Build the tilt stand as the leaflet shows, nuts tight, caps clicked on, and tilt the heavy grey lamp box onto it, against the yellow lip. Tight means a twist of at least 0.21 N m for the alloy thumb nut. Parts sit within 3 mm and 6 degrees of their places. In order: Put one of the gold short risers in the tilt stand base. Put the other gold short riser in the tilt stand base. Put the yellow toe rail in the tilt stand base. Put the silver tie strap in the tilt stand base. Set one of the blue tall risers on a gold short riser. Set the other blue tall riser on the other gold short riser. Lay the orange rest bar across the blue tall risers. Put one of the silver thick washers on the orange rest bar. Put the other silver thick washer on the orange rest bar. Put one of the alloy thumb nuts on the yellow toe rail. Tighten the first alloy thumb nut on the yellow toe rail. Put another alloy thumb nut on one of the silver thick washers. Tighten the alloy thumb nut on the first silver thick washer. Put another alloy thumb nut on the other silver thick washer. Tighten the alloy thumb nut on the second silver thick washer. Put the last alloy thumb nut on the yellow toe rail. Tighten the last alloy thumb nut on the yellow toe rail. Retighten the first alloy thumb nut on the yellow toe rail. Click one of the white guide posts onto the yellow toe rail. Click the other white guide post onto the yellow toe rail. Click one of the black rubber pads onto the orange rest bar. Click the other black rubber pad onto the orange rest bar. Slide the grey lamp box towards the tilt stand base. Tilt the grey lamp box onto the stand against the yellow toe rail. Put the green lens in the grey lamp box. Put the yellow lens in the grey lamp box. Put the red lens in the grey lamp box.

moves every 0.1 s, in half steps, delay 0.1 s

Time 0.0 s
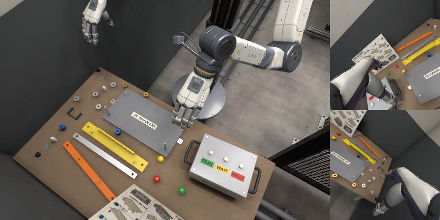C563 R431653418500600500446500416096t515488623i521606624m504606625r487607622l472604602e463643510 L512642326500600500554500584096t515512623i521394624m504394625r487393622l472396602e595634369

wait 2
Ri501500500r500489501l500498501
Ri502500500m501500500r500458494l502476507
Ri502500500m502500500r502437467l506446496
Rr503451448l507440468
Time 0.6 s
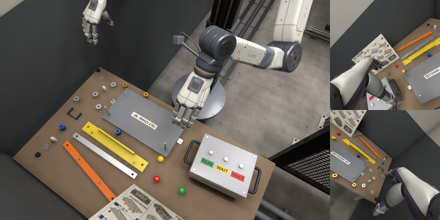C563 R431653418500600500446500416096t515488623i523605624m505606625r487575620l473588608e463643510 L512642326500600500554500584096t515512623i521394624m504394625r487393622l472396602e595634369

Rl505463455
Rl501490466
Rl500500486
Rt500501500i500499500m500499500r500500495l500501494
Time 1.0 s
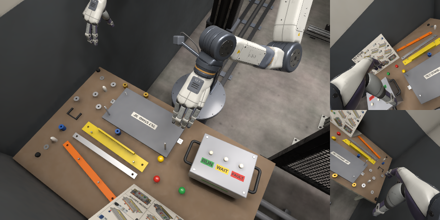C563 R431653418500600500446500416096t515488623i523606624m506606625r490540571l478538564e463643510 L512642326500600500554500584096t515512623i521394624m504394625r487393622l472396602e595634369

R505520493500506500500t500512501i500485501m500488500
R512552480500514500500
R520582469500522500500t500514501i501487500m500488500
R523598464500526500500t500512500i501489500m500488500
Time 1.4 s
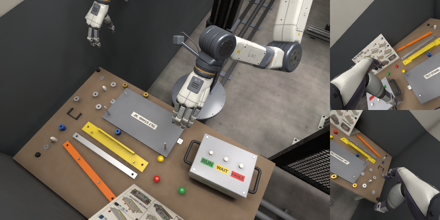C563 R432659416500600500442500419079t515499624i523591625m506595625r490540566l479539560e465644509 L512642326500600500554500584096t515512623i521394624m504394625r487393622l472396602e595634369

R525604462500528500500t500513500i500488500m500488500
R524604460500528502500t500512500i500488500m500488500
R524606460500530502500t500511500i500490500m501488500
R524604460500528502500t500509500i500495500m501493500
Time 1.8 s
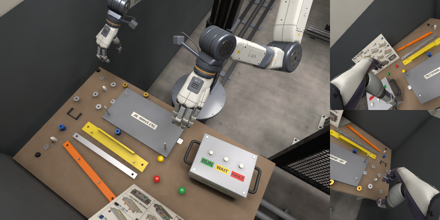C563 R437679409500600500428500431049t515514624i524577625m506580625r490540566l479539560e477651503 L512642326500600500553500584096t515512623i521394624m504394625r487393622l472396602e595634369

R526604460500528500500t500502500i500497500m500495500
R526604460500528500500t500503500m500497500e541514457
R521598465500526502500i500497500e519506465
R515588474500522502500t501511498i499494499m500494498r500501498l500501498e497500475
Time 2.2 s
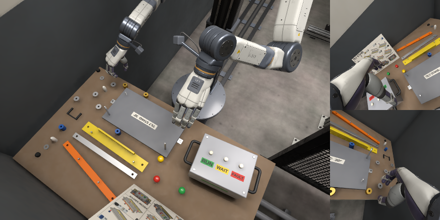C563 R442699401501600500416501446038t515520625i524572625m506573625r490540566l479539560e488656494 L513642326500600500553500584096t515512623i521394624m504394625r487393622l472396602e595634369

R509560485498514500500t500504499i500498499m500498499r500501500l500500499e491498484
R503530494t500498500i500502500m500501500l501500500e491498494
R500508498500502500500r500500501e496500499
R500500500l500500501
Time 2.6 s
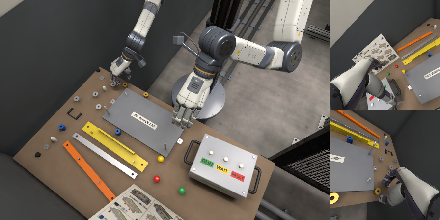C563 R443710398501600500412500453032t515524624i524571625m506571625r490541566l479539559e487656491 L512642326500600500554500584096t515512623i521394624m504394625r487393622l472396602e595634369

hold
R500504500
R500522502
R500540502
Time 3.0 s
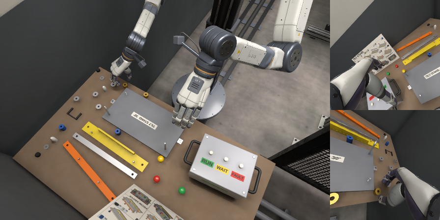C563 R443710398500600500412500453035t515522624i524572625m507572625r490540566l478539560e487656490 L512642326500600500554500584096t515512623i521394624m504394625r487393622l472396602e595634369

R500544500
R500536498498500502500
R502528500
R502520502t500507500i500494500m500494500
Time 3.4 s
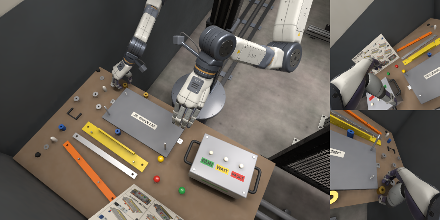C563 R443718398500600500412500453035t515522624i524572625m507572625r490540566l478539560e488656489 L512642326500600500554500584096t515512623i521394624m504394625r487393622l472396602e595634369

R500510500t500512500i500489500m500489500
Rt500511500i500489500m500489500
Rt500508500i500492500m500493500
R500500500t500502499i499500499m500502499r500500499l500500499
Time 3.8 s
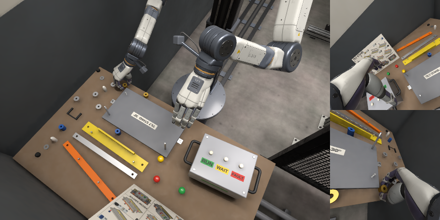C563 R443720398500600499412499453018t515530625i524563626m507563625r490540566l478539560e489656489 L512642326500600500554500584096t515512623i521394624m504394625r487393622l472396602e595634369

Rt501509496i499498498m499499498r500500497l501500497
Rt502515494i499495497m499496497
Rt502513496r500500497l501501497
R500496500t501513497i499490498m500493498r500500497l501500498
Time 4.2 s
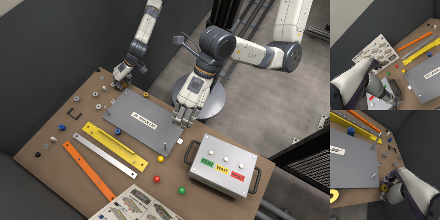C563 R443720398500600500412499453016t515533623i524564625m506563624r490540563l479539557e489656489 L512642326500600500554500584096t515512623i521394624m504394625r487393622l472396602e595634369

R500484500t501512497r500500497l500500498
R500470500i498490497r500500497l500500498
R500454500t502514496i498490497r500500497l500500498
R500448500
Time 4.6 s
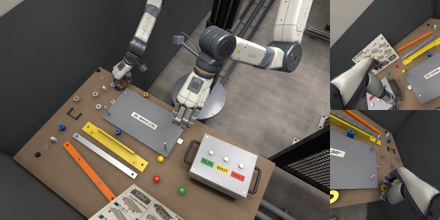C563 R443716398500600499412499453015t515532624i524563625m506562624r491540560l479540554e489656490 L512642326500600500554500584096t515512623i521394624m504394625r487393622l472396602e595634369

R500464500t502515495r500501498l500501498
hold
hold
R503498496500498500500r499501499l500501499
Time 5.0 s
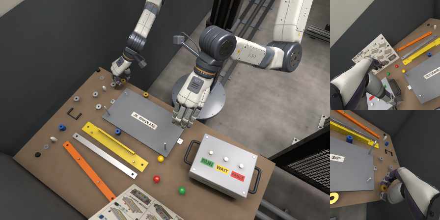C563 R443710398499600499412499453015t515532624i524563625m506562624r491541558l479541552e488656491 L512642326500600500554500584096t515512623i521394624m504394625r487393622l472396602e595634369

R521482477500488498500
R541464457500476498500
R553456447500470498500r500501499e486496479
R550458450500472498500e486496479
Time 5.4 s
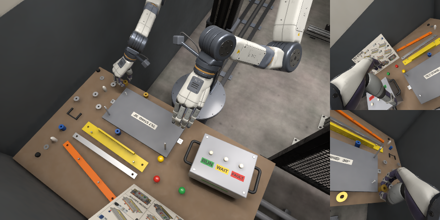C563 R448706393500600500417500445015t515532624i524563625m506562624r490542557l478541551e487656489 L512642326500600500554500584096t515512623i521394624m504394625r487393622l472396602e595634369

R530474469500482500500e490496486
R513488486498492500500e497498493
Re498500500
R500500500
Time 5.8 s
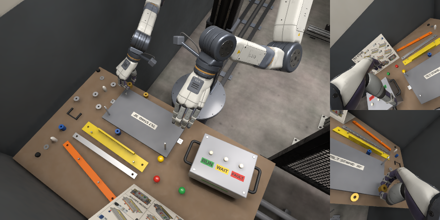C563 R454702388501600500423500436015t515532624i524563625m506562624r490542556l478541551e486655486 L512642326500600500554500584096t515512623i521394624m504394625r487393622l472396602e595634369

hold
B504500498
R500500500 B514500493
B529500485
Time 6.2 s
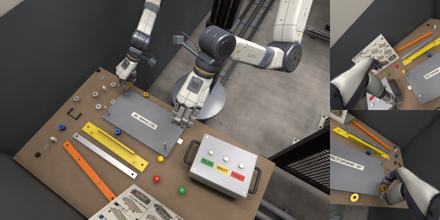C563 R453701388501600499423500436015t515532624i524563625m506562624r490542556l478541551e485656486 L512642325500600500554500584096t515512623i521394624m504394625r487393622l472396602e595634368

B544500478
B554501473
B559503471
B557504472
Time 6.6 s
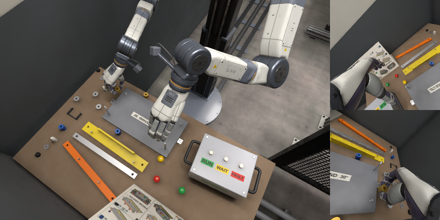C563 R437702379501600499419500442015t515532624i524563625m506562624r490542556l478541551e477656477 L491642313500600500559500580096t515512623i521394624m504394625r487393622l472396602e580634353

B551504474
B540504479
B527503486
B512501494
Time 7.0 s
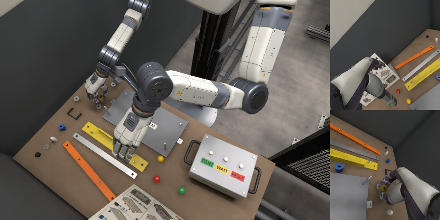C563 R420702369501600499415501448015t515532624i524563625m506562624r490542556l478541551e467656464 L470643299500600500565500576096t515512623i521394624m504394625r487393622l472396602e559634332

hold
hold
hold
hold
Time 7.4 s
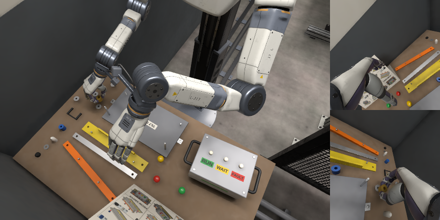C563 R419702369501600499414500448015t515532624i524563625m506562624r490542556l478541551e465656462 L468642299500600500565500576096t515512623i521394624m504394625r487393622l472396602e557634330

hold
R505476485500490500500 B500500500
R517450473500482500500
R533438453498476500500
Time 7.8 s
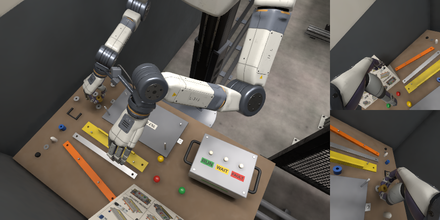C563 R420699368501600499416500445015t515532624i524563625m506562624r490542556l478541551e465655462 L468643299500600500565500576096t515512623i521394624m504394625r487393622l472396602e557634330

R540456440498476498500
R535486443498480498500
R520510459500486498500e481494480
R510516481e481494494
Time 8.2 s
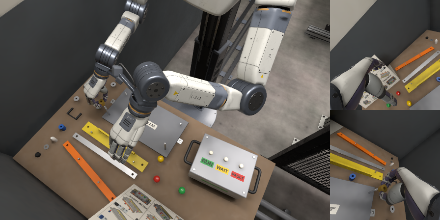C563 R427693358502600498425500434015t515532624i524563625m506562624r490542556l478541551e463655456 L469642299500600500565500576096t515512623i521394624m504394625r487393622l472396602e557634330

Rt501514495i498489496r500501499
hold
hold
hold
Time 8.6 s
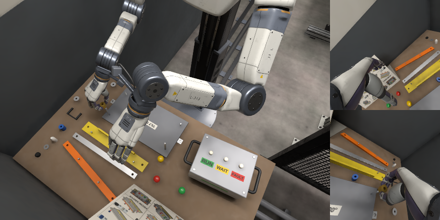C563 R428694357502600499426501432015t514532624i524562625m506561624r490543556l478541551e460654455 L469642300500600500565500576096t515512623i521394624m504394625r487393622l472396602e557634330

R502502500
R504506501
R504512503
R502516502
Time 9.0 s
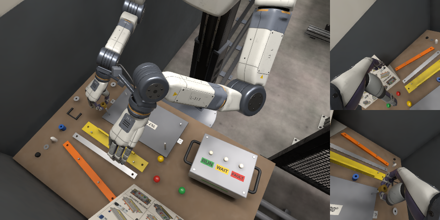C563 R428695357502600499426501432015t514532624i524562625m506561624r490543556l478541551e461654456 L468642299500600500565500576096t515512623i521394624m504394625r487393622l472396602e557634330

R502512500
hold
hold
R500500500
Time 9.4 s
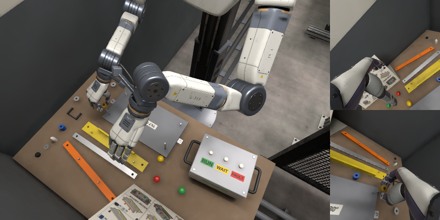C563 R428697357502600499426501432015t514532624i524562625m506561624r490543556l478541551e461654456 L469642299500600500565500576096t515512623i521394624m504394625r487393622l472396602e557634330

hold
R500512500
R500536500
R500558500
R500572500
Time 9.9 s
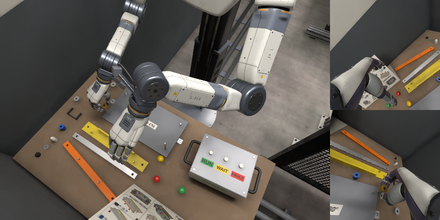C563 R428700357502600499426501432015t514532624i524562625m506561624r490543556l478541551e462654456 L469642299500600500565500576096t515512623i521394624m504394625r487393622l472396602e557634330

R502568500e489496502
R502558500e481494503
R500544502
R500532500t504515496m500495499
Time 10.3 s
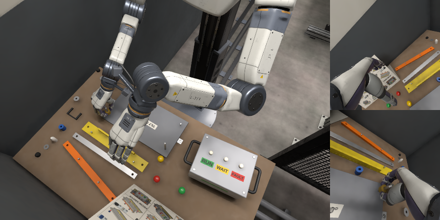C563 R428713357502600499426501432015t514532624i524562625m506561624r490543556l478541551e461654456 L469642299500600500565500576096t515512623i521394624m504394625r487393622l472396602e557634330

R500520500
hold
hold
hold
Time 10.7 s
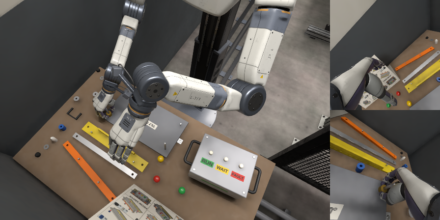C563 R428717357502600499426501432015t515531624i524562625m506561625r490543556l478541551e461654455 L469642299500600500565500576096t515512623i521394624m504394625r487393622l472396602e557634330

Rt501512497i498492498m500497499
Rt500504499i499497499m500499499
Rt500499500i500501500m500501500
Rt500497500i500503500m500503500
R500502500t500495500i500505500m500505500
Rt500491500i500509500m500511500r500498504l500500503
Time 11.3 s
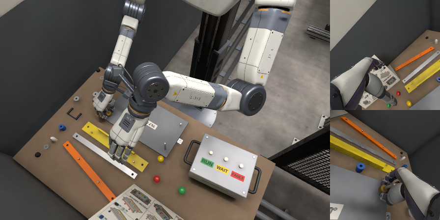C563 R428717357502600499426501432019t515529624i524564625m506563625r490543556l478541551e461654455 L469642299500600500565500576096t515512623i521394624m504394625r487393622l472396602e557634330

Rt500494500i500506500m500508500l500499503
Rr500498507l501498506
R500496500r500500504
R500476500r500500504l500500503
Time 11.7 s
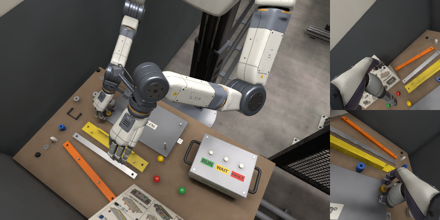C563 R428717357502600499426501432035t515522624i524572625m506572625r490541559l478541554e461654455 L469642299500600500565500576096t515512623i521394624m504394625r487393622l472396602e557634330

R500450500500498500500l500500502
R500418500498496502500r500500502
R502398502498494502500
R511384508497490504500r500499501l500500501
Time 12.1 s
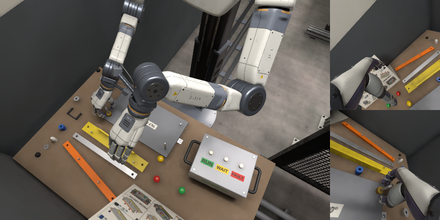C563 R428709357502600498427500432035t515522624i524572625m506572625r490541565l479539559e460654457 L469642299500600500565500576096t515512623i521394624m504394625r487393622l472396602e557634330

R520380514495484505500r500499501e470488529
R529380520495482505500e470488531
R532380522495480505500e471488527
R536382525495482505500e474488518
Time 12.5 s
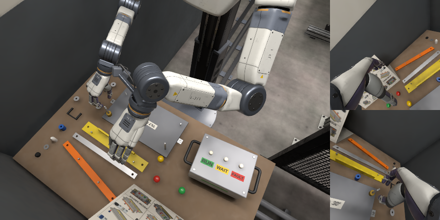C563 R431686359499600495433495425035t515522624i524572625m506572625r490540566l478539559e455652462 L469642299500600500565500576096t515512623i521394624m504394625r487393622l472396602e557634330

R534384525495482507500
R536384525495482505500
R534384523495482505500
R532394522497484506500
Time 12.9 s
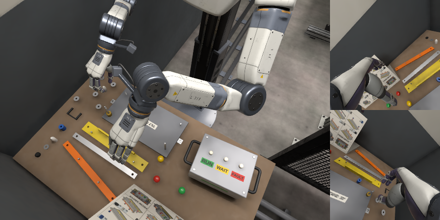C563 R438663364495599491443490418035t515522624i524572625m506572625r490540566l478539560e450650465 L469642299500600500565500576096t515512623i521394624m504394625r487393622l472396602e557634330

R527410519497486506500
R516444511
R506476503500496500500
hold
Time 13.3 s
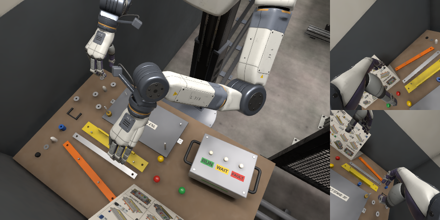C563 R443646367493599488451486414035t515522624i524572625m506572625r490540566l478539560e446648462 L469642299500600500565500576096t515512623i521394624m504394625r487393622l472396602e557634330

hold
R500502500
hold
hold
Lr500502500
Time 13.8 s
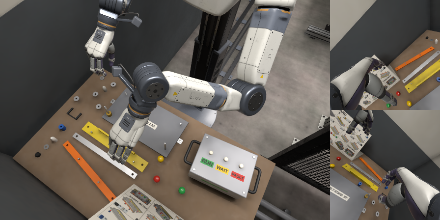C563 R444645367493599488452486414035t515522624i524572625m506572625r490540566l478539560e446648462 L469642299500600500565500576096t515512623i521394624m504394625r487393622l472396602e557634330

Li501500500m501500500r500520501l501508504
Li502500500r501551487l503537506
Li502500500m502500500r502561457l507561486
Lr502540448l506552460
Lr502514464l504525456
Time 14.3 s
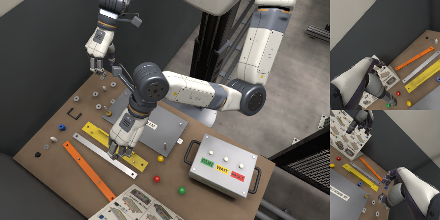C563 R443645367493599488452486414035t515522624i524572625m506572625r490540566l478539560e446648462 L469642299500600500565500576096t515512623i523395624m505394625r488447605l475437607e557634330

Lr501501488l500503472
Lr500500498l500500492
L499504504500502500500t500495501i500507501m500506500r500499496l500499496
L501520527500516500500t500488501i500515501m500512500
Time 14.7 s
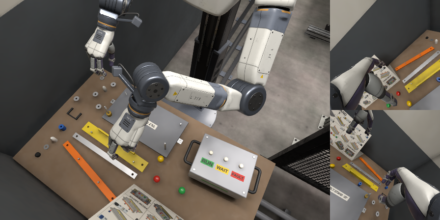C563 R444645367493599488452486414035t515522624i524572625m506572625r490540566l478539560e446648462 L469642299500600500565500576096t515512623i523394624m506394625r490460570l478461562e557634330

L502540553500530500500t500487501i501514501m500512500
L503554572500540500500t500487500i501511500m500512500
L502556576500542500500t500488500i500511500m500512500
L502556576500542500500t500487500i500511500m500512500
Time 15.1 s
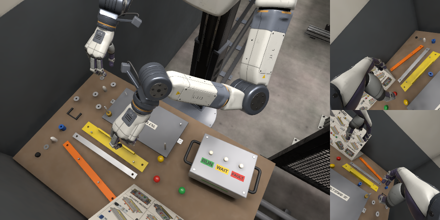C563 R443645367493599488452486413035t515522624i524572625m506572625r490540566l478539560e446648462 L469647306500600500574500567077t515500624i524410626m506406625r490459566l478461560e561637332

L502556576502542500500t500488500i500511500m500512500
L500558575502542500500t500489500i500505500m500512500
L502558576500544500500i500506500m500505500
L502558576500544500500t500498500m500504500
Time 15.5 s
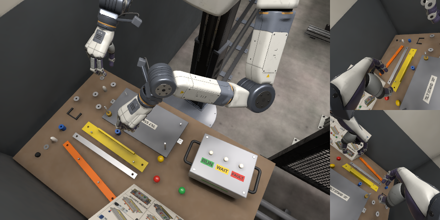C563 R443645367493599488452486414035t515522624i524572625m506572625r490540566l478539560e446648462 L469660322500600500592500540044t515483624i524424626m506424625r490459566l478461560e569641336

L502558576500544500500t500502500i500501500m500501500
L502556574502542500500t500495499i500503499m500505499r500500499l501500499
L502558576502542500500t500498500i500501500m500501500r500501500l501500500
L502556576502542500500t500494499i500504499m500502499r500500499l500500499
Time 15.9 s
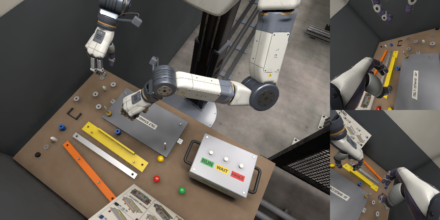C563 R444645367493599488452486414035t515522624i524572625m506572625r490540566l478539560e446648462 L470669335500600499599500515039t515481624i524427626m506427625r490459566l478461560e573643339

L502558576500542502500t500501500i500499500m500499500r500500501l500500501
L502556574500542502500i500499500
L502556574500542500500
L500556575502542500500
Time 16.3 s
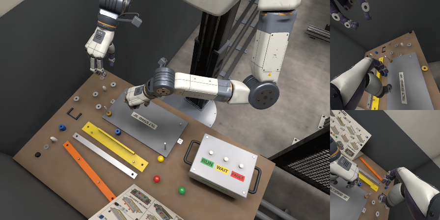C563 R443645367493599488452486414035t515522624i524572625m506572625r490540566l478539560e446648462 L470682352500600499599500483034t515478624i524428625m506429625r490460566l479461560e575645342

L500558575502542500500
L500558575502544500500r500500499
L502556576500544500500
L502556574500542500500
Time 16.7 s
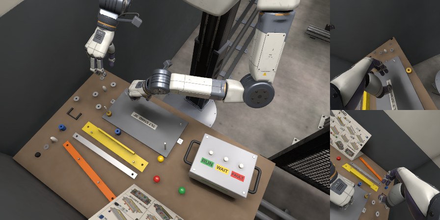C563 R443645367493599488452486414035t515522624i524572625m506572625r490540566l478539560e446648462 L471693367500600500590500455035t515478624i524428625m506428625r490460567l479461560e572646343

L502556574500542500500
L502558564500538500500
L501556549500532500500
L501540529
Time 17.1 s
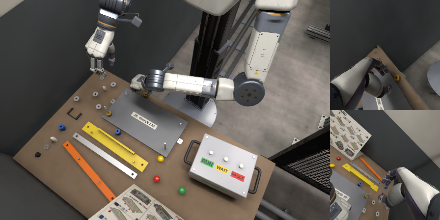C563 R444645367493599488452486414035t515522624i524572625m506572625r490540566l478539560e446648462 L471704380500600500574500432036t515479624i524428625m506428625r490460566l479461560e566647346

L500516512502508500500
hold
hold
hold
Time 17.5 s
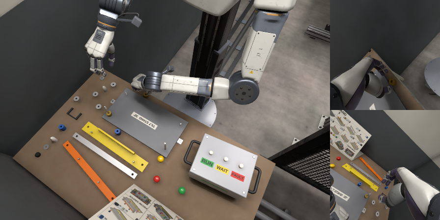C563 R443645367493599488452486414035t515522624i524572625m506572625r490540566l478539560e446648462 L471709384500600500568500426036t515479624i524428625m506428625r490460566l479461560e564648348

L498520498500498500500
L498540498
L498548500
L500538500
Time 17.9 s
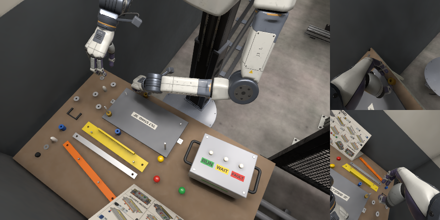C563 R444645367493599488452486414035t515522624i524572625m506572625r490540566l478539560e446648462 L471712384500600500568500427036t515479624i524428625m506428625r490460566l479461560e563648349

L500528500
L502522500t500495500i500505500m500505500
Lt500489500i500512500m500511500
L500506500t500489500i500512500m500511500
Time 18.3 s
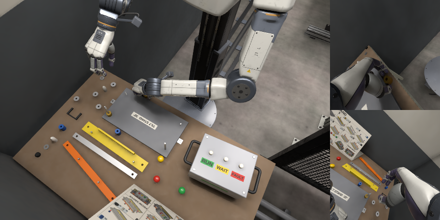C563 R443645367493599488452486414035t515522624i524572625m506572625r490540566l478539560e446648462 L471719384500600500568500427035t515478624i524428625m506428625r490460566l479461560e562649350

Lt500490500i500510500m500510500
Lt500501500i500501500m501500500
Lt501495498i499503499m500501499l500500499
Lt501487495i498506497m500504497r500500497l500500497
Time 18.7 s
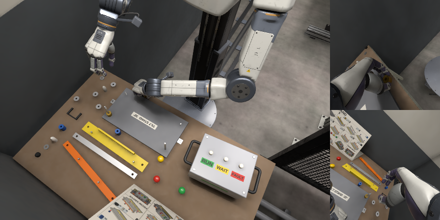C563 R444645367493599488452486414035t515522624i524572625m506572625r490540566l478539560e446648462 L471720384500600500568500427017t515471625i525439626m506439626r490460566l479461560e562649351

Lt502483495i498509497m499507497
L500498500r500500497l501500497
L500486500i498510497m500508497r500500497l501499498
L500470500r500500497l501499498
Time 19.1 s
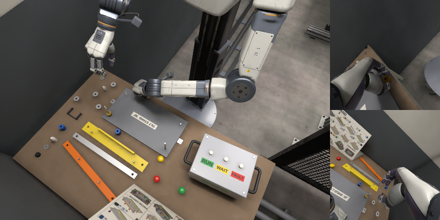C563 R443645367493599488452486414035t515522624i524572625m506572625r490540566l478539560e446648462 L471720384500600500568500427015t515469624i524438626m506439625r490460563l479461557e562649351

L500454500t501485495r500500497l500500498
L500448500
L500462500r500499497l500500498
hold
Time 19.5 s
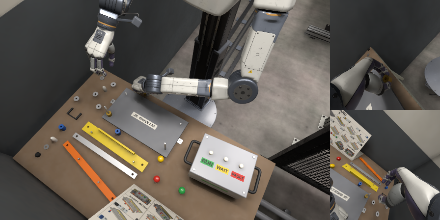C563 R443645367493599488452486414035t515522624i524572625m506572625r490540566l478539560e446648462 L471712384500600500568500427015t516469624i524439626m506439625r490460560l479460554e564648348

Ll500499498
Lr499499498l500499498
hold
L505494483500496500500
L517486450500490500500t500485495r500498499l500499499
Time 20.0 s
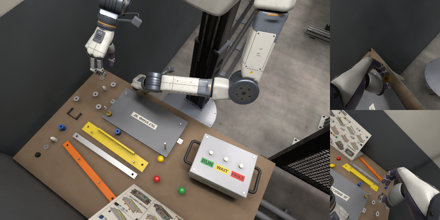C563 R443645367493599488452486414035t515522624i524572625m506572625r490540566l478539560e446648462 L471710384500600500568500427015t516469624i524439626m506439625r490458556l478459551e564648348

L529478420500484500500
L536474405500480500500
L538470397500478500500
L537470399502478500500
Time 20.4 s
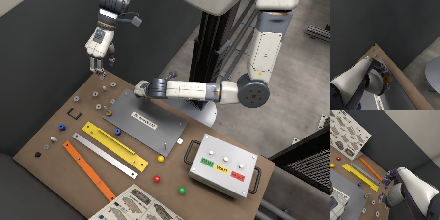C563 R443645367493599488452486414035t515522624i524572625m506572625r490540566l478539560e446648462 L475706371500600500575500433015t515469624i524439626m506439625r490457555l478458551e571645342

L535470399502478500500
L535470401502480500500
L535470399500480500500
L538470397500478498500
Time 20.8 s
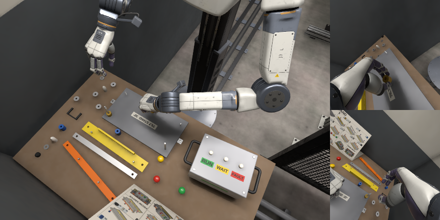C563 R443645367493599488452486414035t515522624i524572625m506572625r490540566l478539560e446648462 L482701354500600501583501444015t515469624i524439626m506439625r490457555l478458550e582640336

L538472397500478498500
L537470399502478500500
L537472399502478500500
L536472403500480500500
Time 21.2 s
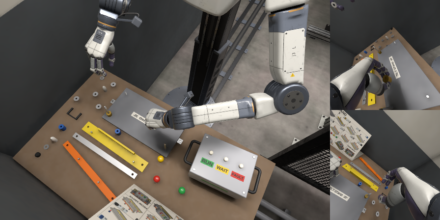C563 R444645367493599488452486414035t515522624i524572625m506572625r490540566l478539560e446648462 L489695332500600502591501458015t515469624i524439626m506439625r490457555l478458550e590634330

L530484418500482500500
L521502443500486500500
L512514470
L504512489
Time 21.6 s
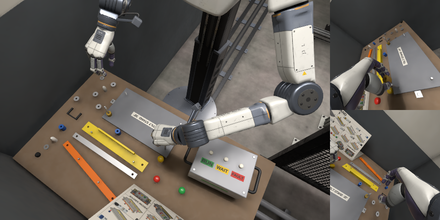C563 R444645367493599488452486414035t515522624i524572625m506572625r490540566l478539560e446648462 L495692315499600502595502469015t515469624i524439626m506439625r490457555l478458550e594629328

hold
hold
hold
L500506500
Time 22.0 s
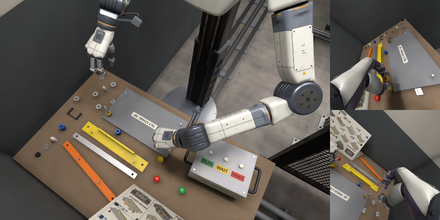C563 R443645367493599488452486414035t515522624i524572625m506572625r490540566l478539560e446648462 L496693314499600502595501470015t515469624i524439626m506439625r490457555l478458550e594630328

L498512500
L498518502
L500518502
hold
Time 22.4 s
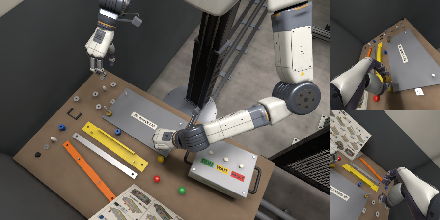C563 R443645367493599488452486414035t515522624i524572625m506572625r490540566l478539560e446648462 L495696314499600502595501470015t515469624i524439626m506439625r490457555l478458550e593630328

hold
L500500500
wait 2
L500524500t502484495
L500548500
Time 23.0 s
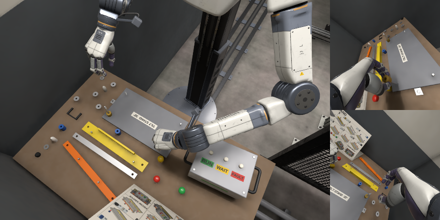C563 R443645367493599488452486414035t515522624i524572625m506572625r490540566l478539560e446648462 L496697314499600502595501470015t515469624i524439625m506439625r490457555l478458550e593631329

L500570500
L500570500500498500500
L500564500
L500552500
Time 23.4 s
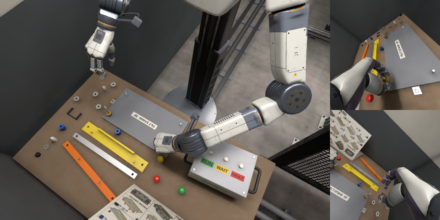C563 R444645367493599488452486414035t515522624i524572625m506572625r490540566l478539560e446648462 L496706314499600502595501470015t515469624i524439626m506439625r490457555l478458550e590635332

L500538500
L500526500
L500514500
hold
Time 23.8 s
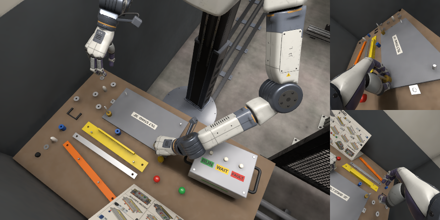C563 R443645367493599488452486414035t515522624i524572625m506572625r490540566l478539560e446648462 L496716314499600502596501471015t515469624i524439625m506439625r490457555l478458550e587638334

hold
Lt501488497i499507498m499506498
Lt500496499i500502499m500502499
Lt500501500i500499500m500499500
Lt500503500i500496500m501496500
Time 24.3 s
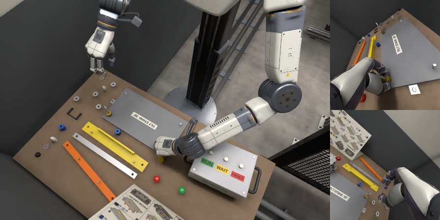C563 R444645367493599488452486414035t515522624i524572625m506572625r490540566l478539560e446648462 L496717314499600502596501471016t515470624i524439625m506439625r490457555l478458550e586638334

Lt500505500i500495500m500495500
Lt500509500i500489500m500489500r500502504l500502504
Lt500506500i499492500m500492500r500501503l500501503
Lr500502506l501502505
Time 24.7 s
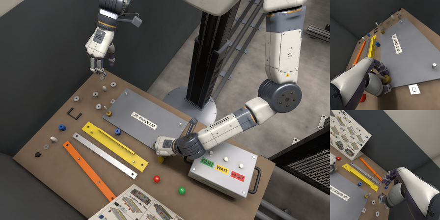C563 R443645367493599488452486414035t515522624i524572625m506572625r490540566l478539560e446648462 L496717314499600502596501471028t515475624i524432626m506432625r490457556l478459551e586638334

R498504498t500505500i500496500m500496500 L500496500l501501502
R487528483499500496500 L500478500l500500502
R475558469500502492500i500496500m500496500 L500454500t500495500i500505500m500504500r500501505l500501504
R466584455500502488500t501500500i500499500m500501500 L500426498502494500500
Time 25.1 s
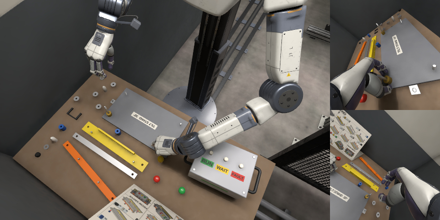C563 R442648365495599488451487414028t515526624i524568625m506569625r490540566l478539560e446648462 L496715314499600502596501471036t515479624i523428625m506428625r490459562l478460556e587638334

R463594450498504487500t501505499i500498500m500498500r500500499l501500499 L498412500504488501500i500505500m500504500r500500503
R461596448498504487500t500501500r499500500l501500500 L498414498506476501500t500500501i500501500m500501500
R461596450498504487500t500505499i500498499 L494426499506466501500t500497500i500503500m500502500r500500499
R459594450499502486500t499499500i500499500r500500501 L482442497508460501500t500498500i500501500m500502500r499500500
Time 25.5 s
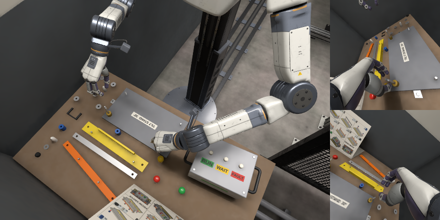C563 R435666356503599488449491415023t515529624i524566625m506567625r490540566l479539559e449649461 L495698314498600504598502482027t515474625i523433626m506432625r490460566l478461559e593633331

R457596447497502485500t500504500i500498500m500499500r501500500 L466454496509458504500t500494498i500504499m500503499r500500499
R457596447496504487500t501509498i499495499m500496499r500500497l500500497 L454466493509458504500t500499500i501500500m500501500r500500501
R459598448498504487500t500498500i500501500m500501500r500501500l500499500 L447474492508458501500i500499500
R459596448498504487500t499495501m500501501r500500501l500500501 L438484493508458501500t500502501
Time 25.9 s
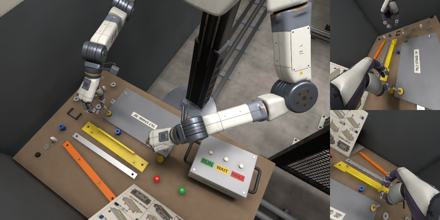C563 R428685346513598487447496416014t516535623i523562624m506564624r490540564l479539558e450649455 L488690313495599509599505510021t515471624i524435625m506434625r490460566l478461559e594633331

R463594450498504487500 L432492491507458503500
R469590460498504489500t500497501 L427498490507458503500
R477578471497502493500 L427500490508458501500
R487550483 L430508491508458501500
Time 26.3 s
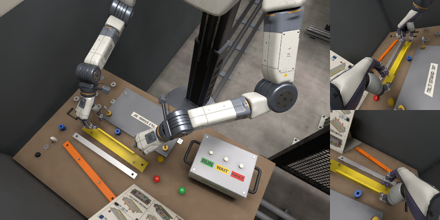C563 R422701338520597486445500417023t515528624i523566625m506566625r490540566l479539560e450648444 L477688312491599512594505534023t515472624i523434625m506434625r490460567l478461559e584639335

L438516493508458501500
R498502500500502500500 L448526494506458503500
L458534496506458503500
L470548498507458503500
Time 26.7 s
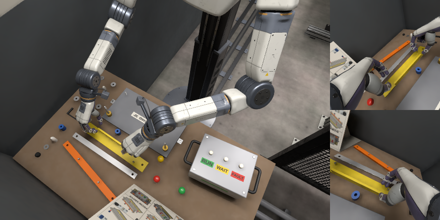C563 R420707336521597486444500417023t515528624i523566625m506566625r490540566l479539560e450647440 L463692310485598514579503562023t515472624i523434625m506434625r490460567l478461559e570645342

L480556498507460503500
L490566498506462501500
L496568499504468501500
L500550500
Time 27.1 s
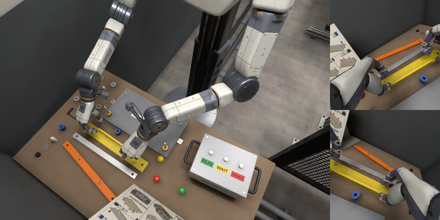C563 R420707336521597486444500417023t515528624i523566625m506566625r490540566l479539560e450647440 L459703310480597515560500580023t515472624i523434625m506434625r490460567l478461559e562649351

hold
L502504500500498500500
L502500500
hold
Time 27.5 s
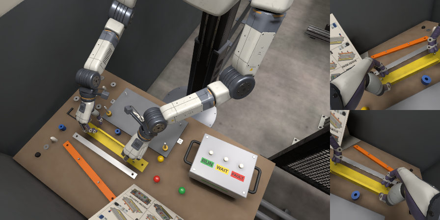C563 R420707336521597486444500417023t515528624i523566625m506566625r490540566l479539560e450647440 L459707310479597514555500583023t515472624i523434625m506434625r490460567l478461559e560651355

R500512500 L500510500
R500532498500498500500 L500532500
R502546498 L502546500500502500500
R500544498 L500544500
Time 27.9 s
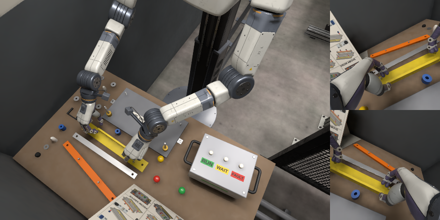C563 R420711336521597486445500417023t515528624i523566625m506566625r490540566l479539560e450647439 L460711310479597514555500583023t515472624i523434625m506434625r490460567l478461559e559651355

R500534500 L500532500e494498497
R500524500 L500524500
R502516500t500506500i500490500m500495500 L502516500t500495500i500505500m500509500
L500508500
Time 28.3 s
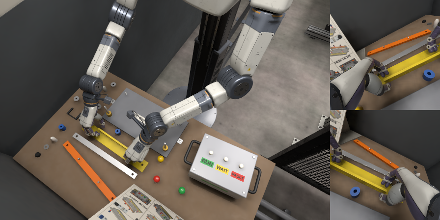C563 R420717336521597486445500417023t515528625i524566625m506566625r490540566l479539560e451646437 L460717310479597515556500583023t515472624i523434625m506434625r490460567l478461559e558650355

R500502500t500506500i500495500m500495500 Lt500495500i500505500m500505500
Rt500505500i500498500m500495500 Lt500495500i500505500m500503500
Rt500503499i500498500m500498499 L500500500500498500500t500496500i500505500m500499500
Rt501512496i499492498m500494497r500501498l500500498 Lt500493498i500503499m500504499r500500499
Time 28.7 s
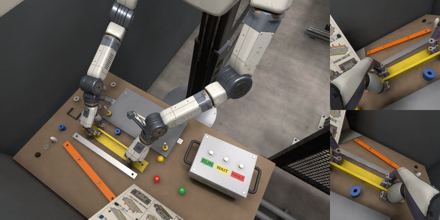C563 R420718336521597486445500417008t515535625i524557625m506559626r490540566l479539560e451646436 L460718310479597515556500583009t515465625i523441626m506442625r490460567l478461559e558650355

Rt502521491i498488496m500491495r500500497 L500500500500500500500t501487495i499505498m499508497r500500497l501499498
Rt504531485i497484493m499486493r500500497l501500497 Lt503477489i498511495m499513494
Rm499488494r500500497 L500498500t504472486i497514494m499515492r500500497l501499497
Ri496483492r500500497l501501498 Lr500500497
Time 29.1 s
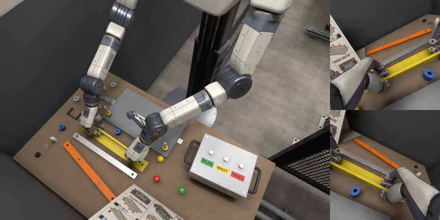C563 R420718336521597486445500417002t516538623i525555625m505555623r490540563l479539557e451646436 L460718310479597515555500583003t515461623i523444625m506444625r490460564l479460558e557651355

R500494500r500500497l500500498 L500492500t503472487i498514494m498516492r500500497l500500498
R502484500r500500497l500500498 L500484500r500500497l500500498
R502470500 L500470500r500500497l500500498
R502458500t502531485m500490495r500501497l500501498 L500458502
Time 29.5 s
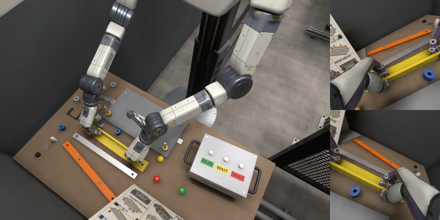C563 R420716336521597486444500417002t517537624i530554625m505554623r491540560l479540554e451646437 L460716310479597514555500583002t515461623i524444624m505444625r490460560l479460555e558651355

R502458500 L500460502t504472486r500499497l500499498
L500476502
Ri490484492r499501499l500501498
R500498500 Lr500499499l500499498
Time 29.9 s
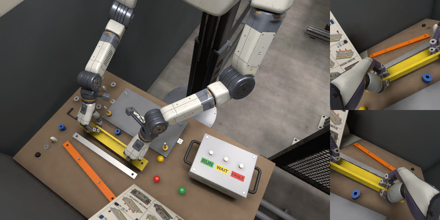C563 R420711336521597486444500417002t517537624i529554625m506554623r491541557l479541553e450647439 L460710310479597514555500583002t515461623i524444624m505444625r490459557l478459552e560651355

hold
R498492500t504529486r500501499 L500494500
R500472500 L502472500m500516491r499499499e510496488
R500444502498500500500e485498517 L502444500498500502500e520494481
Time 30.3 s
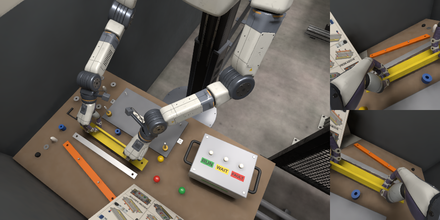C563 R420710336522597486445500417002t515538623i517555625m506555624r490542556l478542551e450647439 L460710310479597515555500583002t515461623i524444625m505444625r490458557l478458551e560651355

R503418505498500502500 L505418505e526494482
R510406512498500502500t503529486m499488494r500501500 L510406514498500502500e527498489
R527410529498500502500 L527408531498498502500
R544426549498498502500 L545424551
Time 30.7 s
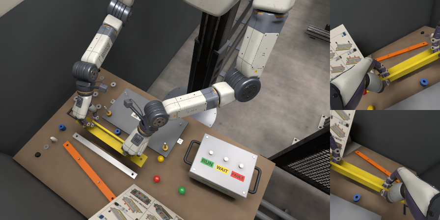C563 R421695337521597484445498417002t515538623i517555625m505555624r490543556l478542551e448646444 L461694311478597513555501583002t516461623i525444625m509444625r490458556l478458551e564650352

R561452566498498502500 L563452567498500502500
R569474576 L571474576497500504500
R574494581498500500500t502528486m500488493 L574492581
R574500583498500502500 L576498581498500502500
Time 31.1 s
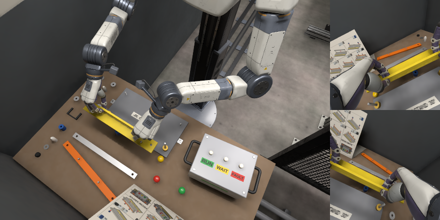C563 R433686349520597483446496416002t515538623i517555625m505555624r490543556l478542551e451650457 L473686324476596511554504584002t516461623i525444625m509444625r490458556l478458551e576653357

R574502583 L574500581e583502548
R574502583498498502500 L574502581498500502500e584496550
R572502581 L575502579e581490554
R571508578 L575508579e581486558
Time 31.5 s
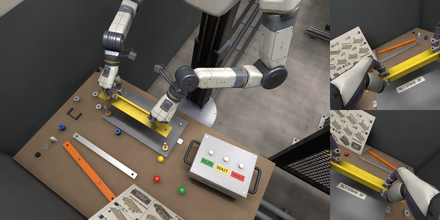C563 R447686365519596481446494416002t514538623i517555625m505555624r490543556l478542551e459653474 L487686339475596509554506584002t516461623i525444625m509444625r490458556l478458551e593653367

R568526574498500502500 L570526574498498502500e576482559
R559550566t501528487i503481492m500487493 L561550566
R540574546498500502500 L542572547498500502500
R522586524498498502500 L524584525498500502500t503473487m495517490r500499500
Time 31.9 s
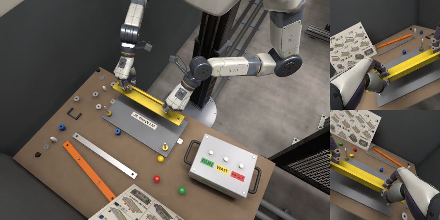C563 R460693378518596480446492416002t514538623i516555625m506555624r490543556l478542551e469651490 L500693353474596508553507584002t516461623i525444625m509444625r490458556l478458551e608650379

R508580510t501529486 L509580508
R502564502 L502564500
R500536500 L500536498
R500514500
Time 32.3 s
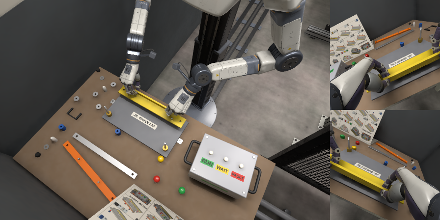C563 R462707380518596479447492415002t514538624i517554625m506555624r490543556l478542551e474651493 L502707355474596507553508584002t517461623i525444625m510445625r490457556l478458551e610650385

hold
Rt500529486i502482491
hold
R500500500498500502500i500485493m498487492 L500500500498500502500
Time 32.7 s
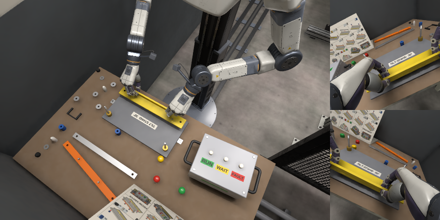C563 R462708380518596479447491416002t515537624i525554625m507554624r490543556l478542551e474651493 L502708355473596507553508584002t517461623i525444625m510445625r490457556l478458551e609650385

R504504499493500505500i495495498 L502506498493500505500
R506510501493500507500m499489493 L504512499493500507500
R504514501i496491497m501489494 L504516501e500498508
R502514502i496487495 L502512500e498500502
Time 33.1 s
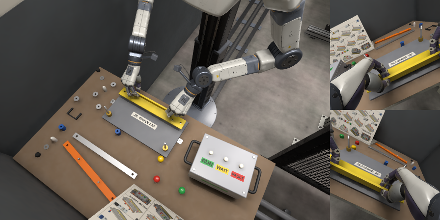C563 R462709380515596476447487416002t513539623i526556626m506556624r490543556l478542551e477652493 L502709355471596504553513584002t517461623i525444625m510445625r490457556l478458551e610650387

Rt501527487m499486492 Le498500500
Li496513494m495518489
L500498500
R500506502
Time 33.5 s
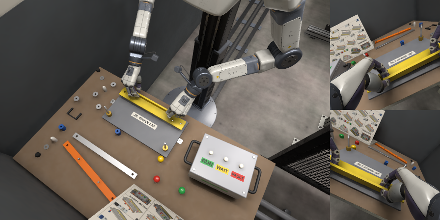C563 R462710380514596475447486416002t514539623i526556626m508555624r490543556l478542551e478652493 L502711355471595504553513584002t516461623i523444625m508445625r490457556l478458551e610650388

hold
R500504500t502528487m497486492 L501496496
R498504498 L499496496
L501496496
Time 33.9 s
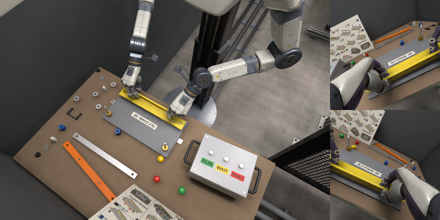C563 R462710380515596475447486416002t514539623i526556626m506556624r490543556l478542551e477652493 L502711355470595504553513584002t516461623i522444624m507445625r490457556l478458551e610650388

R500504500i495486494m500487493 L502496498
R501504504 L504496499
R503504505 L504496501
R501504506 L504498501
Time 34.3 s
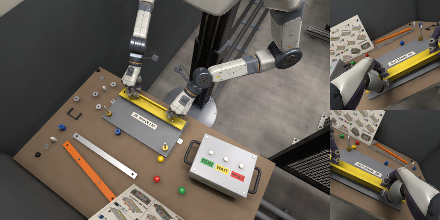C563 R462710379515596475447486416002t513539623i524556626m504556624r490543556l478542551e478652493 L502711355470595504553513584002t516461623i522444624m507445625r490457556l478458551e610650387

R499504508t504527487i497484493 L502498502
R497504507 L500498502
R495504505 L498498502
R495504503i494486494m501488493 L498498500
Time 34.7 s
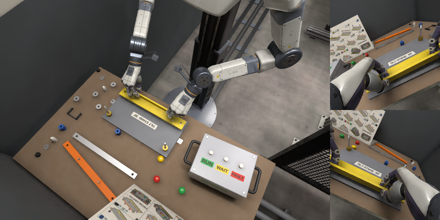C563 R462710380515596475447486416002t514538624i527555625m504555624r490543556l478542551e478652493 L502711355470595504553513584002t515461623i522444624m507445625r490457556l478458551e610650388

R496504501 L498498498
R496504499 L499498496
R496504499i496484493
R498504500 L500498498
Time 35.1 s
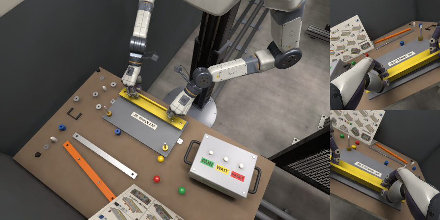C563 R462710380515596475447486416002t514539623i524556626m504556624r490543556l478542551e477652493 L502711355470595504553513584002t515461623i522444624m507445625r490457556l478458551e610650388

R500504502 L502498500498498500500
R499506504 Li499512495
L502500500
Rt504527487i497483492
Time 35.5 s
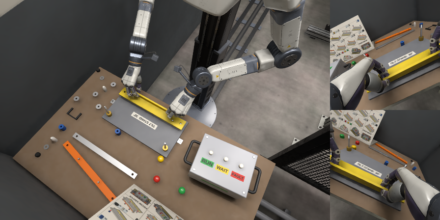C563 R462710380515596475447486416002t514539623i523556626m503556624r490543556l478542551e477652493 L502711355470595503553514584002t516461623i523444624m507445625r490457556l478458551e610650388

hold
hold
hold
R498504500 L499496496
R496504497
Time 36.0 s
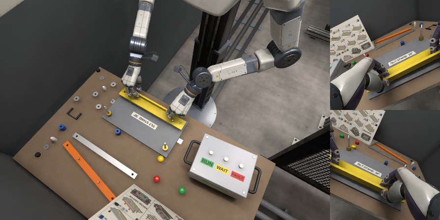C563 R462710380514596475447486416002t514538623i525555625m504555623r490543556l478542551e478652493 L502711355470595503553514584002t516461623i524444625m507445625r490457556l478458551e610650389

R498504498 L501496494
R504504499 L505496497
R506504503 L506498499
R505504507 L506498503
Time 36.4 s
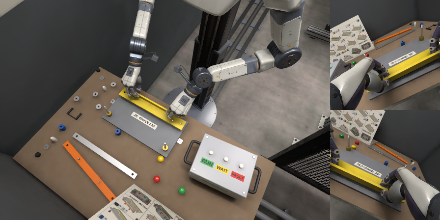C563 R462710379514596475447486416002t514538623i525555625m504555623r490543556l478542551e478652492 L502711354471596503553514584002t516461623i524444625m507445625r490457556l478458551e610650388

R502504509 L503498505
R500504510 L501498506
R497504507 L497498506
R493502505 L495498503
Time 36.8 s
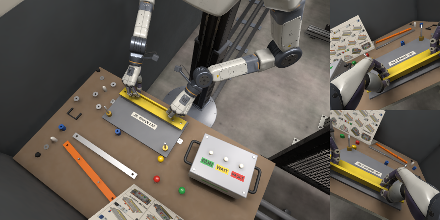C563 R463710380515596476447487416002t514538623i525555625m504555623r490543556l478542551e478652493 L503711355470595503552514584002t516461623i524444625m507445625r490457556l478458551e610650389

R492498500 L494498499
R493498497 L494498497
R495498495i494482492 L497500495
R497498495 L499500494
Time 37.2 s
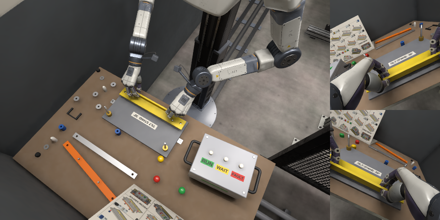C563 R462711380515596476447487416002t515538624i525555625m504555623r490543556l478542551e477652493 L502710355471596503553514584002t516461623i524444625m507445625r490457556l478458551e609650389

R498498500 L502500498
R500500502i503481491 L504500501i498511496m498519488
L504500503500500500500
R500500502
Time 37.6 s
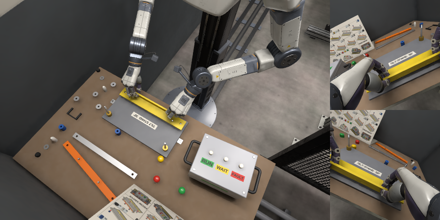C563 R462711380515596476447487416002t515538624i522555625m504555623r490543556l478542551e477652493 L502711355471596503553513584002t516461623i524444625m506445625r490457556l478458551e610650388

Rt501528487i495483492
hold
L500500500
hold
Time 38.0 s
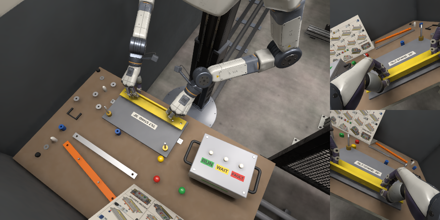C563 R462711380515596476447487416002t516538624i523555625m503555623r490543556l478542551e478652493 L502711355471596503553513584002t516461623i524444625m505445625r490457556l478458551e610650389

Lt503474488i497512495m499518488
R500504500 L500504500
R500514500t500528486 L500512500e497502495
R500520500 L500518500
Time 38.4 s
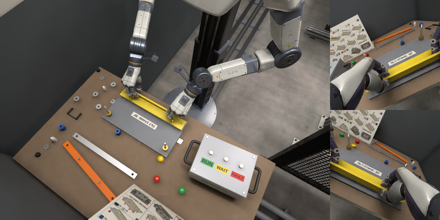C563 R462712380515596476447487416002t516538624i522555625m503555623r490543556l478542551e478652493 L502712355471596503553513584002t516461623i524444625m507445625r490457556l478458551e610650389

R500518500 L500520500
R500512500 L500514500
hold
hold
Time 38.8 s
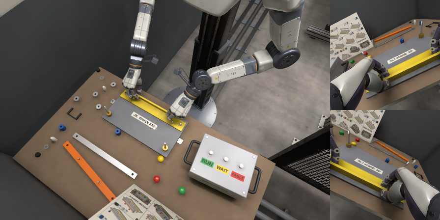C563 R462715380515596476447487416002t515538623i522555625m503555623r490543556l478542551e478652492 L502715355471595503553513584002t516461623i524444625m507445624r490457556l478458551e609650388

R500502500t499521491i498486494m502490495 L500502500t502479491i498509496m498514491
Rt500507498i500495499m501497499 Lt501493498i499503499m499505498
Rt500499500i500501500m499501500 Lt500501500i500499500m499499500
Rt500497500i500503500m499503500 Lt500503500i500497500m499497500
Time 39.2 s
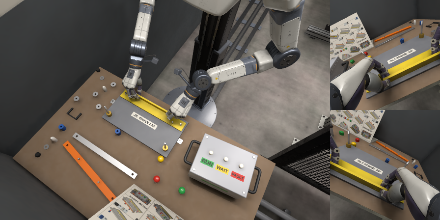C563 R462715380514596476447487416004t515537624i523555626m505555624r490543556l478542551e478652492 L502715355470595503553514584004t516462624i524443625m508444625r490457556l478458551e609650388

Rt500496500i500505500m499505500 Lt500505500i500495500m500495500
Rt500490500i500512500m500512501r500498503l500499504 Lt499510500i500490500m500489500r500502503l500502504
Rt500492500i500509499m501509501r500499503l500499503 Li500493500m499492500r500502506l500501503
Ri501505499m502504501r500498506l501498506 Lm499495500r500500505l501502505
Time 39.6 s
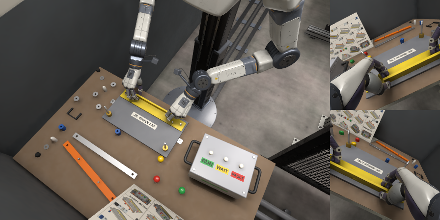C563 R462715380515596476447487416020t515529624i523564626m504565624r490542558l478541553e478652492 L502715355471596503553513584020t515470624i524435625m507436625r490459558l478460553e609650388

R500496500i501501500m502500501r500500504l500500503 L500496500t500501501r500500503l501501503
R500476500r500500504l500500503 L498480498500500498500t500500501r500500502
R496454497502500500500r500500502l500500502e482494507 L494460491501500496500r500500502l500500502
R477434483506500503500t500500501r500500502 L480446464500500492500r500500502
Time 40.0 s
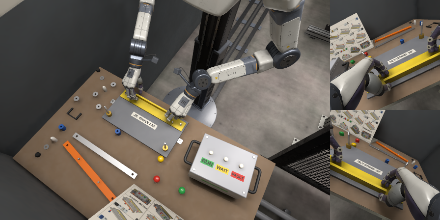C563 R462712380514596476447487416025t515526624i524567625m506566625r490541563l478540557e478652492 L502713354471596503553513584025t515473625i524434625m506433625r490459563l478461556e609650388

R454428465509500506500r500500502 L465444436498500489500r500500502l500500502
R429436446509500506500l501500501 L455442416499500486500
R414448435509500506500r500499501 L450440409499500486500r500501501l501500502e436512417
R405456429509500506500r500499501l500499501 L448438407499500484500r500501501e430508416
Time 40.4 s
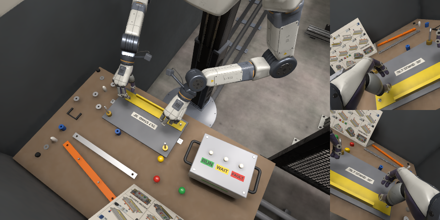C563 R452700373511597481447489416025t515526625i524567625m506566625r490541565l479540559e470652487 L496702342478598502553510584025t515473625i524434625m506433625r490459565l478461559e603652378

R405460429509500506500 L450440411499498486500e425504421
R405462429509502506500 L451440412499498486500
R405464429509502506500 L451440412497500485500
R404464427509502506500 L450438409497500485500
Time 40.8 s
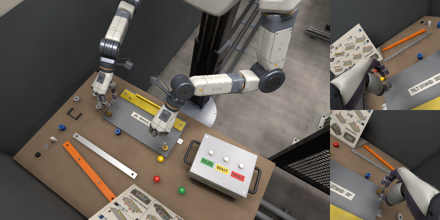C563 R436693361508599486447492415025t515526625i524567625m506566625r490540566l478539560e456652471 L487692327487599501553506584025t515473625i524434625m506433625r490460566l479461560e589653363

R402464427509500506500 L450440409499498486500
R404462427509500506500 L455444416499498486500
R405462429509502506500 L462454432498500487500
R405462429509502506500 L477470459
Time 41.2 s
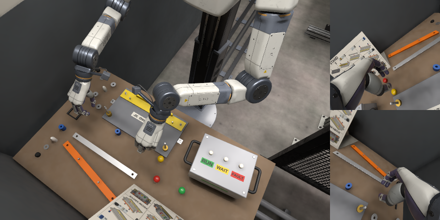C563 R417686347505600493447496415025t515526625i524567625m506566625r490540566l478539560e445647453 L478680310497600500553502585025t515473625i524434625m506433625r490460566l479461560e573650350

R407464432509502506500
R416466437507500505500
R429470446505500505500
R455482467
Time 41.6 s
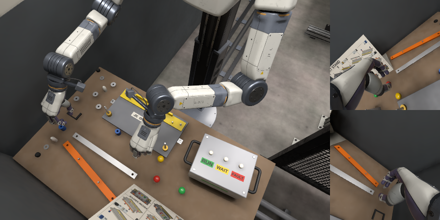C563 R397679333501600499447500415025t515526625i524567625m506566625r490540566l478539560e437636434 L475677304500600499554500584025t515473625i524434625m506433625r490460566l479461560e567647346

hold
hold
hold
R500500500
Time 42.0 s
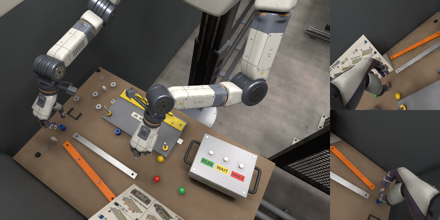C563 R393677330500600500447500415025t515526625i524567625m506566625r490540566l478539560e435632428 L475677305500600499554501584025t515473625i524434625m506433625r490460566l479461560e567647346

hold
hold
R500500500
hold
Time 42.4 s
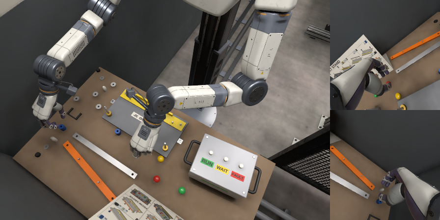C563 R393677330500600500447500415025t515526625i524567625m506566625r490540566l478539560e435632428 L476677304500600499554501584025t515473625i524434625m506433625r490460566l479461560e567647346

R500508502e498506502 L500508500e501504496
R500522500e498520502 L500520500e501518496
R500538500e498536500 L500538500e501536496
R500550498e500546500 L500550500e500546500
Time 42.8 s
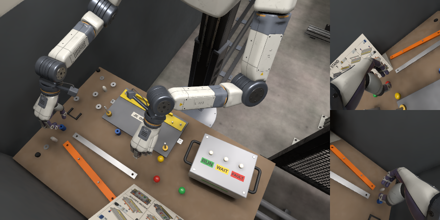C563 R393680330500600500447500415025t515526625i524567625m506566625r490540566l478539560e435633428 L476679305500600499554501584025t515473625i524434625m506433625r490460566l479461560e568649346

R500558500e502550498 L500558498e502550502
R500556500e502548498 L500556500e500548502
R500548500e502546500 L500550500e500546502
R500544500e500544500 L500544502e500546500
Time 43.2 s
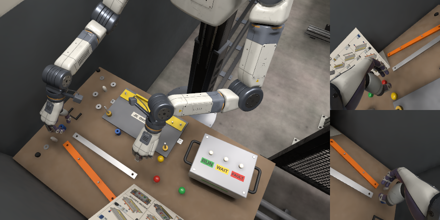C563 R393691330500600500447500415025t515526625i524567625m506566625r490540566l478539560e435642428 L476690304500600499554501584025t515473625i524434625m506433625r490460566l479461560e568658346

R500542500e500544500 L500542500e498546500
R500544500e500546500 L500544500e500546500
R498544500e500546500 L500544500e498546500
R500548500e500546500 L500548500e500546500
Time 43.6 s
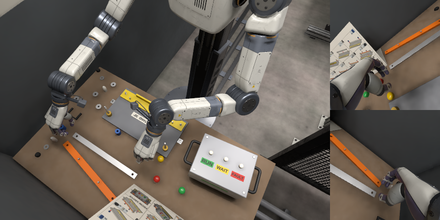C563 R393699330500600500447500415025t515526625i524567625m506566625r490540566l478539560e435651428 L476699304500600499554501584025t515473625i524434625m506433625r490460566l479461560e568667346

R500544500e500544500 L500544500e500544498
R500532500e498542502 L500534500e499542496
R500516500e496530501 L500516500e497530495
R500504500 L500504500
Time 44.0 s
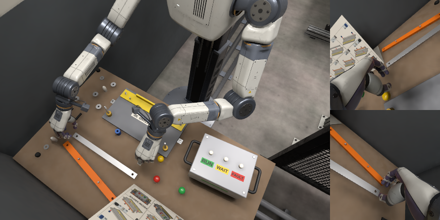C563 R393707330500600500447500415025t515526625i524567625m506566625r490540566l478539560e435660428 L476706304500600499554501584025t515473625i524434625m506433625r490460566l479461560e568675346

hold
hold
hold
hold
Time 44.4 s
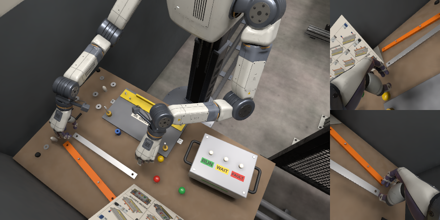C563 R393707330500600500447500415025t515526625i524567625m506566625r490540566l478539560e435662428 L476706304500600499554501584025t515473625i524434625m506433625r490460566l479461560e568677346

R501516496t500498500i500502500m500503500 L478502476t500503500i500497501m500498501
R501528494 L457504449
R499526496 L438502427502500500500m500498500
R496514497 L437508423
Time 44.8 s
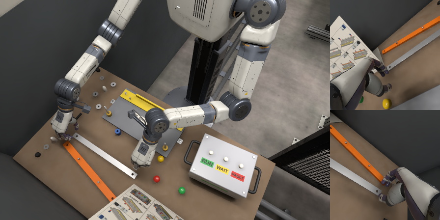C563 R393710330500600500447500415029t515525625i524569625m506569625r490540566l478539560e435662427 L471707299500600499554500584030t515476625i524431626m506431626r490460566l479461560e563676344

L447516437
L463524457
L482520476
hold
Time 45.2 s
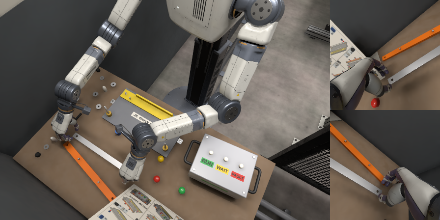C563 R393711330500600500447500415030t515525625i524569625m506569625r490540566l478539560e436662427 L461710288500600501554499584030t515476625i524431626m506431625r490460566l479461560e552670340

hold
hold
R500520500502502502500 L500520500
R500540500 L500540500
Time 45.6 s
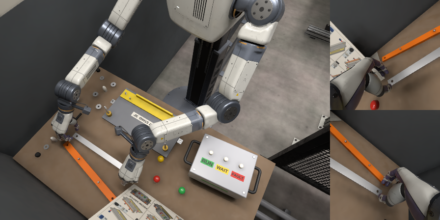C563 R393711330500600500447500415030t515525625i524569625m506569625r490540566l478539560e436662427 L461711287500600500554500584030t515476625i524431626m506431625r490460566l479461560e551670340

R500548500 L502548502500498500500
R500538500 L500538500
R500528500 L500528500
R500522502t500508500i500494500m500494500 L500520502t500492500i500508500m500506501
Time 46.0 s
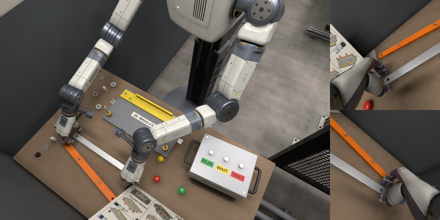C563 R393719329499600501446500416030t515525625i524569625m506569625r490540566l478539560e438663426 L461719287500600500553500585030t515476625i524431626m506431625r490460566l479461560e550671341

Rt500513500i500488500m500488500 L500512502t500487500i500513500m500512501
Rt500507500i500491500m500491500 L500504500500502500500i499507500m500512500
Rt501508498i499499499m500499499r500500499l501500499 L500504500500500500500t500497499i499504499m500502499
R500506500500498498500t501515495i499497498m500497497r500500497l501501498 Lt501489496i498506497m499503497r500500499l500500499
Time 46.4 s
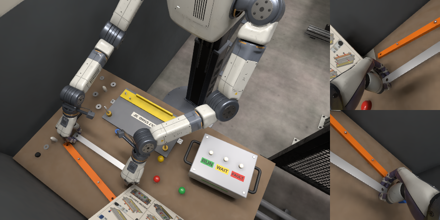C563 R393720330499600500446500416020t515528626i524563626m506563627r490540566l478539560e438663425 L461720287500600500553500585020t515472626i524437627m507437627r490460566l479461560e550671342

Rt502521493i499494497m500494496l501500497 Lt502482494i499509497m499506496r500500497l500500497
R500504500500500500500t502519494r500500497l501500497 Lt503479493i498510496m499508496l501500497
Rt502519494i499490497m500491496r500500497 Lr500500497
Rr500500497l500500498 Lt502481494r500500497l501499497
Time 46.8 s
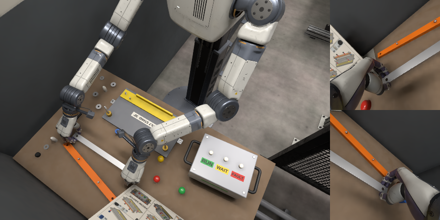C563 R393721330499600501446500416019t515530625i524564625m506564625r490540563l479539556e438663425 L461721287500600500553500585019t515471625i524437626m506437626r490460563l479461557e550672342

Rr500500497l500500498
Lm500508497r500500497l500500498
Rm499491497r500501497l500501498 Lr500499497l500500498
R500498498 L498496498
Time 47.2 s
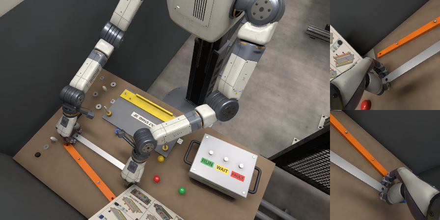C563 R393721330499600501446500416019t515530625i524564625m507564625r491540559l479539554e438663425 L461721287500600500553500585019t514471625i523437626m506437625r490460560l479460554e550672342

R500488498 L498486498
R498474498r499501498l500501498 L498472498r500499498l500499498
R500458500 L500458500
R502460500 L502460502
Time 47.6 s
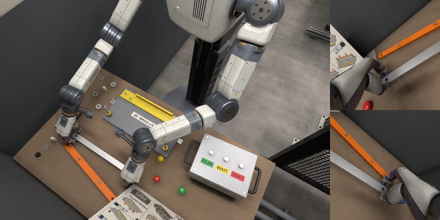C563 R393718329499600501446500416019t515530625i524564625m506564625r490541557l479541552e438663426 L461718287500600500553500585019t514471625i523437626m506437626r490459557l479459552e550671342

R500474500r500502499l500501499 L500474502r499499499l500499499
R500492500 L500492500e501494492
hold
hold
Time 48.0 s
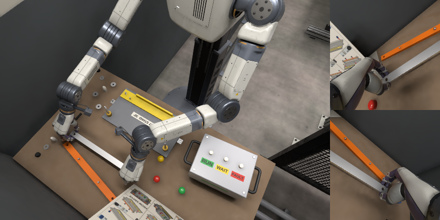C563 R393714330499600501446500416019t515530625i524564625m506564625r490543556l478542551e437662427 L461713287500600500553500585019t514471625i523437626m506437626r490458556l478458551e551671340

R505476505 L505476505
R516452513 L514452513
R537440529 L537440529
R560446548502500498500 L560446548500502498500
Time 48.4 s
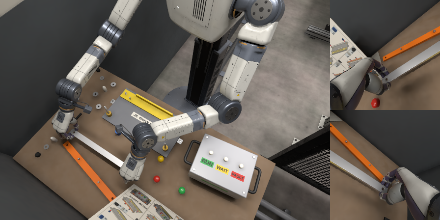C563 R395708331499600500446500416019t515530625i524564625m506564625r490543556l478542550e436663428 L462708288500600500553500585019t514471625i523437626m506437626r490458556l478458551e552670340

R576452561 L576454561
R582458564 L580458564502500498500
R581466566 L582464564
R582468564502500498500 L582466564502500498500e575512514
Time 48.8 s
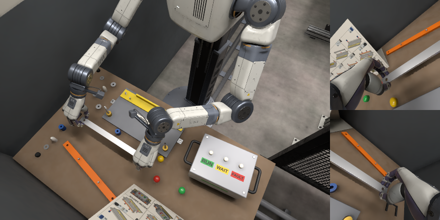C563 R409699342499600501446500416019t515530625i524564625m506564625r490543556l478542550e437669440 L476699299500600500553500585019t514471625i523437626m506437626r490458556l478458551e565674342

R580468564e510518553 L580468564e573508514
R576470559e510514547 L576470559502500498500e566504514
R560486548502500498500 L558486548
R539502532 L539502532
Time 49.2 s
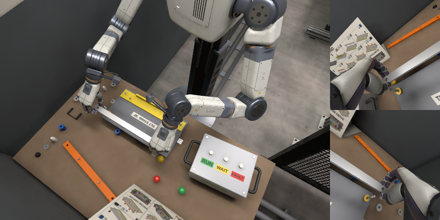C563 R424693354500600501446501416019t515530625i524564625m506564625r490543556l478542550e440673451 L491693311500600501553499585019t514471625i523437626m506437626r490458556l478458551e579676345

R517508515 L517508515
L506504503502500498500
hold
hold
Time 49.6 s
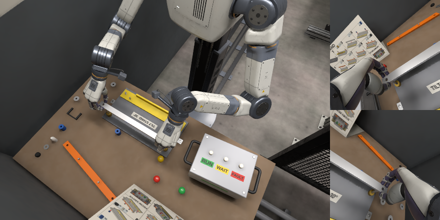C563 R427694357500600502446502416019t515530625i524564625m506564625r490543556l478542550e442675455 L495694314501600501553498585019t514471625i523437626m506437626r490458556l478458551e584677347

hold
R502504500 L504506503498500502500
R504510501498500502500 L504512503
R504516501 L504518503498500502500
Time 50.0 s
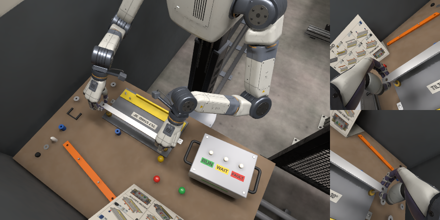C563 R427695357500600502446502416019t515530625i524564625m506564625r490543556l478542550e442675454 L495695314501600501553499585019t514471625i523437626m506437626r490458556l478458551e584677347

R502516500498500502500 L502516500
R500512500 L502512500
R500506500 L500506500
hold
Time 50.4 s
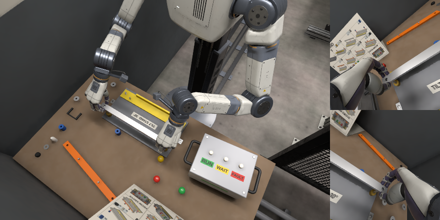C563 R428698357500600501446500416019t515530625i524564625m506564625r490543556l478542550e443675456 L495697314500600500553500585019t514470625i523437626m506437626r490458556l478458551e586677349

hold
hold
R500516500 L500514500
R500532500 L500532500t501481494i499510497r500499500
R502546502 L502546502
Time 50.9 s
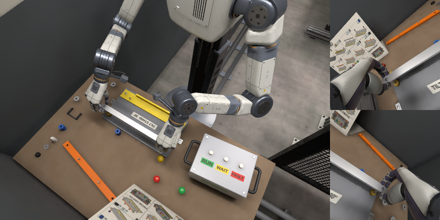C563 R428700357500600501446500416019t515530625i524564625m506564625r490543556l478542550e443676456 L495699314500600500553500585019t514470625i523437626m506437626r490458556l478458551e586678349

R502546500 L502548500
R502546500 L502548500
R500542500 L500542502
R500534500 L500534502
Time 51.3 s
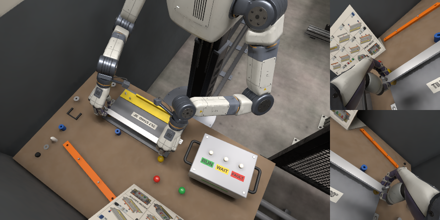C563 R428709357500600501446501416019t515530625i524564625m506564625r490543556l478542550e446677458 L495708314500600500553499585019t514470624i524437626m506436626r490457556l478458551e588679352

R500526500 L500526502
R500514500
Rt503519494i498490497 L502504500
hold
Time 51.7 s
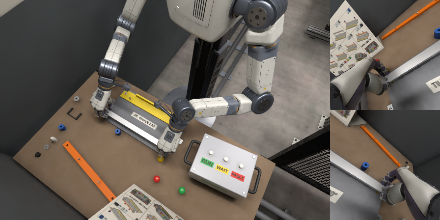C563 R428713357499600501446500416019t515530625i524564625m506564625r490543556l478542550e447678459 L495713314500600500553500585019t514470624i524437626m506436626r490457556l478458551e589679354

hold
Rt501510498i499495499m500495499 L500502500t500490498i500505499m500504499
Rt499500500i501500500m500499500 Lt499500500i500500501m500501500
Rt500498500i500502500m500502500 Lt500502500i500498500m500498500
Rt500496500i500504500m500504500 Lt500504500i499496500m500496500
Rt500493500i500507500m500507500r500499502l500499501 Lt501506500i500493499m500493500r500501502l500501501
R500500500i500505500r500496504l501498505 Li500494499m500495499r500500504l501503503
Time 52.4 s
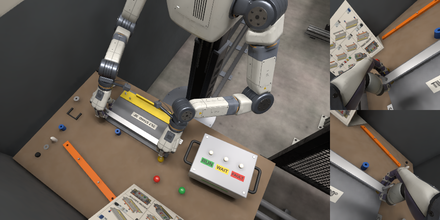C563 R428713357500600501446500416024t515527625i524566625m506567626r490543556l478542550e447678459 L495713314500600500553500585024t514473625i524434626m506434626r490457556l478458551e589679354

Rt500497500i499502500m500502500r500499505l500499504 Lt501502499i500497499r500501504l500501504
Rt500500499r500499503l501498504 Lr500503504l501501503
R500488500r500501504l501499504 L500488500i500501500r500502504l501500505
R500466500r500501504l501499504 L500468500r500501505
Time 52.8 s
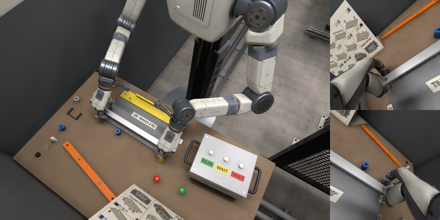C563 R428713357500600501446500416034t515522625i524571625m506571626r490541560l478540555e447678459 L495713314500600500553500585033t515477624i524429625m506429625r490459561l478460554e589679354

R498436500t500499500i500501500m500501500r500501503 L500440500r500499503l500500504
R498408500500504500500r500500502 L500416500r500500502e486490469
R475406491500508500500l500500501 L500398500r500500501e477486461
R439426478500510500500r500499501 L500390500
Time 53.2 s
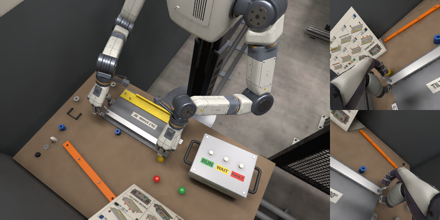C563 R428702357499600501445500416034t515522624i523571625m506572626r490542564l479539559e445677457 L495703314500600500553500585033t515477624i524430625m506429625r490459565l478461559e587678351

R404458468500512498500 L498394500
R389482465500512498500r500499501 L498404500
R383494464500512500500 L498430500m500501500
R383498462500512500500 L500462500
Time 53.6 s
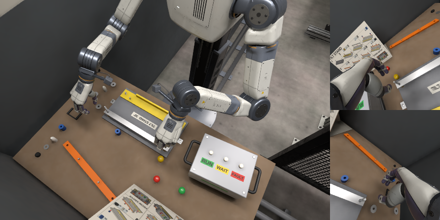C563 R415692353500600501440501420035t515522624i524572625m506572626r490541565l479539560e438671448 L495685314500600500553500585033t515477624i524430625m506429625r490460566l478461560e581676344

R385500462500512500500
R385504462498512502500
R389520465498512502500
R398546469498514502500
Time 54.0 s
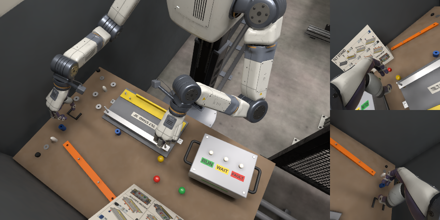C563 R390692345501600501433501426035t515522624i524572625m506572626r490540566l479539560e432664438 L496678314500600500553500585032t515477624i524430625m506430625r490460566l478461560e578675342

R427570476500512502500
R463584489500510502500
R491572496500506502500
R502542500
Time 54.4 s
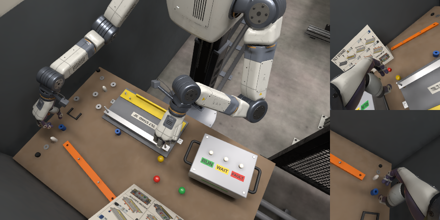C563 R375703340501600501427501431035t515522624i524572625m506572626r490540566l479539560e431659429 L495678314500600500553500585032t515477624i524430625m506430625r490460566l478461560e578675342

R502514500
hold
hold
R498520500
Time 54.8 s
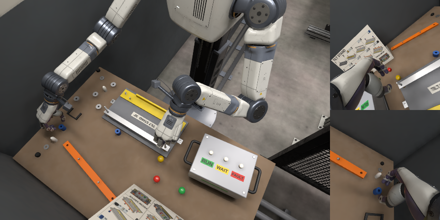C563 R375709340501600500427501432035t515522624i524572625m506572626r490540566l479539560e432660429 L495678314500600500553500585032t515477624i524430625m506430625r490460566l478461560e578675342

R496540499
R498546500500500502500
R498538500
R500528500
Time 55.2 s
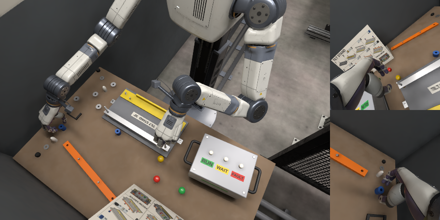C563 R374714340500600500427500432035t515522624i524572625m506572626r490540566l479539560e433660428 L495678314500600500553500585032t515477624i524430625m506430625r490460566l478461560e578675342

R500522500t500506500i500494500m500493500
R500512500500502500500t500512500i500488500m500487500
Rt500512500i500488500m500487500
R500500500500500500500t500510500i500494500m500493499
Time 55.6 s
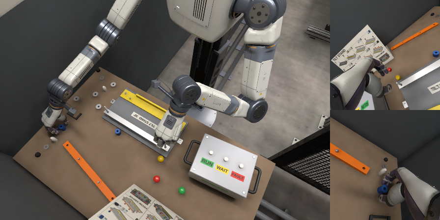C563 R374719340500600500427500432028t515525624i524568626m506568626r490540566l479539560e434660427 L495678314500600500553500585032t515477624i524430625m506430625r490460566l478461560e578675342

Rt501502499i500497499m500498499
Rt501509496i499495498m500496497r500500498l500501498
Rt502516494i498492497m499492496r500500497l501500497
Rt502518494i498491497r500500497l501500497
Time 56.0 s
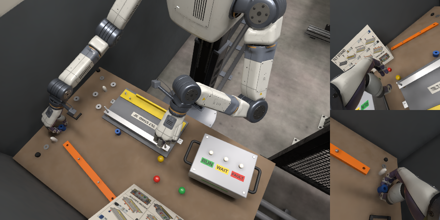C563 R374719340500600500426500432017t515530625i524562626m506561626r490540566l479539559e434660427 L495678314500600500553500585032t515477624i524430625m506430625r490460566l478461560e578675342

Ri499490497m500492497r500500497l501500497
R500492500i499490497r500500497
R500478500r500500497l500500498
R500462500r500500497l500500498
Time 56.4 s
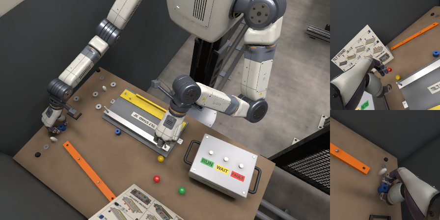C563 R374719340500600500426500432015t515531624i524562626m507560625r490540561l479539555e434661427 L495678314500600500553500585032t515477624i524430625m506430625r490460566l478461560e578675342

R500450500e486492512
R500454500r500501497l500501498
hold
R500492500 L500500500
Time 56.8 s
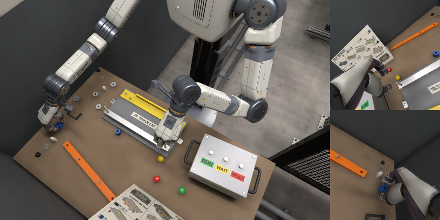C563 R374712340500600500426500432015t515531624i524562626m507560625r491540559l479539553e432660429 L495678314500600500553500585032t515477624i524430625m506430625r490460566l478461560e578674342

Rr499501499l500501499
hold
R506498501
R535488511r500502499l500501499
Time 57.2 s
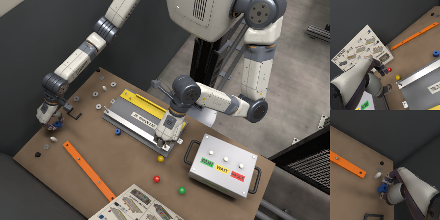C563 R374709340500600500426500432015t515531624i524562626m507560625r490541557l478541551e432659429 L495678314500600500553500585032t515477624i524430625m506430625r490460566l478461560e578674342

R569474523498500500500
R594464532
R603460536498500498500
R607460536498500498500
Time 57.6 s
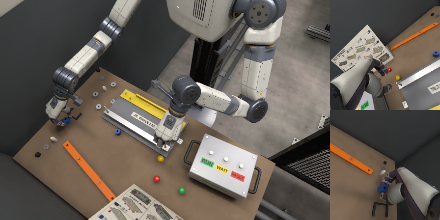C563 R388704344500600499426499432015t515531624i524562626m507560625r490543556l478542551e435665437 L495678314500600500553500585032t515477624i524430625m506430625r490460566l478461560e578674342

R608460534499500496500
R608460534
R608460534498500498500
R608460534498500498500e525522529
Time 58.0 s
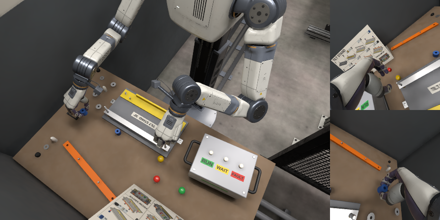C563 R408696351501600498426499432015t515531624i524562626m507560625r490543556l478542551e440672446 L495678314500600500553500585032t515477624i524430625m506430625r490460566l478461560e578674342

R602464533
R576484527
R552506516500498498500
R523512506
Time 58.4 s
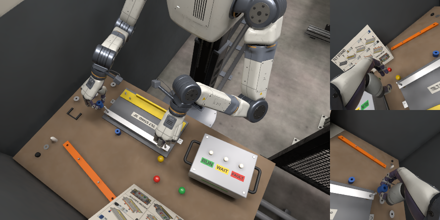C563 R426691357501600497426499432015t515531624i524562626m507560625r490543556l478542551e446677451 L496678314500600500553500585032t515477624i524430625m506430625r490460566l478461560e578674342

hold
hold
R502506500
R502512500
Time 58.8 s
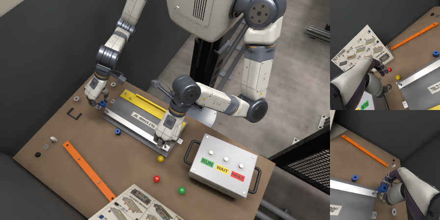C563 R428693357502600497427499432015t515531624i524562626m507560625r490543556l478542551e447677452 L495678314500600500553500585032t515477624i524430625m506430625r490460566l478461560e578674342

R502518500
R500518500
hold
Rt503517495m499493497
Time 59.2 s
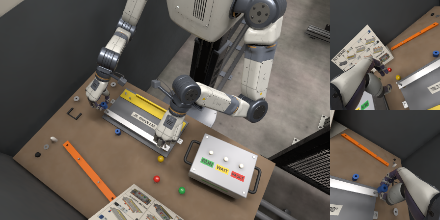C563 R428696357502600497427499432015t515531624i524562626m507560625r490543556l478542551e448678453 L495678314500600500553500585032t515477624i524430625m506430625r490460566l478461560e578674342

hold
R502500500
hold
hold
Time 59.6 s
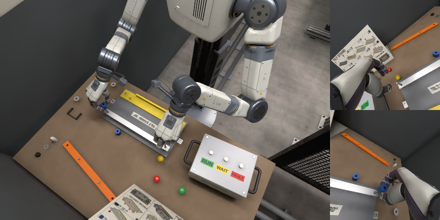C563 R428696357502600497427499432015t515531624i524562626m506560625r490543556l478542551e448678453 L495678314500600500553500585032t515477624i524430625m506430625r490460566l478461560e578674342

R500524500
R500546500i498489496
R502558500
R502550500
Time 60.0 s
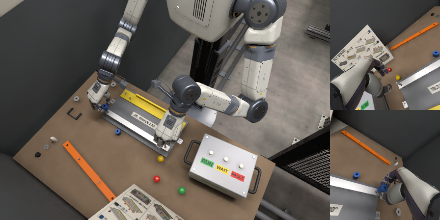C563 R428701357502600497427499432015t515531624i524562626m506560625r490543556l478542551e449679454 L495678314500600500553500585032t515477624i524430625m506430625r490460566l478461560e578674342

R502538500
R502528500
R502516500
hold
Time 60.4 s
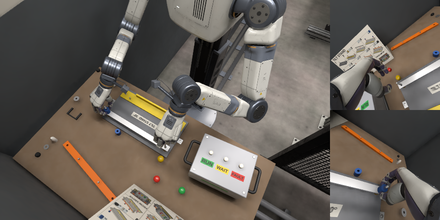C563 R428708357502600497427499432015t515531624i524562626m506560625r490543556l478542551e451680456 L495678314500600500553500585032t515477624i524430625m506430625r490460566l478461560e578674342

hold
R502504500
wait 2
R500504500t501509498i499494499m500497499
Rt500499500i500499500m500499500
Rt500498500i500502500m500502500
Rt500496500i500504500m500504500
Rt500491500i500510500m500512500r500499502l500499501
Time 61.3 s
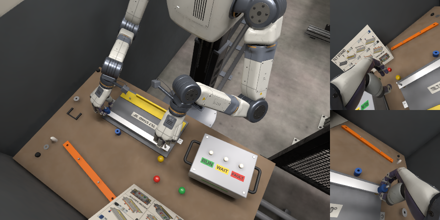C563 R428709357502600496427499432018t515529624i525563626m506561626r490543556l478542551e451680457 L495678314500600500553500585032t515477624i524430625m506430625r490460566l478461560e578674342

Rt500492500i499509499m500512499r500497503l501497503
Rt500496500i499505500m500507500r500499505l500499504
Rr500499504l500499503
R500490498l501499506 L487506504500508500500t500501500i500498500m500498500
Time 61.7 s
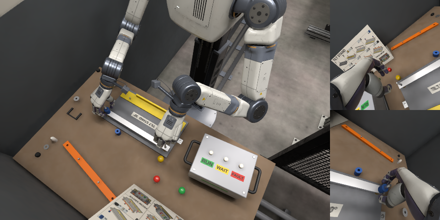C563 R428709357502600497427499432036t515521624i524572625m506573625r490541559l478540553e451680457 L495678314500600500553500585032t515477624i524430625m506430625r490460566l478461560e578674342

R500474498r500500502 L465516512500522500500
R500452500r500500502 L448526519500534500500
R500430500r500500502 L441528522500540500500
R498414500r500500502 L441528522500540502500
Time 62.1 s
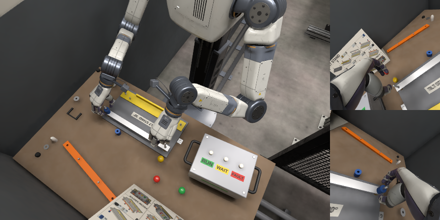C563 R428706357502600497427499432036t515522624i524572626m506573625r490541562l479539559e451680456 L491680316500600500560499580035t515478624i524428625m506428625r490460566l478461560e577674342

R498404500r500500502e471482468 L441528520500540502500
R500406500r500500502e470480466 L441530520500540502500
R500418500 L441530522500540500500
R500440500 L439530521500540500500
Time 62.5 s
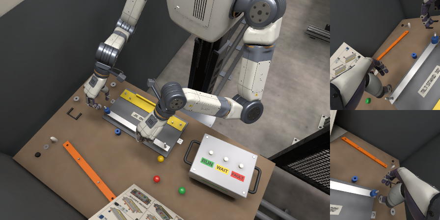C563 R428687357502600496427499432036t515522624i524572626m506573625r490541565l479539559e446677450 L479686320500600500582500558035t515478624i524428625m506428625r490460566l478461560e573674340

R498468500 L441530522500540502500
L441528522500540502500
L441528522500540502500
L441528522500540500500
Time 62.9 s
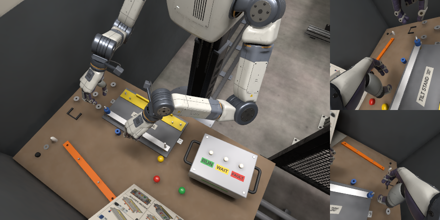C563 R428679357502600496427499432036t515522624i524572626m506573625r490541566l479539559e444675446 L468691324500600500593500537035t515478624i524428625m506428625r490460566l478461560e567672339

L441530522500540502500
L441528522500540502500
L441530522500540502500
L441528520500540500500
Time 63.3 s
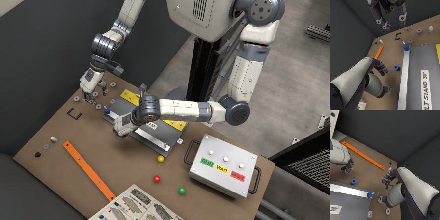C563 R428680357502600497427499432036t515522624i524572626m506573625r490541566l479539559e444675446 L456698329500600500600500507035t515478624i524428625m506428625r490460566l478461560e558670337

L441530522500540500500
L446532518500538500500
L456538516502532502500
L471534511502524502500
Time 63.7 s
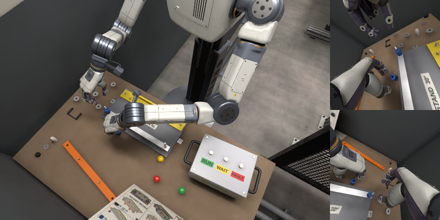C563 R428680357502600497427499432036t515522624i524572626m506573625r490541566l479539559e444675446 L444704333501600499598499480035t515478624i524428625m506428625r490460566l478461560e547666337

R502500500
hold
L500500500
hold
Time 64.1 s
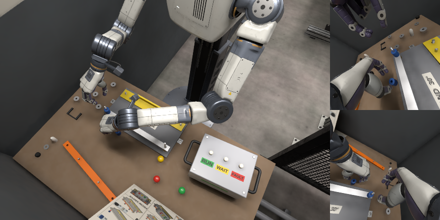C563 R428680357502600497427499432036t515522624i524572626m506573625r490541566l479539559e444675446 L441708334500600500595500470035t515478624i524428625m506428625r490460566l478461560e543665338

hold
L500522500
L502542500498500498500
L502550500
L500540500
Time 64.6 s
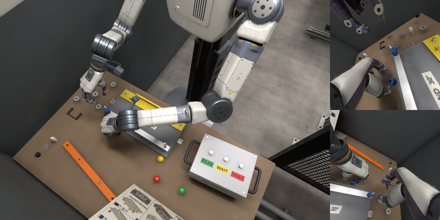C563 R428680357502600497427499432036t515522624i524572626m506573625r490541566l479539559e444675446 L441712334500600500595500470035t515478624i524428625m506428625r490460566l478461560e543666339

L500530500
L500522500t500495500i500505500m500505500
L500512500t500489500i500511500m500511500
Li500511500m500511500
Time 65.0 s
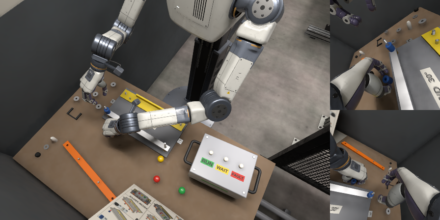C563 R428680357502600497427499432036t515522624i524572626m506573625r490541566l479539559e444675446 L441718334501600499595499470033t515477624i524429625m506429625r490460566l478461560e542667340

Lt500490500i500511500m500510500
Lt500501500i499500500m500500499
Lt501494498i499502499m500501498r500500499l501500499
Lt502487495i498504497m500504497r500500497l501500497
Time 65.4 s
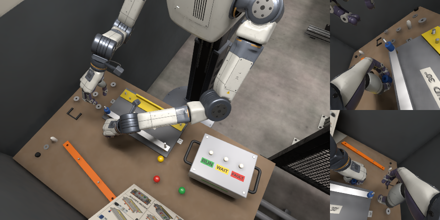C563 R428680357502600497427499432036t515522624i524572626m506573625r490541566l479539559e444675446 L441719334500600499595499470017t515470625i525439626m506438626r490460566l478461560e542667340

Lt502484494i499507497m500507497
L500498500t501486495r500500497l501500497
L500486500i499509497m500508497r500500497l501500498
L500470500t501487496l500500498
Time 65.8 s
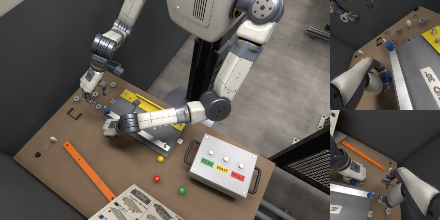C563 R428680357502600497427499432036t515522624i524572626m506573625r490541566l479539559e444675446 L441719334501600499595499470016t515468623i524437625m506437625r490460563l479461557e542667340

L500454500i498509498r500500497l500500498
L500448500i498508498l500500498
L500462500r500499497l500499498
hold
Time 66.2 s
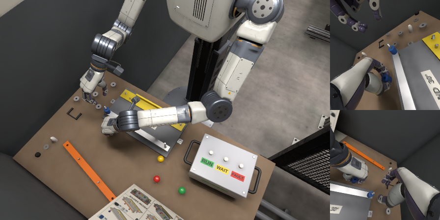C563 R428680357502600497427499432036t515522624i524572626m506573625r490541566l479539559e444675446 L441711334500600499595499470015t515468623i524438625m506438625r490460559l479460554e543666339

hold
Lr500499498l500499498
hold
L518492493500496500500
L552480481502486500500r499498499
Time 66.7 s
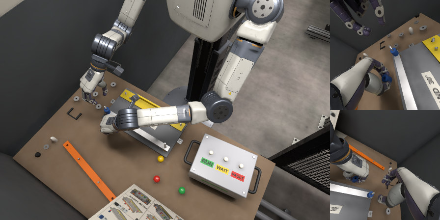C563 R428680357502600497427499432036t515522624i524572626m506573625r490541566l479539559e444675446 L441709334501600499595499470015t515468623i524438625m506438625r490458556l478459551e543666338

L587470468502476500500
L605462461502472500500
L611460462502472500500
L609460461502472500500
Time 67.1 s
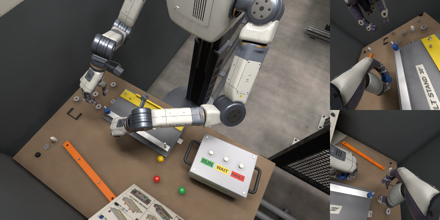C563 R428680357502600497427499432036t515522624i524572626m506573625r490541566l479539559e444675447 L454704329500600500599500483015t515468623i524438625m506438625r490457556l478459551e557668335

L611460460502470500500
L609460459502470500500
L609460461504470499500
L609462461504470499500
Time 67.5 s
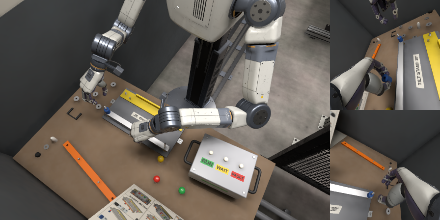C563 R428680357502600496427499432036t515522624i524572626m506573625r490541566l479539559e444675447 L476696321499600501600501503015t515468623i524438625m506438625r489457556l478459551e579668333

L594474467502476500500
L566496476500482500500
L537510487500488498500
hold
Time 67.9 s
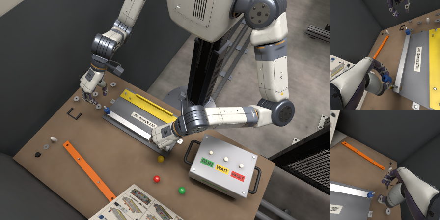C563 R428680357502600497427499432036t515522624i524572626m506573625r490541566l479539559e444675447 L494691315498600502598501519015t515468623i524438625m506438625r489457556l478459551e596664333

hold
hold
L500500500
L502502500
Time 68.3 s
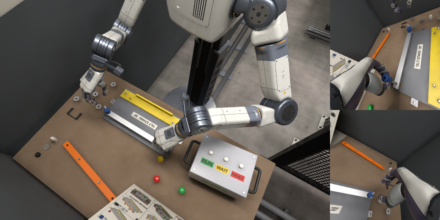C563 R428680357502600497427499432036t515522624i524572626m506573625r490541566l479539559e444675446 L496692314499600503598500522015t515468623i524438625m506438625r489457556l478459551e598664334

L502506498
L502510498t500487496
L502516498
L500518500
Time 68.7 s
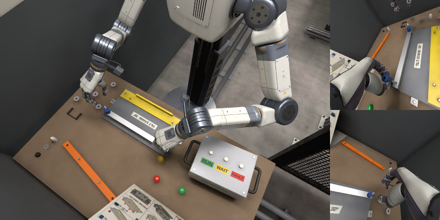C563 R428680357502600497427499432036t515522624i524572626m506573625r490541566l479539559e444675446 L496694314499600503598500522015t515468623i524438625m506438625r489457556l478459551e598664334

L500512500
hold
hold
hold
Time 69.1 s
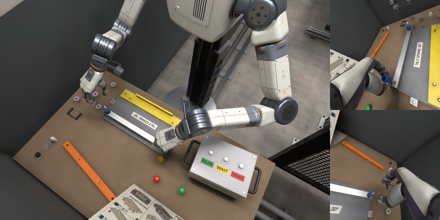C563 R428680357502600497427499432036t515522624i524572626m506573625r490541566l479539559e444675446 L496696314499600503598500522015t515468623i524438625m506438625r489457556l478459551e598664335

L500524500
L500546500
L500558502
L502554500
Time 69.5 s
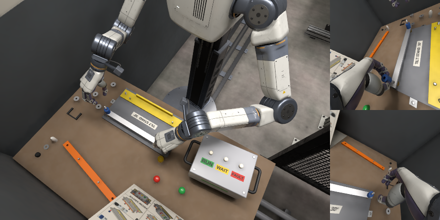C563 R428680357502600497427499432036t515522624i524572626m506573625r490541566l479539559e444675446 L496701314499600503598500522015t515468623i524438625m506438625r489457556l478459551e599665336

L502542500
L502530500
hold
hold
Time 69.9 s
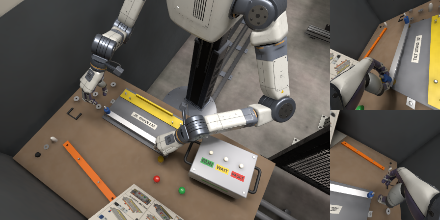C563 R428680357502600497427499432036t515522624i524572626m506573625r490541566l479539559e444675446 L496708314499600503598500522015t514468623i524438625m506438625r489457556l478459551e599667338

hold
L500504500
hold
hold
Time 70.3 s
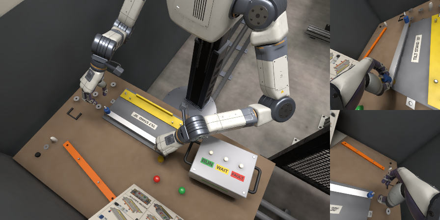C563 R428680357502600497427499432036t515522624i524572626m506573625r490541566l479539559e444675446 L496709314499600503598500522015t514468623i524438625m506438624r489457556l478459551e599667339

hold
Lt501493498i499504499m500504499
Lt500501500i500501500m500501500
Lt500502500i500498500m500498500
Lt500504500i500496500m500496500
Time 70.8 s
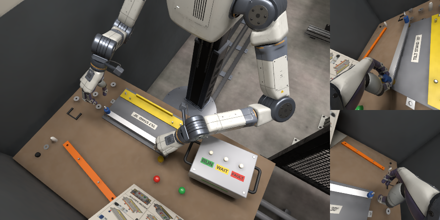C563 R428680357502600497427499432036t515522624i524572626m506573625r490541566l479539559e444675446 L496709314499600502598500522017t514469623i524438625m506438625r489457556l478459551e599667339

Lt500508500i500491500m500491500r500501502l500501501
L500502500i500491500m500490500r501504503l501502505
Lt501504501i500494500m500495500r500501505l501502505
L500500500t501502501i500498500r500501503l501502504
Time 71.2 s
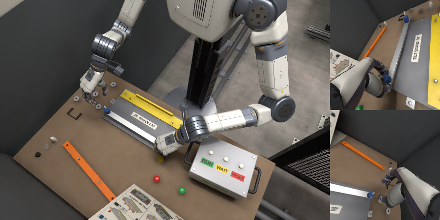C563 R428680357502600497427499432036t515522624i524572626m506573625r490541566l479539559e444675446 L496709314499600503598500522032t514477623i524430625m506429625r490459557l478460552e599668339

R486500487 L500488500r500500506l500500504
R460500464 L500468500
R434500441502498500500 L498440498500496500500r500500504l500500503
R418500428 L493416495500490500500r500500502
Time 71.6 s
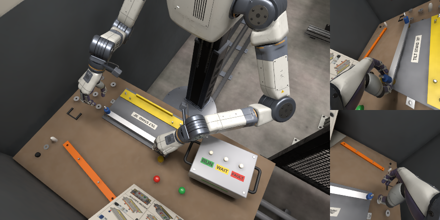C563 R425680355502600497427499432036t515522624i524572626m506573625r490541566l479539559e443674444 L496707314499600503598500522036t515479624i524428625m506428625r490460564l478461558e599667338

R418500430502498502500 L475412483500482500500
R425498435500498502500 L450422464500476500500
R446498453500498502500 L424444449500476500500
R472500474 L410464438500476498500
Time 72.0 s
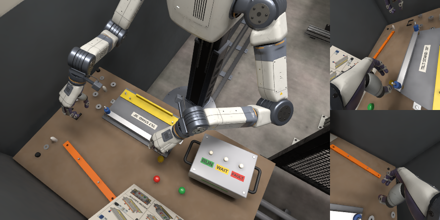C563 R410680341502600499428500431036t515522624i524572626m506573625r490541566l479539559e438667433 L492691311499600502595501532036t515479624i524428625m506428625r490460566l478461560e593666333

L406476436498478498500
L406480436498478500500
R500498502 L406480436498478500500
L404482435498478500500
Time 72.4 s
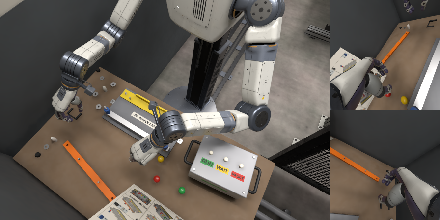C563 R406680338501600498428500430036t515522624i524572626m506573625r490541566l479539559e437665431 L474685299499600502589500546036t515479624i524428625m506428625r490460566l478461560e571664329

L403484433498478500500
L405484433498478500500
L407484434496478499500
L407482434496476501500
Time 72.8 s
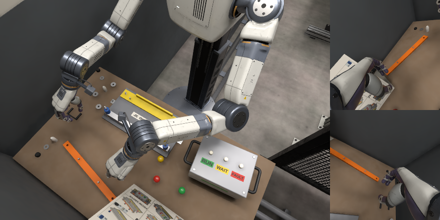C563 R406680338501600498428500430036t515522624i524572626m506573625r490541566l479539559e437665431 L455682286500600502581499559036t515479624i524428625m506428625r490460566l478461560e549657326

L412484439496478501500
L419486444498482502500
L441490458498486500500
L470496478
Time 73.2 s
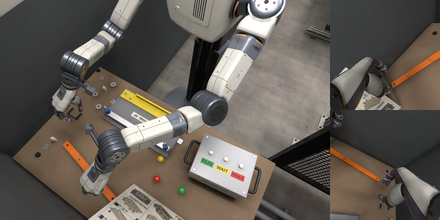C563 R406679338501600498428500430036t515522624i524572626m506573625r490541566l479539559e437665431 L438679274500600501572499570036t515479624i524428625m506428625r490460566l478461560e529644327

hold
hold
hold
hold
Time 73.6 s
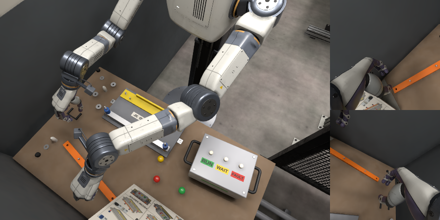C563 R406680338501600498428500430036t515522624i524572626m506573625r490541566l479539559e437665431 L434678272500600501569499572036t515479624i524428625m506428625r490460566l478461560e524639328

hold
R498502500 L498502500
hold
hold
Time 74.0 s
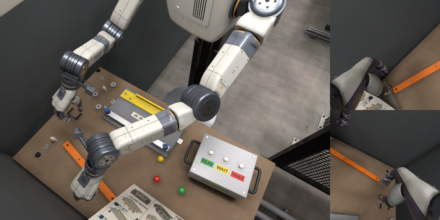C563 R406680338501600498428500430036t515522624i524572626m506573625r490541566l479539559e437665431 L434678271500600500569500572036t515479624i524428625m506428625r490460566l478461560e524639328

hold
R500504500 L500504500
R500516500e496514501 L500516500e500516498
R500534500e496532501 L500534500e500534498
R498550500e498548502 L500550498e500548500
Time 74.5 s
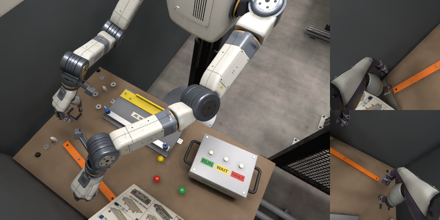C563 R406681338501600498428499430036t515522624i524572626m506573625r490541566l479539559e437666431 L434679271500600500569500572036t515479624i524428625m506428625r490460566l478461560e524639328

R498560500e502552502 L498558498e500552502
R500560500e504552503 L498558500e500552502
R500552500e502550502 L500554502e500550500
R500546500e500548500 L500548500e500548500
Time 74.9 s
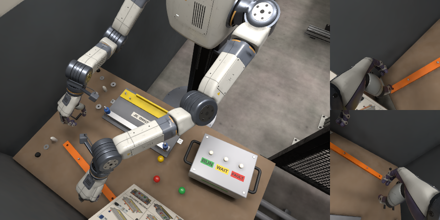C563 R406692338501600498428500430036t515522624i524572626m506573625r490541566l479539559e437675432 L434690271500600500569500572036t515479624i524428625m506428625r490460566l478461560e523649328

R500540500e498544498 L500540500e500546498
R500528500e496538497 L500528500e500538498
L500512500
hold
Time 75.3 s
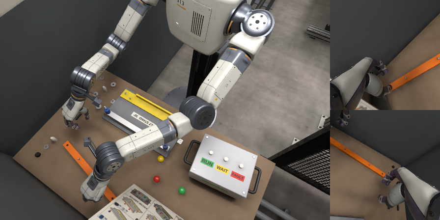C563 R406699338501600498428500430036t515522624i524572626m506573625r490541566l479539559e437684431 L434697271500600500569500572036t515479624i524428625m506428625r490460566l478461560e524658328

hold
hold
hold
R479510480 L500528500
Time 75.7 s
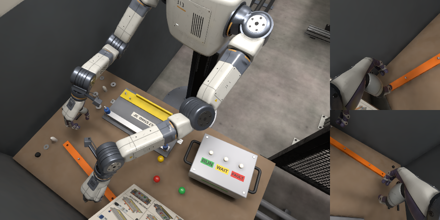C563 R406700338501600498428499430036t515522624i524572626m506573625r490541566l479539559e436685431 L434698271500600500569500572036t515479624i524428625m506428625r490460566l478461560e524658328

R459516460502498500500 L500552498
R442522442 L500566498
R433524436502496502500e474446454 L498560498
R431526436e475438450 L500540500
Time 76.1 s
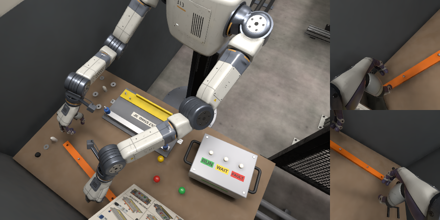C563 R399702332501600499429500430036t515522624i524572626m506573625r490541566l479539559e435681426 L434706271500600500569500572036t515479624i524428625m506428625r490460566l478461560e523660329

R430524440500498502500
R448532452500498500500
R465536467500498502500
R483526485
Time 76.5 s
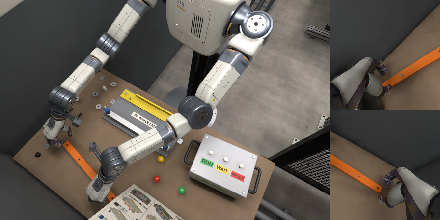C563 R387707321501600500430501428036t515522624i524572626m506573625r490541566l479539559e433669415 L434711271500600500569500572036t515479624i524428625m506428625r490460566l478461560e523661330

R493512493
hold
R500500500
hold
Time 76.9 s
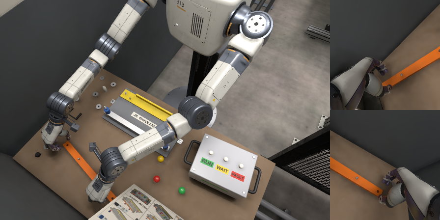C563 R385711319500600500430500428036t515522624i524572626m506573625r490541566l479539559e433667413 L434711271500600500569500572036t515479624i524428625m506428625r490460566l478461560e523661330

hold
R498522502 L498520498
R498540502 L498540498498500500500
R500548502 L500546500
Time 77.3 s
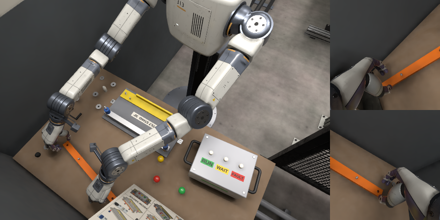C563 R384713319500600500430500428036t515522624i524572626m506573625r490541566l479539559e433668413 L434713271500600500569500572036t515479624i524428625m506428625r490460566l478461560e522661330

R500538498 L500538500
R500528500 L500528500
R502520500t500506500i500492500m500494500 L500520500t500494500i500506500m500505501
R500512500t500512500i500486500m500488500 L500512500500502500500t500488500i500512500m500511501
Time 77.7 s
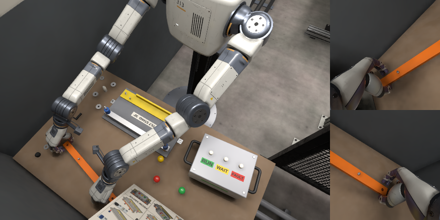C563 R384720319500600500430500428035t515522624i524572626m506572626r490541566l479539559e435669412 L434720271500600500569500572036t515478624i524428625m506428625r490460566l478461560e520661332

Rt500512500i500486499m500487500 Lt500488500i500512500m500512500
Rt500501500i500496499m500497500 L500502500500500500500t500498499i499504500m500503499
R500504500502498500500t501510496i499495497m500498497r500500499l500501499 L500502500500498500500t501491497i498502498m500502497r500500499l501499499
Rt502519494i498492497m500495496r500500497l500500498 Lt502482494i498506497m499506496r500500497l501500497
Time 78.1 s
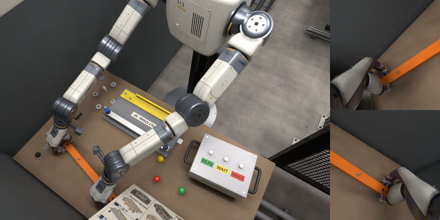C563 R384721319500600500430500428024t515525626i524564627m506564627r490541566l479539559e435669412 L434720271500600500570500571025t515474626i525435626m507435627r490460566l478461560e520661332

R500502502500500500500t503524492i498489496m499493496l501500497 Lt502477493i499509497m499509496l501500497
Rt502522493i498488496r500500497l501500497 Lt502479493r500500497l501500497
Rt502522493i498487496m499491496r500500497 Lt502479493i499511497m500510496r500500497l501499497
Rr500500497l500500498
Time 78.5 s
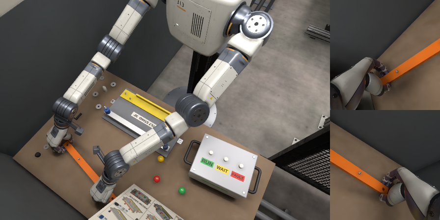C563 R384721319500600500431500428023t515527624i524565626m506565625r490541562l479539556e435669412 L434721271500600500569500572023t515472624i524434625m506434625r490460562l479461556e520661332

R500496500r500500497l500500498 L500494500r500500497l500500498
R500486500 L500484500l500500498
R500470500m500491497r500501497l500501498 L500470500r500499497l500500498
R500456500 L500458500
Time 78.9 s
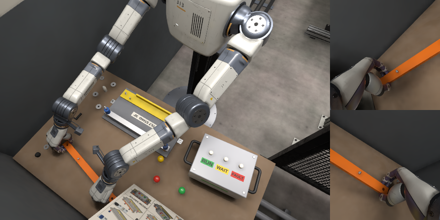C563 R384720319500600500431500428023t515527624i524565626m506565625r490540559l479539554e435669412 L434720271500600500569500572023t515472624i524434625m507434625r490460559l479460554e520661332

R500458500 L502460500l500499499
Rr499501499l500501499 L502476500r499499499l500499499
hold
R500498500
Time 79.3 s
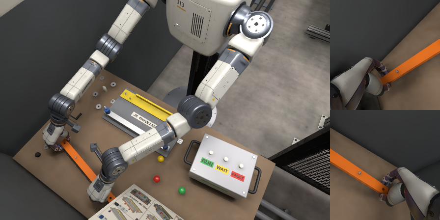C563 R384714319500600500431500428023t515527624i524565626m506565625r490542557l479541552e434668412 L434713271500600499569500572023t515472624i524434625m507434625r490459557l479459552e522661331

Rr500501499l500501499 L500498500r500499499l500499499
R500492500 L500492500
R500472500500498500500 L502470502
R498444498 L504444503500498500500
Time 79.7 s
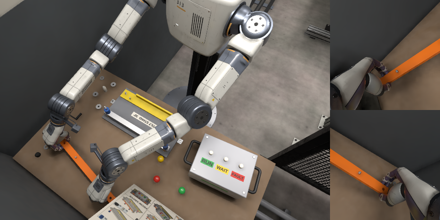C563 R384713319500600500431500428023t515527624i524565626m506565625r490543556l478542551e434668412 L434713271500600500569500572023t515472624i524434625m507434625r490458556l478458551e522661331

R496416497500496500500 L504416503500496500500
R496400497500494500500 L507400507500494500500
R507396507500492500500 L519394518500494500500
R521404518500492500500 L535404533502492500500
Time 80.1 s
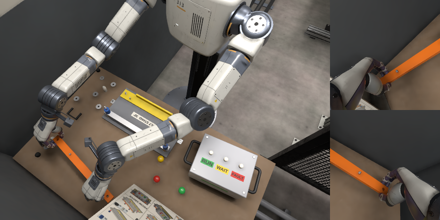C563 R384697318500600500433500426023t515527624i524565626m506565625r490543556l478542551e431664412 L435697272500600499567501574023t515472624i524434625m507434625r490458556l478458551e524660328

R542428538502492500500e480512533 L556430551502492500500e552532483
R559454554502492498500e483530548 L571456566502492500500e565548488
R571478564502492498500 L583482577502494498500
R577492569500494498500 L586494581502494498500
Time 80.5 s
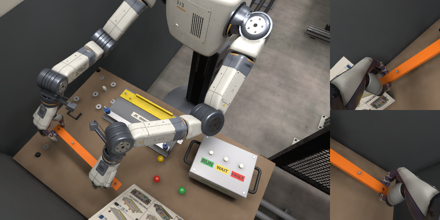C563 R392684325500600500437500422023t515527624i524565626m506565625r490543556l478542551e428665417 L446684282499600500563501577023t515472624i524434625m507434625r490458556l478458551e533666325

R577500569500494498500 L586500581502494498500
R577502569502494498500 L586500581502494498500
R577502569502494498500 L585500579502494498500
R577502569502494498500 L587502579502494498500
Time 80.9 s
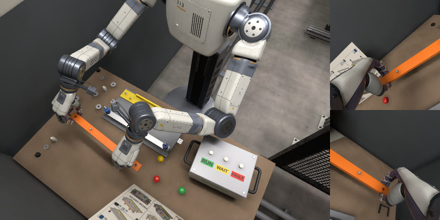C563 R407683338500600500440500420023t515527624i524565626m506565625r490543556l478542551e428675428 L462683297499600500560501580023t515472624i524434625m507434625r490458556l478458551e547677327

R577506569502494498500 L587506579502494498500
R575510567502494498500 L585510579500494498500
R568522562502492498500 L580524574500494498500e561534524
R557534553500492500500 L569536566503494496500e560532526
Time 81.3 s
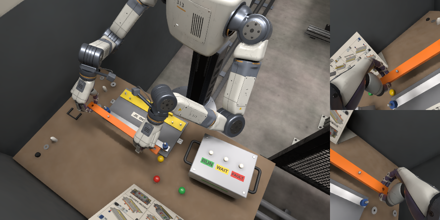C563 R422684351500600501444501417023t515527624i524565626m506565625r490543556l478542551e430682438 L479685312499600500557501582023t515472624i524434625m507434625r490458556l478458551e558685331

R536548533 L545548543503494496500e550526526
R514552513502498498500 L519552520e536520523
R500538500502498498500 L504538503
R498520498 L500518498
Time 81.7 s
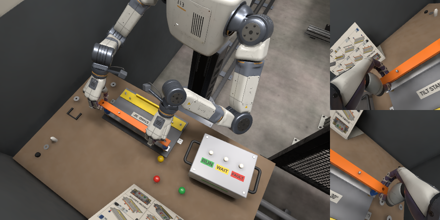C563 R428693357500600501446501416023t515527624i524565626m506565625r490543556l478542551e434688447 L486693320500600500554500584023t515472624i524434625m507434625r490458556l478458551e568690336

hold
R500500502 L502500502
hold
R498502502 L500502502
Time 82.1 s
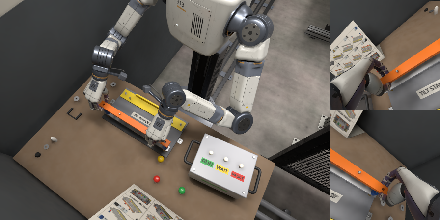C563 R428694357500600501447501415023t515527624i524565626m506565625r490543556l478542551e434688447 L486694320500600501554499584023t515472624i524434625m507434625r490458556l478458551e569691336

R498508502498500500500 L500506502498498500500
R498514502 L502512502
R500518502 L502516502
R500516502 L502514500
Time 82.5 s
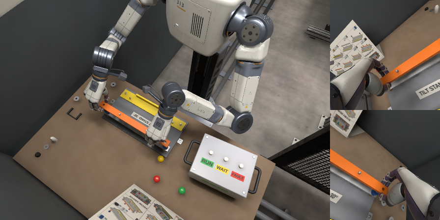C563 R428696357500600500447501415023t515527624i524565626m506565625r490543556l478542551e435689449 L486696320501600500553500585023t515472624i524434625m507434625r490458556l478458551e570691337

hold
hold
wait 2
R500514500 L502512500
R500528500 L502526500
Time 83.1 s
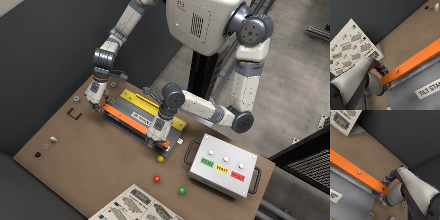C563 R428698357500600500447501415023t515527624i524565626m506565625r490543556l478542551e435689450 L486698320501600500553500585023t515472624i524434625m507434625r490458556l478458551e571692338

R500532502 L502532500
R500524502 L502526500
R500514502 L502516500
hold
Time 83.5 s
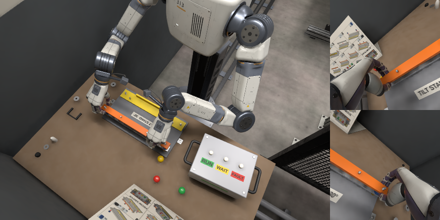C563 R428703357500600500447501415023t515527624i524565626m506565625r490543556l478542551e437691452 L486703320500600500553500585023t515471624i524434625m507434625r490458556l478458551e573693339

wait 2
Rt501511497i499493498m500496498 Lt501490498i499506499m499505499
Rt500501500i500500501m500499500 Lt500499500i500500501m500501500
Rt500498500i500502500m500502500 Lt500502500i500498500m500498500
Rt500496500i500504500m500504500 Lt500504500i500496500m500496500
R500502500t500493500i500508499m500507500r500499502l500499501 L500504502t500506500i500494499m500494500r500501502l500501501
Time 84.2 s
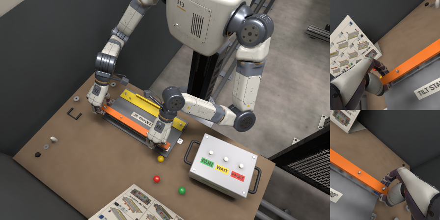C563 R428703357500600500447500415026t515526624i524567626m506567625r490543556l478542551e437691452 L486703320500600500553500585026t516473624i525432626m507432626r490458556l478458551e573693339

Rt500495500m500506500r500497503l500500503 L500502502m500495500r500503503l501503503
Ri500504499m500503500r500498506l500499504 Lt500503500i499497500r500501506l501502505
Ri499500500r500499504l501497504 Lr500501504
R500492500i500499500r500500503l501498505 L500488500r500500503l500500502
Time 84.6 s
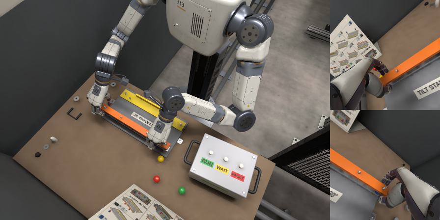C563 R428704357500600501447501415039t515520624i524574625m506573625r490540560l478541554e437691452 L486704320501600500553500585037t515479624i524427625m507427625r490460560l479461554e574693340

R500480500r500500502 L500466500i500501500m500501500r500500502l500500502
R500468500t500501500r500500502 L498436500r500500502
R500458500r500500502l500500502 L498410500r500500502
R500464498r500500502 L500398500r500500502l500500502
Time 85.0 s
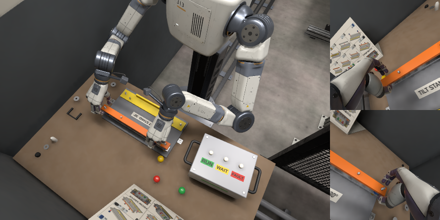C563 R428701357500600501447500415038t515520624i524573625m506573625r490540563l479539558e436690451 L486698320500600500553500585037t515479624i524427626m507427625r490460563l478461557e571692338

R500480500r500500502 L500400500r500500502e456450443
R500494500 L500424500e481434429
L500460498l501500501e500448445
hold
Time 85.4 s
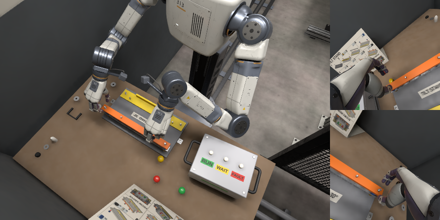C563 R428696357500600500447500415038t515521624i524573625m506573625r490540565l478539560e435689449 L486681320500600500553500585037t515479624i524427626m507427625r490460565l478461559e563683328

hold
hold
hold
Rt500496501i499505501m500496498
Rt500487502i497515502m499483487
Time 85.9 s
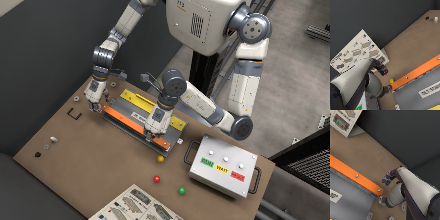C563 R428696357500600500447500415038t515521624i524573625m506573625r490540566l478539560e435689449 L486678320501600500553500585037t515479624i524427626m507427625r490460566l479461560e563680325

Rt500476500i495524500m499472467
Rt500473498i493522498m500478459
Rt500480497i494517496m501490466
Rm501497486
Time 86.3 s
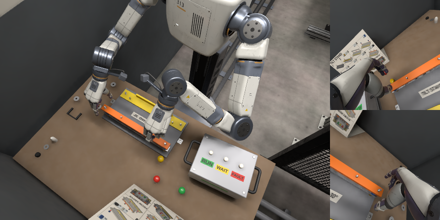C563 R428696357500600500447500415064t515493625i517600626m506544586r490540566l478539560e435689449 L486678320500600500553500585037t515479624i524427626m507427625r490460566l479461560e563680325

Ri499504499m500499494
Rm500500497
hold
hold
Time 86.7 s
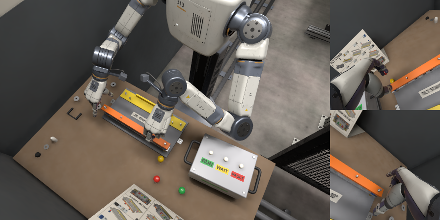C563 R428696357500600500447500415072t515488623i515606624m506543575r490540566l478539560e435689449 L486678320500600500553500585037t515479624i524427626m507427625r490460566l479461560e563680325

Re518514491
Re544528482
Re562536473
Re569536470
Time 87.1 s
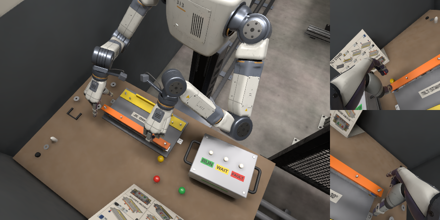C563 R427696357500600500447500415072t515488623i515606624m506543574r490540566l478539560e438692447 L486678320501600500553500585037t515479624i524427626m507427625r490460566l479461560e563681325

Re565530469
hold
hold
hold
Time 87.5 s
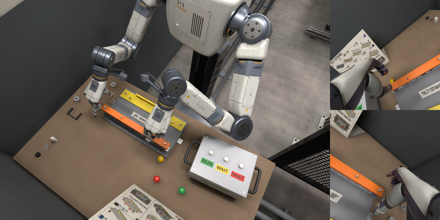C563 R428696357500600500447501415072t515488623i515606624m506543574r490540566l478539560e450697442 L486678320501600500553500585037t515479624i524427626m507427625r490460566l479461560e563680325

hold
R490510533t500511502i500489502
R479520567e504516564
R470528596t500513500i500487500
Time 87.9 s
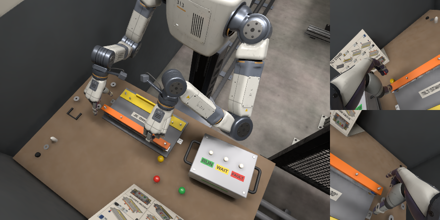C563 R426697360500600501447501415062t515494624i515599626m506543574r490540566l478539560e450697444 L486678320500600500553500585037t515479624i524427626m507427625r490460566l479461560e563680325

R466530606t500510496i500489493
R466532608t500509491i500489487
R466534608t500512484i500489484
R466534608t501509486i501490489
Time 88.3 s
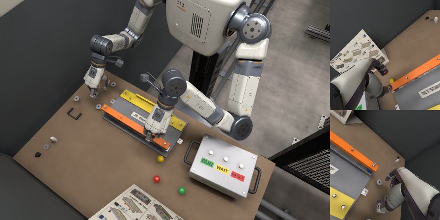C563 R420703380500600500447500415039t515509619i516582616m506543574r490540566l478539560e451700463 L486678320500600500553500585037t515479624i524427626m507427625r490460566l479461560e563681325

R464532605t501511491i501495495
R464532607t499502500i500499499m500500499l501500499
R466534606t500501499i500497500m501500500l501500500
R474538587t500502498i500497499m500500499e542484581
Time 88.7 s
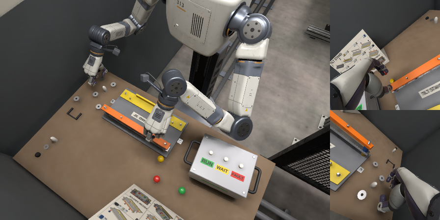C563 R414708399500600500447500415025t516519608i516575608m506543574r490540566l479539560e455698486 L486678320500600500553500585037t515479624i524427626m507427625r490460566l479461560e563681325

R480540563t501507497i501493498m500500498r500500498l500500498
R489528535t500502499i500499500m499500500r500500501l499500500
Rt500503499i500496499m500500499r500500499l500500499
Rt500499501i499503501m500500502r500500501l500500501
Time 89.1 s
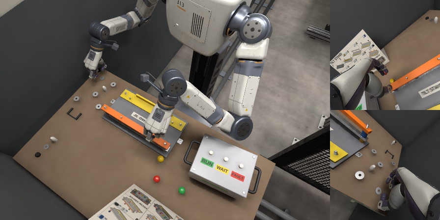C563 R410715413500600500447500415020t516522606i517570607m506543573r490540566l478539559e462696498 L486678320500600500553500585037t515479624i524427626m507427625r490460566l479461560e563680325

Ri500502501m500500501
hold
Ri500501500
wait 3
R500520498
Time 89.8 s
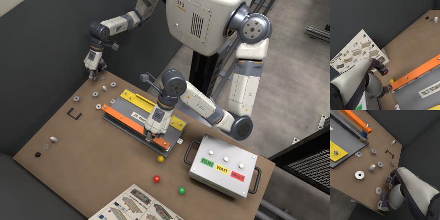C563 R410715412500600500447500415021t516522607i517572608m506543574r490540566l478539560e462696498 L486678320501600500553500585037t515479624i524427626m507427625r490460566l479461560e563680325

R500540498500502500500
R500546500
R500536500498502502500
R500526500
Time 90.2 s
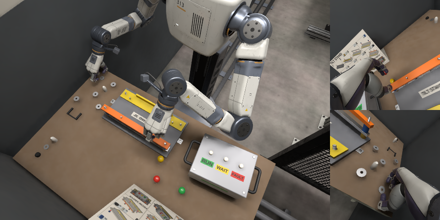C563 R410722412500600500446500416021t516522607i517572608m506543574r490540566l478539560e465696498 L486678320501600500553500585037t515479624i524427626m507427625r490460566l479461560e563680325

R500520500
R500514500
R500510500t501506499i500494500
Rt501512499i501488500
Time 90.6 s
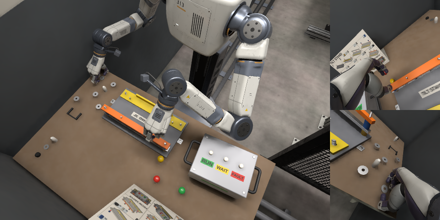C563 R410726412500600499446499416021t516522607i517572607m506543574r490540566l478539560e467697499 L486678320501600500553500585037t515479624i524427626m507427625r490460566l479461560e563680325

Rt501511500i501488501
Ri501490500
R500504502502498498500t500499500i500499499
Rt500496498i501497498m500500499r500500499l501500499
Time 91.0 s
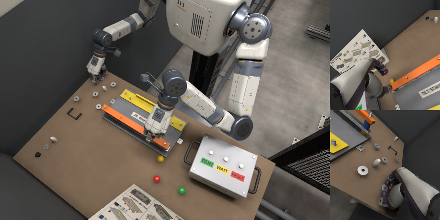C563 R410725412499600499446499416008t517530608i518563609m506543574r490540566l478539560e467697499 L486678320500600500553500585037t515479624i524427626m507427625r490460566l479461560e563680325

R500506502500500500500t500498498i501497498m500500497r500500497l501500497
Rt500501499i501495499
R502502500m500500497r500500497l501500497
Ri500496499m500500497r500500497l500500498
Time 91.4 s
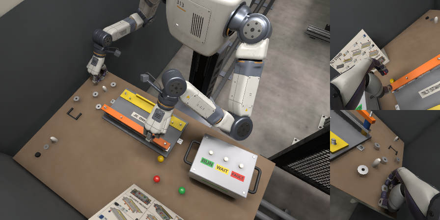C563 R410726412499600499446499416009t517528606i518562607m506543571r490540563l479539557e467697499 L486678320501600500553500585037t515479624i524427626m507427625r490460566l479461560e563681325

R500500500m500500497r500500497l500500498
R500494500m500500497r500500497l500500498
R500484500i501495498m500500497r500501498l500501498
R500476500
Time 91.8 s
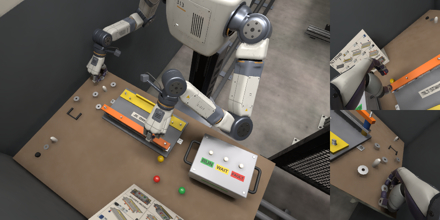C563 R410725412500600500446499416009t517529607i518562608m506543567r490540560l479539554e467697499 L486678320501600500553500585037t515479624i524427626m507427625r490460566l479461560e563680325

R500466500m500501498r500501499l500501499
R500458500
R500460500r499501499l500501499
hold
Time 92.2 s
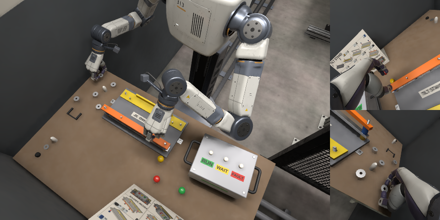C563 R410718412499600499446499416010t517528607i518561608m506544565r490541558l478540553e465696499 L486678320501600500553500585037t515479624i524427626m507427625r490460566l479461560e563680325

hold
hold
R525492486
R552484471
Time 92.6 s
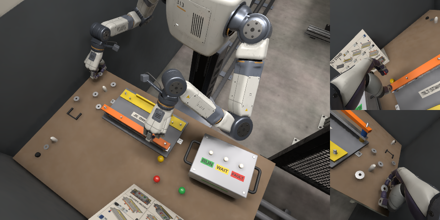C563 R410717412499600499446499416010t517528607i518561608m506544565r490542558l478541552e463696499 L486678320501600500553500585037t515479624i524427626m507427625r490460566l479461560e563680325

R577476459
R586474455e521524461
R588474453e523526453
R584476455
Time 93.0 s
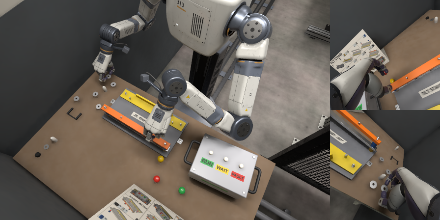C563 R425712404499600499446499416010t517528607i518561608m506544565r490542558l478541552e467699494 L486678320501600500553500585037t515479624i524427626m507427625r490460566l479461560e563681325

R577476459500500498500
R563480467
R538488481
hold
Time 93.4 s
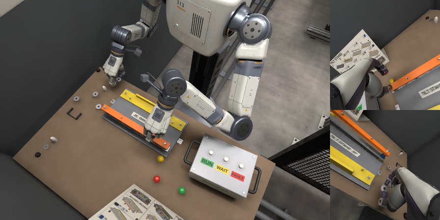C563 R439708397500600500446499416010t517528607i518561608m506544565r490542558l478541552e470703486 L486678320501600500553500585037t515479624i524427626m507427625r490460566l479461560e563681325

R502500498
hold
hold
R500500500 B500500503
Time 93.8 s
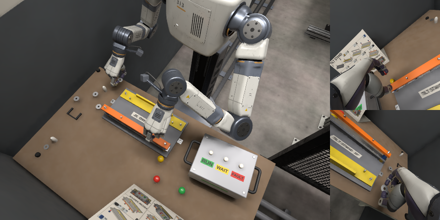C563 R439708396500600500446500416010t517528607i518561608m506544565r490542558l478541552e471704484 L486678320501600500553500585037t515479624i524427626m507427625r490460566l479461560e563681325

B500500512
B500500526
B500500540
B500500552
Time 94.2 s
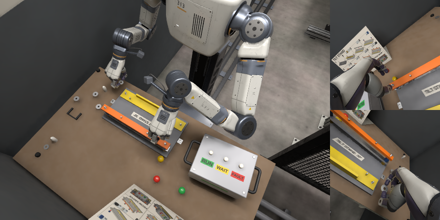C563 R442708391500600500451500413010t517528607i518561608m506544565r490542558l478541552e469704482 L492678318501600500549500587037t515479624i524427626m507427625r490460566l479461560e567681326

B500500561
B501500569
B501500574
B500500576
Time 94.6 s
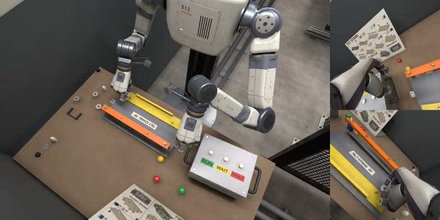C563 R452708373500600500468500405010t517528607i518561608m506544565r490542558l478541552e462704468 L516678310500600500532500595037t515479624i524427626m507427625r490460566l479461560e586681332

B500500575
B500500572
B501500566
B501500558
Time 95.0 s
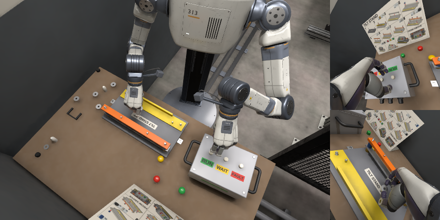C563 R469708355500600500489500401010t517528607i518561608m506544565r490542558l478541552e457704449 L545678308500600500510500599037t515479624i524427626m507427625r490460566l479461560e609681345

B500500548
B500500537
B500500523
hold
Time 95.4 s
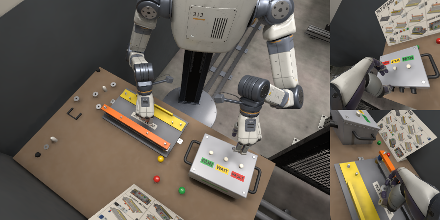C563 R480708346500600500503500400010t517528607i518561608m506544565r490542558l478541552e456704437 L562678309500600500497500600037t515479624i524427626m507427625r490460566l479461560e621681356

hold
hold
hold
hold
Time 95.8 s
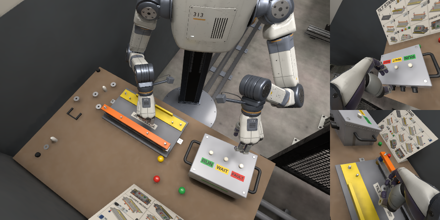C563 R480708346500600500503500400010t517528607i518561608m506544565r490542558l478541552e456704436 L562678309501600500496500600037t515479624i524427626m507427625r490460566l479461560e623681357

R466492508500502500500
R430484513
R401478518500504500500
R394476521500504500500
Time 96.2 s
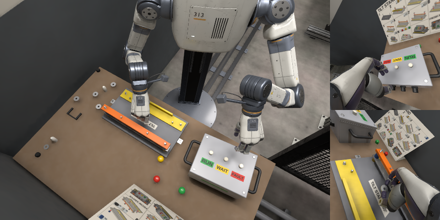C563 R472706347500600500502500400010t517528607i518561608m506544565r490542558l478541552e453702438 L562678309500600500496500600037t515479624i524427626m507427625r490460566l479461560e623681357

R394476521500504500500t499502498r500501499
R392474521500504500500
R392476521500504500500e466474530
R392476522500504502500e471476525
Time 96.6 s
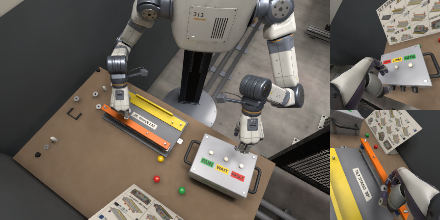C563 R452701352501600500500500400010t517529607i518562608m506544565r490542557l478541552e443696444 L562678309500600500496500600037t515479624i524427626m507427625r490460566l479461560e623681357

R394478521500504502500
R401480520500504500500
R426496515500504500500
R453512510
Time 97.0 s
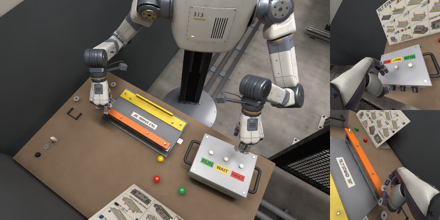C563 R434697355500600499497499400010t517529606i518562608m506544565r490542557l478541552e438692449 L562678309500600500496500600037t515479624i524427626m507427625r490460566l479461560e623681357

R479516504
hold
hold
hold
R500506500
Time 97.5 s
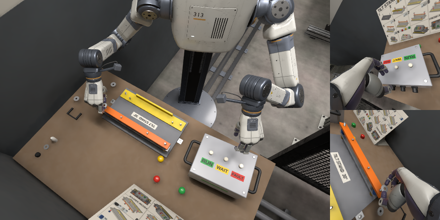C563 R428699356500600499496499400010t517529606i518562608m506544565r490542557l478541552e438691451 L562678309501600500496500600037t515479624i524427626m507427625r490460566l479461560e623681357

R498512498
R498516498
R500518500
hold
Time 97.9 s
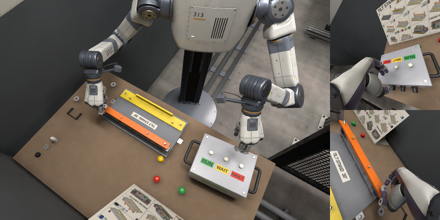C563 R427701356500600499496499400010t517529606i518562608m506544565r490542557l478541552e438691451 L562678309501600500496500600037t515479624i524427626m507427625r490460566l479461560e623681357

hold
R500500500
hold
hold
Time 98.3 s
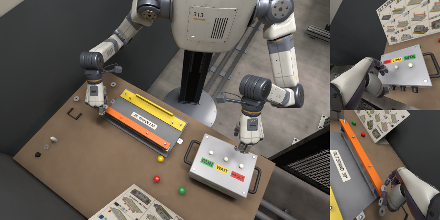C563 R428702356500600499496499400010t517529606i518562608m506544565r490542557l478541552e439692452 L562678309501600500496500600037t515479624i524427626m507427625r490460566l479461560e623681357

R500512500
R500520500
R500518500
hold
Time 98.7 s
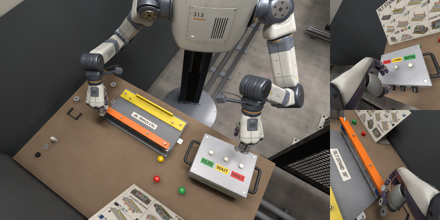C563 R428705356500600499496499400010t517529606i518562608m506544565r490542557l478541552e440692453 L562678309501600500496500600037t515479624i524427626m507427625r490460566l479461560e623681357

hold
Rt499501499i500496499
Ri500499500
Rt500499500i500501500
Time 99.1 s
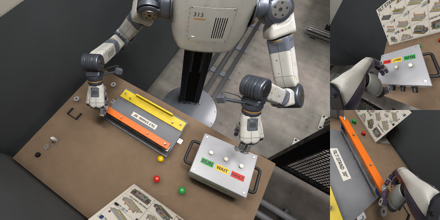C563 R428705356500600499496499400010t517529606i518562608m506544565r490542557l478541552e441692453 L562678309500600500496500600037t515479624i524427626m507427625r490460566l479461560e623681357

Rt500496501i500503500
Rt500494501i500506500
Rt500494501i499512500m500499504r500499504l501498502
Rt500495501i498511500m500500506l501498503
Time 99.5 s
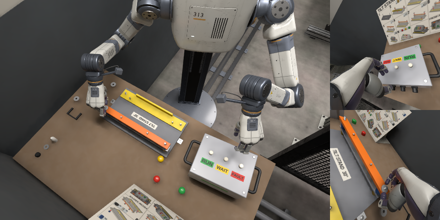C563 R428705356500600499496499400016t516524607i518566608m506544565r490542557l478541552e441692453 L562678309501600500496500600037t515479624i524427626m507427625r490460566l479461560e623681357

Rt500497499i498509499m500499507l501498503
R498498500t500498499i499501500m500500505r500500502l500500505
R493484497i500497500m500500503r500500502l500500503
R484472489t500501500m500500502r500500502l500500503
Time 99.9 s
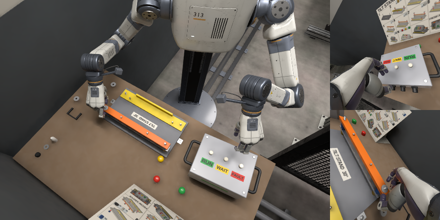C563 R427705356500600499496499400024t516521606i516575607m506543573r490541562l479539557e441692453 L562678309501600500496500600037t515479624i524427626m507427625r490460566l479461560e623681357

R453480471r500500502
R421498455r500500502
R399512442
R395518440r500499501e458482439
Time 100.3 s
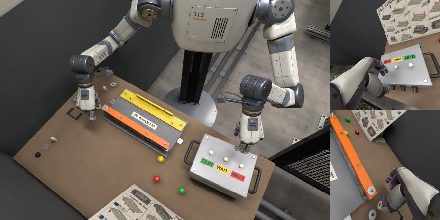C563 R419702352500600500496500400021t516522606i517572608m506543574r490541564l479539559e434690447 L563678309500600500496500600037t515479624i524427626m507427625r490460566l479461560e623681357

R395520440r500499501
R395520440500502502500
R393518439r500500501
R393518439
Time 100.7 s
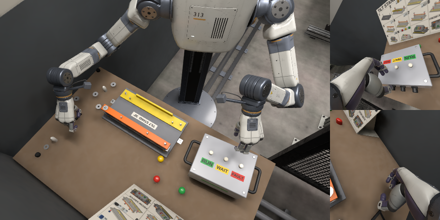C563 R396706339501600500496500400021t516522606i517572608m506543574r490540565l479539559e426686435 L562678309501600500496500600037t515479624i524427626m507427625r490460566l479461560e623681357

R393520439500500502500
R393520439
R391520439
R397520440
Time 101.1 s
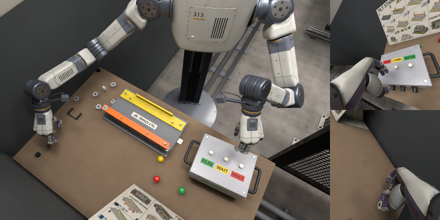C563 R375710327501600500496500400021t516522606i517572608m506543574r490540566l479539559e418678420 L562678309501600500496500600037t515479624i524427626m507427625r490460566l479461560e623681357

R414526449
R434532461
R464526477
R486512489
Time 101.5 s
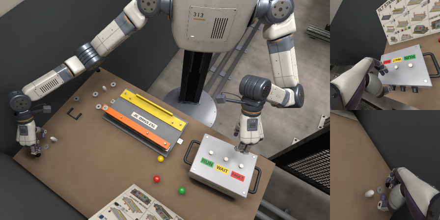C563 R360715318501600500496500400021t516522606i517572608m506543574r490540566l479539559e415668401 L562678309501600500496500600037t515479624i524427626m507427625r490460566l479461560e623681357

hold
hold
hold
R502522498
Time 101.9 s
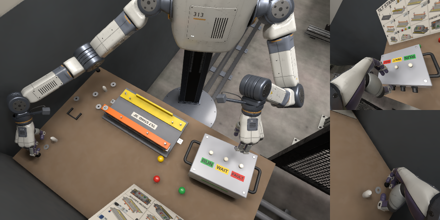C563 R359715318500600500496500400021t516522606i517572608m506543574r490540566l479539559e415666398 L562678309501600500496500600037t515479624i524427626m507427625r490460566l479461560e623681357

R502542498
R502548498
R500536498
R500524498
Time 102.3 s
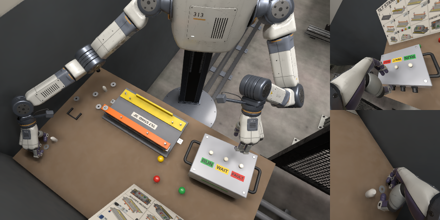C563 R359722317500600500496500400021t516522606i517572608m506543574r490540566l479539559e416667397 L562678309501600500496500600037t515479624i524427626m507427625r490460566l479461560e623681357

R500518500
R500512500
R500510500t501506500i501494500
Rt501512500i501488500
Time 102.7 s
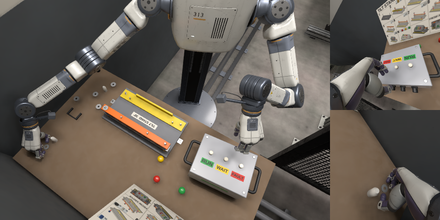C563 R359725317500600500496500400021t516522606i517572607m506543574r490540566l479539559e417667395 L562678309501600500496500600037t515479624i524427626m507427625r490460566l479461560e623681357

hold
Ri501490501
Rt500498500i500499500
Rt500497498i501497498m500500498r500500498l500500499
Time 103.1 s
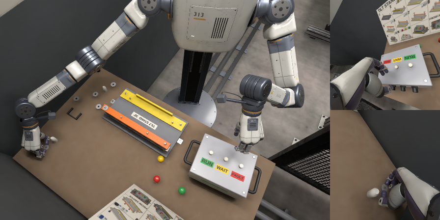C563 R359725317500600499496499400009t517530608i518563609m506543574r490540566l479539559e417667395 L563678309500600500496500600037t515479624i524427626m507427625r490460566l479461560e623681357

Rt500498498m500500497r500500497l501500497
Rt501502499i501495499m500500497r500500497
Ri500496500m500500497r500500497l501501497
R500498502m500500497r500500497
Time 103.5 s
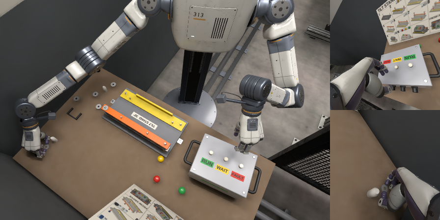C563 R359726317500600500496500400009t517528606i518562607m506543571r490540563l479539557e417667395 L562678309500600500496500600037t515479624i524427626m507427625r490460566l479461560e623681357

R500492500m500500497r500500497l500500498
R500482500t500502498m500500497r500500497l500500498
R500472500t500504498i501494498m500500497
R500460500
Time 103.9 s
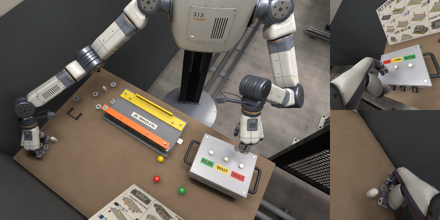C563 R359724317500600500496500400009t518529607i518562608m506543567r490540560l479539554e417667396 L562678309501600500496500600037t515479624i524427626m507427625r490460566l479461560e623681357

R500456500t500503498m500501498r500501499l500501499
R500468500
hold
Rr500501499l500501499
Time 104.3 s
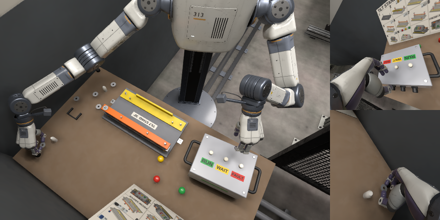C563 R359717317500600500496500400009t518530607i518562609m506544565r490541558l478541553e416667398 L562678309500600500496500600037t515479624i524427626m507427625r490460566l479461560e623681357

hold
R500500500
hold
hold
R498500502
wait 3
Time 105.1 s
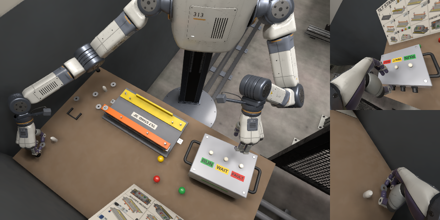C563 R359717317500600500496500400009t518530607i518562609m506544565r490542558l478541552e416667398 L562678309501600500496500600037t515479624i524427626m507427625r490460566l479461560e623681357

R525484484
R553470467500502500500
R578458454500504500500
R583454450500506500500
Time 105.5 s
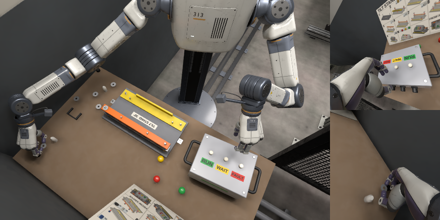C563 R363714315500600500495500400009t518530607i518562609m506544565r490542558l478541552e416668399 L562678309501600500496500600037t515479624i524427626m507427625r490460566l479461560e623681357

R585452449
R585454449500504498500
R585452449500504500500
R583454450500506500500
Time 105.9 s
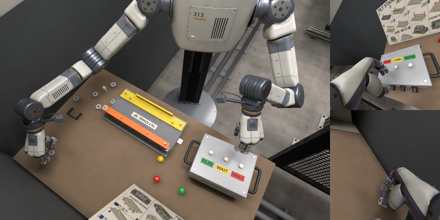C563 R379705305500600500492500400009t518530607i518562609m506544565r490542558l478541552e420672398 L562678309501600500496500600037t515479624i524427626m507427625r490460566l479461560e623681357

R576456455
R564464461500504498500t499502499i501493496
R539478475
hold
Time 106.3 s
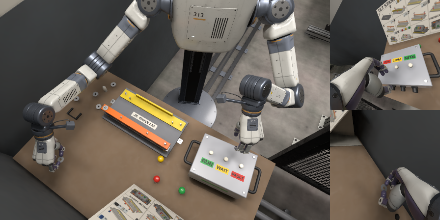C563 R394697296499600500489500401009t518530607i518562609m506544565r490542558l478541552e423673392 L562678309501600500496500600037t515479624i524427626m507427625r490460566l479461560e623681357

hold
hold
hold
R500498500 B498501501
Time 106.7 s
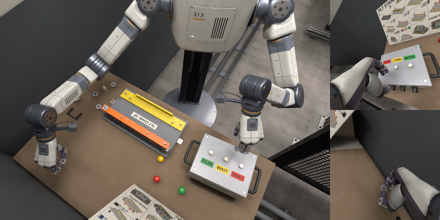C563 R396696295500600500488500401009t518529608i518561608m506544565r490542558l478541552e424673391 L562678309501600500496500600037t515479624i524427626m507427625r490460566l479461560e623681357

B490505503
B478511507
B467517512
R504490509498500502500 B457521516
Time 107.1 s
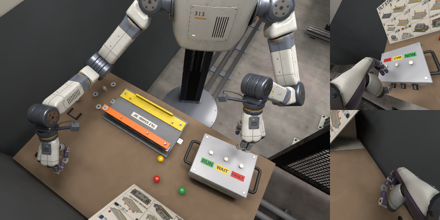C563 R399697296500600501489501401009t518529608i518561608m506544565r490542558l478541552e427673394 L565679312501600501495499600037t515479624i524427626m507427625r490460566l479461560e626681362

B450525518
B446529519
R500502500 B444531520
B444531521
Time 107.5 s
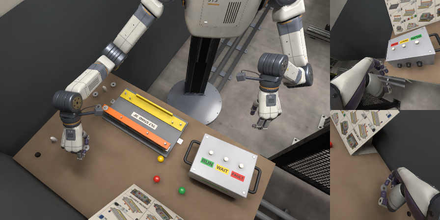C563 R417695307500600500494500400009t518529608i518561608m506544565r490542558l478541552e441673408 L582678331501600500491500600037t515479624i524427626m507427625r490460566l479461560e642681385

B447531520
B452530518
B460525515
B469520512
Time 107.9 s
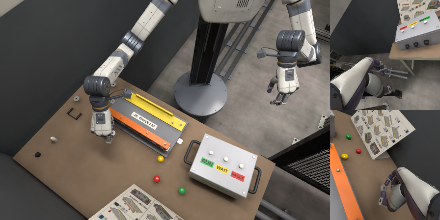C563 R444695324500600499501499400009t518529608i518561608m506544565r490542558l478541552e459673423 L607678359500600500484500599037t515479624i524427626m507427625r490460566l479461560e661681413

B479514509
B489507505
hold
hold
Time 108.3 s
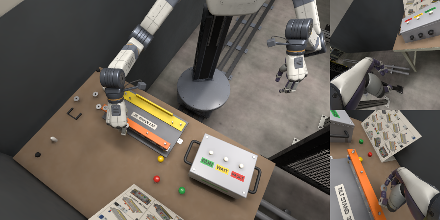C563 R454695331500600499503499400009t518529608i518561608m506544565r490542558l478541552e467673431 L617678370500600500481500598037t515479624i524427626m507427625r490460566l479461560e669681426

hold
hold
hold
hold
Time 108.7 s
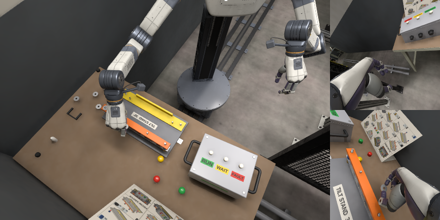C563 R454696330500600500503500400009t518529608i518561608m506544565r490542558l478541552e467673430 L616678369501600500481500598037t515479624i524427626m507427625r490460566l479461560e669681426

hold
hold
R533500486500502500500
R568500474500504500500
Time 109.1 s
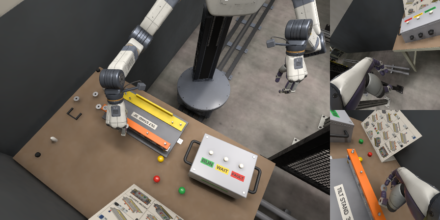C563 R454696330500600500503500400009t518529608i518561608m506544565r490542558l478541552e467673430 L616678369500600500481500598037t515479624i524427626m507427625r490460566l479461560e669681426

R594500463500504500500
R601500458500504500500
R603500458500504500500
R603500458500506500500
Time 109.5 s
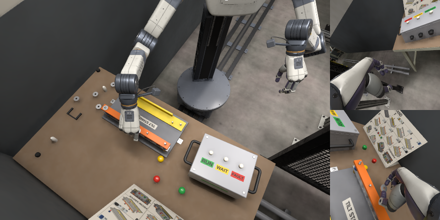C563 R469696324500600500501500400009t518529608i518561608m506544565r490542558l478541552e473675425 L616678370501600500481500598037t515479624i524427626m507427625r490460566l479461560e669681426

R601502460500506500500
R595504461
R573514471498504500500
R546522482
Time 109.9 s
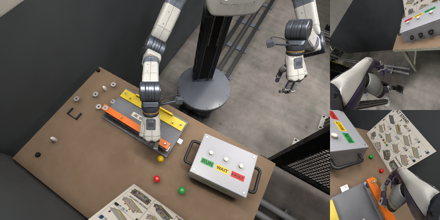C563 R489696316500600500497500400009t518529608i518561608m506544565r490542558l478541552e484676417 L616678370501600500481500598037t515479624i524427626m507427625r490460566l479461560e669681426

R520520493
hold
R500502500
hold
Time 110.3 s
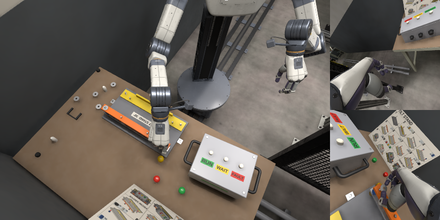C563 R495699314500600499496499400009t518529608i518561608m506544565r490542558l478541552e488677416 L616678370501600500481500598037t515479624i524427626m507427625r490460566l479461560e669681426

hold
hold
R500504500
R498508500t499503497i501495498
R500516500
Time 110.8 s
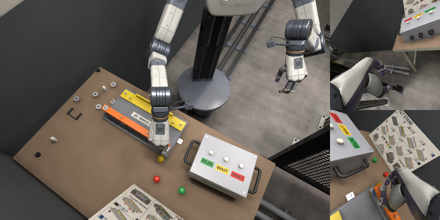C563 R495699314500600499496499400009t518529608i518561608m506544565r490542558l478541552e488677416 L616678370500600500481500598037t515479624i524427626m507427625r490460566l479461560e669681426

R500518500
hold
hold
hold
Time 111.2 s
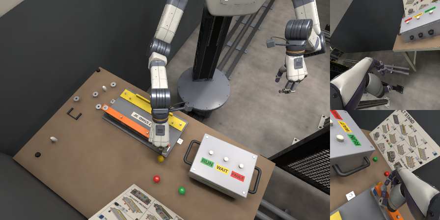C563 R495702314500600499496499400009t517529607i518562609m506544565r490542558l478541552e488678417 L616678370500600500481500598037t515479624i524427626m507427625r490460566l479461560e669681426

R500512500
R500522500
R500520500
hold
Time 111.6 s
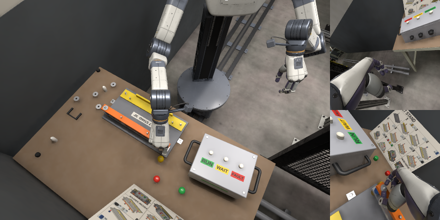C563 R495705314500600499496499400009t517529607i518562608m506544565r490542558l478541552e488678417 L616678370500600500481500598037t515479624i524427626m507427625r490460566l479461560e669681426

hold
R500504500502500500500t500501499i501497499
Rt500499500i500499500
Rt500498500i500502500
Rt499495501i499505500
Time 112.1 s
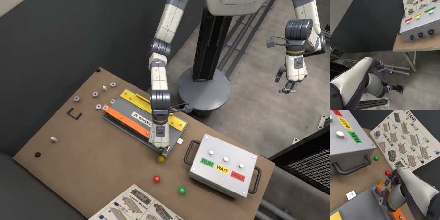C563 R495705314500600499496499400009t517529607i518562608m506544565r490542558l478541552e488678417 L616678370500600500481500598037t515479624i524427626m507427625r490460566l479461560e669681426

Rt499491501i498512500m500500502r500500502l500499501
Ri498512500m500499505r500498503l501498503
Rt500492500i499510499m500500506r500499506l501498503
Rt500495499i500501500m500500506l500499505
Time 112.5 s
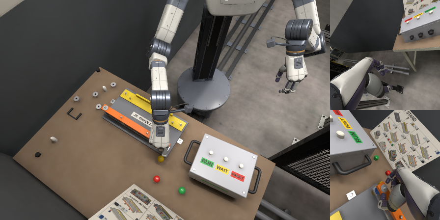C563 R495705314500600499496499400021t516522607i517572608m506544567r490541559l478540553e488678417 L616678370500600500481500598037t515479624i524427626m507427625r490460566l479461560e669681426

R500492500t500496499i500498500m500500504r500500504
R500470500t500502499i500497500m500500503l500500503
R498462500t500504500r500500502
Ri500499500l501500502
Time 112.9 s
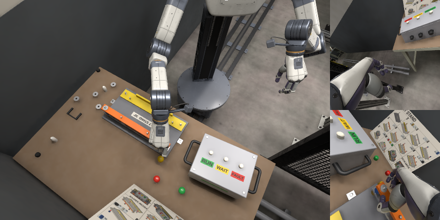C563 R495703314500600500496500400026t517518606i516573608m506544573r490540565l478539558e488678417 L616678369501600500481500598037t515479624i524427626m507427625r490460566l479461560e669681426

R500492500
hold
hold
hold
hold
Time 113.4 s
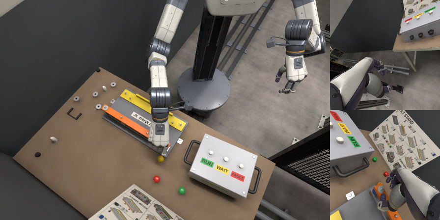C563 R494700314500600500496500400022t516521607i517572608m506544574r490541566l479539560e488677416 L616678370500600500481500598037t515479624i524427626m507427625r490460566l479461560e669681426

Rt500500501i500501502m500500501
Rt501495508i500508510m499501512
Rt501485516i502520517m499510532
Rt499473515i503528513m499539546
Rt501473508i505522505m501559536
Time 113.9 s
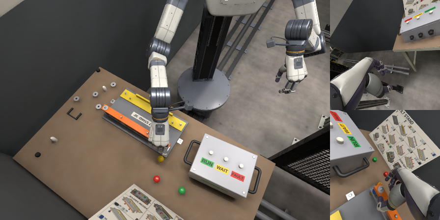C563 R494700314500600500496500400043t518511620i517589623m505548599r490541566l479539560e488677416 L616678370500600500481500598037t515479624i524427626m507427625r490460566l479461560e669681426

Rt499482500i504508500m501542517
Rt498493498i504503499m501524501
Rm501510499
Rt499499500
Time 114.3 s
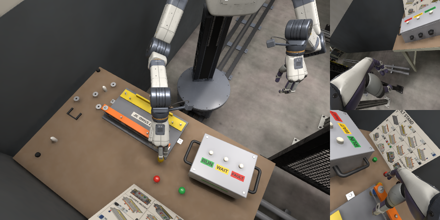C563 R494700314500600500496500400096t516489623i523603625m506601625r490541566l479539560e488677416 L616678370500600500481500598037t515479624i524427626m507427625r490460566l479461560e669681426

hold
Rm500501500
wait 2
R489476514t500509501i501497500m500495500
R473454534t500517501i501490500m500488500
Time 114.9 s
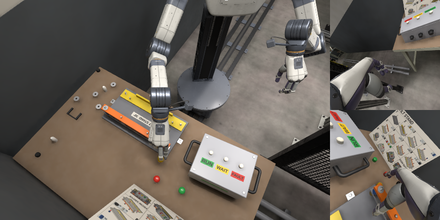C563 R494700314500600500496500400096t515487623i523603625m507606625r490541566l479539560e488677416 L616678370500600500481500598037t515479624i524427626m507427625r490460566l479461560e669681426

R450454562m500488500
R434472583t500512500i500494498m500488500
R425488594t500514500i500492499m500488500
R423496595t500515500i500488500m500488500
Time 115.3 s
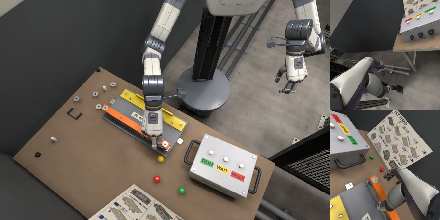C563 R487693324500600499496499400072t515505624i524592625m507592625r490541566l479539560e480679423 L616678370500600500481500598037t515479624i524427626m507427625r490460566l479461560e669681426

R423500597t500506500i500487500m500488500
R423502597t500503500i500489500m500490500
R425500598t500502500i500495500m500495500
R425500598i500497500m500497500
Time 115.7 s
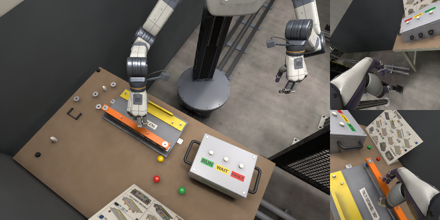C563 R472692343500600499496499400046t515516624i524577625m507577625r490541566l479539560e468682440 L616678369500600500481500598037t515479624i524427626m507427625r490460566l479461560e669681426

R423500597t500499500m500499500e467502591
R423500597t500504500i499496500m500496500r500500498l500500498e475504589
R423500597t500501500i500499500m500499500r499500500l500500499
R425500596t500507499i500497499m500497499r500500499l500500499
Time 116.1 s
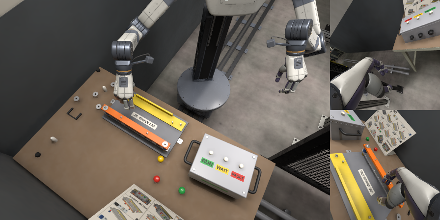C563 R457692362500600499496499400041t515518624i524573625m507574625r490541566l479539559e461682459 L616678370500600500481500598037t515479624i524427626m507427625r490460566l479461560e669681426

R425500596t499500500i500502500m500502500r500500501l500500501
R425502598
R425506598
R425512594
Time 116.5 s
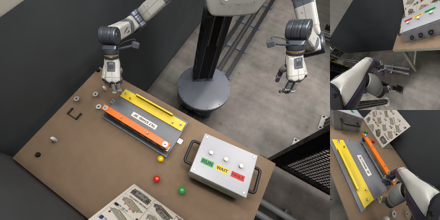C563 R443692381500600499496499400038t515521624i523574625m507574625r490540566l479539559e460683475 L616678370500600500481500598037t515479624i524427626m507427625r490460566l479461560e669681426

R434536583t500499500
R444562569
R468584543
R486584518
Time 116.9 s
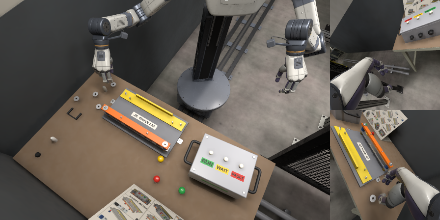C563 R430698397500600499496499400040t515520624i523574625m507574625r490540566l479539560e463685486 L616678370500600500481500598037t515479624i524427626m507427625r490460566l479461560e669681426

R498556502
R500524498
hold
hold
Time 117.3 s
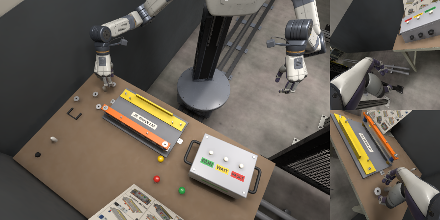C563 R428710400500600500496500400040t515520624i523574625m507574625r490540566l479539560e467688489 L616678369500600500481500598037t515479624i524427626m507427625r490460566l479461560e669681426

R500520500
R500540500502502500500
R500548500
R500538500
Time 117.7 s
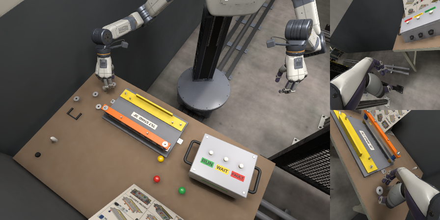C563 R428715400500600500495500400040t515520624i523574625m507574625r490540566l479539560e468689489 L616678370500600500481500598037t515479624i524427626m507427625r490460566l479461560e669681426

R500528500
R500522500t500506500i500494500m500494500
Rt500512500i500488500m500488500
Rt500511500i500488500m500488500
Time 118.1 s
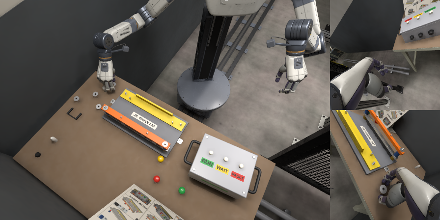C563 R428720400500600500495500400033t515523624i523571625m507571625r490540566l479539560e470690489 L616678370500600500481500598037t515479624i524427626m507427625r490460566l479461560e669681426

R500500500t500511500i500488500m500488500
R500500500500498500500t501501499i500499499m500500499
Rt501508497i499498498m499499498r500500498l500500498
R500502500500500500500t502514495i499496497m499497497r500500497
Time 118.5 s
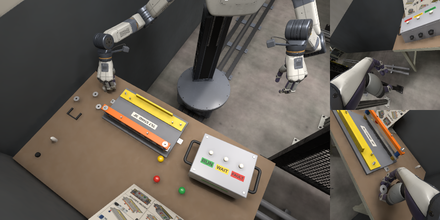C563 R428720400500600500496500400021t514527625i524563626m507563626r490540566l479539560e470690489 L616678370500600500481500598037t515479624i524427626m507427625r490460566l479461560e669681426

Rt502514496i499494498m500495498r500500497l501500497
Ri499492498m500494498r500500497
Rt501512497r500500497l501501498
R500492500r500500497l501500498
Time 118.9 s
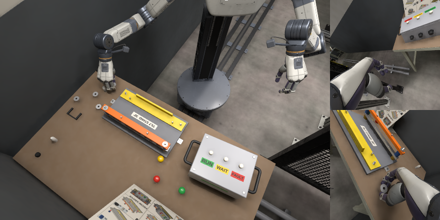C563 R428720400500600500496500400020t515530624i524565625m506564625r490540562l479539556e470690490 L616678370500600500481500598037t515479624i524427626m507427625r490460566l479461560e669681426

R500480500r500500497l500500498
R500462500e491494494
R500450500r500501497l500500498e487492492
R500454500
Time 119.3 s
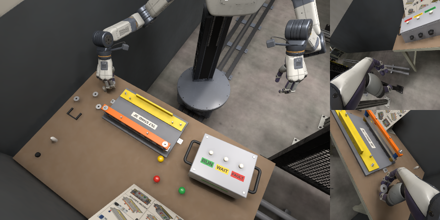C563 R428715400500600500496500400020t515529624i524564625m506563625r490540559l479540554e469689489 L616678370500600500481500598037t515479624i524427626m507427625r490460566l479461560e669681426

R500472500
Rr499501499l500501499
hold
hold
R529494477500500498500r500501499l500501499
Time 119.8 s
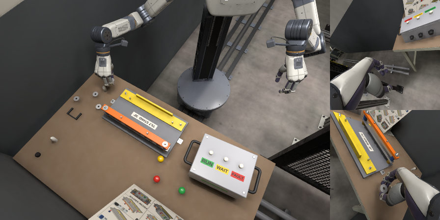C563 R428711400500600500496500400020t515529624i524564625m506563625r490542557l479540552e468688489 L616678370500600500481500598037t515479624i524427626m507427625r490460566l479461560e669681426

R557488454
R577482435500500498500
R577486437500500498500
R560500450
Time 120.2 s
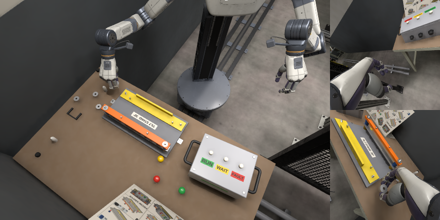C563 R437709393501600501496501400020t515529624i524564625m506563625r490542556l478541551e468689485 L616678370501600500481500598037t515479624i524427626m507427625r490460566l479461560e669681426

R538514469500498498500
R519516485
R507508495
hold
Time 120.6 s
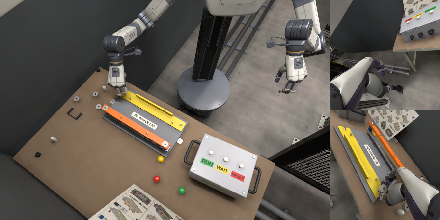C563 R446710385502600501496501400020t515529624i524564625m506563625r490542556l478541551e469691480 L616678370501600500481500598037t515479624i524427626m507427625r490460566l479461560e669681426

hold
R500504502
R500510502
R500516502
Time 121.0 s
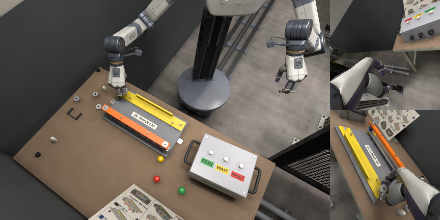C563 R446710385502600501496501400020t515529624i524564625m506563625r490542556l478541551e469691480 L616678370500600500481500598037t515479624i524427626m507427625r490460566l479461560e669681426

R500516500
R500512500
hold
hold
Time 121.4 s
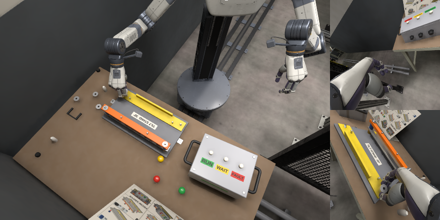C563 R446713385502600501496501400020t515529624i524564625m506564625r490542556l478541551e470692481 L616678370500600500481500598037t515479624i524427626m507427625r490460566l479461560e669681426

hold
R500504500t501516495i498490497m500493497
R500508500500508500500t503526490i497485495m500488495r500500501
R500508500500546500500t504531488i497483494m499486494r500501500
R502504500500586500500i498482494m499485494e566544484
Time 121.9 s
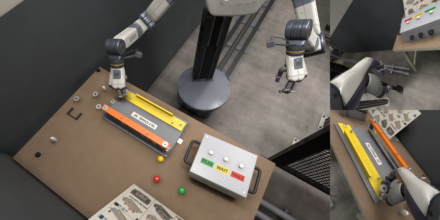C563 R446714385502600501495501400019t514530624i523564625m506563625r490542556l478541551e471692481 L616678370500600500481500598037t515479624i524427626m507427625r490460566l479461560e669681426

R502502500500614500500t504531487
R502502500502620500500
R500502500502622500500
R500502498502622500500
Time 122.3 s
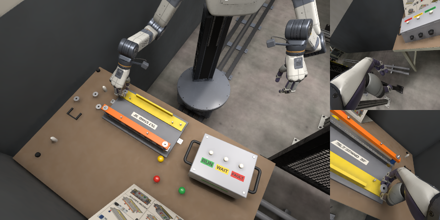C563 R446714385502600499436501423018t513531624i525564625m506563625r490543556l478541551e485700475 L616678370501600500481500598037t515479624i524427626m507427625r490460566l479461560e669681426

R500502498502620500500
R500502498502614500500t505524491i497487495m500489495
R500502498502576500500t502508498i499496499m500496499
R500502498502536500500t500499500i500501500m500501500
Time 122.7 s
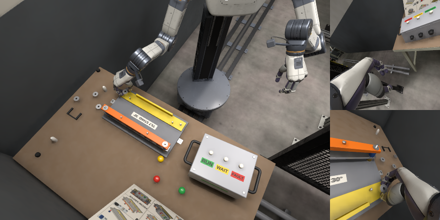C563 R446714385502600498400502492018t513530624i525563625m506563625r490543556l478541551e498704457 L616678370501600500481500598037t515479624i524427626m507427625r490460566l479461560e669681426

R500502500t501497500i500503500m500503500
Rt501496500i500505500m500505500
Rt502488500i500513500m500513500r500498503l500500503
Rt502489500i499511500m500510500r500499503l500499503
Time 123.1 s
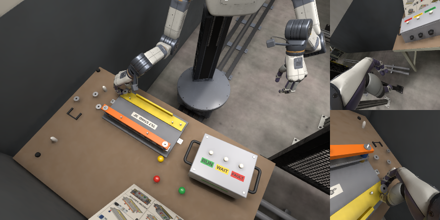C563 R446715385501600498400501508025t513527624i525566625m507566625r490543556l478541551e500703452 L616678370501600500481500598037t515479624i524427626m507427625r490460566l479461560e669681426

Rt502493500i499506500r500498506l501498506
Rt501499500r500499504
Rl500500503
Rr500500502l500500502
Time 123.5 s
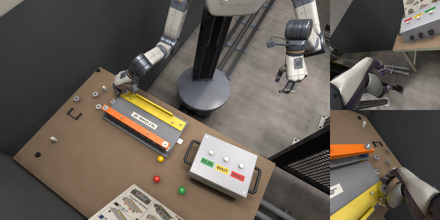C563 R446715385501600498400501508045t515517624i524576625m507576625r490541562l479539557e500703452 L616678370500600500481500598037t515479624i524427626m507427625r490460566l479461560e669681426

R498502498502500502500r500500502l500500502
R497504495504492503500r500500502
R497504495502454502500r500500502
R500504500502414500500e456504581
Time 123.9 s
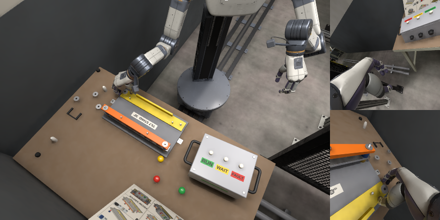C563 R446715384500600500400500504044t515518624i524576625m507576625r490541565l478539559e500703452 L616678370500600500481500598037t515479624i524427626m507427625r490460566l479461560e669681426

R502500502500388500500
R502498502498380500500
R502498502498378500500
R502498502498378500500
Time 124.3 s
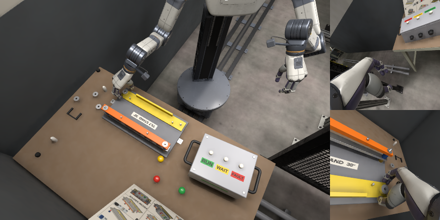C563 R446716385500600501422501437044t515518624i524576625m507576625r490541566l478539559e490703469 L616678370500600500481500598037t515479624i524427626m507427625r490460566l479461560e669681426

R502498502498378498500
R499498504498386498500t500498500i500501500m500501500
R498496512496424499500
R494496521496466499500
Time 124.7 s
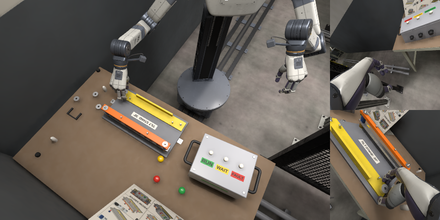C563 R446716385500600501488501401045t515517624i524577625m507577625r490541566l478539559e473694482 L616678370500600500481500598037t515479624i524427626m507427625r490460566l479461560e669681426

R482498521i500501500
R468498518
R463500524
R471502535
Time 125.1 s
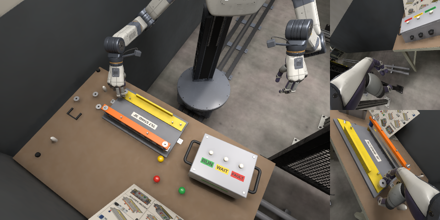C563 R442715389500600500496500400048t515516624i524580625m507577625r490541566l478539559e470691485 L617678370500600500481500598037t515479624i524427626m507427625r490460566l479461560e669681426

R495502548i499497500
R521500553i500496500
R556498539i500496500
R579500515
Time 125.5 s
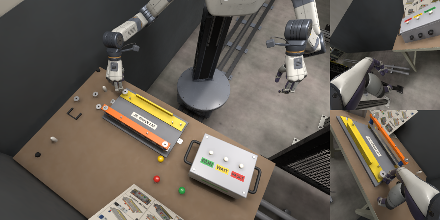C563 R441715398500600499495499400047t515516624i522577625m507577625r490541566l478539559e472691492 L616678370501600500481500598037t515479624i524427626m507427625r490460566l479461560e669681426

R569502478
R548504450i501501500m501504501
R511506439502498498500i500502500m501509502
R481508448m501510502
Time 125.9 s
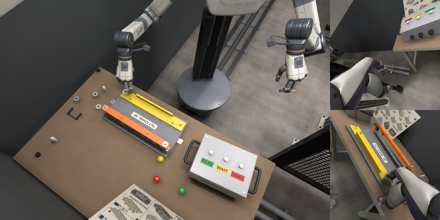C563 R453714394500600499495499400043t515516624i524576625m506572624r490541566l478539559e476693493 L617678370500600500481500598037t515479624i524427626m507427625r490460566l479461560e669681426

R445504469i500501500m500508501
R422498492
R432498518
R459498535m500498500
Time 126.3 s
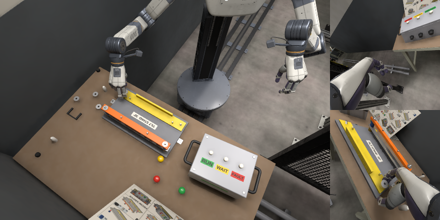C563 R443715389500600500496500400051t515516624i524581626m507582626r490541566l478539559e470691486 L616678369501600500481500598037t515479624i524427626m507427625r490460566l479461560e669681426

R493500548i499496500m500496500e516504536
R521500551i500494500
R554500537
R577500512
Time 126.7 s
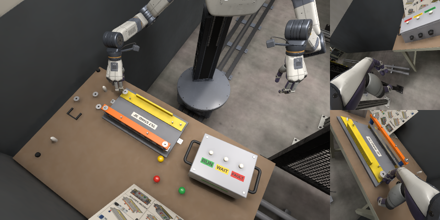C563 R441715397500600500495500400048t515516624i522579626m506579626r490541566l478539559e472691492 L616678369500600500481500598037t515479624i524427626m507427625r490460566l479461560e669681426

R567500478
R548504452i500501500
R513506441i500502500m502508501
R487508449m501509502
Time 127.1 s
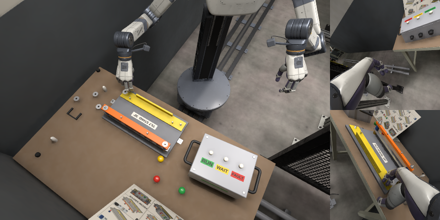C563 R453714394500600499495499400044t515516624i524576626m506572624r490541566l478539559e476693492 L617678370500600500481500598037t515479624i524427626m507427625r490460566l479461560e669681426

R480504468m500507501
hold
Rm499501500
Rm499498500
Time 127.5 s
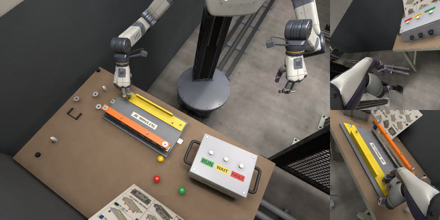C563 R450715389500600500496500400049t515516624i524578626m507581626r490541566l478539559e473693486 L616678370501600500481500598037t515479624i524427626m507427625r490460566l479461560e669681426

Rm500497500
hold
Rm500497499
R500500500
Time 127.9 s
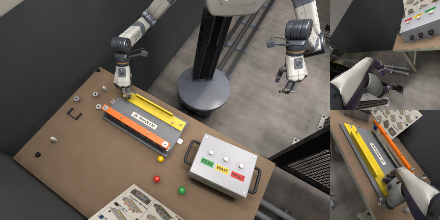C563 R450715388500600500496500400048t515516624i524578626m507579626r490541566l478539559e473693486 L616678369500600500481500598037t515479624i524427626m507427625r490460566l479461560e669681426

hold
Rm500497500
hold
R500500500
Rm500497499
R482500501
R447500502
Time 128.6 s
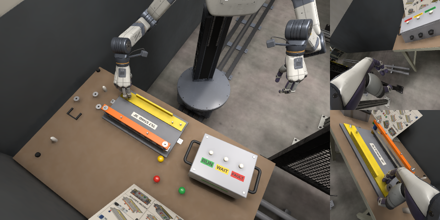C563 R450715388500600500496500400047t515516624i524577626m507578625r490541566l478539559e473693486 L616678370500600500481500598037t515479624i524427626m507427625r490460566l479461560e669681426

R431500511m499497499
R442500528
R475502544m500501500
R506500554i500497500m500502501
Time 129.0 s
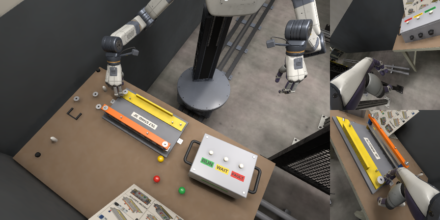C563 R440715390500600500496500400047t515516624i524580626m506576624r490541566l478539559e470690486 L616678369500600500481500598037t515479624i524427626m507427625r490460566l479461560e669681426

R538500546
R569500525i501496499e539518530
R578500494
R560500462i501501500m501501500
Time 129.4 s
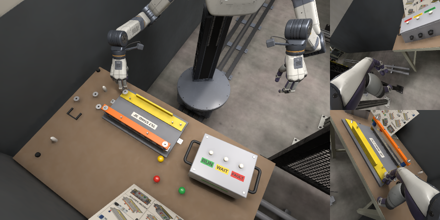C563 R447715399500600499494499400044t515516624i524576625m504574625r490541566l478539559e474692494 L616678370501600500481500598037t515479624i524427626m507427625r490460566l479461560e669681426

R531504443i500502500m502508501
R497508442m502509502
R461506458m501510502
R428502480m500507501
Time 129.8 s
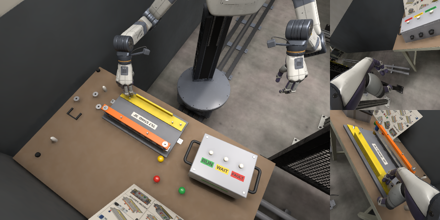C563 R452715390500600500496500400046t515516624i524577625m507577625r490541566l478539559e475694488 L617678369500600500481500598037t515479624i524427626m507427625r490460566l479461560e669681426

R424498506
R444498526m499499500
R478500543i499497500m499496499
R507500550
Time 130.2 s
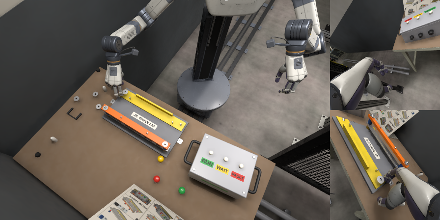C563 R440715391500600500496500400050t515516624i524580625m507581626r490541566l478539559e470690486 L616678369500600500481500598037t515479624i524427626m507427625r490460566l479461560e669681426

R538500546i500496501
R568500527m500499500
R578500496
R558500462i501501500e513516474
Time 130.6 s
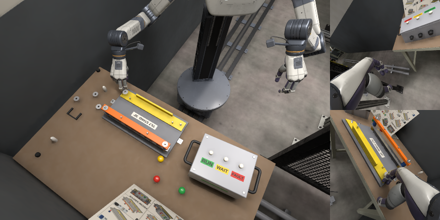C563 R447715399500600499495499400045t515516624i523576626m504575624r490541566l478539559e475692494 L616678370501600500481500598037t515479624i524427626m507427625r490460566l479461560e669681426

R527506444
R497506442m502507502
R461506458m501509503
R429502479m500507502
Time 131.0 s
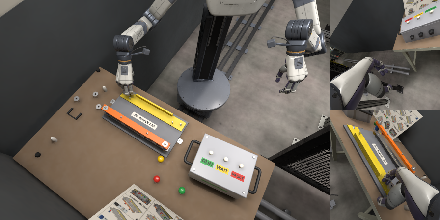C563 R452715390500600500496500400046t515516624i524577626m507576625r490541566l478539559e475694488 L617678369500600500481500598037t515479624i524427626m507427625r490460566l479461560e669681426

R422500506m499504501
R444498526m499500500
R478500543m499497499
R507498552i499496499
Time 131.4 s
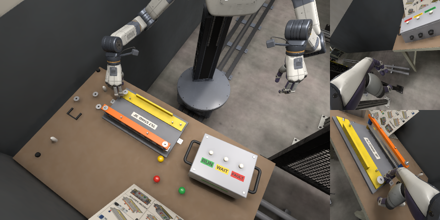C563 R440715391500600500496500400050t515516624i524580626m507581626r490541566l478539559e470691486 L616678369501600500481500598037t515479624i524427626m507427625r490460566l479461560e669681426

R536500545i499495499m500497499
R570500527i500494499
R578500496
R560500462i501501500
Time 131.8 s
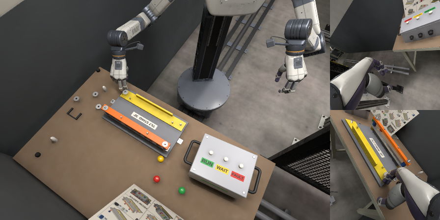C563 R447715399500600499495499400045t515516624i523575625m505576625r490541566l478539559e475692494 L616678370500600500481500598037t515479624i524427626m507427625r490460566l479461560e669681426

R527504444i501502500m501504501
R495506442m501506502e486504446
R461504458m500508502
R430502481m500506501
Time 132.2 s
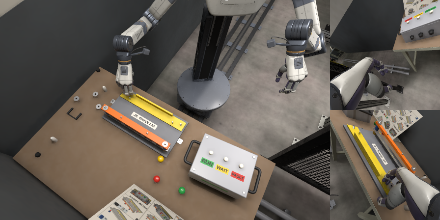C563 R453715391500600500496500400045t515516624i524577625m507575625r490541566l478539559e475694488 L617678370500600500481500598037t515479624i524427626m507427625r490460566l479461560e669681426

R424500506m499503500
R444500526m499499500
R476500542i499497500m499498499
R505498552m500497499
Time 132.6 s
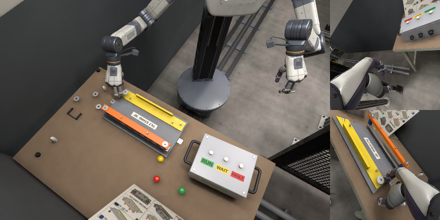C563 R440716391500600500496500400050t515516624i524581625m506580626r490541566l478539559e471691486 L616678369501600500481500598037t515479624i524427626m507427625r490460566l479461560e669681426

R538498546i500496501m500498500
R568500527
R578500496
R558500464i501500500
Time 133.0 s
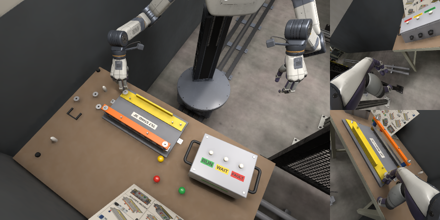C563 R447715399500600499495499400046t515516624i523577626m505576625r490541566l478539559e475692494 L616678370501600500481500598037t515479624i524427626m507427625r490460566l479461560e669681426

R527504444i500501499
R492506444m501506501
R479504459m501507501
R482500478
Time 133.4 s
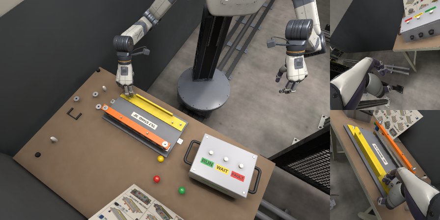C563 R452715390500600500496500400046t515516624i524577625m507577625r490541566l478539559e475694488 L617678369500600500481500598037t515479624i524427626m507427625r490460566l479461560e669681426

Rm499503500
Rm499499500
Rm499498500
hold
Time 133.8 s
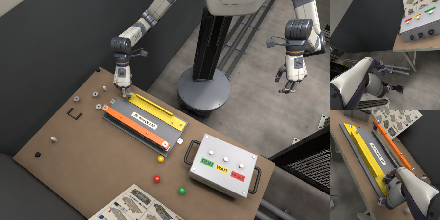C563 R450715388500600500496500400048t515516624i523577625m506580625r490541566l478539559e474693485 L616678370500600500481500598037t515479624i524427626m507427625r490460566l479461560e669681426

hold
R463500501m500499500e493496493
R434500506
R433500520
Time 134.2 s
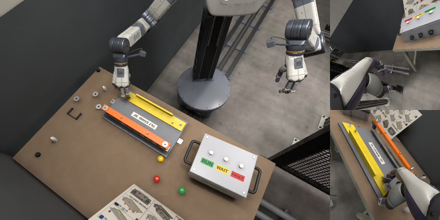C563 R449715388500600500496500400048t515516624i523577625m506579626r490541566l478539559e473693485 L616678370500600500481500598037t515479624i524427626m507427625r490460566l479461560e669681426

R459502535
R491500549i500497500
R521498553
R554498537i500496500
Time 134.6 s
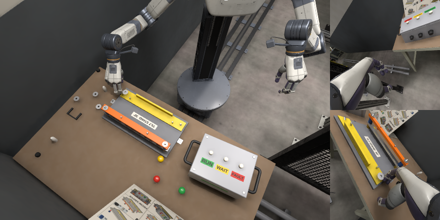C563 R440715395500600500495500400048t515516624i523580625m506578625r490541566l478539559e472691488 L616678369501600500481500598037t515479624i524427626m507427625r490460566l479461560e669681426

R579500513i501497500
R567502478i501500501
R541504453i501501500
R506504444m501505501
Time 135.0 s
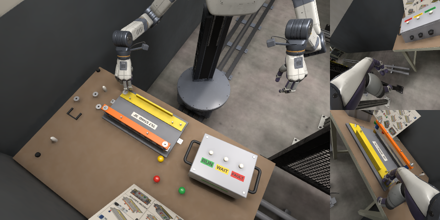C563 R452715396500600499495499400043t515516624i524576626m506571624r490541566l478539559e477694493 L617678370500600500481500598037t515479624i524427626m507427625r490460566l479461560e669681426

R483506448m501510502
R464504467i500501500m500512502
R451504479t500504500i499497500m499511504
R452506475t500505500i499497500m498509504
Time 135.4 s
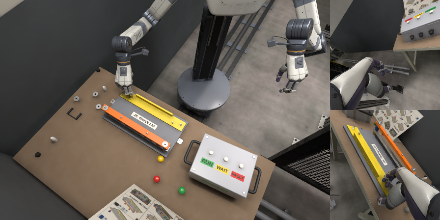C563 R452715390501600500497500400040t515516624i524577625m508564621r490541566l478539559e474694486 L617678370500600500481500598037t515479624i524427626m507427625r490460566l479461560e669681426

R456508463t501511499i499494500m498503503r500500498l501500498
R458508466t501519496i499490498m498500501r500500497
Rt502528492i499485497m498498501l501500497
Rt502525492i499485497m499500501r500500497
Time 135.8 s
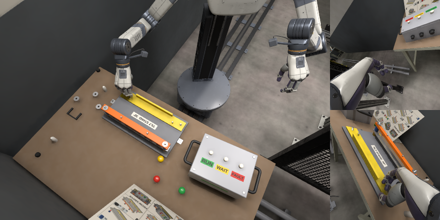C563 R452715386502600500498500400012t516532622i523567624m507552619r490541563l479539558e473693483 L618678370500600500481500598037t515479624i524427626m507427625r490460566l479461560e669681426

Rt502517495i499489498m499499501r500500497l500500498
Rt501511496i499492498m499498500r500500497l500500498
Rt500510496i499493498m499497500r500500497l500500498
Rt500511496i499491498m499497500l500501498
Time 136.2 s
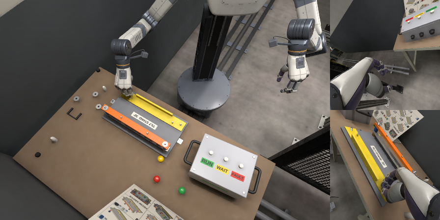C563 R452715385502600500497500400000t518547618i522557623m506548620r490541560l479540555e473693482 L618678370500600500481500598037t515479624i524427626m507427625r490460566l479461560e669681426

Rt500512495m499497499r500501497l500501498
Rt500511496i499491498m499499500l500501498
R452506495501506504500t497490505i501501502m501512505r500499508l500499507
R452506495501518504500t497489505m501514506
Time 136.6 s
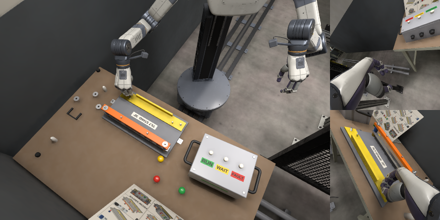C563 R452715385502600500497500400000t518548619i523556624m506546620r491541557l479541552e473693482 L618678370500600500481500598037t515479624i524427626m507427625r490460566l479461560e669681426

R452508495499530504500t497490504m501516507
R452508493499538504500m500517507
R452508493499542504500m500518507
R452510493501542504500m499519507e524516482
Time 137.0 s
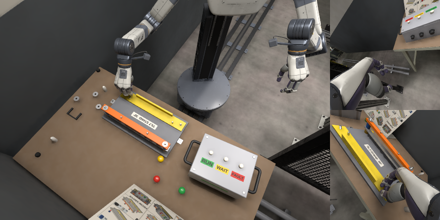C563 R452714385502600500481500402002t515537624i524557626m507549622r490540566l479539560e475695482 L618678370500600500481500598037t515479624i524427626m507427625r490460566l479461560e669681426

R452512495501542504500m499521507
R452512497501540504500m498523508
R451510499501542504500m498525509
R451510501501542504500m498528510
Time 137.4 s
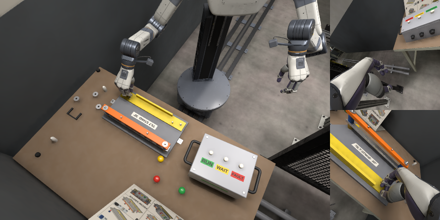C563 R452714384502600499457500410001t515537624i524557626m506549620r490540566l479539560e481699479 L618678370500600500481500598037t515479624i524427626m507427625r490460566l479461560e669681426

R451510503501542504500m497530510
R450510505501540504500m496532511
R450510507503540505500m495534511
R450510509504542503500i500501500m495536511
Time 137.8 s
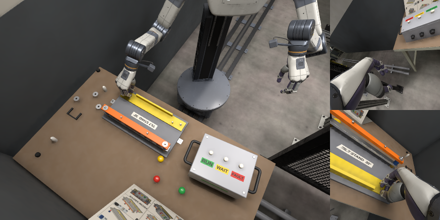C563 R452714383502600499437500422000t515537624i523556625m506548620r490540566l479539560e487701475 L618679370500600500481500598037t515479624i524427626m507427625r490460566l479461560e669681426

R449510511504542503500i501503500m495538511
R449510513503542505500i501505501m495541511
R450510515503542505500i501507502m495542511
R450510515503542505500
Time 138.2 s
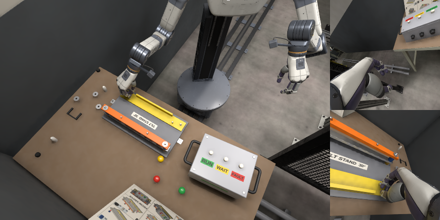C563 R452714382502600499420501440000t515537624i523552623m505548621r490540566l479539560e492703469 L618679369500600500481500598037t515479624i524427626m507427625r490460566l479461560e669681426

R450512517504542503500i502509503m496542510
R450512517504542503500i502511503m496542510
R452512519504540503500i503512504m497542511
R454512520504528503500i503512504
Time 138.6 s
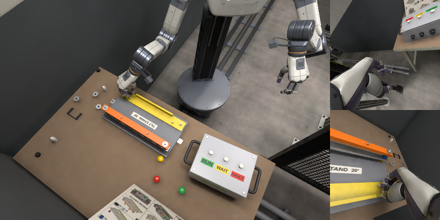C563 R452714382502600498409501458000t515537624i523553624m505548621r490540566l479539560e496704463 L618679369500600500481500598037t515479624i524427626m507427625r490460566l479461560e669681426

Ri501502501
Ri499495499m498545512
Ri498494498
hold
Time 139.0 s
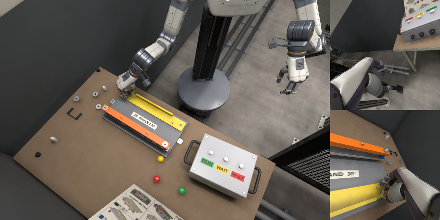C563 R451714381502600498405501469002t515536624i525560626m505545620r490540566l479539560e498704460 L618679369500600500481499598037t515479624i524427626m507427625r490460566l479461560e669681426

Rt500489500i500509499m498551509
Rt500488500i500512500m498557508
hold
Rm499557509
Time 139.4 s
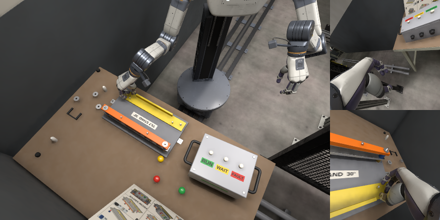C563 R450715381502600498405501469015t515526624i524568625m505544618r490540566l479539560e498704460 L618679369500600501481499598037t515479624i524427626m507427625r490460566l479461560e669681426

hold
Rm499557509
hold
hold
Rm500557509
hold
R463508524m500558510
hold
hold
hold
hold
hold
hold
hold
hold
hold
hold
hold
Rm499558510
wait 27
Rt500507500i500488500m501522511
Rm501515509
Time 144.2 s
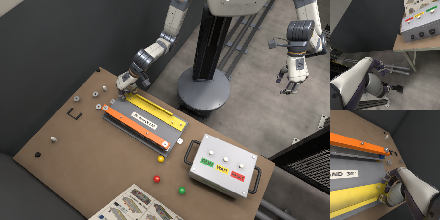C563 R450715381501600499405501469018t515524624i524570625m505545618r490540566l479539560e498704460 L618679369500600501481499598037t515479624i524427626m507427625r490460566l479461560e669681426

Rt500507500i500494500m501514508
Rt500506500i500496500m501516509
Rt500502500i500499500m501519511
Rt500506498i499495499m501517510r500500499l500500499
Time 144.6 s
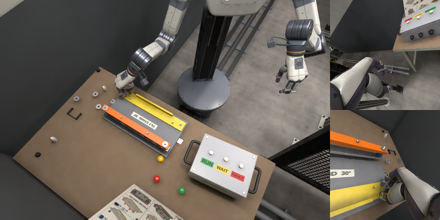C563 R448715384501600499405501470003t515531625i524560626m505538614r490540566l479539560e498704461 L617678370500600500481500598037t515479624i524427626m507427625r490460566l479461560e669681426

R478504508502508502500t500504499i499498499m501518510r499500500
R478504508502520502500m502522512
R480504508502530502500t499502500i499498499m502525513
R480504508502534500500t499502500m502529514l501500500
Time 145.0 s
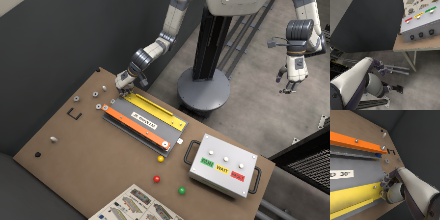C563 R448715383501600499404501472000t516534624i525558626m505538614r490540566l478539559e498704460 L617678369500600500481500598037t515479624i524427626m507427625r490460566l479461560e669681426

R480504507502536500500m502533515
R480504508502536500500i498497499m503537515
R480506508502536502500i497496499m503541516
R478506508502538502500m503545516
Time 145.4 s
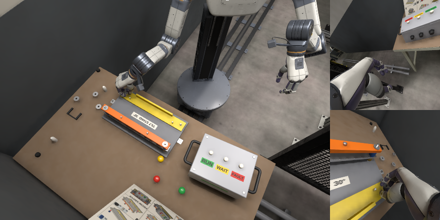C563 R448715383501600500400501492000t516535624i525559626m505540615r490540566l479539559e501704454 L617678369500600500481500598037t515479624i524427626m507427625r490460566l479461560e669681426

R478506510502538502500i497494499m503547516
R478506510500538500500i497493498m503548515e500492476
R477508512502536500500m503548515e499492475
R479508512502536500500i497492497
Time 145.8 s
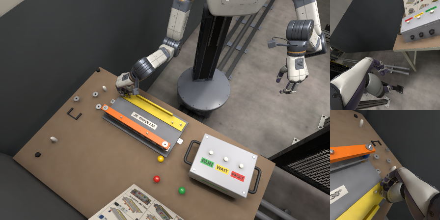C563 R448715383501600499402501518000t516536624i525561627m505541616r490540566l479539559e504702447 L617679369500600500481500598037t515479624i524427626m507427625r490460566l479461560e669681426

R479508514502538502500i497492497
R479508514502538502500i496491497
R481508515502530500500i496491497
R481508515502520500500i496491497
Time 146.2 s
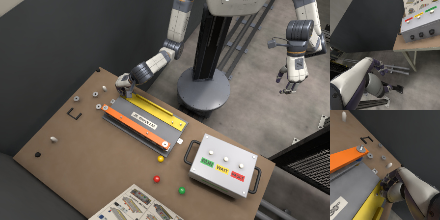C563 R448715382500600499407501536000t516536624i525560626m505541616r490540566l479539559e505701441 L617679369500600500481500598037t515479624i524427626m507427625r490460566l479461560e669681426

R483508517
Ri496491497
Ri496490496
Rt499495500i496496497m502549515
Rt499484500i495506497m501560511
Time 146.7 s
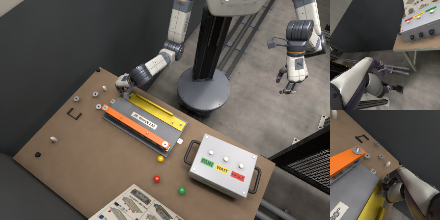C563 R448715382500600499411501545000t516536624i525559626m505541616r490540566l479539559e505700439 L617679369500600500481500598037t515479624i524427626m507427625r490460566l479461560e669681426

Ri495509497
Ri495511498
Rt501491500i494508499
Rt502494500i496505499
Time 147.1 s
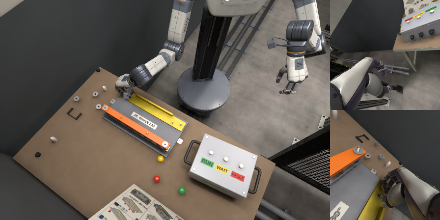C563 R448715382501600499411501545019t514522624i521570624m505542616r490540566l479539559e505700439 L617679369500600501481500598037t515479624i524427626m507427625r490460566l479461560e669681426

Ri498503500
hold
Rt501500500i501500501
Rt500502500i502499501
Rt500503501i502498502
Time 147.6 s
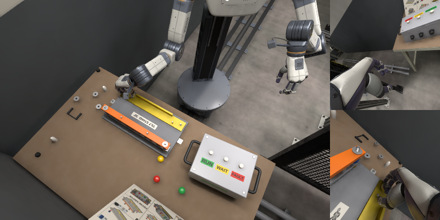C563 R448715382500600499411501546028t515517624i519577624m505542616r490540566l479539559e506700439 L617679369500600500481500598037t515479624i524427626m507427625r490460566l479461560e669681426

Rt500503500i503498501
Ri503498501
Rt500502500i503498500
hold
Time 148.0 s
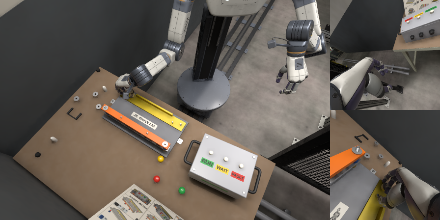C563 R448715382500600499411501546025t515519624i522575625m505543616r490540566l479539559e506700439 L617679369500600500481500598037t515479624i524427626m507427625r490460566l479461560e669681426

Rt501502500
hold
Rm500559512
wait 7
Rt501500499
hold
hold
Rt502500500
Rt502499501m501559512
hold
hold
hold
Rt501500500
hold
hold
hold
Rm500559511
hold
Rt500501500
hold
hold
hold
Rt501501500
hold
Rt501502500
hold
hold
Rm501559511
hold
R481504517
R481486517502498500500t501502500
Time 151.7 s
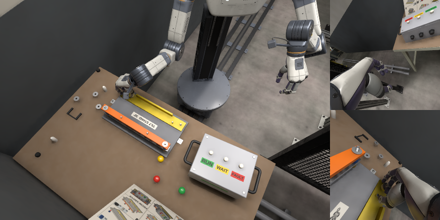C563 R448715382501600499411501546024t515520624i524574625m505543616r490540566l479539559e506700439 L617679369500600500481500598037t515479624i524427626m507427625r490460566l479461560e669681426

R472468517502496500500
R437462513500486502500t500500501e468490496
R413482498500472500500t499499500m500512499e465488493
R394488488500466500500m500482499
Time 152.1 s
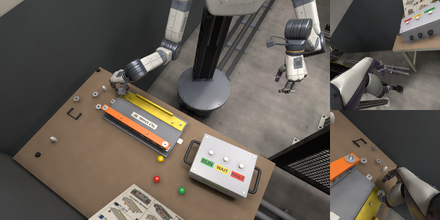C563 R440710385501600500409501540051t516521625i524574625m506599627r490540566l479539559e502699439 L616678370501600500482500598037t515479624i524427626m507427625r490460566l479461560e669681426

R389492485500464502500t500499499m500477498
R384492488498464502500t500499500m500483498
R379494492498462502500
R378494491498462500500
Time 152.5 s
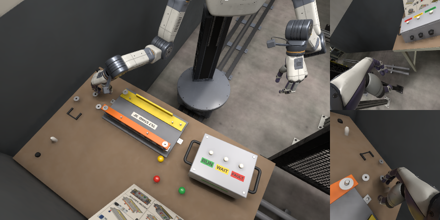C563 R419708382501600500402500517040t515520624i524574625m506576626r490540566l479539559e491695438 L616678369500600500481500598037t515479624i524427626m507427625r490460566l479461560e669681426

R382494488500464502500
R383494486500464502500
R386498489498464502500
R402506492498468502500
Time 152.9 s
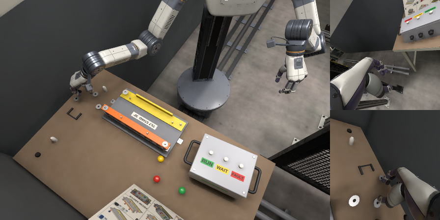C563 R396708380501600501400501493040t515519625i524574625m506575625r490540566l479539559e477687439 L616678369500600500481500598037t515479624i524427626m507427625r490460566l479461560e669681426

R428516495498476502500
R460516497500486502500
hold
R498500498
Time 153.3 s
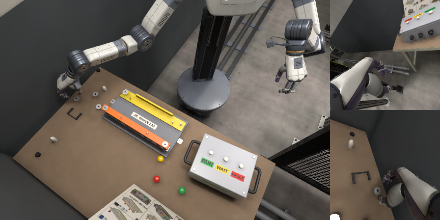C563 R384710379500600500402501479040t515519625i524574625m506575625r490540566l479539559e468680439 L616678370500600500481500598037t515479624i524427626m507427625r490460566l479461560e669681426

hold
hold
R500522498
R500542498498498500500
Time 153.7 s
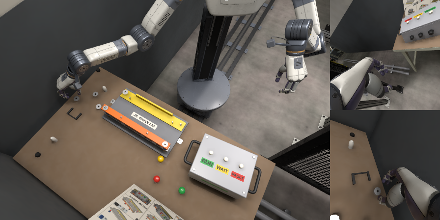C563 R384710379500600500402500479040t515519625i524574625m506575625r490540566l479539559e467680439 L616678370500600500481500598037t515479624i524427626m507427625r490460566l479461560e669681426

R500548498
R498538498
R498528500
R500522500t500506500i500494500m500494500
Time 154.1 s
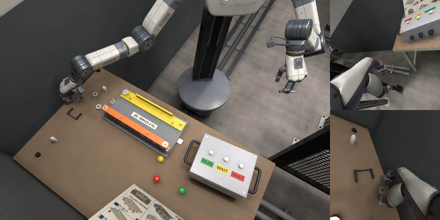C563 R384718379500600499403500478040t515519625i524574625m506575625r490540566l479539559e468681440 L616678370500600500481500598037t515479624i524427626m507427625r490460566l479461560e669681426

Rt500512500i500488500m500488500
R500506500500502500500t500512500i500488500m500488500
R500500500500500500500t500512500i500488500m500488500
Rt500503499i499500500m500500499
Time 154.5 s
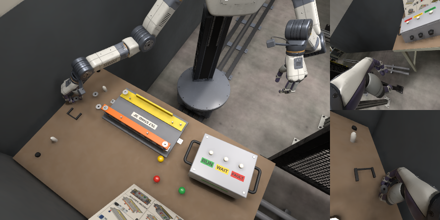C563 R383720379500600499402500478021t515528625i524564626m506564626r490540566l479539559e469682440 L616678370500600500481500598037t515479624i524427626m507427625r490460566l479461560e669681426

Rt501509496i499499498m500498497r500501498l500500498
Rt502515494i498496497m500496496r501500497
Rt501513495m500494497l501500497
Rt501513497i499492498m500492498r500500497
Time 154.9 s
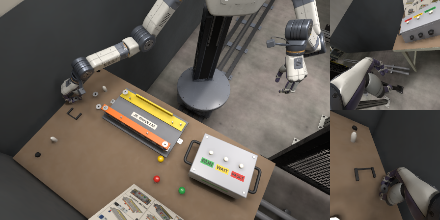C563 R384720379500600499403500478020t516530624i524565625m506565625r490540564l479539557e469682440 L616678370500600500481500598037t515479624i524427626m507427625r490460566l479461560e669681426

R500498500t501512497r500500497l501501498
R500486500r500500497l500500498
R500472500r500500497l500500498
R500454500
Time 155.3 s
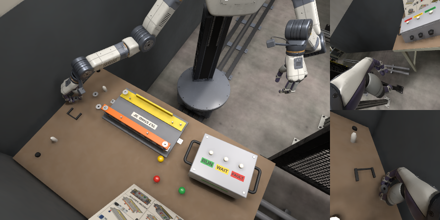C563 R384719379500600499403500478020t516530624i524564625m506564625r491540560l479540555e469682440 L616678370500600500481500598037t515479624i524427626m507427625r490460566l479461560e669681426

R500448502m500493497r500501497l500501498
R500462502
R500484500
Rt500513496r499501499l500501499
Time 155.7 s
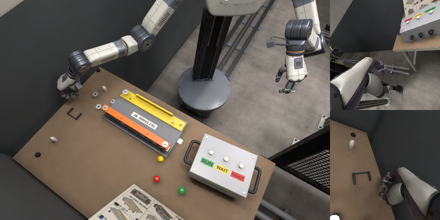C563 R384711379500600499403500478020t516529624i524564625m506564625r491541557l479541552e468680439 L616678370500600500481500598037t515479624i524427626m507427625r490460566l479461560e669681426

hold
hold
R518490491500486500500r500501499l500500499
R536482482500470500500
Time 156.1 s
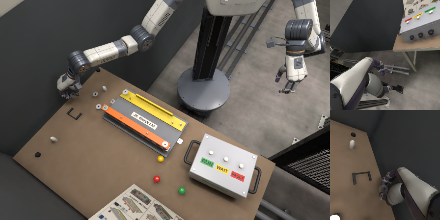C563 R384711379500600499403500477020t515529624i524564625m506564625r490541557l478542552e468680439 L616678370501600500481500598037t515479624i524427626m507427625r490460566l479461560e669681426

R549478477500460500500
R551478477500458500500
R550478475500458500500
R549478477500460498500
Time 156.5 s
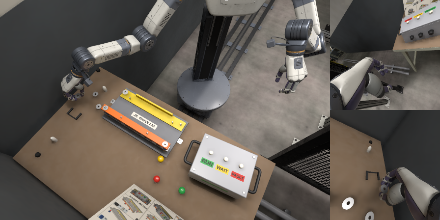C563 R393707374500600500412500453020t515529624i524564625m506564625r490542556l478541551e469683442 L616678370500600500481500598037t515479624i524427626m507427625r490460566l479461560e669681426

R550478475500460498500
R549478477500460498500
R549478477500460498500
R547476476500460500500
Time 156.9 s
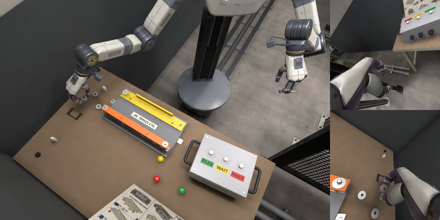C563 R403702369500600500427501431020t515529624i524563625m506564625r490542556l478541551e470685443 L616678370500600500481500598037t515479624i524427626m507427625r490460566l479461560e669681426

R547476476500460500500
R549478477500460498500
R549478477500460498500
R549478477498460498500
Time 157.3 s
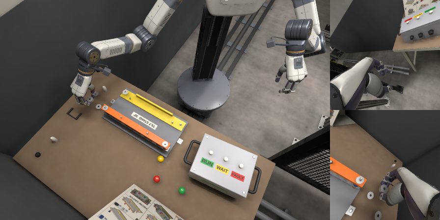C563 R412698365500600501449501414020t515529624i524563625m506564625r490542556l478541551e469684443 L616678370501600500481500598037t515479624i524427626m507427625r490460566l479461560e669681426

R547478476498460498500
R547478476500458498500
R547478476500460500500
R547482478500460500500
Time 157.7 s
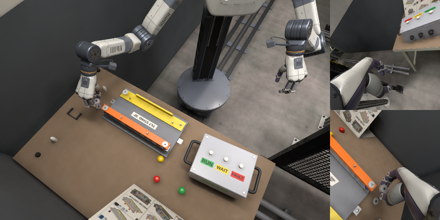C563 R421694360501600501474501403020t515529624i524563625m506564625r490542556l478541551e468682442 L616678370501600500481500598037t515479624i524427626m507427625r490460566l479461560e669681426

R538496483500466498500
R525510486500474498500
R511514494500486498500
hold
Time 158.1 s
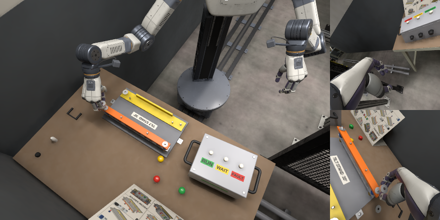C563 R428693357501600501495501400020t515529624i524563625m506564625r490542556l478541551e468681440 L616678370500600500481500598037t515479624i524427626m507427625r490460566l479461560e669681426

R500502500
hold
hold
R500506500497500495500
R500512500498500491500
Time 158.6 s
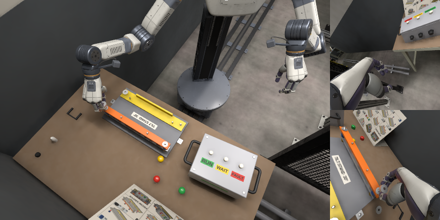C563 R428694357501600501496501400020t515529624i524563625m506564625r490542556l478541551e468681440 L616678370500600500481500598037t515479624i524427626m507427625r490460566l479461560e669681426

R500518502498500491500
R500516500
R500512500
hold
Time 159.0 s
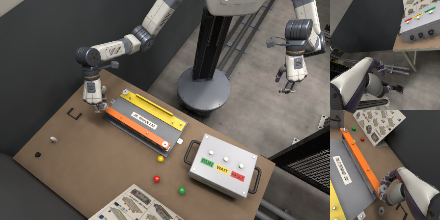C563 R428697357506600500496500400020t515529624i524563625m506564625r490542556l478541551e468682440 L616678370500600500481500598037t515479624i524427626m507427625r490460566l479461560e669681426

hold
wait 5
R502504500t502521493i498489496m500489495r500501500l500500501
R502508500500502500500t504531488i497484494m499485493
R500508500500514500500t504531487i497484494m499484493
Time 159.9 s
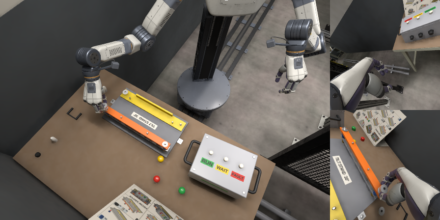C563 R428697357506600500496500400019t515529624i524563625m506564625r490542556l478541551e469682440 L616678370500600500481500598037t515479624i524427626m507427625r490460566l479461560e669681426

R500504500500528500500t504531487l501500500
R502500500500538500500i497484494
R502500500500540500500t503531487
R502500500500540500500
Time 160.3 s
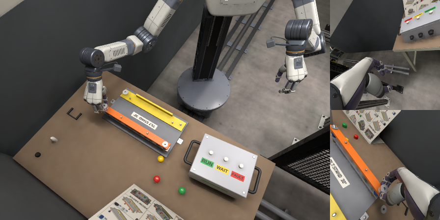C563 R428698357506600499484500401018t515531624i524563625m505563625r490543556l478542552e471684441 L616678370501600500481500598037t515479624i524427626m507427625r490460566l479461560e669681426

R502500500500540500500
R500500500500540500500
R500500500500540500500
R500500500502540500500
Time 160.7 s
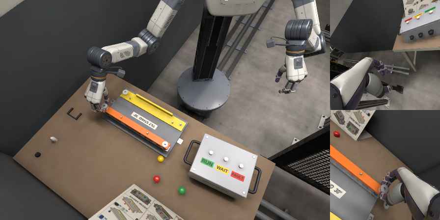C563 R428698357505600497458500409018t515531624i523563625m505564625r490543556l478542551e475688441 L616678370501600500481500598037t515479624i524427626m507427625r490460566l479461560e669681426

R502500498502538500500
R500500498500538500500
R500500500500538500500
R500500500500540500500
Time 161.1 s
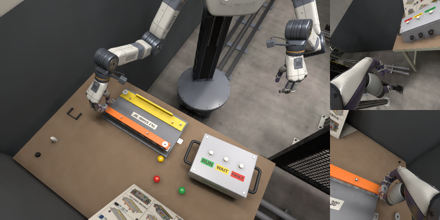C563 R428698357504600496433500426018t515531624i523563625m505563625r490543556l478542551e480689439 L616678370501600500481500598037t515479624i524427626m507427625r490460566l479461560e669681426

R500500500500540500500
R502500498500540500500
R500500498500540500500
R500500498500540500500
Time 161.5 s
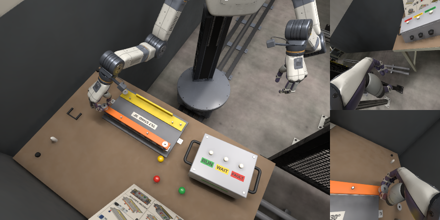C563 R428698357503600495416500446018t515531624i523563625m505564625r490543556l478542551e484690435 L616678370501600500481500598037t515479624i524427626m507427625r490460566l479461560e669681426

R500500500500540498500
R500500500500540498500
R500500498502538500500
R502500498502538500500
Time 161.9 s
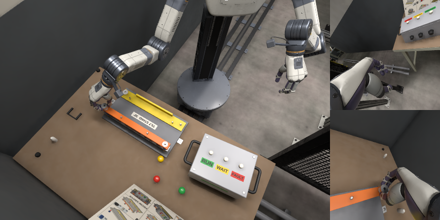C563 R428698356502600494404500471018t515531624i523563625m505563625r490543556l478542551e487689430 L616678370501600500481500598037t515479624i524427626m507427625r490460566l479461560e669681426

R500500498500540500500
R500500498500540500500
R500500498500536500500t502524491i498487496m501488495
R500500500500524500500t501508498i499496499m501496499
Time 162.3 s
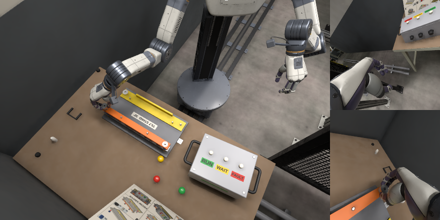C563 R428698356500600494400500497018t514531624i523563625m505564625r490543556l478542551e490687425 L616678370501600500481500598037t515479624i524427626m507427625r490460566l479461560e669681426

Rt500499500i500501500m500501500
Rt501497500i500503500m499503500
Rt501496500i500505500m499504500
Rt501487500i500513500m500512500r500499502l500499501
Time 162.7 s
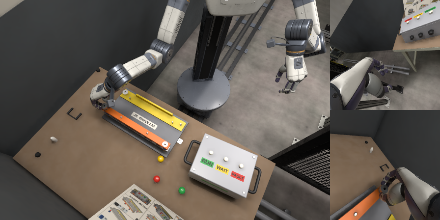C563 R428698356500600494400500507022t514528624i524565625m505566625r490543556l478542551e491685423 L616678370501600500481500598037t515479624i524427626m507427625r490460566l479461560e669681426

Rt501489500i500513500m501511500r500498506l500498505
Rt500493500i500506500m502506500r500499504
Rl500499502
Rm501499500r500500502l500500502
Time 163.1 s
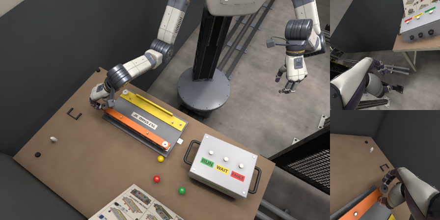C563 R428698356500600494400500507045t515517624i524578625m505577625r490541561l478540555e491685423 L616678370500600500481500598037t515479624i524427626m507427625r490460566l479461560e669681426

R502500498t500499500i500501500m500501500
R510500500506496499500r500500502l501500502
R518502503512492500500r500500502l501500502
R519502518r500500502
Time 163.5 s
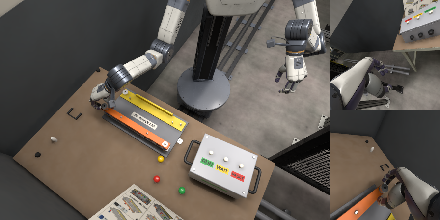C563 R429698356500600496400500506046t515516624i524578625m506578625r490541563l478539558e491685423 L616678370501600500481500598037t515479624i524427626m507427625r490460566l479461560e669681426

R516502534r500500502
R524502535l500500501
R536502527r500499501
R550500505i499497500
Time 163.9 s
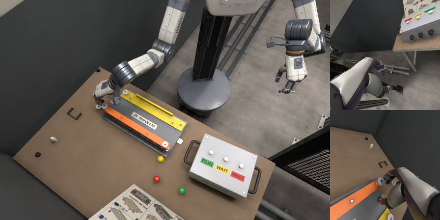C563 R433699362500600499400500504048t515516624i524581625m506578625r490541565l479539559e493688426 L616678370501600500481500598037t515479624i524427626m507427625r490460566l479461560e669681426

R553498479i499495500
R541500445i500493500
R517500420
R481502429
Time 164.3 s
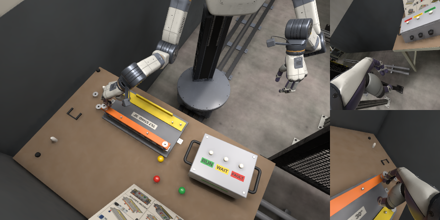C563 R441698359500600499400500504046t515516624i522576625m506578625r490540566l479539560e498689425 L616678370500600500481500598037t515479624i524427626m507427625r490460566l479461560e669681426

R452506454i501501500
R441506491i500502500m502504501
R448506519i500502500
R470500553m500505501
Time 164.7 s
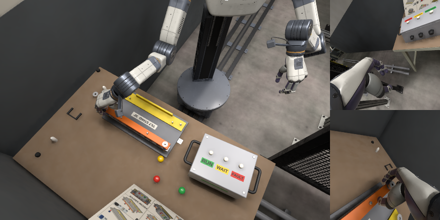C563 R434699350500600499400500504045t515516624i524577625m507576625r490540566l479539560e494683418 L616678369500600500481500598037t515479624i524427626m507427625r490460566l479461560e669681426

R490498577500500500500e488540553
R515500572e501540551
R533500543m499498500
R550502507m500497500
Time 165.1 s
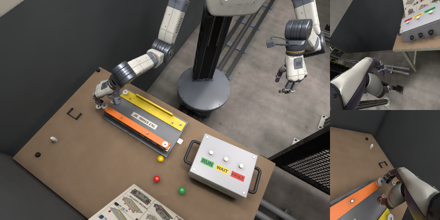C563 R433699362500600499400500504050t515516624i524581626m507581626r490540566l479539560e492688426 L616678370500600500481500598037t515479624i524427626m507427625r490460566l479461560e669681426

R554500486i500495499
R538500481
R517500487i501497500
Ri500500501
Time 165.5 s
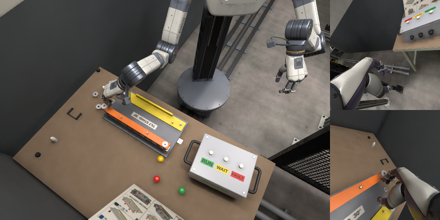C563 R442699361500600499400500504047t515516624i524577625m507578626r490540566l479539560e497690427 L617678370500600500481500598037t515479624i524427626m507427625r490460566l479461560e669681426

Ri500501500
Ri500501500
R502498480
R502498445
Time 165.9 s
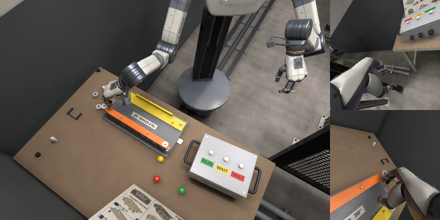C563 R441699360500600499400500504047t515516624i524577625m507578626r490540566l479539560e497690426 L616678370501600500481500598037t515479624i524427626m507427625r490460566l479461560e669681426

R489500431
R464502444m501503500
R446508474
R444506504m501505500
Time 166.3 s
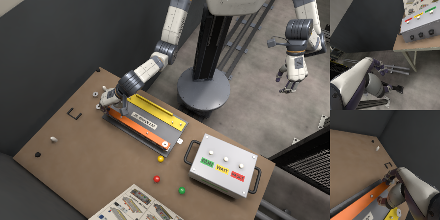C563 R438698350499600500400499504045t515516624i523577625m506574625r490540566l479539560e496684419 L617678370500600500481500598037t515479624i524427626m507427625r490460566l479461560e669681426

R458502537m500506501
R479498571m500504501
R506498576
R528500556m499499500
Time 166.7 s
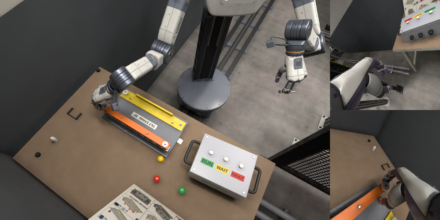C563 R431699358500600499400500504049t515516624i524579625m507581626r490540566l479539560e492685422 L616678369500600500481500598037t515479624i524427626m507427625r490460566l479461560e669681426

R543502522m500498500
R552502493i500495500
R548500462i500496500m500498500
R532500429i501494500
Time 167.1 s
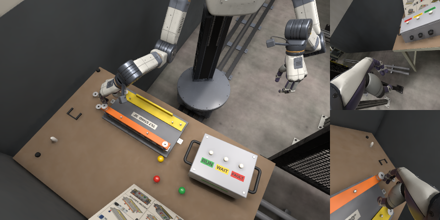C563 R439699362500600499400500504049t515516624i522580625m507579626r490540566l479539560e496690427 L616678370501600500481500598037t515479624i524427626m507427625r490460566l479461560e669681426

R501502419
R466504441i501501500e474460463
R446506474i500502500
R442504505m501505500
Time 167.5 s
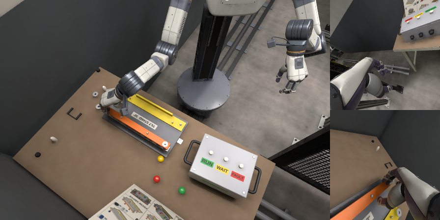C563 R438698350499600500400499504044t515516624i524576625m506574625r490540566l479539560e496684419 L617678369500600500481500598037t515479624i524427626m507427625r490460566l479461560e669681426

R458502537
R479498569i500501500m500505500
R504498576
R526500558m499499500
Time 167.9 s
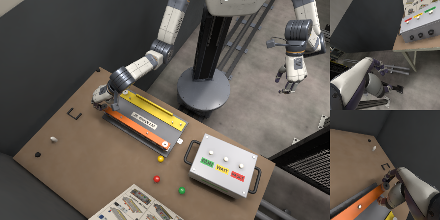C563 R431699358500600499400500503049t515516624i524579626m507581625r490540566l479539560e492685422 L616678369500600500481500598037t515479624i524427626m507427625r490460566l479461560e669681426

R544502525m499498500
R554502494i500496500m499497500
R548500462i500496499m500498500
R530500428i501495499
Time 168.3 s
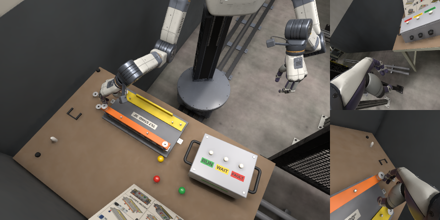C563 R439699362500600499400500504048t515516624i522579626m506578625r490540566l479539560e495690428 L616678370501600500481500598037t515479624i524427626m507427625r490460566l479461560e669681426

R496500422
R464502442i500501500
R446504476i500502501
R444504504m501505501
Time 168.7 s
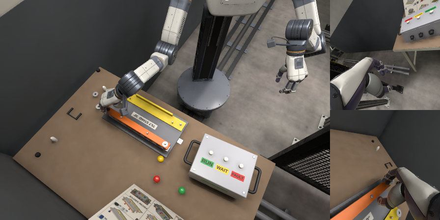C563 R438698350499600500400500504044t515516624i524576625m506574624r490540566l479539560e496684419 L617678369500600500481500598037t515479624i524427626m507427625r490460566l479461560e669681426

R458502537
R479500569m500505501
R504500578
R526500558m498499500
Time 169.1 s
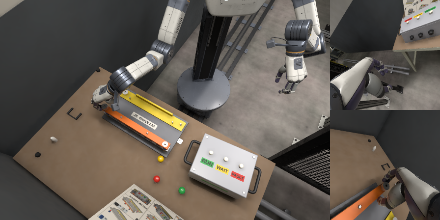C563 R431699357500600499400500503049t515516624i524579626m507581626r490540566l479539560e492685422 L616678369500600500481500598037t515479624i524427626m507427625r490460566l479461560e669681426

R544500525m499498500
R552500493i499495499e520510502
R548502462m500498499
R529500430
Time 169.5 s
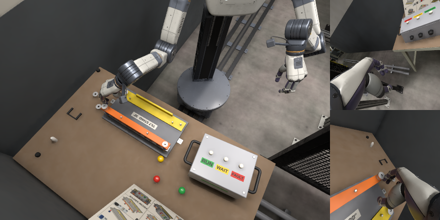C563 R439699362500600499400500504048t515516624i522579625m506579626r490540566l479539560e496690427 L616678370501600500481500598037t515479624i524427626m507427625r490460566l479461560e669681426

R498500422i502499500m500499500
R466500443i501501500
R446502476m501503501
R444502506i500502501m501503501
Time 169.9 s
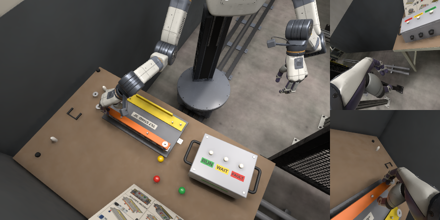C563 R438698349500600500400500504045t515516624i524576625m506575625r490540566l479539560e496684419 L617678369500600500481500598037t515479624i524427626m507427625r490460566l479461560e669681426

R458502537m500505501
R481500570
R504498578
R526498558m499498500
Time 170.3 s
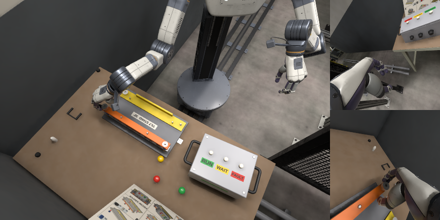C563 R432699358500600499400500503049t515516624i524579626m507580626r490540566l479539560e492685422 L616678369500600500481500598037t515479624i524427626m507427625r490460566l479461560e669681426

R542500524i499496499m500498499
R554502494i500495499
R548502481i500496499m500499500
R530500483i501494499
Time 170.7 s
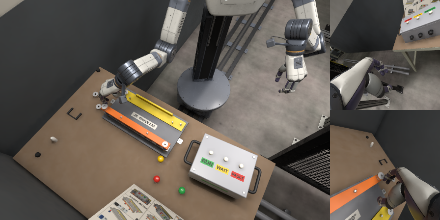C563 R439699362500600499400500504049t515516624i522581625m506578625r490540566l479539560e496690427 L616678370501600500481500598037t515479624i524427626m507427625r490460566l479461560e669681426

Ri501497500
Ri500500501
Ri500502501
hold
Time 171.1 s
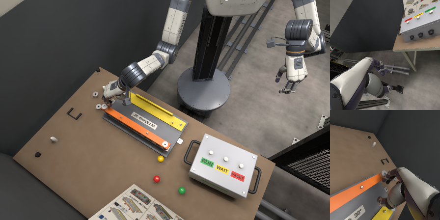C563 R441699360500600499400500504047t515516624i523577625m506578625r490540566l479539560e498690426 L616678369501600500481500598037t515479624i524427626m507427625r490460566l479461560e669681426

hold
R501500462
R498500433
R478500433
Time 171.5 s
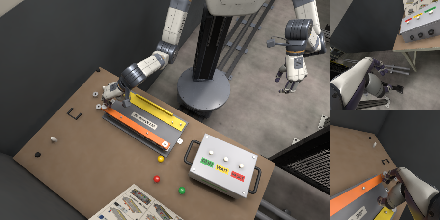C563 R442699357500600499400500504047t515516624i524578626m506578625r490540566l479539560e497690425 L616678370500600500481500598037t515479624i524427626m507427625r490460566l479461560e669681426

R455502459
R443504491
R450502519m500504501
R472502554e479522539
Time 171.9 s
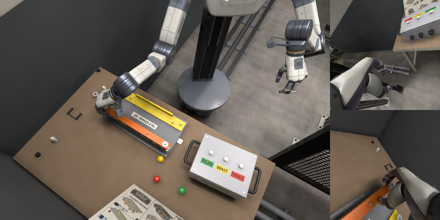C563 R434699350500600500400500503046t515516624i524578626m506577625r490540566l479539560e494682418 L616678369500600500481500598037t515479624i524427626m507427625r490460566l479461560e669681426

R492498578m500502500e490540555
R517500572
R535500543m500498499
R550500507i500496499
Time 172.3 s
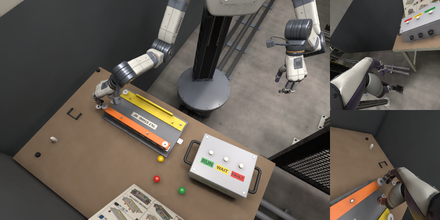C563 R433699362500600499400500504050t515516624i524581626m507579625r490540566l479539560e492688426 L616678370501600500481500598037t515479624i524427626m507427625r490460566l479461560e669681426

R551500479
R539500444i500495499
R517502420i502497500
R481502429
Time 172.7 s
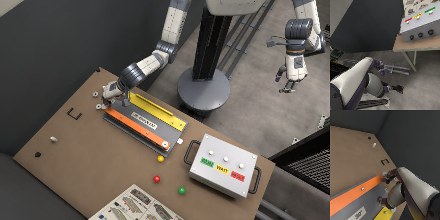C563 R441698359500600499400500504047t515516624i523577625m507578625r490540566l479539560e497689425 L616678370500600500481500598037t515479624i524427626m507427625r490460566l479461560e669681426

R455502459i500501501
R442502493m500502501
R450500517
R469500535
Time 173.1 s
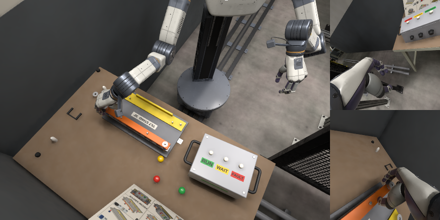C563 R434699350500600500400500503046t515516624i524577626m507577625r490540566l479539560e494682418 L616678369501600500481500598037t515479624i524427626m507427625r490460566l479461560e669681426

R484498544t500504500i500497499m499497500
R484502532t501507499i500496499m499495499l500500499
R477504512500496500500t501517497i499491498m499490497r500500497l500500498
R480504500500468500500t502526494i499487498m500487496l501500497
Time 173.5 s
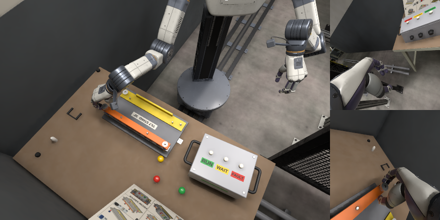C563 R430699356500600499400500503041t515519624i524575625m506576625r490540566l479539559e491685422 L616678370500600500481500598037t515479624i524427626m507427625r490460566l479461560e669681426

R490502498500436500500t501519496m500490498r500500497e471522547
R498500502500416502500t499488503i501506502m500505503r500500502l500500502
R498500502500410502500t498485502i501511502m500508503r500500502l500500502
R498502502500408500500t497484502m501508502r500500502
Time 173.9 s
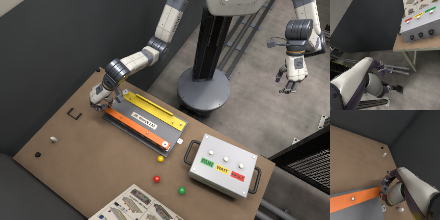C563 R428699356500600500407500463029t516526624i523569625m506571625r490540564l479539558e487688429 L617678370500600500481500598037t515479624i524427626m507427625r490460566l479461560e669681426

R500500500500408500500t499495500i500503500m500502500r500500502l500500501
R502498500498408500500t500501500i500499500
R502498502498414500500t500503500
R500498502498444500500
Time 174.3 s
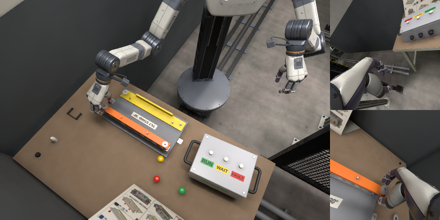C563 R428699356500600500439500421043t515517625i524575625m506575626r490540566l479539559e479689439 L616678369500600500481500598037t515479624i524427626m507427625r490460566l479461560e669681426

hold
Rt500501500
Rt500507500i500494500m500494500
Rt500513500i500488500m500488500
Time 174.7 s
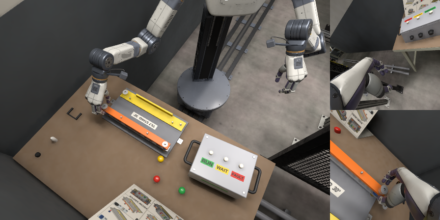C563 R428699356500600500460500408040t515519625i524574625m506574625r490540566l479539560e475687441 L616678370500600500481500598037t515479624i524427626m507427625r490460566l479461560e669681426

Rt500513500i500487500m500488500
Rm500491500
Rt501508497i499499499m500498498r500500499l500500499
Rt502519493i498495497m500493495r500500497l500500497
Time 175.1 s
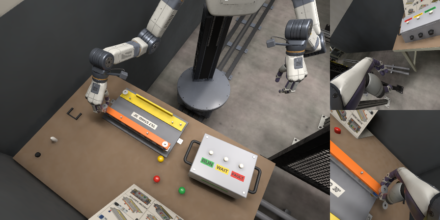C563 R428699356500600499460499408020t515528626i524562626m506565627r490540566l479539560e475687441 L616678370500600500481500598037t515479624i524427626m507427625r490460566l479461560e669681426

Rt503529488i498490495m500488493l501500497
Rr500500497
Rt503529489i499488496m499486495r500500497l501501498
R498498498500512500500m499486494l501500498
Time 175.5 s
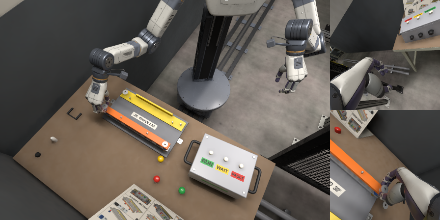C563 R429699356500600500460500408018t515530624i523561624m507565625r490540563l479539556e475688441 L616678370500600500481500598037t515479624i524427626m507427625r490460566l479461560e669681426

R498498498500526500500r500500497l500500498
R498498498500536500500r500500497l500500498
R498498498500538502500
R498498500500538502500i498490497m499485494r500501497l500501498
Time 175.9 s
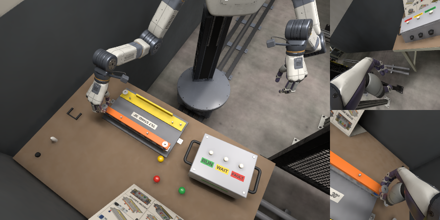C563 R429699356500600500446500416018t514530624i524560624m507565625r491540559l479540554e477688440 L616678370500600500481500598037t515479624i524427626m507427625r490460566l479461560e669681426

R498498500500536500500
R496498499500536500500
R496498499500538500500t506529488r499501499l500501499
R498498500500538500500
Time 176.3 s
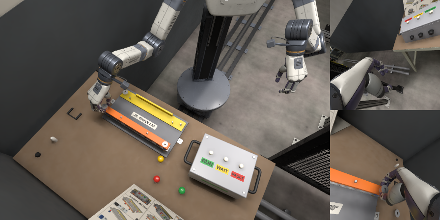C563 R429699356500600500427500432018t513530624i524560625m507565625r491541557l479541552e480689438 L616678370500600500481500598037t515479624i524427626m507427625r490460566l479461560e669681426

R498500500500536500500
R498500500500536500500m498484493r500502499
R496498499500538500500
R496498501500538500500
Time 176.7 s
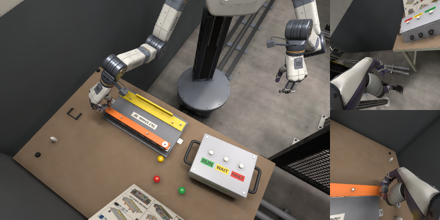C563 R428699356500600499414500448018t513530624i525560625m507566625r490542556l478542551e484689434 L616678370501600500481500598037t515479624i524427626m507427625r490460566l479461560e669681426

R496498501500538500500t509529488
R496498501502538500500
R496498501502536500500
R496498501500524500500
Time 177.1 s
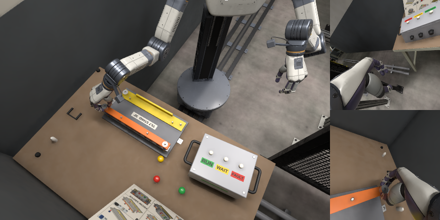C563 R428699356500600500403500474017t512530624i525560625m505565625r490543556l478542551e487688429 L616678369500600500481500598037t515479624i524427626m507427625r490460566l479461560e669681426

Rt511529489i497490496
hold
hold
R498498502502514500500
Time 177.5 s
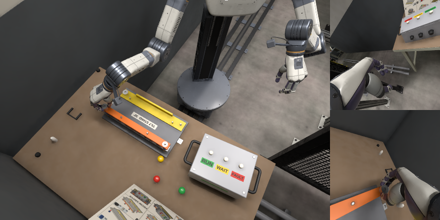C563 R428699356500600499402500481017t512530624i525560625m505565625r490543556l478542551e488687427 L616678369500600500481500598037t515479624i524427626m507427625r490460566l479461560e669681426

R498498502500528500500
R498498502500536500500t512529488i496489496
R498498502500536500500
R498498502502524500500
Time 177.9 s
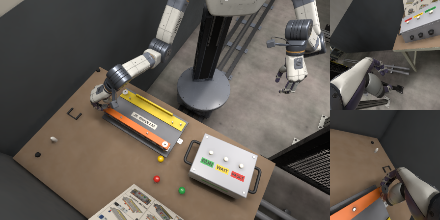C563 R428699356500600499400500498017t512530624i524560625m505565625r490543556l478542551e489686424 L616678369500600500481500598037t515479624i524427626m507427625r490460566l479461560e669681426

hold
R497498504500504500500
hold
hold
R497498504500516500500t514530488
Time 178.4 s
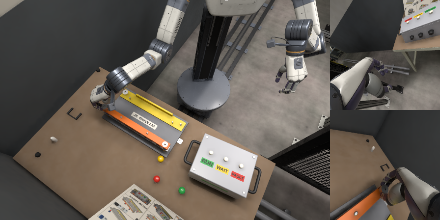C563 R428699356500600499400500505017t512530624i524560625m505565625r490543556l478542551e490684422 L616678369500600500481500598037t515479624i524427626m507427625r490460566l479461560e669681426

R497498504500528500500
R497498504500536500500
R497498504500538500500
R497498504500540500500
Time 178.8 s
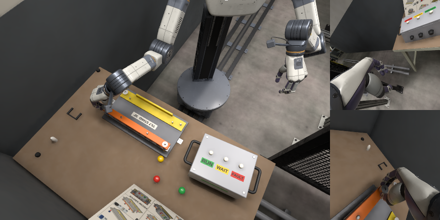C563 R428699356500600499402500518018t512530624i524560625m505565625r490543556l478542551e491682419 L616678369500600500481500598037t515479624i524427626m507427625r490460566l479461560e669681426

R497498504502538498500
R499498506502526498500
R500498508t502525489i498488495m500481492
Rt491513495i499491497m500486495
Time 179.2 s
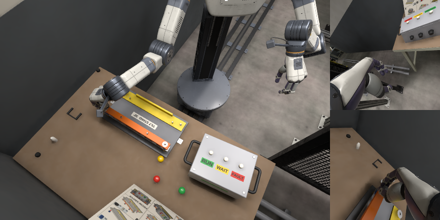C563 R427700355499600500408500540000t528547619i522556624m505563624r490543556l478542551e491677414 L616678369501600500481500598037t515479624i524427626m507427625r490460566l479461560e669681426

hold
Ri499489496m500489495
Rt492505498i499491497m500491496r500500501
Rt490491503i500501499m501501499r500498503l500500502
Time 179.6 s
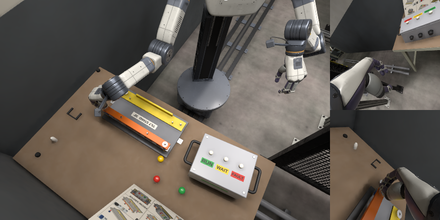C563 R426699356499600500409499541000t528551618i523557624m505559624r490543556l478542551e491677414 L616678369501600500481500598037t515479624i524427626m507427625r490460566l479461560e669681426

Rt490474506i501512501m501511501r500499505l501497505
Rt490470507i501516501m501515501r500498505l500498504
Rt488464507i500513501m500513501l500499503
Rt486462505m500506500r500500502l500500502
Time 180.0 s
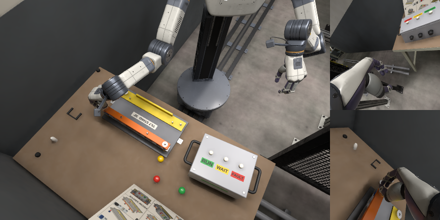C563 R426699356499600499409499542008t528546618i524568625m506569625r490541561l479539555e491677414 L616678369501600500481500598037t515479624i524427626m507427625r490460566l479461560e669681426

Rt484460504r500500502
Rt482471500r500500502l500500502
R500502498500478500500t496502500r500500502
R500504498500438500500t502514501r500500502l501500502
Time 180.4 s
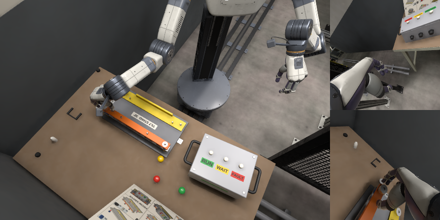C563 R428699356500600500409500541055t512504624i524574625m506574625r490541563l478539558e492677414 L617678370500600500481500598037t515479624i524427626m507427625r490460566l479461560e669681426

R502502500500428500500t505512501i500488500m500489500
R502498502500452500500t503511500
Rt502511500i500487500m500488500
Rt501511500i500497500m500498500
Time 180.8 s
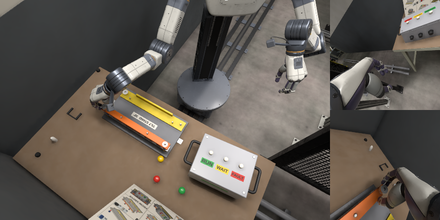C563 R428699356500600500400500509037t514516625i524568626m506569625r490541565l479539559e491684422 L616678370500600500481500598037t515479624i524427626m507427625r490460566l479461560e669681426

Rt500511500i500500499m500501500
Rt500511500
Rt501508498i499491498m500492498l500500499
Rt502517494i498484496m499485495r500500497l500500497
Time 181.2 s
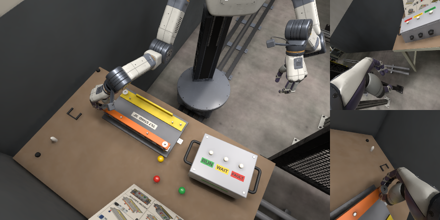C563 R428699356500600500400500505022t515528625i524564626m506566626r490541565l479539559e491684422 L616678370500600500481500598037t515479624i524427626m507427625r490460566l479461560e669681426

Rt503525489i497480494m499481492
Ri497484494r500500497l501500497
R502500500500508500500t504529488i496484494m500484493r500500497l501501498
R502500500500520500500l501501498
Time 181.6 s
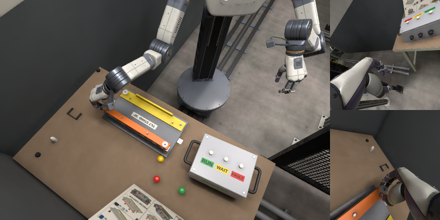C563 R428699356500600500400500505018t515528624i525559625m505562625r490541562l479539556e490684422 L616678370501600500481500598037t515479624i524427626m507427625r490460566l479461560e669681426

R502500500500528500500t504529489r500500497l500500498
R502500500500532500500
R502500500500534500500m499483492r500501497l500500498
R502500502500536500500
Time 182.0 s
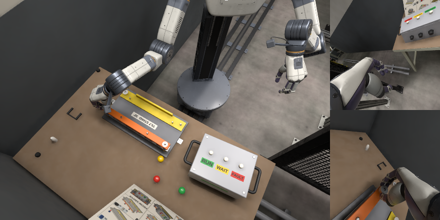C563 R428699356500600500402500518018t512528624i524559625m506563626r490541560l479540554e491682419 L616678369501600500481500598037t515479624i524427626m507427625r490460566l479461560e669681426

R502500502500536498500t510529489m499482492l500501498
R501500504500536498500m500482492r499501498
R501500504500536498500
R503500505500536500500t515529489r499501499l500501499
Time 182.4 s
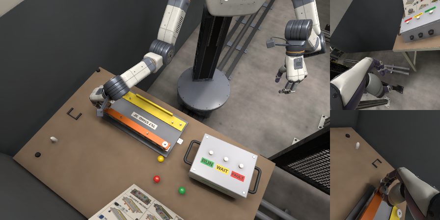C563 R427699356500600499409500541017t508529623i524558625m505563626r490542557l479541552e492677414 L616678369501600500481500598037t515479624i524427626m507427625r490460566l479461560e669681426

R503500505500536500500
R503500505500536498500t518530489m499481491
R503500505500538498500
R503500505502538498500
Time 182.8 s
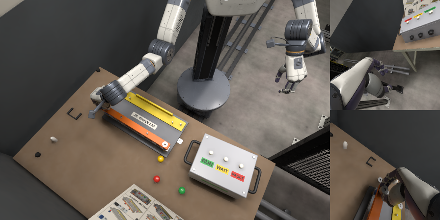C563 R427699356499600499420500560016t513529624i524557625m506563626r490542556l478542551e492671409 L616678369501600500481500598037t515479624i524427626m507427625r490460566l479461560e669681426

R505500505502530498500t507528489i497487495r500501500
Rt495521491i498488495m500483492
Rt493509496i498489496m500485494
hold
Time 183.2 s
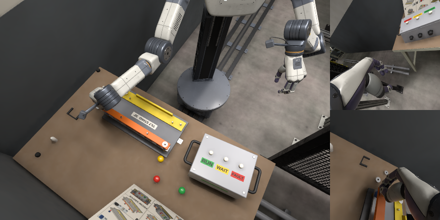C563 R425700356499600500433500574000t525547618i523552624m505559624r490543556l478542551e490665406 L615678369501600500481500598037t515479624i524427626m507427625r490460566l479461560e669681426

hold
Rt495508498i498488496m500486494
Rt494500501i500495498m500493496r500499502l500499501
Rt491484505i501510501m501505499r500497504l501498505
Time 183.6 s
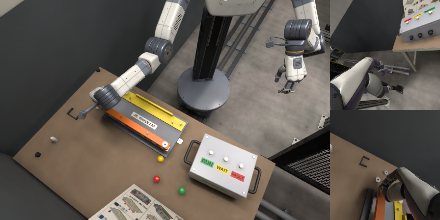C563 R425699356499600500433500574000t526547619i523554625m506559625r490543556l478542551e490665406 L616678370501600500481500598037t515479624i524427626m507427625r490460566l479461560e669681426

R516500499t490473505i502517500m501513499r500498508l501497506
Rt489470505i500514500m501514500r500499505l501499506
Rt487469504i500511499m500511500l500500504
R514502499500500498500t485467504i500506500m500504501r500500502
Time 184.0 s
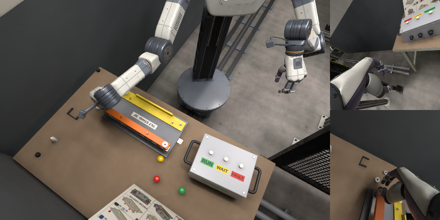C563 R425699357499600500433500575017t527539620i524570625m507572625r490541563l479539558e490665406 L616678370501600500481500598037t515479624i524427626m507427625r490460566l479461560e669681426

Rt484465503r500500502l500500502
Rt482464502i500501500r500500502
Rt480462501
R517504495500490500500t483478499
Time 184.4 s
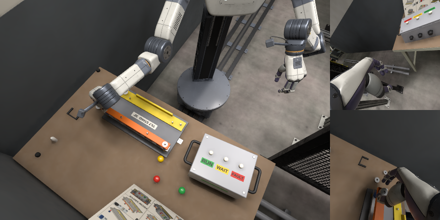C563 R427699357501600500434501575048t515512624i524574625m507574626r490541565l478539560e489665406 L616678370501600500481500598037t515479624i524427626m507427625r490460566l479461560e669681426

R500500498500456502500t501509501
R496502501500416500500t507518502e507584560
R498502502500390500500t508516501
R502498500500390500500
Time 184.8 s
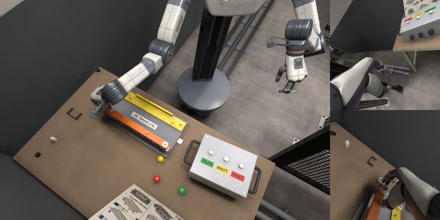C563 R427699356500600500412500547045t512514625i524574625m507574626r490541565l478539560e492673411 L616678370501600500481500598037t515479624i524427626m507427625r490460566l479461560e669681426

R504498499500424502500
hold
Rt500501500
R498502500500500500500t500505500i500495500m500493499
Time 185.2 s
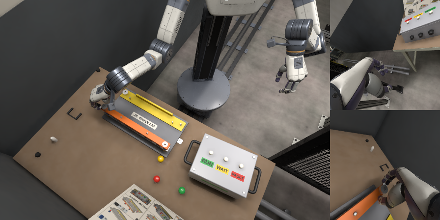C563 R428699356499600499400500505040t515519624i524574625m507574626r490541565l478539560e491684422 L616678370500600500481500598037t515479624i524427626m507427625r490460566l479461560e669681426

R500500500t500511500i500489500m500487499
Rt500511500i500489500m500487500
Rt500511500i500489500m500490500
Rt500498500i500495500m500501499
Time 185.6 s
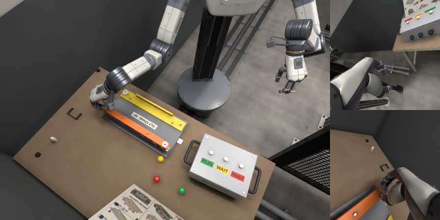C563 R428699356499600499400499505022t515527625i524563625m507565626r490541565l478539560e491684422 L616678370500600500481500598037t515479624i524427626m507427625r490460566l479461560e669681426

Rt500506498i499498499m499495497l501500499
Rt502518494i498494497m499489495r500500498l501500498
Rt502523493i498492497m499487496r500500497l501500497
R500500500500502500500r500500497
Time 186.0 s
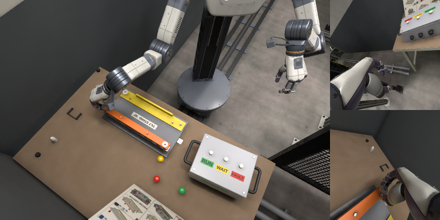C563 R428699356499600500400500505020t515529624i524562625m506564625r490541564l479539559e491684422 L616678370501600500481500598037t515479624i524427626m507427625r490460566l479461560e669681426

R500500500500512500500t502522493i498491497m500487495r500500497l501500497
R500500500500524500500t503525491i498489496m500485494r500500497
R500500500500532500500t504528489i498488495m500484493l500500498
R500500500500534498500t505529489r500501497l500500498
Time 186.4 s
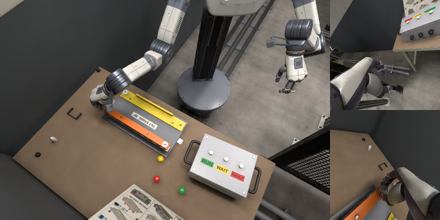C563 R428699356499600500401499515019t513529624i524561625m507564626r490540561l479539555e491683420 L616678370501600500481500598037t515479624i524427626m507427625r490460566l479461560e669681426

R500500502500534498500i498488496m499483493l500500498
R500500502500534500500t508529489m498483492r500501497l500501498
R500500502500534500500
R500500502500536500500t511529489r500501498l500501499
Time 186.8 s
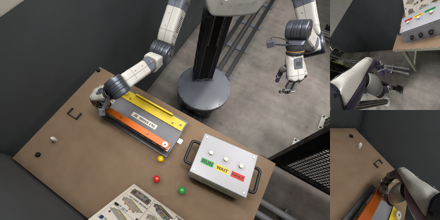C563 R428699356500600500407500537018t509529624i525560625m507565626r490541557l479540553e492679415 L616678369501600500481500598037t515479624i524427626m507427625r490460566l479461560e669681426

R499500504500536500500
R501500504500536500500t513529488m499482492r499501499l500501499
R501500506500534498500
R503498507500534498500t506527489l500501499
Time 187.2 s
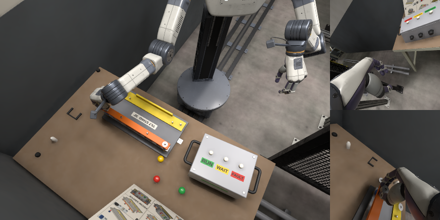C563 R427699355499600499418500557016t515531624i524558624m506565626r490542556l478541552e492673411 L616678369501600500481500598037t515479624i524427626m507427625r490460566l479461560e669681426

R503498507500536498500
R503498507500534500500
R503498507500524500500
hold
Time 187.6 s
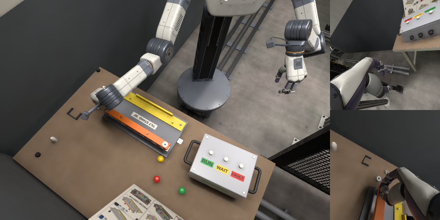C563 R427699355499600499431500572016t513531624i524557624m507566626r489542556l478542551e491666406 L616678369501600500481500598037t515479624i524427626m507427625r490460566l479461560e669681426

Rt510527489i497493497m498480491r500501500
hold
hold
Rt505514496i499496499m500489496
Rt500501500i501500500m501500500r500499500
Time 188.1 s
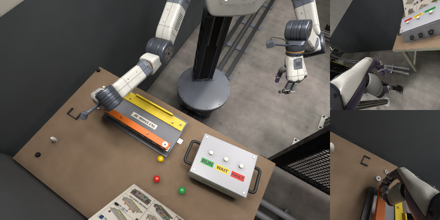C563 R427699355499600499432500574016t512530624i523557624m505566626r490543556l478542551e490665406 L616678369501600500481500598037t515479624i524427626m507427625r490460566l479461560e669681426

Rt500498500i501502500m501502500
R505500505t500497500i500504500m500504500
Rt501491499i501512500m500510499r500499502l500499501
Rt502490500i500514500m500507499l501497503
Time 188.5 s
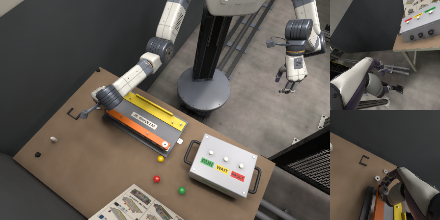C563 R427699356499600499433500574024t512527624i524562625m506569626r490542556l478542551e491665406 L616678370500600500481500598037t515479624i524427626m507427625r490460566l479461560e669681426

Rt502494500i499513500r500499506l501498505
Ri499505501r500499504
R500488500500498500500i499500501m500499500
R500468500500496500500r500500502l500500502
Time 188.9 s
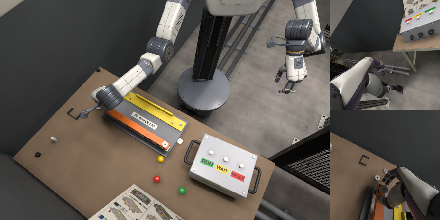C563 R428699356500600499433500575042t514519624i524576625m506575625r490541561l478539556e491665406 L616678370500600500481500598037t515479624i524427626m507427625r490460566l479461560e669681426

R492452511500488500500r500500502e506502499
R478452530500474500500r500500502e513522508
R461466554500464500500r500500502l501500502e519542520
R450480570500460500500r500500502e522548522
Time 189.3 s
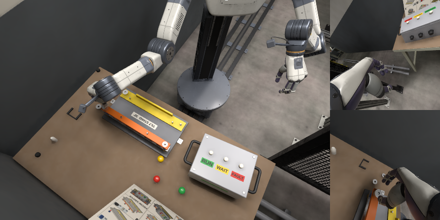C563 R425691360500600499425500566040t514519624i523574626m506574625r490541564l478539557e492667406 L616678369500600500481500598037t515479624i524427626m507427625r490460566l479461560e669680426

R443492579502460500500r500500502e515546527
R440500582502460500500l500500501
R445512577502460502500
R451526568502458502500
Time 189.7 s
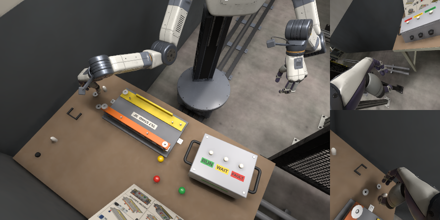C563 R416689373500600499412501547040t514519624i523574626m506574625r490541566l479539559e494676412 L616678370500600500481500598037t515479624i524427626m507427625r490460566l479461560e669681426

R462544552500458500500
R473562538500458500500
R483576523500462500500
R494584511500468502500
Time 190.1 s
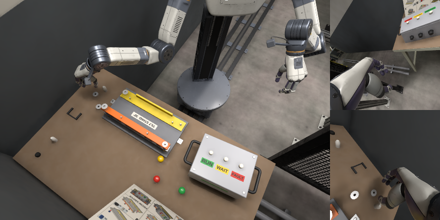C563 R408697384500600499402500520040t514519624i523574626m506574625r490541566l478539560e492686423 L616678370500600500481500598037t515479624i524427626m507427625r490460566l479461560e669681426

R499568504500478502500
R502538498
hold
hold
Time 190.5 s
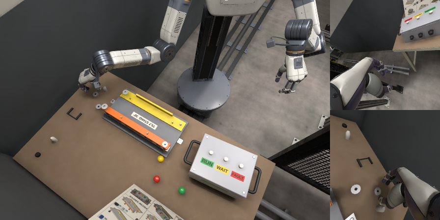C563 R407710385500600500400500504040t514519624i523574626m506574625r490541566l478539560e494692430 L616678370500600500481500598037t515479624i524427626m507427625r490460566l479461560e669681426

hold
R498520502500500498500
R496540501
R498548502
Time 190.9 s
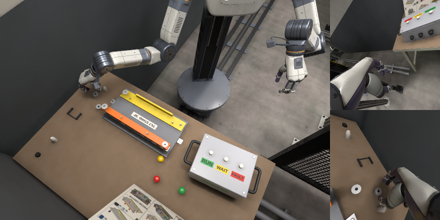C563 R407712385500600500400500504040t514519624i523574626m506574625r490541566l478539560e494692430 L616678370500600500481500598037t515479624i524427626m507427625r490460566l479461560e669681426

R500540500
R500528500
R500520500t501505501i500493500m500494500
R500512500500502500500t501511501i500487500m500488500
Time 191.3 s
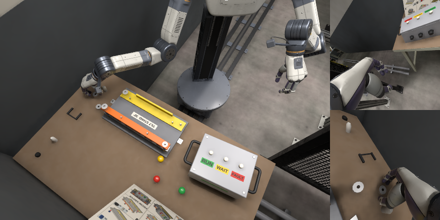C563 R406719385500600500400500504040t514519624i523574626m506574625r490541566l478539560e495693432 L616678370500600500481500598037t515479624i524427626m507427625r490460566l479461560e669681426

Rt500511500i500487500m500488500
R500500500500500500500t500512500i500491500m500488500
Rt500501499i500497499m500499499
Rt501507498i499496498m500498498r500500499l500500499
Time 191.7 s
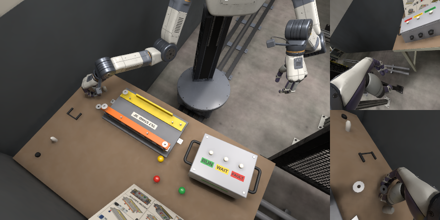C563 R406720385500600500400500504021t515527626i524563627m506562627r490541566l478539560e495693432 L616678370500600500481500598037t515479624i524427626m507427625r490460566l479461560e669681426

Rt502513496i499494498m500496497r500500497l501500497
Rt502517495i499492497m500494497
Rr500500497l501501497
R500492500i498490497m500493498r500500497l501501497
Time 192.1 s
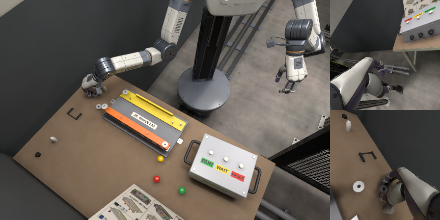C563 R407720385500600500400500504020t515528624i524563626m506563625r490541563l479539557e495694432 L616678370500600500481500598037t515479624i524427626m507427625r490460566l479461560e669681426

R500480500
R500462500t502515496r500500497l500500498
R500450500
R500454500r500501497l500500498
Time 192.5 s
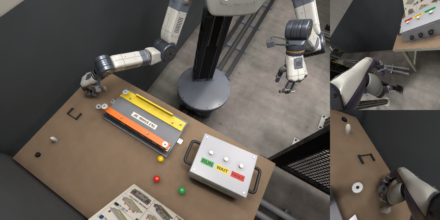C563 R407715385500600500400500504020t515528624i524563626m507562625r490541560l479540554e495693432 L616678370500600500481500598037t515479624i524427626m507427625r490460566l479461560e669681426

R500474500
R500492500
Rr500501498l500501499
hold
R500494500500498500500
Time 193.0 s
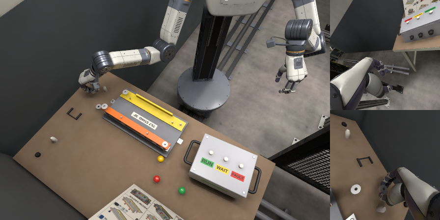C563 R407711385500600500400500504020t515528624i524563626m507562625r490542557l479540552e494692430 L616678370500600500481500598037t515479624i524427626m507427625r490460566l479461560e669681426

R500464500500484500500
R500434498500470500500r499501499l500501499
R507420493500460500500
R519428485500458500500
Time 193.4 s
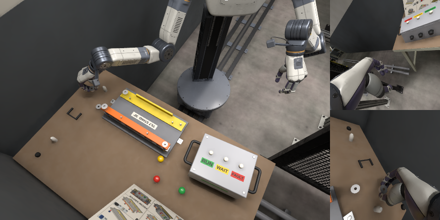C563 R406707385500600500400500498020t515528624i524563626m507562625r490542556l478541551e492691430 L616678369500600500481500598037t515479624i524427626m507427625r490460566l479461560e669681426

R531442475500458500500
R541456467500458498500
R553472457502456498500
R562484451500456498500
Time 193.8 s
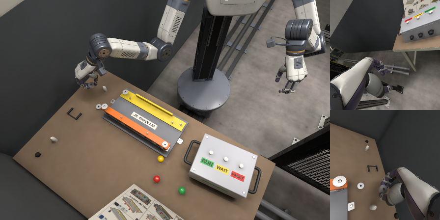C563 R412693381500600500406500467020t515528624i524563626m507562625r490543555l478542551e490689429 L616678370500600500481500598037t515479624i524427626m507427625r490460566l479461560e669681426

R572494444500458500500
R574498441500458500500
R577500439500456500500
R574500441500458498500
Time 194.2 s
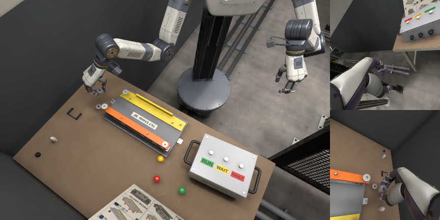C563 R425690371500600501419501441020t515528624i524563626m507562625r490543555l478542550e494690428 L616678370501600500481500598037t515479624i524427626m507427625r490460566l479461560e669681426

R574500441500458498500
R574500441500458498500
R576500441500456500500
R577500439500456500500
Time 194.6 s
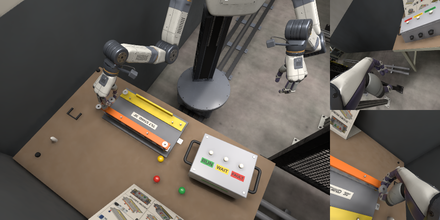C563 R437690360500600502436502423020t515528624i524563626m507562625r490543555l478542551e497690426 L616678370501600500481500598037t515479624i524427626m507427625r490460566l479461560e669681426

R577502439500458498500
R574500441498458498500
R574500441498458498500
R574500441500458500500
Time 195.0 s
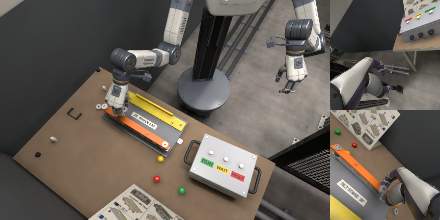C563 R454690347500600502464502407020t515528624i524563626m507562625r490543555l478542550e500688422 L616678370501600500481500598037t515479624i524427626m507427625r490460566l479461560e669681426

R574500441500458500500
R576500441500456500500
R574500441500458498500
R575500439500458498500e499474473
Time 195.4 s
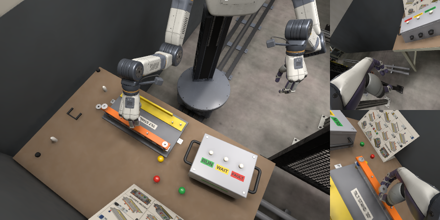C563 R467691337499600502489502401020t515528624i524563626m507562625r490543555l478542550e502685418 L616678370501600500481500598037t515479624i524427626m507427625r490460566l479461560e669681426

R575500439498458498500e490472476
R574500441498458500500
R574500443500458500500
R572502444500458498500
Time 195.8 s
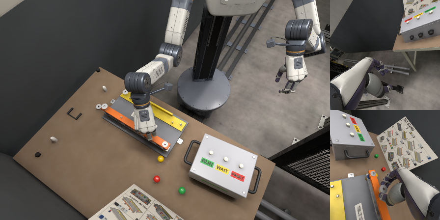C563 R483691323499600503521503402020t515528624i524563626m507562625r490543555l478542550e502679412 L616678370501600500481500598037t515479624i524427626m507427625r490460566l479461560e669681426

R557514454500464498500
R538524469498474500500
R519520485498486500500
R507508493
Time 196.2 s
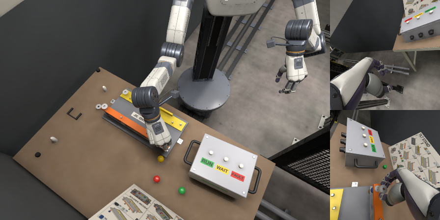C563 R494693314498600503544503410020t515528624i524563626m507562625r490543555l478542550e504672406 L616678369501600500481500598037t515479624i524427626m507427625r490460566l479461560e669681426

hold
R500500500
hold
R500504502
R500506502
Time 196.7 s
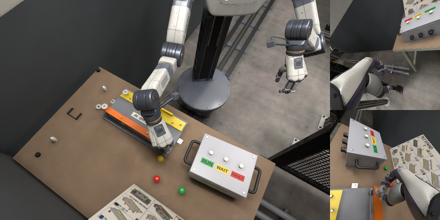C563 R495694313499600502546502411020t515528624i524563626m507562625r490543555l478542550e504672406 L616678370500600500481500598037t515479624i524427626m507427625r490460566l479461560e669681426

R502512502500500498500
R502516500
R500516500t503515496i499491497m499493497
hold
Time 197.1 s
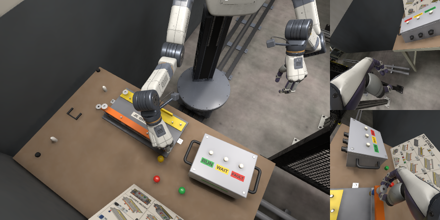C563 R496696314500600502546502411019t515528624i524563626m507562625r490543555l478542550e504673406 L616678370500600500481500598037t515479624i524427626m507427625r490460566l479461560e669681426

hold
R500500500
hold
Rt502519495i498489497m500493497r500500501l500500501
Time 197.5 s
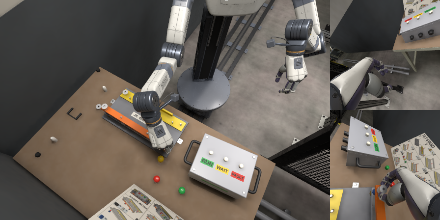C563 R495697314500600502546502411019t516528624i524563626m506561625r490543555l478542550e504673406 L616678370500600500481500598037t515479624i524427626m507427625r490460566l479461560e669681426

R500504500t503529489i497484494m500488494
R500508500500508500500t504534486i497481493m500486493
R500510500500544500500i497480493m499485493l501500500e504528521
R500504500502586500500e525542529
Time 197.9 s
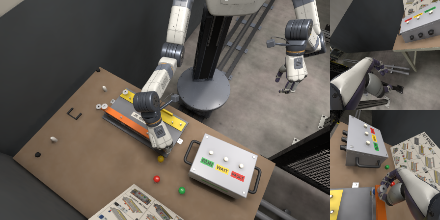C563 R495698314500600502542502409018t516529624i525562626m507561625r490543556l478542551e504673407 L616678370501600500481500598037t515479624i524427626m507427625r490460566l479461560e669681426

R502504502502612500500t504534486r500500499
R500504500500620500500
R500504500500620502500
R500504500502620502500e552490485
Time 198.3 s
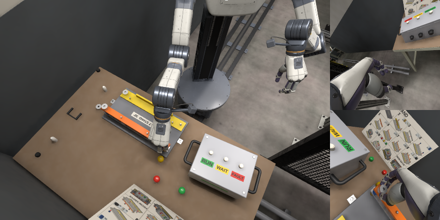C563 R495698314502600502482503402017t514529624i525562626m505560624r490543556l478542551e511680411 L616678370501600500481500598037t515479624i524427626m507427625r490460566l479461560e669681426

R502504500502620500500e515470472
R500504500502614502500t505526491i496486495m500490496e494456464
R500504502502576502500t502509498i499495499m500496499
R500504500502534502500t501499500i500501500m500501500
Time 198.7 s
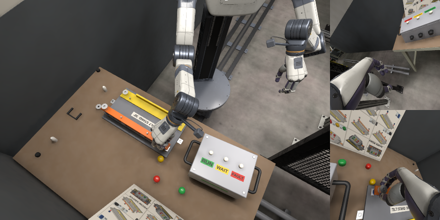C563 R495698314503600500414503450018t514528624i525562626m505560625r490543556l478542551e516676407 L616678370501600500481500598037t515479624i524427626m507427625r490460566l479461560e669681426

R500504500t500497500i501503500m500503500
R500504500500502500500t500496500i500505500m500505500
Rt501488499i501514499m501515500r500500503l501498502
Rt501490499i499513499m501513500r500499504l501497503
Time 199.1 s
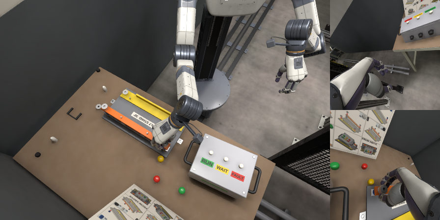C563 R495699314502600500410502457027t514524625i525566626m505565625r490543556l478542551e517674405 L616678370501600500481500598037t515479624i524427626m507427625r490460566l479461560e669681426

Rt501495500i499508499m501508500r500498507l501498506
Ri498502500r500499504
Rr500500503l500500503
R502500500t500499500i499501500m501502500r500500502l500500502
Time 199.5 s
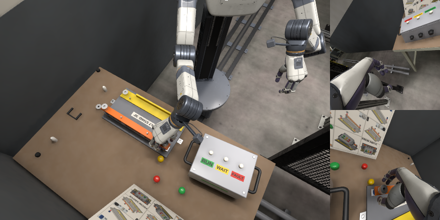C563 R495699314502600500410502457045t515517624i524577625m506576625r490541563l479539557e517674405 L616678370500600500481500598037t515479624i524427626m507427625r490460566l479461560e669681426

R511502506500496502500t500499500i500501500r500500502l500500502
R518504514499492504500r500500502
R511504527
R499500536r500499501
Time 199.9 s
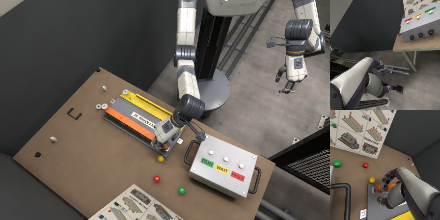C563 R497699315501600500411501455047t515516624i524578625m507578625r490541565l478539559e517676406 L616678369500600500481500598037t515479624i524427626m507427625r490460566l479461560e669681426

R502500543r500499501
R517500542
R540500528i500497500
R555500508i500496500
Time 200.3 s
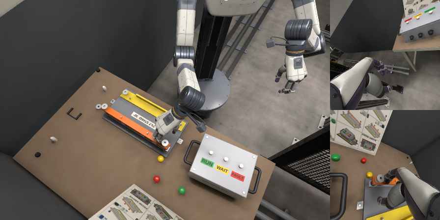C563 R499699323501600500411501454048t515516624i524580625m507578625r490540566l479539559e517682412 L616678370501600500481500598037t515479624i524427626m507427625r490460566l479461560e669681426

R562500473i500496500
R554500439500498500500
R520502426
R482504434i501502500m501505501
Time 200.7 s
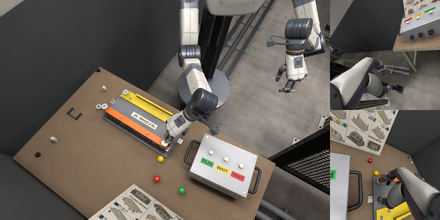C563 R509698318500600500411500454043t515516624i523576625m505572624r490540566l479539559e523679409 L617678370500600500481500598037t515479624i524427626m507427625r490460566l479461560e669681426

R452508461m501507502
R443508489m501507502
R443504532m501506502
R452500562
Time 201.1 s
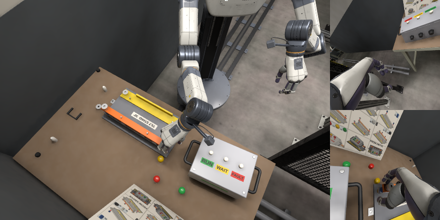C563 R502699312500600500412500453047t515516624i524577625m508579626r490540566l479539559e521673404 L616678369500600500481500598037t515479624i524427626m507427625r490460566l479461560e669681426

R479500569m499500500e477554547
R508500552m499498499
R539500530i499496500m499497499
R555500508i499495500
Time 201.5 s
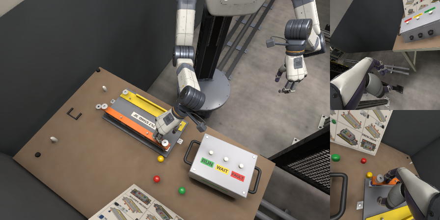C563 R499699323501600499411500454049t515516624i524580625m507580626r490540566l479539559e517682412 L616678370501600500481500598037t515479624i524427626m507427625r490460566l479461560e669681426

R560500471
R554500439i501497500
R518500428
R484504436i500501500m501504501
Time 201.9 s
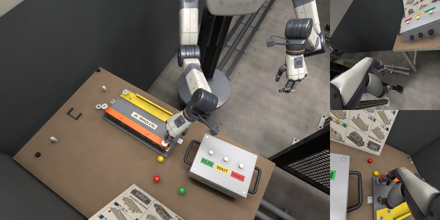C563 R509698318500600499411500454044t515516624i523576625m504574624r490540566l479539559e522679409 L616678370500600500481500598037t515479624i524427626m507427625r490460566l479461560e669681426

R454508461i500502500m502505501
R443508491
R443504532m501507501
R452500562
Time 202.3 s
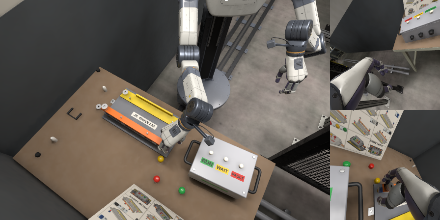C563 R502699312500600500412500453047t515516624i524577625m508578625r490540566l479539559e520673404 L616678369500600500481500598037t515479624i524427626m507427625r490460566l479461560e669681426

R479500569
R508498552m499498500
R537500529i500496500m499497500
R556500506
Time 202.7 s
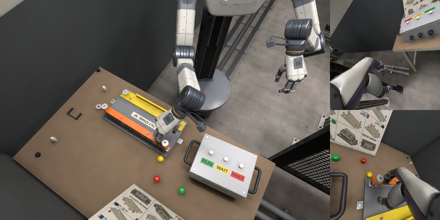C563 R499699323501600499411500454049t515516624i524579626m507580626r490540566l479539559e517682412 L616678370500600500481500598037t515479624i524427626m507427625r490460566l479461560e669681426

R560500471i500497500
R552500439
R518502428
R485506438i500501500
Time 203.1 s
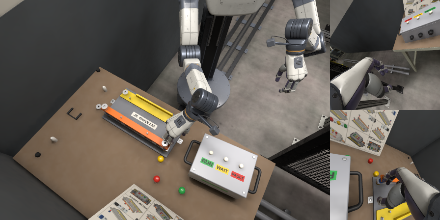C563 R509698318500600500411500454045t515516624i523576626m505575625r490540566l479539559e523679409 L616678370500600500481500598037t515479624i524427626m507427625r490460566l479461560e669681426

R472508462i500502500
R479506484m501506501
hold
Rm500503500
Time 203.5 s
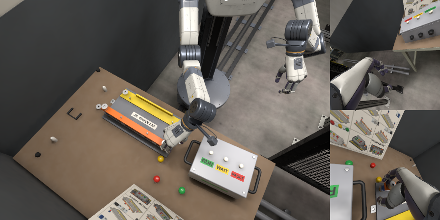C563 R506699311500600500411501454047t515516624i523577626m507577625r490540566l479539559e522672404 L616678369501600500481500598037t515479624i524427626m507427625r490460566l479461560e669681426

hold
R490500500
R471500501
R456500518m500499500
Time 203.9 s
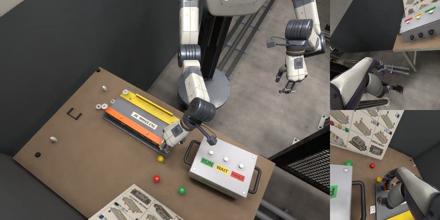C563 R505699311501600500412500453048t515516624i523578626m507580625r490540566l479539559e522672404 L616678369500600500481500598037t515479624i524427626m507427625r490460566l479461560e669681426

R452500550
R467502569m499498500
R494500562m499497500
R527500542
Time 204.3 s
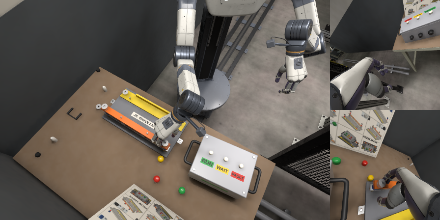C563 R497699319500600499412500453049t515516624i524580626m507579625r490540566l479539559e517679409 L616678369500600500481500598037t515479624i524427626m507427625r490460566l479461560e669681426

R551500520i500497500
R559500491
R557500454
R535500431
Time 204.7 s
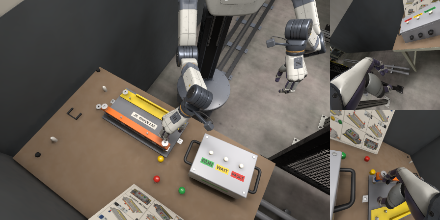C563 R506699323501600500411500454046t515516624i522576626m506578626r490540566l479539559e521683412 L616678370501600500481500598037t515479624i524427626m507427625r490460566l479461560e669681426

R499502431
R467506449i500501500m502504501
R448506474m501506501
R445506512500500500500m501507501
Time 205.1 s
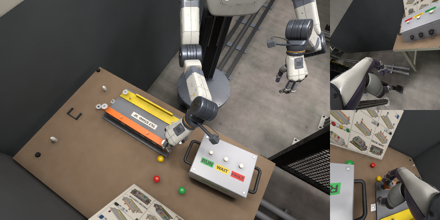C563 R506699311500600500412500453045t515516624i523577626m507574625r490540566l479539559e523673404 L617678369500600500481500598037t515479624i524427626m507427625r490460566l479461560e669681426

R446500551m500506501e461544535
R462500570
R492500564m499498500
R525502541m499497499
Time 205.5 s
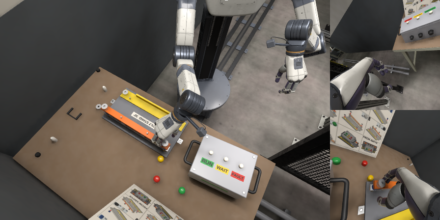C563 R497699320500600500412500453050t515516624i524580626m507581626r490540566l479539559e517679409 L616678370500600500481500598037t515479624i524427626m507427625r490460566l479461560e669681426

R549500519i500497499
R559500489
R561500455m500499500
R535500431i502499500
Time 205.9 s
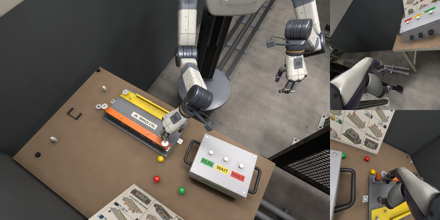C563 R506699323500600500411500454047t515516624i523576625m506578625r490540566l479539559e520682412 L616678370501600500481500598037t515479624i524427626m507427625r490460566l479461560e669681426

R498502433i501501500
R464504451m501503501
R448504476m501505501
R443504512m500506502
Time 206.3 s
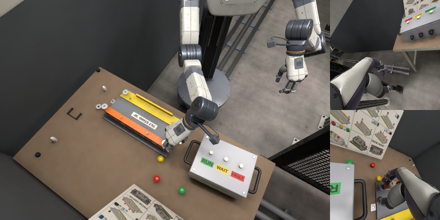C563 R506699311500600500412500453045t515516624i524577625m507574624r490540566l479539559e522673404 L617678369500600500481500598037t515479624i524427626m507427625r490460566l479461560e669681426

R446502551m500506502
R458502572m499505501
R487500567m498499500
R522498543i499496500m499498499
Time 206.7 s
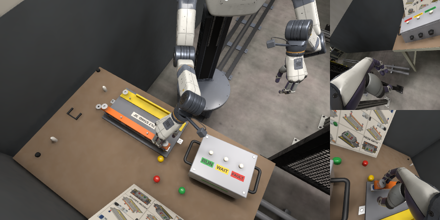C563 R497699320500600500412500453050t515516624i525581625m507581626r490540566l479539559e517679409 L616678369500600500481500598037t515479624i524427626m507427625r490460566l479461560e669681426

R551500522i499497501m499497499
R561502489i499497501
R559500454
R536500429
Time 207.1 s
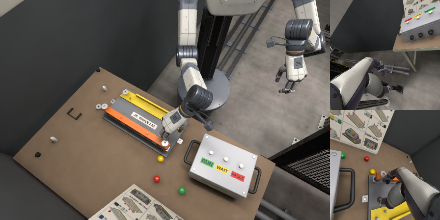C563 R504699324500600500411500454047t515516624i522577626m506578625r490540566l479539559e520683412 L616678370500600500481500598037t515479624i524427626m507427625r490460566l479461560e669681426

R496500432i501501500
R466504453m502504501
R447504478m501505501
R445504512m501504501
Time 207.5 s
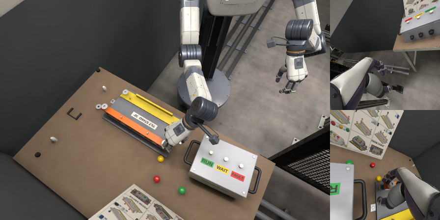C563 R506699311500600500412500453045t515516624i524577626m507575625r490540566l479539559e523673404 L617678369500600500481500598037t515479624i524427626m507427625r490460566l479461560e669681426

R446500549m500505501
R462500570m499502501
R492500566m498499500
R527500542i499497499m499498499
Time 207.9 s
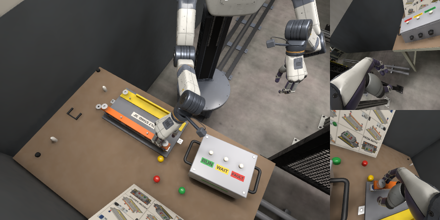C563 R497699320500600500411500454050t515516624i524580626m507580626r490540566l479539559e517679409 L616678370501600500481500598037t515479624i524427626m507427625r490460566l479461560e669681426

R549500519e516514511
R559500489i500498499m500498500
R559500454m500499500
R538500430
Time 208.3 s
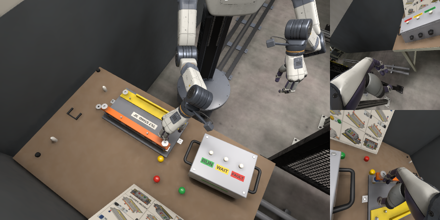C563 R504699324500600500411500454047t515516624i521578625m506578625r490540566l479539559e520683412 L616678370501600500481500598037t515479624i524427626m507427625r490460566l479461560e669681426

R498502433
R477504451i500501501
R476504475
Rm500503501
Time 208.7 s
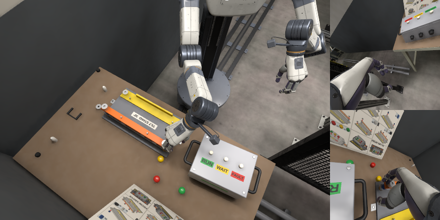C563 R507699311500600500411500454046t515516624i524577625m506577625r490540566l479539559e522673404 L617678369500600500481500598037t515479624i524427626m507427625r490460566l479461560e669681426

hold
hold
R480498500m500501500
R461500503
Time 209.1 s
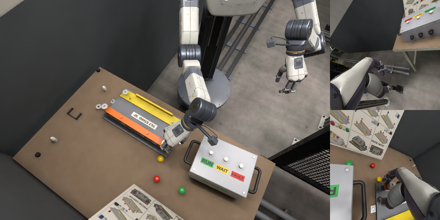C563 R506699311500600500412500453047t515516624i524577626m506579626r490540566l479539559e522672404 L617678370500600500481500598037t515479624i524427626m507427625r490460566l479461560e669681426

R456500518
R464502530t500501500i500499500m499500500
R472502519t501508499i500495499m499495499r500500499
R476502498500494500500t501518497i499491499m500490498r500500497l500501498
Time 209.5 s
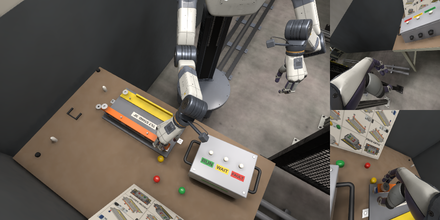C563 R499699314500600500412500453048t515516624i524577626m507580626r490540566l479539559e518675406 L616678369501600500481500598037t515479624i524427626m507427625r490460566l479461560e669681426

R484502489500464500500t502528493i499486497m500485496l501500497e455508512
R491502492500432500500t500496501i500501501m500501501r500500501l500500501e417522529
R496502499500410500500t500488502i501506501m500505502l500500502e407526540
R496502501500404500500t499487502i501508501m500506502l500500502
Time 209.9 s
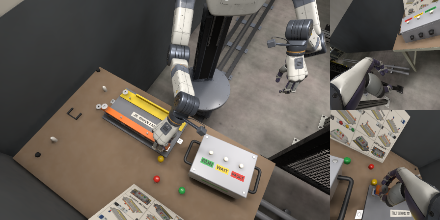C563 R496699313500600500423500436023t516529623i523567624m506569623r490540564l479539558e510677409 L617678369500600500481500598037t515479624i524427626m507427625r490460566l479461560e669681426

R502502502500402498500t499494501
R504500501498404498500t500499500i500501500
R504498501498404500500t500502500
R500498502498404500500
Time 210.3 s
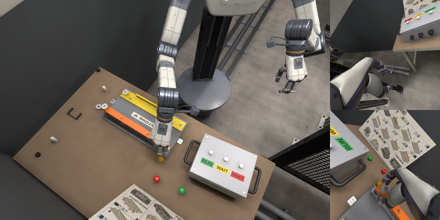C563 R496700314500600501477501403042t515518625i524574625m506574625r490540566l479539559e496680414 L616678370500600500481500598037t515479624i524427626m507427625r490460566l479461560e669681426

R498500502498404498500
R498500502498408498500
R500498500498438498500
hold
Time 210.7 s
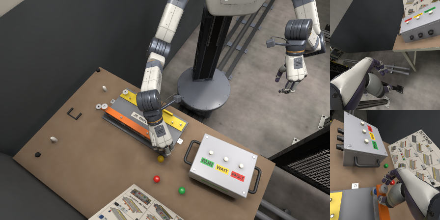C563 R496700314500600500545500410040t515520625i524574625m506574625r490540566l479539559e488674413 L616678370501600500481500598037t515479624i524427626m507427625r490460566l479461560e669681426

hold
Rt500506500i500494500m500494500
Rt500512500i500488500m500488500
Rt500512500i500488500m500488500
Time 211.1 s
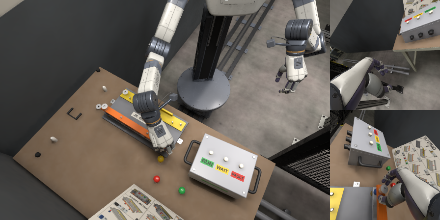C563 R496699314500600500550500413033t515523625i524571625m506571625r490540566l479539559e488672412 L616678370500600500481500598037t515479624i524427626m507427625r490460566l479461560e669681426

Rt500511500i500489500m500489500
Rt501507498i499498499m500497498
Rt502519493i498494497m500493495r500500497l500500497
R500502500500502500500t503529488i498489495m499488493l501500497
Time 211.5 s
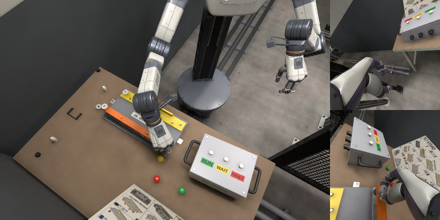C563 R496699314500600500549500413021t515528625i524564626m506565626r490540566l479539559e488672412 L616678370500600500481500598037t515479624i524427626m507427625r490460566l479461560e669681426

R502500500500514500500i498488495r500500497
R502500498500526500500t504529489i498485495m499485494r500500497l501501498
R500498498500534500500l501501498
R500498498500536500500r500500497l500500498
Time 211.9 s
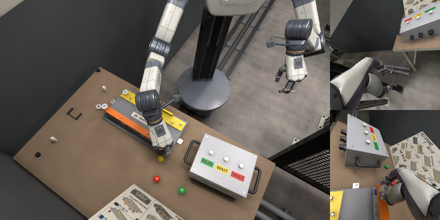C563 R496700314500600500540500408019t513530624i524563625m506564625r490540562l479540556e488674413 L616678370500600500481500598037t515479624i524427626m507427625r490460566l479461560e669681426

R500500498500538500500t507529488i497487496r500500497l500500498
R500500498500536500500
R498500498500536500500t510529489r500501498l500501498
R498500498500538500500
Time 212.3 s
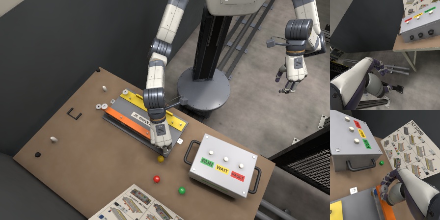C563 R496700314501600500520500402018t511530624i524563625m506564625r490540559l479540553e490677415 L616678370500600500481500598037t515479624i524427626m507427625r490460566l479461560e669681426

R498500498500538502500
R498500498500538502500t511529488r500501498l500501499
R498500498500536500500
R498500498500536500500
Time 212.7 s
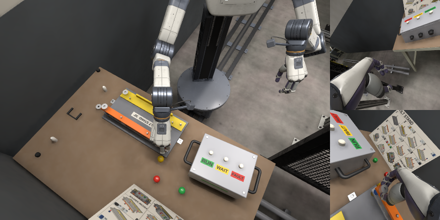C563 R496700314500600500495500400018t511530624i524562625m506564625r490541557l478541552e493679416 L616678370500600500481500598037t515479624i524427626m507427625r490460566l479461560e669681426

R498500498502538500500t512530488r499502499
R498500498502538500500
R498500498500538500500
R496500497500538502500
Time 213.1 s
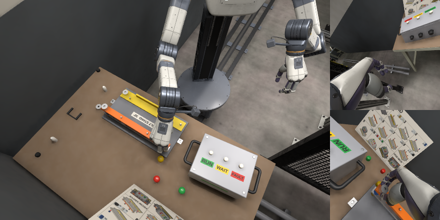C563 R496700314501600500469500405018t512530624i524561625m506564625r490543556l478542551e496680415 L616678370500600500481500598037t515479624i524427626m507427625r490460566l479461560e669681426

R494500499502538502500
R494500501502538500500
R494500501500538500500
R494500501500536500500
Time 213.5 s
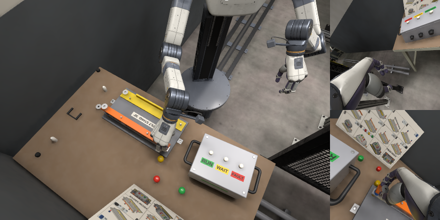C563 R497700313501600500447500415017t515531624i523560625m506565625r490543556l478542551e501680413 L617678370500600500481500598037t515479624i524427626m507427625r490460566l479461560e669681426

R493500503502526502500t507529488i498491496m499483493
hold
R491500502
hold
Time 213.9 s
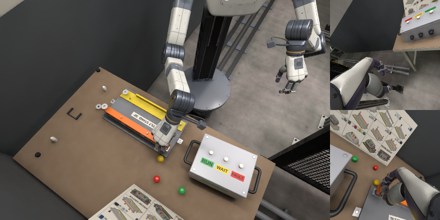C563 R497700313500600499436500423017t514531624i523559624m506565626r490543556l478542551e504679411 L617678369500600500481500598037t515479624i524427626m507427625r490460566l479461560e669681426

hold
R491500502500516500500
R491500502500530500500
R491500502502538500500e507482483
R491500504502538500500e499478482
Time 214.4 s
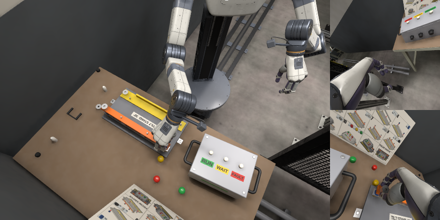C563 R497700313500600499430499428017t514531624i523559624m505565626r490543556l478542551e506678410 L616678369500600500481500598037t515479624i524427626m507427625r490460566l479461560e669681426

R489500504502540500500t510529488i499492497m500481491e504476480
R491500504502538500500
R491498504502526500500
hold
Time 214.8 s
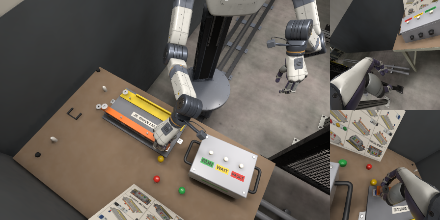C563 R497700313500600499415500447017t513531624i524559624m507566626r490543556l478542551e507674407 L616678369500600500481500598037t515479624i524427626m507427625r490460566l479461560e669681426

Rt504525490m498480491
Rt499522491i499495498
hold
R492500509t499511496i499497499m498490496
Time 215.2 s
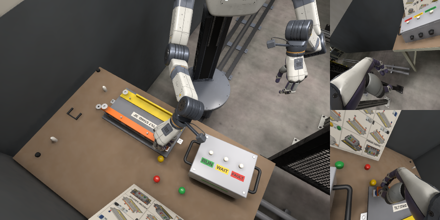C563 R496700312500600499413500451011t522536623i523557623m508565625r490543556l478542551e508673406 L616678369500600500481500598037t515479624i524427626m507427625r490460566l479461560e669681426

Rt500501500i499500500m499500500
Rt500498500i500502500m500502500
Rt500497500i500504500m500504500
Rt498489500i500511500m500509499r500499502l500499501
Rt494486501i500514501m499509500r501497503l500500503
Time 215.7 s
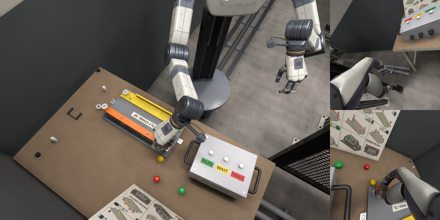C563 R496699313500600499413500451017t523532623i523561624m508568625r490543556l478542551e508673406 L616678369500600500481500598037t515479624i524427626m507427625r490460566l479461560e669681426

Rt492486500i500513501m499504500r500499505l500499504
Rt495494500i500505501r500499503
Rt498500500m499498500r500501505l501498504
hold
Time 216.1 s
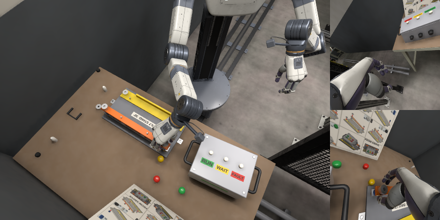C563 R495700314500600500412500452043t516518624i523575625m507575625r490541560l478541555e508674406 L616678370500600500481500598037t515479624i524427626m507427625r490460566l479461560e669681426

R500500500500478500500l501499503
R500500500500440500500t499501500r500500502
R500500502500430500500t499511500i500489500m500488500r500499502
R500500502500454500500t499511500l500500501
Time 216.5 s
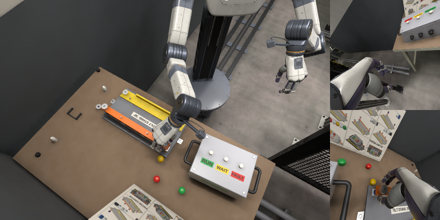C563 R496700313500600500422500438040t516519624i523574625m506574625r490542564l479539559e505676408 L616678369500600500481500598037t515479624i524427626m507427625r490460566l479461560e669681426

Rt500511500i500488500m500488500r500499501
Rt500502500i500495500m500498500
Rt500504499i500498500m500497499
Rt502516495i499494497m500492496r500500498l500500498
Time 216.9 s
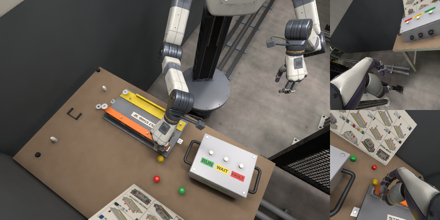C563 R496699314500600500436500424021t515527625i524563626m506564626r490540566l478539560e501678411 L616678370500600500481500598037t515479624i524427626m507427625r490460566l479461560e669681426

Rt503526491i498489496m499487494r500500497l501500497
R500500500t502521493i499491497m499489495r500500497
R500500500500508500500r500500497l501501497
R500500500500520500500t502519494r500500497
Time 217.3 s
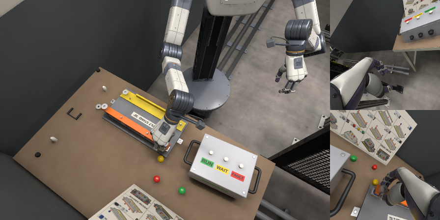C563 R496700314500600500436500424019t515529624i524562625m506564625r490540563l479539557e501678411 L616678370500600500481500598037t515479624i524427626m507427625r490460566l479461560e669681426

R500500500500528500500i498492497r500500497l500500498
R500500500500532500500t503521493i498491497m500488495r500500497l500500498
R500500500500534500500t504523491i498490496m500486494l500500498
R498500500500534500500t506526490i498489496m500485493r500501497l500501498
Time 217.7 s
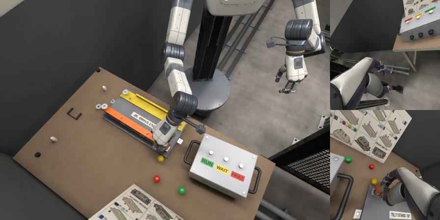C563 R496700314500600500424500434019t513529624i524562625m506564626r490540560l479540554e504677409 L616678370500600500481500598037t515479624i524427626m507427625r490460566l479461560e669681426

R498500500500534500500t507527490i497488496m499484493l500501498
R498498500500534500500t509527490i497489496
R498498502500534500500r499501499l500501499
R498498502500534500500
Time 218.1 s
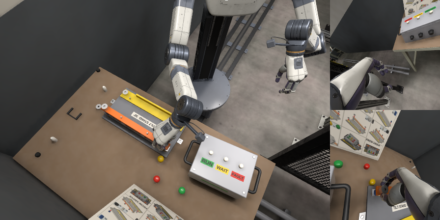C563 R496700313500600500412500453017t509530623i524560625m506564625r490541557l478541552e509673406 L616678369500600500481500598037t515479624i524427626m507427625r490460566l479461560e669681426

R497498504500536500500t513527490r499501499
R497498504500536500500t515527490r500502499
R497498504500536500500
R498498498500534500500t516528489i497488495
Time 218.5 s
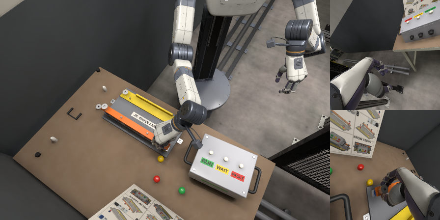C563 R495700314500600500403500474017t508530623i524561625m506562625r490542556l478542551e513669402 L616678369501600500481500598037t515479624i524427626m507427625r490460566l479461560e669681426

R500498498502528500500
hold
R500498498500506500500t519528489i498488496
hold
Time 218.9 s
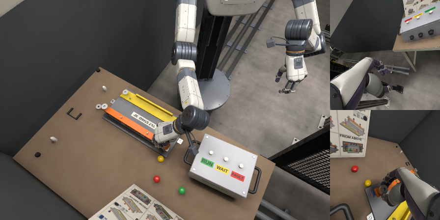C563 R495700314500600500400500490017t507530623i523561624m506562625r490543556l478542551e515664399 L616678370501600500481500598037t515479624i524427626m507427625r490460566l479461560e669681426

Rt520529489
Rt513522493i498491497m500489495
Rt505507499i499497499m500496499
Rt499499500i500501500m500501500
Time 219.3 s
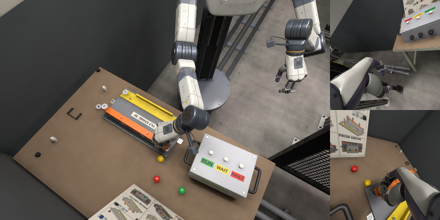C563 R495700314500600500400500491016t508530623i524561625m506562625r490543556l478542551e516664399 L616678370500600500481500598037t515479624i524427626m507427625r490460566l479461560e669681426

Rt500497500i500503500m500503500
Rt501495500i500505500m500505500
Rt506489500i500512500m500512499r500498503l500499501
Rt508491501i499509501m500509500r500499503l501498505
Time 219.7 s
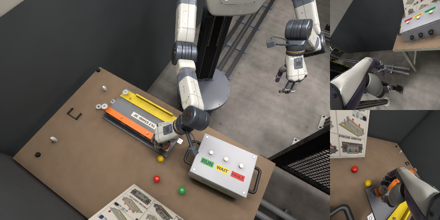C563 R495699313500600500400500492026t507525623i524566625m506567625r490543556l478542551e516663398 L616678370500600500481500598037t515479624i524427626m507427625r490460566l479461560e669681426

Rt506495501r500498506l500499504
R500496500t503500500i500502500r500499503l500499503
R500478500t501502500r500500502l500500502
R495458503500498500500t501501500r500500502
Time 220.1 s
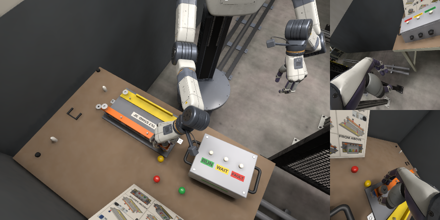C563 R495699313500600500400500492040t514519624i524574625m506574625r490541561l478540556e516663398 L616678370500600500481500598037t515479624i524427626m507427625r490460566l479461560e669681426

R470450519500490500500l501500502
R440458540500484500500r500500502
R412474557500480500500r500500502l500500502e420556546
R400486565500480500500r500500502l500500502
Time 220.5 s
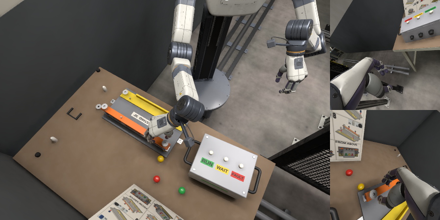C563 R488690318500600500401500485040t515519624i524574625m506574625r490541564l479539558e511666401 L616678370500600500481500598037t515479624i524427626m507427625r490460566l479461560e669681426

R398496566500480500500
R398498566500480498500r500499501
R398500566502482500500r500499501
R396500568502482500500
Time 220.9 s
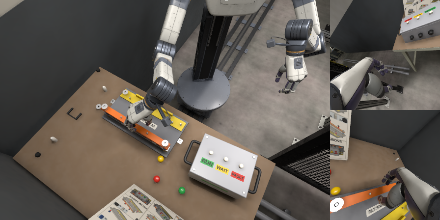C563 R468689331500600499404500471040t515519624i524574625m506574625r490540566l478539560e495676412 L616678370500600500481500598037t515479624i524427626m507427625r490460566l479461560e669681426

R396502568500482500500
R396500566500480500500
R396500566500480500500
R396500566500482500500e431502573
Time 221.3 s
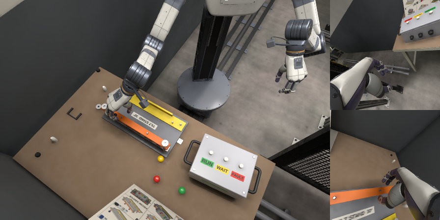C563 R448689344500600500409500459040t515519624i524574625m506574625r490540566l478539560e481681425 L616678370500600500481500598037t515479624i524427626m507427625r490460566l479461560e669681426

R398500566500482500500
R398500566500482500500
R398508566500480500500
R400520565500480500500
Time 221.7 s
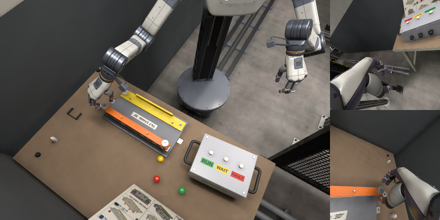C563 R428689357500600500415500448040t515519624i524574625m506574625r490540566l478539560e468681439 L616678370500600500481500598037t515479624i524427626m507427625r490460566l479461560e669681426

R419550552500478500500
R440578540500478500500
R468594520500480500500
R488588508500486502500
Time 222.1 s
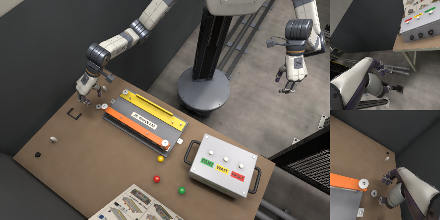C563 R414700367501600500423501436040t515519624i524574625m506574625r490540566l478539560e463682452 L616678370500600500481500598037t515479624i524427626m507427625r490460566l479461560e669681426

R500558502
R502526500
hold
hold
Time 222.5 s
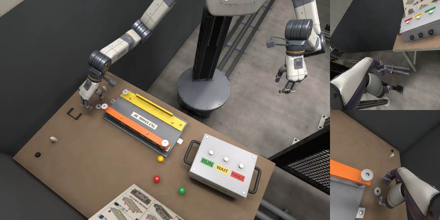C563 R413710367500600500426500432040t515519624i524574625m506574625r490540566l478539560e465685456 L616678370500600500481500598037t515479624i524427626m507427625r490460566l479461560e669681426

R500520498
R500540498
R502548500
R502538500
R500528500
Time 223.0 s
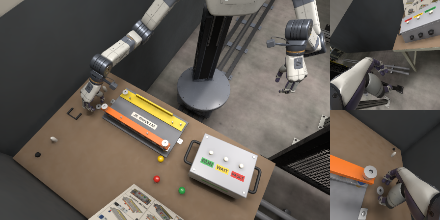C563 R413715367500600500426500432040t515519624i524574625m506574625r490540566l478539560e467687456 L616678370500600500481500598037t515479624i524427626m507427625r490460566l479461560e669681426

R500520500t500506500i500495500m500494500
R500512500t500512500i500489500m500488500
Rt500511500i500489500m500488500
Rt500510500i499488500m500488500
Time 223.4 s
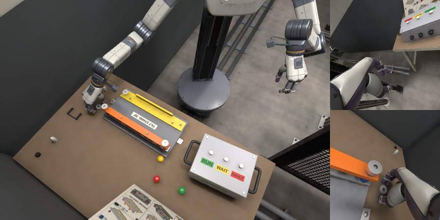C563 R413720367500600500426500432034t515522624i524571625m506571625r490540566l478539560e468687456 L616678370500600500481500598037t515479624i524427626m507427625r490460566l479461560e669681426

R500500500498498500500t500501499i499500500m500499499
Rt501507498i499500499m500498498r500500498l501500499
R500502500500500500500t501513496i499499498m500496497r500500497l501500497
Rt501509498m500496498r500500497
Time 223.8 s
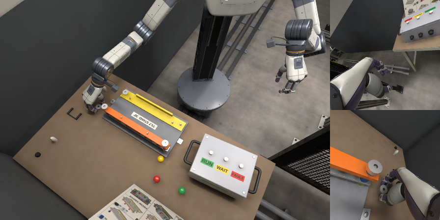C563 R413720367500600499427500432022t515528624i524564625m506564626r490540566l479539559e468688457 L616678370500600500481500598037t515479624i524427626m507427625r490460566l479461560e669681426

Rt500509498i500495499m500493498r500500497l501500497
Rr500500497
Rr500500497l500500498
Rm500494498r500500497l500500498
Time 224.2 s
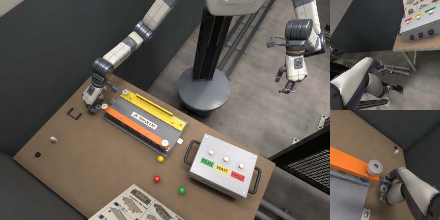C563 R413720367500600500427500432020t515529624i524564625m506564626r490540562l479540556e468688457 L616678370500600500481500598037t515479624i524427626m507427625r490460566l479461560e669681426

R500494500
R500480500i499497499r500501497l500501498
R500462500
R500448500
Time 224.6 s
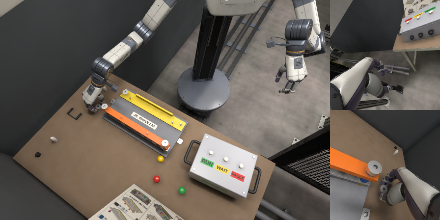C563 R413719367500600500427500432020t515528624i524563625m506564626r490540558l479540553e467687457 L616678370500600500481500598037t515479624i524427626m507427625r490460566l479461560e669681426

R500452502r499501499l500501499
hold
R500492500
Rr500502499l500501499
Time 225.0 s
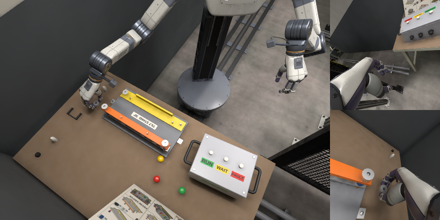C563 R413711367500600500427499432020t515528624i524563625m506564626r490541557l478541552e465686456 L616678370500600500481500598037t515479624i524427626m507427625r490460566l479461560e669681426

hold
R500494500500498500500
R500460500500488500500
R502424498500476500500
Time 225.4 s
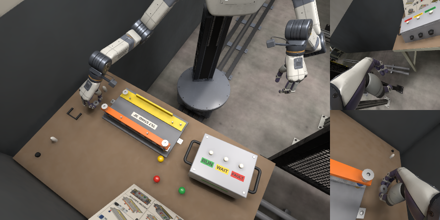C563 R413710367500600500427500432020t515528624i524563625m506564626r490543556l478542551e465685456 L616678370500600500481500598037t515479624i524427626m507427625r490460566l479461560e669681426

R513402496500466500500
R530406493500462498500
R556428486500460498500
R579450480500460498500t500512497m500493497
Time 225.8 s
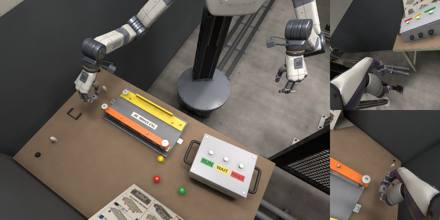C563 R417693366500600500444500417020t515529624i524563625m506564626r490543556l478542551e460680455 L616678370500600500481500598037t515479624i524427626m507427625r490460566l479461560e669681426

R600476476500460500500t500513496i499496499m500492497
R609490474500462500500t501514496i499495499
R615498473500462498500
R615500471500464498500
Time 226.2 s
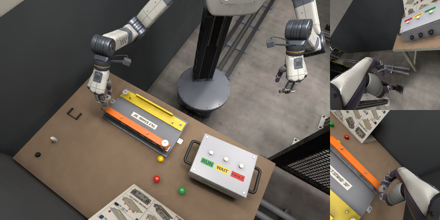C563 R436688362500600500468500405020t515529624i524564625m507564626r490543556l478542551e460680454 L616678370501600500481500598037t515479624i524427626m507427625r490460566l479461560e669681426

R615500471500464498500t500511497i500496499m499493497
R615500471500462498500t500510497i500497499
R615500471500462498500t500509498
R615500473500462498500t500510497
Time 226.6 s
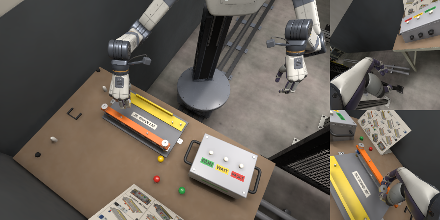C563 R459688356500600501492501400020t515529624i524563625m506564625r490543556l478542551e463682450 L616678370501600500481500598037t515479624i524427626m507427625r490460566l479461560e669680426

R615498473500464500500
R615498471500464500500
R617498471500464498500
R617500471500462498500
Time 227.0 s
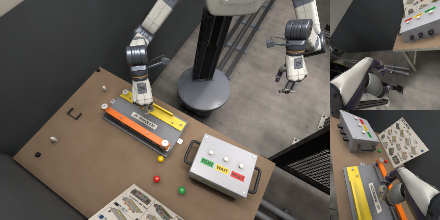C563 R481688350500600501517501401020t515529624i524563625m506564625r490543556l478542551e468682443 L616678370501600500481500598037t515479624i524427626m507427625r490460566l479461560e669680426

R615502473500462498500
R611508472500462500500
R600524476500462498500e543508463
R581544481500460498500e539514477
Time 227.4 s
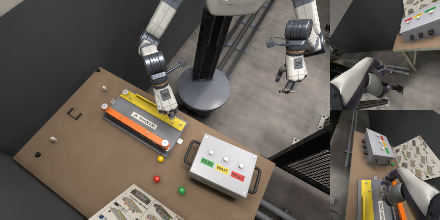C563 R503689345500600501541501409020t515529624i524563625m506564625r490543556l478542551e475683434 L616678370501600500481500598037t515479624i524427626m507427625r490460566l479461560e669680426

R555572488500460498500
R532586492500464500500
R515588497500472500500t500511497
R504570499498482500500t500513497i499496499m500492497
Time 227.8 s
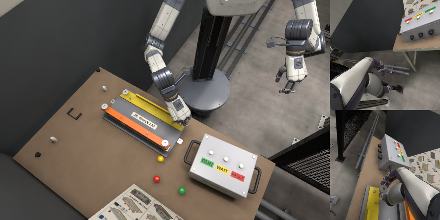C563 R513702342500600502563502422020t515529624i524563625m506564625r490543556l478542551e480685431 L616678370501600500481500598037t515479624i524427626m507427625r490460566l479461560e669681426

R500544502498490498500
Rt500509498i499498500m500494498
R498502500500500500500
Ri500497499
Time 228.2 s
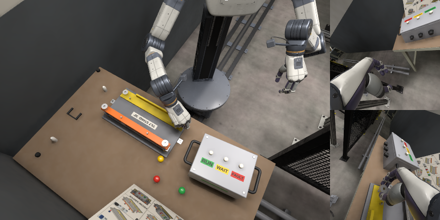C563 R514710342501600501568501427020t515529624i524564625m506564626r490543556l478542551e481687433 L616678370500600500481500598037t515479624i524427626m507427625r490460566l479461560e669681426

hold
R500502500
R500508500
R498514500
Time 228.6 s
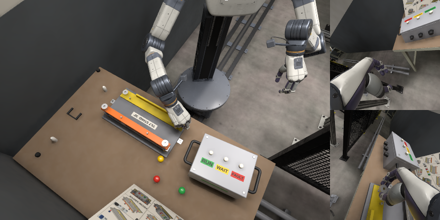C563 R513710342500600502568501426020t515529624i524563625m506564626r490543556l478542551e481687433 L616678370500600500481500598037t515479624i524427626m507427625r490460566l479461560e669681426

R498518500
R500514500
hold
R500502500
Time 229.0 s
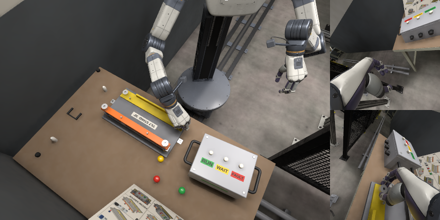C563 R513713342500600502568501426020t515529624i524563625m506564626r490543556l478542551e481688434 L616678370500600500481500598037t515479624i524427626m507427625r490460566l479461560e669681426

hold
hold
R500506500t500515496i499495499m500490496l501499501
R500510500500506500500t501522492i498491497m500487494
R500508500500544500500t501523492
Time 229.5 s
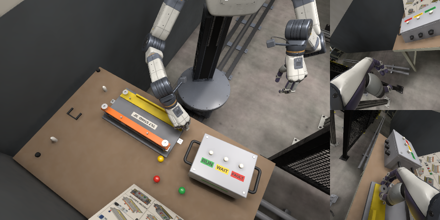C563 R513714342500600502567501426020t515529624i524563625m506564626r490543556l478542551e481688434 L616678370500600500481500598037t515479624i524427626m507427625r490460566l479461560e669681426

R500504500500586500500t502526491i498490497m499486494e536538535
R498504500500614500500t502529489i498489497m499484493l500500499
R498504500500620502500t503532487i498487496m499483492
R498504500500622502500
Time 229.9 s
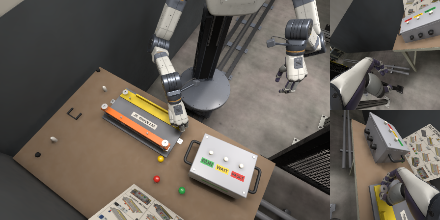C563 R514714342501600502528501404018t515530624i524562625m507564625r490543556l478541551e487693439 L616678370500600500481500598037t515479624i524427626m507427625r490460566l479461560e669681426

R498504500500622502500
R498504500500622502500e575506467
R498504500500614502500t502524491i498491497m498487494e548488452
R498502500500576502500t501508498i499497499m499495498
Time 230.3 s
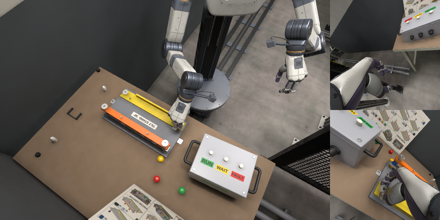C563 R514714342502600500443501418018t514530624i524562625m507564625r490543556l478541551e504698437 L617678370500600500481500598037t515479624i524427626m507427625r490460566l479461560e669681426

R498502500500538502500t500499500i500501500m500501500
Rt500497500i500503500m501503500
R498502502502502500500t500496500i500505500m501505500
Rt501489500i500514500m500513500r500498504l500499504
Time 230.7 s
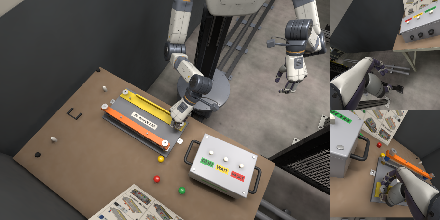C563 R513714342501600499424500435024t514526624i524564625m507566625r490543556l478541551e507697433 L616678370501600500481500598037t515479624i524427626m507427625r490460566l479461560e669681426

Ri500512500m500510500r500499503l500499503
Rt501494500i499507500m499506500r500498507l501498505
Rt500499500r500500504l500500503
Rr500500504l500500503
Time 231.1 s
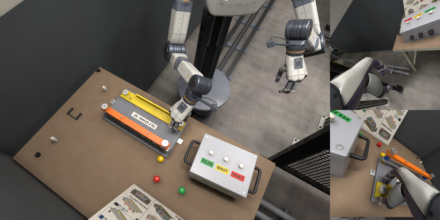C563 R513715342501600500424501435045t515517624i524576625m507577625r490541560l478540554e507697432 L616678370500600500481500598037t515479624i524427626m507427625r490460566l479461560e669681426

Rr500500502l500500502
R502502498500500502500r500500502e489496496
R503504496502504502500l501500501e483492491
R501504496502526502500r500499501l501500501e498486479
R500502498500544502500t500499500i500502500m500501500r500499501
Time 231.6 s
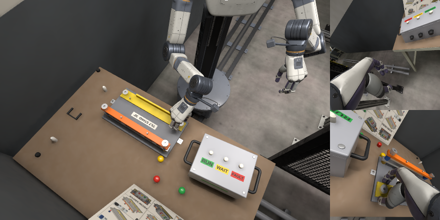C563 R513715342500600500424500435044t515517624i524576625m506577625r490541565l478540558e506696432 L616678370500600500481500598037t515479624i524427626m507427625r490460566l479461560e669681426

R511500506500538500500l500499501
R517498515500518500500
R509498528
R497500540
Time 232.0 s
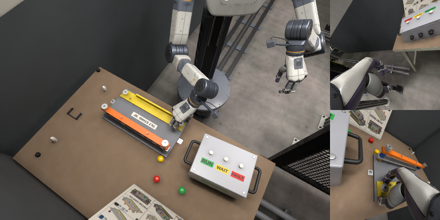C563 R515715342500600500412500453046t515517624i524578625m506577625r490540566l479539559e510695428 L616678369500600500481500598037t515479624i524427626m507427625r490460566l479461560e669681426

R500500543
R517500542i500498500
R540500528i500497500
R555500508
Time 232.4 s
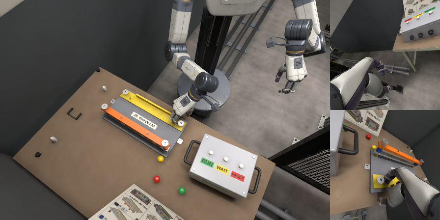C563 R516715351500600500411500454048t515516624i524580625m506577625r490540566l478539559e509698434 L616678370501600500481500598037t515479624i524427626m507427625r490460566l479461560e669681426

R560500473i500497500e536486468
R554500439e538474448
R518502428i502500500
R482506435i501501500
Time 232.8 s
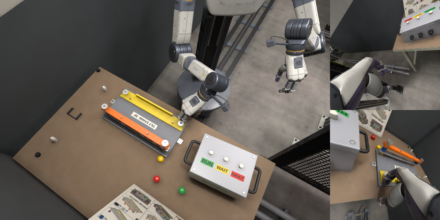C563 R526714348499600500411499454044t515516624i523576625m504574624r490540566l478539559e515696430 L616678370501600500481500598037t515479624i524427626m507427625r490460566l479461560e669681426

R454508461i500502500m502506502
R445508490m501509502
R445502530m500508502
R452500562
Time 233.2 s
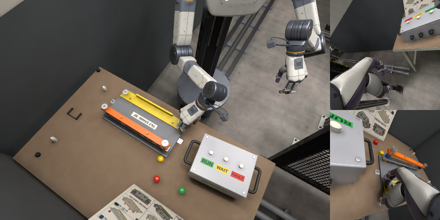C563 R521715339499600500412500453046t515516624i524577625m508576625r490540566l478539559e514693425 L616678369500600500481500598037t515479624i524427626m507427625r490460566l479461560e669681426

R479500567
R508500552m499498499
R537502531i499495500m499499499
R555500508i500496500m500497499e525500495
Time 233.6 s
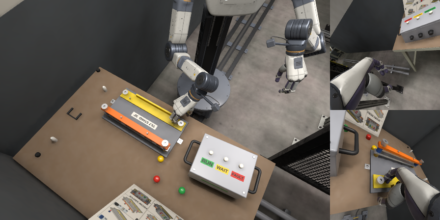C563 R515715350500600500411500453050t515516624i524581625m507581626r490540566l478539559e509698434 L616678370500600500481500598037t515479624i524427626m507427625r490460566l479461560e669681426

R560500471
R552500439m500499500
R518502428
R484506434i500501500m501504501
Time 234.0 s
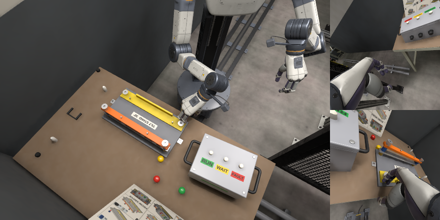C563 R526714348499600500411499454044t515516624i523576625m504574624r490540566l478539559e515696430 L616678370501600500481500598037t515479624i524427626m507427625r490460566l479461560e669681426

R454508461i500502500m501506502
R443506491m501508502
R443502532i500501500m501507502
R451500564m500505501
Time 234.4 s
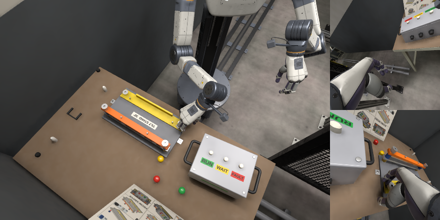C563 R522715339499600500412500453045t515516624i524577625m507575625r490540566l478539559e514693425 L617678369500600500481500598037t515479624i524427626m507427625r490460566l479461560e669681426

R481500568
R511500551m499498499e490518533
R537502529i499495500e510508512
R551500512i500496500m499498499
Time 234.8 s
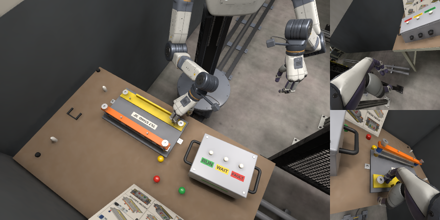C563 R515715350500600500412500453049t515516624i524581625m507580626r490540566l478539559e509698434 L616678370500600500481500598037t515479624i524427626m507427625r490460566l479461560e669681426

R542500502i501495500
Rm500499500
Ri501500500
Ri500501500
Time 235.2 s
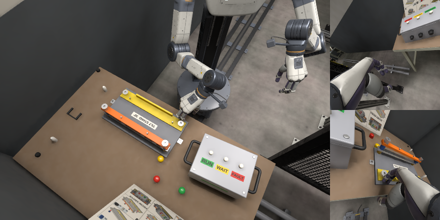C563 R523715353500600500411500454046t515516624i524576625m506578625r490540566l478539559e513698434 L616678370500600500481500598037t515479624i524427626m507427625r490460566l479461560e669681426

hold
R500498500i500501500
R503498494
R518500469
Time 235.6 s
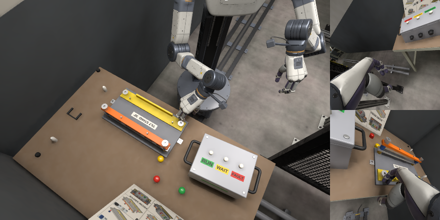C563 R523715352500600500411500454046t515516624i524577625m506578625r490540566l478539559e513698434 L616678370501600500481500598037t515479624i524427626m507427625r490460566l479461560e669681426

R531502443
R513502433i500502500
R483504438
R454506461m502506501
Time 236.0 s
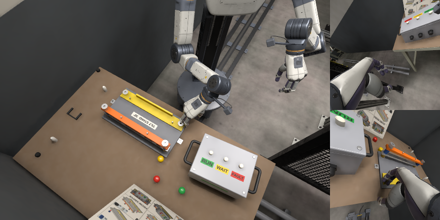C563 R527714345499600500411499454044t515516624i524577625m505573624r490540566l478539559e517695427 L616678370500600500481500598037t515479624i524427626m507427625r490460566l479461560e669681426

R445506492m501508502
R445504532
R455500565m500503501e454526550
R483500568m499500500
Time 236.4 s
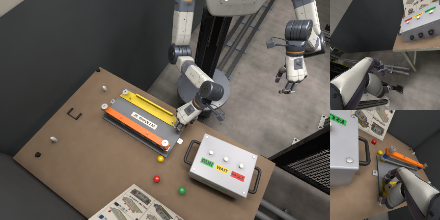C563 R518715341500600500411500454048t515516624i524578625m507580626r490540566l478539559e513694427 L616678369501600500481500598037t515479624i524427626m507427625r490460566l479461560e669681426

R511500551m499498500
R537502529i500496500
R555500508m500498500
R560500473i500496500
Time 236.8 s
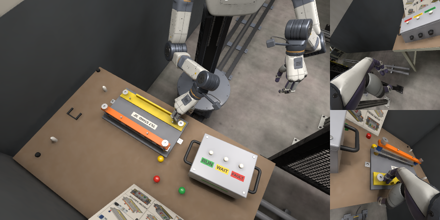C563 R517715351500600500411500454048t515516624i523580625m506579626r490540566l478539559e510698435 L616678370500600500481500598037t515479624i524427626m507427625r490460566l479461560e669681426

R554500439i501496500
R518502428i501500500
R483504438i501501500
R454506463i500502500m501505501
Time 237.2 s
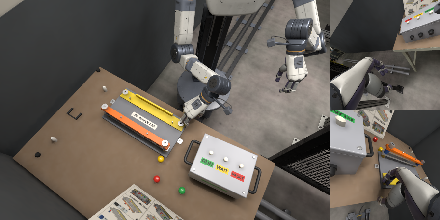C563 R527714344499600500411499454044t515516624i523576625m505573625r490540566l478539559e517695427 L617678370500600500481500598037t515479624i524427626m507427625r490460566l479461560e669681426

R445504492m501507501
R445502530m500507501
R451500564m499506500e452526550
R479500569
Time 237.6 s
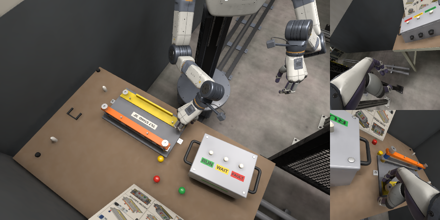C563 R518715341500600500412500453048t515516624i524577625m508580626r490540566l478539559e513694427 L616678369500600500481500598037t515479624i524427626m507427625r490460566l479461560e669681426

R508500554m499498500
R537502529i500496500
R555502508m500497500
R560500471i500497500
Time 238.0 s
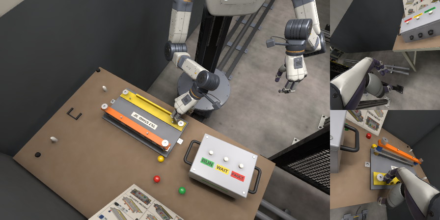C563 R518715352500600500411500454048t515516624i523580626m506579626r490540566l478539559e510698435 L616678370501600500481500598037t515479624i524427626m507427625r490460566l479461560e669681426

R554500439i501497500
R516500428i501500500
R480502441i500501500m501503501
R454504465m501505501
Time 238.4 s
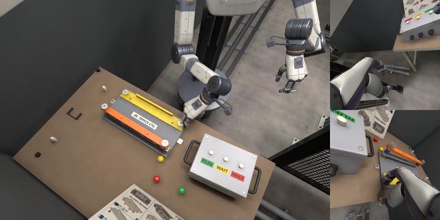C563 R527714344499600500411499454044t515516624i523576626m506574624r490540566l478539559e517695427 L617678370500600500481500598037t515479624i524427626m507427625r490460566l479461560e669681426

R445504492i500501500m501506501
R445502530m500507502e456514530
R451502564m499506501
R479500571
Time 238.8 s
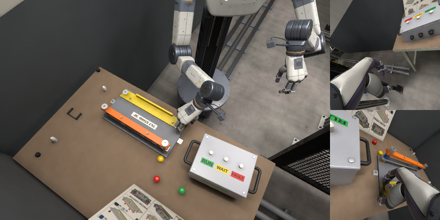C563 R520715340500600500412500453046t515516624i523577626m508578625r490540566l478539559e513694427 L616678369500600500481500598037t515479624i524427626m507427625r490460566l479461560e669681426

R508500554m499498500
R537502531m499499500
R555502508i500496500m500497500
R560500473i500496499
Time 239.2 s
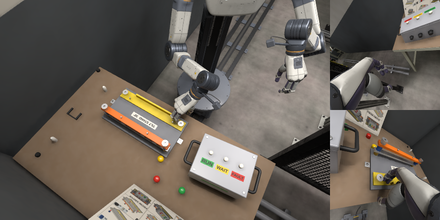C563 R517715351500600500411500454049t515516624i524581626m506580626r490540566l478539559e510698435 L616678370500600500481500598037t515479624i524427626m507427625r490460566l479461560e669681426

R552500439
R518500428i501500500
R480502441i501501500m501503500
R454504465
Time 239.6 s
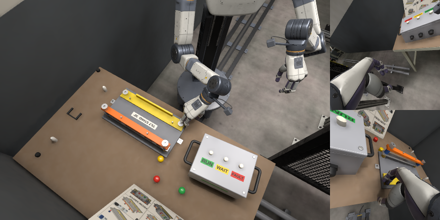C563 R527715344499600500411499454045t515516624i523576625m506575625r490540566l478539559e517695427 L617678370500600500481500598037t515479624i524427626m507427625r490460566l479461560e669681426

R444502494i500501500m500505500e463498501
R447502533m500506501
R449500564m499505501
R479500569
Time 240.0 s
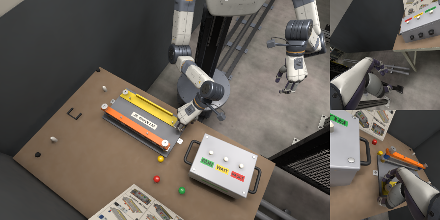C563 R518715341500600500412500453048t515516624i524577625m507580625r490540566l478539559e512694427 L616678369500600500481500598037t515479624i524427626m507427625r490460566l479461560e669681426

R508498552m499498500
R537502531m499499500
R552502514i500496500m500498500
R542500504i500496500
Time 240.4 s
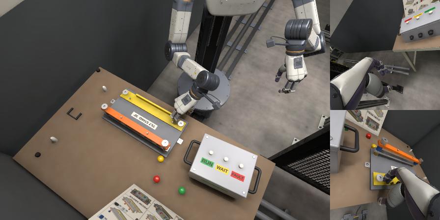C563 R518715352500600500411500454048t515516624i523580625m506579625r490540566l478539559e510698435 L616678370500600500481500598037t515479624i524427626m507427625r490460566l479461560e669681426

hold
R505500497
Ri500501500
hold
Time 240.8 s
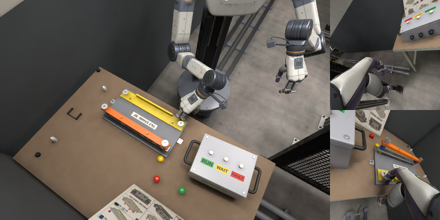C563 R523715352500600500411500454046t515516624i523576625m506578625r490540566l478539559e513698434 L616678370500600500481500598037t515479624i524427626m507427625r490460566l479461560e669681426

R509500483
R529500455
R524500435
R498500435
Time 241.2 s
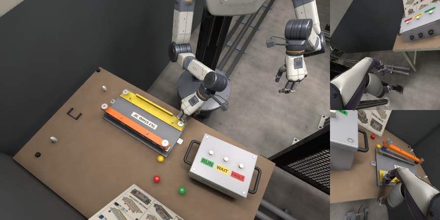C563 R525715349500600500411500454046t515516624i523577625m506577625r490540566l478539559e515697431 L616678370501600500481500598037t515479624i524427626m507427625r490460566l479461560e669681426

R466504451
R450504476m501504501e469492490
R448502505
R458498527m500503500
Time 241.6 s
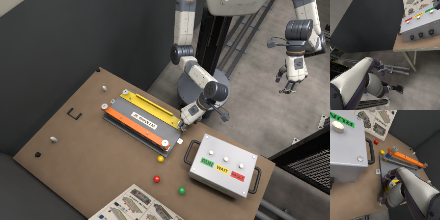C563 R523715340500600501411500454046t515516624i523577625m507576625r490540566l478539559e515693425 L617678369500600500481500598037t515479624i524427626m507427625r490460566l479461560e669681426

R469500527t500504500i500499500m499497499
R472504507t501513498i500494499m499491498r500500498l501501499
R479504492500480500500t502523495i499489498m499487497r500500497l501500497
R487504492500444500500t502525493i499487498m499486497r500500497l501500497
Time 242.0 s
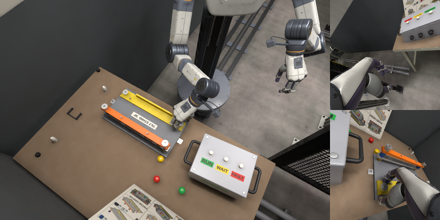C563 R516715343500600500411500454043t515518624i523576625m507577625r490540566l478539559e510695428 L616678370500600500481500598037t515479624i524427626m507427625r490460566l479461560e669681426

R496500497500416500500t499490502i501503501m500504502r500500502l500500502
R496498501500404500500t499486503r500500502l500500502e409498542
R496500501500400500500t497485502m501509502r500500502
R500502502500398500500t499494500m500503500r500500501l500500501
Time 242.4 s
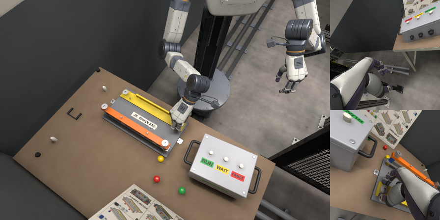C563 R514715342499600501441500419034t516523624i524572625m506572625r490540565l479539559e498695434 L616678370500600500481500598037t515479624i524427626m507427625r490460566l479461560e669681426

R502500500500398498500t500501500
R502498502500398498500m500499500
R500498502498398498500t500502500
R500498502498400498500
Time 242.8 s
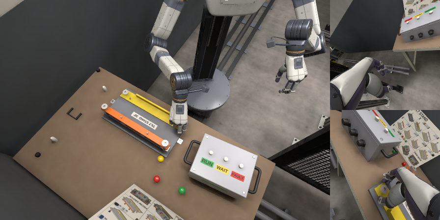C563 R514716342499600501505501400041t515519625i524574625m506575625r490540566l479539560e481690439 L616678370500600500481500598037t515479624i524427626m507427625r490460566l479461560e669681426

R500498500500400498500
R500498500500400498500
R500498500501418496500
R498498500499454496500
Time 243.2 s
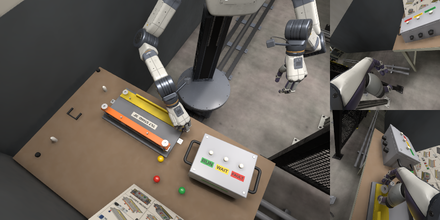C563 R514716343498600501566502425040t515519624i524574625m506574625r490540566l479539560e472682435 L616678370501600500481500598037t515479624i524427626m507427625r490460566l479461560e669681426

hold
hold
Rt500512500i500489500m500488500
hold
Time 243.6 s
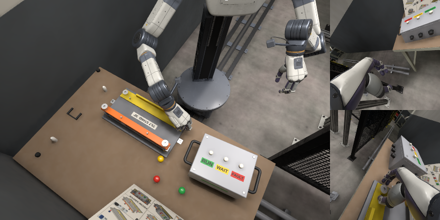C563 R514715343500600500580500440040t515519624i524574625m506574625r490540566l479539560e472679432 L616678370501600500481500598037t515479624i524427626m507427625r490460566l479461560e669681426

Rt500512500i499488500m500487500
Rt500501500i499495500m500499500
Rt500506498i499498499m500496498
Rt501518494i499493497m499491495r500501498l500500498
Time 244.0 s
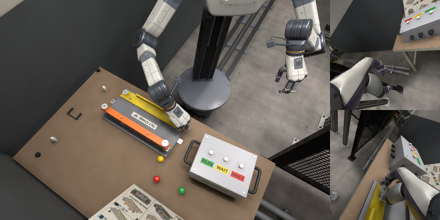C563 R514715342500600500580500439021t515527625i524563626m506564627r490540566l479539560e472679432 L616678370500600500481500598037t515479624i524427626m507427625r490460566l479461560e669681426

Rt503528490i498488496m499486494r500500497l501500497
Rt503530488i498486495m499485493r500500497
R500500500500508500500t501522493i498490497m500489496r500500497l501501497
R500500500500520500500t501520494i499491497r500500497
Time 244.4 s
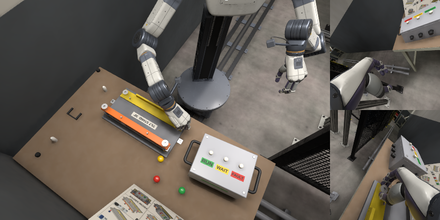C563 R514715343500600500580500439019t516530624i524562625m506564625r490540564l479539557e472680432 L616678370500600500481500598037t515479624i524427626m507427625r490460566l479461560e669681426

R500500500500530502500r500500497l500500498
R500500498500536502500t501520493r500500497l500500498
R500500498500536500500
R500500498500536500500t504522492m499487494r500501497l500501498
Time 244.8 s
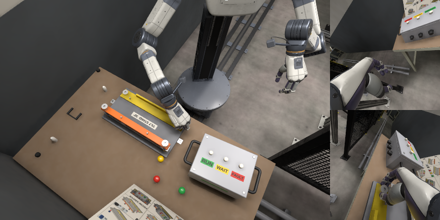C563 R514715343499600500568500427019t513529624i524561625m507564626r490540560l479540554e471681435 L616678370500600500481500598037t515479624i524427626m507427625r490460566l479461560e669681426

R498500498500536500500t506525491i498491497m499486494l500501498
R498500498500538500500t507528490i498490497m499484493
R496500497500538500500t508529489r499501499l500501499
R496500497500538500500i498490496l500501499
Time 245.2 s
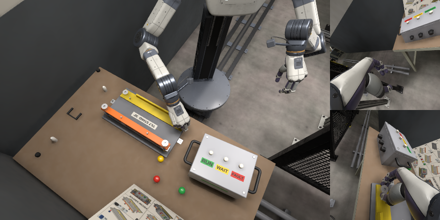C563 R514715343500600500549500413018t511530624i524560625m507564626r491541557l479541552e473684438 L616678370500600500481500598037t515479624i524427626m507427625r490460566l479461560e669681426

R496500497500538502500t510529488m498483492r499501499
R496500497500538502500
R496500497500538500500
R494500497500538500500
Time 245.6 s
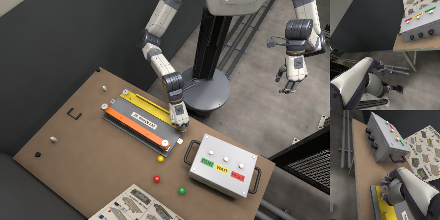C563 R514715343500600500526500403017t511530624i524559624m507565626r490542556l478542551e475687439 L616678370500600500481500598037t515479624i524427626m507427625r490460566l479461560e669681426

R494500497500538500500
R494500497502538502500t511528489m499482492r500501500
R494500497502538502500
R492500499502538502500t512529489i497492497
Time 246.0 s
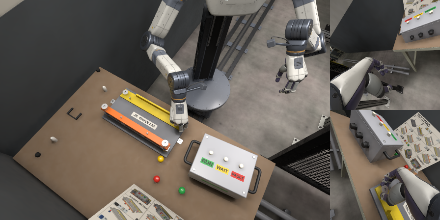C563 R515715342500600500502500400017t511530624i524559624m507565626r490542556l478542551e480690439 L617678370500600500481500598037t515479624i524427626m507427625r490460566l479461560e669681426

R492500499500538500500
R492500499500540500500t513529488m497481491
R492500499500532502500
R492500499502520502500t515529488m498480491
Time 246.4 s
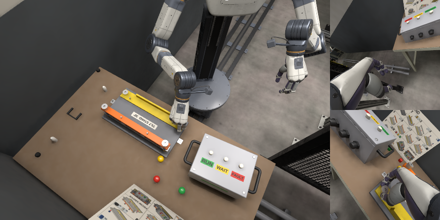C563 R515715342501600500479500402017t510530624i523559624m507566626r490543556l478542551e486692438 L617678370500600500481500598037t515479624i524427626m507427625r490460566l479461560e669681426

hold
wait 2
Rt508515496i499495499m499490497
Rt499500500i500499500m499500500
Rt500498500i500502500m500502500
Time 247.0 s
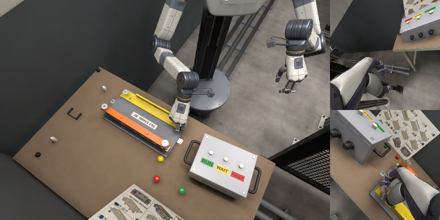C563 R514715342500600500471500404018t511530624i524559625m506566626r490543556l478542551e488693437 L616678370500600500481500598037t515479624i524427626m507427625r490460566l479461560e669681426

Rt501496500i500504500m500504500
Rt502495500i500507500m500506500r500499502l500499501
Rt504495500i499508500m500503499r500499504l501497503
R500500502t503498500m500500499l500499504
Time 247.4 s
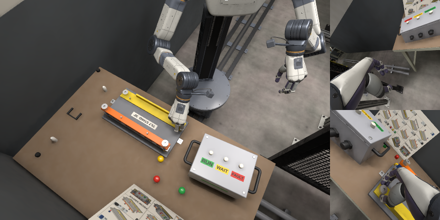C563 R514715342500600500470500405027t511525624i525564625m506570626r490542557l478541551e487693437 L616678369500600500481500598037t515479624i524427626m507427625r490460566l479461560e669681426

Ri499503500r500499506l500499503
Rt501513500i500490500m500488500r500499507l501500506
Rt501512500r500499505l501499505
Rt501511500i500490500m500493500
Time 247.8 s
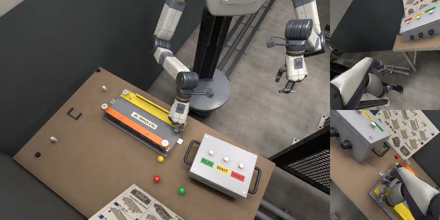C563 R514715342500600500470500405027t514525624i524568625m506567625r490541564l478539556e487693437 L616678370500600500481500598037t515479624i524427626m507427625r490460566l479461560e669681426

Rt501505498i499499499m500497498
Rt502517494i498494497m500492495r500500498l500501498
Rt504527489i497489495m499487493r500500497l501500497
R500500500500506500500t504530488i498487495m499486493r500500497l501500497
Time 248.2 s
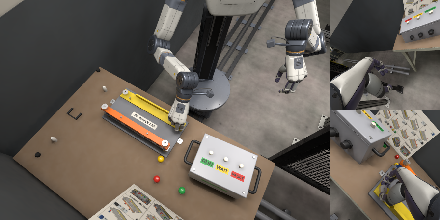C563 R514715342500600500470500405020t514529624i524563625m506563625r490540565l479539558e487693437 L616678370500600500481500598037t515479624i524427626m507427625r490460566l479461560e669681426

R500500498500518500500i498487496m499486494r500500497l501501497
R500500498500528500500t505528489i498486496r500500497l501500498
R500498498500534500500r500500497l500500498
R498500498500534500500i498487496r500500497l500500498
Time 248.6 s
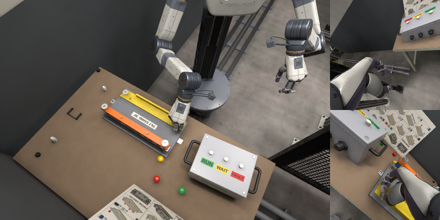C563 R514715342500600500461500408018t512530624i524563625m506563625r490540561l479540555e490694437 L616678370500600500481500598037t515479624i524427626m507427625r490460566l479461560e669681426

R498500498500534500500
R498500500500534502500t510529489i498489496r500501497l500501498
R498500500500536502500
R498500500500536500500t513529489m500484493
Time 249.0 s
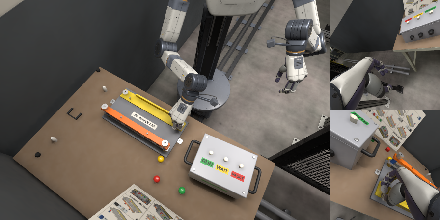C563 R514715342500600500442500419018t508530624i524561625m506564625r490540558l479540553e496695434 L616678370500600500481500598037t515479624i524427626m507427625r490460566l479461560e669681426

R496500499500536500500t514529489r500501499l500501499
R496500501500534500500
R496500501502534500500
R496500501502536500500i498492497m498482492r499501499
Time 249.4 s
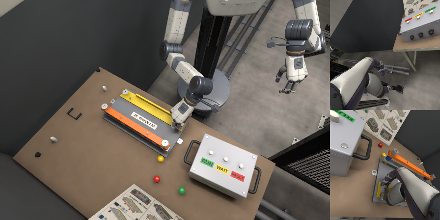C563 R514715342500600500423500436017t512530624i524559624m508565626r490542557l478541551e502695431 L616678369500600500481500598037t515479624i524427626m507427625r490460566l479461560e669681426

R495500503502536500500
R495500503500530502500
Rt513529488i498493497r500501499
hold
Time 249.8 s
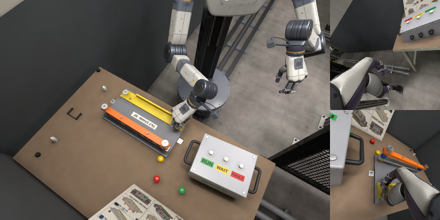C563 R514715341499600500412499452017t509530624i524558624m507566626r490542556l478541551e508694428 L616678369500600500481500598037t515479624i524427626m507427625r490460566l479461560e669681426

Rt515529488m498480491
hold
Rt512522493i498494498m499485494
Rt504508498i499498499m500495498
Rt500499500i500501500m500501500
Rt500497500i500503500m500503500
R495500503t500496500i500505500m500505500
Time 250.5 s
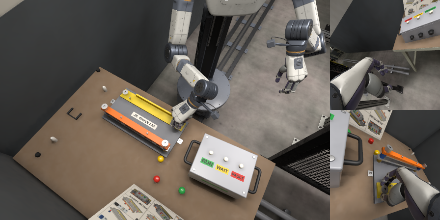C563 R514715341499600500412499453020t509529624i525560624m507566626r490543556l478541551e508694428 L616678369500600500481500598037t515479624i524427626m507427625r490460566l479461560e669681426

Rt503490500i499512501m500509500r500498504l500500503
Rt505490500i499513500m500506499r500499504l500499503
Rt504495501i499508501r500498507l501498506
Rl500499503
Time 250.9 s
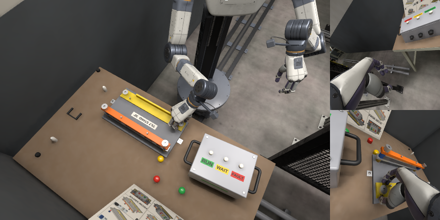C563 R513715342499600500411499454041t513518624i524574625m507575625r490542559l478541554e508694428 L616678370500600500481500598037t515479624i524427626m507427625r490460566l479461560e669681426

Rt501502500r500500503l500500503
R500500500500494498500i500499500r500500502l500500502
R500500500500458498500t501501500m499499500r500500502
R500496500500424500500r500500502
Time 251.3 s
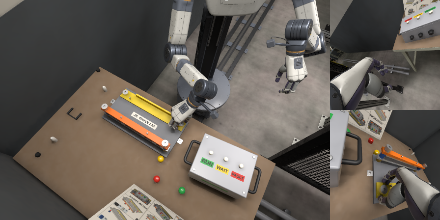C563 R513715342500600500412500453040t514519624i524574625m507575625r490541564l478540558e508694428 L616678370500600500481500598037t515479624i524427626m507427625r490460566l479461560e669681426

R497470504500426500500l501500501e428498525
R493444507500452500500r500500501e444488506
R472446517500464500500
R452468530500464500500l500499501
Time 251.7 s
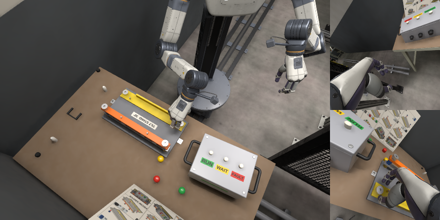C563 R513709343500600500441500419039t515520625i524574625m506574625r490541566l479540559e497694432 L616678370501600500481500598037t515479624i524427626m507427625r490460566l479461560e669681426

R435486541500460500500
R431492544500460498500
R426496547500460498500
R426498547500460500500
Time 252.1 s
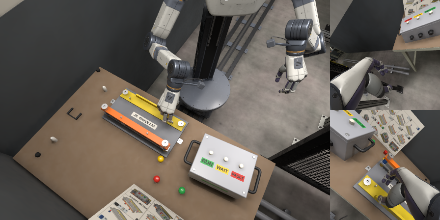C563 R502706349499600500461500408039t515520625i524574625m506574625r490540566l478539560e483692441 L616678370500600500481500598037t515479624i524427626m507427625r490460566l479461560e669681426

R426498547500460500500
R424498549500460500500
R422500548500460498500
R424500549500460498500
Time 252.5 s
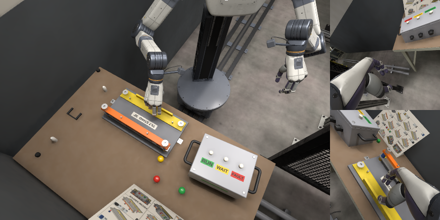C563 R486705360499600500491500400039t515520625i524574625m506574625r490540566l478539560e467687456 L616678370500600500481500598037t515479624i524427626m507427625r490460566l479461560e669681426

R424500547500462500500
R424500549500460500500
R426500547502460500500
R426500547502460500500
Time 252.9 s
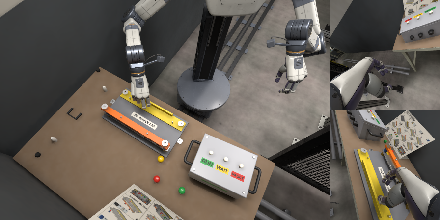C563 R471705369499600500517500402039t515520625i524574625m506574625r490540566l478539560e456678470 L616678370500600500481500598037t515479624i524427626m507427625r490460566l479461560e669681426

R424500547500460500500
R424500549500460500500
R426500547500460500500
R428502546500462500500
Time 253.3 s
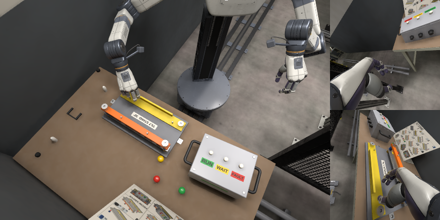C563 R457705379499600500543500410039t515520625i524574625m506574625r490540566l478539560e451671478 L616678370500600500481500598037t515479624i524427626m507427625r490460566l479461560e669681426

R442514536500468500500
R461524525502474500500
R481522513
hold
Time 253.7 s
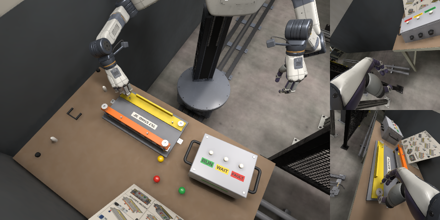C563 R447708385500600500560500420039t515520625i524574625m506574625r490540566l478539560e449669481 L616678370500600500481500598037t515479624i524427626m507427625r490460566l479461560e669681426

hold
R500500500500500500500
hold
hold
R500526500
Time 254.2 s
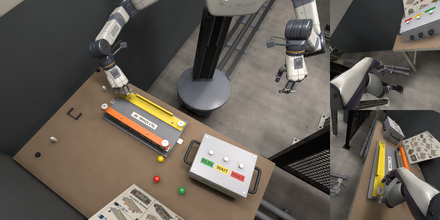C563 R446709385500600500561500421039t515520625i524574625m506574625r490540566l478539560e449669480 L616678370500600500481500598037t515479624i524427626m507427625r490460566l479461560e669681426

R500548500t500506500i500494500m500495500
R500544500t500512500i500488500m500489500
Rt500512500i500488500m500489500
Rt500511500i500492500m500489500
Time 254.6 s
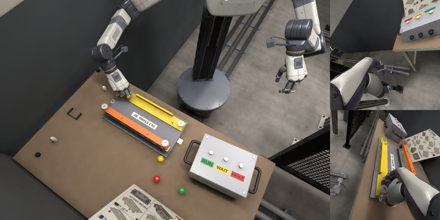C563 R446715385500600500561500421024t515527625i524565626m506566625r490540566l478539560e451671480 L616678370501600500481500598037t515479624i524427626m507427625r490460566l479461560e669681426

Rt501507498i499498499m500498499r500500499l500500499
Rt502518493i498494497m500494496r500500497l501500497
Rt503528488i498489495m500489493
R500500500t503524490i499490496r500500497l501501497
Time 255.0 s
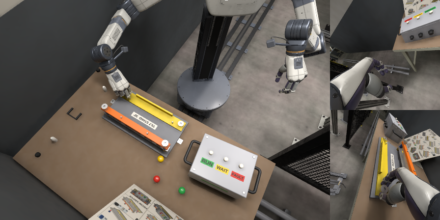C563 R446716385500600500561500421019t515530624i523563625m506565625r490540564l479539558e451671480 L616678370500600500481500598037t515479624i524427626m507427625r490460566l479461560e669681426

R500498500498502500500t502517494i499493498m500492497r500500497l501501497
R500498498498514500500
R500498498500526500500r500500497l500500498
R500498498500534500500l500500498
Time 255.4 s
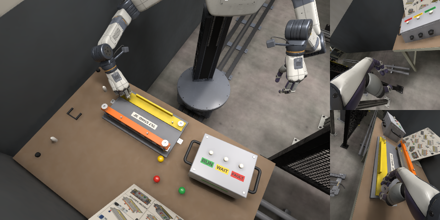C563 R446716385500600500558500419019t515530624i524562625m507565625r490540561l479540555e451672481 L616678369500600500481500598037t515479624i524427626m507427625r490460566l479461560e669681426

R500498498500536500500t503521493i498492497m499490496r500501497l500500498
R498498498500536500500t505523492i498491497m499488495l500501498
R498498498500538500500t507526490i498490497m499486494r500501498
R498498498500538502500r500501498l500501499
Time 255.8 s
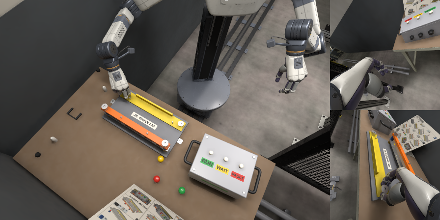C563 R446716385500600500539500408018t511530623i524561624m507566625r490541558l479540552e453674485 L616678370500600500481500598037t515479624i524427626m507427625r490460566l479461560e669681426

R496498497500538502500t509526490i498491497l500501499
R496498497500538502500t511526490r499501499
R496498497498538500500
R494498497498538500500t514526490r500501499
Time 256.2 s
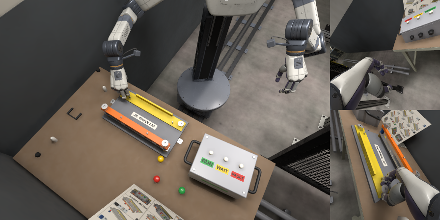C563 R447716385500600500512500401017t508531623i525560624m507566625r490542556l478541551e456676488 L616678370500600500481500598037t515479624i524427626m507427625r490460566l479461560e669681426

R494498497500538500500
R494498497500538502500t517526490m499485493
R494498497500540502500
R493498497500540502500t519526490
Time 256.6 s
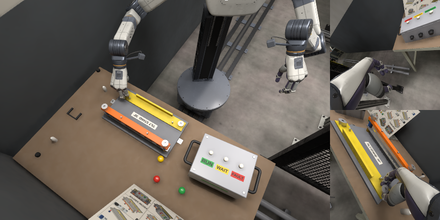C563 R447716385500600499489499401017t507531623i525560624m507566625r490543556l478541551e459680490 L616678370500600500481500598037t515479624i524427626m507427625r490460566l479461560e669681426

R496498497500540500500i496490496
R500498498502538500500t518527489i497488495m499488495
R502500498500538500500
R505498497500538500500t518527489i497486495m499492497
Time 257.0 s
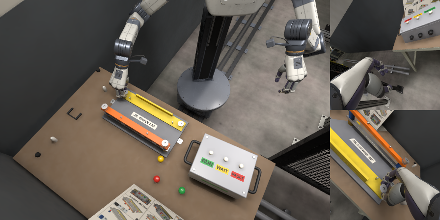C563 R445716385500600500465500406017t509531623i525563625m506562623r490543556l478541551e463684489 L616678370501600500481500598037t515479624i524427626m507427625r490460566l479461560e669681426

R505498497500538500500
R503498496500526500500
hold
hold
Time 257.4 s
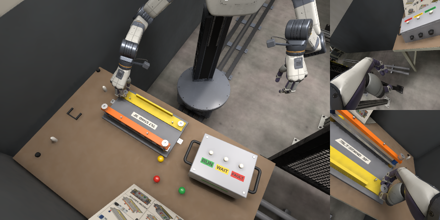C563 R446715385500600499447499415018t517530624i525563625m505563624r490543556l478541551e467689486 L616678370500600500481500598037t515479624i524427626m507427625r490460566l479461560e669681426

hold
R498500498502516500500t510527489
R498500498502530500500
R498500498500538500500
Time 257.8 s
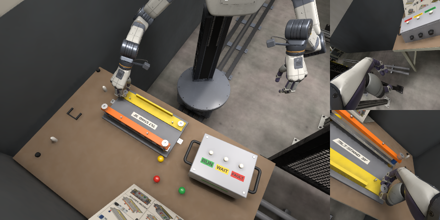C563 R446715385500600500443500418018t516530624i525563625m505563624r490543556l478541551e468689486 L616678370500600500481500598037t515479624i524427626m507427625r490460566l479461560e669681426

R496500497500540500500
R496500497500538500500
R496500501502536500500t502523490m500489495
R495500503502524500500t497523491i497486495m500486495
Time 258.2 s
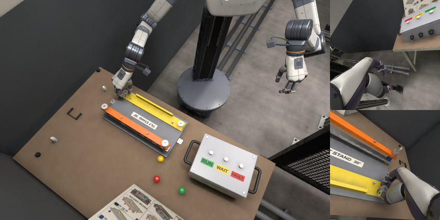C563 R446715384500600499427499432013t526534623i524561624m505564624r490543556l478541551e472693481 L616678369500600500481500598037t515479624i524427626m507427625r490460566l479461560e669681426

R497500506502514500500t490516494i498490497m501488496
Rt490510497i499490497
Rt491507498i499490497m500489496
R500502510502500500500t491508496i498489496m499488495
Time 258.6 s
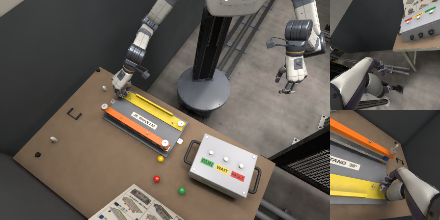C563 R446715383500600499420499440000t528551617i523556624m506560624r490543556l478541551e474694477 L616678369501600500481500598037t515479624i524427626m507427625r490460566l479461560e669681426

R500502510t491509496m499487495
Rt492505498i499491497m500490496r500500501
Rt490491503i500502500m500499499r500498503l501499503
Rt490474506i501513501m501511500r500498506l501498507
Rt489469507i501513501m500514501r500498508l500499505
Rt487464507i501515501m500513501r500499506l500499503
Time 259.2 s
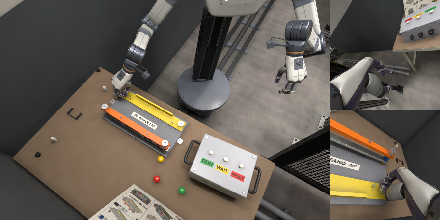C563 R446715383499600498420499440000t527550617i523560624m506562624r490541559l479540554e474694478 L616678369501600500481500598037t515479624i524427626m507427625r490460566l479461560e669681426

Rt486463506m500506501r500500504l500500502
Rt484462504i500504500
Rt491487500l500500502
Rt499505500
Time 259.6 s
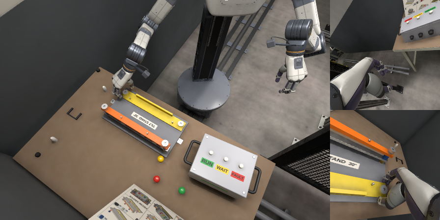C563 R446715385500600499419499441048t514511624i524574625m506575626r490540566l478540558e474695478 L616678370500600500481500598037t515479624i524427626m507427625r490460566l479461560e669681426

Rt503512500
hold
Rt502505500
hold
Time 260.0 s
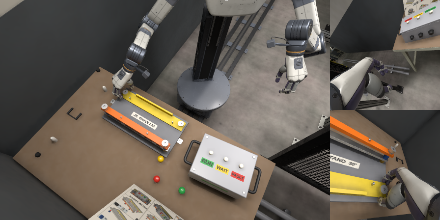C563 R446715385500600500420499440042t514517624i524574625m506575626r490540566l478539559e474695478 L616678369500600500481500598037t515479624i524427626m507427625r490460566l479461560e669681426

hold
R500500500500478500500
R500500500500438500500
R500500502500428500500t500511500i500489500m500487500
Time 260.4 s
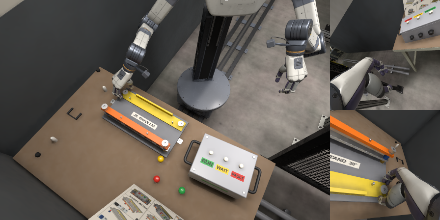C563 R446716385500600500422500437040t515519624i524574625m506575626r490540566l478539559e473694479 L616678369500600500481500598037t515479624i524427626m507427625r490460566l479461560e669681426

R500498502500454500500
Rt500511500i500488500m500487499
Rt500507500i500495500
Rt501506498i499498499m500497498
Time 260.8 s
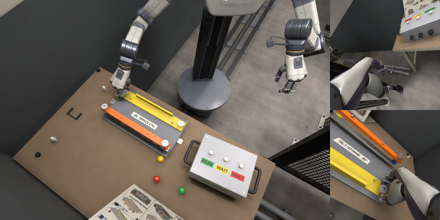C563 R446715385500600500447500415021t515527625i524564626m506563626r490540566l478539559e467689485 L616678370501600500481500598037t515479624i524427626m507427625r490460566l479461560e669681426

Rt502517494i498493497m500493496r500500498l501500498
Rt504528489i498488495m499487494r500500497
Rt504528489i498486495m499486494l501500497
R500498500500506500500t504529489i498485495m499485494r500500497
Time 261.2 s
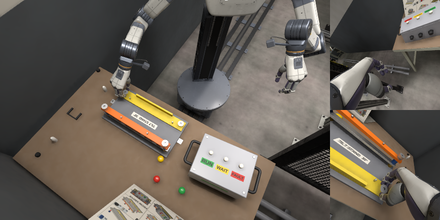C563 R446716385500600500447500415019t515529624i524563625m506562625r490540564l479539558e468689485 L616678370501600500481500598037t515479624i524427626m507427625r490460566l479461560e669681426

R500498500500518500500r500500497l500500498
R500500498500528500500i497485495l500500498
R500500498500534500500r500500497l500501498
R500500498500534500500
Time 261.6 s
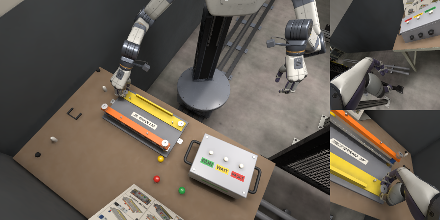C563 R446716385500600500439500421018t513529624i525562625m506562625r491540561l479540555e469691484 L616678370501600500481500598037t515479624i524427626m507427625r490460566l479461560e669681426

R500500500500534500500t508529489i497487495m500485493r500501497l500501498
R500500500500534500500
R498500500500534500500t511529489l500501498
R498500500500534500500t513529489i498488496r499501499
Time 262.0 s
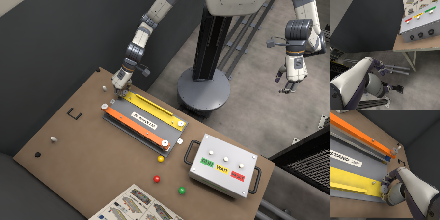C563 R446716385500600500424500434018t509529624i524561625m507563626r491541558l479541553e473694479 L616678370501600500481500598037t515479624i524427626m507427625r490460566l479461560e669681426

R498500502500534500500
R498500500500536500500t516529489m498483492r499501499
R500500500502536500500
R500498500502536500500t519530489r500501499
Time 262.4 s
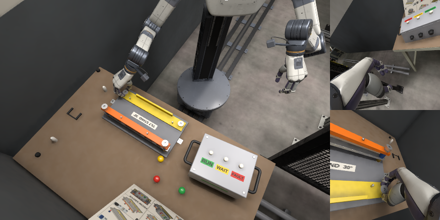C563 R446716385500600499411499455017t506530623i524560625m508563626r490542557l478542551e477697474 L616678370501600500481500598037t515479624i524427626m507427625r490460566l479461560e669681426

R500500500500536500500
R500500500500528500500t521530488
hold
hold
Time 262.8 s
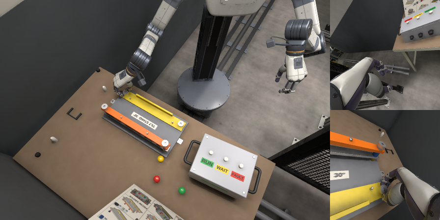C563 R446716385500600499403499475017t509530624i525561625m507562626r490543556l478542551e481699468 L616678370501600500481500598037t515479624i524427626m507427625r490460566l479461560e669681426

hold
Rt510523492i497491497m499487495
Rt503508498i499497499m500496498
Rt500499500i500501500m500501500
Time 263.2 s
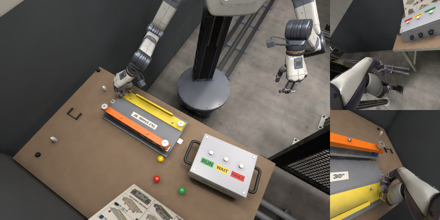C563 R446716385500600500403499477018t514529624i525561625m506563626r490543556l478542551e481699467 L616678370500600500481500598037t515479624i524427626m507427625r490460566l479461560e669681426

R498500500t500497500i500503500m500503500
Rt501496500i500505500m500504500
R500500500t502490500i499512500m500511500r500500503l500499502
Rm500509499r500499504l500498505
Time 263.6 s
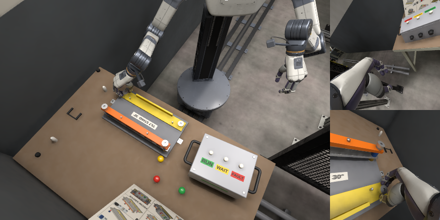C563 R445715385499600500403499477027t514524624i525565625m506567626r490543556l478542551e481699467 L616678370500600500481500598037t515479624i524427626m507427625r490460566l479461560e669681426

Rt501496500i499507500m500505499r500498507l500499504
Rr500499504
Rt500502500r500501503l501500502
R500500500500494500500r500500502
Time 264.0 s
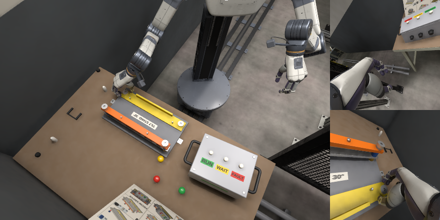C563 R446715385499600500403499477041t515518624i524574625m506574625r490541563l478540556e481699467 L616678370500600500481500598037t515479624i524427626m507427625r490460566l479461560e669681426

R500500500500458500500r500499503l500500502e471486543
R500500500500416500500l500500502
R500500502500390500500
R502498502500390500500
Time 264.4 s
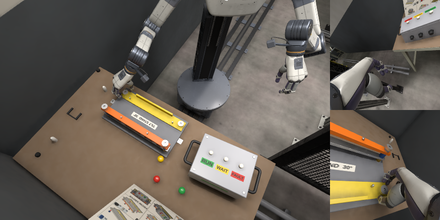C563 R446716384500600500412500453040t515519624i524574625m506574625r490540565l478540558e476696474 L616678369500600500481500598037t515479624i524427626m507427625r490460566l479461560e669681426

R502496502498426500500l501499501
R502498500498466500500
hold
Rt500506500i500495500m500495500
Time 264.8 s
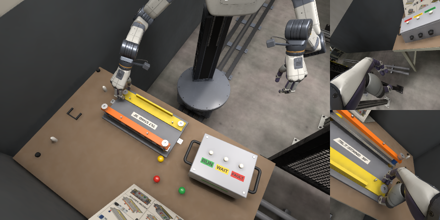C563 R446716385499600500447500415040t515520624i524574625m506574625r490540566l479539560e468689485 L616678370500600500481500598037t515479624i524427626m507427625r490460566l479461560e669681426

Rt500512500i500489500m500488500
Rt500512500i500489500m500488500
Rt500511500i500488500m500489500
Rt500504498i499500499m500499499
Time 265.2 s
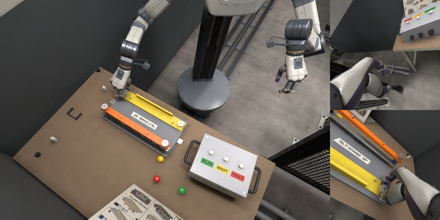C563 R446715385500600500447500415022t515528625i524565626m507565626r490540566l479539560e468689485 L616678370501600500481500598037t515479624i524427626m507427625r490460566l479461560e669681426

R500500500t502516494i498496497m499495496r500500498l500500498
Rt503525490i498492496m499491494r500500497
Rt502519494i499493498m500492497r500500497l501500497
R498498498498502500500t502520493i499491498m500491497r500500497
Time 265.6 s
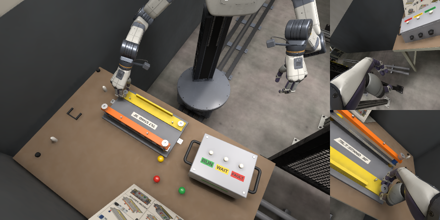C563 R446716385500600500447500415019t515530624i524565624m506564624r490540564l479539558e468689485 L616678370500600500481500598037t515479624i524427626m507427625r490460566l479461560e669681426

R498498498500512500500t503523492i498490497m500490496r500500497l501501497
R498498498500524500500t503526490i498489496m499489495r500500497
R498498498500532500500r500500497l500500498
R498498498500534500500t504523491i499491497m499490495r500501497l500500498
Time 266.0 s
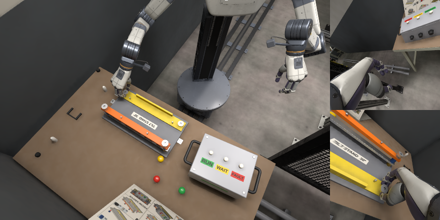C563 R446716385500600500439500421019t513530624i524564624m506564624r490540560l479540554e469690484 L616678370500600500481500598037t515479624i524427626m507427625r490460566l479461560e669681426

R498498498500534500500t506526490i498490497m500489495l500500498
R498498498500534500500r500501498l500501498
R496498499500536502500t509526490
R496498499500536502500r499501499l500501499
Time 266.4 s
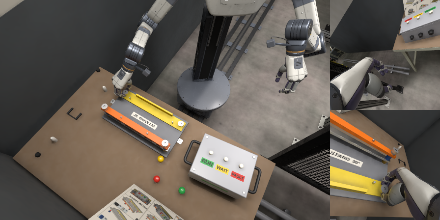C563 R446716385500600500423500436018t510530623i523563624m506564624r490541557l479540552e473694480 L616678370501600500481500598037t515479624i524427626m507427625r490460566l479461560e669681426

R496498499500536500500
R496498499500536500500t512526490r500501499l500501499e512508470
R496498499500536500500
R496498501502536500500
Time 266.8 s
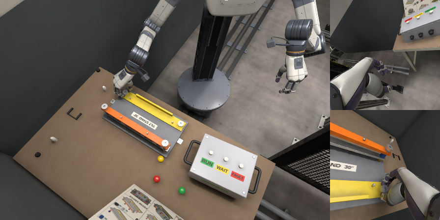C563 R446716384500600499411500455018t513531623i523561624m507565625r490542556l478541551e477696475 L616678369500600500481500598037t515479624i524427626m507427625r490460566l479461560e669681426

R495498503502536500500i499493498m499486494r499501499
R495498503500534500500
R495498503500524500500
Rt511526490i498495498m498484494
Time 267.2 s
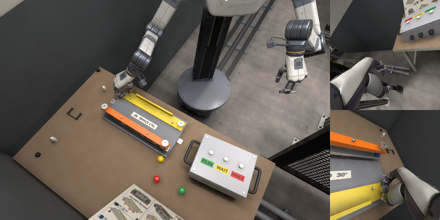C563 R447716384500600499403500475018t511531623i524560624m507567625r490543556l478542551e480698469 L616678369500600500481500598037t515479624i524427626m507427625r490460566l479461560e669681426

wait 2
Rt506513496i499497499m500491497
Rt499500500i500499500m501500500
Rt500498500i500502500m501502500
Rt500497500i500504500m500504500
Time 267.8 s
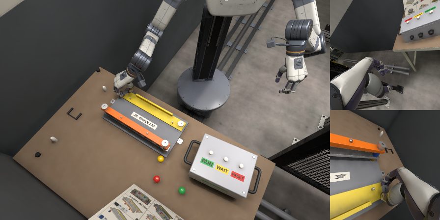C563 R446716384500600499403500477019t511530623i523561624m506567625r489543556l478542551e480698467 L616678369500600500481500598037t515479624i524427626m507427625r490460566l479461560e669681426

R497500504t502491500i500510500m500509500r500499502l500499501
Rt503490500i500511501m500505500r500498506l501497503
Rt503493500r500499504l501498505
Rt502498501i500503501r500500503
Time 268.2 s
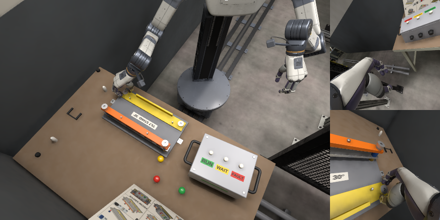C563 R446715385500600499403500478037t512521624i524571625m507574625r490541558l478540552e480698467 L616678370500600500481500598037t515479624i524427626m507427625r490460566l479461560e669681426

R500490500r500499505l500500502
R500470500500496500500t501501500l500501503
R483458505500486500500t501505500i500498500m499498500r500500504l500500504
R457464512500474500500t502514498i499494499m499494499r500501500l501500502
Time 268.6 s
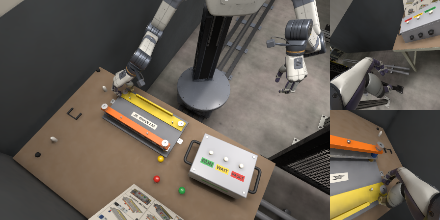C563 R446713385500600500403500477040t514519625i524574626m507574625r490540564l478539556e480698467 L616678370500600500481500598037t515479624i524427626m507427625r490460566l479461560e669681426

R431476520500464500500t501504500i500497500m500498500r500500501l501499502
R420482524500460500500t501513497i499492498m500493498r500500499l501500499
R416486523500460500500t500502500i500499500m500498500r500500501l500500501
R416486523500460500500t499496501i501501501m500500501
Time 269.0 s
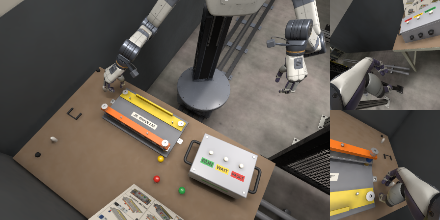C563 R435708388500600500410500457025t516529623i523568625m506569625r490540565l479539559e472693473 L616678370500600500481500598037t515479624i524427626m507427625r490460566l479461560e669681426

R423494520500462502500i501503501
R435506518498468502500e473474538
R457514514498478500500
R478508508498488500500
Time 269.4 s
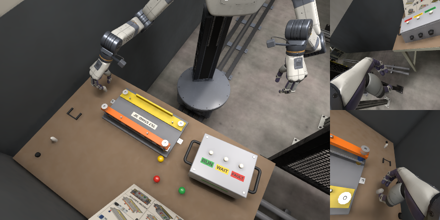C563 R420707392500600500423500436029t515525624i524569625m506569625r490540566l478539560e465688480 L616678370500600500481500598037t515479624i524427626m507427625r490460566l479461560e669681426

hold
hold
hold
hold
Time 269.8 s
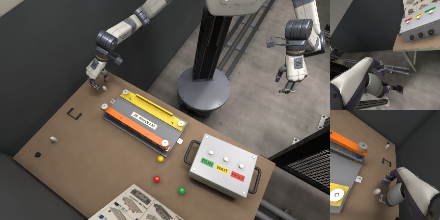C563 R417708393500600499427500432029t515525624i524569625m506569625r490540566l478539560e464687482 L616678370500600500481500598037t515479624i524427626m507427625r490460566l479461560e669681426

R500502500
hold
R500504498502500500500
hold
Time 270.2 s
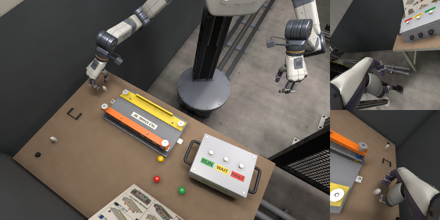C563 R417708393500600499427500432029t515525624i524569625m506569625r490540566l478539560e465687482 L616678370500600500481500598037t515479624i524427626m507427625r490460566l479461560e669681426

R500502500
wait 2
R502520500
R502540500
R502548500
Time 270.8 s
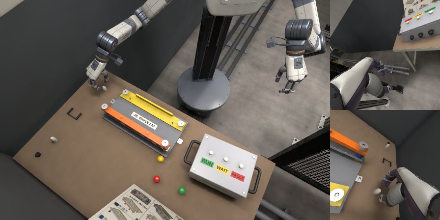C563 R418709393500600500427500432029t515525624i524569625m506569625r490540566l478539560e465687482 L616678370500600500481500598037t515479624i524427626m507427625r490460566l479461560e669681426

R500538500
R500528500
R500520500t500507500i500494500m500494500
R500510500498502500500t500512500i500488500m500488500
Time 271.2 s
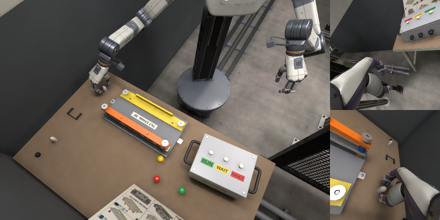C563 R418717393500600500427500432029t515525624i524569625m506569625r490540566l478539560e467689483 L616678370500600500481500598037t515479624i524427626m507427625r490460566l479461560e669681426

Rt500511500i500489500m500489500
R500502500500500500500t501505499i499498499m500497499l501500499
R500500500500498500500t501511496i499497498m500496497r500500497l501500498
Rt502517494i498494497m499494496l501500497
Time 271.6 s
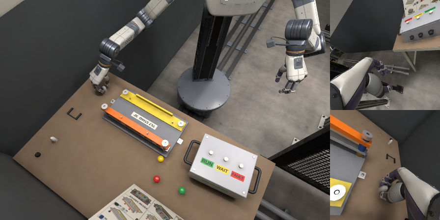C563 R418718393500600500426500433012t515533625i524560626m506560626r490540566l479539560e468690483 L616678370500600500481500598037t515479624i524427626m507427625r490460566l479461560e669681426

R500500500i499492498m499493497r500500497
Rm500492497r500500497l501500497
Ri499491497r500500497
Rr500500497l500500498
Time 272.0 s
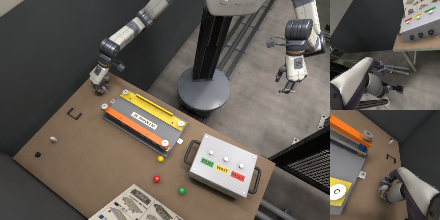C563 R418718393500600500427500432010t515536624i524561625m506560625r490540562l479539556e468689483 L616678370500600500481500598037t515479624i524427626m507427625r490460566l479461560e669681426

R500492500r500500497l500500498
R500480500
R500462500i498493498r500501497l500501498
R500450500
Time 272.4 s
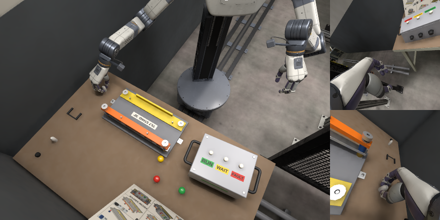C563 R418717393500600500427500432010t515535624i524560625m507560625r490540559l479539553e468689483 L616678370500600500481500598037t515479624i524427626m507427625r490460566l479461560e669681426

R498452500
Rr500501499l500501499
R500492500
hold
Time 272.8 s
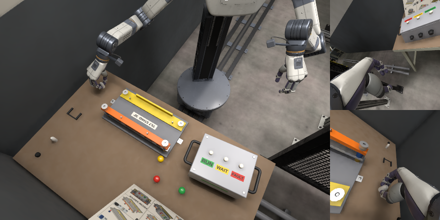C563 R418709393500600499427500432010t515535624i524560625m507560625r490541557l478541552e465687482 L616678370500600500481500598037t515479624i524427626m507427625r490460566l479461560e669681426

Rt501515495r499501499l500501499
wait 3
R500498500
hold
hold
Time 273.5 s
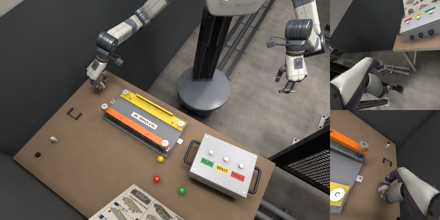C563 R418709393500600500427500432010t515535624i524560625m507560625r489542556l478542551e465687482 L616678370500600500481500598037t515479624i524427626m507427625r490460566l479461560e669681426

hold
R536496484500494500500
R575490467500486502500
R604488454500478502500
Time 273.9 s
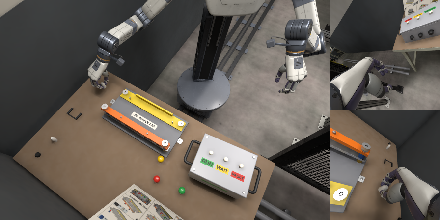C563 R421708391500600500428500430010t515535624i524560625m507560625r489542556l478542551e465687482 L616678370501600500481500598037t515479624i524427626m507427625r490460566l479461560e669681426

R612486454500476502500
R612488454500476502500
R606490455500478502500
R582504464500482502500
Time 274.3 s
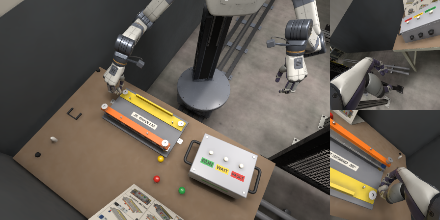C563 R443706382498600499440498420010t515535624i524560625m507560625r489542556l478542551e467689479 L616678370501600500481500598037t515479624i524427626m507427625r490460566l479461560e669681426

R553516477500488502500
R526518491500492500500
hold
R500502500
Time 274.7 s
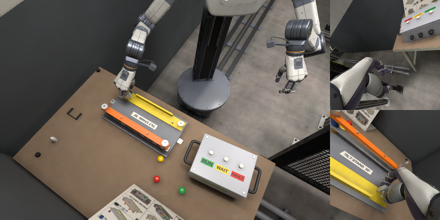C563 R452708378497600499446497416010t515535624i524560625m507560625r489542556l478542551e469691476 L616678370501600500481500598037t515479624i524427626m507427625r490460566l479461560e669681426

hold
hold
R500506500
R500512500
R500518500
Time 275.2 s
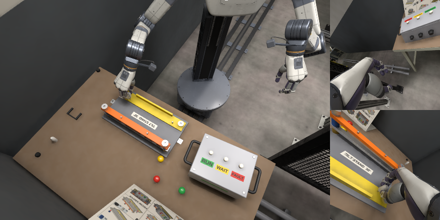C563 R452709378497600499447498415010t515535624i524560625m507560625r489542556l478542551e469691476 L616678370500600500481500598037t515479624i524427626m507427625r490460566l479461560e669681426

R500516500
R500512500
hold
hold
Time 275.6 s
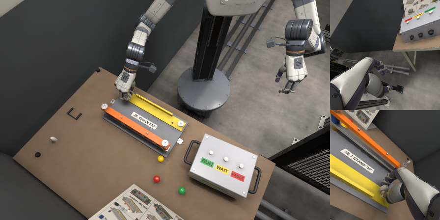C563 R452711378497600499447498415010t515535624i524560625m507560625r489542556l478542551e470692477 L616678370500600500481500598037t515479624i524427626m507427625r490460566l479461560e669681426

hold
R500506500
R500514500
R500518500
R500516500
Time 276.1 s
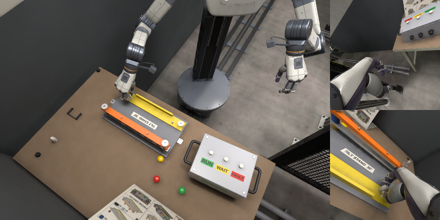C563 R452712378497600499447498415010t515535624i524560625m507560625r489542556l478542551e471692477 L616678370500600500481500598037t515479624i524427626m507427625r490460566l479461560e669681426

R500510500
hold
hold
R500502500
R500496500
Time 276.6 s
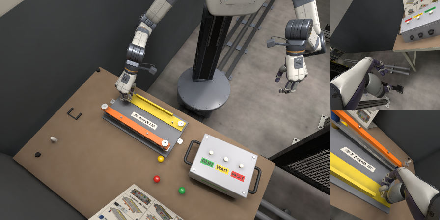C563 R452714378497600499447497415010t515535624i524560625m507560625r489542556l478542551e471693478 L616678370500600500481500598037t515479624i524427626m507427625r490460566l479461560e669681426

R500494500
hold
hold
Rt501511496i499494498m499494497r500501500
Rt500504499i500498499m500498499r500501500
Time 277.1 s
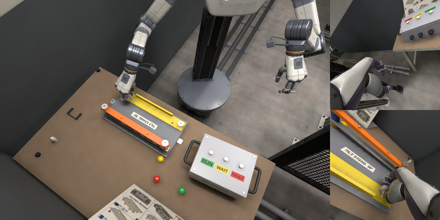C563 R452713378497600499447498415010t515535624i524560625m506560625r490543556l478542551e471692477 L616678369501600500481500598037t515479624i524427626m507427625r490460566l479461560e669681426

Rt500499500i500501500m500501500r500499500
Rt500497500i500503500m500503500r500499500
Rt500495500i500505500m500505500
Rt500490500i500509500m500509500r500499504l501498504
Rt500492500i500506500m500507500l500499503
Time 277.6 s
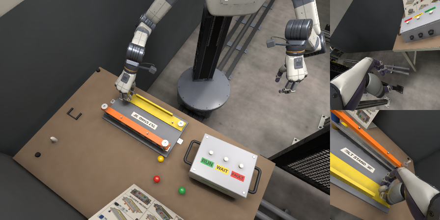C563 R452713378497600499447497415019t515530624i524565625m506564625r490542556l478542551e471692477 L616678370500600500481500598037t515479624i524427626m507427625r490460566l479461560e669681426

Rm500503500r500499507l501498505
Rl500499503
Rr500500504
R500498500l500500502
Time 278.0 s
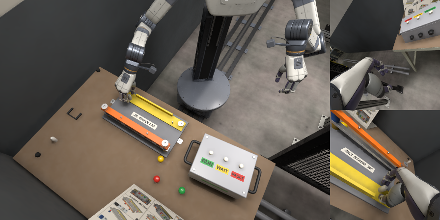C563 R452713378497600499447498415030t514524624i524569625m506569625r490540563l478540556e471692477 L616678370500600500481500598037t515479624i524427626m507427625r490460566l479461560e669681426

R500478500r500500502
R500454500l501500502e480486488
R493424493500498500500e466474475
R483410483500494498500l501500501
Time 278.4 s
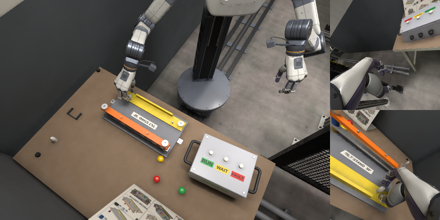C563 R452707378497600499447498415031t514524624i524569625m506569625r490540566l478539558e469691476 L616678370501600500481500598037t515479624i524427626m507427625r490460566l479461560e669681426

R461416460500492498500l500500501
R440438440500492498500
R425468423500492498500
R418486415500492498500
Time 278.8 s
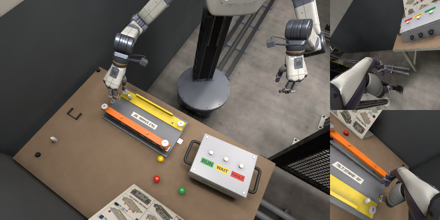C563 R446694371498600499450498413031t514524624i524569625m506569625r490540566l478539559e461684466 L616678370500600500481500598037t515479624i524427626m507427625r490460566l479461560e669681426

R415496413500492498500
R413500410500494500500
R415502411498494500500
R419508414498494500500
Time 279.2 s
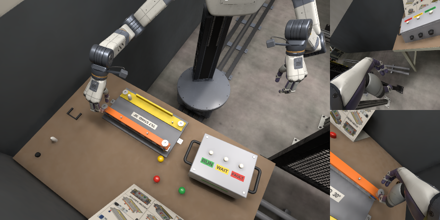C563 R427692353500600500455500411031t514524624i524569625m506569625r490540566l478539559e457674451 L616678370501600500481500598037t515479624i524427626m507427625r490460566l479461560e669681426

R430516428498494500500
R447526445500494500500
R471522468
hold
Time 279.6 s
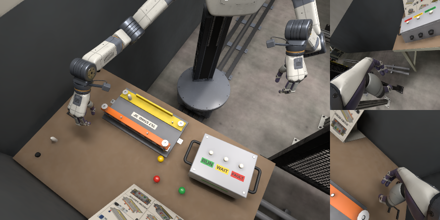C563 R415695340502600501459501409031t514524624i524569625m506569625r490540566l478539559e457665435 L616678369501600500481500598037t515479624i524427626m507427625r490460566l479461560e669681426

hold
R502502500498500502500
hold
R500502498
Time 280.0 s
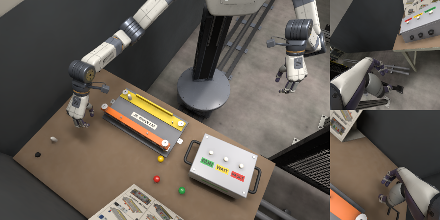C563 R414696339501600500459500409031t514524624i524569625m506569625r490540566l478539559e458665433 L616678370500600500481500598037t515479624i524427626m507427625r490460566l479461560e669681426

hold
B503498498
B512492494
B524484487
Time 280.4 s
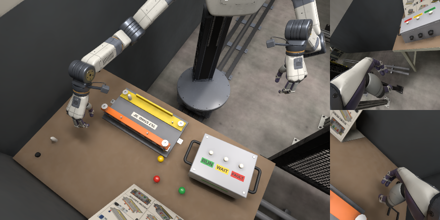C563 R413695339500600499459499409031t514524624i524569625m506569625r490540566l478539559e458665433 L616678369500600500482500598037t515479624i524427626m507427625r490460566l479461560e668681425

B535476480
B544471475
B549469473
B551469472
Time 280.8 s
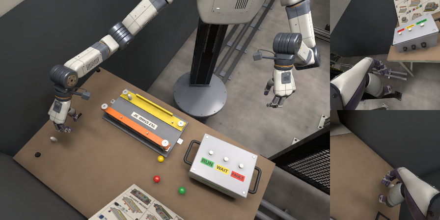C563 R394696333500600499453500412031t514524624i524569625m506569625r490540566l478539559e446665426 L597678350500600500488500599037t515479624i524427626m507427625r490460566l479461560e656681407

B549472474
B543476477
B534481481
B522489487
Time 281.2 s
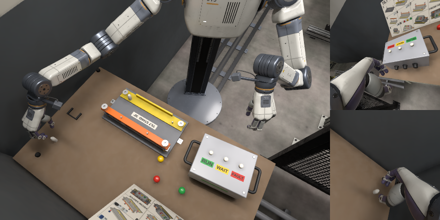C563 R371696326501600499447500415031t514524624i524569625m506569625r490540566l478539559e429665415 L575678328501600501495500600037t515479624i524427626m507427625r490460566l479461560e637681379

B510496495
hold
hold
hold
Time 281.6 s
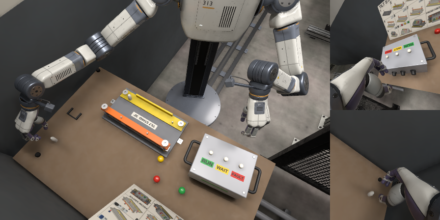C563 R367696326500600499446500416031t514524624i524569625m506569625r490540566l478539559e425665412 L572678325501600500497500600037t515479624i524427626m507427625r490460566l479461560e632681372

hold
hold
hold
hold
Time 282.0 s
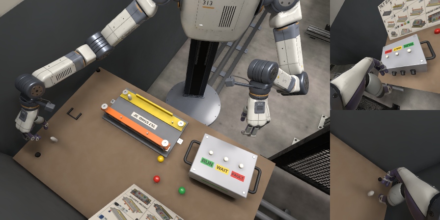C563 R367696325501600499446500416031t514524624i524569625m506569625r490540566l478539559e425665412 L571678324501600500497500600037t515479624i524427626m507427625r490460566l479461560e632681372

hold
hold
hold
R502526498
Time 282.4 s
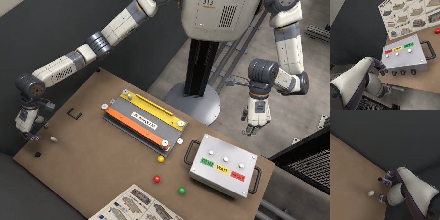C563 R367696326500600499446500416031t514524624i524569625m506569625r490540566l478539559e425665412 L571678325501600500497500600037t515479624i524427626m507427625r490460566l479461560e632681372

R507550497502498500500
R507564497
R502558498
R500538500
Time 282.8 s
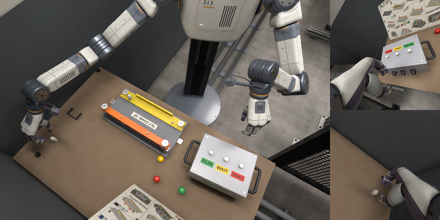C563 R368705325500600500446500416031t514524624i524569625m506569625r490540566l478539559e426667412 L571678325501600500497500600037t515479624i524427626m507427625r490460566l479461560e632681372

R502516500
hold
hold
hold
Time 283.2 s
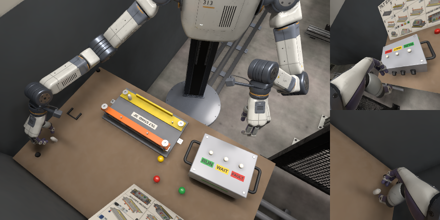C563 R368708325500600500446500416031t514524624i524569625m506569625r490540566l478539559e427668412 L571678325501600500497500600037t515479624i524427626m507427625r490460566l479461560e632681372

R500522500
R500542500
R500548500
R500538500
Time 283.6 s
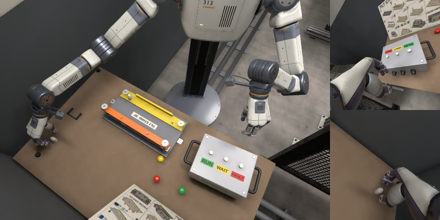C563 R368713325500600500446500416031t514524624i524569625m506569625r490540566l478539559e428669412 L571678325501600500497500600037t515479624i524427626m507427625r490460566l479461560e632681372

R500528500
R502522500t501506500i500494500m500494500
R500512500t501512500i500488500m500488500
Rt500511500i500488500m500489500
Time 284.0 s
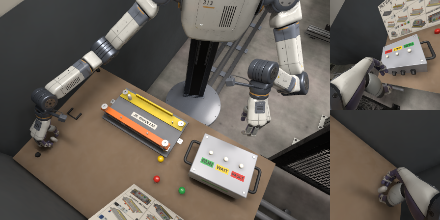C563 R368718325500600500446500416024t515527624i524566625m506566626r490540566l478539559e429671411 L571678325501600500497500600037t515479624i524427626m507427625r490460566l479461560e632681372

Rt500504500i500494500m500494500
R500498500500498502500i499499499m500498499
R500500500t501509497i499497498m500496497r500500499l501500499
R500500500500500500500t502516494i498494497m499494496r500500497l501500497
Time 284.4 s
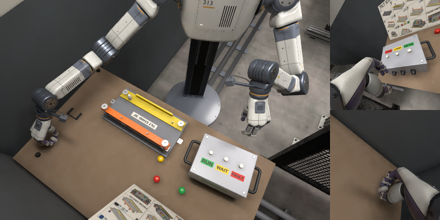C563 R368718325500600500447500415012t515531625i524559625m507559626r490540566l478539559e429671411 L571678325501600500497500600037t515479624i524427626m507427625r490460566l479461560e632681372

Rt502517494i499493498m499493497
Ri498492498m499492497r500500497l501500497
Rr500500497
Rt501514495i498491497l500500498
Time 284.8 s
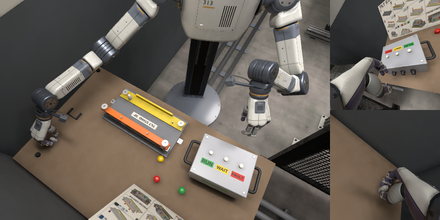C563 R368718325500600500447500415009t516534624i524559625m506559625r490540562l479540556e429671412 L571678325501600500497500600037t515479624i524427626m507427625r490460566l479461560e632681372

Rr500500497l500500498
R500492500
R500480500t501515495r500501497l500501498
R498462500
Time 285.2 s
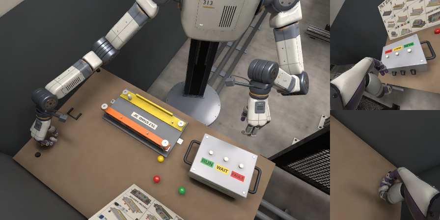C563 R368718325500600500447500415009t515534624i523559625m506558625r490540559l479540553e429671412 L571678325501600500497500600037t515479624i524427626m507427625r490460566l479461560e632681372

R500450500
R500454500r500501499l500501499
R500474500
hold
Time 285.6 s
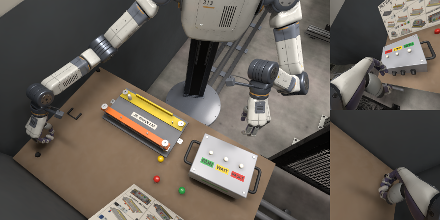C563 R368710325500600500447500415009t515534624i523559625m506558625r490541557l478541552e428669412 L571678325501600500497500600037t515479624i524427626m507427625r490460566l479461560e632681372

R500500500t500515495r500501499l500501499
hold
R500494500
R502460500500498500500
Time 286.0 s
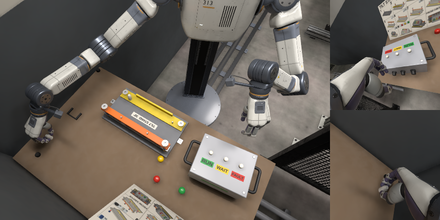C563 R368709325500600500447500415009t515534624i523558625m506558625r490542556l478542551e427669412 L571678325501600500497500600037t515479624i524427626m507427625r490460566l479461560e632681372

R510424502498496500500
R541410508498494500500
R577424512498492500500
R605454518500492500500
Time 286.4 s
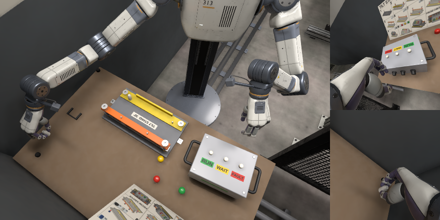C563 R373696326500600499449499414009t515534624i523558625m506558625r490542556l478542551e426667414 L571678325501600500497500600037t515479624i524427626m507427625r490460566l479461560e632681372

R617480518500494500500
R623498519500494498500
R625502519498494498500
R625502519498494498500
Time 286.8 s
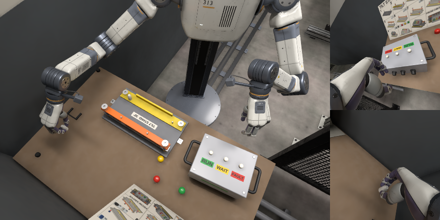C563 R395691329499600498453498412009t515534624i523558625m506558625r490542556l478542551e427674423 L571678325500600500497500600037t515479624i524427626m507427625r490460566l479461560e632681372

R625502519500494498500
R625502519500494498500
R625502519500494500500
R623500519500494500500
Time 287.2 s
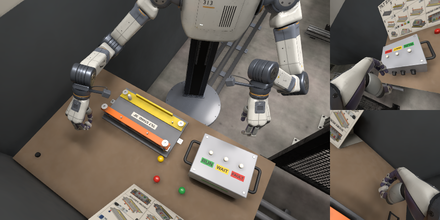C563 R419691333499600497456498410009t515534624i523558625m506558625r490542556l478542551e432681429 L571678325501600500497500600037t515479624i524427626m507427625r490460566l479461560e632681372

R625500517500494498500
R625502519500494498500
R625502519
R625500519500494500500
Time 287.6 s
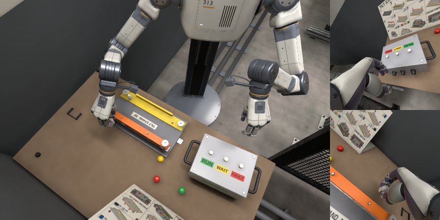C563 R443692336499600497460497409009t515534624i523558625m506558625r490542556l478542551e438687429 L571678325501600500497500600037t515479624i524427626m507427625r490460566l479461560e632681372

R621498517498494500500
R623500519498494500500
R623500519500494498500
R623500519500494498500
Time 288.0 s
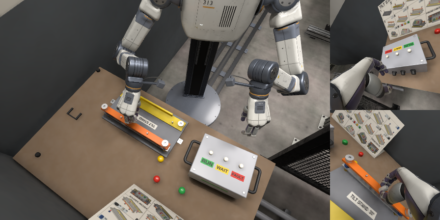C563 R467692340499600496463496407009t515534624i523558625m505558625r490542556l478542551e445692426 L571678325501600500497500600037t515479624i524427626m507427625r490460566l479461560e632681372

R621500517500494500500
R623506519500494500500
R619516518500494500500
R603540517498494500500
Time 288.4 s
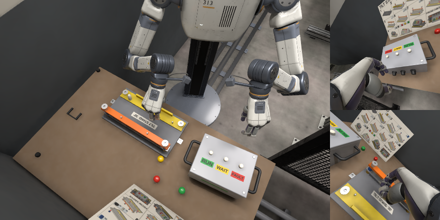C563 R491692343500600496466496406009t515534624i523558625m505558625r490542556l478542551e456697419 L571678325501600500497500600037t515479624i524427626m507427625r490460566l479461560e632681372

R579564513498492500500
R545576508
R518570503500496498500
R502546500
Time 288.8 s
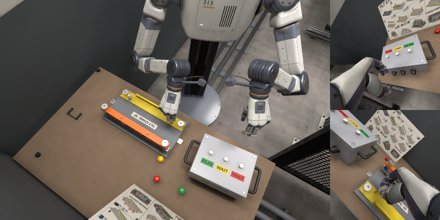C563 R504704346500600495470495405009t515534624i523558625m505558625r490542556l478542551e464701422 L571678325501600500497500600037t515479624i524427626m507427625r490460566l479461560e632681372

hold
hold
hold
R500504498497500504500
R500510498497500507500
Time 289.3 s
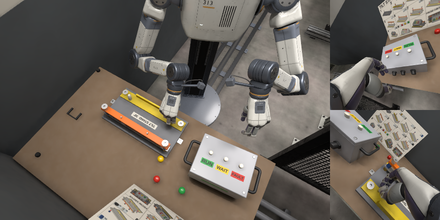C563 R504708345500600495471495405009t515534624i523558625m505558625r490542556l478542551e463702426 L571678325500600500497500600037t515479624i524427626m507427625r490460566l479461560e632681372

R502516498
R500518500
R500514500
hold
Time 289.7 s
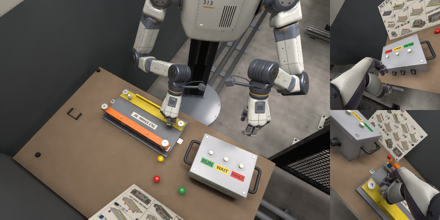C563 R505710345497600494471493405009t515534624i523558625m505558625r490542556l478542551e463702427 L571678325501600500497500600037t515479624i524427626m507427625r490460566l479461560e632681372

hold
hold
R500506500e494498499
R500514500e493498503
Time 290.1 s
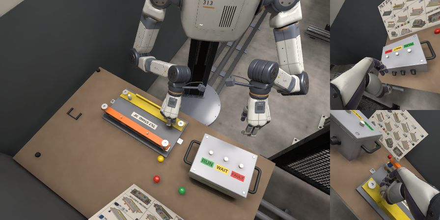C563 R504711345497600493471493405009t514534624i523558625m505558625r490542556l478542551e463702428 L571678325501600500497500600037t515479624i524427626m507427625r490460566l479461560e632681372

R500518500
R500516500
hold
hold
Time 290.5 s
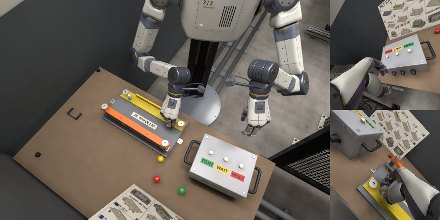C563 R504714345497600493471493405009t514534624i523558625m505558625r490542556l478542551e462702428 L571678325501600500497500600037t515479624i524427626m507427625r490460566l479461560e632681372

hold
R502500500t501513496r499501499
R502494500
hold
hold
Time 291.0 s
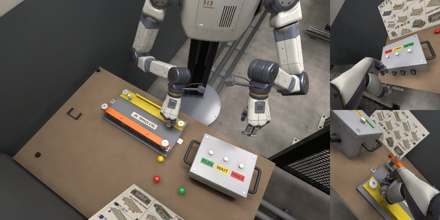C563 R504714345497600493471493405009t514534624i523558625m505559625r490543556l478542551e462702428 L571678325501600500497500600037t515479624i524427626m507427625r490460566l479461560e632681372

R502494502
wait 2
Rt500507498i499495498m500495498
Rt500500499i500499500m500499500
Rt500498500i500502500m500502500
Rt500496500i500504500m500504500
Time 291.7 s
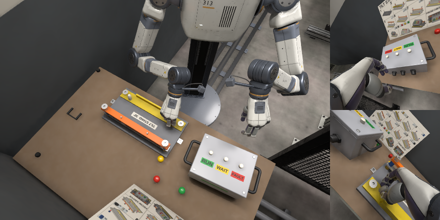C563 R504713345497600494471493405011t514533624i524559626m505560626r490543556l478542551e462702428 L571678325501600500497500600037t515479624i524427626m507427625r490460566l479461560e632681372

Rt500491501i500510500m500510499r500499502l500499501
R500500500i500510500m501510499r501496503l501497503
Rt501495500i500506499m501506499r500499505l501497504
Ri500501500m501501500r500499504l500500504
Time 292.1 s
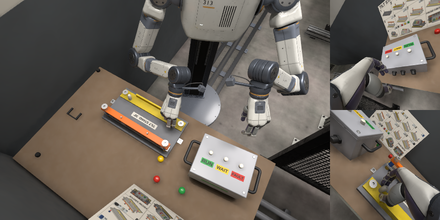C563 R505713345497600493471493405030t514525624i524569626m506570625r490540558l478540553e462702428 L571678325500600500497500600037t515479624i524427626m507427625r490460566l479461560e632681372

Rm500499500r500501505l500500503
hold
R500490500r500501503l500500502
R500470500r500500502l501500502
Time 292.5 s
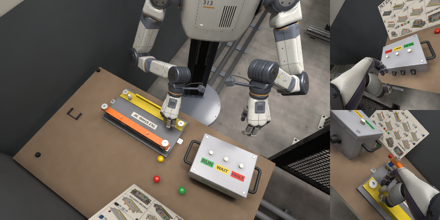C563 R505713345497600493471493405030t515525624i524569626m506570625r490541563l478540556e462702428 L571678325501600500497500600037t515479624i524427626m507427625r490460566l479461560e632681372

R486454501500504500500
R456452508502512500500r500499501l501500501
R426460513502518498500r500499501l500500501
R403468516502522498500e454482520
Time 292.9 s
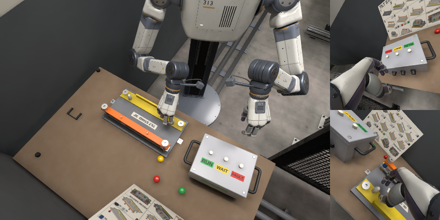C563 R500705346497600494466493406030t515525624i524569626m506570625r490541565l479540558e462701425 L572678325500600500497500600037t515479624i524427626m507427625r490460566l479461560e632681372

R393474519502522498500l500499501e445480530
R390478520502522500500e447478535
R390480520502522500500e450480537
R390480520502522498500
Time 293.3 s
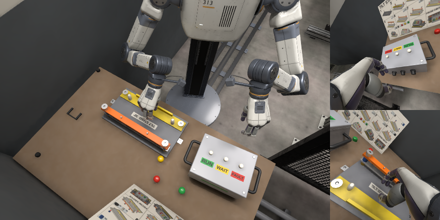C563 R479700350497600496453495412030t515525624i524569626m506570625r490540566l479539559e453697431 L571678325500600500497500600037t515479624i524427626m507427625r490460566l479461560e632681372

R397480517502520498500
R406482515500518500500
R433488512500512500500
R466494506
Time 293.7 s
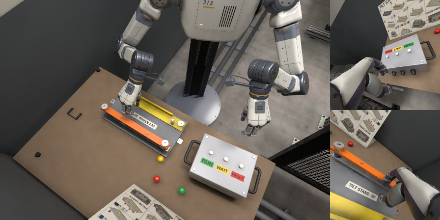C563 R460696353498600496442496419030t515525624i524569626m506570625r490540566l479539560e445694438 L571678325500600500497500600037t515479624i524427626m507427625r490460566l479461560e632681372

hold
hold
hold
hold
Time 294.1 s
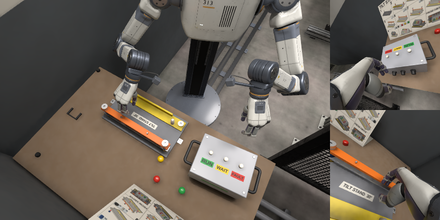C563 R457696354498600497441496419030t515525624i524569626m506570625r490540566l479539560e444693439 L571678325500600500497500600037t515479624i524427626m507427625r490460566l479461560e632681372

R500500500500502500500t500496501i499505501m500496498
Rt499485502i497517502m499483487
Rt500473501i496528500m499474467
Rt500470498i495528497m500481462
Rt501478497i494519496m501492467
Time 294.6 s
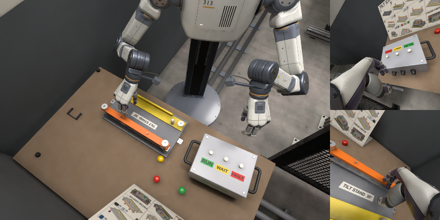C563 R457696354498600497440496420044t514510626i521587628m505551609r490540566l479539560e444693439 L571678325501600500497500600037t515479624i524427626m507427625r490460566l479461560e632681372

Rm501498484
hold
Rm500501496
Rm500501497 B501499501
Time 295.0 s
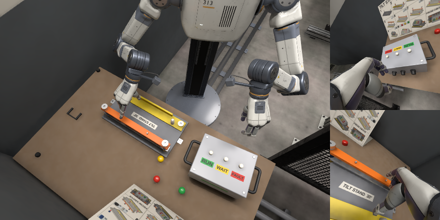C563 R457696354498600497440496420071t515488623i515606624m506542577r490540566l479539560e444693439 L571678325501600500497500600037t515479624i524427626m507427625r490460566l479461560e632681372

B509496511
B522490529
B533483544
B537480549
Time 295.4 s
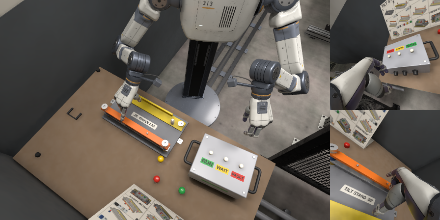C563 R459695350498600496442496419072t515488623i515606624m506544574r490540566l479539560e442693432 L573678324500600500495500600037t515479624i524427626m507427625r490460566l479461560e633681371

B531482541
B518489524
hold
hold
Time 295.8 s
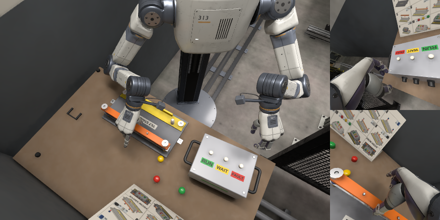C563 R463697324498600497453497412072t515488623i515606624m506543574r490540566l479539560e437693406 L580679312501600501482499598037t515479624i524427626m507427625r490460566l479461560e633681369

hold
hold
hold
hold
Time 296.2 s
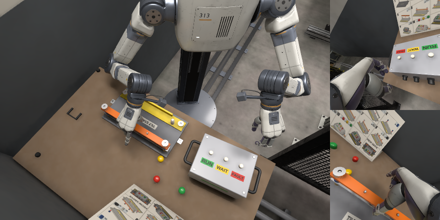C563 R464696325498600496453496412072t515488623i515606624m506543574r490540566l479539560e437693407 L581678314500600500482500598037t515479624i524427626m507427625r490460566l479461560e633681370

hold
hold
hold
hold
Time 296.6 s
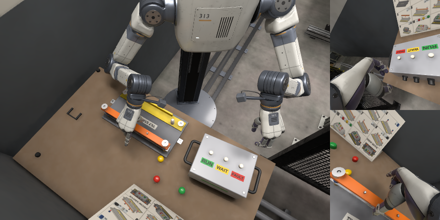C563 R464696325498600496453496412072t515488623i515606624m506543574r490540566l479539560e437693407 L581678314500600500482500598037t515479624i524427626m507427625r490460566l479461560e633681370

R461506493500504500500t500512502i500493502
R423510490500506500500t500516500i500488502
R389516485500510500500t500515498i500488501
R381518482500510498500t500510492i500488495
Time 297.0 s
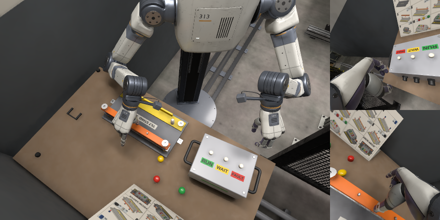C563 R457697324498600497451496413058t515498625i515599626m506543574r490540566l479539560e435691410 L581678313500600500482500598037t515479624i524427626m507427625r490460566l479461560e633681370

R375518481502510498500t500511485i500489489
R377516481502510500500t500510486i500488483
R377516481500512500500t501511490i501490487
R377516481500512500500t500506496i501491494
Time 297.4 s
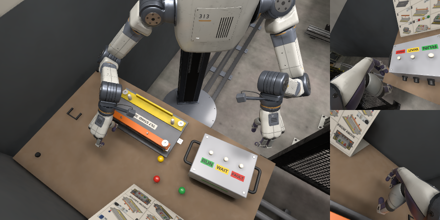C563 R434700320499600498446498416033t516514610i515581614m506543574r490540566l479539560e429687415 L581678313500600500482500598037t515479624i524427626m507427625r490460566l479461560e633681370

R375518481500510500500t501506498i500501502
R377518481500510502500t501507498i500499499m500500498r500500498l500501498e476476496
R377516481500510502500t500499500i501497498m501500500r500501500l501500500
R377516481500512500500t499500500i502492497m500500499r500500499l501500499
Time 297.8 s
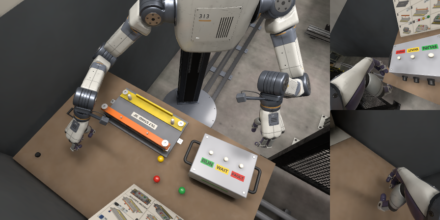C563 R410704317500600499440499420022t517523606i516576609m506544574r490540566l478539559e425684415 L581678313500600500482500598037t515479624i524427626m507427625r490460566l479461560e633681370

R377516481500512500500t500503499i501491497m500500497r500500497l500500497
R377518481500512500500t500499500i499500500m500500501r500500501l500500501
R377518481500510502500t500498501i499504502m500500502l500500502
R377518481502510502500t500497501i499505502r500500502l500500502
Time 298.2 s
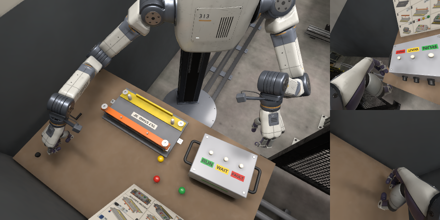C563 R386707313500600499434499425016t516524605i517567606m506543572r490540564l479539557e421679410 L581678313500600500482500598037t515479624i524427626m507427625r490460566l479461560e633681370

R379516481502510502500l500500501
R381518482500512500500
R399526483500510500500
R425532488500508502500
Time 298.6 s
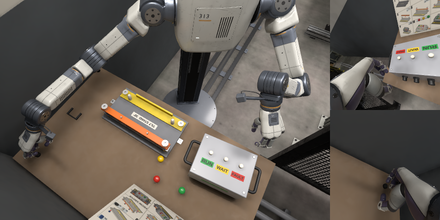C563 R362710310500600500429500430022t516521606i517572608m506544574r490540566l479539560e418672400 L581678314501600500482500598037t515479624i524427626m507427625r490460566l479461560e633681370

R459522492
hold
R498500498
hold
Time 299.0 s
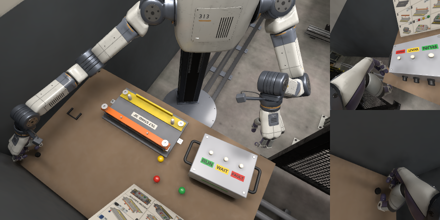C563 R352714309500600500426500432022t516521606i517572608m506544574r490540566l479539560e418668392 L581678313501600500482500598037t515479624i524427626m507427625r490460566l479461560e633681370

hold
R502522498
R502542500
R502550500
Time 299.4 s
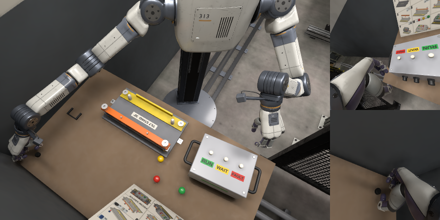C563 R352714308500600500426500432022t516521606i517572608m506544574r490540566l479539560e418668392 L581678313500600500482500598037t515479624i524427626m507427625r490460566l479461560e633681370

R500540500
R500530500
R500522500t501506500i501494500
Rt501512500i501488500
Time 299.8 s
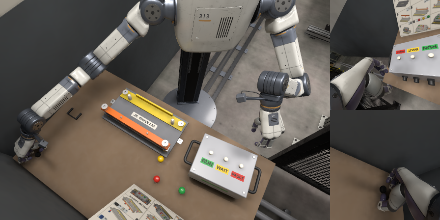C563 R352724309500600500426500432022t516521606i517572608m506544574r490540566l479539560e420670391 L581678313500600500482500598037t515479624i524427626m507427625r490460566l479461560e633681370

R500504500500502500500i502488500
R500500500500500500500t500507500i501493500
Rt500497500i500499499
Rt500496498i500497497m500500499r500500499l500500499
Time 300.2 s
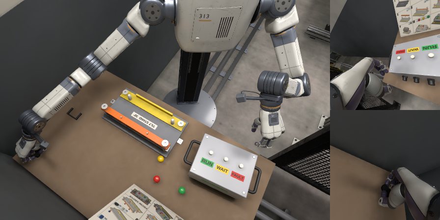C563 R352725309500600500426500433008t517531607i518563609m506544574r490540566l479539560e420671390 L581678313500600500482500598037t515479624i524427626m507427625r490460566l479461560e633681370

Rt500499498i501495497m500500497r500500497l501500497
Rt500502498
Rt501506498i501495499m500500497r500500497l501501497
R500496500i501494498m500500497r500500497l501500497
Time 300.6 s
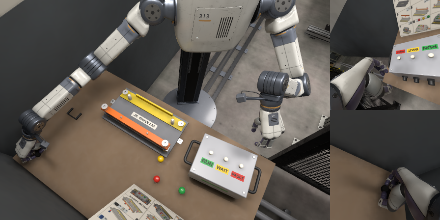C563 R352725309500600500427500432009t517528606i518561607m506544572r490540563l479539557e420671390 L581678313500600500482500598037t515479624i524427626m507427625r490460566l479461560e633681370

R500490500t500505499i501493498m500500497r500500497l500500498
R500482500i501492497m500500497r500500497l500500498
R500476500m500500497r500500497l500500498
R500468500m500500497l500501498
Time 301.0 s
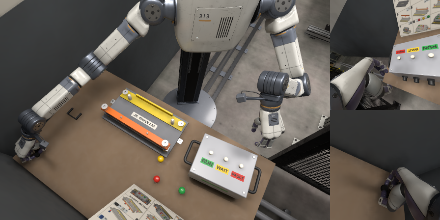C563 R352724309500600500426500432008t518530606i518561609m506544568r491540560l479539554e420670391 L581678313500600500482500598037t515479624i524427626m507427625r490460566l479461560e633681370

R500458502
R500460500m500500497r499501499l500501499
hold
R500494500502500498500
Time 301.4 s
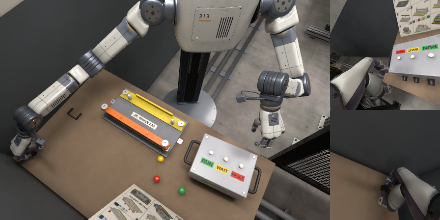C563 R352716309499600500426499432007t518530607i518561609m506544565r490540558l479540552e418669392 L581678313500600500482500598037t515479624i524427626m507427625r490460566l479461560e633681370

Rm500501499r500501499l500501499
hold
R506500499
R533492498498494500500r500502499
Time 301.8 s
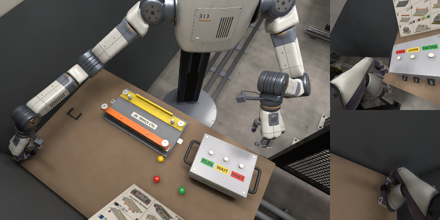C563 R352716309500600501426501432008t518530607i518561609m506544563r490541557l478542551e418668392 L581678313500600500482500598037t515479624i524427626m507427625r490460566l479461560e633681370

R566484496498486500500
R592476497500480500500
R603472495500476500500
R607472494500476500500
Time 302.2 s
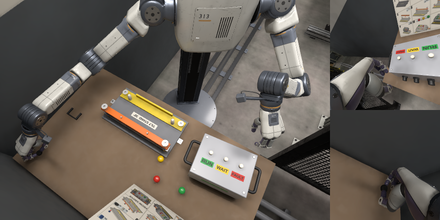C563 R363713308500600500432500427008t518530607i518561609m506545563r490543556l478542551e418672398 L581678313500600500482500598037t515479624i524427626m507427625r490460566l479461560e633681370

R607472494500476498500
R609472494500476498500e501510527
R609470494500476498500
R609470494500476500500
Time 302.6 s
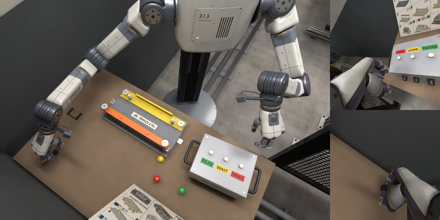C563 R383707307499600500444500417008t518530607i518561609m506545563r490543556l478542551e420676405 L581678313500600500482500598037t515479624i524427626m507427625r490460566l479461560e633681370

R611470494500476498500i502491495
R611470494500474498500
R605472493500476498500
R597474494500478500500
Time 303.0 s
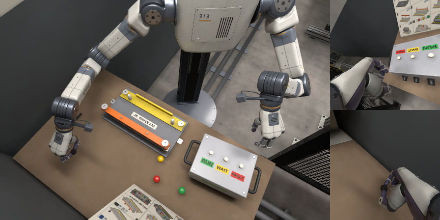C563 R404701305499600500458499409008t518530607i518561609m506545563r490543556l478542551e420677407 L581678313500600500482500598037t515479624i524427626m507427625r490460566l479461560e633681369

R580478495500482500500
R549486497
R521494498
R504500501500498498500
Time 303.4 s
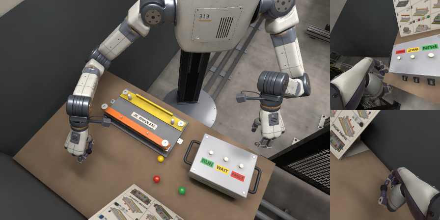C563 R420697304499600499469499405008t518530607i518561609m506545563r490543556l478542551e421678405 L581678313501600500482500598037t515479624i524427626m507427625r490460566l479461560e633681369

hold
hold
hold
B497502500
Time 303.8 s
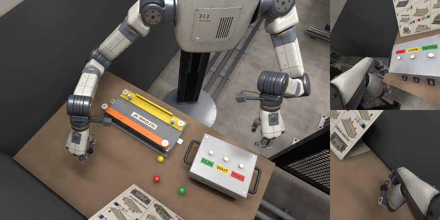C563 R420697305500600500470500405008t518530607i518561609m506545563r490543556l478542551e421678405 L581678313500600500482500598037t515479624i524427626m507427625r490460566l479461560e633681369

B489508500
B477516500
R503494505 B465523500
B457529500
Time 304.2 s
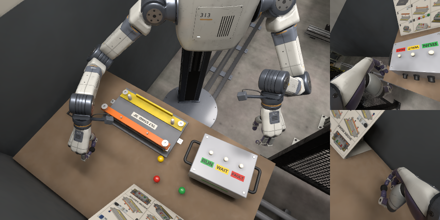C563 R423698308500600500470500405008t518530607i518561609m506545563r490543556l478542551e424678410 L583679317501600501482499598037t515479624i524427626m507427625r490460566l479461560e636681374

B452533501
B450534501
B452533500
B458529500
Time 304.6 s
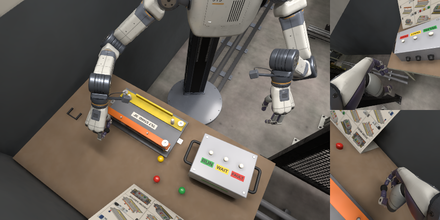C563 R436697329500600500470500405008t518530607i518561609m506545563r490543556l478542551e437678430 L597678339500600500481500598037t515479624i524427626m507427625r490460566l479461560e649681395

Rt498503498 B466523500
B478515500
B490507500
hold
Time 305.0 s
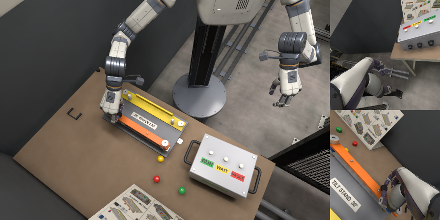C563 R446696345499600499470499405008t518530607i518561609m506545563r490543556l478542551e447678445 L606678354500600500481500598037t515479624i524427626m507427625r490460566l479461560e659681410

hold
hold
hold
hold
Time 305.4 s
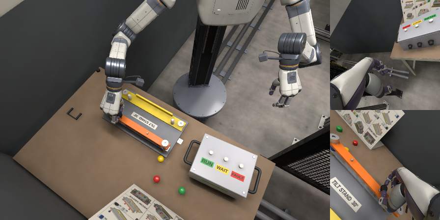C563 R446698345500600500470500405008t517530607i518561609m506545563r490543556l478542551e447678446 L606678354501600500481500598037t515479624i524427626m507427625r490460566l479461560e659681410

hold
hold
R498516498
R499526496
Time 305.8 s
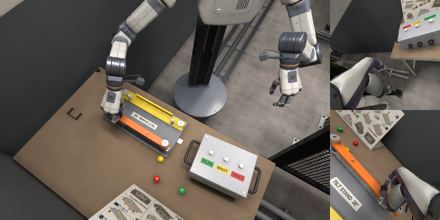C563 R446697345500600500470500405008t517530607i518561609m506545563r490543556l478542551e447678446 L607678354500600500481500598037t515479624i524427626m507427625r490460566l479461560e659681410

R500524498
hold
hold
hold
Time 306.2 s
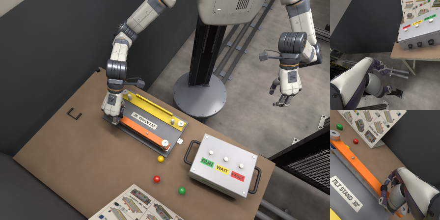C563 R446701345500600500470500405008t517530607i518561609m506545563r490543556l478542551e448679446 L607678354500600500481500598037t515479624i524427626m507427625r490460566l479461560e659681410

R500502500
R500506500
R500512500
R500514500
R500510500
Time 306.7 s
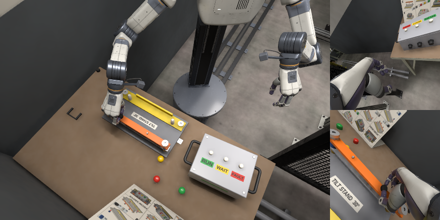C563 R446702345500600500470500405008t517530607i518561609m506545563r490543556l478542551e448680446 L607678354500600500481500598037t515479624i524427626m507427625r490460566l479461560e659681410

hold
hold
hold
hold
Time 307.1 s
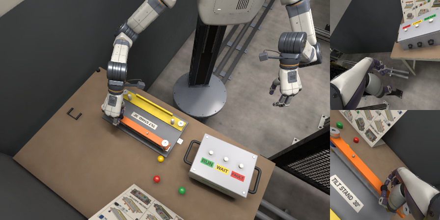C563 R446703345500600500470500405008t517530607i518561609m506545563r490543556l478542551e449680447 L607678354500600500481500598037t515479624i524427626m507427625r490460566l479461560e659681410

R500506500t500506496i502488493
R500510500t500508496i502487492
R500512500
R500510500502500500500
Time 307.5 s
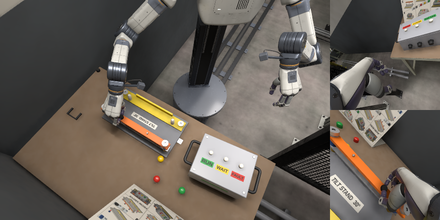C563 R446704345500600499470499405008t518530607i518561609m506545563r490543556l478542551e449680447 L607678354500600500481500598037t515479624i524427626m507427625r490460566l479461560e659681410

R500510500
hold
hold
hold
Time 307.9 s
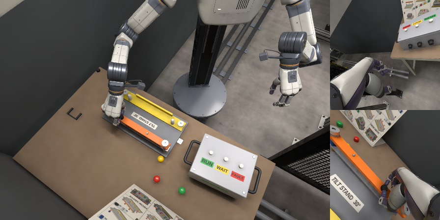C563 R446704345500600500470500405008t518531606i518562609m506545563r490543556l478542551e449680447 L607678355500600500481500598037t515479624i524427626m507427625r490460566l479461560e659681411

R500500498
R500494498
R500492498
hold
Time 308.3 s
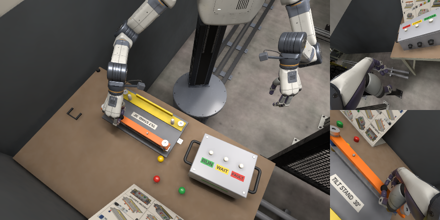C563 R446704345500600501470501405008t518531607i518561609m506545563r490543556l478542551e449680446 L607678354501600500481500598037t515479624i524427626m507427625r490460566l479461560e659681411

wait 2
R500496500t500504498i501493496
Rt500500499i500501500
Rt500498500i500502500
Rt500496500i500505500
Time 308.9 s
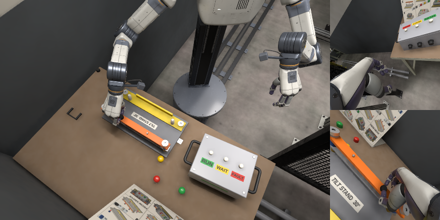C563 R446703344500600500470500405008t518530607i518561609m506545563r490543556l478542551e449680446 L607678354500600500481500598037t515479624i524427626m507427625r490460566l479461560e659681410

Rt499490500i499511500m500499503r500499502l500499501
Rt499493499i499510499m500499506r500497503l500500503
Ri499506499m500500506r500499505l500499503
Rm500500506r500499503l501498506
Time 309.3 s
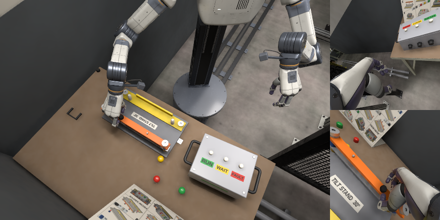C563 R446703344500600500470500405021t517521607i517572608m506544567r490541558l478541553e449680446 L607678354500600500481500598037t515479624i524427626m507427625r490460566l479461560e659681410

R500488502m500500506r500500502
R499466504500502502500r500500502l500500503
R488456522501504504500r500500502l500500502
R469464557503506507500r500500502
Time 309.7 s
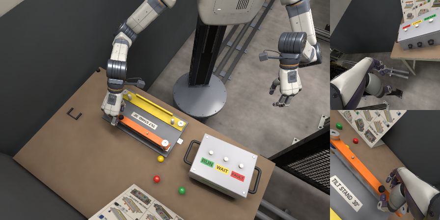C563 R446699345499600500470500405022t517521606i517573608m506544574r490541562l478540558e448679446 L607678354500600500481500598037t515479624i524427626m507427625r490460566l479461560e659681410

R451480588506508509500r500500502
R441490607506508511500r500500502
R441496609506508511500r500500502
R441500609504508509500
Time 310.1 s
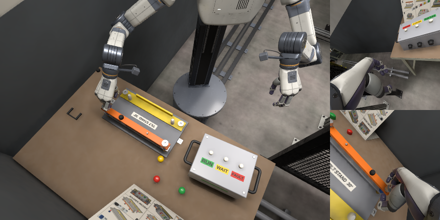C563 R436695362493600503465500406022t517521606i517573608m506544574r490541565l478539559e445677458 L607678354500600500481500598037t515479624i524427626m507427625r490460566l479461560e659681411

R441500607506508509500
R441502609506508509500
R441502609506508511500
R439500609506508511500r500499501
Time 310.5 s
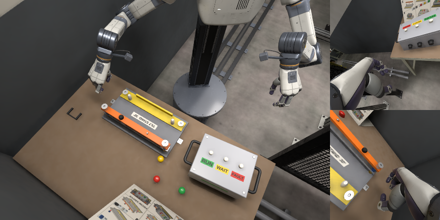C563 R425695383487599507460501408022t517521606i517573608m506544574r490541565l478539559e448678476 L607678354500600500481500598037t515479624i524427626m507427625r490460566l479461560e659681411

R441500607506508511500
R441500609506508509500
R441504607506508509500
R439506607506510511500
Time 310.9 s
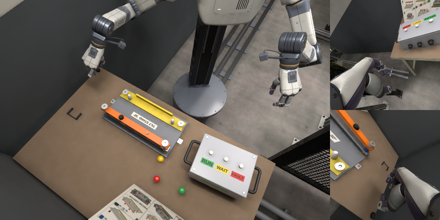C563 R413695405480597511455501411022t517521606i517573608m506544574r490540566l478539559e456679492 L607678354500600500481500598037t515479624i524427626m507427625r490460566l479461560e659681411

R444526601506510511500
R453554587506510513500
R468578561506510511500
R484590530504508509500
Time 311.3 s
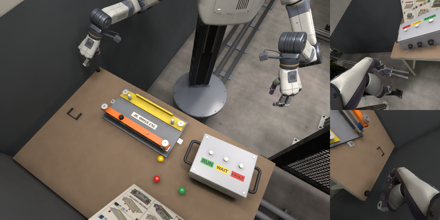C563 R403702423474595516449500414022t517521606i517573608m506544574r490540566l478539559e465679503 L607678354500600500481500598037t515479624i524427626m507427625r490460566l479461560e659681411

R497574507503504507500
R500542498
hold
hold
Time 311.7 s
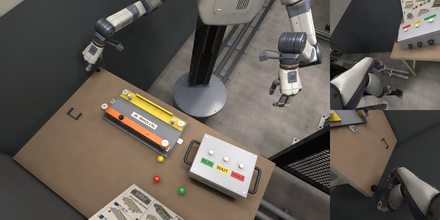C563 R402714426471594518447500415022t517521606i517573608m506544574r490540566l478539559e472683505 L607678354501600500481500598037t515479624i524427626m507427625r490460566l479461560e659681410

hold
hold
R500522500
R500542502
R502550502500502500500
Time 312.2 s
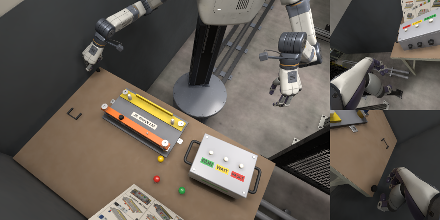C563 R402714425471594518447500415022t517521606i517573608m506544574r490540566l478539559e472683505 L607678354500600500481500598037t515479624i524427626m507427625r490460566l479461560e659681410

R500540500
R500530500
R500524500t501506500i501494500
Rt501512500i501488500
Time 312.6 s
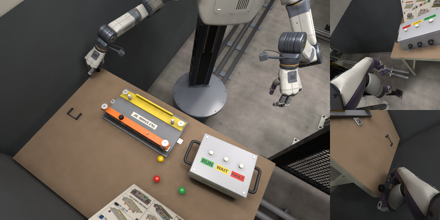C563 R402723426471594519446500416022t517521606i517573608m506544574r490540566l478539559e475686504 L607678354500600500481500598037t515479624i524427626m507427625r490460566l479461560e659681410

Ri502488500
Rt500507500i501492500
Rt500498500i500499499
Rt500496498i501497497m500500499r500501499l501500499
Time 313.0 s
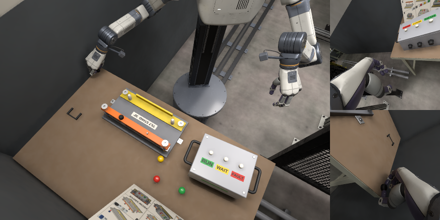C563 R402724426471594518446500416008t517531607i518563609m506544574r490540566l478539559e476686504 L607678354500600500481500598037t515479624i524427626m507427625r490460566l479461560e659681410

Rt500499498i501495497m500500497r500500497l501500497
Rt500502498
Rt500504499i500495499m500500497r500500497l501500497
R500494500t501505499i501495499m500500497r500500497
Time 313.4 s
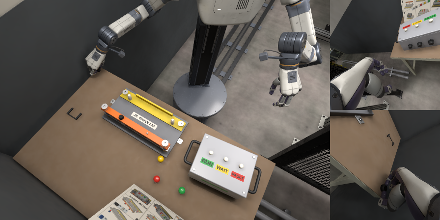C563 R402724426471594519446500416009t517528606i518560607m506544571r490540564l479539557e476686504 L607678354500600500481500598037t515479624i524427626m507427625r490460566l479461560e659681410

R500488500t501505498i501494498m500500497r500500497l500500498
R500480500i501493498m500500497r500500497l500500498
R500472500m500500497r500500497l500500498
R500462500i501492497m500500497l500501498
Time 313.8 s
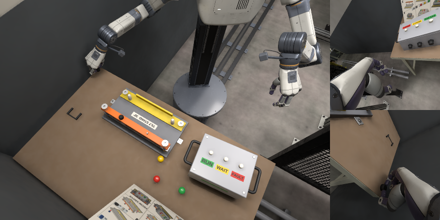C563 R402722426471594519446500416007t518530606i518561608m507544568r491540560l479539554e475686504 L607678354501600500481500598037t515479624i524427626m507427625r490460566l479461560e659681410

R500458500m500500497r500501498l500501498
R500468500
hold
Rt499503497m500501499r499501499l500501499
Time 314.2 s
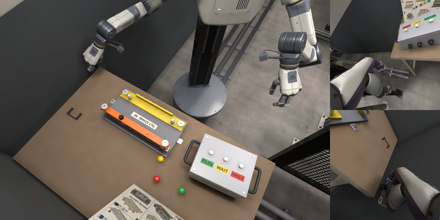C563 R402715426471594518446500416007t519531607i518561609m507544564r491540558l479540552e473684505 L607678354500600500481500598037t515479624i524427626m507427625r490460566l479461560e659681410

hold
hold
R522494468500498500500r500501499l500501500
R549488434500494500500
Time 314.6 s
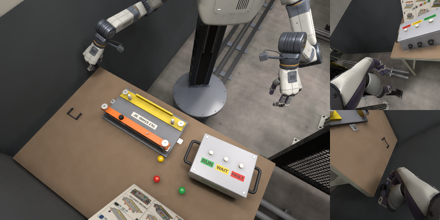C563 R402715426471594519446500416007t519531607i518561609m507545563r490541557l478541551e473684505 L607678354500600500481500598037t515479624i524427626m507427625r490460566l479461560e659681410

R568482407500492500500
R573482402500492500500
R574480400500492500500
R574480400500492500500
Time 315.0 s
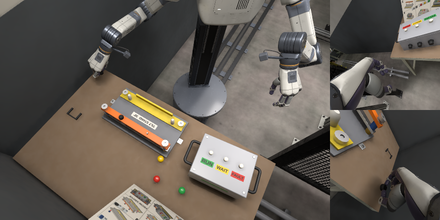C563 R413712411470594517450500413007t519531607i518561609m507545563r490542556l478542551e470687496 L607678354501600500481500598037t515479624i524427626m507427625r490460566l479461560e659681410

R573480402500492498500
R576482400500492498500
R574482400500492500500
R574482400498492500500
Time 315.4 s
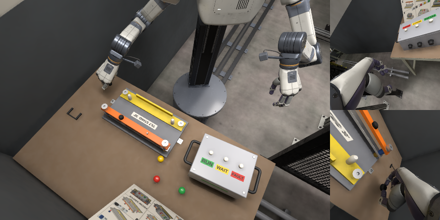C563 R427709391470594516454500411007t519531607i518561609m507545563r490542556l478542551e465691481 L607678354501600500481500598037t515479624i524427626m507427625r490460566l479461560e659681410

R573480402498494500500
R573480402500492498500
R574480400500492500500
R574482400500492500500
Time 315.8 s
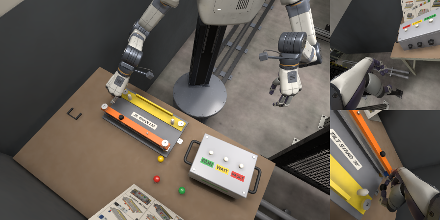C563 R441705372469594514459500409007t519531607i518561609m507545563r490542556l478542551e463693462 L607678354501600500481500598037t515479624i524427626m507427625r490460566l479461560e659681410

R574482400498492500500
R576480400498492498500
R573480402500492500500
R575482402500492500500
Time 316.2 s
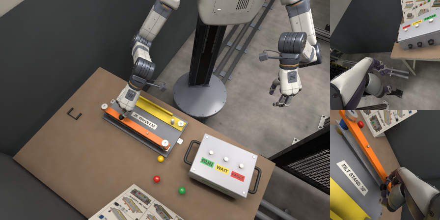C563 R456701352468594512464500407007t519531607i518561609m507545563r490542556l478542551e466693441 L607678354501600500481500598037t515479624i524427626m507427625r490460566l479461560e659681410

R573482402500492500500
R570486407498492500500
R554500427498494500500
R536514452498496500500t498503498i502492496r500501499
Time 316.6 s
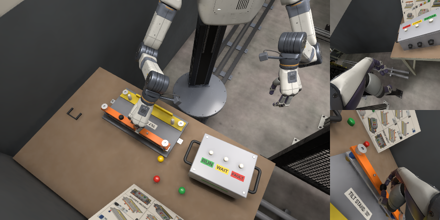C563 R470698333467594511468500405007t519531607i518561609m507545563r490542556l478542551e474690421 L607678354501600500481500598037t515479624i524427626m507427625r490460566l479461560e659681410

R517516477
hold
hold
hold
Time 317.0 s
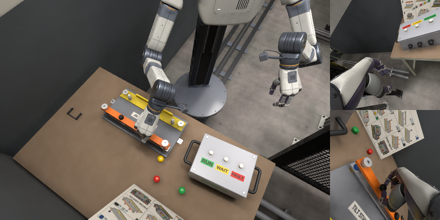C563 R474700326467594510470500405007t517530607i519561608m507545563r490543556l478542551e478690417 L607678354501600500481500598037t515479624i524427626m507427625r490460566l479461560e659681410

R502504500
R502510500
R502514500
R500516500
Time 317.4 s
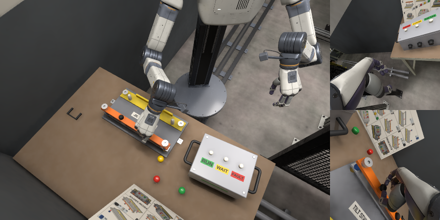C563 R475700326467594510470500405007t517530607i519561608m507545563r490543556l478542551e478690417 L607678354500600500481500598037t515479624i524427626m507427625r490460566l479461560e659681410

hold
hold
hold
R500506500t501505496i501491496
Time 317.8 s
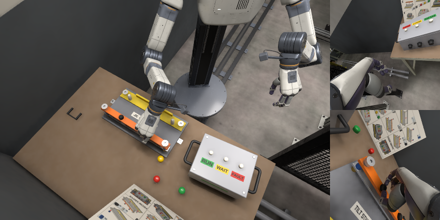C563 R475703326467594510470500405007t517530607i519561608m507545563r490543556l478542551e478691418 L607678354500600500481500598037t515479624i524427626m507427625r490460566l479461560e659681410

R500510500t501508495i501489494
R500512500i502488494
R500510500
hold
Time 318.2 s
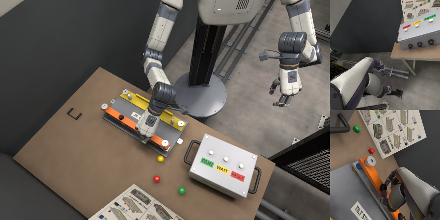C563 R475703326467594510470499405007t517531607i518561608m507545563r490543556l478542551e479691418 L607678355500600500481500598037t515479624i524427626m507427625r490460566l479461560e659681410

R500510500
hold
hold
R500502500
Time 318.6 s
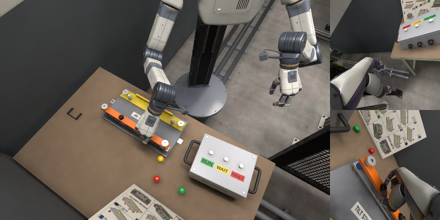C563 R475704326467594509470499405007t517531606i520561609m507545563r490543556l478542551e479691418 L607678355500600500481500598037t515479624i524427626m507427625r490460566l479461560e659681411

R500494500
hold
hold
hold
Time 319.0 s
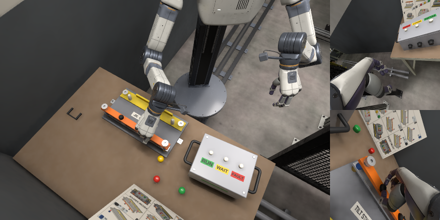C563 R474703326467594510470500405007t517531607i520561609m507545563r490543556l478542551e479691418 L607678354501600500481500598037t515479624i524427626m507427625r490460566l479461560e659681410

Rt501506496i500491495
Rt501502499i500497499
Rt500499500i500501500
Rt500496500i501503500
Rt499494500i500506500
Rt499491500i499512499m500499505r500498504l501498503
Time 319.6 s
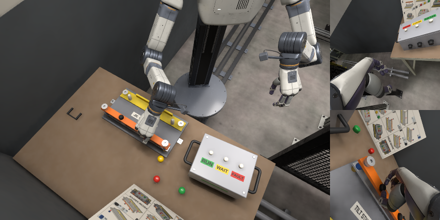C563 R475703326467594510470499405011t517528607i520563609m507545563r490543556l478542551e479691418 L607678354500600500481500598037t515479624i524427626m507427625r490460566l479461560e659681410

R500500500i498509499m500498507r500499504l500499503
Rt500497499i498505499m500499507r500498507l500498505
R500496500m500500506l500499503
R500484500r500500504
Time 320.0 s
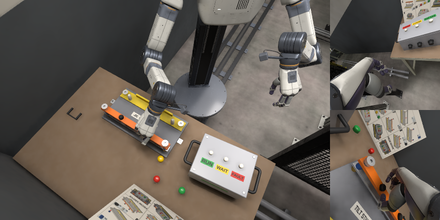C563 R475703326467594510470500405022t517521607i517573608m507543570r490541562l478540555e479691418 L607678354500600500481500598037t515479624i524427626m507427625r490460566l479461560e659681410

R500472500m500500503r500500502l500500502
R500476500r500500502
hold
Rr500500501l501500501
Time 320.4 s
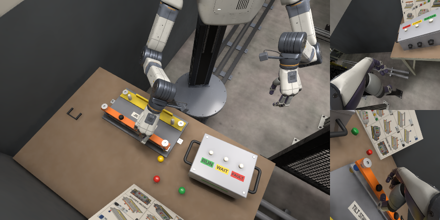C563 R475699326467594510470499405022t517521606i517573608m507543574r490540565l478540558e478690416 L607678354500600500481500598037t515479624i524427626m507427625r490460566l479461560e659681410

Rl501500501
hold
Rt500500501i499501502m500500501
Rt501495508i499507510m499501511
Rt502484516i501520517m498510532
Rt500474515i505527513m499538546
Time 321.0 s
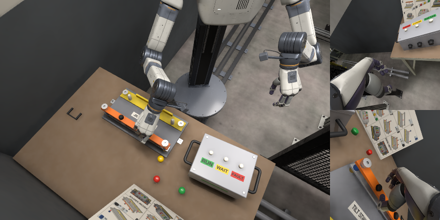C563 R475699326467594510470500405028t518518612i516578616m506543582r490540566l479540559e478690416 L607678354500600500481500598037t515479624i524427626m507427625r490460566l479461560e659681410

Rt498474508i505521505m501559536l500499501
Ri505508500m502544516
Rt498494499i503504499m501525501
Rt499497499m500511499
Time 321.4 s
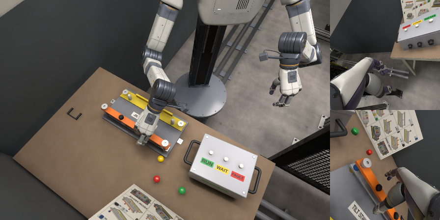C563 R475699326467594510470500405096t516490624i522603625m506598625r490540566l479539560e478690416 L607678354500600500481500598037t515479624i524427626m507427625r490460566l479461560e659681410

Rm500507500
Ri501501500
hold
R500498500 L500498500
R500488500e494486501 L500488500e500488500
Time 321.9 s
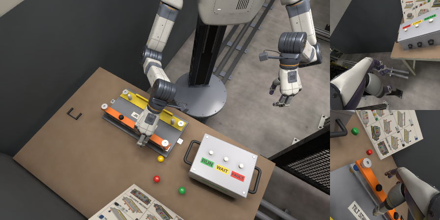C563 R475699326467594510470500405096t515488623i524606624m506607625r490540566l479539560e478690416 L607678354500600500481500598037t515479624i524427626m507427625r490460566l479461560e659681410

R500474500e494470501 L500474500e500474500
R500458500e496456499 L500458500e500458500
R500446500e500452498 L500448502e499452496
R500442500e499450496 L500442500e497448493
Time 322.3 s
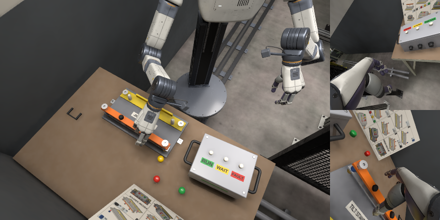C563 R475693326467594510470500405096t515488623i524606624m506607625r490540566l479539560e477685416 L607672354501600500481500598037t515479624i524427626m507427625r490460566l479461560e659676410

R500448500e500452498 L500448500e499452496
R500452500e500452500 L500450498e498452498
R500454500e500454500 L500454500e500454500
R500456500e500454500 L500456500e500454500
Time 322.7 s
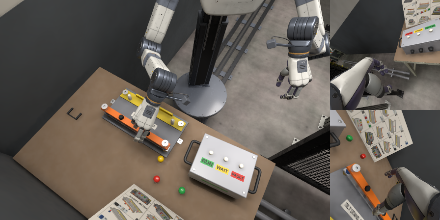C563 R475683326467594510470500405096t515488623i524606624m506607625r490540566l479539560e477675416 L607662354500600500481500598037t515479624i524427626m507427625r490460566l479461560e659667409

R500456500e500456500 L500456500e502456502
R500454500e500454500 L500454500e500454500
R500454500e500454500 L500454500e500454500
R500458500e500456502 L500458500e502456502
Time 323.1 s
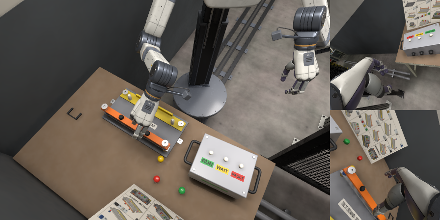C563 R475675326467594510470500405096t515488623i524606624m506607625r490540566l479539560e477667416 L607654354500600500481500598037t515479624i524427626m507427625r490460566l479461560e659658409

R500470500e501460506 L500470500e504462509
hold
L500496500
hold
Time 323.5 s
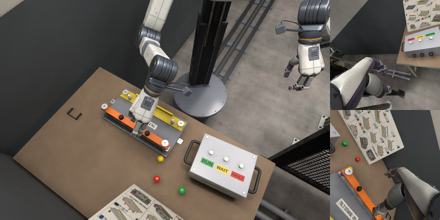C563 R475669326467594510470499405096t515488623i524606624m506607625r490540566l479539560e477659416 L607648354501600500481500598037t515479624i524427626m507427625r490460566l479461560e659650410

hold
hold
hold
hold
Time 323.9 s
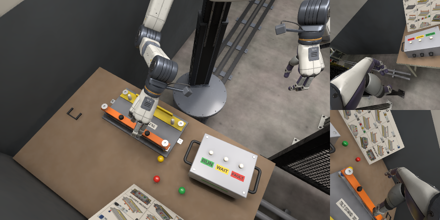C563 R475669326467594510470500405096t515488623i524606624m506607625r490540566l479539560e478659416 L607648354501600500481500598037t515479624i524427626m507427625r490460566l479461560e659651410

hold
R500498500 B502499499
B509494495
B520486489
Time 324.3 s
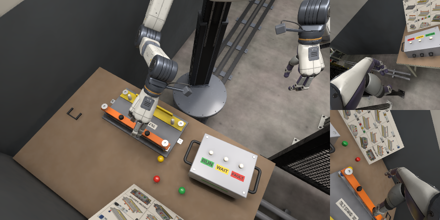C563 R474668326467594510470499405096t515488623i524606624m506607625r490540566l479539560e477659416 L606648354500600500482500598037t515479624i524427626m507427625r490460566l479461560e659651410

B532479483
B541473478
B548469475
B552468473
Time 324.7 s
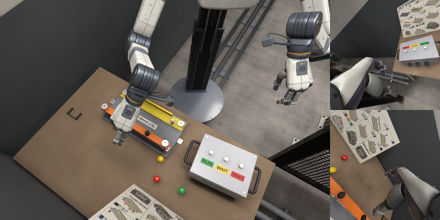C563 R457668317468594511465499406096t515488623i524606624m506607625r490540566l479539560e467659408 L590648337500600500487500599037t515479624i524427626m507427625r490460566l479461560e648651394

B550470474
B545474476
B537480481
B527487486
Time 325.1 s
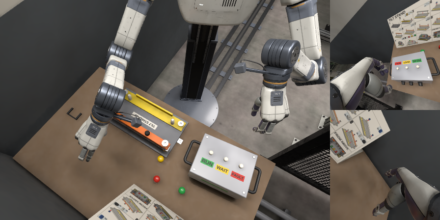C563 R432669304469594514458500409096t515488623i524606624m506607625r490540566l479539560e449659394 L567648314501600500494500600037t515479624i524427626m507427625r490460566l479461560e629650366

B512494493
hold
hold
hold
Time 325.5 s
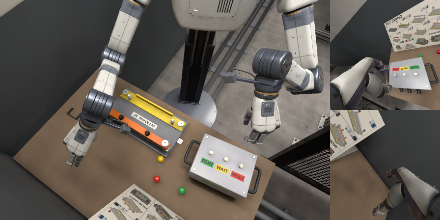C563 R427669301469594515456500410096t515488623i524606624m506607625r490540566l479539560e444659390 L562648309501600500496500600037t515479624i524427626m507427625r490460566l479461560e622650357

hold
hold
hold
hold
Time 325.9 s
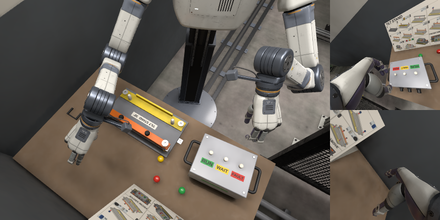C563 R427669301469594515456500410096t515488623i524606624m506607625r490540566l479539560e444659390 L562648309501600500496500600037t515479624i524427626m507427625r490460566l479461560e623651357

hold
hold
hold
hold
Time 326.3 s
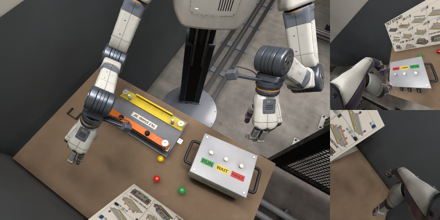C563 R428668302469594515456499410096t515488623i524606624m506607625r490540566l479539560e444659390 L562648310500600500496500600037t515479624i524427626m507427625r490460566l479461560e623650357

hold
hold
hold
hold
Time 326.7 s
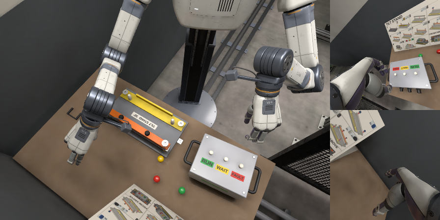C563 R427669302469594515456500410096t515488623i524606624m506607625r490540566l479539560e444659390 L562648310501600500496500600037t515479624i524427626m507427625r490460566l479461560e623650357

R526508503497486495500t500513501i500489501m500491500 L514520482506486503500t500495500i500506500m500505500
R551516508496472491500t500517501i500485501m500488500 L527540466509472506500
R569520511494462489500t500515501i500487500m500488500 L537554456513464508500
R571518511494462489500t500513500i500489500m500488500 L539554456511464508500t500495499i500503499m500503499
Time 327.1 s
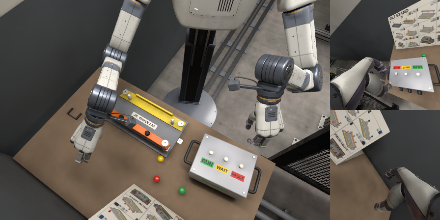C563 R434671302471595509467499406078t515502624i524593625m506597625r490540566l479539560e444661393 L565653306498600504485495599028t516475624i524432626m507432625r490460566l479461560e623652358

R569518511492462486500t500514500i500487500m500488500 L539554456511464508500t499501500i500500499m500501500
R569520511492462486500t500512500i500488500m500488500 L537554456511462508500t499500500i500499500
R565520510494462487500t500511500i500488500m500488500 L537554456513462508500
R565520510494462487500t500509500i500488500m500488500 L537554456513464508500
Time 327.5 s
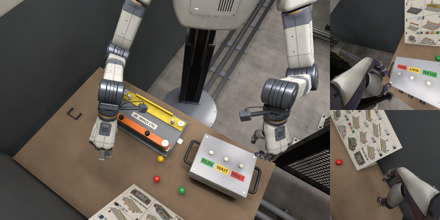C563 R448674304478598498492496400048t515517624i524578625m506582625r490540566l479539560e445665400 L572663297490599511462486591026t515474624i524433625m507433625r490460566l479461560e622654361

R567520511492462486500t500508500i500495500m500488500 L539554456511464508500
R569520511492464486500t500502500i500495500m500495500 L539554456511462506500
R567520511494464489500t500503500m500496500 L538552458511462506500
R567520511494462489500 L538552458513462508500
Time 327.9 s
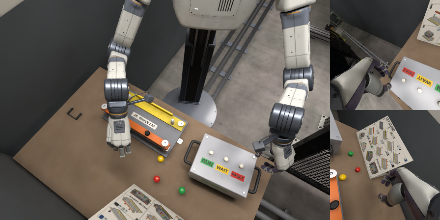C563 R461678306488599489516491402030t515524624i524569625m506570625r490540566l479539560e446667406 L579674289481597516442476578026t515474624i524432625m507433625r490460566l479461560e620656362

R567522511494462487500t500509498i499495499m500495499r500500498l500501498 L536554458513464508500
R568520509492462486500t500503499i500498499m500498499r499500500l500501500 L537554456511464508500
R566520508492462486500t500499500i500501500m501500500r500500501 L536554458511464508500
R566520508494462487500m500502501l500500501 L534554460511464506500
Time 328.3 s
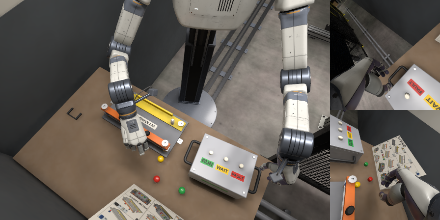C563 R475682307499599483540485410021t515530623i524565625m506566624r490540565l478540559e446668410 L586684281471594518426466559026t515474624i524432625m507433625r490460566l479461560e616655359

R566520508494462487500m500501501 L526554468509468506500
R568520509492462488500 L514554480507474505500
R568522509492462488500 L506538491504484503500
R567520511494462487500 L501516496502492500500
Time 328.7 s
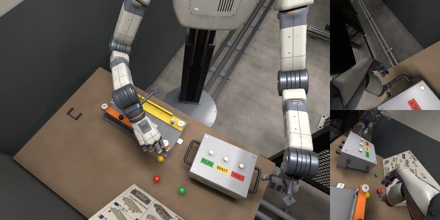C563 R488686309511597480560477423025t515527624i524567625m506567626r490540566l478539560e445668410 L590695275463591518418459540026t515474624i524432625m507433625r490460566l479461560e611654356

R566520508494462487500 Le505496497
R566520508492462486500
R568522507492462486500e524506482
R566522506494464487500
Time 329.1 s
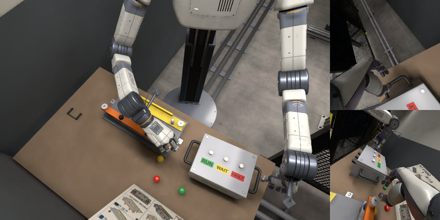C563 R502690310525595480575469442025t515527624i524567625m506567626r490540566l478539560e447668408 L590696275463591518417459539026t515474624i524432625m507433625r490460566l479461560e611653355

R558528503496468489500
R549534501496474491500 L500500502
R529526499497484495500
hold
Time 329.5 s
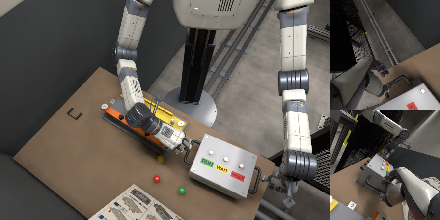C563 R512695311534593483582462458025t515527624i524567625m506567626r490540566l478539560e452669404 L590695275463591518417459539026t515474624i524432625m507433625r490460566l479461560e611653356

hold
hold
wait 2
L502498498
hold
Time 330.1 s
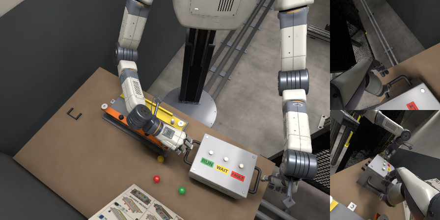C563 R514696311535592483583461460025t515527624i524567625m506567626r490540566l478539560e453669403 L590695275463591518417459539026t515474624i524432625m507433625r490460566l479461560e611653356

hold
hold
R515534495 L486536508
R528566491 L473568515
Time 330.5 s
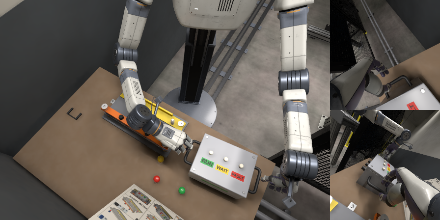C563 R514696311535592483583461460025t515527624i524567625m506567626r490540566l478539560e453669403 L590695275463591518417459539026t515474624i524432625m507433625r490460566l479461560e611653355

R532576490500498498500 L468580518500500500500
R522560490t500505500i500495500m500494500 L476560510t500495500i500506500m500506500
R513536494500500500500t500503500i500496500m500498499 L487536506498500500500t501496500i500504500m500502500
R505514497t500508498i499496499m500495498r500500498l501500499 Lt501487497i499507498m499506497r500500498l500500498
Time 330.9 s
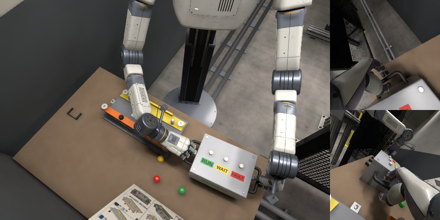C563 R519709309536592484583461461021t515529624i524565625m506564626r490540566l478539560e459671401 L585709278463591518417459539021t515471624i524435626m507436626r490460566l479461560e608657359

Rt500509498i499496499m500496498r500500497l501500498 L500502502t500497500i500505500m500506500r500500501l499500500
Rt501509498m500496499l500500497 Lt500499501m500504501r500500501l500500501
Rt501507498i500497499m500497499r500500497 Lt500501502i500502501m500503501
Rt501506498i500497499m500497499l500500498 Lt500498501i500503500m500503500l501500500
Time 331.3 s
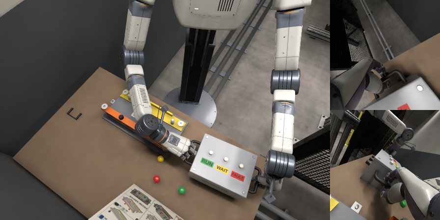C563 R519710309536592484583461461008t516538622i523561624m506560623r490540564l479540557e460671401 L585709278463591517417460539010t515466624i524441625m506441625r490460566l478461559e608657359

Rt499496503i501499501m500499502r500500503l500500503 Lt500495500i500505500m500505500
Lt500494500i500505500m500505500
Rt499496503i501501501m500498502 Lt500494500i500506500m500505500
Rt500503500i500503500m500496500 Lt500493498i499503499m500502499r500500499
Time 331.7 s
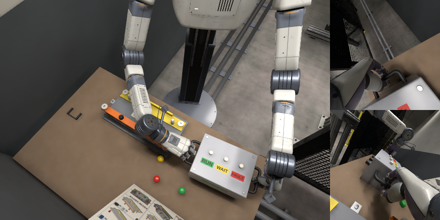C563 R519710308536592484583461461008t515536624i524560625m506558625r490540565l478539559e460671401 L585709278463591517417460539002t515463625i524446626m506447625r490460566l479461560e608657359

Rt500505500m500495500 Lt502483493i498506496m499506496r500500497l500500498
Rt500505500m500495500 Lt503473486i497510494m499510493l500500497
Rt500504500m500496500 Lt504470484i497512494m499511493r500500497l501500497
Rt501509497i499494499m499495498r500500499l501500499 Li498511495r500500497l501499497
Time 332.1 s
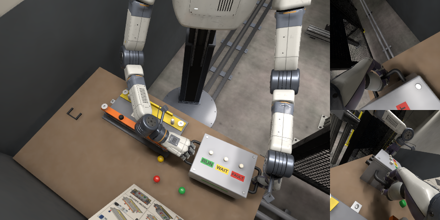C563 R519710309536592484583461461002t515541624i524562625m506553626r490540566l478539560e459671401 L584710278463591517417460539000t515457623i522450624m506451622r490460564l479461557e607657359

R502496500t502520491i498489497m499490494r500500497l501500497 L507496497i498512494m499509495r500500497
R502488500t504528484i498484494m499485490 L507488497t504472485i498513494r500500497l500500498
R500480500m499486491r500500497l500500497 L509478498r500500497l500500498
R500468500498500500500t502523487i498486495r500500497l500500498 L509468498l500500498
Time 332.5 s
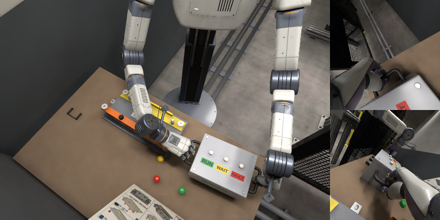C563 R519710309535592484583461461000t517550621i524558624m505550623r490540563l479540557e459671401 L583709278463591517417460539000t514457623i519449624m504453622r490460560l479460554e607658359

R498456500m500489494l500500498 L509460498r500499498l500499498
R498446500i497488495m500488493r500500497l501501498 L509450498i502515493r500499498
R497440504i497487495l501501498 L506440499l500499499
R493430505t501524486r500501497l500501498 L508428500i503515493m501509494r499499499l500499499
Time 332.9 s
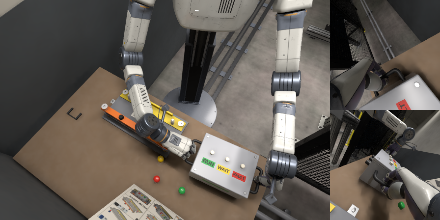C563 R520706308535593485584462461000t518549622i524557624m507550624r491540560l479540554e458671401 L584706278463591518417459539000t514456623i517447624m504452623r490459557l479459552e608658359

R493438505 L507436497
R494454501m498487492r499501498l500500498 L507452495
Lt502472485m497510494r500498499
hold
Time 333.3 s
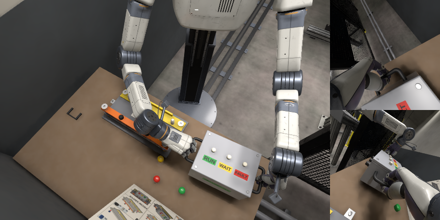C563 R520700308535593485584462461000t518549622i524557625m506549624r490541557l479541552e457670400 L584700278463591519417459538000t518457623i526449624m508452623r490459557l478459551e608656358

Ri497486494r500501499l500501499
hold
Re473488491
R493474503e446472482
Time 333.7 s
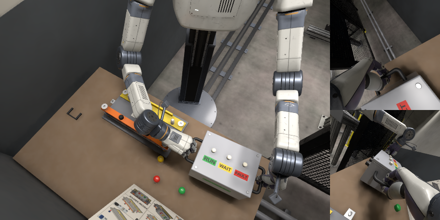C563 R520700308535593485584462461000t518549622i524557625m507549624r490542556l478542551e457670400 L584700278463591519417459538000t518456623i526449624m507451623r490457556l478459551e608656358

Re428458474
Re426452470
Re433448469
Re439446468
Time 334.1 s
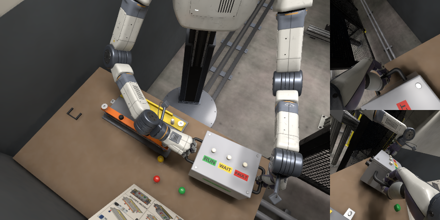C563 R520700308534593485584462461000t518549622i524557625m507549624r490542556l478542551e446664396 L584700278463591519417459538000t518456623i526449624m507452623r490457556l478459551e608656358

Re445444465
Re450444464
Re449434458
R493474503e449430456
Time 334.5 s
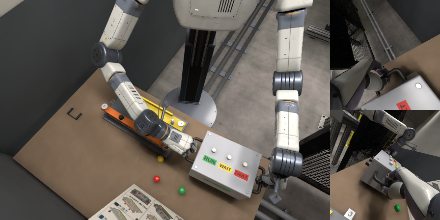C563 R520700308534593485584462461000t518549622i524557625m507549624r490542556l478542551e438656391 L584700278463591519417459538000t518456623i526449624m507452623r490457556l478459551e608656358

Re459434458
Re463430457
R497476507e471436462
R503474515496506497500e467428459 L511470498496506499500
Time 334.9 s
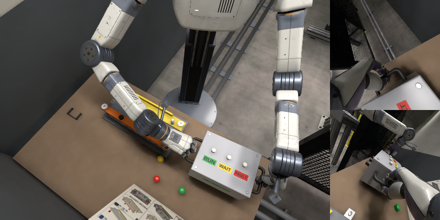C563 R520700308535593485584462461000t518549622i523557625m506549624r490542556l478542551e432647386 L584700278463591519417459538000t518456623i526449624m507451623r490457556l478459551e608656358

R508472522496512497500e471436468 L513470498496510499500
R516474532498514498500e482454478 L514468499496512499500
R518472536498512498500e485464485 L514468501496512499500
R518470536497512495500 L514468501496510499500
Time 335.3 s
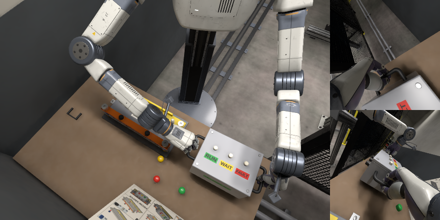C563 R522700312533593483581463455000t518549622i523557625m507549624r490542556l478542551e427636380 L585699279465591522420459543000t518456623i526449624m507451623r490457556l478459551e610656358

R520472536497510495500 L513470498496510499500
R520472534497512495500 L513468498496512499500
R532470547499518496500 L514466501494518499500
R544468559497526495500 L518462503494524499500
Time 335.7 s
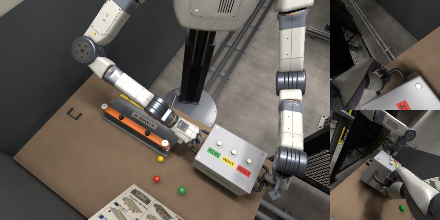C563 R527699318533593481578462450000t518549622i523557625m506549624r490542556l478542551e427640384 L586698279467591525423459549000t518456623i526449624m507451623r490457556l478459551e611656358

R556466572497530495500 L519462506496530499500
R568462582497536495500 L519460508496536497500
R580460592497540495500 L516458511496540497500
R588460596497544495500 L514458515496542497500e539490507
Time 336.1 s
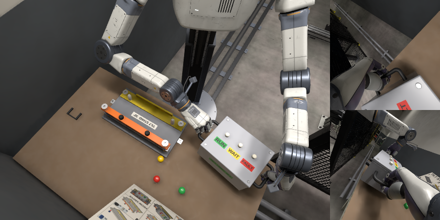C563 R539697331529592476566462435000t518549622i523557625m506549624r490542556l478542551e437661403 L589696281473591531435460564000t518456623i526448624m507451623r490457556l478459551e616656359

R592460595497546495500 L511458518496542499500e539490507
R593460591497546495500 L508458522496542499500e537490509
R595458589497546495500 L504458523498544498500e535492511
R596458585497544495500 L499460526498544498500e533492510
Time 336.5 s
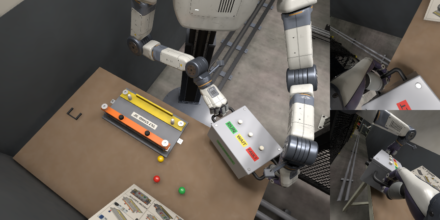C563 R556695347522592469544462418000t517549622i523557624m506549624r490542556l478542551e467677430 L591693286484591537454460579000t518456623i526448624m507451623r490457556l478459551e622655362

R592460576497542495500e646478603 L499462528498540498500e530494512
R561464552496528497500e588480553 L499466518496528499500e523494508
R528468526e537490517 Le512494502
hold
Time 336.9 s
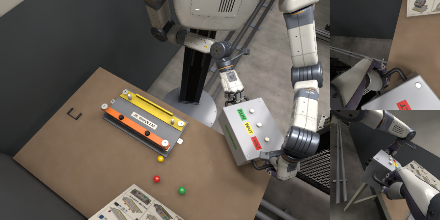C563 R571692359515592464524462411000t518549622i523557624m507549624r490542556l478542551e493675449 L592691291494591540473460587000t518456623i526448624m507451623r490457556l478459551e627655364

hold
hold
B498501496
B493503483
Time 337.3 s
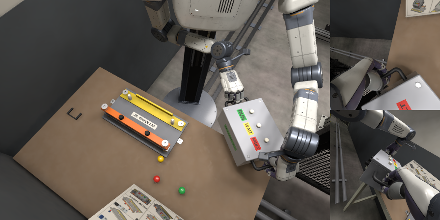C563 R570692358515592464523462411000t517549622i523557624m507549624r490542556l478542551e494675449 L591691290494591540473460588000t518456623i526448624m508451623r490457556l478459551e627655364

L500474498 B486507465
B480510449
B476510439
B474509435
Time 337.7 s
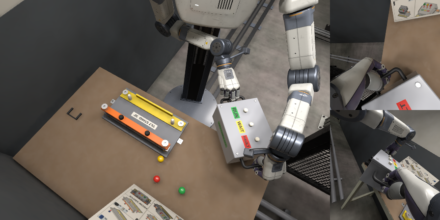C563 R565692361510592463513462408000t517549622i523557624m507549624r490542556l478542551e498675458 L578691292499591541483459590000t518456623i526448624m508451623r490457556l478459551e624655361

B475508439
B478506448
B485503464
B493502482
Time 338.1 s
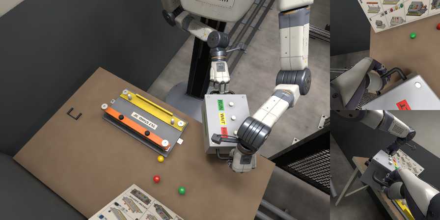C563 R557691369504592462497462408000t517549622i523557624m507549624r490542556l478542551e508675476 L557691298506591540499460592000t518456623i526448624m508451623r490457556l478459551e613655358

hold
hold
hold
hold
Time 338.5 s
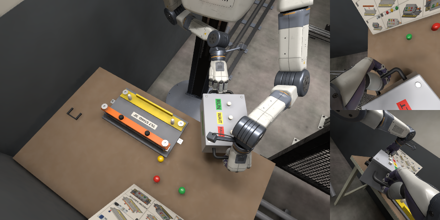C563 R556692369503592462496462408000t517549622i523557624m507549624r490542556l478542551e510675479 L555691298506591540500460591000t518456623i526448624m508451623r490457556l478459551e612655358

hold
hold
hold
hold
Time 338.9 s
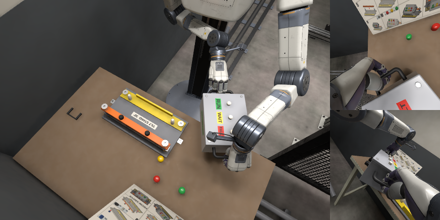C563 R556691369503592462496462408000t517549622i523557624m507549624r490542556l478542551e510675479 L555691298506591540500460592000t518456623i526448624m508451623r490457556l478459551e612655358

R490496486500500500500e481510472 L491494482500500500500
R482504468e465516447 L482502464
R473510448e465516436 L472508444
R473506438e464512432 L468506431
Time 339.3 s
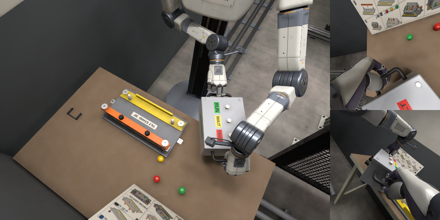C563 R554695365503593463496463407000t517549622i523557624m506549624r490542556l478542551e506676474 L554694295507591542500458591000t518455623i526448624m508451623r490457556l478459551e609654356

R473510438e458510429 L470508431
R476510443496500499500e465506436 L475510438
R481510458e479502457 L480510454
R487510473 L486510469
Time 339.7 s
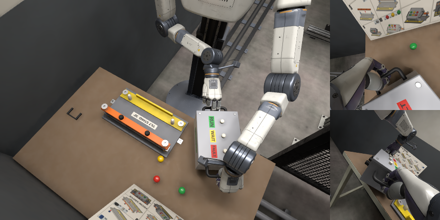C563 R549701352503593463496463407000t517549622i523557624m506549624r490542556l478542551e499678461 L548699281507591542500458591000t518455623i526448624m508451623r490457556l478459551e598649350

R494500491 L492500486
R500488502
L500482502496500501500
hold
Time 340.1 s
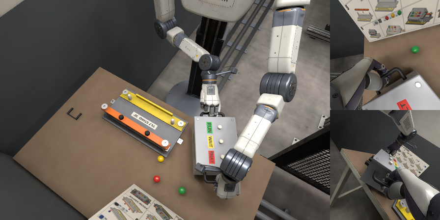C563 R547704349503593463496463407000t517549622i523557624m506549624r490542556l478542551e498678458 L547703278507591541500459591000t518455623i526448624m508451623r490457556l478459551e594647348

hold
R503492507 L498494502
R503506507496502499500 L498506502498502502500
R503514507 L498516502
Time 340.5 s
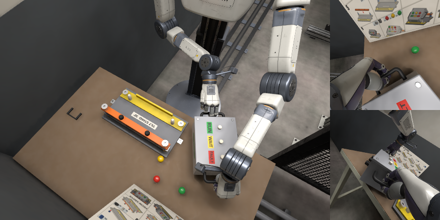C563 R547705349503593462496463407000t517549622i523557624m506549624r490542556l478542551e498678458 L547704278506591541500459591000t518455623i526448624m508451623r490457556l478459551e594647349

R503512507 L498516502498502500500
R505508507 L498512502
R503516507t501519490i498490496m499490495r500501500 L497516506t501479490i495512496m498509495
R503516507498502500500t500506498i499497499m499497499 L499516506t500492497i498503499m499502499
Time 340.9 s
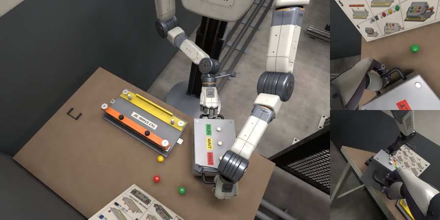C563 R547710349503592461495461408000t517549621i523557624m507549624r490542556l478542551e499678458 L546708278507591540501460592000t518455623i526448624m507452623r490457556l478459551e592647349

Rt500498500i500501500m500501500r500499500 L499514504500502500500t500501500i500498500m500498501
Rt500495501i500502500m500503500r500499500 Lt500503500i501496500m501495501
R501504506502500500500t500493501i500504500m500505500 Lt500505500i501494500m501494500
Rt498483502i500513500m501518501r500500503l500499504 Lt498515501i500489500m501486501r500502503l500500503
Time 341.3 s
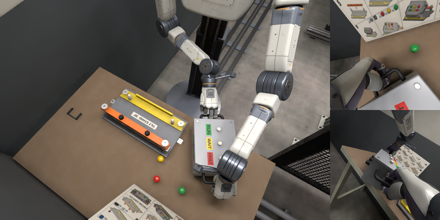C563 R548711349503592461494461408000t519548621i524560625m507551624r490542556l478542551e499678459 L546710278507592539502460592000t518457623i527445625m508449623r490457556l478459551e591648349

Rt497482502i500515500m500518500r500499504l500499503 Li499489500m499485501r500502506l500501503
Rt498486502i500507501m500512501r500499507l501498505 Lt498511501i498492501m499489502r500502506l501503504
Ri500497500m499503501l500500503 Lt498506501i498496501m498495501r500500502l501502505
R498500498t499496500i500494500r500500502l500500503 Lt498505501r500500502l500500503
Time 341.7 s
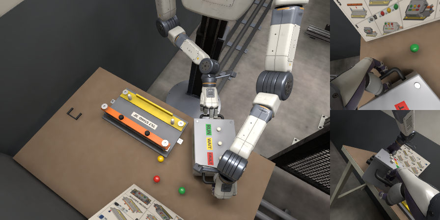C563 R548711350503592461495461408026t516529624i524573626m507567625r490540562l479540555e499678459 L546710278507592540502460592022t516470624i525433625m507434625r490460562l479461555e591648349

Rt499498500r500500502l500500502 Lt498505501i499500500r500501503l500500503
Rr500500502 Lt498506501
Rl500500501 Lt498507501r500500502
Rr500500502l500500501 Lr500499502
Lt498507500l500500501
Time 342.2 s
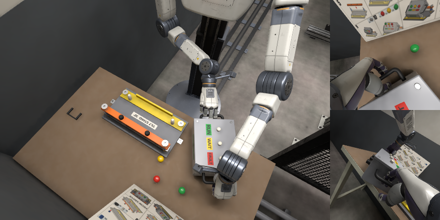C563 R548712349503592461495461408026t515526624i524568625m506567625r490540565l478540558e499678459 L546710278507592540502460592023t515471624i524433625m506433625r490460565l479461559e591648349

Rl501499501 Lt498508500
R499486504m500502501
R498468512 Lt498509501
R497440516504504499500e496500499 Lt498509501
R495414515511510496500e487500471 Lt498509501
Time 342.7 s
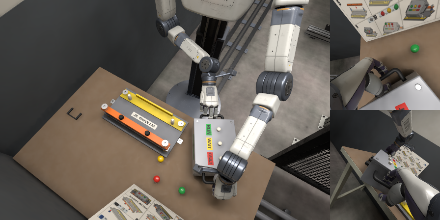C563 R548709350503592461495461408026t515526624i524568625m506568626r490540566l479539559e499678460 L546710278507592540502460592024t515472624i524433625m506433625r490459566l478461560e591647349

R477404504518516493500m500498499e472498442 Lt498509501
R445410492524520492500e474496434 Lt498510501
R412436481526520493500e477496447
R395464476524520492500e471496460 Lt498510501
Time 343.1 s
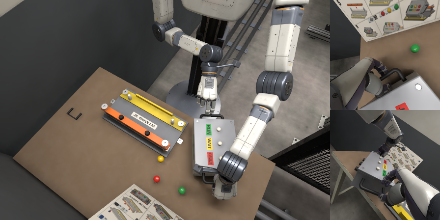C563 R541691350504596472483473405026t515526624i524568625m506567625r490540566l479539559e495678452 L546710278507592540501460592025t515473624i524433625m506433625r490459566l478461560e591647349

R385486472522518492500e434490453 L499490504
R383494472520516493500e399480440 L499472496t499510501
R379496471520516493500e382470437 L496442489495504503500
R379498471520518493500e388464446 L496416489489508506500
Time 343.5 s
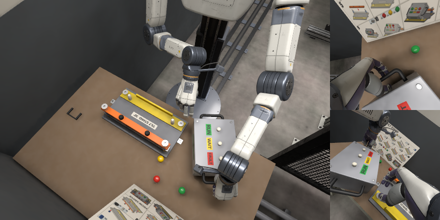C563 R519689346506599485471488405026t515526624i524568625m506567625r490540566l479539559e484676443 L546707277507592540502460592028t514476625i524433625m506433625r490459566l478461560e591647349

R379498471520518493500e402462457 L490402510482514509500
R383498472520518493500e428468470 L482406541477518512500t501498500
R383498472520516493500e446472476 L470424574475520514500t501498500
R383498472518516493500 L462456597477520512500t501494499
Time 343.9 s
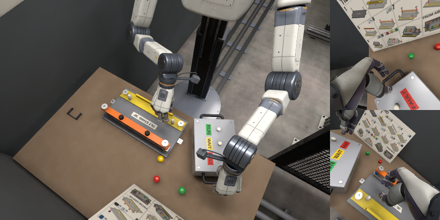C563 R496689341510599498459502409026t515526624i524568625m506567625r490540566l479539559e465669434 L543689280504596527513473595032t514480625i524433625m506433625r490459566l478461560e599648350

R381500472518516493500 L453482607480518510500t501495499
R380500469520518493500 L449496610482518511500t500496500
R382500470520518493500 L451502611482516511500t500498500
R384500470518516493500 L451502611482516509500
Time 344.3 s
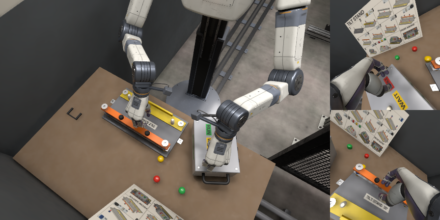C563 R473689336515598509450516415026t515526624i524568625m506567625r490540566l479539559e457664429 L534686300499599512526489596027t515474624i524433625m506433625r490459566l478461560e608657360

R383500472518516493500 L451500611482516509500
R381500472517516495500 L451500611482516511500e514530547
R379500471519518495500 L451502611482516511500e513528549
R380502469519518495500 L451502611482516511500
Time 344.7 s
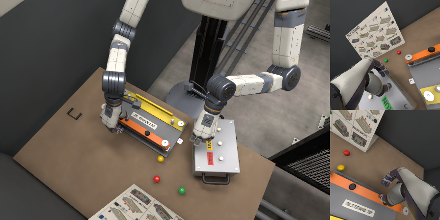C563 R450689331522596519442528423026t515526624i524568625m506567625r490540566l479539559e451657422 L525686321493600499536504593026t515474624i524433625m506433625r490459566l478461560e611664370

R393510472518516493500 L451500609482516511500
R413522478515514495500 L453502609482516511500
R443524487513512496500 L453502609482516511500
R472514495 L451502609480516508500e490522551
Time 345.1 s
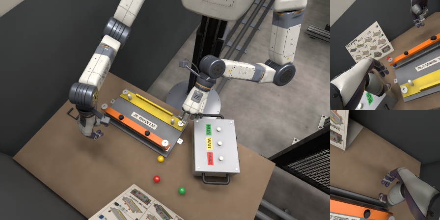C563 R432691326528592527437539433026t515526624i524568625m506567625r490540566l479539559e447646411 L516686339486598488544516588026t515474624i524433625m506433625r490459566l478461560e612670380

L451500609480516508500e488520551
L453500611480516510500e488520553
L453502609482516511500e488518555
L451502609482516511500e484516552
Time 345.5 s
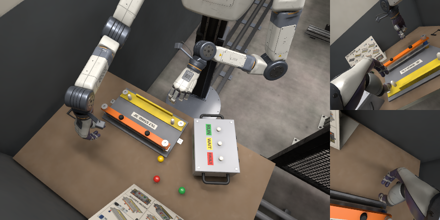C563 R429692326529591529435541436026t515526624i524568625m506567625r490540566l479539559e447644409 L506686362477594476552533579026t515474624i524433625m506433625r490459566l478461560e610674391

L451506607480516510500e485514550
L453514609480518510500e486512550
L460528594480518510500e495508538
L473544566482516511500e508502522
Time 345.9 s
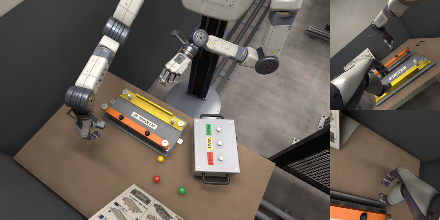C563 R429692326529591529435541436026t515526624i524568625m506567625r490540566l479539559e447644409 L496687383467588467558547567026t515474624i524433625m506433625r490459566l478461560e607677401

L485546536486512508500e513498507
L495530513
L500510502498502502500
hold
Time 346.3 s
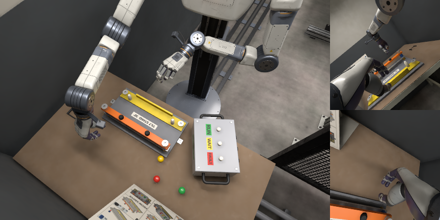C563 R429692326529591529435541436026t515526624i524568625m506567625r490540566l479539559e447644409 L493694390461584462560554559026t515474624i524433625m506433625r490459566l478461560e608677404

hold
B500500501
B501499506
B501499516
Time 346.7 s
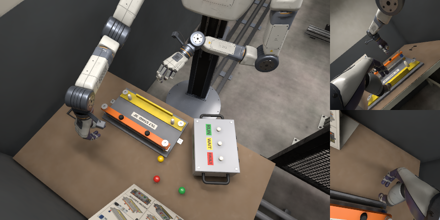C563 R429692326529591529435541436026t515526624i524568625m506567625r490540566l479539559e447644409 L493694390461584462559554559026t515474624i524433625m506433625r490459566l478461560e608677404

B502500529
B503500541
B505499550
B505499559
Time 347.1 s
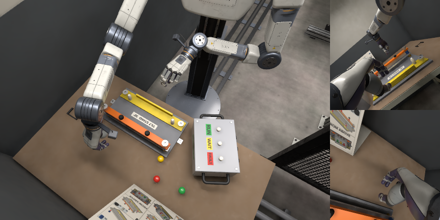C563 R439692316527591531440541431026t515526624i524568625m506567625r490540566l479539559e451644400 L498694385464584459555554563026t515474624i524433625m506433625r490459566l478461560e611677408

B506498567
B506498573
B507498577
B506497578
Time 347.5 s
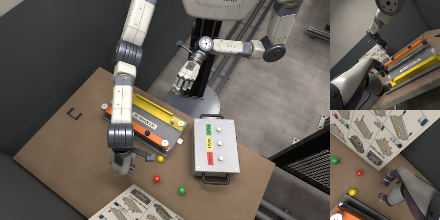C563 R470692292519591536457541420026t515526624i524568625m506567625r490540566l479539559e461644379 L513694372474584452540554574026t515474624i524433625m506433625r490459566l478461560e617677418

B506496578
B506497576
B506497573
B504496567
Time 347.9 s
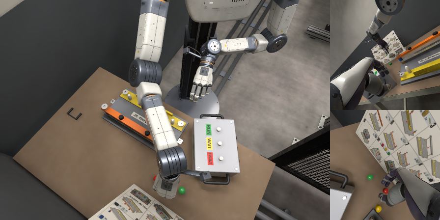C563 R507692276510591540477541412026t515526624i524568625m506567625r490540566l479539559e479644358 L530694363486584448521554581026t515474624i524433625m506433625r490459566l478461560e622677432

B504496560
B504497552
B503498541
B501498529
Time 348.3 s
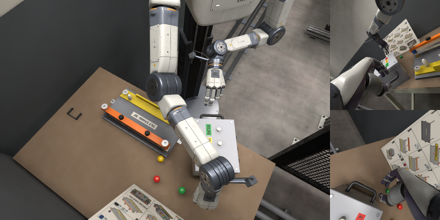C563 R533692270504591541490541409026t515526624i524568625m506567625r490540566l479539559e495644345 L542694360494584446509554583026t515474624i524433625m506433625r490459566l478461560e622677444

B500499517
hold
hold
hold
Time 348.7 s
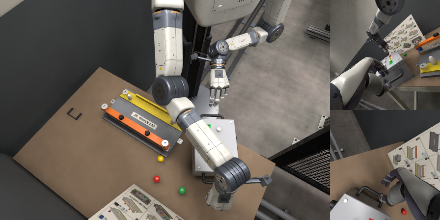C563 R543692269502591541496541409026t515526624i524568625m506567625r490540566l479539559e500644342 L547694359497584446504554584026t515474624i524433625m506433625r490459566l478461560e622677448

hold
hold
R505512505 L504512491
R510522510500498500500 L507520483500498500500
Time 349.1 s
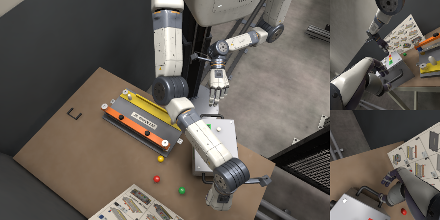C563 R543692269502591541496541409026t515526624i524568625m506567625r490540566l479539559e500644342 L547694359497584446504554584026t515474624i524433625m506433625r490459566l478461560e622677448

R510520510 L507518485
hold
L500502498
R500500500
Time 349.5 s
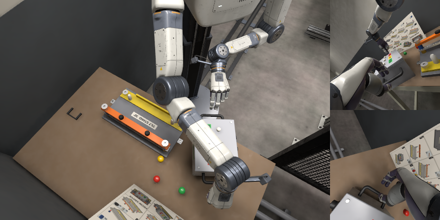C563 R545695270501591541496541409026t515526624i524568625m506567625r490540566l479539559e501645343 L548697357498584446503554584026t515474624i524433625m506433625r490459566l478461560e622677447

hold
R500520508498500500500 L500516488
R500552522 L500548469
R498574532 L500566457
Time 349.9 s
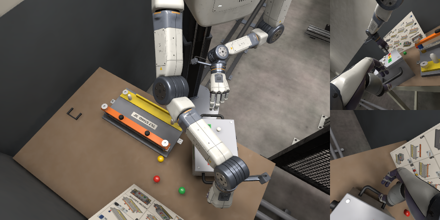C563 R545698271501591540496540409026t515526624i524568625m506567625r490540566l479539559e501646344 L548699355498584446503554584026t515474624i524433625m506433625r490459566l478461560e621677447

R498570530 L500564459e493500472
R500550520t500511500i500489500m500489500 L499544471t500489500i500511500m500511500
Rt501508498i500497499m500496499r500500499 L500524488500502498500t500492498i499504499m500504499r500500499l501500499
R501506504t500503500i500496500m500496500 Lt501490497i499505498m500504498r500500497l501499498
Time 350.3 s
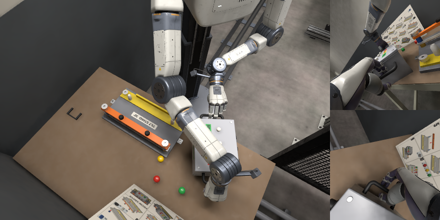C563 R545710276502591540496540409016t515532624i524562626m506562626r490540566l479539559e499652349 L548710348498584446503554584016t515469624i524438626m506438625r490459566l478461560e620677442

Rt500503500i500495500m500496500 L500500502500500500500t501491497i499505498m500504498l501500497
R500500502500498498500t500501501i500496500m500496500 L500500500500498502500t501492498i500506499m500506499r500500497
Rt500503500i500495500m500496500 Lt500493499r500500497l500500498
R500500500500500500500t500507498i499496499m500496499 L500500502500500500500t500495499i499505499
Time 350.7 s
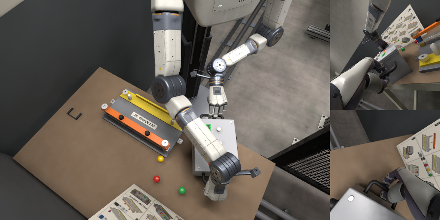C563 R545710276502592540497540409008t515535624i524558625m506558625r490540566l479539559e499652349 L548710348498584445503555584001t516458621i524442624m506443623r490459563l479461557e619677441

R500500500t502518493i498491497m499491496r500500497l500500498 L500500502t500496499i499505499m500502499r500499498l500499499
Rt500503499i500498499m500499499r499500500l500500501 Lt500496499i499506499m499503499l500499499
Rt501508497i500497499m500498499r500500499l500500499 L500500502t500495498i499507498m499504499l500499499
Rt502515494i499495498m500496498r500500497l500500497 Lt500494498i499508498m500505499r500499498l500499498
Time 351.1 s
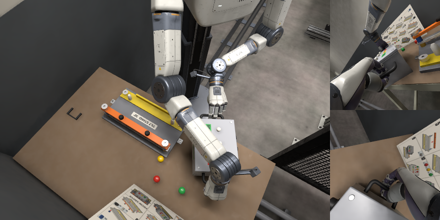C563 R545710277502592540497540409000t515540623i523553624m506553623r490540565l479539559e499652349 L548710348498584445503555584000t516453620i523442625m506445623r490459561l479460555e619677441

Rt503525488i498490496m499490495r500500497l501500497 Lt501493497i499509497m500505498
Rt504526487i498490495m499491495r500500497l501501497 Lt501492497i498509497m500505498
Rt504526487m499492496r500500497l501501498 Lt501491496i498510496m499506497
Ri497491496m500493496l500500498 Lt501491496i498511496m499507497
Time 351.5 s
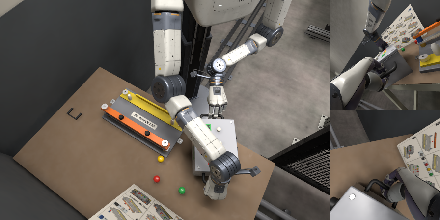C563 R545710277502591540497540409000t515543622i523549623m505548621r490540561l479540555e499652350 L548710348498584445503555584000t516452620i523443625m506446623r490458559l478459554e619677441

Ri497491496r500501497l500500498 Lt501490496i498512496
Rt504526487l500500498 Lt501489495m500507497r499500499l500500499
Ri498489495m499493497r500501498l500501498 Lt501487494i497513495m500507496
R500494492r499501498 L499496504t501486493i497514495m500508496
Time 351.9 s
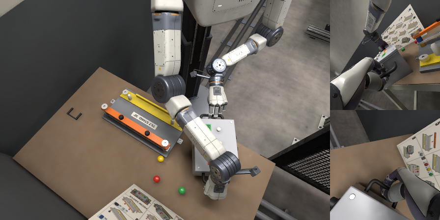C563 R545710277502592540497540409000t515542622i522550623m506547621r490541558l479540553e499653350 L548710348498584445503555584000t516452620i524443625m505447623r490458559l478459553e619677441

R500486492l500501499 L499490504t501485493m500509496r500500499
R500478492r499501499l500501499 L500480502t502484492i497515494
R500466492r500502499 L499468504t502482491i497516494m500510495r500499499l500500499
R500456492 L499458504t502480489i497516493
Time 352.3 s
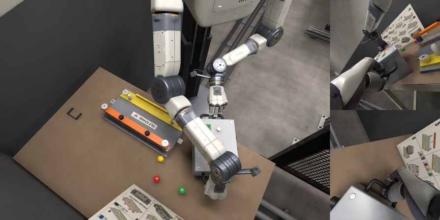C563 R545709278501591541497541409000t514543622i521550623m503545621r490542556l478541551e499653350 L548709348498584447503554584000t516453621i523444625m506448624r490458558l478459552e619677441

R500448492i499487494m502494496 L497448506t503478488i497517493m499511493r500499499
R501438492t505525487i499486494 L496444509t503476487i497517493m498512493
R501436494 L496442511
R503444493t504525487 L496450511
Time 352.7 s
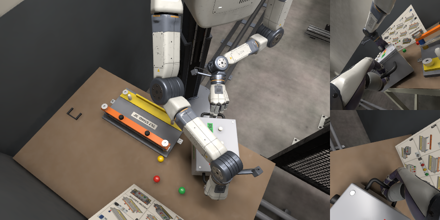C563 R544705277501591542497542409000t515544622i521553625m503547622r490543556l478542551e498652349 L548705347499585447503553585000t517454622i522445625m509448624r490457557l478459552e620677441

R501458492m501492495 L496462509
Le505498495
hold
Rt502527486i498484493m497491494
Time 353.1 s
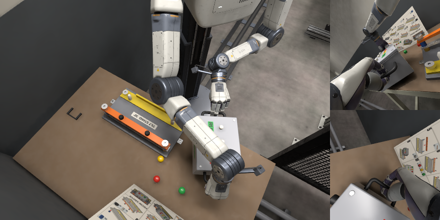C563 R544702278501591542497542409000t517544622i522553625m507547623r490543556l478542551e497652349 L548701347499585447503553585000t517454622i523445625m508448624r490457557l478459552e620677441

R505470495494502497500 L502476511496504501500
R515458505491510492500t502527486 L535470519493512495500
R526446515488520486500m497490494 L574466526488522490500
R536438527487528481500t501528485 L602462531486528485500e636456521
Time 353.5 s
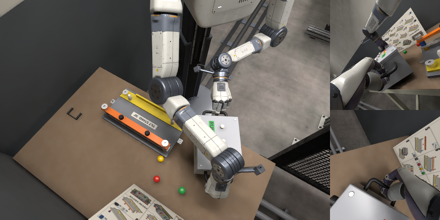C563 R545700278505591540494541409000t518544623i527552625m508547622r490543556l478542551e497652349 L552700348499584446509554584000t517454622i523445625m508449624r490457557l478459552e623676441

R539438532487530481500 L610460531486530485500e643442519
R536440535487530481500 L608458530487530483500e641428520
R532442535487528481500 L605458528487530483500e631418527
R530444536488528479500 L603446527487530483500e620408531
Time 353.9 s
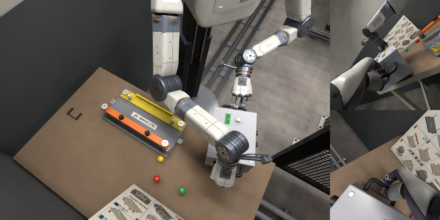C563 R553694284520592533482537409000t518544623i527552625m507547623r490543556l478542551e496658356 L571697352497581442527557578000t517454622i523445625m508449624r490457557l478459552e649666445

R533446539486530479500 L605448526487530483500e609400537
R535446543485530481500 L607450524486530485500e593396538
R536448545485530481500e499518526 L610456523487530483500e579396545
R538450548487530481500e492512521 L608454518485530485500e561408552
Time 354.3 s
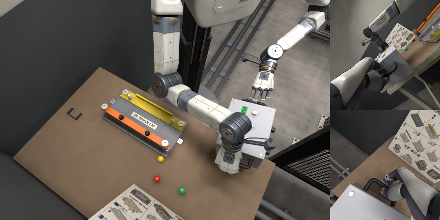C563 R561688293538590520466533412000t518544623i527552625m507547623r490543556l478542551e497664363 L593691355493577437550557565000t518454622i523445625m508449624r490457557l478459552e670649451

R534454547487528481500e489508514 L599454516486530485500e537428562
R526460537489520484500e492504509 L575460514490522488500e513460559
R514456525492514488500e493500503 L547468511494516491500e490496553
R507460516494510491500e498498500 L529474507495510493500e461534558
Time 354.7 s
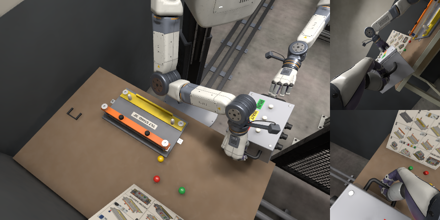C563 R568684301548587508455532417000t518544623i527552625m507547622r490543556l478542551e496667368 L610686357489574434565556552000t518454622i523445625m508449624r490457557l478459552e678636462

R506464513493508493500e501502504 L531476508495508493500e450546562
R509472516493508493500e503504507 L537478511495506493500e456536553
R511474518493508493500e501502504 L539476511495508495500e473516534
R513472519493510493500e496498501 L539474511493510495500e486504520
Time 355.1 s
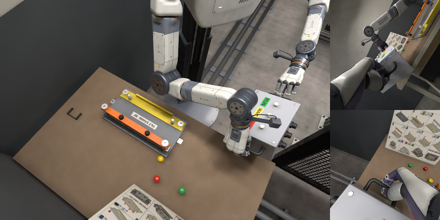C563 R570682303552585504452533419000t518544623i527552625m507546622r490543556l478542551e497668369 L615685357489574434570554548000t518454622i523445625m508449624r490457557l478459552e669643473

R523468531490516488500e499502504 L559468511492516490500e493498517
R532466547488524486500e504504509 L581460511490522486500e500492512
R542464557487526481500e505502505 L598452510487526483500e512486502
R542466557489526484500e507498497 L593454511488526486500e518480491
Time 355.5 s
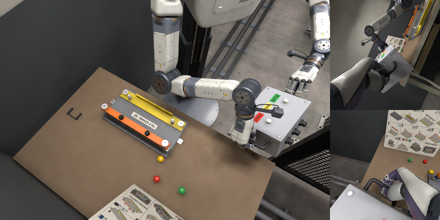C563 R577680310558581494445533424000t518544623i527552625m507546622r490543556l478542551e497669371 L628682357486572432579550536000t518454622i523445625m508449624r490457557l478459552e667644477

R527474540490518488500e503496493 L563462510492518490500e518484489
Re499496494 Le512490492
R492480500 L501480504e505494497
Le505494497
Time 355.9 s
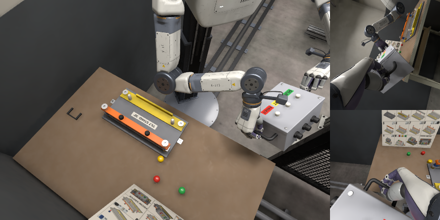C563 R583679316561578485439534428000t518544623i527552625m507546622r490543556l478542551e499669371 L639679358482570431585547526000t518454622i523445625m508449624r490457557l478459552e669642476

Le504494499
Le506492499
Le506492499
Le506490499 B500500498
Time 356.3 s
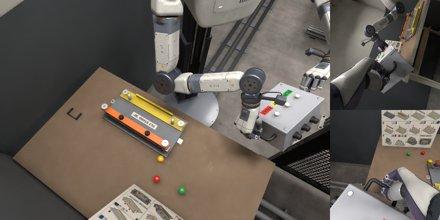C563 R582679316561577485439534429000t518544623i527552625m507546622r490543556l478542551e498669371 L638679358483570431585546526000t518454622i523445625m508449624r490457557l478459552e669643476

B500500492
B499501484
B499501474
B499502466
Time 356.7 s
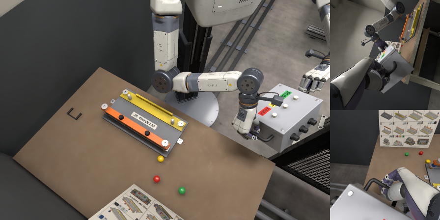C563 R580679316561577483437534430000t518544623i527552625m507546622r490543556l478542551e497668372 L637679356481570432585546524000t518454622i523445625m508449624r490457557l478459552e670642473

B499502459
B498502451
B497502444
B497502437
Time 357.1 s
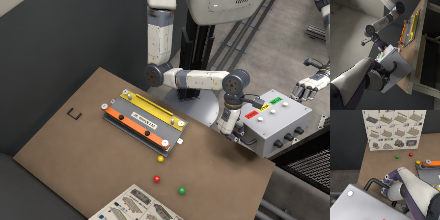C563 R562679313558578475428534439000t518544623i527552625m507546622r490543556l478542551e489668379 L624679345472570435588546512000t518454622i523445625m508449624r490457557l478459552e673642459

B497503431
B497503427
B496503424
B495503421
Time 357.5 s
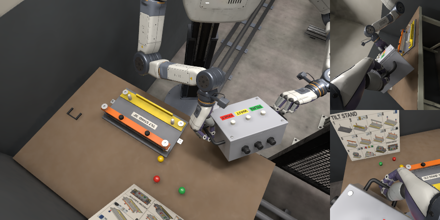C563 R535679314552577464417534456000t518544623i527552625m507546622r490543556l478542551e478668394 L602679333459570442588546494000t518454622i523445625m508449624r490457557l478459552e673642435

B495502417
B495502417
B495502416
B495502417
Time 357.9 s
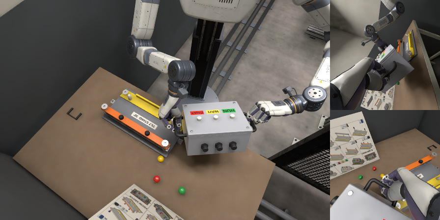C563 R503679324541577452409534477000t518544623i527552625m507546622r490543556l478542551e468668414 L573679325446570454584546472000t518454622i523445625m508449624r490457557l478459552e668642407

B495501420
B495501422
B495501425
B496500428
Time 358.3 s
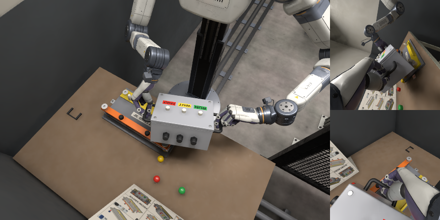C563 R479679338530577445406534497000t518544623i527552625m507546622r490543556l478542551e463668437 L548679325438571466576546455000t519455622i523445625m508449624r490457557l478459552e655642382

B496500435
B497500441
B497500447
B497500454
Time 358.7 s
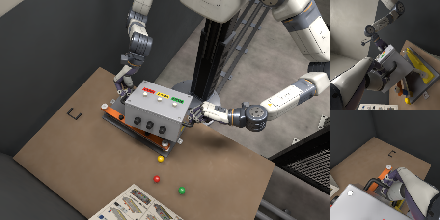C563 R456679358517577439408535517000t517544623i527552625m507546622r490543556l478542551e463668456 L520679330432571481565546439000t519454622i523445625m508449624r490457557l478459552e640642363

B497499460
B498499469
B499500478
B500500487
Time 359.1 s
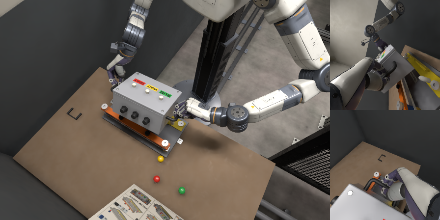C563 R447679370511577438410535527000t517544623i527552625m507546622r490543556l478542551e464668468 L508679335430571488558546433000t519454622i523445625m508449624r490457557l478459552e629642354

L508482500499500504500
hold
hold
hold
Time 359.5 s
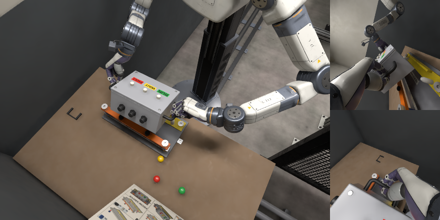C563 R446679371510577437411534529000t517544623i527552625m507546622r490543556l478542551e464668470 L506679336429570489556547432000t519455622i523445625m508449624r490457557l478459552e627642353

hold
hold
hold
R505488507500500500500 L507490505500500500500
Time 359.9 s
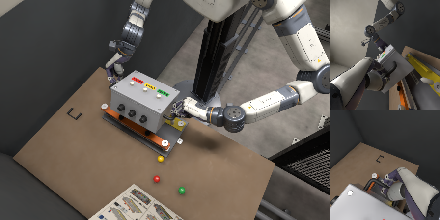C563 R446679371510577437411534529000t517544623i527552625m507546622r490543556l478542551e464668470 L506678336429570489556547432000t519454622i523445625m508449624r490457557l478459552e627642353

R504496509 L507496505
R502502509 L507502505
R501496506 L505498505
R501488506
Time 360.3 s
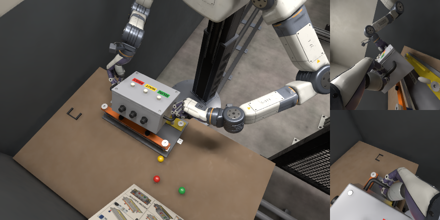C563 R447681372510578438411535529000t517545623i527553625m506546622r490543556l478542551e465669470 L506681336430571490557546432000t519455622i523445625m508449624r490457557l478459552e627643353

hold
hold
hold
R498492510493502507500 L500494502493502505500
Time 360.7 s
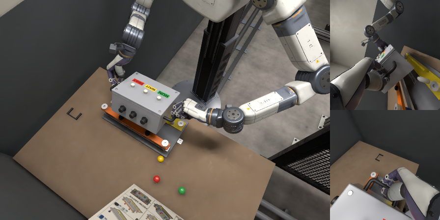C563 R447682372510578438411535529000t517545623i527553625m506546622r490543556l478542551e466669471 L506681336430570490557546432000t519455622i523445625m508449624r490457557l478459552e626643354

R495504515488504508500 L494502501489506506500
R496516520486506510500 L492512500486506508500
R499516518486506508500 L496512501488506508500
R501516514489504506500 L501516504491504504500
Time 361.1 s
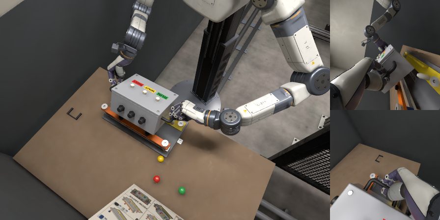C563 R445685373505574433411534530000t517545623i527553625m506546622r490543556l478542551e467670475 L504684335427567487553544427000t519455622i523445625m508449624r490457557l478459552e624647355

R504512511e503502519 L505514505
R504504509e498500512 L507506505
Re495498503
hold
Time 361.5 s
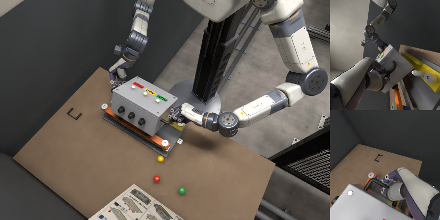C563 R445689373504572430411534530000t517545622i527553625m506546622r490543556l478542551e469672479 L503689335426566486551542425000t519455622i523445625m508449624r490457557l478459552e622650356

hold
R502496509 L509496506
R504508509497498504500 L509506506498500502500
R504516509495498503500 L509512506496500501500
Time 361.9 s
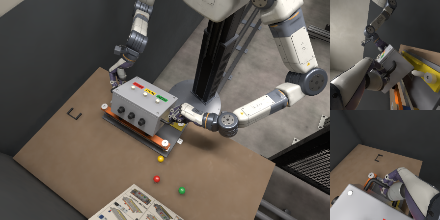C563 R445690373504572430411534530000t517545622i527553625m506545622r490543556l478542551e469672479 L504689335426566486551542425000t519455622i523445625m508449624r490457557l478459552e622650357

R504514509 L509512506
R504512509497500504500 L507510505498500502500
R504508511 L507510505
R504502511 L509502508
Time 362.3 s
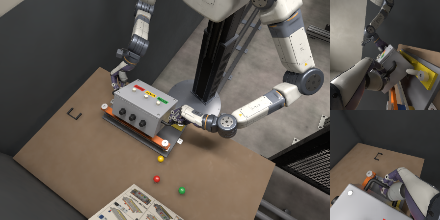C563 R445695373503570429410533529000t517545622i527553625m506545622r490543556l478542551e470672481 L504694335425565485551541424000t519455622i523445625m508449624r490457557l478459552e621652358

R504496511 L509496508
R506498513 L510496510t501474486i497518492m497512493r500500499l500499499
R506498513 L510496510
R507500516 L510496510
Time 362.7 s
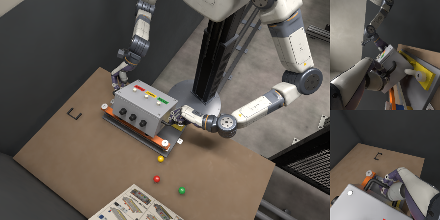C563 R446696374502570428410533529000t517545622i527552625m506545622r490543556l478542551e471673482 L504695336425564485551541424000t519454622i525446625m503450624r490457556l478458551e621653359

R507500516 L512498510
R505504515 L513502508
R504508513 L511506508t500474486m503511492l501500500
R504510513e497500507
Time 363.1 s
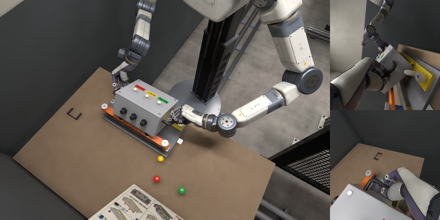C563 R446696374502569428410533529000t518545622i527552625m506545621r490543556l478542551e471673483 L504695336425564485551542425000t518454622i526446625m502451624r490457556l478458551e621653360

Re497500507
Li494518491m500509494
hold
hold
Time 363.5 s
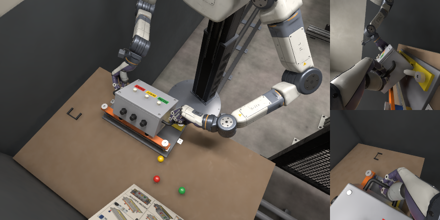C563 R446696374502569428410533529000t518545622i527552625m506544621r490543556l478542551e471673483 L504696336425564485551542425000t517453622i522446625m506451623r490457556l478458551e621653360

R504506511 L509500506
R503512507t501521490i494488495m499495497 L506506503t502481491i501516494m500506497
Rt500507497i498496499m500498499 Lt501493498i501505499m500502499
Rt500499500i501501500m500501500 Lt500501500i499499500m500499500
Rt500497500i501503499m501504500 Lt499503500i497498500m499497500
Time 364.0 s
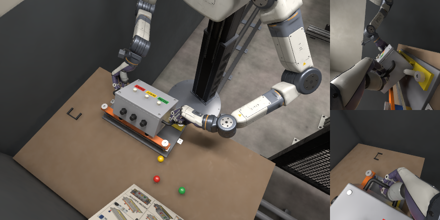C563 R446696374502569428410533529000t518545622i527553625m506543621r490543556l478542551e471673482 L504696336424564485551542424000t517453622i523444626m506451623r490457556l478458551e620654360

Rt499495500i501505499m501506500 Lt499505500i498496499m500495500
Rt498483501i500514500m502518503r500498504l500499504 L505506505t498515502i500489499m500486501r500502504l500502504
Rt497485502i498512501m501517504l500499503 Lt498516502i501490499m500483501r500501504l500501503
Rm500515503r500498506l501498506 Li501494500m500488501r500502507l501502506
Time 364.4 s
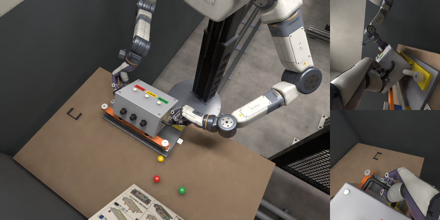C563 R446697375502570428410532529004t518537623i528560625m507552621r490543557l478541552e471673483 L505696336425564485551541424004t516460623i520439625m506444624r490458557l478459552e620654360

R500502500i497502501m499507502l500500503 Lt500506501i503499501m500496501l500500503
Rm499504501r500500504l500500503 Lt500503501r500501505l500500503
Rt499499500r500500502l500500502 Lr500500502l500500502
Rt499498500r500500502 Lt500501500m501499501r500500502
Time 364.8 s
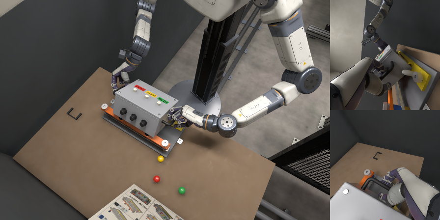C563 R446698375502570429410532529024t516528624i525567626m507566625r490541563l478540557e471673483 L505696336425564485551541424025t515473624i523432626m506433625r490460564l478460557e620654360

Rr500500502 L500500500
Rl501500501 Ll501500501
hold
Rt499497500 Ll500501501
Ll500501501
hold
R501492506 L508492501
R500480520t499496501 L524478504
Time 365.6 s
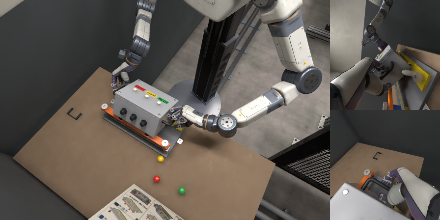C563 R446698375502570429410533529025t515528624i524567626m506567625r490541566l479540559e471673483 L505697336425564485551541424026t515473624i523433626m507433626r490460566l479461560e620654360

R503460537 L532460502503494494500t500508500i500493500m499492500e541466500
R505442550t500500501 L530442491510484488500m499493500
R510428557t500502500e485492536 L519438473515474483500t500506500
R513420559e483490536 L508450447518472481500
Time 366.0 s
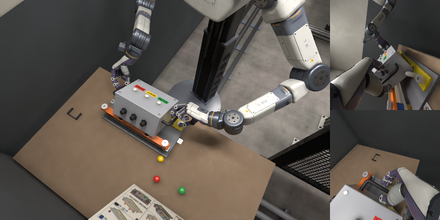C563 R447691381502570429410533529028t514524625i524567626m506567625r490541566l479540559e470672487 L510690336428568484555541428037t515479624i523427626m506427626r490460566l479461560e627648359

R517416560e484492530 L503468421518470479500
R520414559e488494522 L500484402518470479500
R518420554e487494514 L500492394518470479500
R517426550e488494508 L500494390518470479500
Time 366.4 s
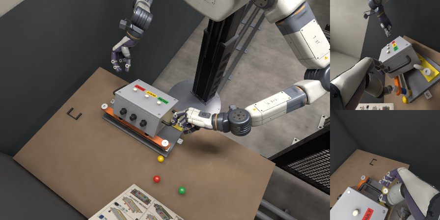C563 R450675393502570429410532529027t515526625i524567626m506567625r490541566l479540559e468671493 L511683323442579480574540445041t515481624i523426626m506425626r490460566l479461560e628636349

R511446537e489496502 L501496388518470479500
R505472519 L498498390518470479500
L499498388518470479500
L499498388518470479500
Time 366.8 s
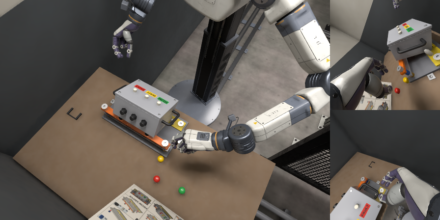C563 R453664400502570429410532529027t515526625i524567626m506567625r490541566l479540559e466670494 L512683302458589480588534466041t515481624i523426626m506425626r490460566l479461560e621630339

L500502394516470479500
L498510402516470479500
L499526418516470479500
L498544435518470479500
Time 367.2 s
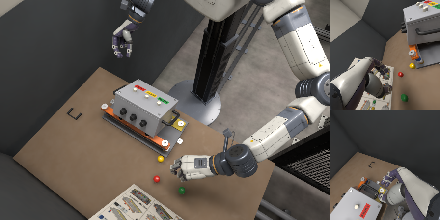C563 R452664400502570429410532529027t515526625i524567626m506567625r490541566l479540559e466670494 L512684281475596485596524488041t515481624i523426626m506425626r490460566l479461560e611629332

L498566455519470477500
L497584473516470479500
L497594485514474480500
L497592495513478484500
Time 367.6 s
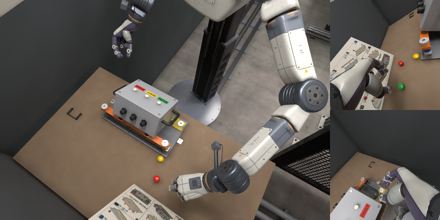C563 R452664400502570429410532529027t515526625i524567626m506567625r490541566l479540559e466670494 L512695271491599494599510510041t515481624i523426626m506425626r490460566l479461560e598633329

L498570500508484487500
L498536500
L500510500
L502502500500500500500
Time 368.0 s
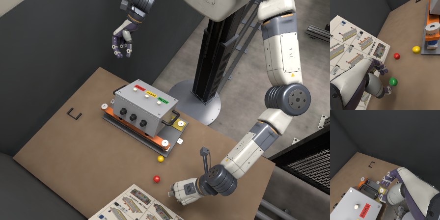C563 R452664400502570429410532529027t515526625i524567626m506567625r490541566l479540559e466670494 L512709270500600500598500522041t515481624i523426626m506425626r490460566l479461560e590637329

hold
L500500500
L498502500
L498520500
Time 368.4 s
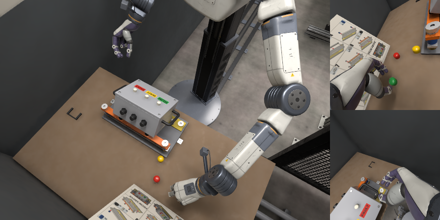C563 R452664400502570429410532529027t515526625i524567626m506567625r490541566l479540559e466670494 L512709271500600500598500522041t515481624i523426626m506425626r490460566l479461560e590637329

L500540500
L500546500
L500540500
L500528500
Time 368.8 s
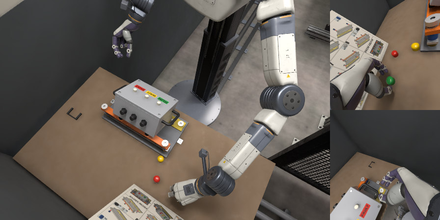C563 R452664400502570429410532529027t515526625i524567626m506567625r490541566l479540559e466670494 L512715271500600500598500522041t515481624i523426626m506425626r490460566l479461560e587640330

L500522500t500493500i500508500m500507500
L500512500t500487500i500514500m500513500
Lt500488500i500514499m500513499
Lt500488500i500508499m500512499
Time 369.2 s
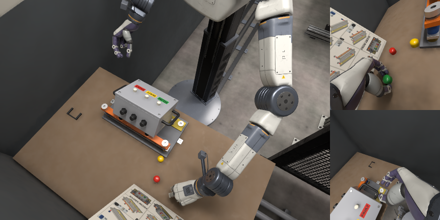C563 R452664400502570429410532529027t515526625i524567626m506567625r490541566l479540559e466670494 L512720271500600500598500522028t515475625i523433626m506432626r490460566l479461560e585642331

Lt501498499i500504499m500501499
Lt502491497i499506498m500502498r500500499l500500499
Lt502484495i498509497m500506497r500500497l501500497
Lt502480494i498510497m500508497
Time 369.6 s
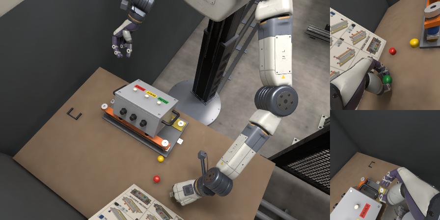C563 R452664400502570429410533529027t515526625i524567626m506567625r490541566l479540559e466670494 L512720271500600500598500522022t514473625i524437626m506437626r490460566l479461560e585642331

L500498500t502482494r500500497l501499497
L500486500i498511497r500500497l501499497
L500470500r500500497
L500454500t502483495r500500497l500500498
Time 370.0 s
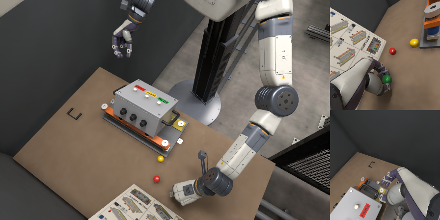C563 R452664400502570429410533529027t515526625i524567626m506567625r490541566l479540559e466670494 L512719271500600500598500522019t515471624i524437626m506438625r490460562l479460556e585641331

L502448500t502488497i499509497m500505498r500500497l500500498
L500462500l500500498
Lr500499498l500499498
hold
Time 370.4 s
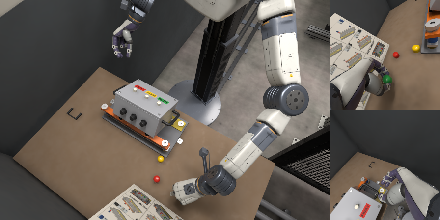C563 R452664400502570429410533529027t515526625i524567626m506567625r490541566l479540559e466670494 L512711271500600500598500522020t515472624i524437626m506438625r490460559l479460553e590638329

hold
L500462500496506501500i498508498r499499499l500499499
L500422500491512502500
L502392500487518502500
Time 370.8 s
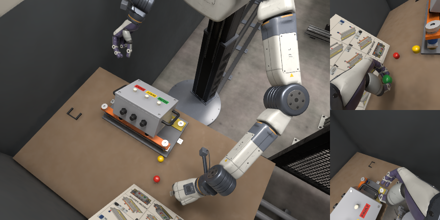C563 R452664400502570429410533529027t515526625i524567626m506567625r490541566l479540559e466670494 L512710271500600500598500522020t515472624i524437626m506438625r490459557l479459552e591637329

L501388504487518502500t502486497i499509497r500498499
L501384504487520502500t502486496
L499384508489520504500t502484496i499510497m500506498e532462492
L494396529487522504500t503482494i498511496m500507497
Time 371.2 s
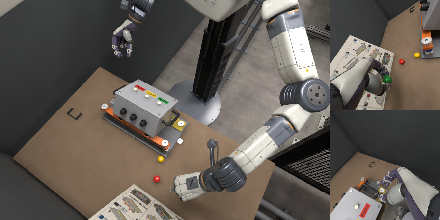C563 R452664400502570429410533529027t515526625i524567626m506567625r490541566l479540559e466670494 L512687271498600490600503509020t515472624i524437626m506438625r490457556l478458551e599628326

L488408555485524503500t503482495
L482438584485524503500
L477468603487522504500
L475492613487520502500
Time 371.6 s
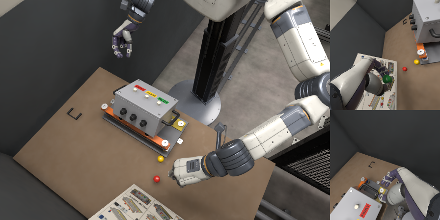C563 R452664400502570429410533529027t515526625i524567626m506567625r490541566l479540559e466670494 L511670277494598482600505495019t515472624i524437626m507438625r490457556l478458551e607621326

L472498615487520502500
L472500615487520504500
L472500615489520504500
L474500615489520504500
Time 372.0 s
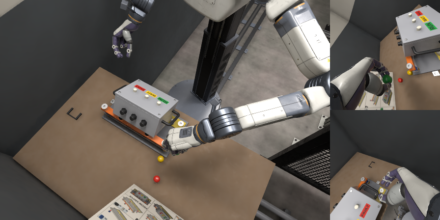C563 R452664400502570429410533529027t515526625i524567626m506567625r490541566l479540559e466670494 L506668299490596474598505481019t515472624i524437626m507438625r490457556l478458551e612619328

L474502615489520502500
L474502615487520502500
L473502613487518502500
L473500613487518504500
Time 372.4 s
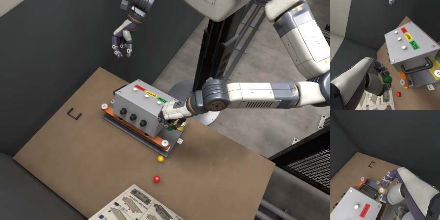C563 R452664400502570429410532529027t515526625i524567626m506567625r490541566l479540559e466670494 L500668324483593467594505466019t515472624i524437626m507438625r490457556l478458551e612622329

L474502615489520504500
L475506613487522502500e460582527
L475514603487520502500e457602545
L480530565489514502500m499504499e472592554
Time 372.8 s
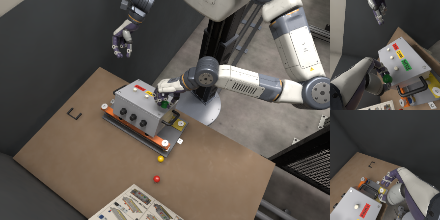C563 R452664400502570429410532529027t515526625i524567626m506567625r490541566l479540559e466670494 L495668343477590463589504455019t515471624i525437626m507439625r490457556l478458551e605633331

L487542526493510503500t502485496i498510497m499503499e490562545
L494532501t502488497i498509498m500502500e501532527
L498516498m500502499e500512510
Li498510497e500500502
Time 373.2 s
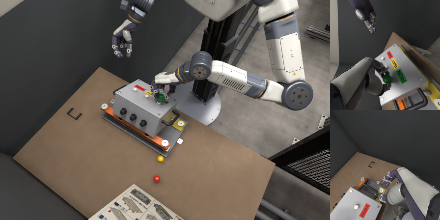C563 R452664400502570429410533529027t515526625i524567626m506567625r490541566l479540559e466670494 L492675354472587460584502447019t515471624i524437626m506439625r490457556l478458551e602647340

hold
L500500500498500500500
hold
hold
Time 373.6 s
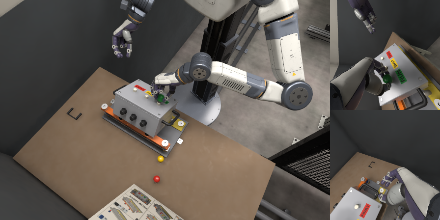C563 R452664400502570429410533529027t515526625i524567626m506567625r490541566l479540559e466670494 L491675354472587460584502446019t515472624i524437626m506439625r490457556l478458551e602647340

hold
L498502498
L497506493
L496512491
L496516491
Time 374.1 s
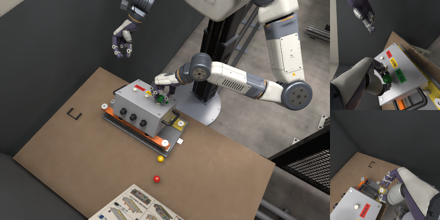C563 R452664400502570429410533529027t515526625i524567626m506567625r490541566l479540559e466670494 L491675353472587459584502446019t515472624i524437626m506439625r490457556l478458551e602647340

hold
hold
hold
L499508496
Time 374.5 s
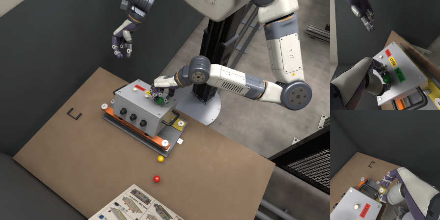C563 R452664400502570429410532529027t515526625i524567626m506567625r490541566l479540559e466670494 L491677352472587459584502446019t515472624i524437626m506439625r490457556l478458551e602648341

L497512493
L496516491t502487497i498510497m500502500
L496516491t502485496i498511497
Lt503484495i498512496m500504499
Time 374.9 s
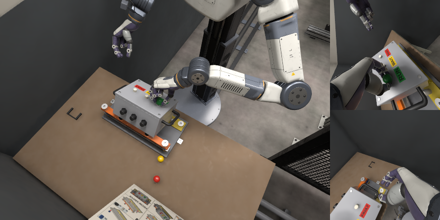C563 R452664400502570429410533529027t515526625i524567626m506567625r490541566l479540559e466670494 L490679352472587459584502446019t515471624i524437626m506438625r490457556l478458551e602648341

Lt503483495i498513496m500505498
hold
hold
L500506498
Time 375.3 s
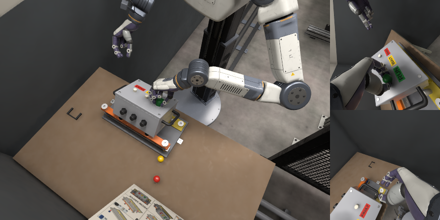C563 R452664400502570429410532529027t515526625i524567626m506567625r490541566l479540559e466670494 L490679351472587459584502446018t514471624i524437626m506438625r490457556l478458551e602648341

hold
L500508498
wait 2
L502502500
L504496503
L504496503
L504496503
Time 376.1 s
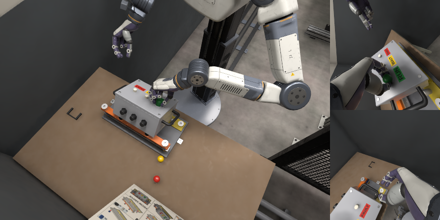C563 R452664400502570429410533529027t515526625i524567626m506567625r490541566l479540559e466670494 L490679351472587459584502446018t514471624i524437626m506438625r490457556l478458551e602648341

hold
hold
Lt502492498i498507498m500503499
Lt500501500i500501500m500501500
Lt500502500i500498500m500498500
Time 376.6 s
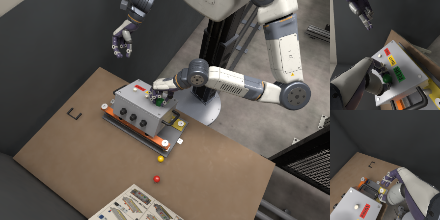C563 R452664400502570429410533529027t515526625i524567626m506567625r490541566l479540559e466670494 L490679351472587459584502446018t514470624i525436626m506438625r490457556l478458551e602648341

Lt500504500i500496500m500496500
Lt500510500i500489499m500488499r500501502l500501501
Lt501509500i499489499m500487499r500500504l501503503
Lt501505500i499494499m500492499r500501504l500502505
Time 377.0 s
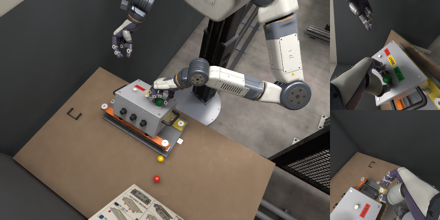C563 R452664400502570429410533529027t515526625i524567626m506567625r490541566l479540559e466670494 L490679351472587459584502446030t514476624i524431626m506432626r490457556l478459551e602648341

Lm500498500r500503504
Li500501500m500501500r500502504l500500502
Lr500501505l501500502
L503488505i500501500r500499503
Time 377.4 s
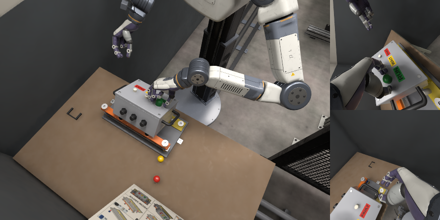C563 R452664400502570429410533529027t515526625i524567626m506567625r490541566l479540559e466670494 L490679351472587459584502446042t515481624i523425625m506424625r490460562l478461556e602648341

L508468514502500498500r500500502l501500502
L510448502507498497500r500500501l500500502e495480481
L506436469513494494500e490464466
L500444427516490491500e489454459
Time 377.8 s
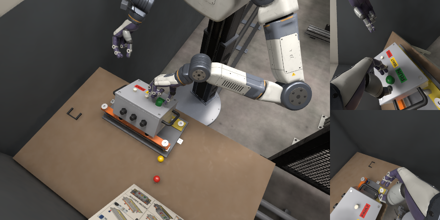C563 R452664400502570429410533529027t515526625i524567626m506567625r490541566l479540559e466670494 L491675353473587460584502446041t515481624i524425625m506425625r490460565l479461558e602647340

L495462395518490489500
L497482377518490491500
L496492371518490493500
L496500371516490493500
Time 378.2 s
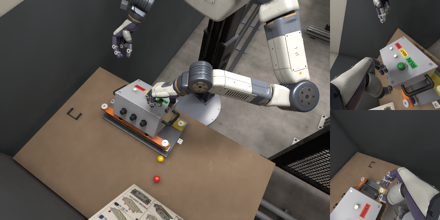C563 R452664400502570429410533529027t515526625i524567626m506567625r490541566l479540559e466670494 L491666336481593469588502452041t515481624i524425625m506425625r490460566l478461559e600639333

L495506375516490491500
L497526385518490491500
L496558404520490490500
L496592432520490490500
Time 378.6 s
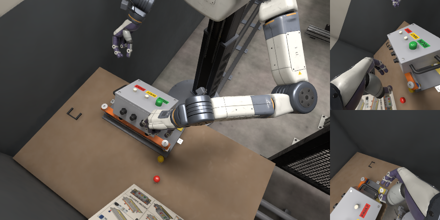C563 R452664400502570429410532529027t515526625i524567626m506567625r490541566l479540559e466670494 L491667312488597479591503459041t515481624i524425625m506425625r490460566l478461559e594636329

L498612465518490491500
L501624486516490491500
L500626498514490492500
L498618500512490492500
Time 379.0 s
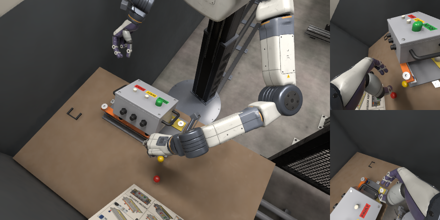C563 R452664400502570429410532529027t515526625i524567626m506567625r490541566l479540559e466670494 L490684303494599491593502464041t515481624i524425625m506425625r490460566l478461559e587642331

L498606500509492494500
L500578500507496495500
L500542500
hold
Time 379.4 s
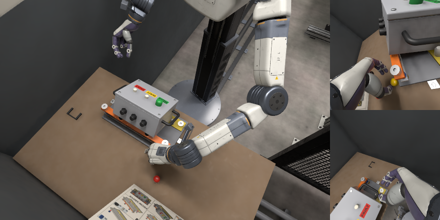C563 R452664400502570429410532529027t515526625i524567626m506567625r490541566l479540559e466670494 L490708303500600500595500470041t515481624i524425625m506425625r490460566l478461559e580648335

L502500500
hold
L500504500
L500520498500498500500
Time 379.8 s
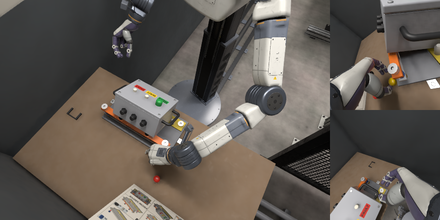C563 R452664400502570429410532529027t515526625i524567626m506567625r490541566l479540559e466670494 L490710303500600500595500470041t515481624i524425625m506425625r490460566l478461559e580648336

L500540498
L502546498
L500538500
L500528500
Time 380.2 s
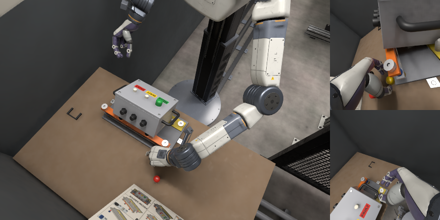C563 R452664400502570429410532529027t515526625i524567626m506567625r490541566l479540559e466670494 L491716303500600500596500471041t515481624i524425625m506425625r490460566l478461559e578650337

L500520500t500494500i500506500m500505500
L500512500t500488500i500512500m500511500
Lt500489500i500512500m500511500
Lt500489500i500512500m500512500
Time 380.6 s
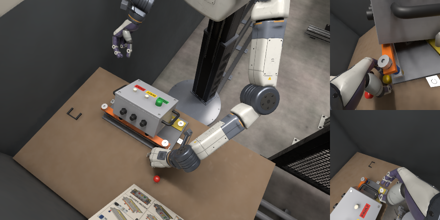C563 R452664400502570429410532529027t515526625i524567626m506567625r490541566l479540559e466670494 L491720303500600500596500471030t515476624i524431625m506430625r490460566l478461559e577651338

Lt500499500i500501500m501500500
Lt501492497i499503498m500501498r500500499l501500499
Lt502484495i498505497m500504497r500500497l501500497
Lt502483494i499507497m499506497
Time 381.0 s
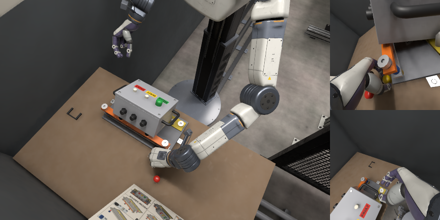C563 R452664400502570429410533529027t515526625i524567626m506567625r490541566l479540559e466670494 L491720303500600500596500471022t515472625i524436626m506435625r490460566l479461559e577651338

Lt502484495i499510497m500508497r500500497l501500497
L500492502r500500497
L500478500l500499498
L500462500r500500497l500500498
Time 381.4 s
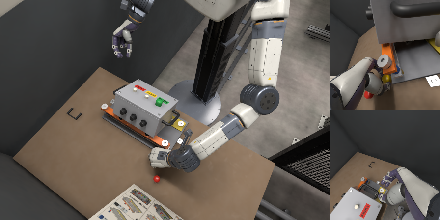C563 R452664400502570429410533529027t515526625i524567626m506567625r490541566l479540559e466670494 L491720303500600500596500471020t515470624i524436625m506435625r490460562l479461555e577651338

L500450500
L500454500r500499497l500499498
L500474500
hold
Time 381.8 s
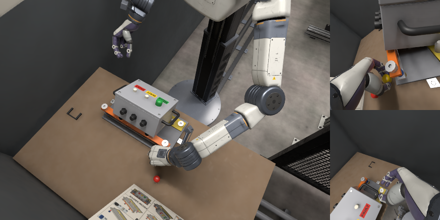C563 R452664400502570429410533529027t515526625i524567626m506567625r490541566l479540559e466670494 L491711303500600500596500471020t515470624i524436625m507435625r490460559l479460553e580648336

Lr499499499l500499499
hold
L500494500
L500462502495498503500r500499499
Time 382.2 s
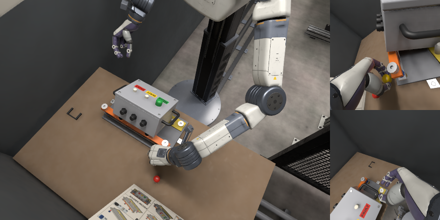C563 R452664400502570429410533529027t515526625i524567626m506567625r490541566l479540559e466670494 L491711303500600500596500471020t515470624i524436625m507435625r490458557l478459551e580648336

L501426504491496506500
L503400517486496508500
L504390531486496508500
L503390547486494508500
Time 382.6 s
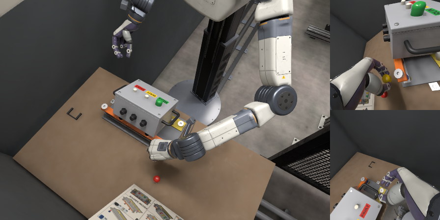C563 R452664400502570429410533529027t515526625i524567626m506567625r490541566l479540559e466670494 L491696305496600493596502473020t515470624i524436625m507435625r490458556l478459551e587645334

L503396558486494508500
L502398564486494508500
L504400566486496508500
L505410562488496508500
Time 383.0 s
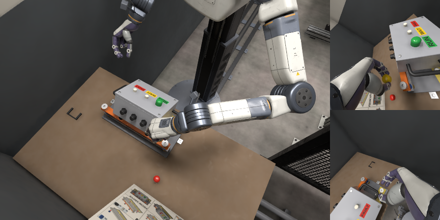C563 R452664400502570429410533529027t515526625i524567626m506567625r490541566l479540559e466670494 L491676315492598483597504476020t515470624i524437625m507435625r490458556l478459551e597639332

L504424554489496506500
L502454531
L500482512
hold
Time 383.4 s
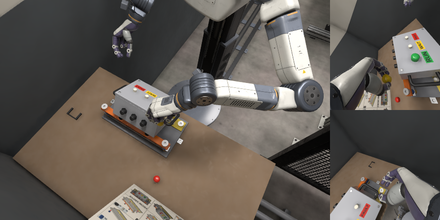C563 R452664400502570429410533529027t515526625i524567626m506567625r490541566l479540559e466670494 L492663324489597477597506478020t515470624i524437625m507435625r490458556l478459551e600636331

hold
hold
B499500499
B496499489
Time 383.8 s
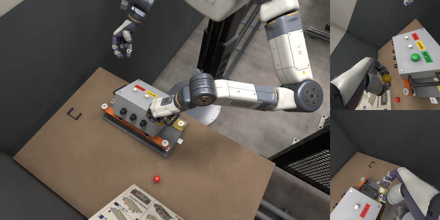C563 R452664400502570429410532529027t515526625i524567626m506567625r490541566l479540559e466670494 L492663324489597477597506478020t515470624i524437625m507435625r490458556l478459551e600636331

B491497472
B485496456
B483495450
Lt503484496r500499499 B484494454
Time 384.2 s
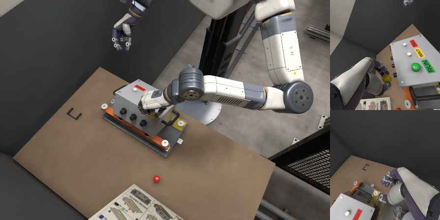C563 R450664413496570429413533537027t515526625i524567626m506567625r490541566l479540559e471670504 L482663333487597478595506469020t515470624i524437625m507435625r490458556l478459551e593636331

B490495469
hold
Lt502485495i498508498m499507498
Lt502489497i498506499m499505499
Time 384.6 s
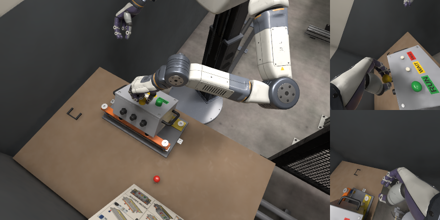C563 R449664426490570429416533544027t515526625i524567626m506567625r490541566l479540559e478670516 L475662344485597479592506462020t516470624i524437625m507435625r490457556l478459551e583636332

hold
Li499507498
Lt501489497
hold
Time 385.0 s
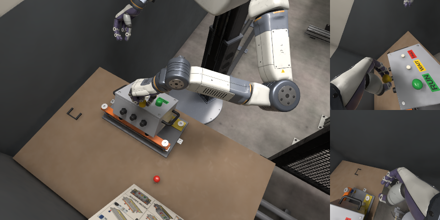C563 R449664424490570429416532544027t515526625i524567626m506567625r490541566l479540559e478670515 L476663342485597479592506462020t517471624i524436626m506435625r490457556l478459551e583636332

hold
L506490523493498507500e507510507
L512480553486494512500e508534524
L517470583479492516500e502562541
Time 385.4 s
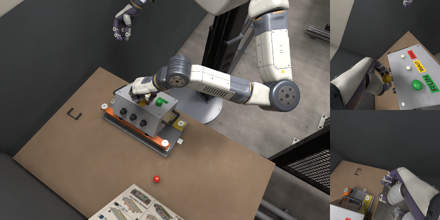C563 R449664424491570429416532544027t515526625i524567626m506567625r490541566l479540559e478670515 L476662345483596476593507463020t516471624i524436625m506435625r490457556l478459551e583636332

L518466587476492518500t500487496i499508498e492574553
L518468579477492516500t500485496m500506498e485576560
L515478562481492513500t500484495i498509497m500507497e484572564
L509516536488494508500t501484495e499568571
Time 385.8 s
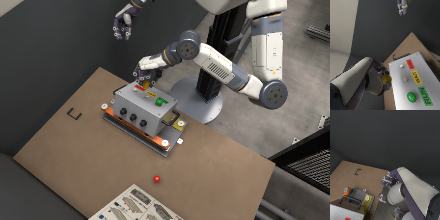C563 R449664425490570429416533544027t515526625i524567626m506567625r490541566l479540559e478670515 L479656360474589462593512466020t515471624i524436626m506435625r490457556l478459551e583649341

L503554515e520564577
L502580502e533562586
L500584498e534554590
L497574493e524544580
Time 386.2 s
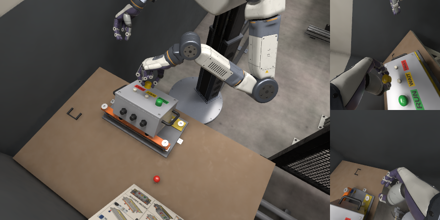C563 R449664425490570429416533544027t515526625i524567626m506567625r490541566l479540559e478670515 L480666363473587458594513468020t515471624i523437625m506436625r490457556l478459551e585662356

L494554491e513530561
L494530491e504518535
hold
hold
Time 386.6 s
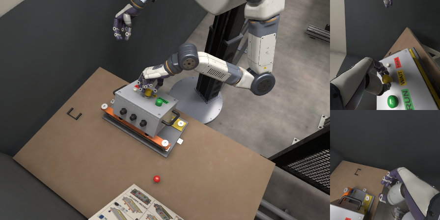C563 R449664425490570429416533544027t515526625i524567626m506567625r490541566l479540559e478670515 L479675361473587458594513468020t515471624i523437625m506436625r490457556l478459551e589668369

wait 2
L500500502
L500502502
L498506502e497508516
L496512499e495512526
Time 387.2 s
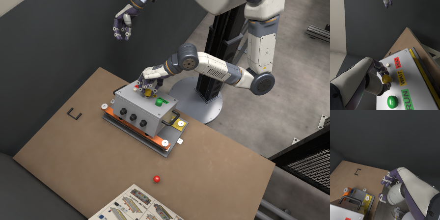C563 R449664425490570429416533544027t515526625i524567626m506567625r490541566l479540559e478670515 L479675361473587458594513468020t515471624i523437625m506436625r490457556l478459551e589669369

L494516497e495512528
L497514495e498508520
L499508496
hold
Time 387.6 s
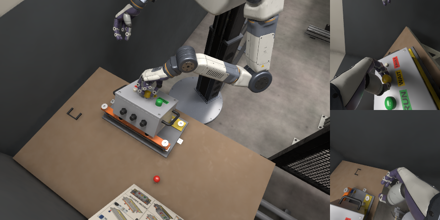C563 R449664425490570429416533544027t515526625i524567626m506567625r490541566l479540559e478670515 L478678361473587458594513468020t515471624i523437625m506436625r490457556l478459551e588671373

hold
hold
L498506498
L495510495
L495514493
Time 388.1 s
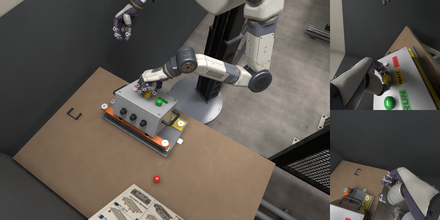C563 R449664425490570429416533544027t515526625i524567626m506567625r490541566l479540559e478670515 L478679360473587458594513468020t515470624i523437625m506436625r490457556l478459551e588671374

L495512495
hold
hold
L498506498
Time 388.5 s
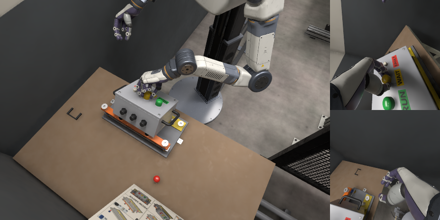C563 R449664425490570429416532544027t515526625i524567626m506567625r490541566l479540559e478670515 L478680360473587458594514468019t515471624i523437625m506436625r490457556l478459551e588671374

hold
hold
L500500500
L502496502
L502496502
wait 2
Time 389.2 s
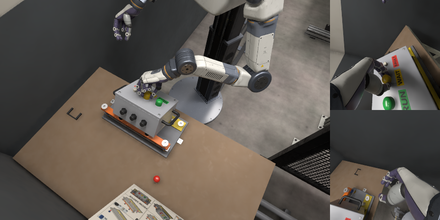C563 R449664424490570429416533544027t515526625i524567626m506567625r490541566l479540559e478670515 L478680360473587458594513468019t515471624i523437625m506436625r490457556l478459551e588671374

Lt501488496i500506498m500505498
Lt500496499i500502499m500502499
Lt500501500i500499500m500499500
Lt500503500i499497500m500497500
Lt500505500i499495500m500495500
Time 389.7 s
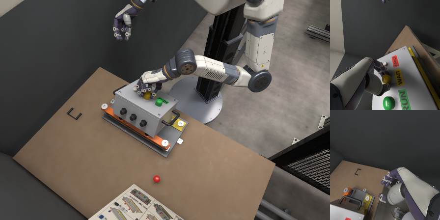C563 R449664424490570429416532544027t515526625i524567626m506567625r490541566l479540559e478670515 L478679360473587458594513468023t515472624i524435625m506434625r490457556l478459551e588671374

L502498502t500509500i500490500m500490500r500502504l500500503
Lm500493500l500501503
Lt500504500i501495500r500502507l501502506
Lm501500500r500500504
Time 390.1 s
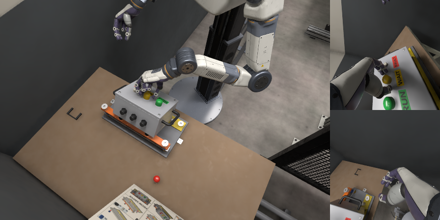C563 R449664425490570429416533544027t515526625i524567626m506567625r490541566l479540559e478670515 L478679360473587458594513468040t514481624i523426625m506425625r490459560l478459554e588671374

Lr500500504l500500503
L500498502l500500502
L504480509502500500500r500500502
L512460512504496499500
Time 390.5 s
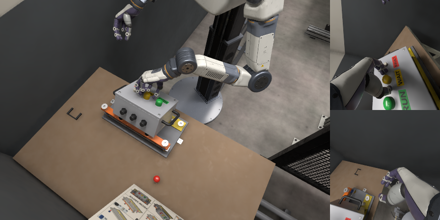C563 R449664425490570429416533544027t515526625i524567626m506567625r490541566l479540559e478670515 L478679361473587458594513468041t514481624i524425625m507425625r490459564l478460558e588671374

L520442492511490496500r500501501l500500501e479496480
L527438462520484492500e475488461
L540450428524480490500e487480451
L550470408527480489500e507478454
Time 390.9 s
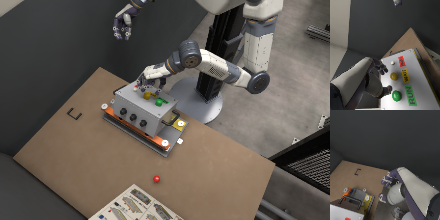C563 R449664425490570429416533544027t515526625i524567626m506567625r490541566l479540559e478670515 L482668358479591464596513476041t514481624i524425625m507425625r490460566l478461559e585670371

L556486395524480490500e520476459
L557492393524480490500e523474462
L557498393524482490500
L557500393522482490500
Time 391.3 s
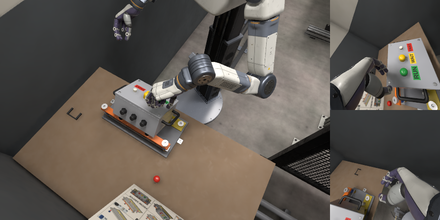C563 R449664424490570429416533544027t515526625i524567626m506567625r490541566l479540559e478670515 L492666340488596476599510489041t514481624i524425625m507425625r490460566l478461559e587666363

L557506393522480490500
L554516398524480490500
L541534420522480492500
L526548446518484491500
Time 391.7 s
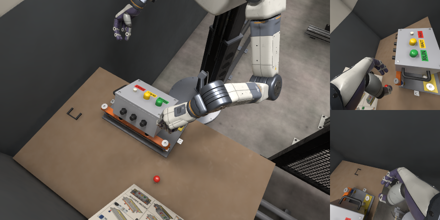C563 R449664425490570429416533544027t515526625i524567626m506567625r490541566l479540559e478670515 L504668318497600494600503504041t514481624i524425625m507425625r490460566l478461559e590661357

L513538476511490494500
L503518493
hold
hold
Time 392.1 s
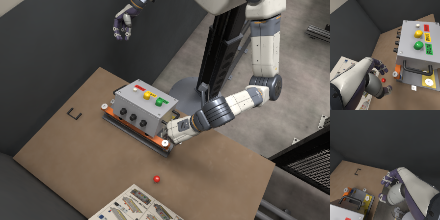C563 R449664425490570429416533544027t515526625i524567626m506567625r490541566l479540559e478670515 L507674314500600501599500511041t514481624i524425625m507425625r490460566l478461559e590661356

hold
B502501495
B508504481
B515508464
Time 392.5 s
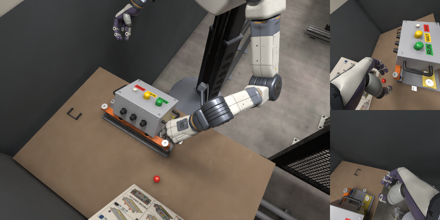C563 R449664425490570429417532545027t515526625i524567626m506567625r490541566l479540559e478670516 L505673314500600500600500509041t514481624i524425625m507425625r490460566l478461559e589661356

B519510453
B518510454
B512507469
B505503487
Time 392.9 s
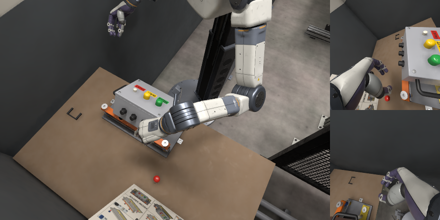C563 R440665431481570431423533555027t515526625i524567626m506567625r490541566l479540559e481670518 L482674314501600500600499497041t514481624i524425625m507425625r490460566l478461559e572661346

hold
hold
hold
hold
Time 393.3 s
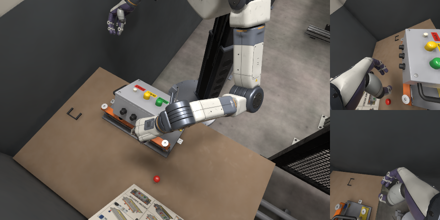C563 R440664433480570431423532555027t515526625i524567626m506567625r490541566l479540559e482670518 L481673315500600500600500496041t514481624i524425625m507425625r490460566l478461559e569661344

hold
hold
hold
hold
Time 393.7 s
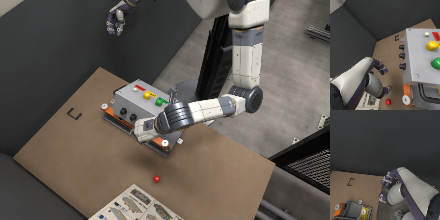C563 R440664432480570432423533555027t515526625i524567626m506567625r490541566l479540559e482670518 L481674314500600500600500496041t514481624i524425625m507425625r490460566l478461559e569661344

hold
hold
L504526476
L509550451
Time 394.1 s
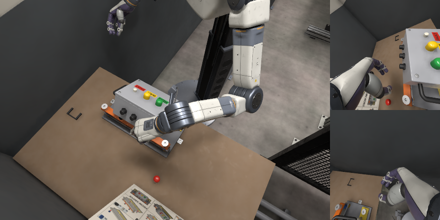C563 R440664432480570432423533555027t515526625i524567626m506567625r490541566l479540559e482670518 L480674314500600500600500496041t514481624i524425625m507425625r490460566l478461559e569661344

L515570430
L514576423
L515580421
L515580421
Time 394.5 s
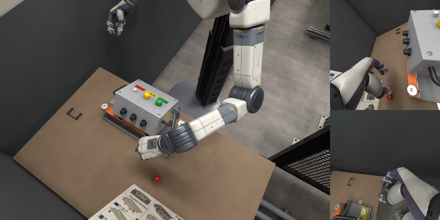C563 R440664432480570431423532555027t515526625i524567626m506567625r490541566l479540559e482670518 L483687301500600501600500496041t514481624i524425625m507425625r490460566l478461559e570660344

L515580421
L514578425
L511574439
L508566455
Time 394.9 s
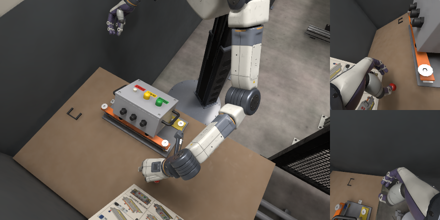C563 R440664433480570432423532555027t515526625i524567626m506567625r490541566l479540559e482670518 L486703286500600501600500496041t514481624i524425625m507425625r490460566l478461559e566659341

L505542474
hold
hold
hold
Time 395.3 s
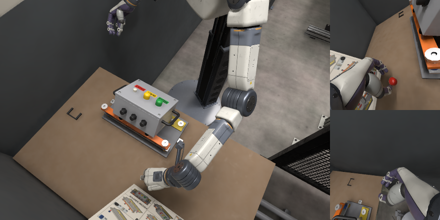C563 R440664432480570432423532555027t515526625i524567626m506567625r490541566l479540559e482670518 L486710282500600500600500496041t514481624i524425625m507425625r490460566l478461559e562658340

hold
L500522500500500502500
L500540500
L502546500
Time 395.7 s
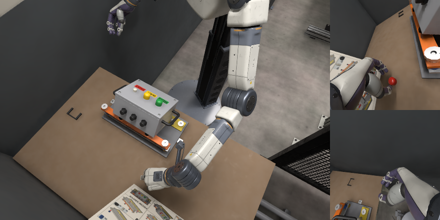C563 R440664432480570431423533555027t515526625i524567626m506567625r490541566l479540559e482670518 L487712282500600500600500496041t514481624i524425625m507425625r490460566l478461559e562658340

L500536500
L500528500
L500520500t501494500i500505500m500506500
L500512500t501488500i500511500m500512500
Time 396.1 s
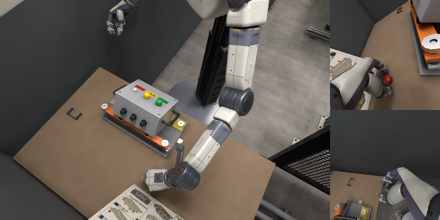C563 R440664432480570432423532555027t515526625i524567626m506567625r490541566l479540559e482670518 L487718282499600500600501496041t514481624i524425625m507425625r490460566l478461559e560659341

Li500511500m500512500
Lt500490500i500512500m500512500
L500500500500498500500t500499499i499500500m500501499
Lt500491497i499501499m499503497r500499498l501500498
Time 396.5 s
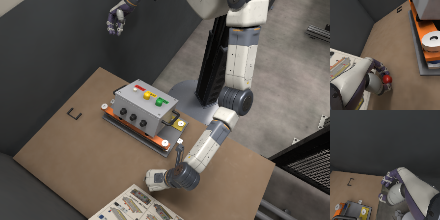C563 R440664432480570431423533555027t515526625i524567626m506567625r490541566l479540559e482670518 L487720282499600500600501496022t515473625i524436626m507436626r490460566l478461559e559659341

Lt501484495i499503498m499505496r500500497
Lt501484495i499505498m499507497r500500497l501500497
Lt501484496i499508498m500509497r500500497
Lt501485496r500500497l500500498
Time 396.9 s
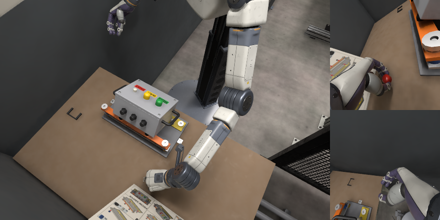C563 R440664432480570432423532555027t515526625i524567626m506567625r490541566l479540559e482670518 L487720282499600500600501497020t515470624i524435625m506435625r490460563l479460557e560659341

L500492500r500500497l500500498
L500480500r500500497l500500498
L500462500e508500500
L502450500r500499498l500499498
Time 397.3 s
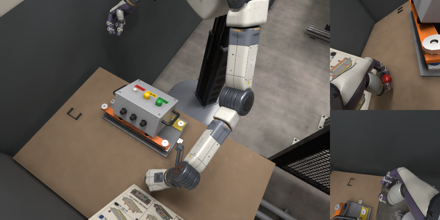C563 R440664432480570432423533555027t515526625i524567626m506567625r490541566l479540559e482670518 L487718282499600500600501497020t515471624i524436625m506436625r490460559l479460554e560659341

L500454500
L500474500
L500492500r499499498l500499498
hold
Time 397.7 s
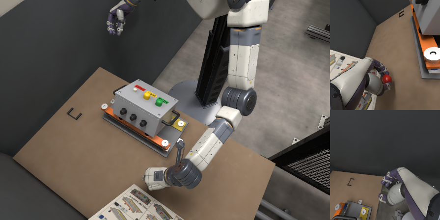C563 R440664433480570431423533555027t515526625i524567626m506567625r490541566l479540559e482670518 L487710282499600500600501497020t515471624i524436625m506436625r490459558l478459552e562659341

hold
L500462500496506501500r500498499
L500424500492512500500
L500392500489516502500
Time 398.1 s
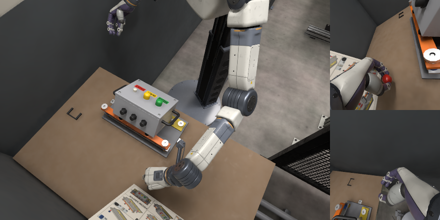C563 R440664432480570432423533555027t515526625i524567626m506567625r490541566l479540559e482670518 L487706282499600498600501494020t515471624i524436625m506436625r490458556l478458551e563658340

L502386502489518502500e517476477
L502382502489518502500
L499384504489518502500
L497388516487520502500
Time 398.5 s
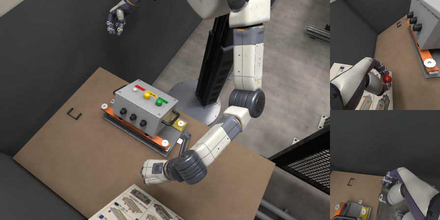C563 R440664432480570431423533555027t515526625i524567626m506567625r490541566l479540559e482670518 L487684282497600491598501483020t515471624i524436625m506436625r490457555l478459551e567654336

L494394531487522502500
L488418563487522502500
L481444588487522502500e510510510
L478476608487520502500
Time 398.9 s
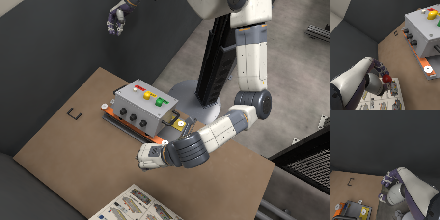C563 R440664432480570432423532555027t515526625i524567626m506567625r490541566l479540559e482670518 L485666290494598482595500469020t515471624i524436625m506436625r490457555l478459551e570649332

L475490613487518502500
L474500617489518502500
L475500613489518502500
L476502616489518502500
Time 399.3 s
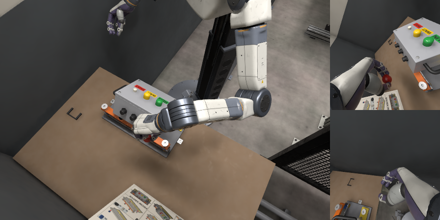C563 R440664433480570432423533555027t515526625i524567626m506567625r490541566l479540559e482670518 L480664312490596475590498457020t515471624i524436625m506436625r490457555l478459551e572653336

L476500616489518502500
L476502616489518502500
L474500615489518502500
L474500615489518502500
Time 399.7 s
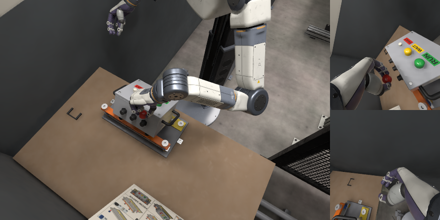C563 R440664432480570432423532555027t515526625i524567626m506567625r490541566l479540559e482670518 L476664334485594469585495447020t515471624i524436625m506436625r490457555l478459551e571657340

L476500616489518502500
L476504616489518502500
L477508614489518502500
L478522606489520502500
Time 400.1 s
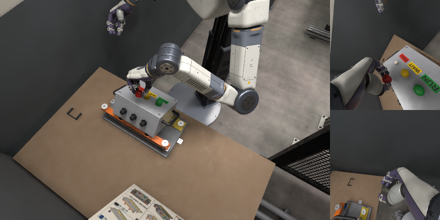C563 R440664432480570432423532555027t515526625i524567626m506567625r490541566l479540559e482670518 L471664356480591463578492438020t515471624i524436625m506436625r490457555l478459551e565661344

L481536590487520502500
L484550552489516502500
L489552514493510503500
L495538493
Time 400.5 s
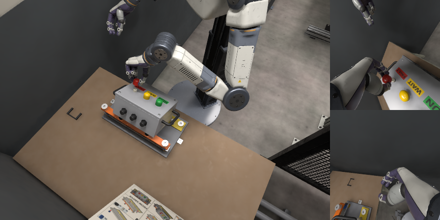C563 R440664433480570432423533555027t515526625i524567626m506567625r490541566l479540559e482670518 L467671371475588459570488430020t515471624i524436625m506436625r490457555l478459551e560666350

hold
hold
hold
hold
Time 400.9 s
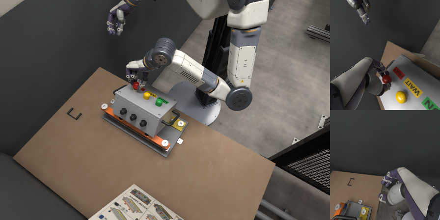C563 R440664432480570432423532555027t515526625i524567626m506567625r490541566l479540559e482670518 L467675370474587459570488429020t515471624i524436625m506436625r490457555l478459551e563666351

hold
L498506498
L496512497
L495516495
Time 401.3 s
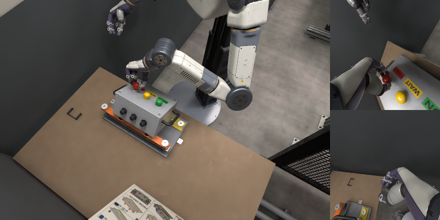C563 R440664432480570432423532555027t515526625i524567626m506567625r490541566l479540559e482670518 L467675369474587459570488429020t515471624i524436625m506436625r490457555l478459551e563666351

L493516495
hold
L498506498
hold
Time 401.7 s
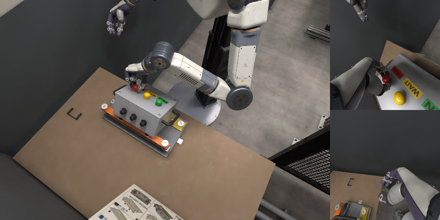C563 R440664433480570432423533555027t515526625i524567626m506567625r490541566l479540559e482670518 L466678369474587459570488429020t515471624i524436625m506436625r490457555l478459551e564666351

hold
hold
L498504498
L497510493
L495514493
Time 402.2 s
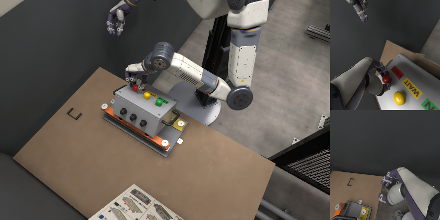C563 R440664433480570431423533555027t515526625i524567626m506567625r490541566l479540559e482670518 L465678368474587459570488429020t515471624i524436625m506436625r490457555l478459551e564666351

L497512493
hold
hold
hold
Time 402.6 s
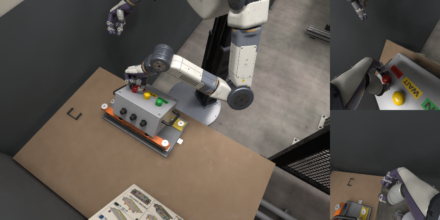C563 R440664433480570431423533555027t515526625i524567626m506567625r490541566l479540559e482670518 L465679368473587459570488429020t515471624i524436625m506436625r490457555l478459551e565666352

L500500500
L502496502
L504496503
hold
hold
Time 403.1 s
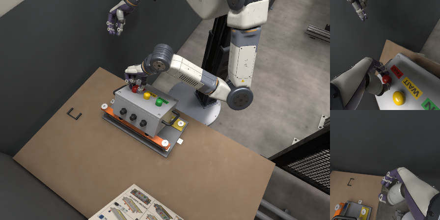C563 R440664432480570432423533555027t515526625i524567626m506567625r490541566l479540559e482670518 L465679368474587459570488429020t515471624i524436625m506436625r490457555l478459551e564666352

hold
Lt501492498i499504499m500504499
Lt500501500i500501500m500501500
Lt500502500i500498500m500498500
L502498502t500504500i500496500m500496500
Lt500509500i500490500m500490499r500501502l500501501
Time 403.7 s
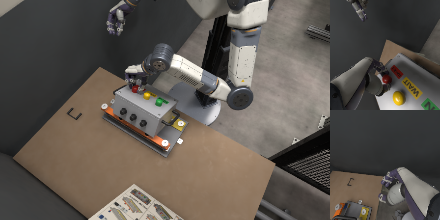C563 R440664432480570431423533555027t515526625i524567626m506567625r490541566l479540559e482670518 L465679368474587459570488429024t515473624i524434626m506433626r490457555l478459551e564666352

Li500492500m500491499r500504503l501503503
Lt500505500m500495499r500501505l501502505
Lm500499500r500501504
L503490505m500501500r500500506l500500502
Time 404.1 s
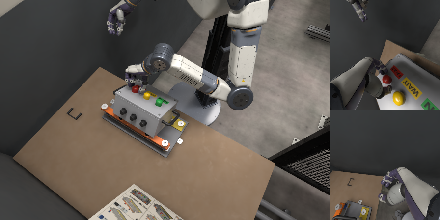C563 R440664432480570431423533555027t515526625i524567626m506567625r490541566l479540559e482670518 L465679368474587459570488429041t515481624i524425626m506425625r490459560l479461555e564666352

L508474512l500500502
L509448516r500500504
L506424511l501500502
L503402507e436484474
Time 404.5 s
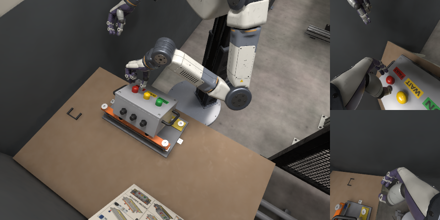C563 R440664432480570432423532555027t515526625i524567626m506567625r490541566l479540559e482670518 L467672370473587459570488429041t515481624i524425626m506425625r490460565l478461557e563666351

L500392502l500500502
L500396502
L500408502l500500501
L500432500
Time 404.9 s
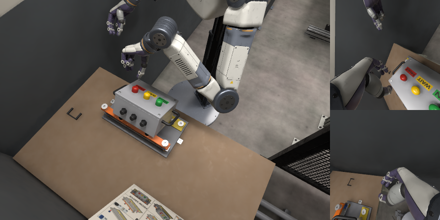C563 R440664432480570432423532555027t515526625i524567626m506567625r490541566l479540559e482670518 L467652371473587459570488429041t515481624i524425626m506425625r490460566l478461559e549663347

L500466500
hold
hold
hold
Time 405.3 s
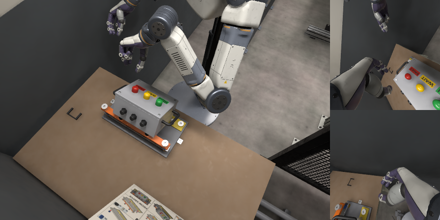C563 R440664433480570432423533555027t515526625i524567626m506567625r490541566l479540559e482670518 L467646371474587459570488429041t515481624i524425626m506425625r490460566l479461559e540660345

L500500500
hold
hold
hold
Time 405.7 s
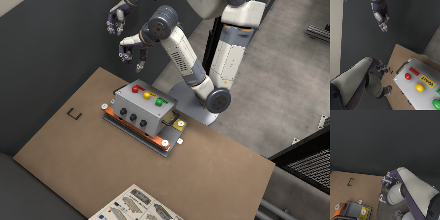C563 R440664432480570431423533555027t515526625i524567626m506567625r490541566l479540559e482670518 L467646371474587459570488429041t515481624i524425626m506425625r490460566l479461559e540660345

hold
hold
hold
hold
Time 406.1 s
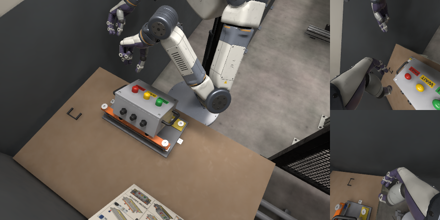C563 R440664432480570432423532555027t515526625i524567626m506567625r490541566l479540559e482670518 L467646371474587459570488429041t515481624i524425626m506425625r490460566l479461559e540660345

done
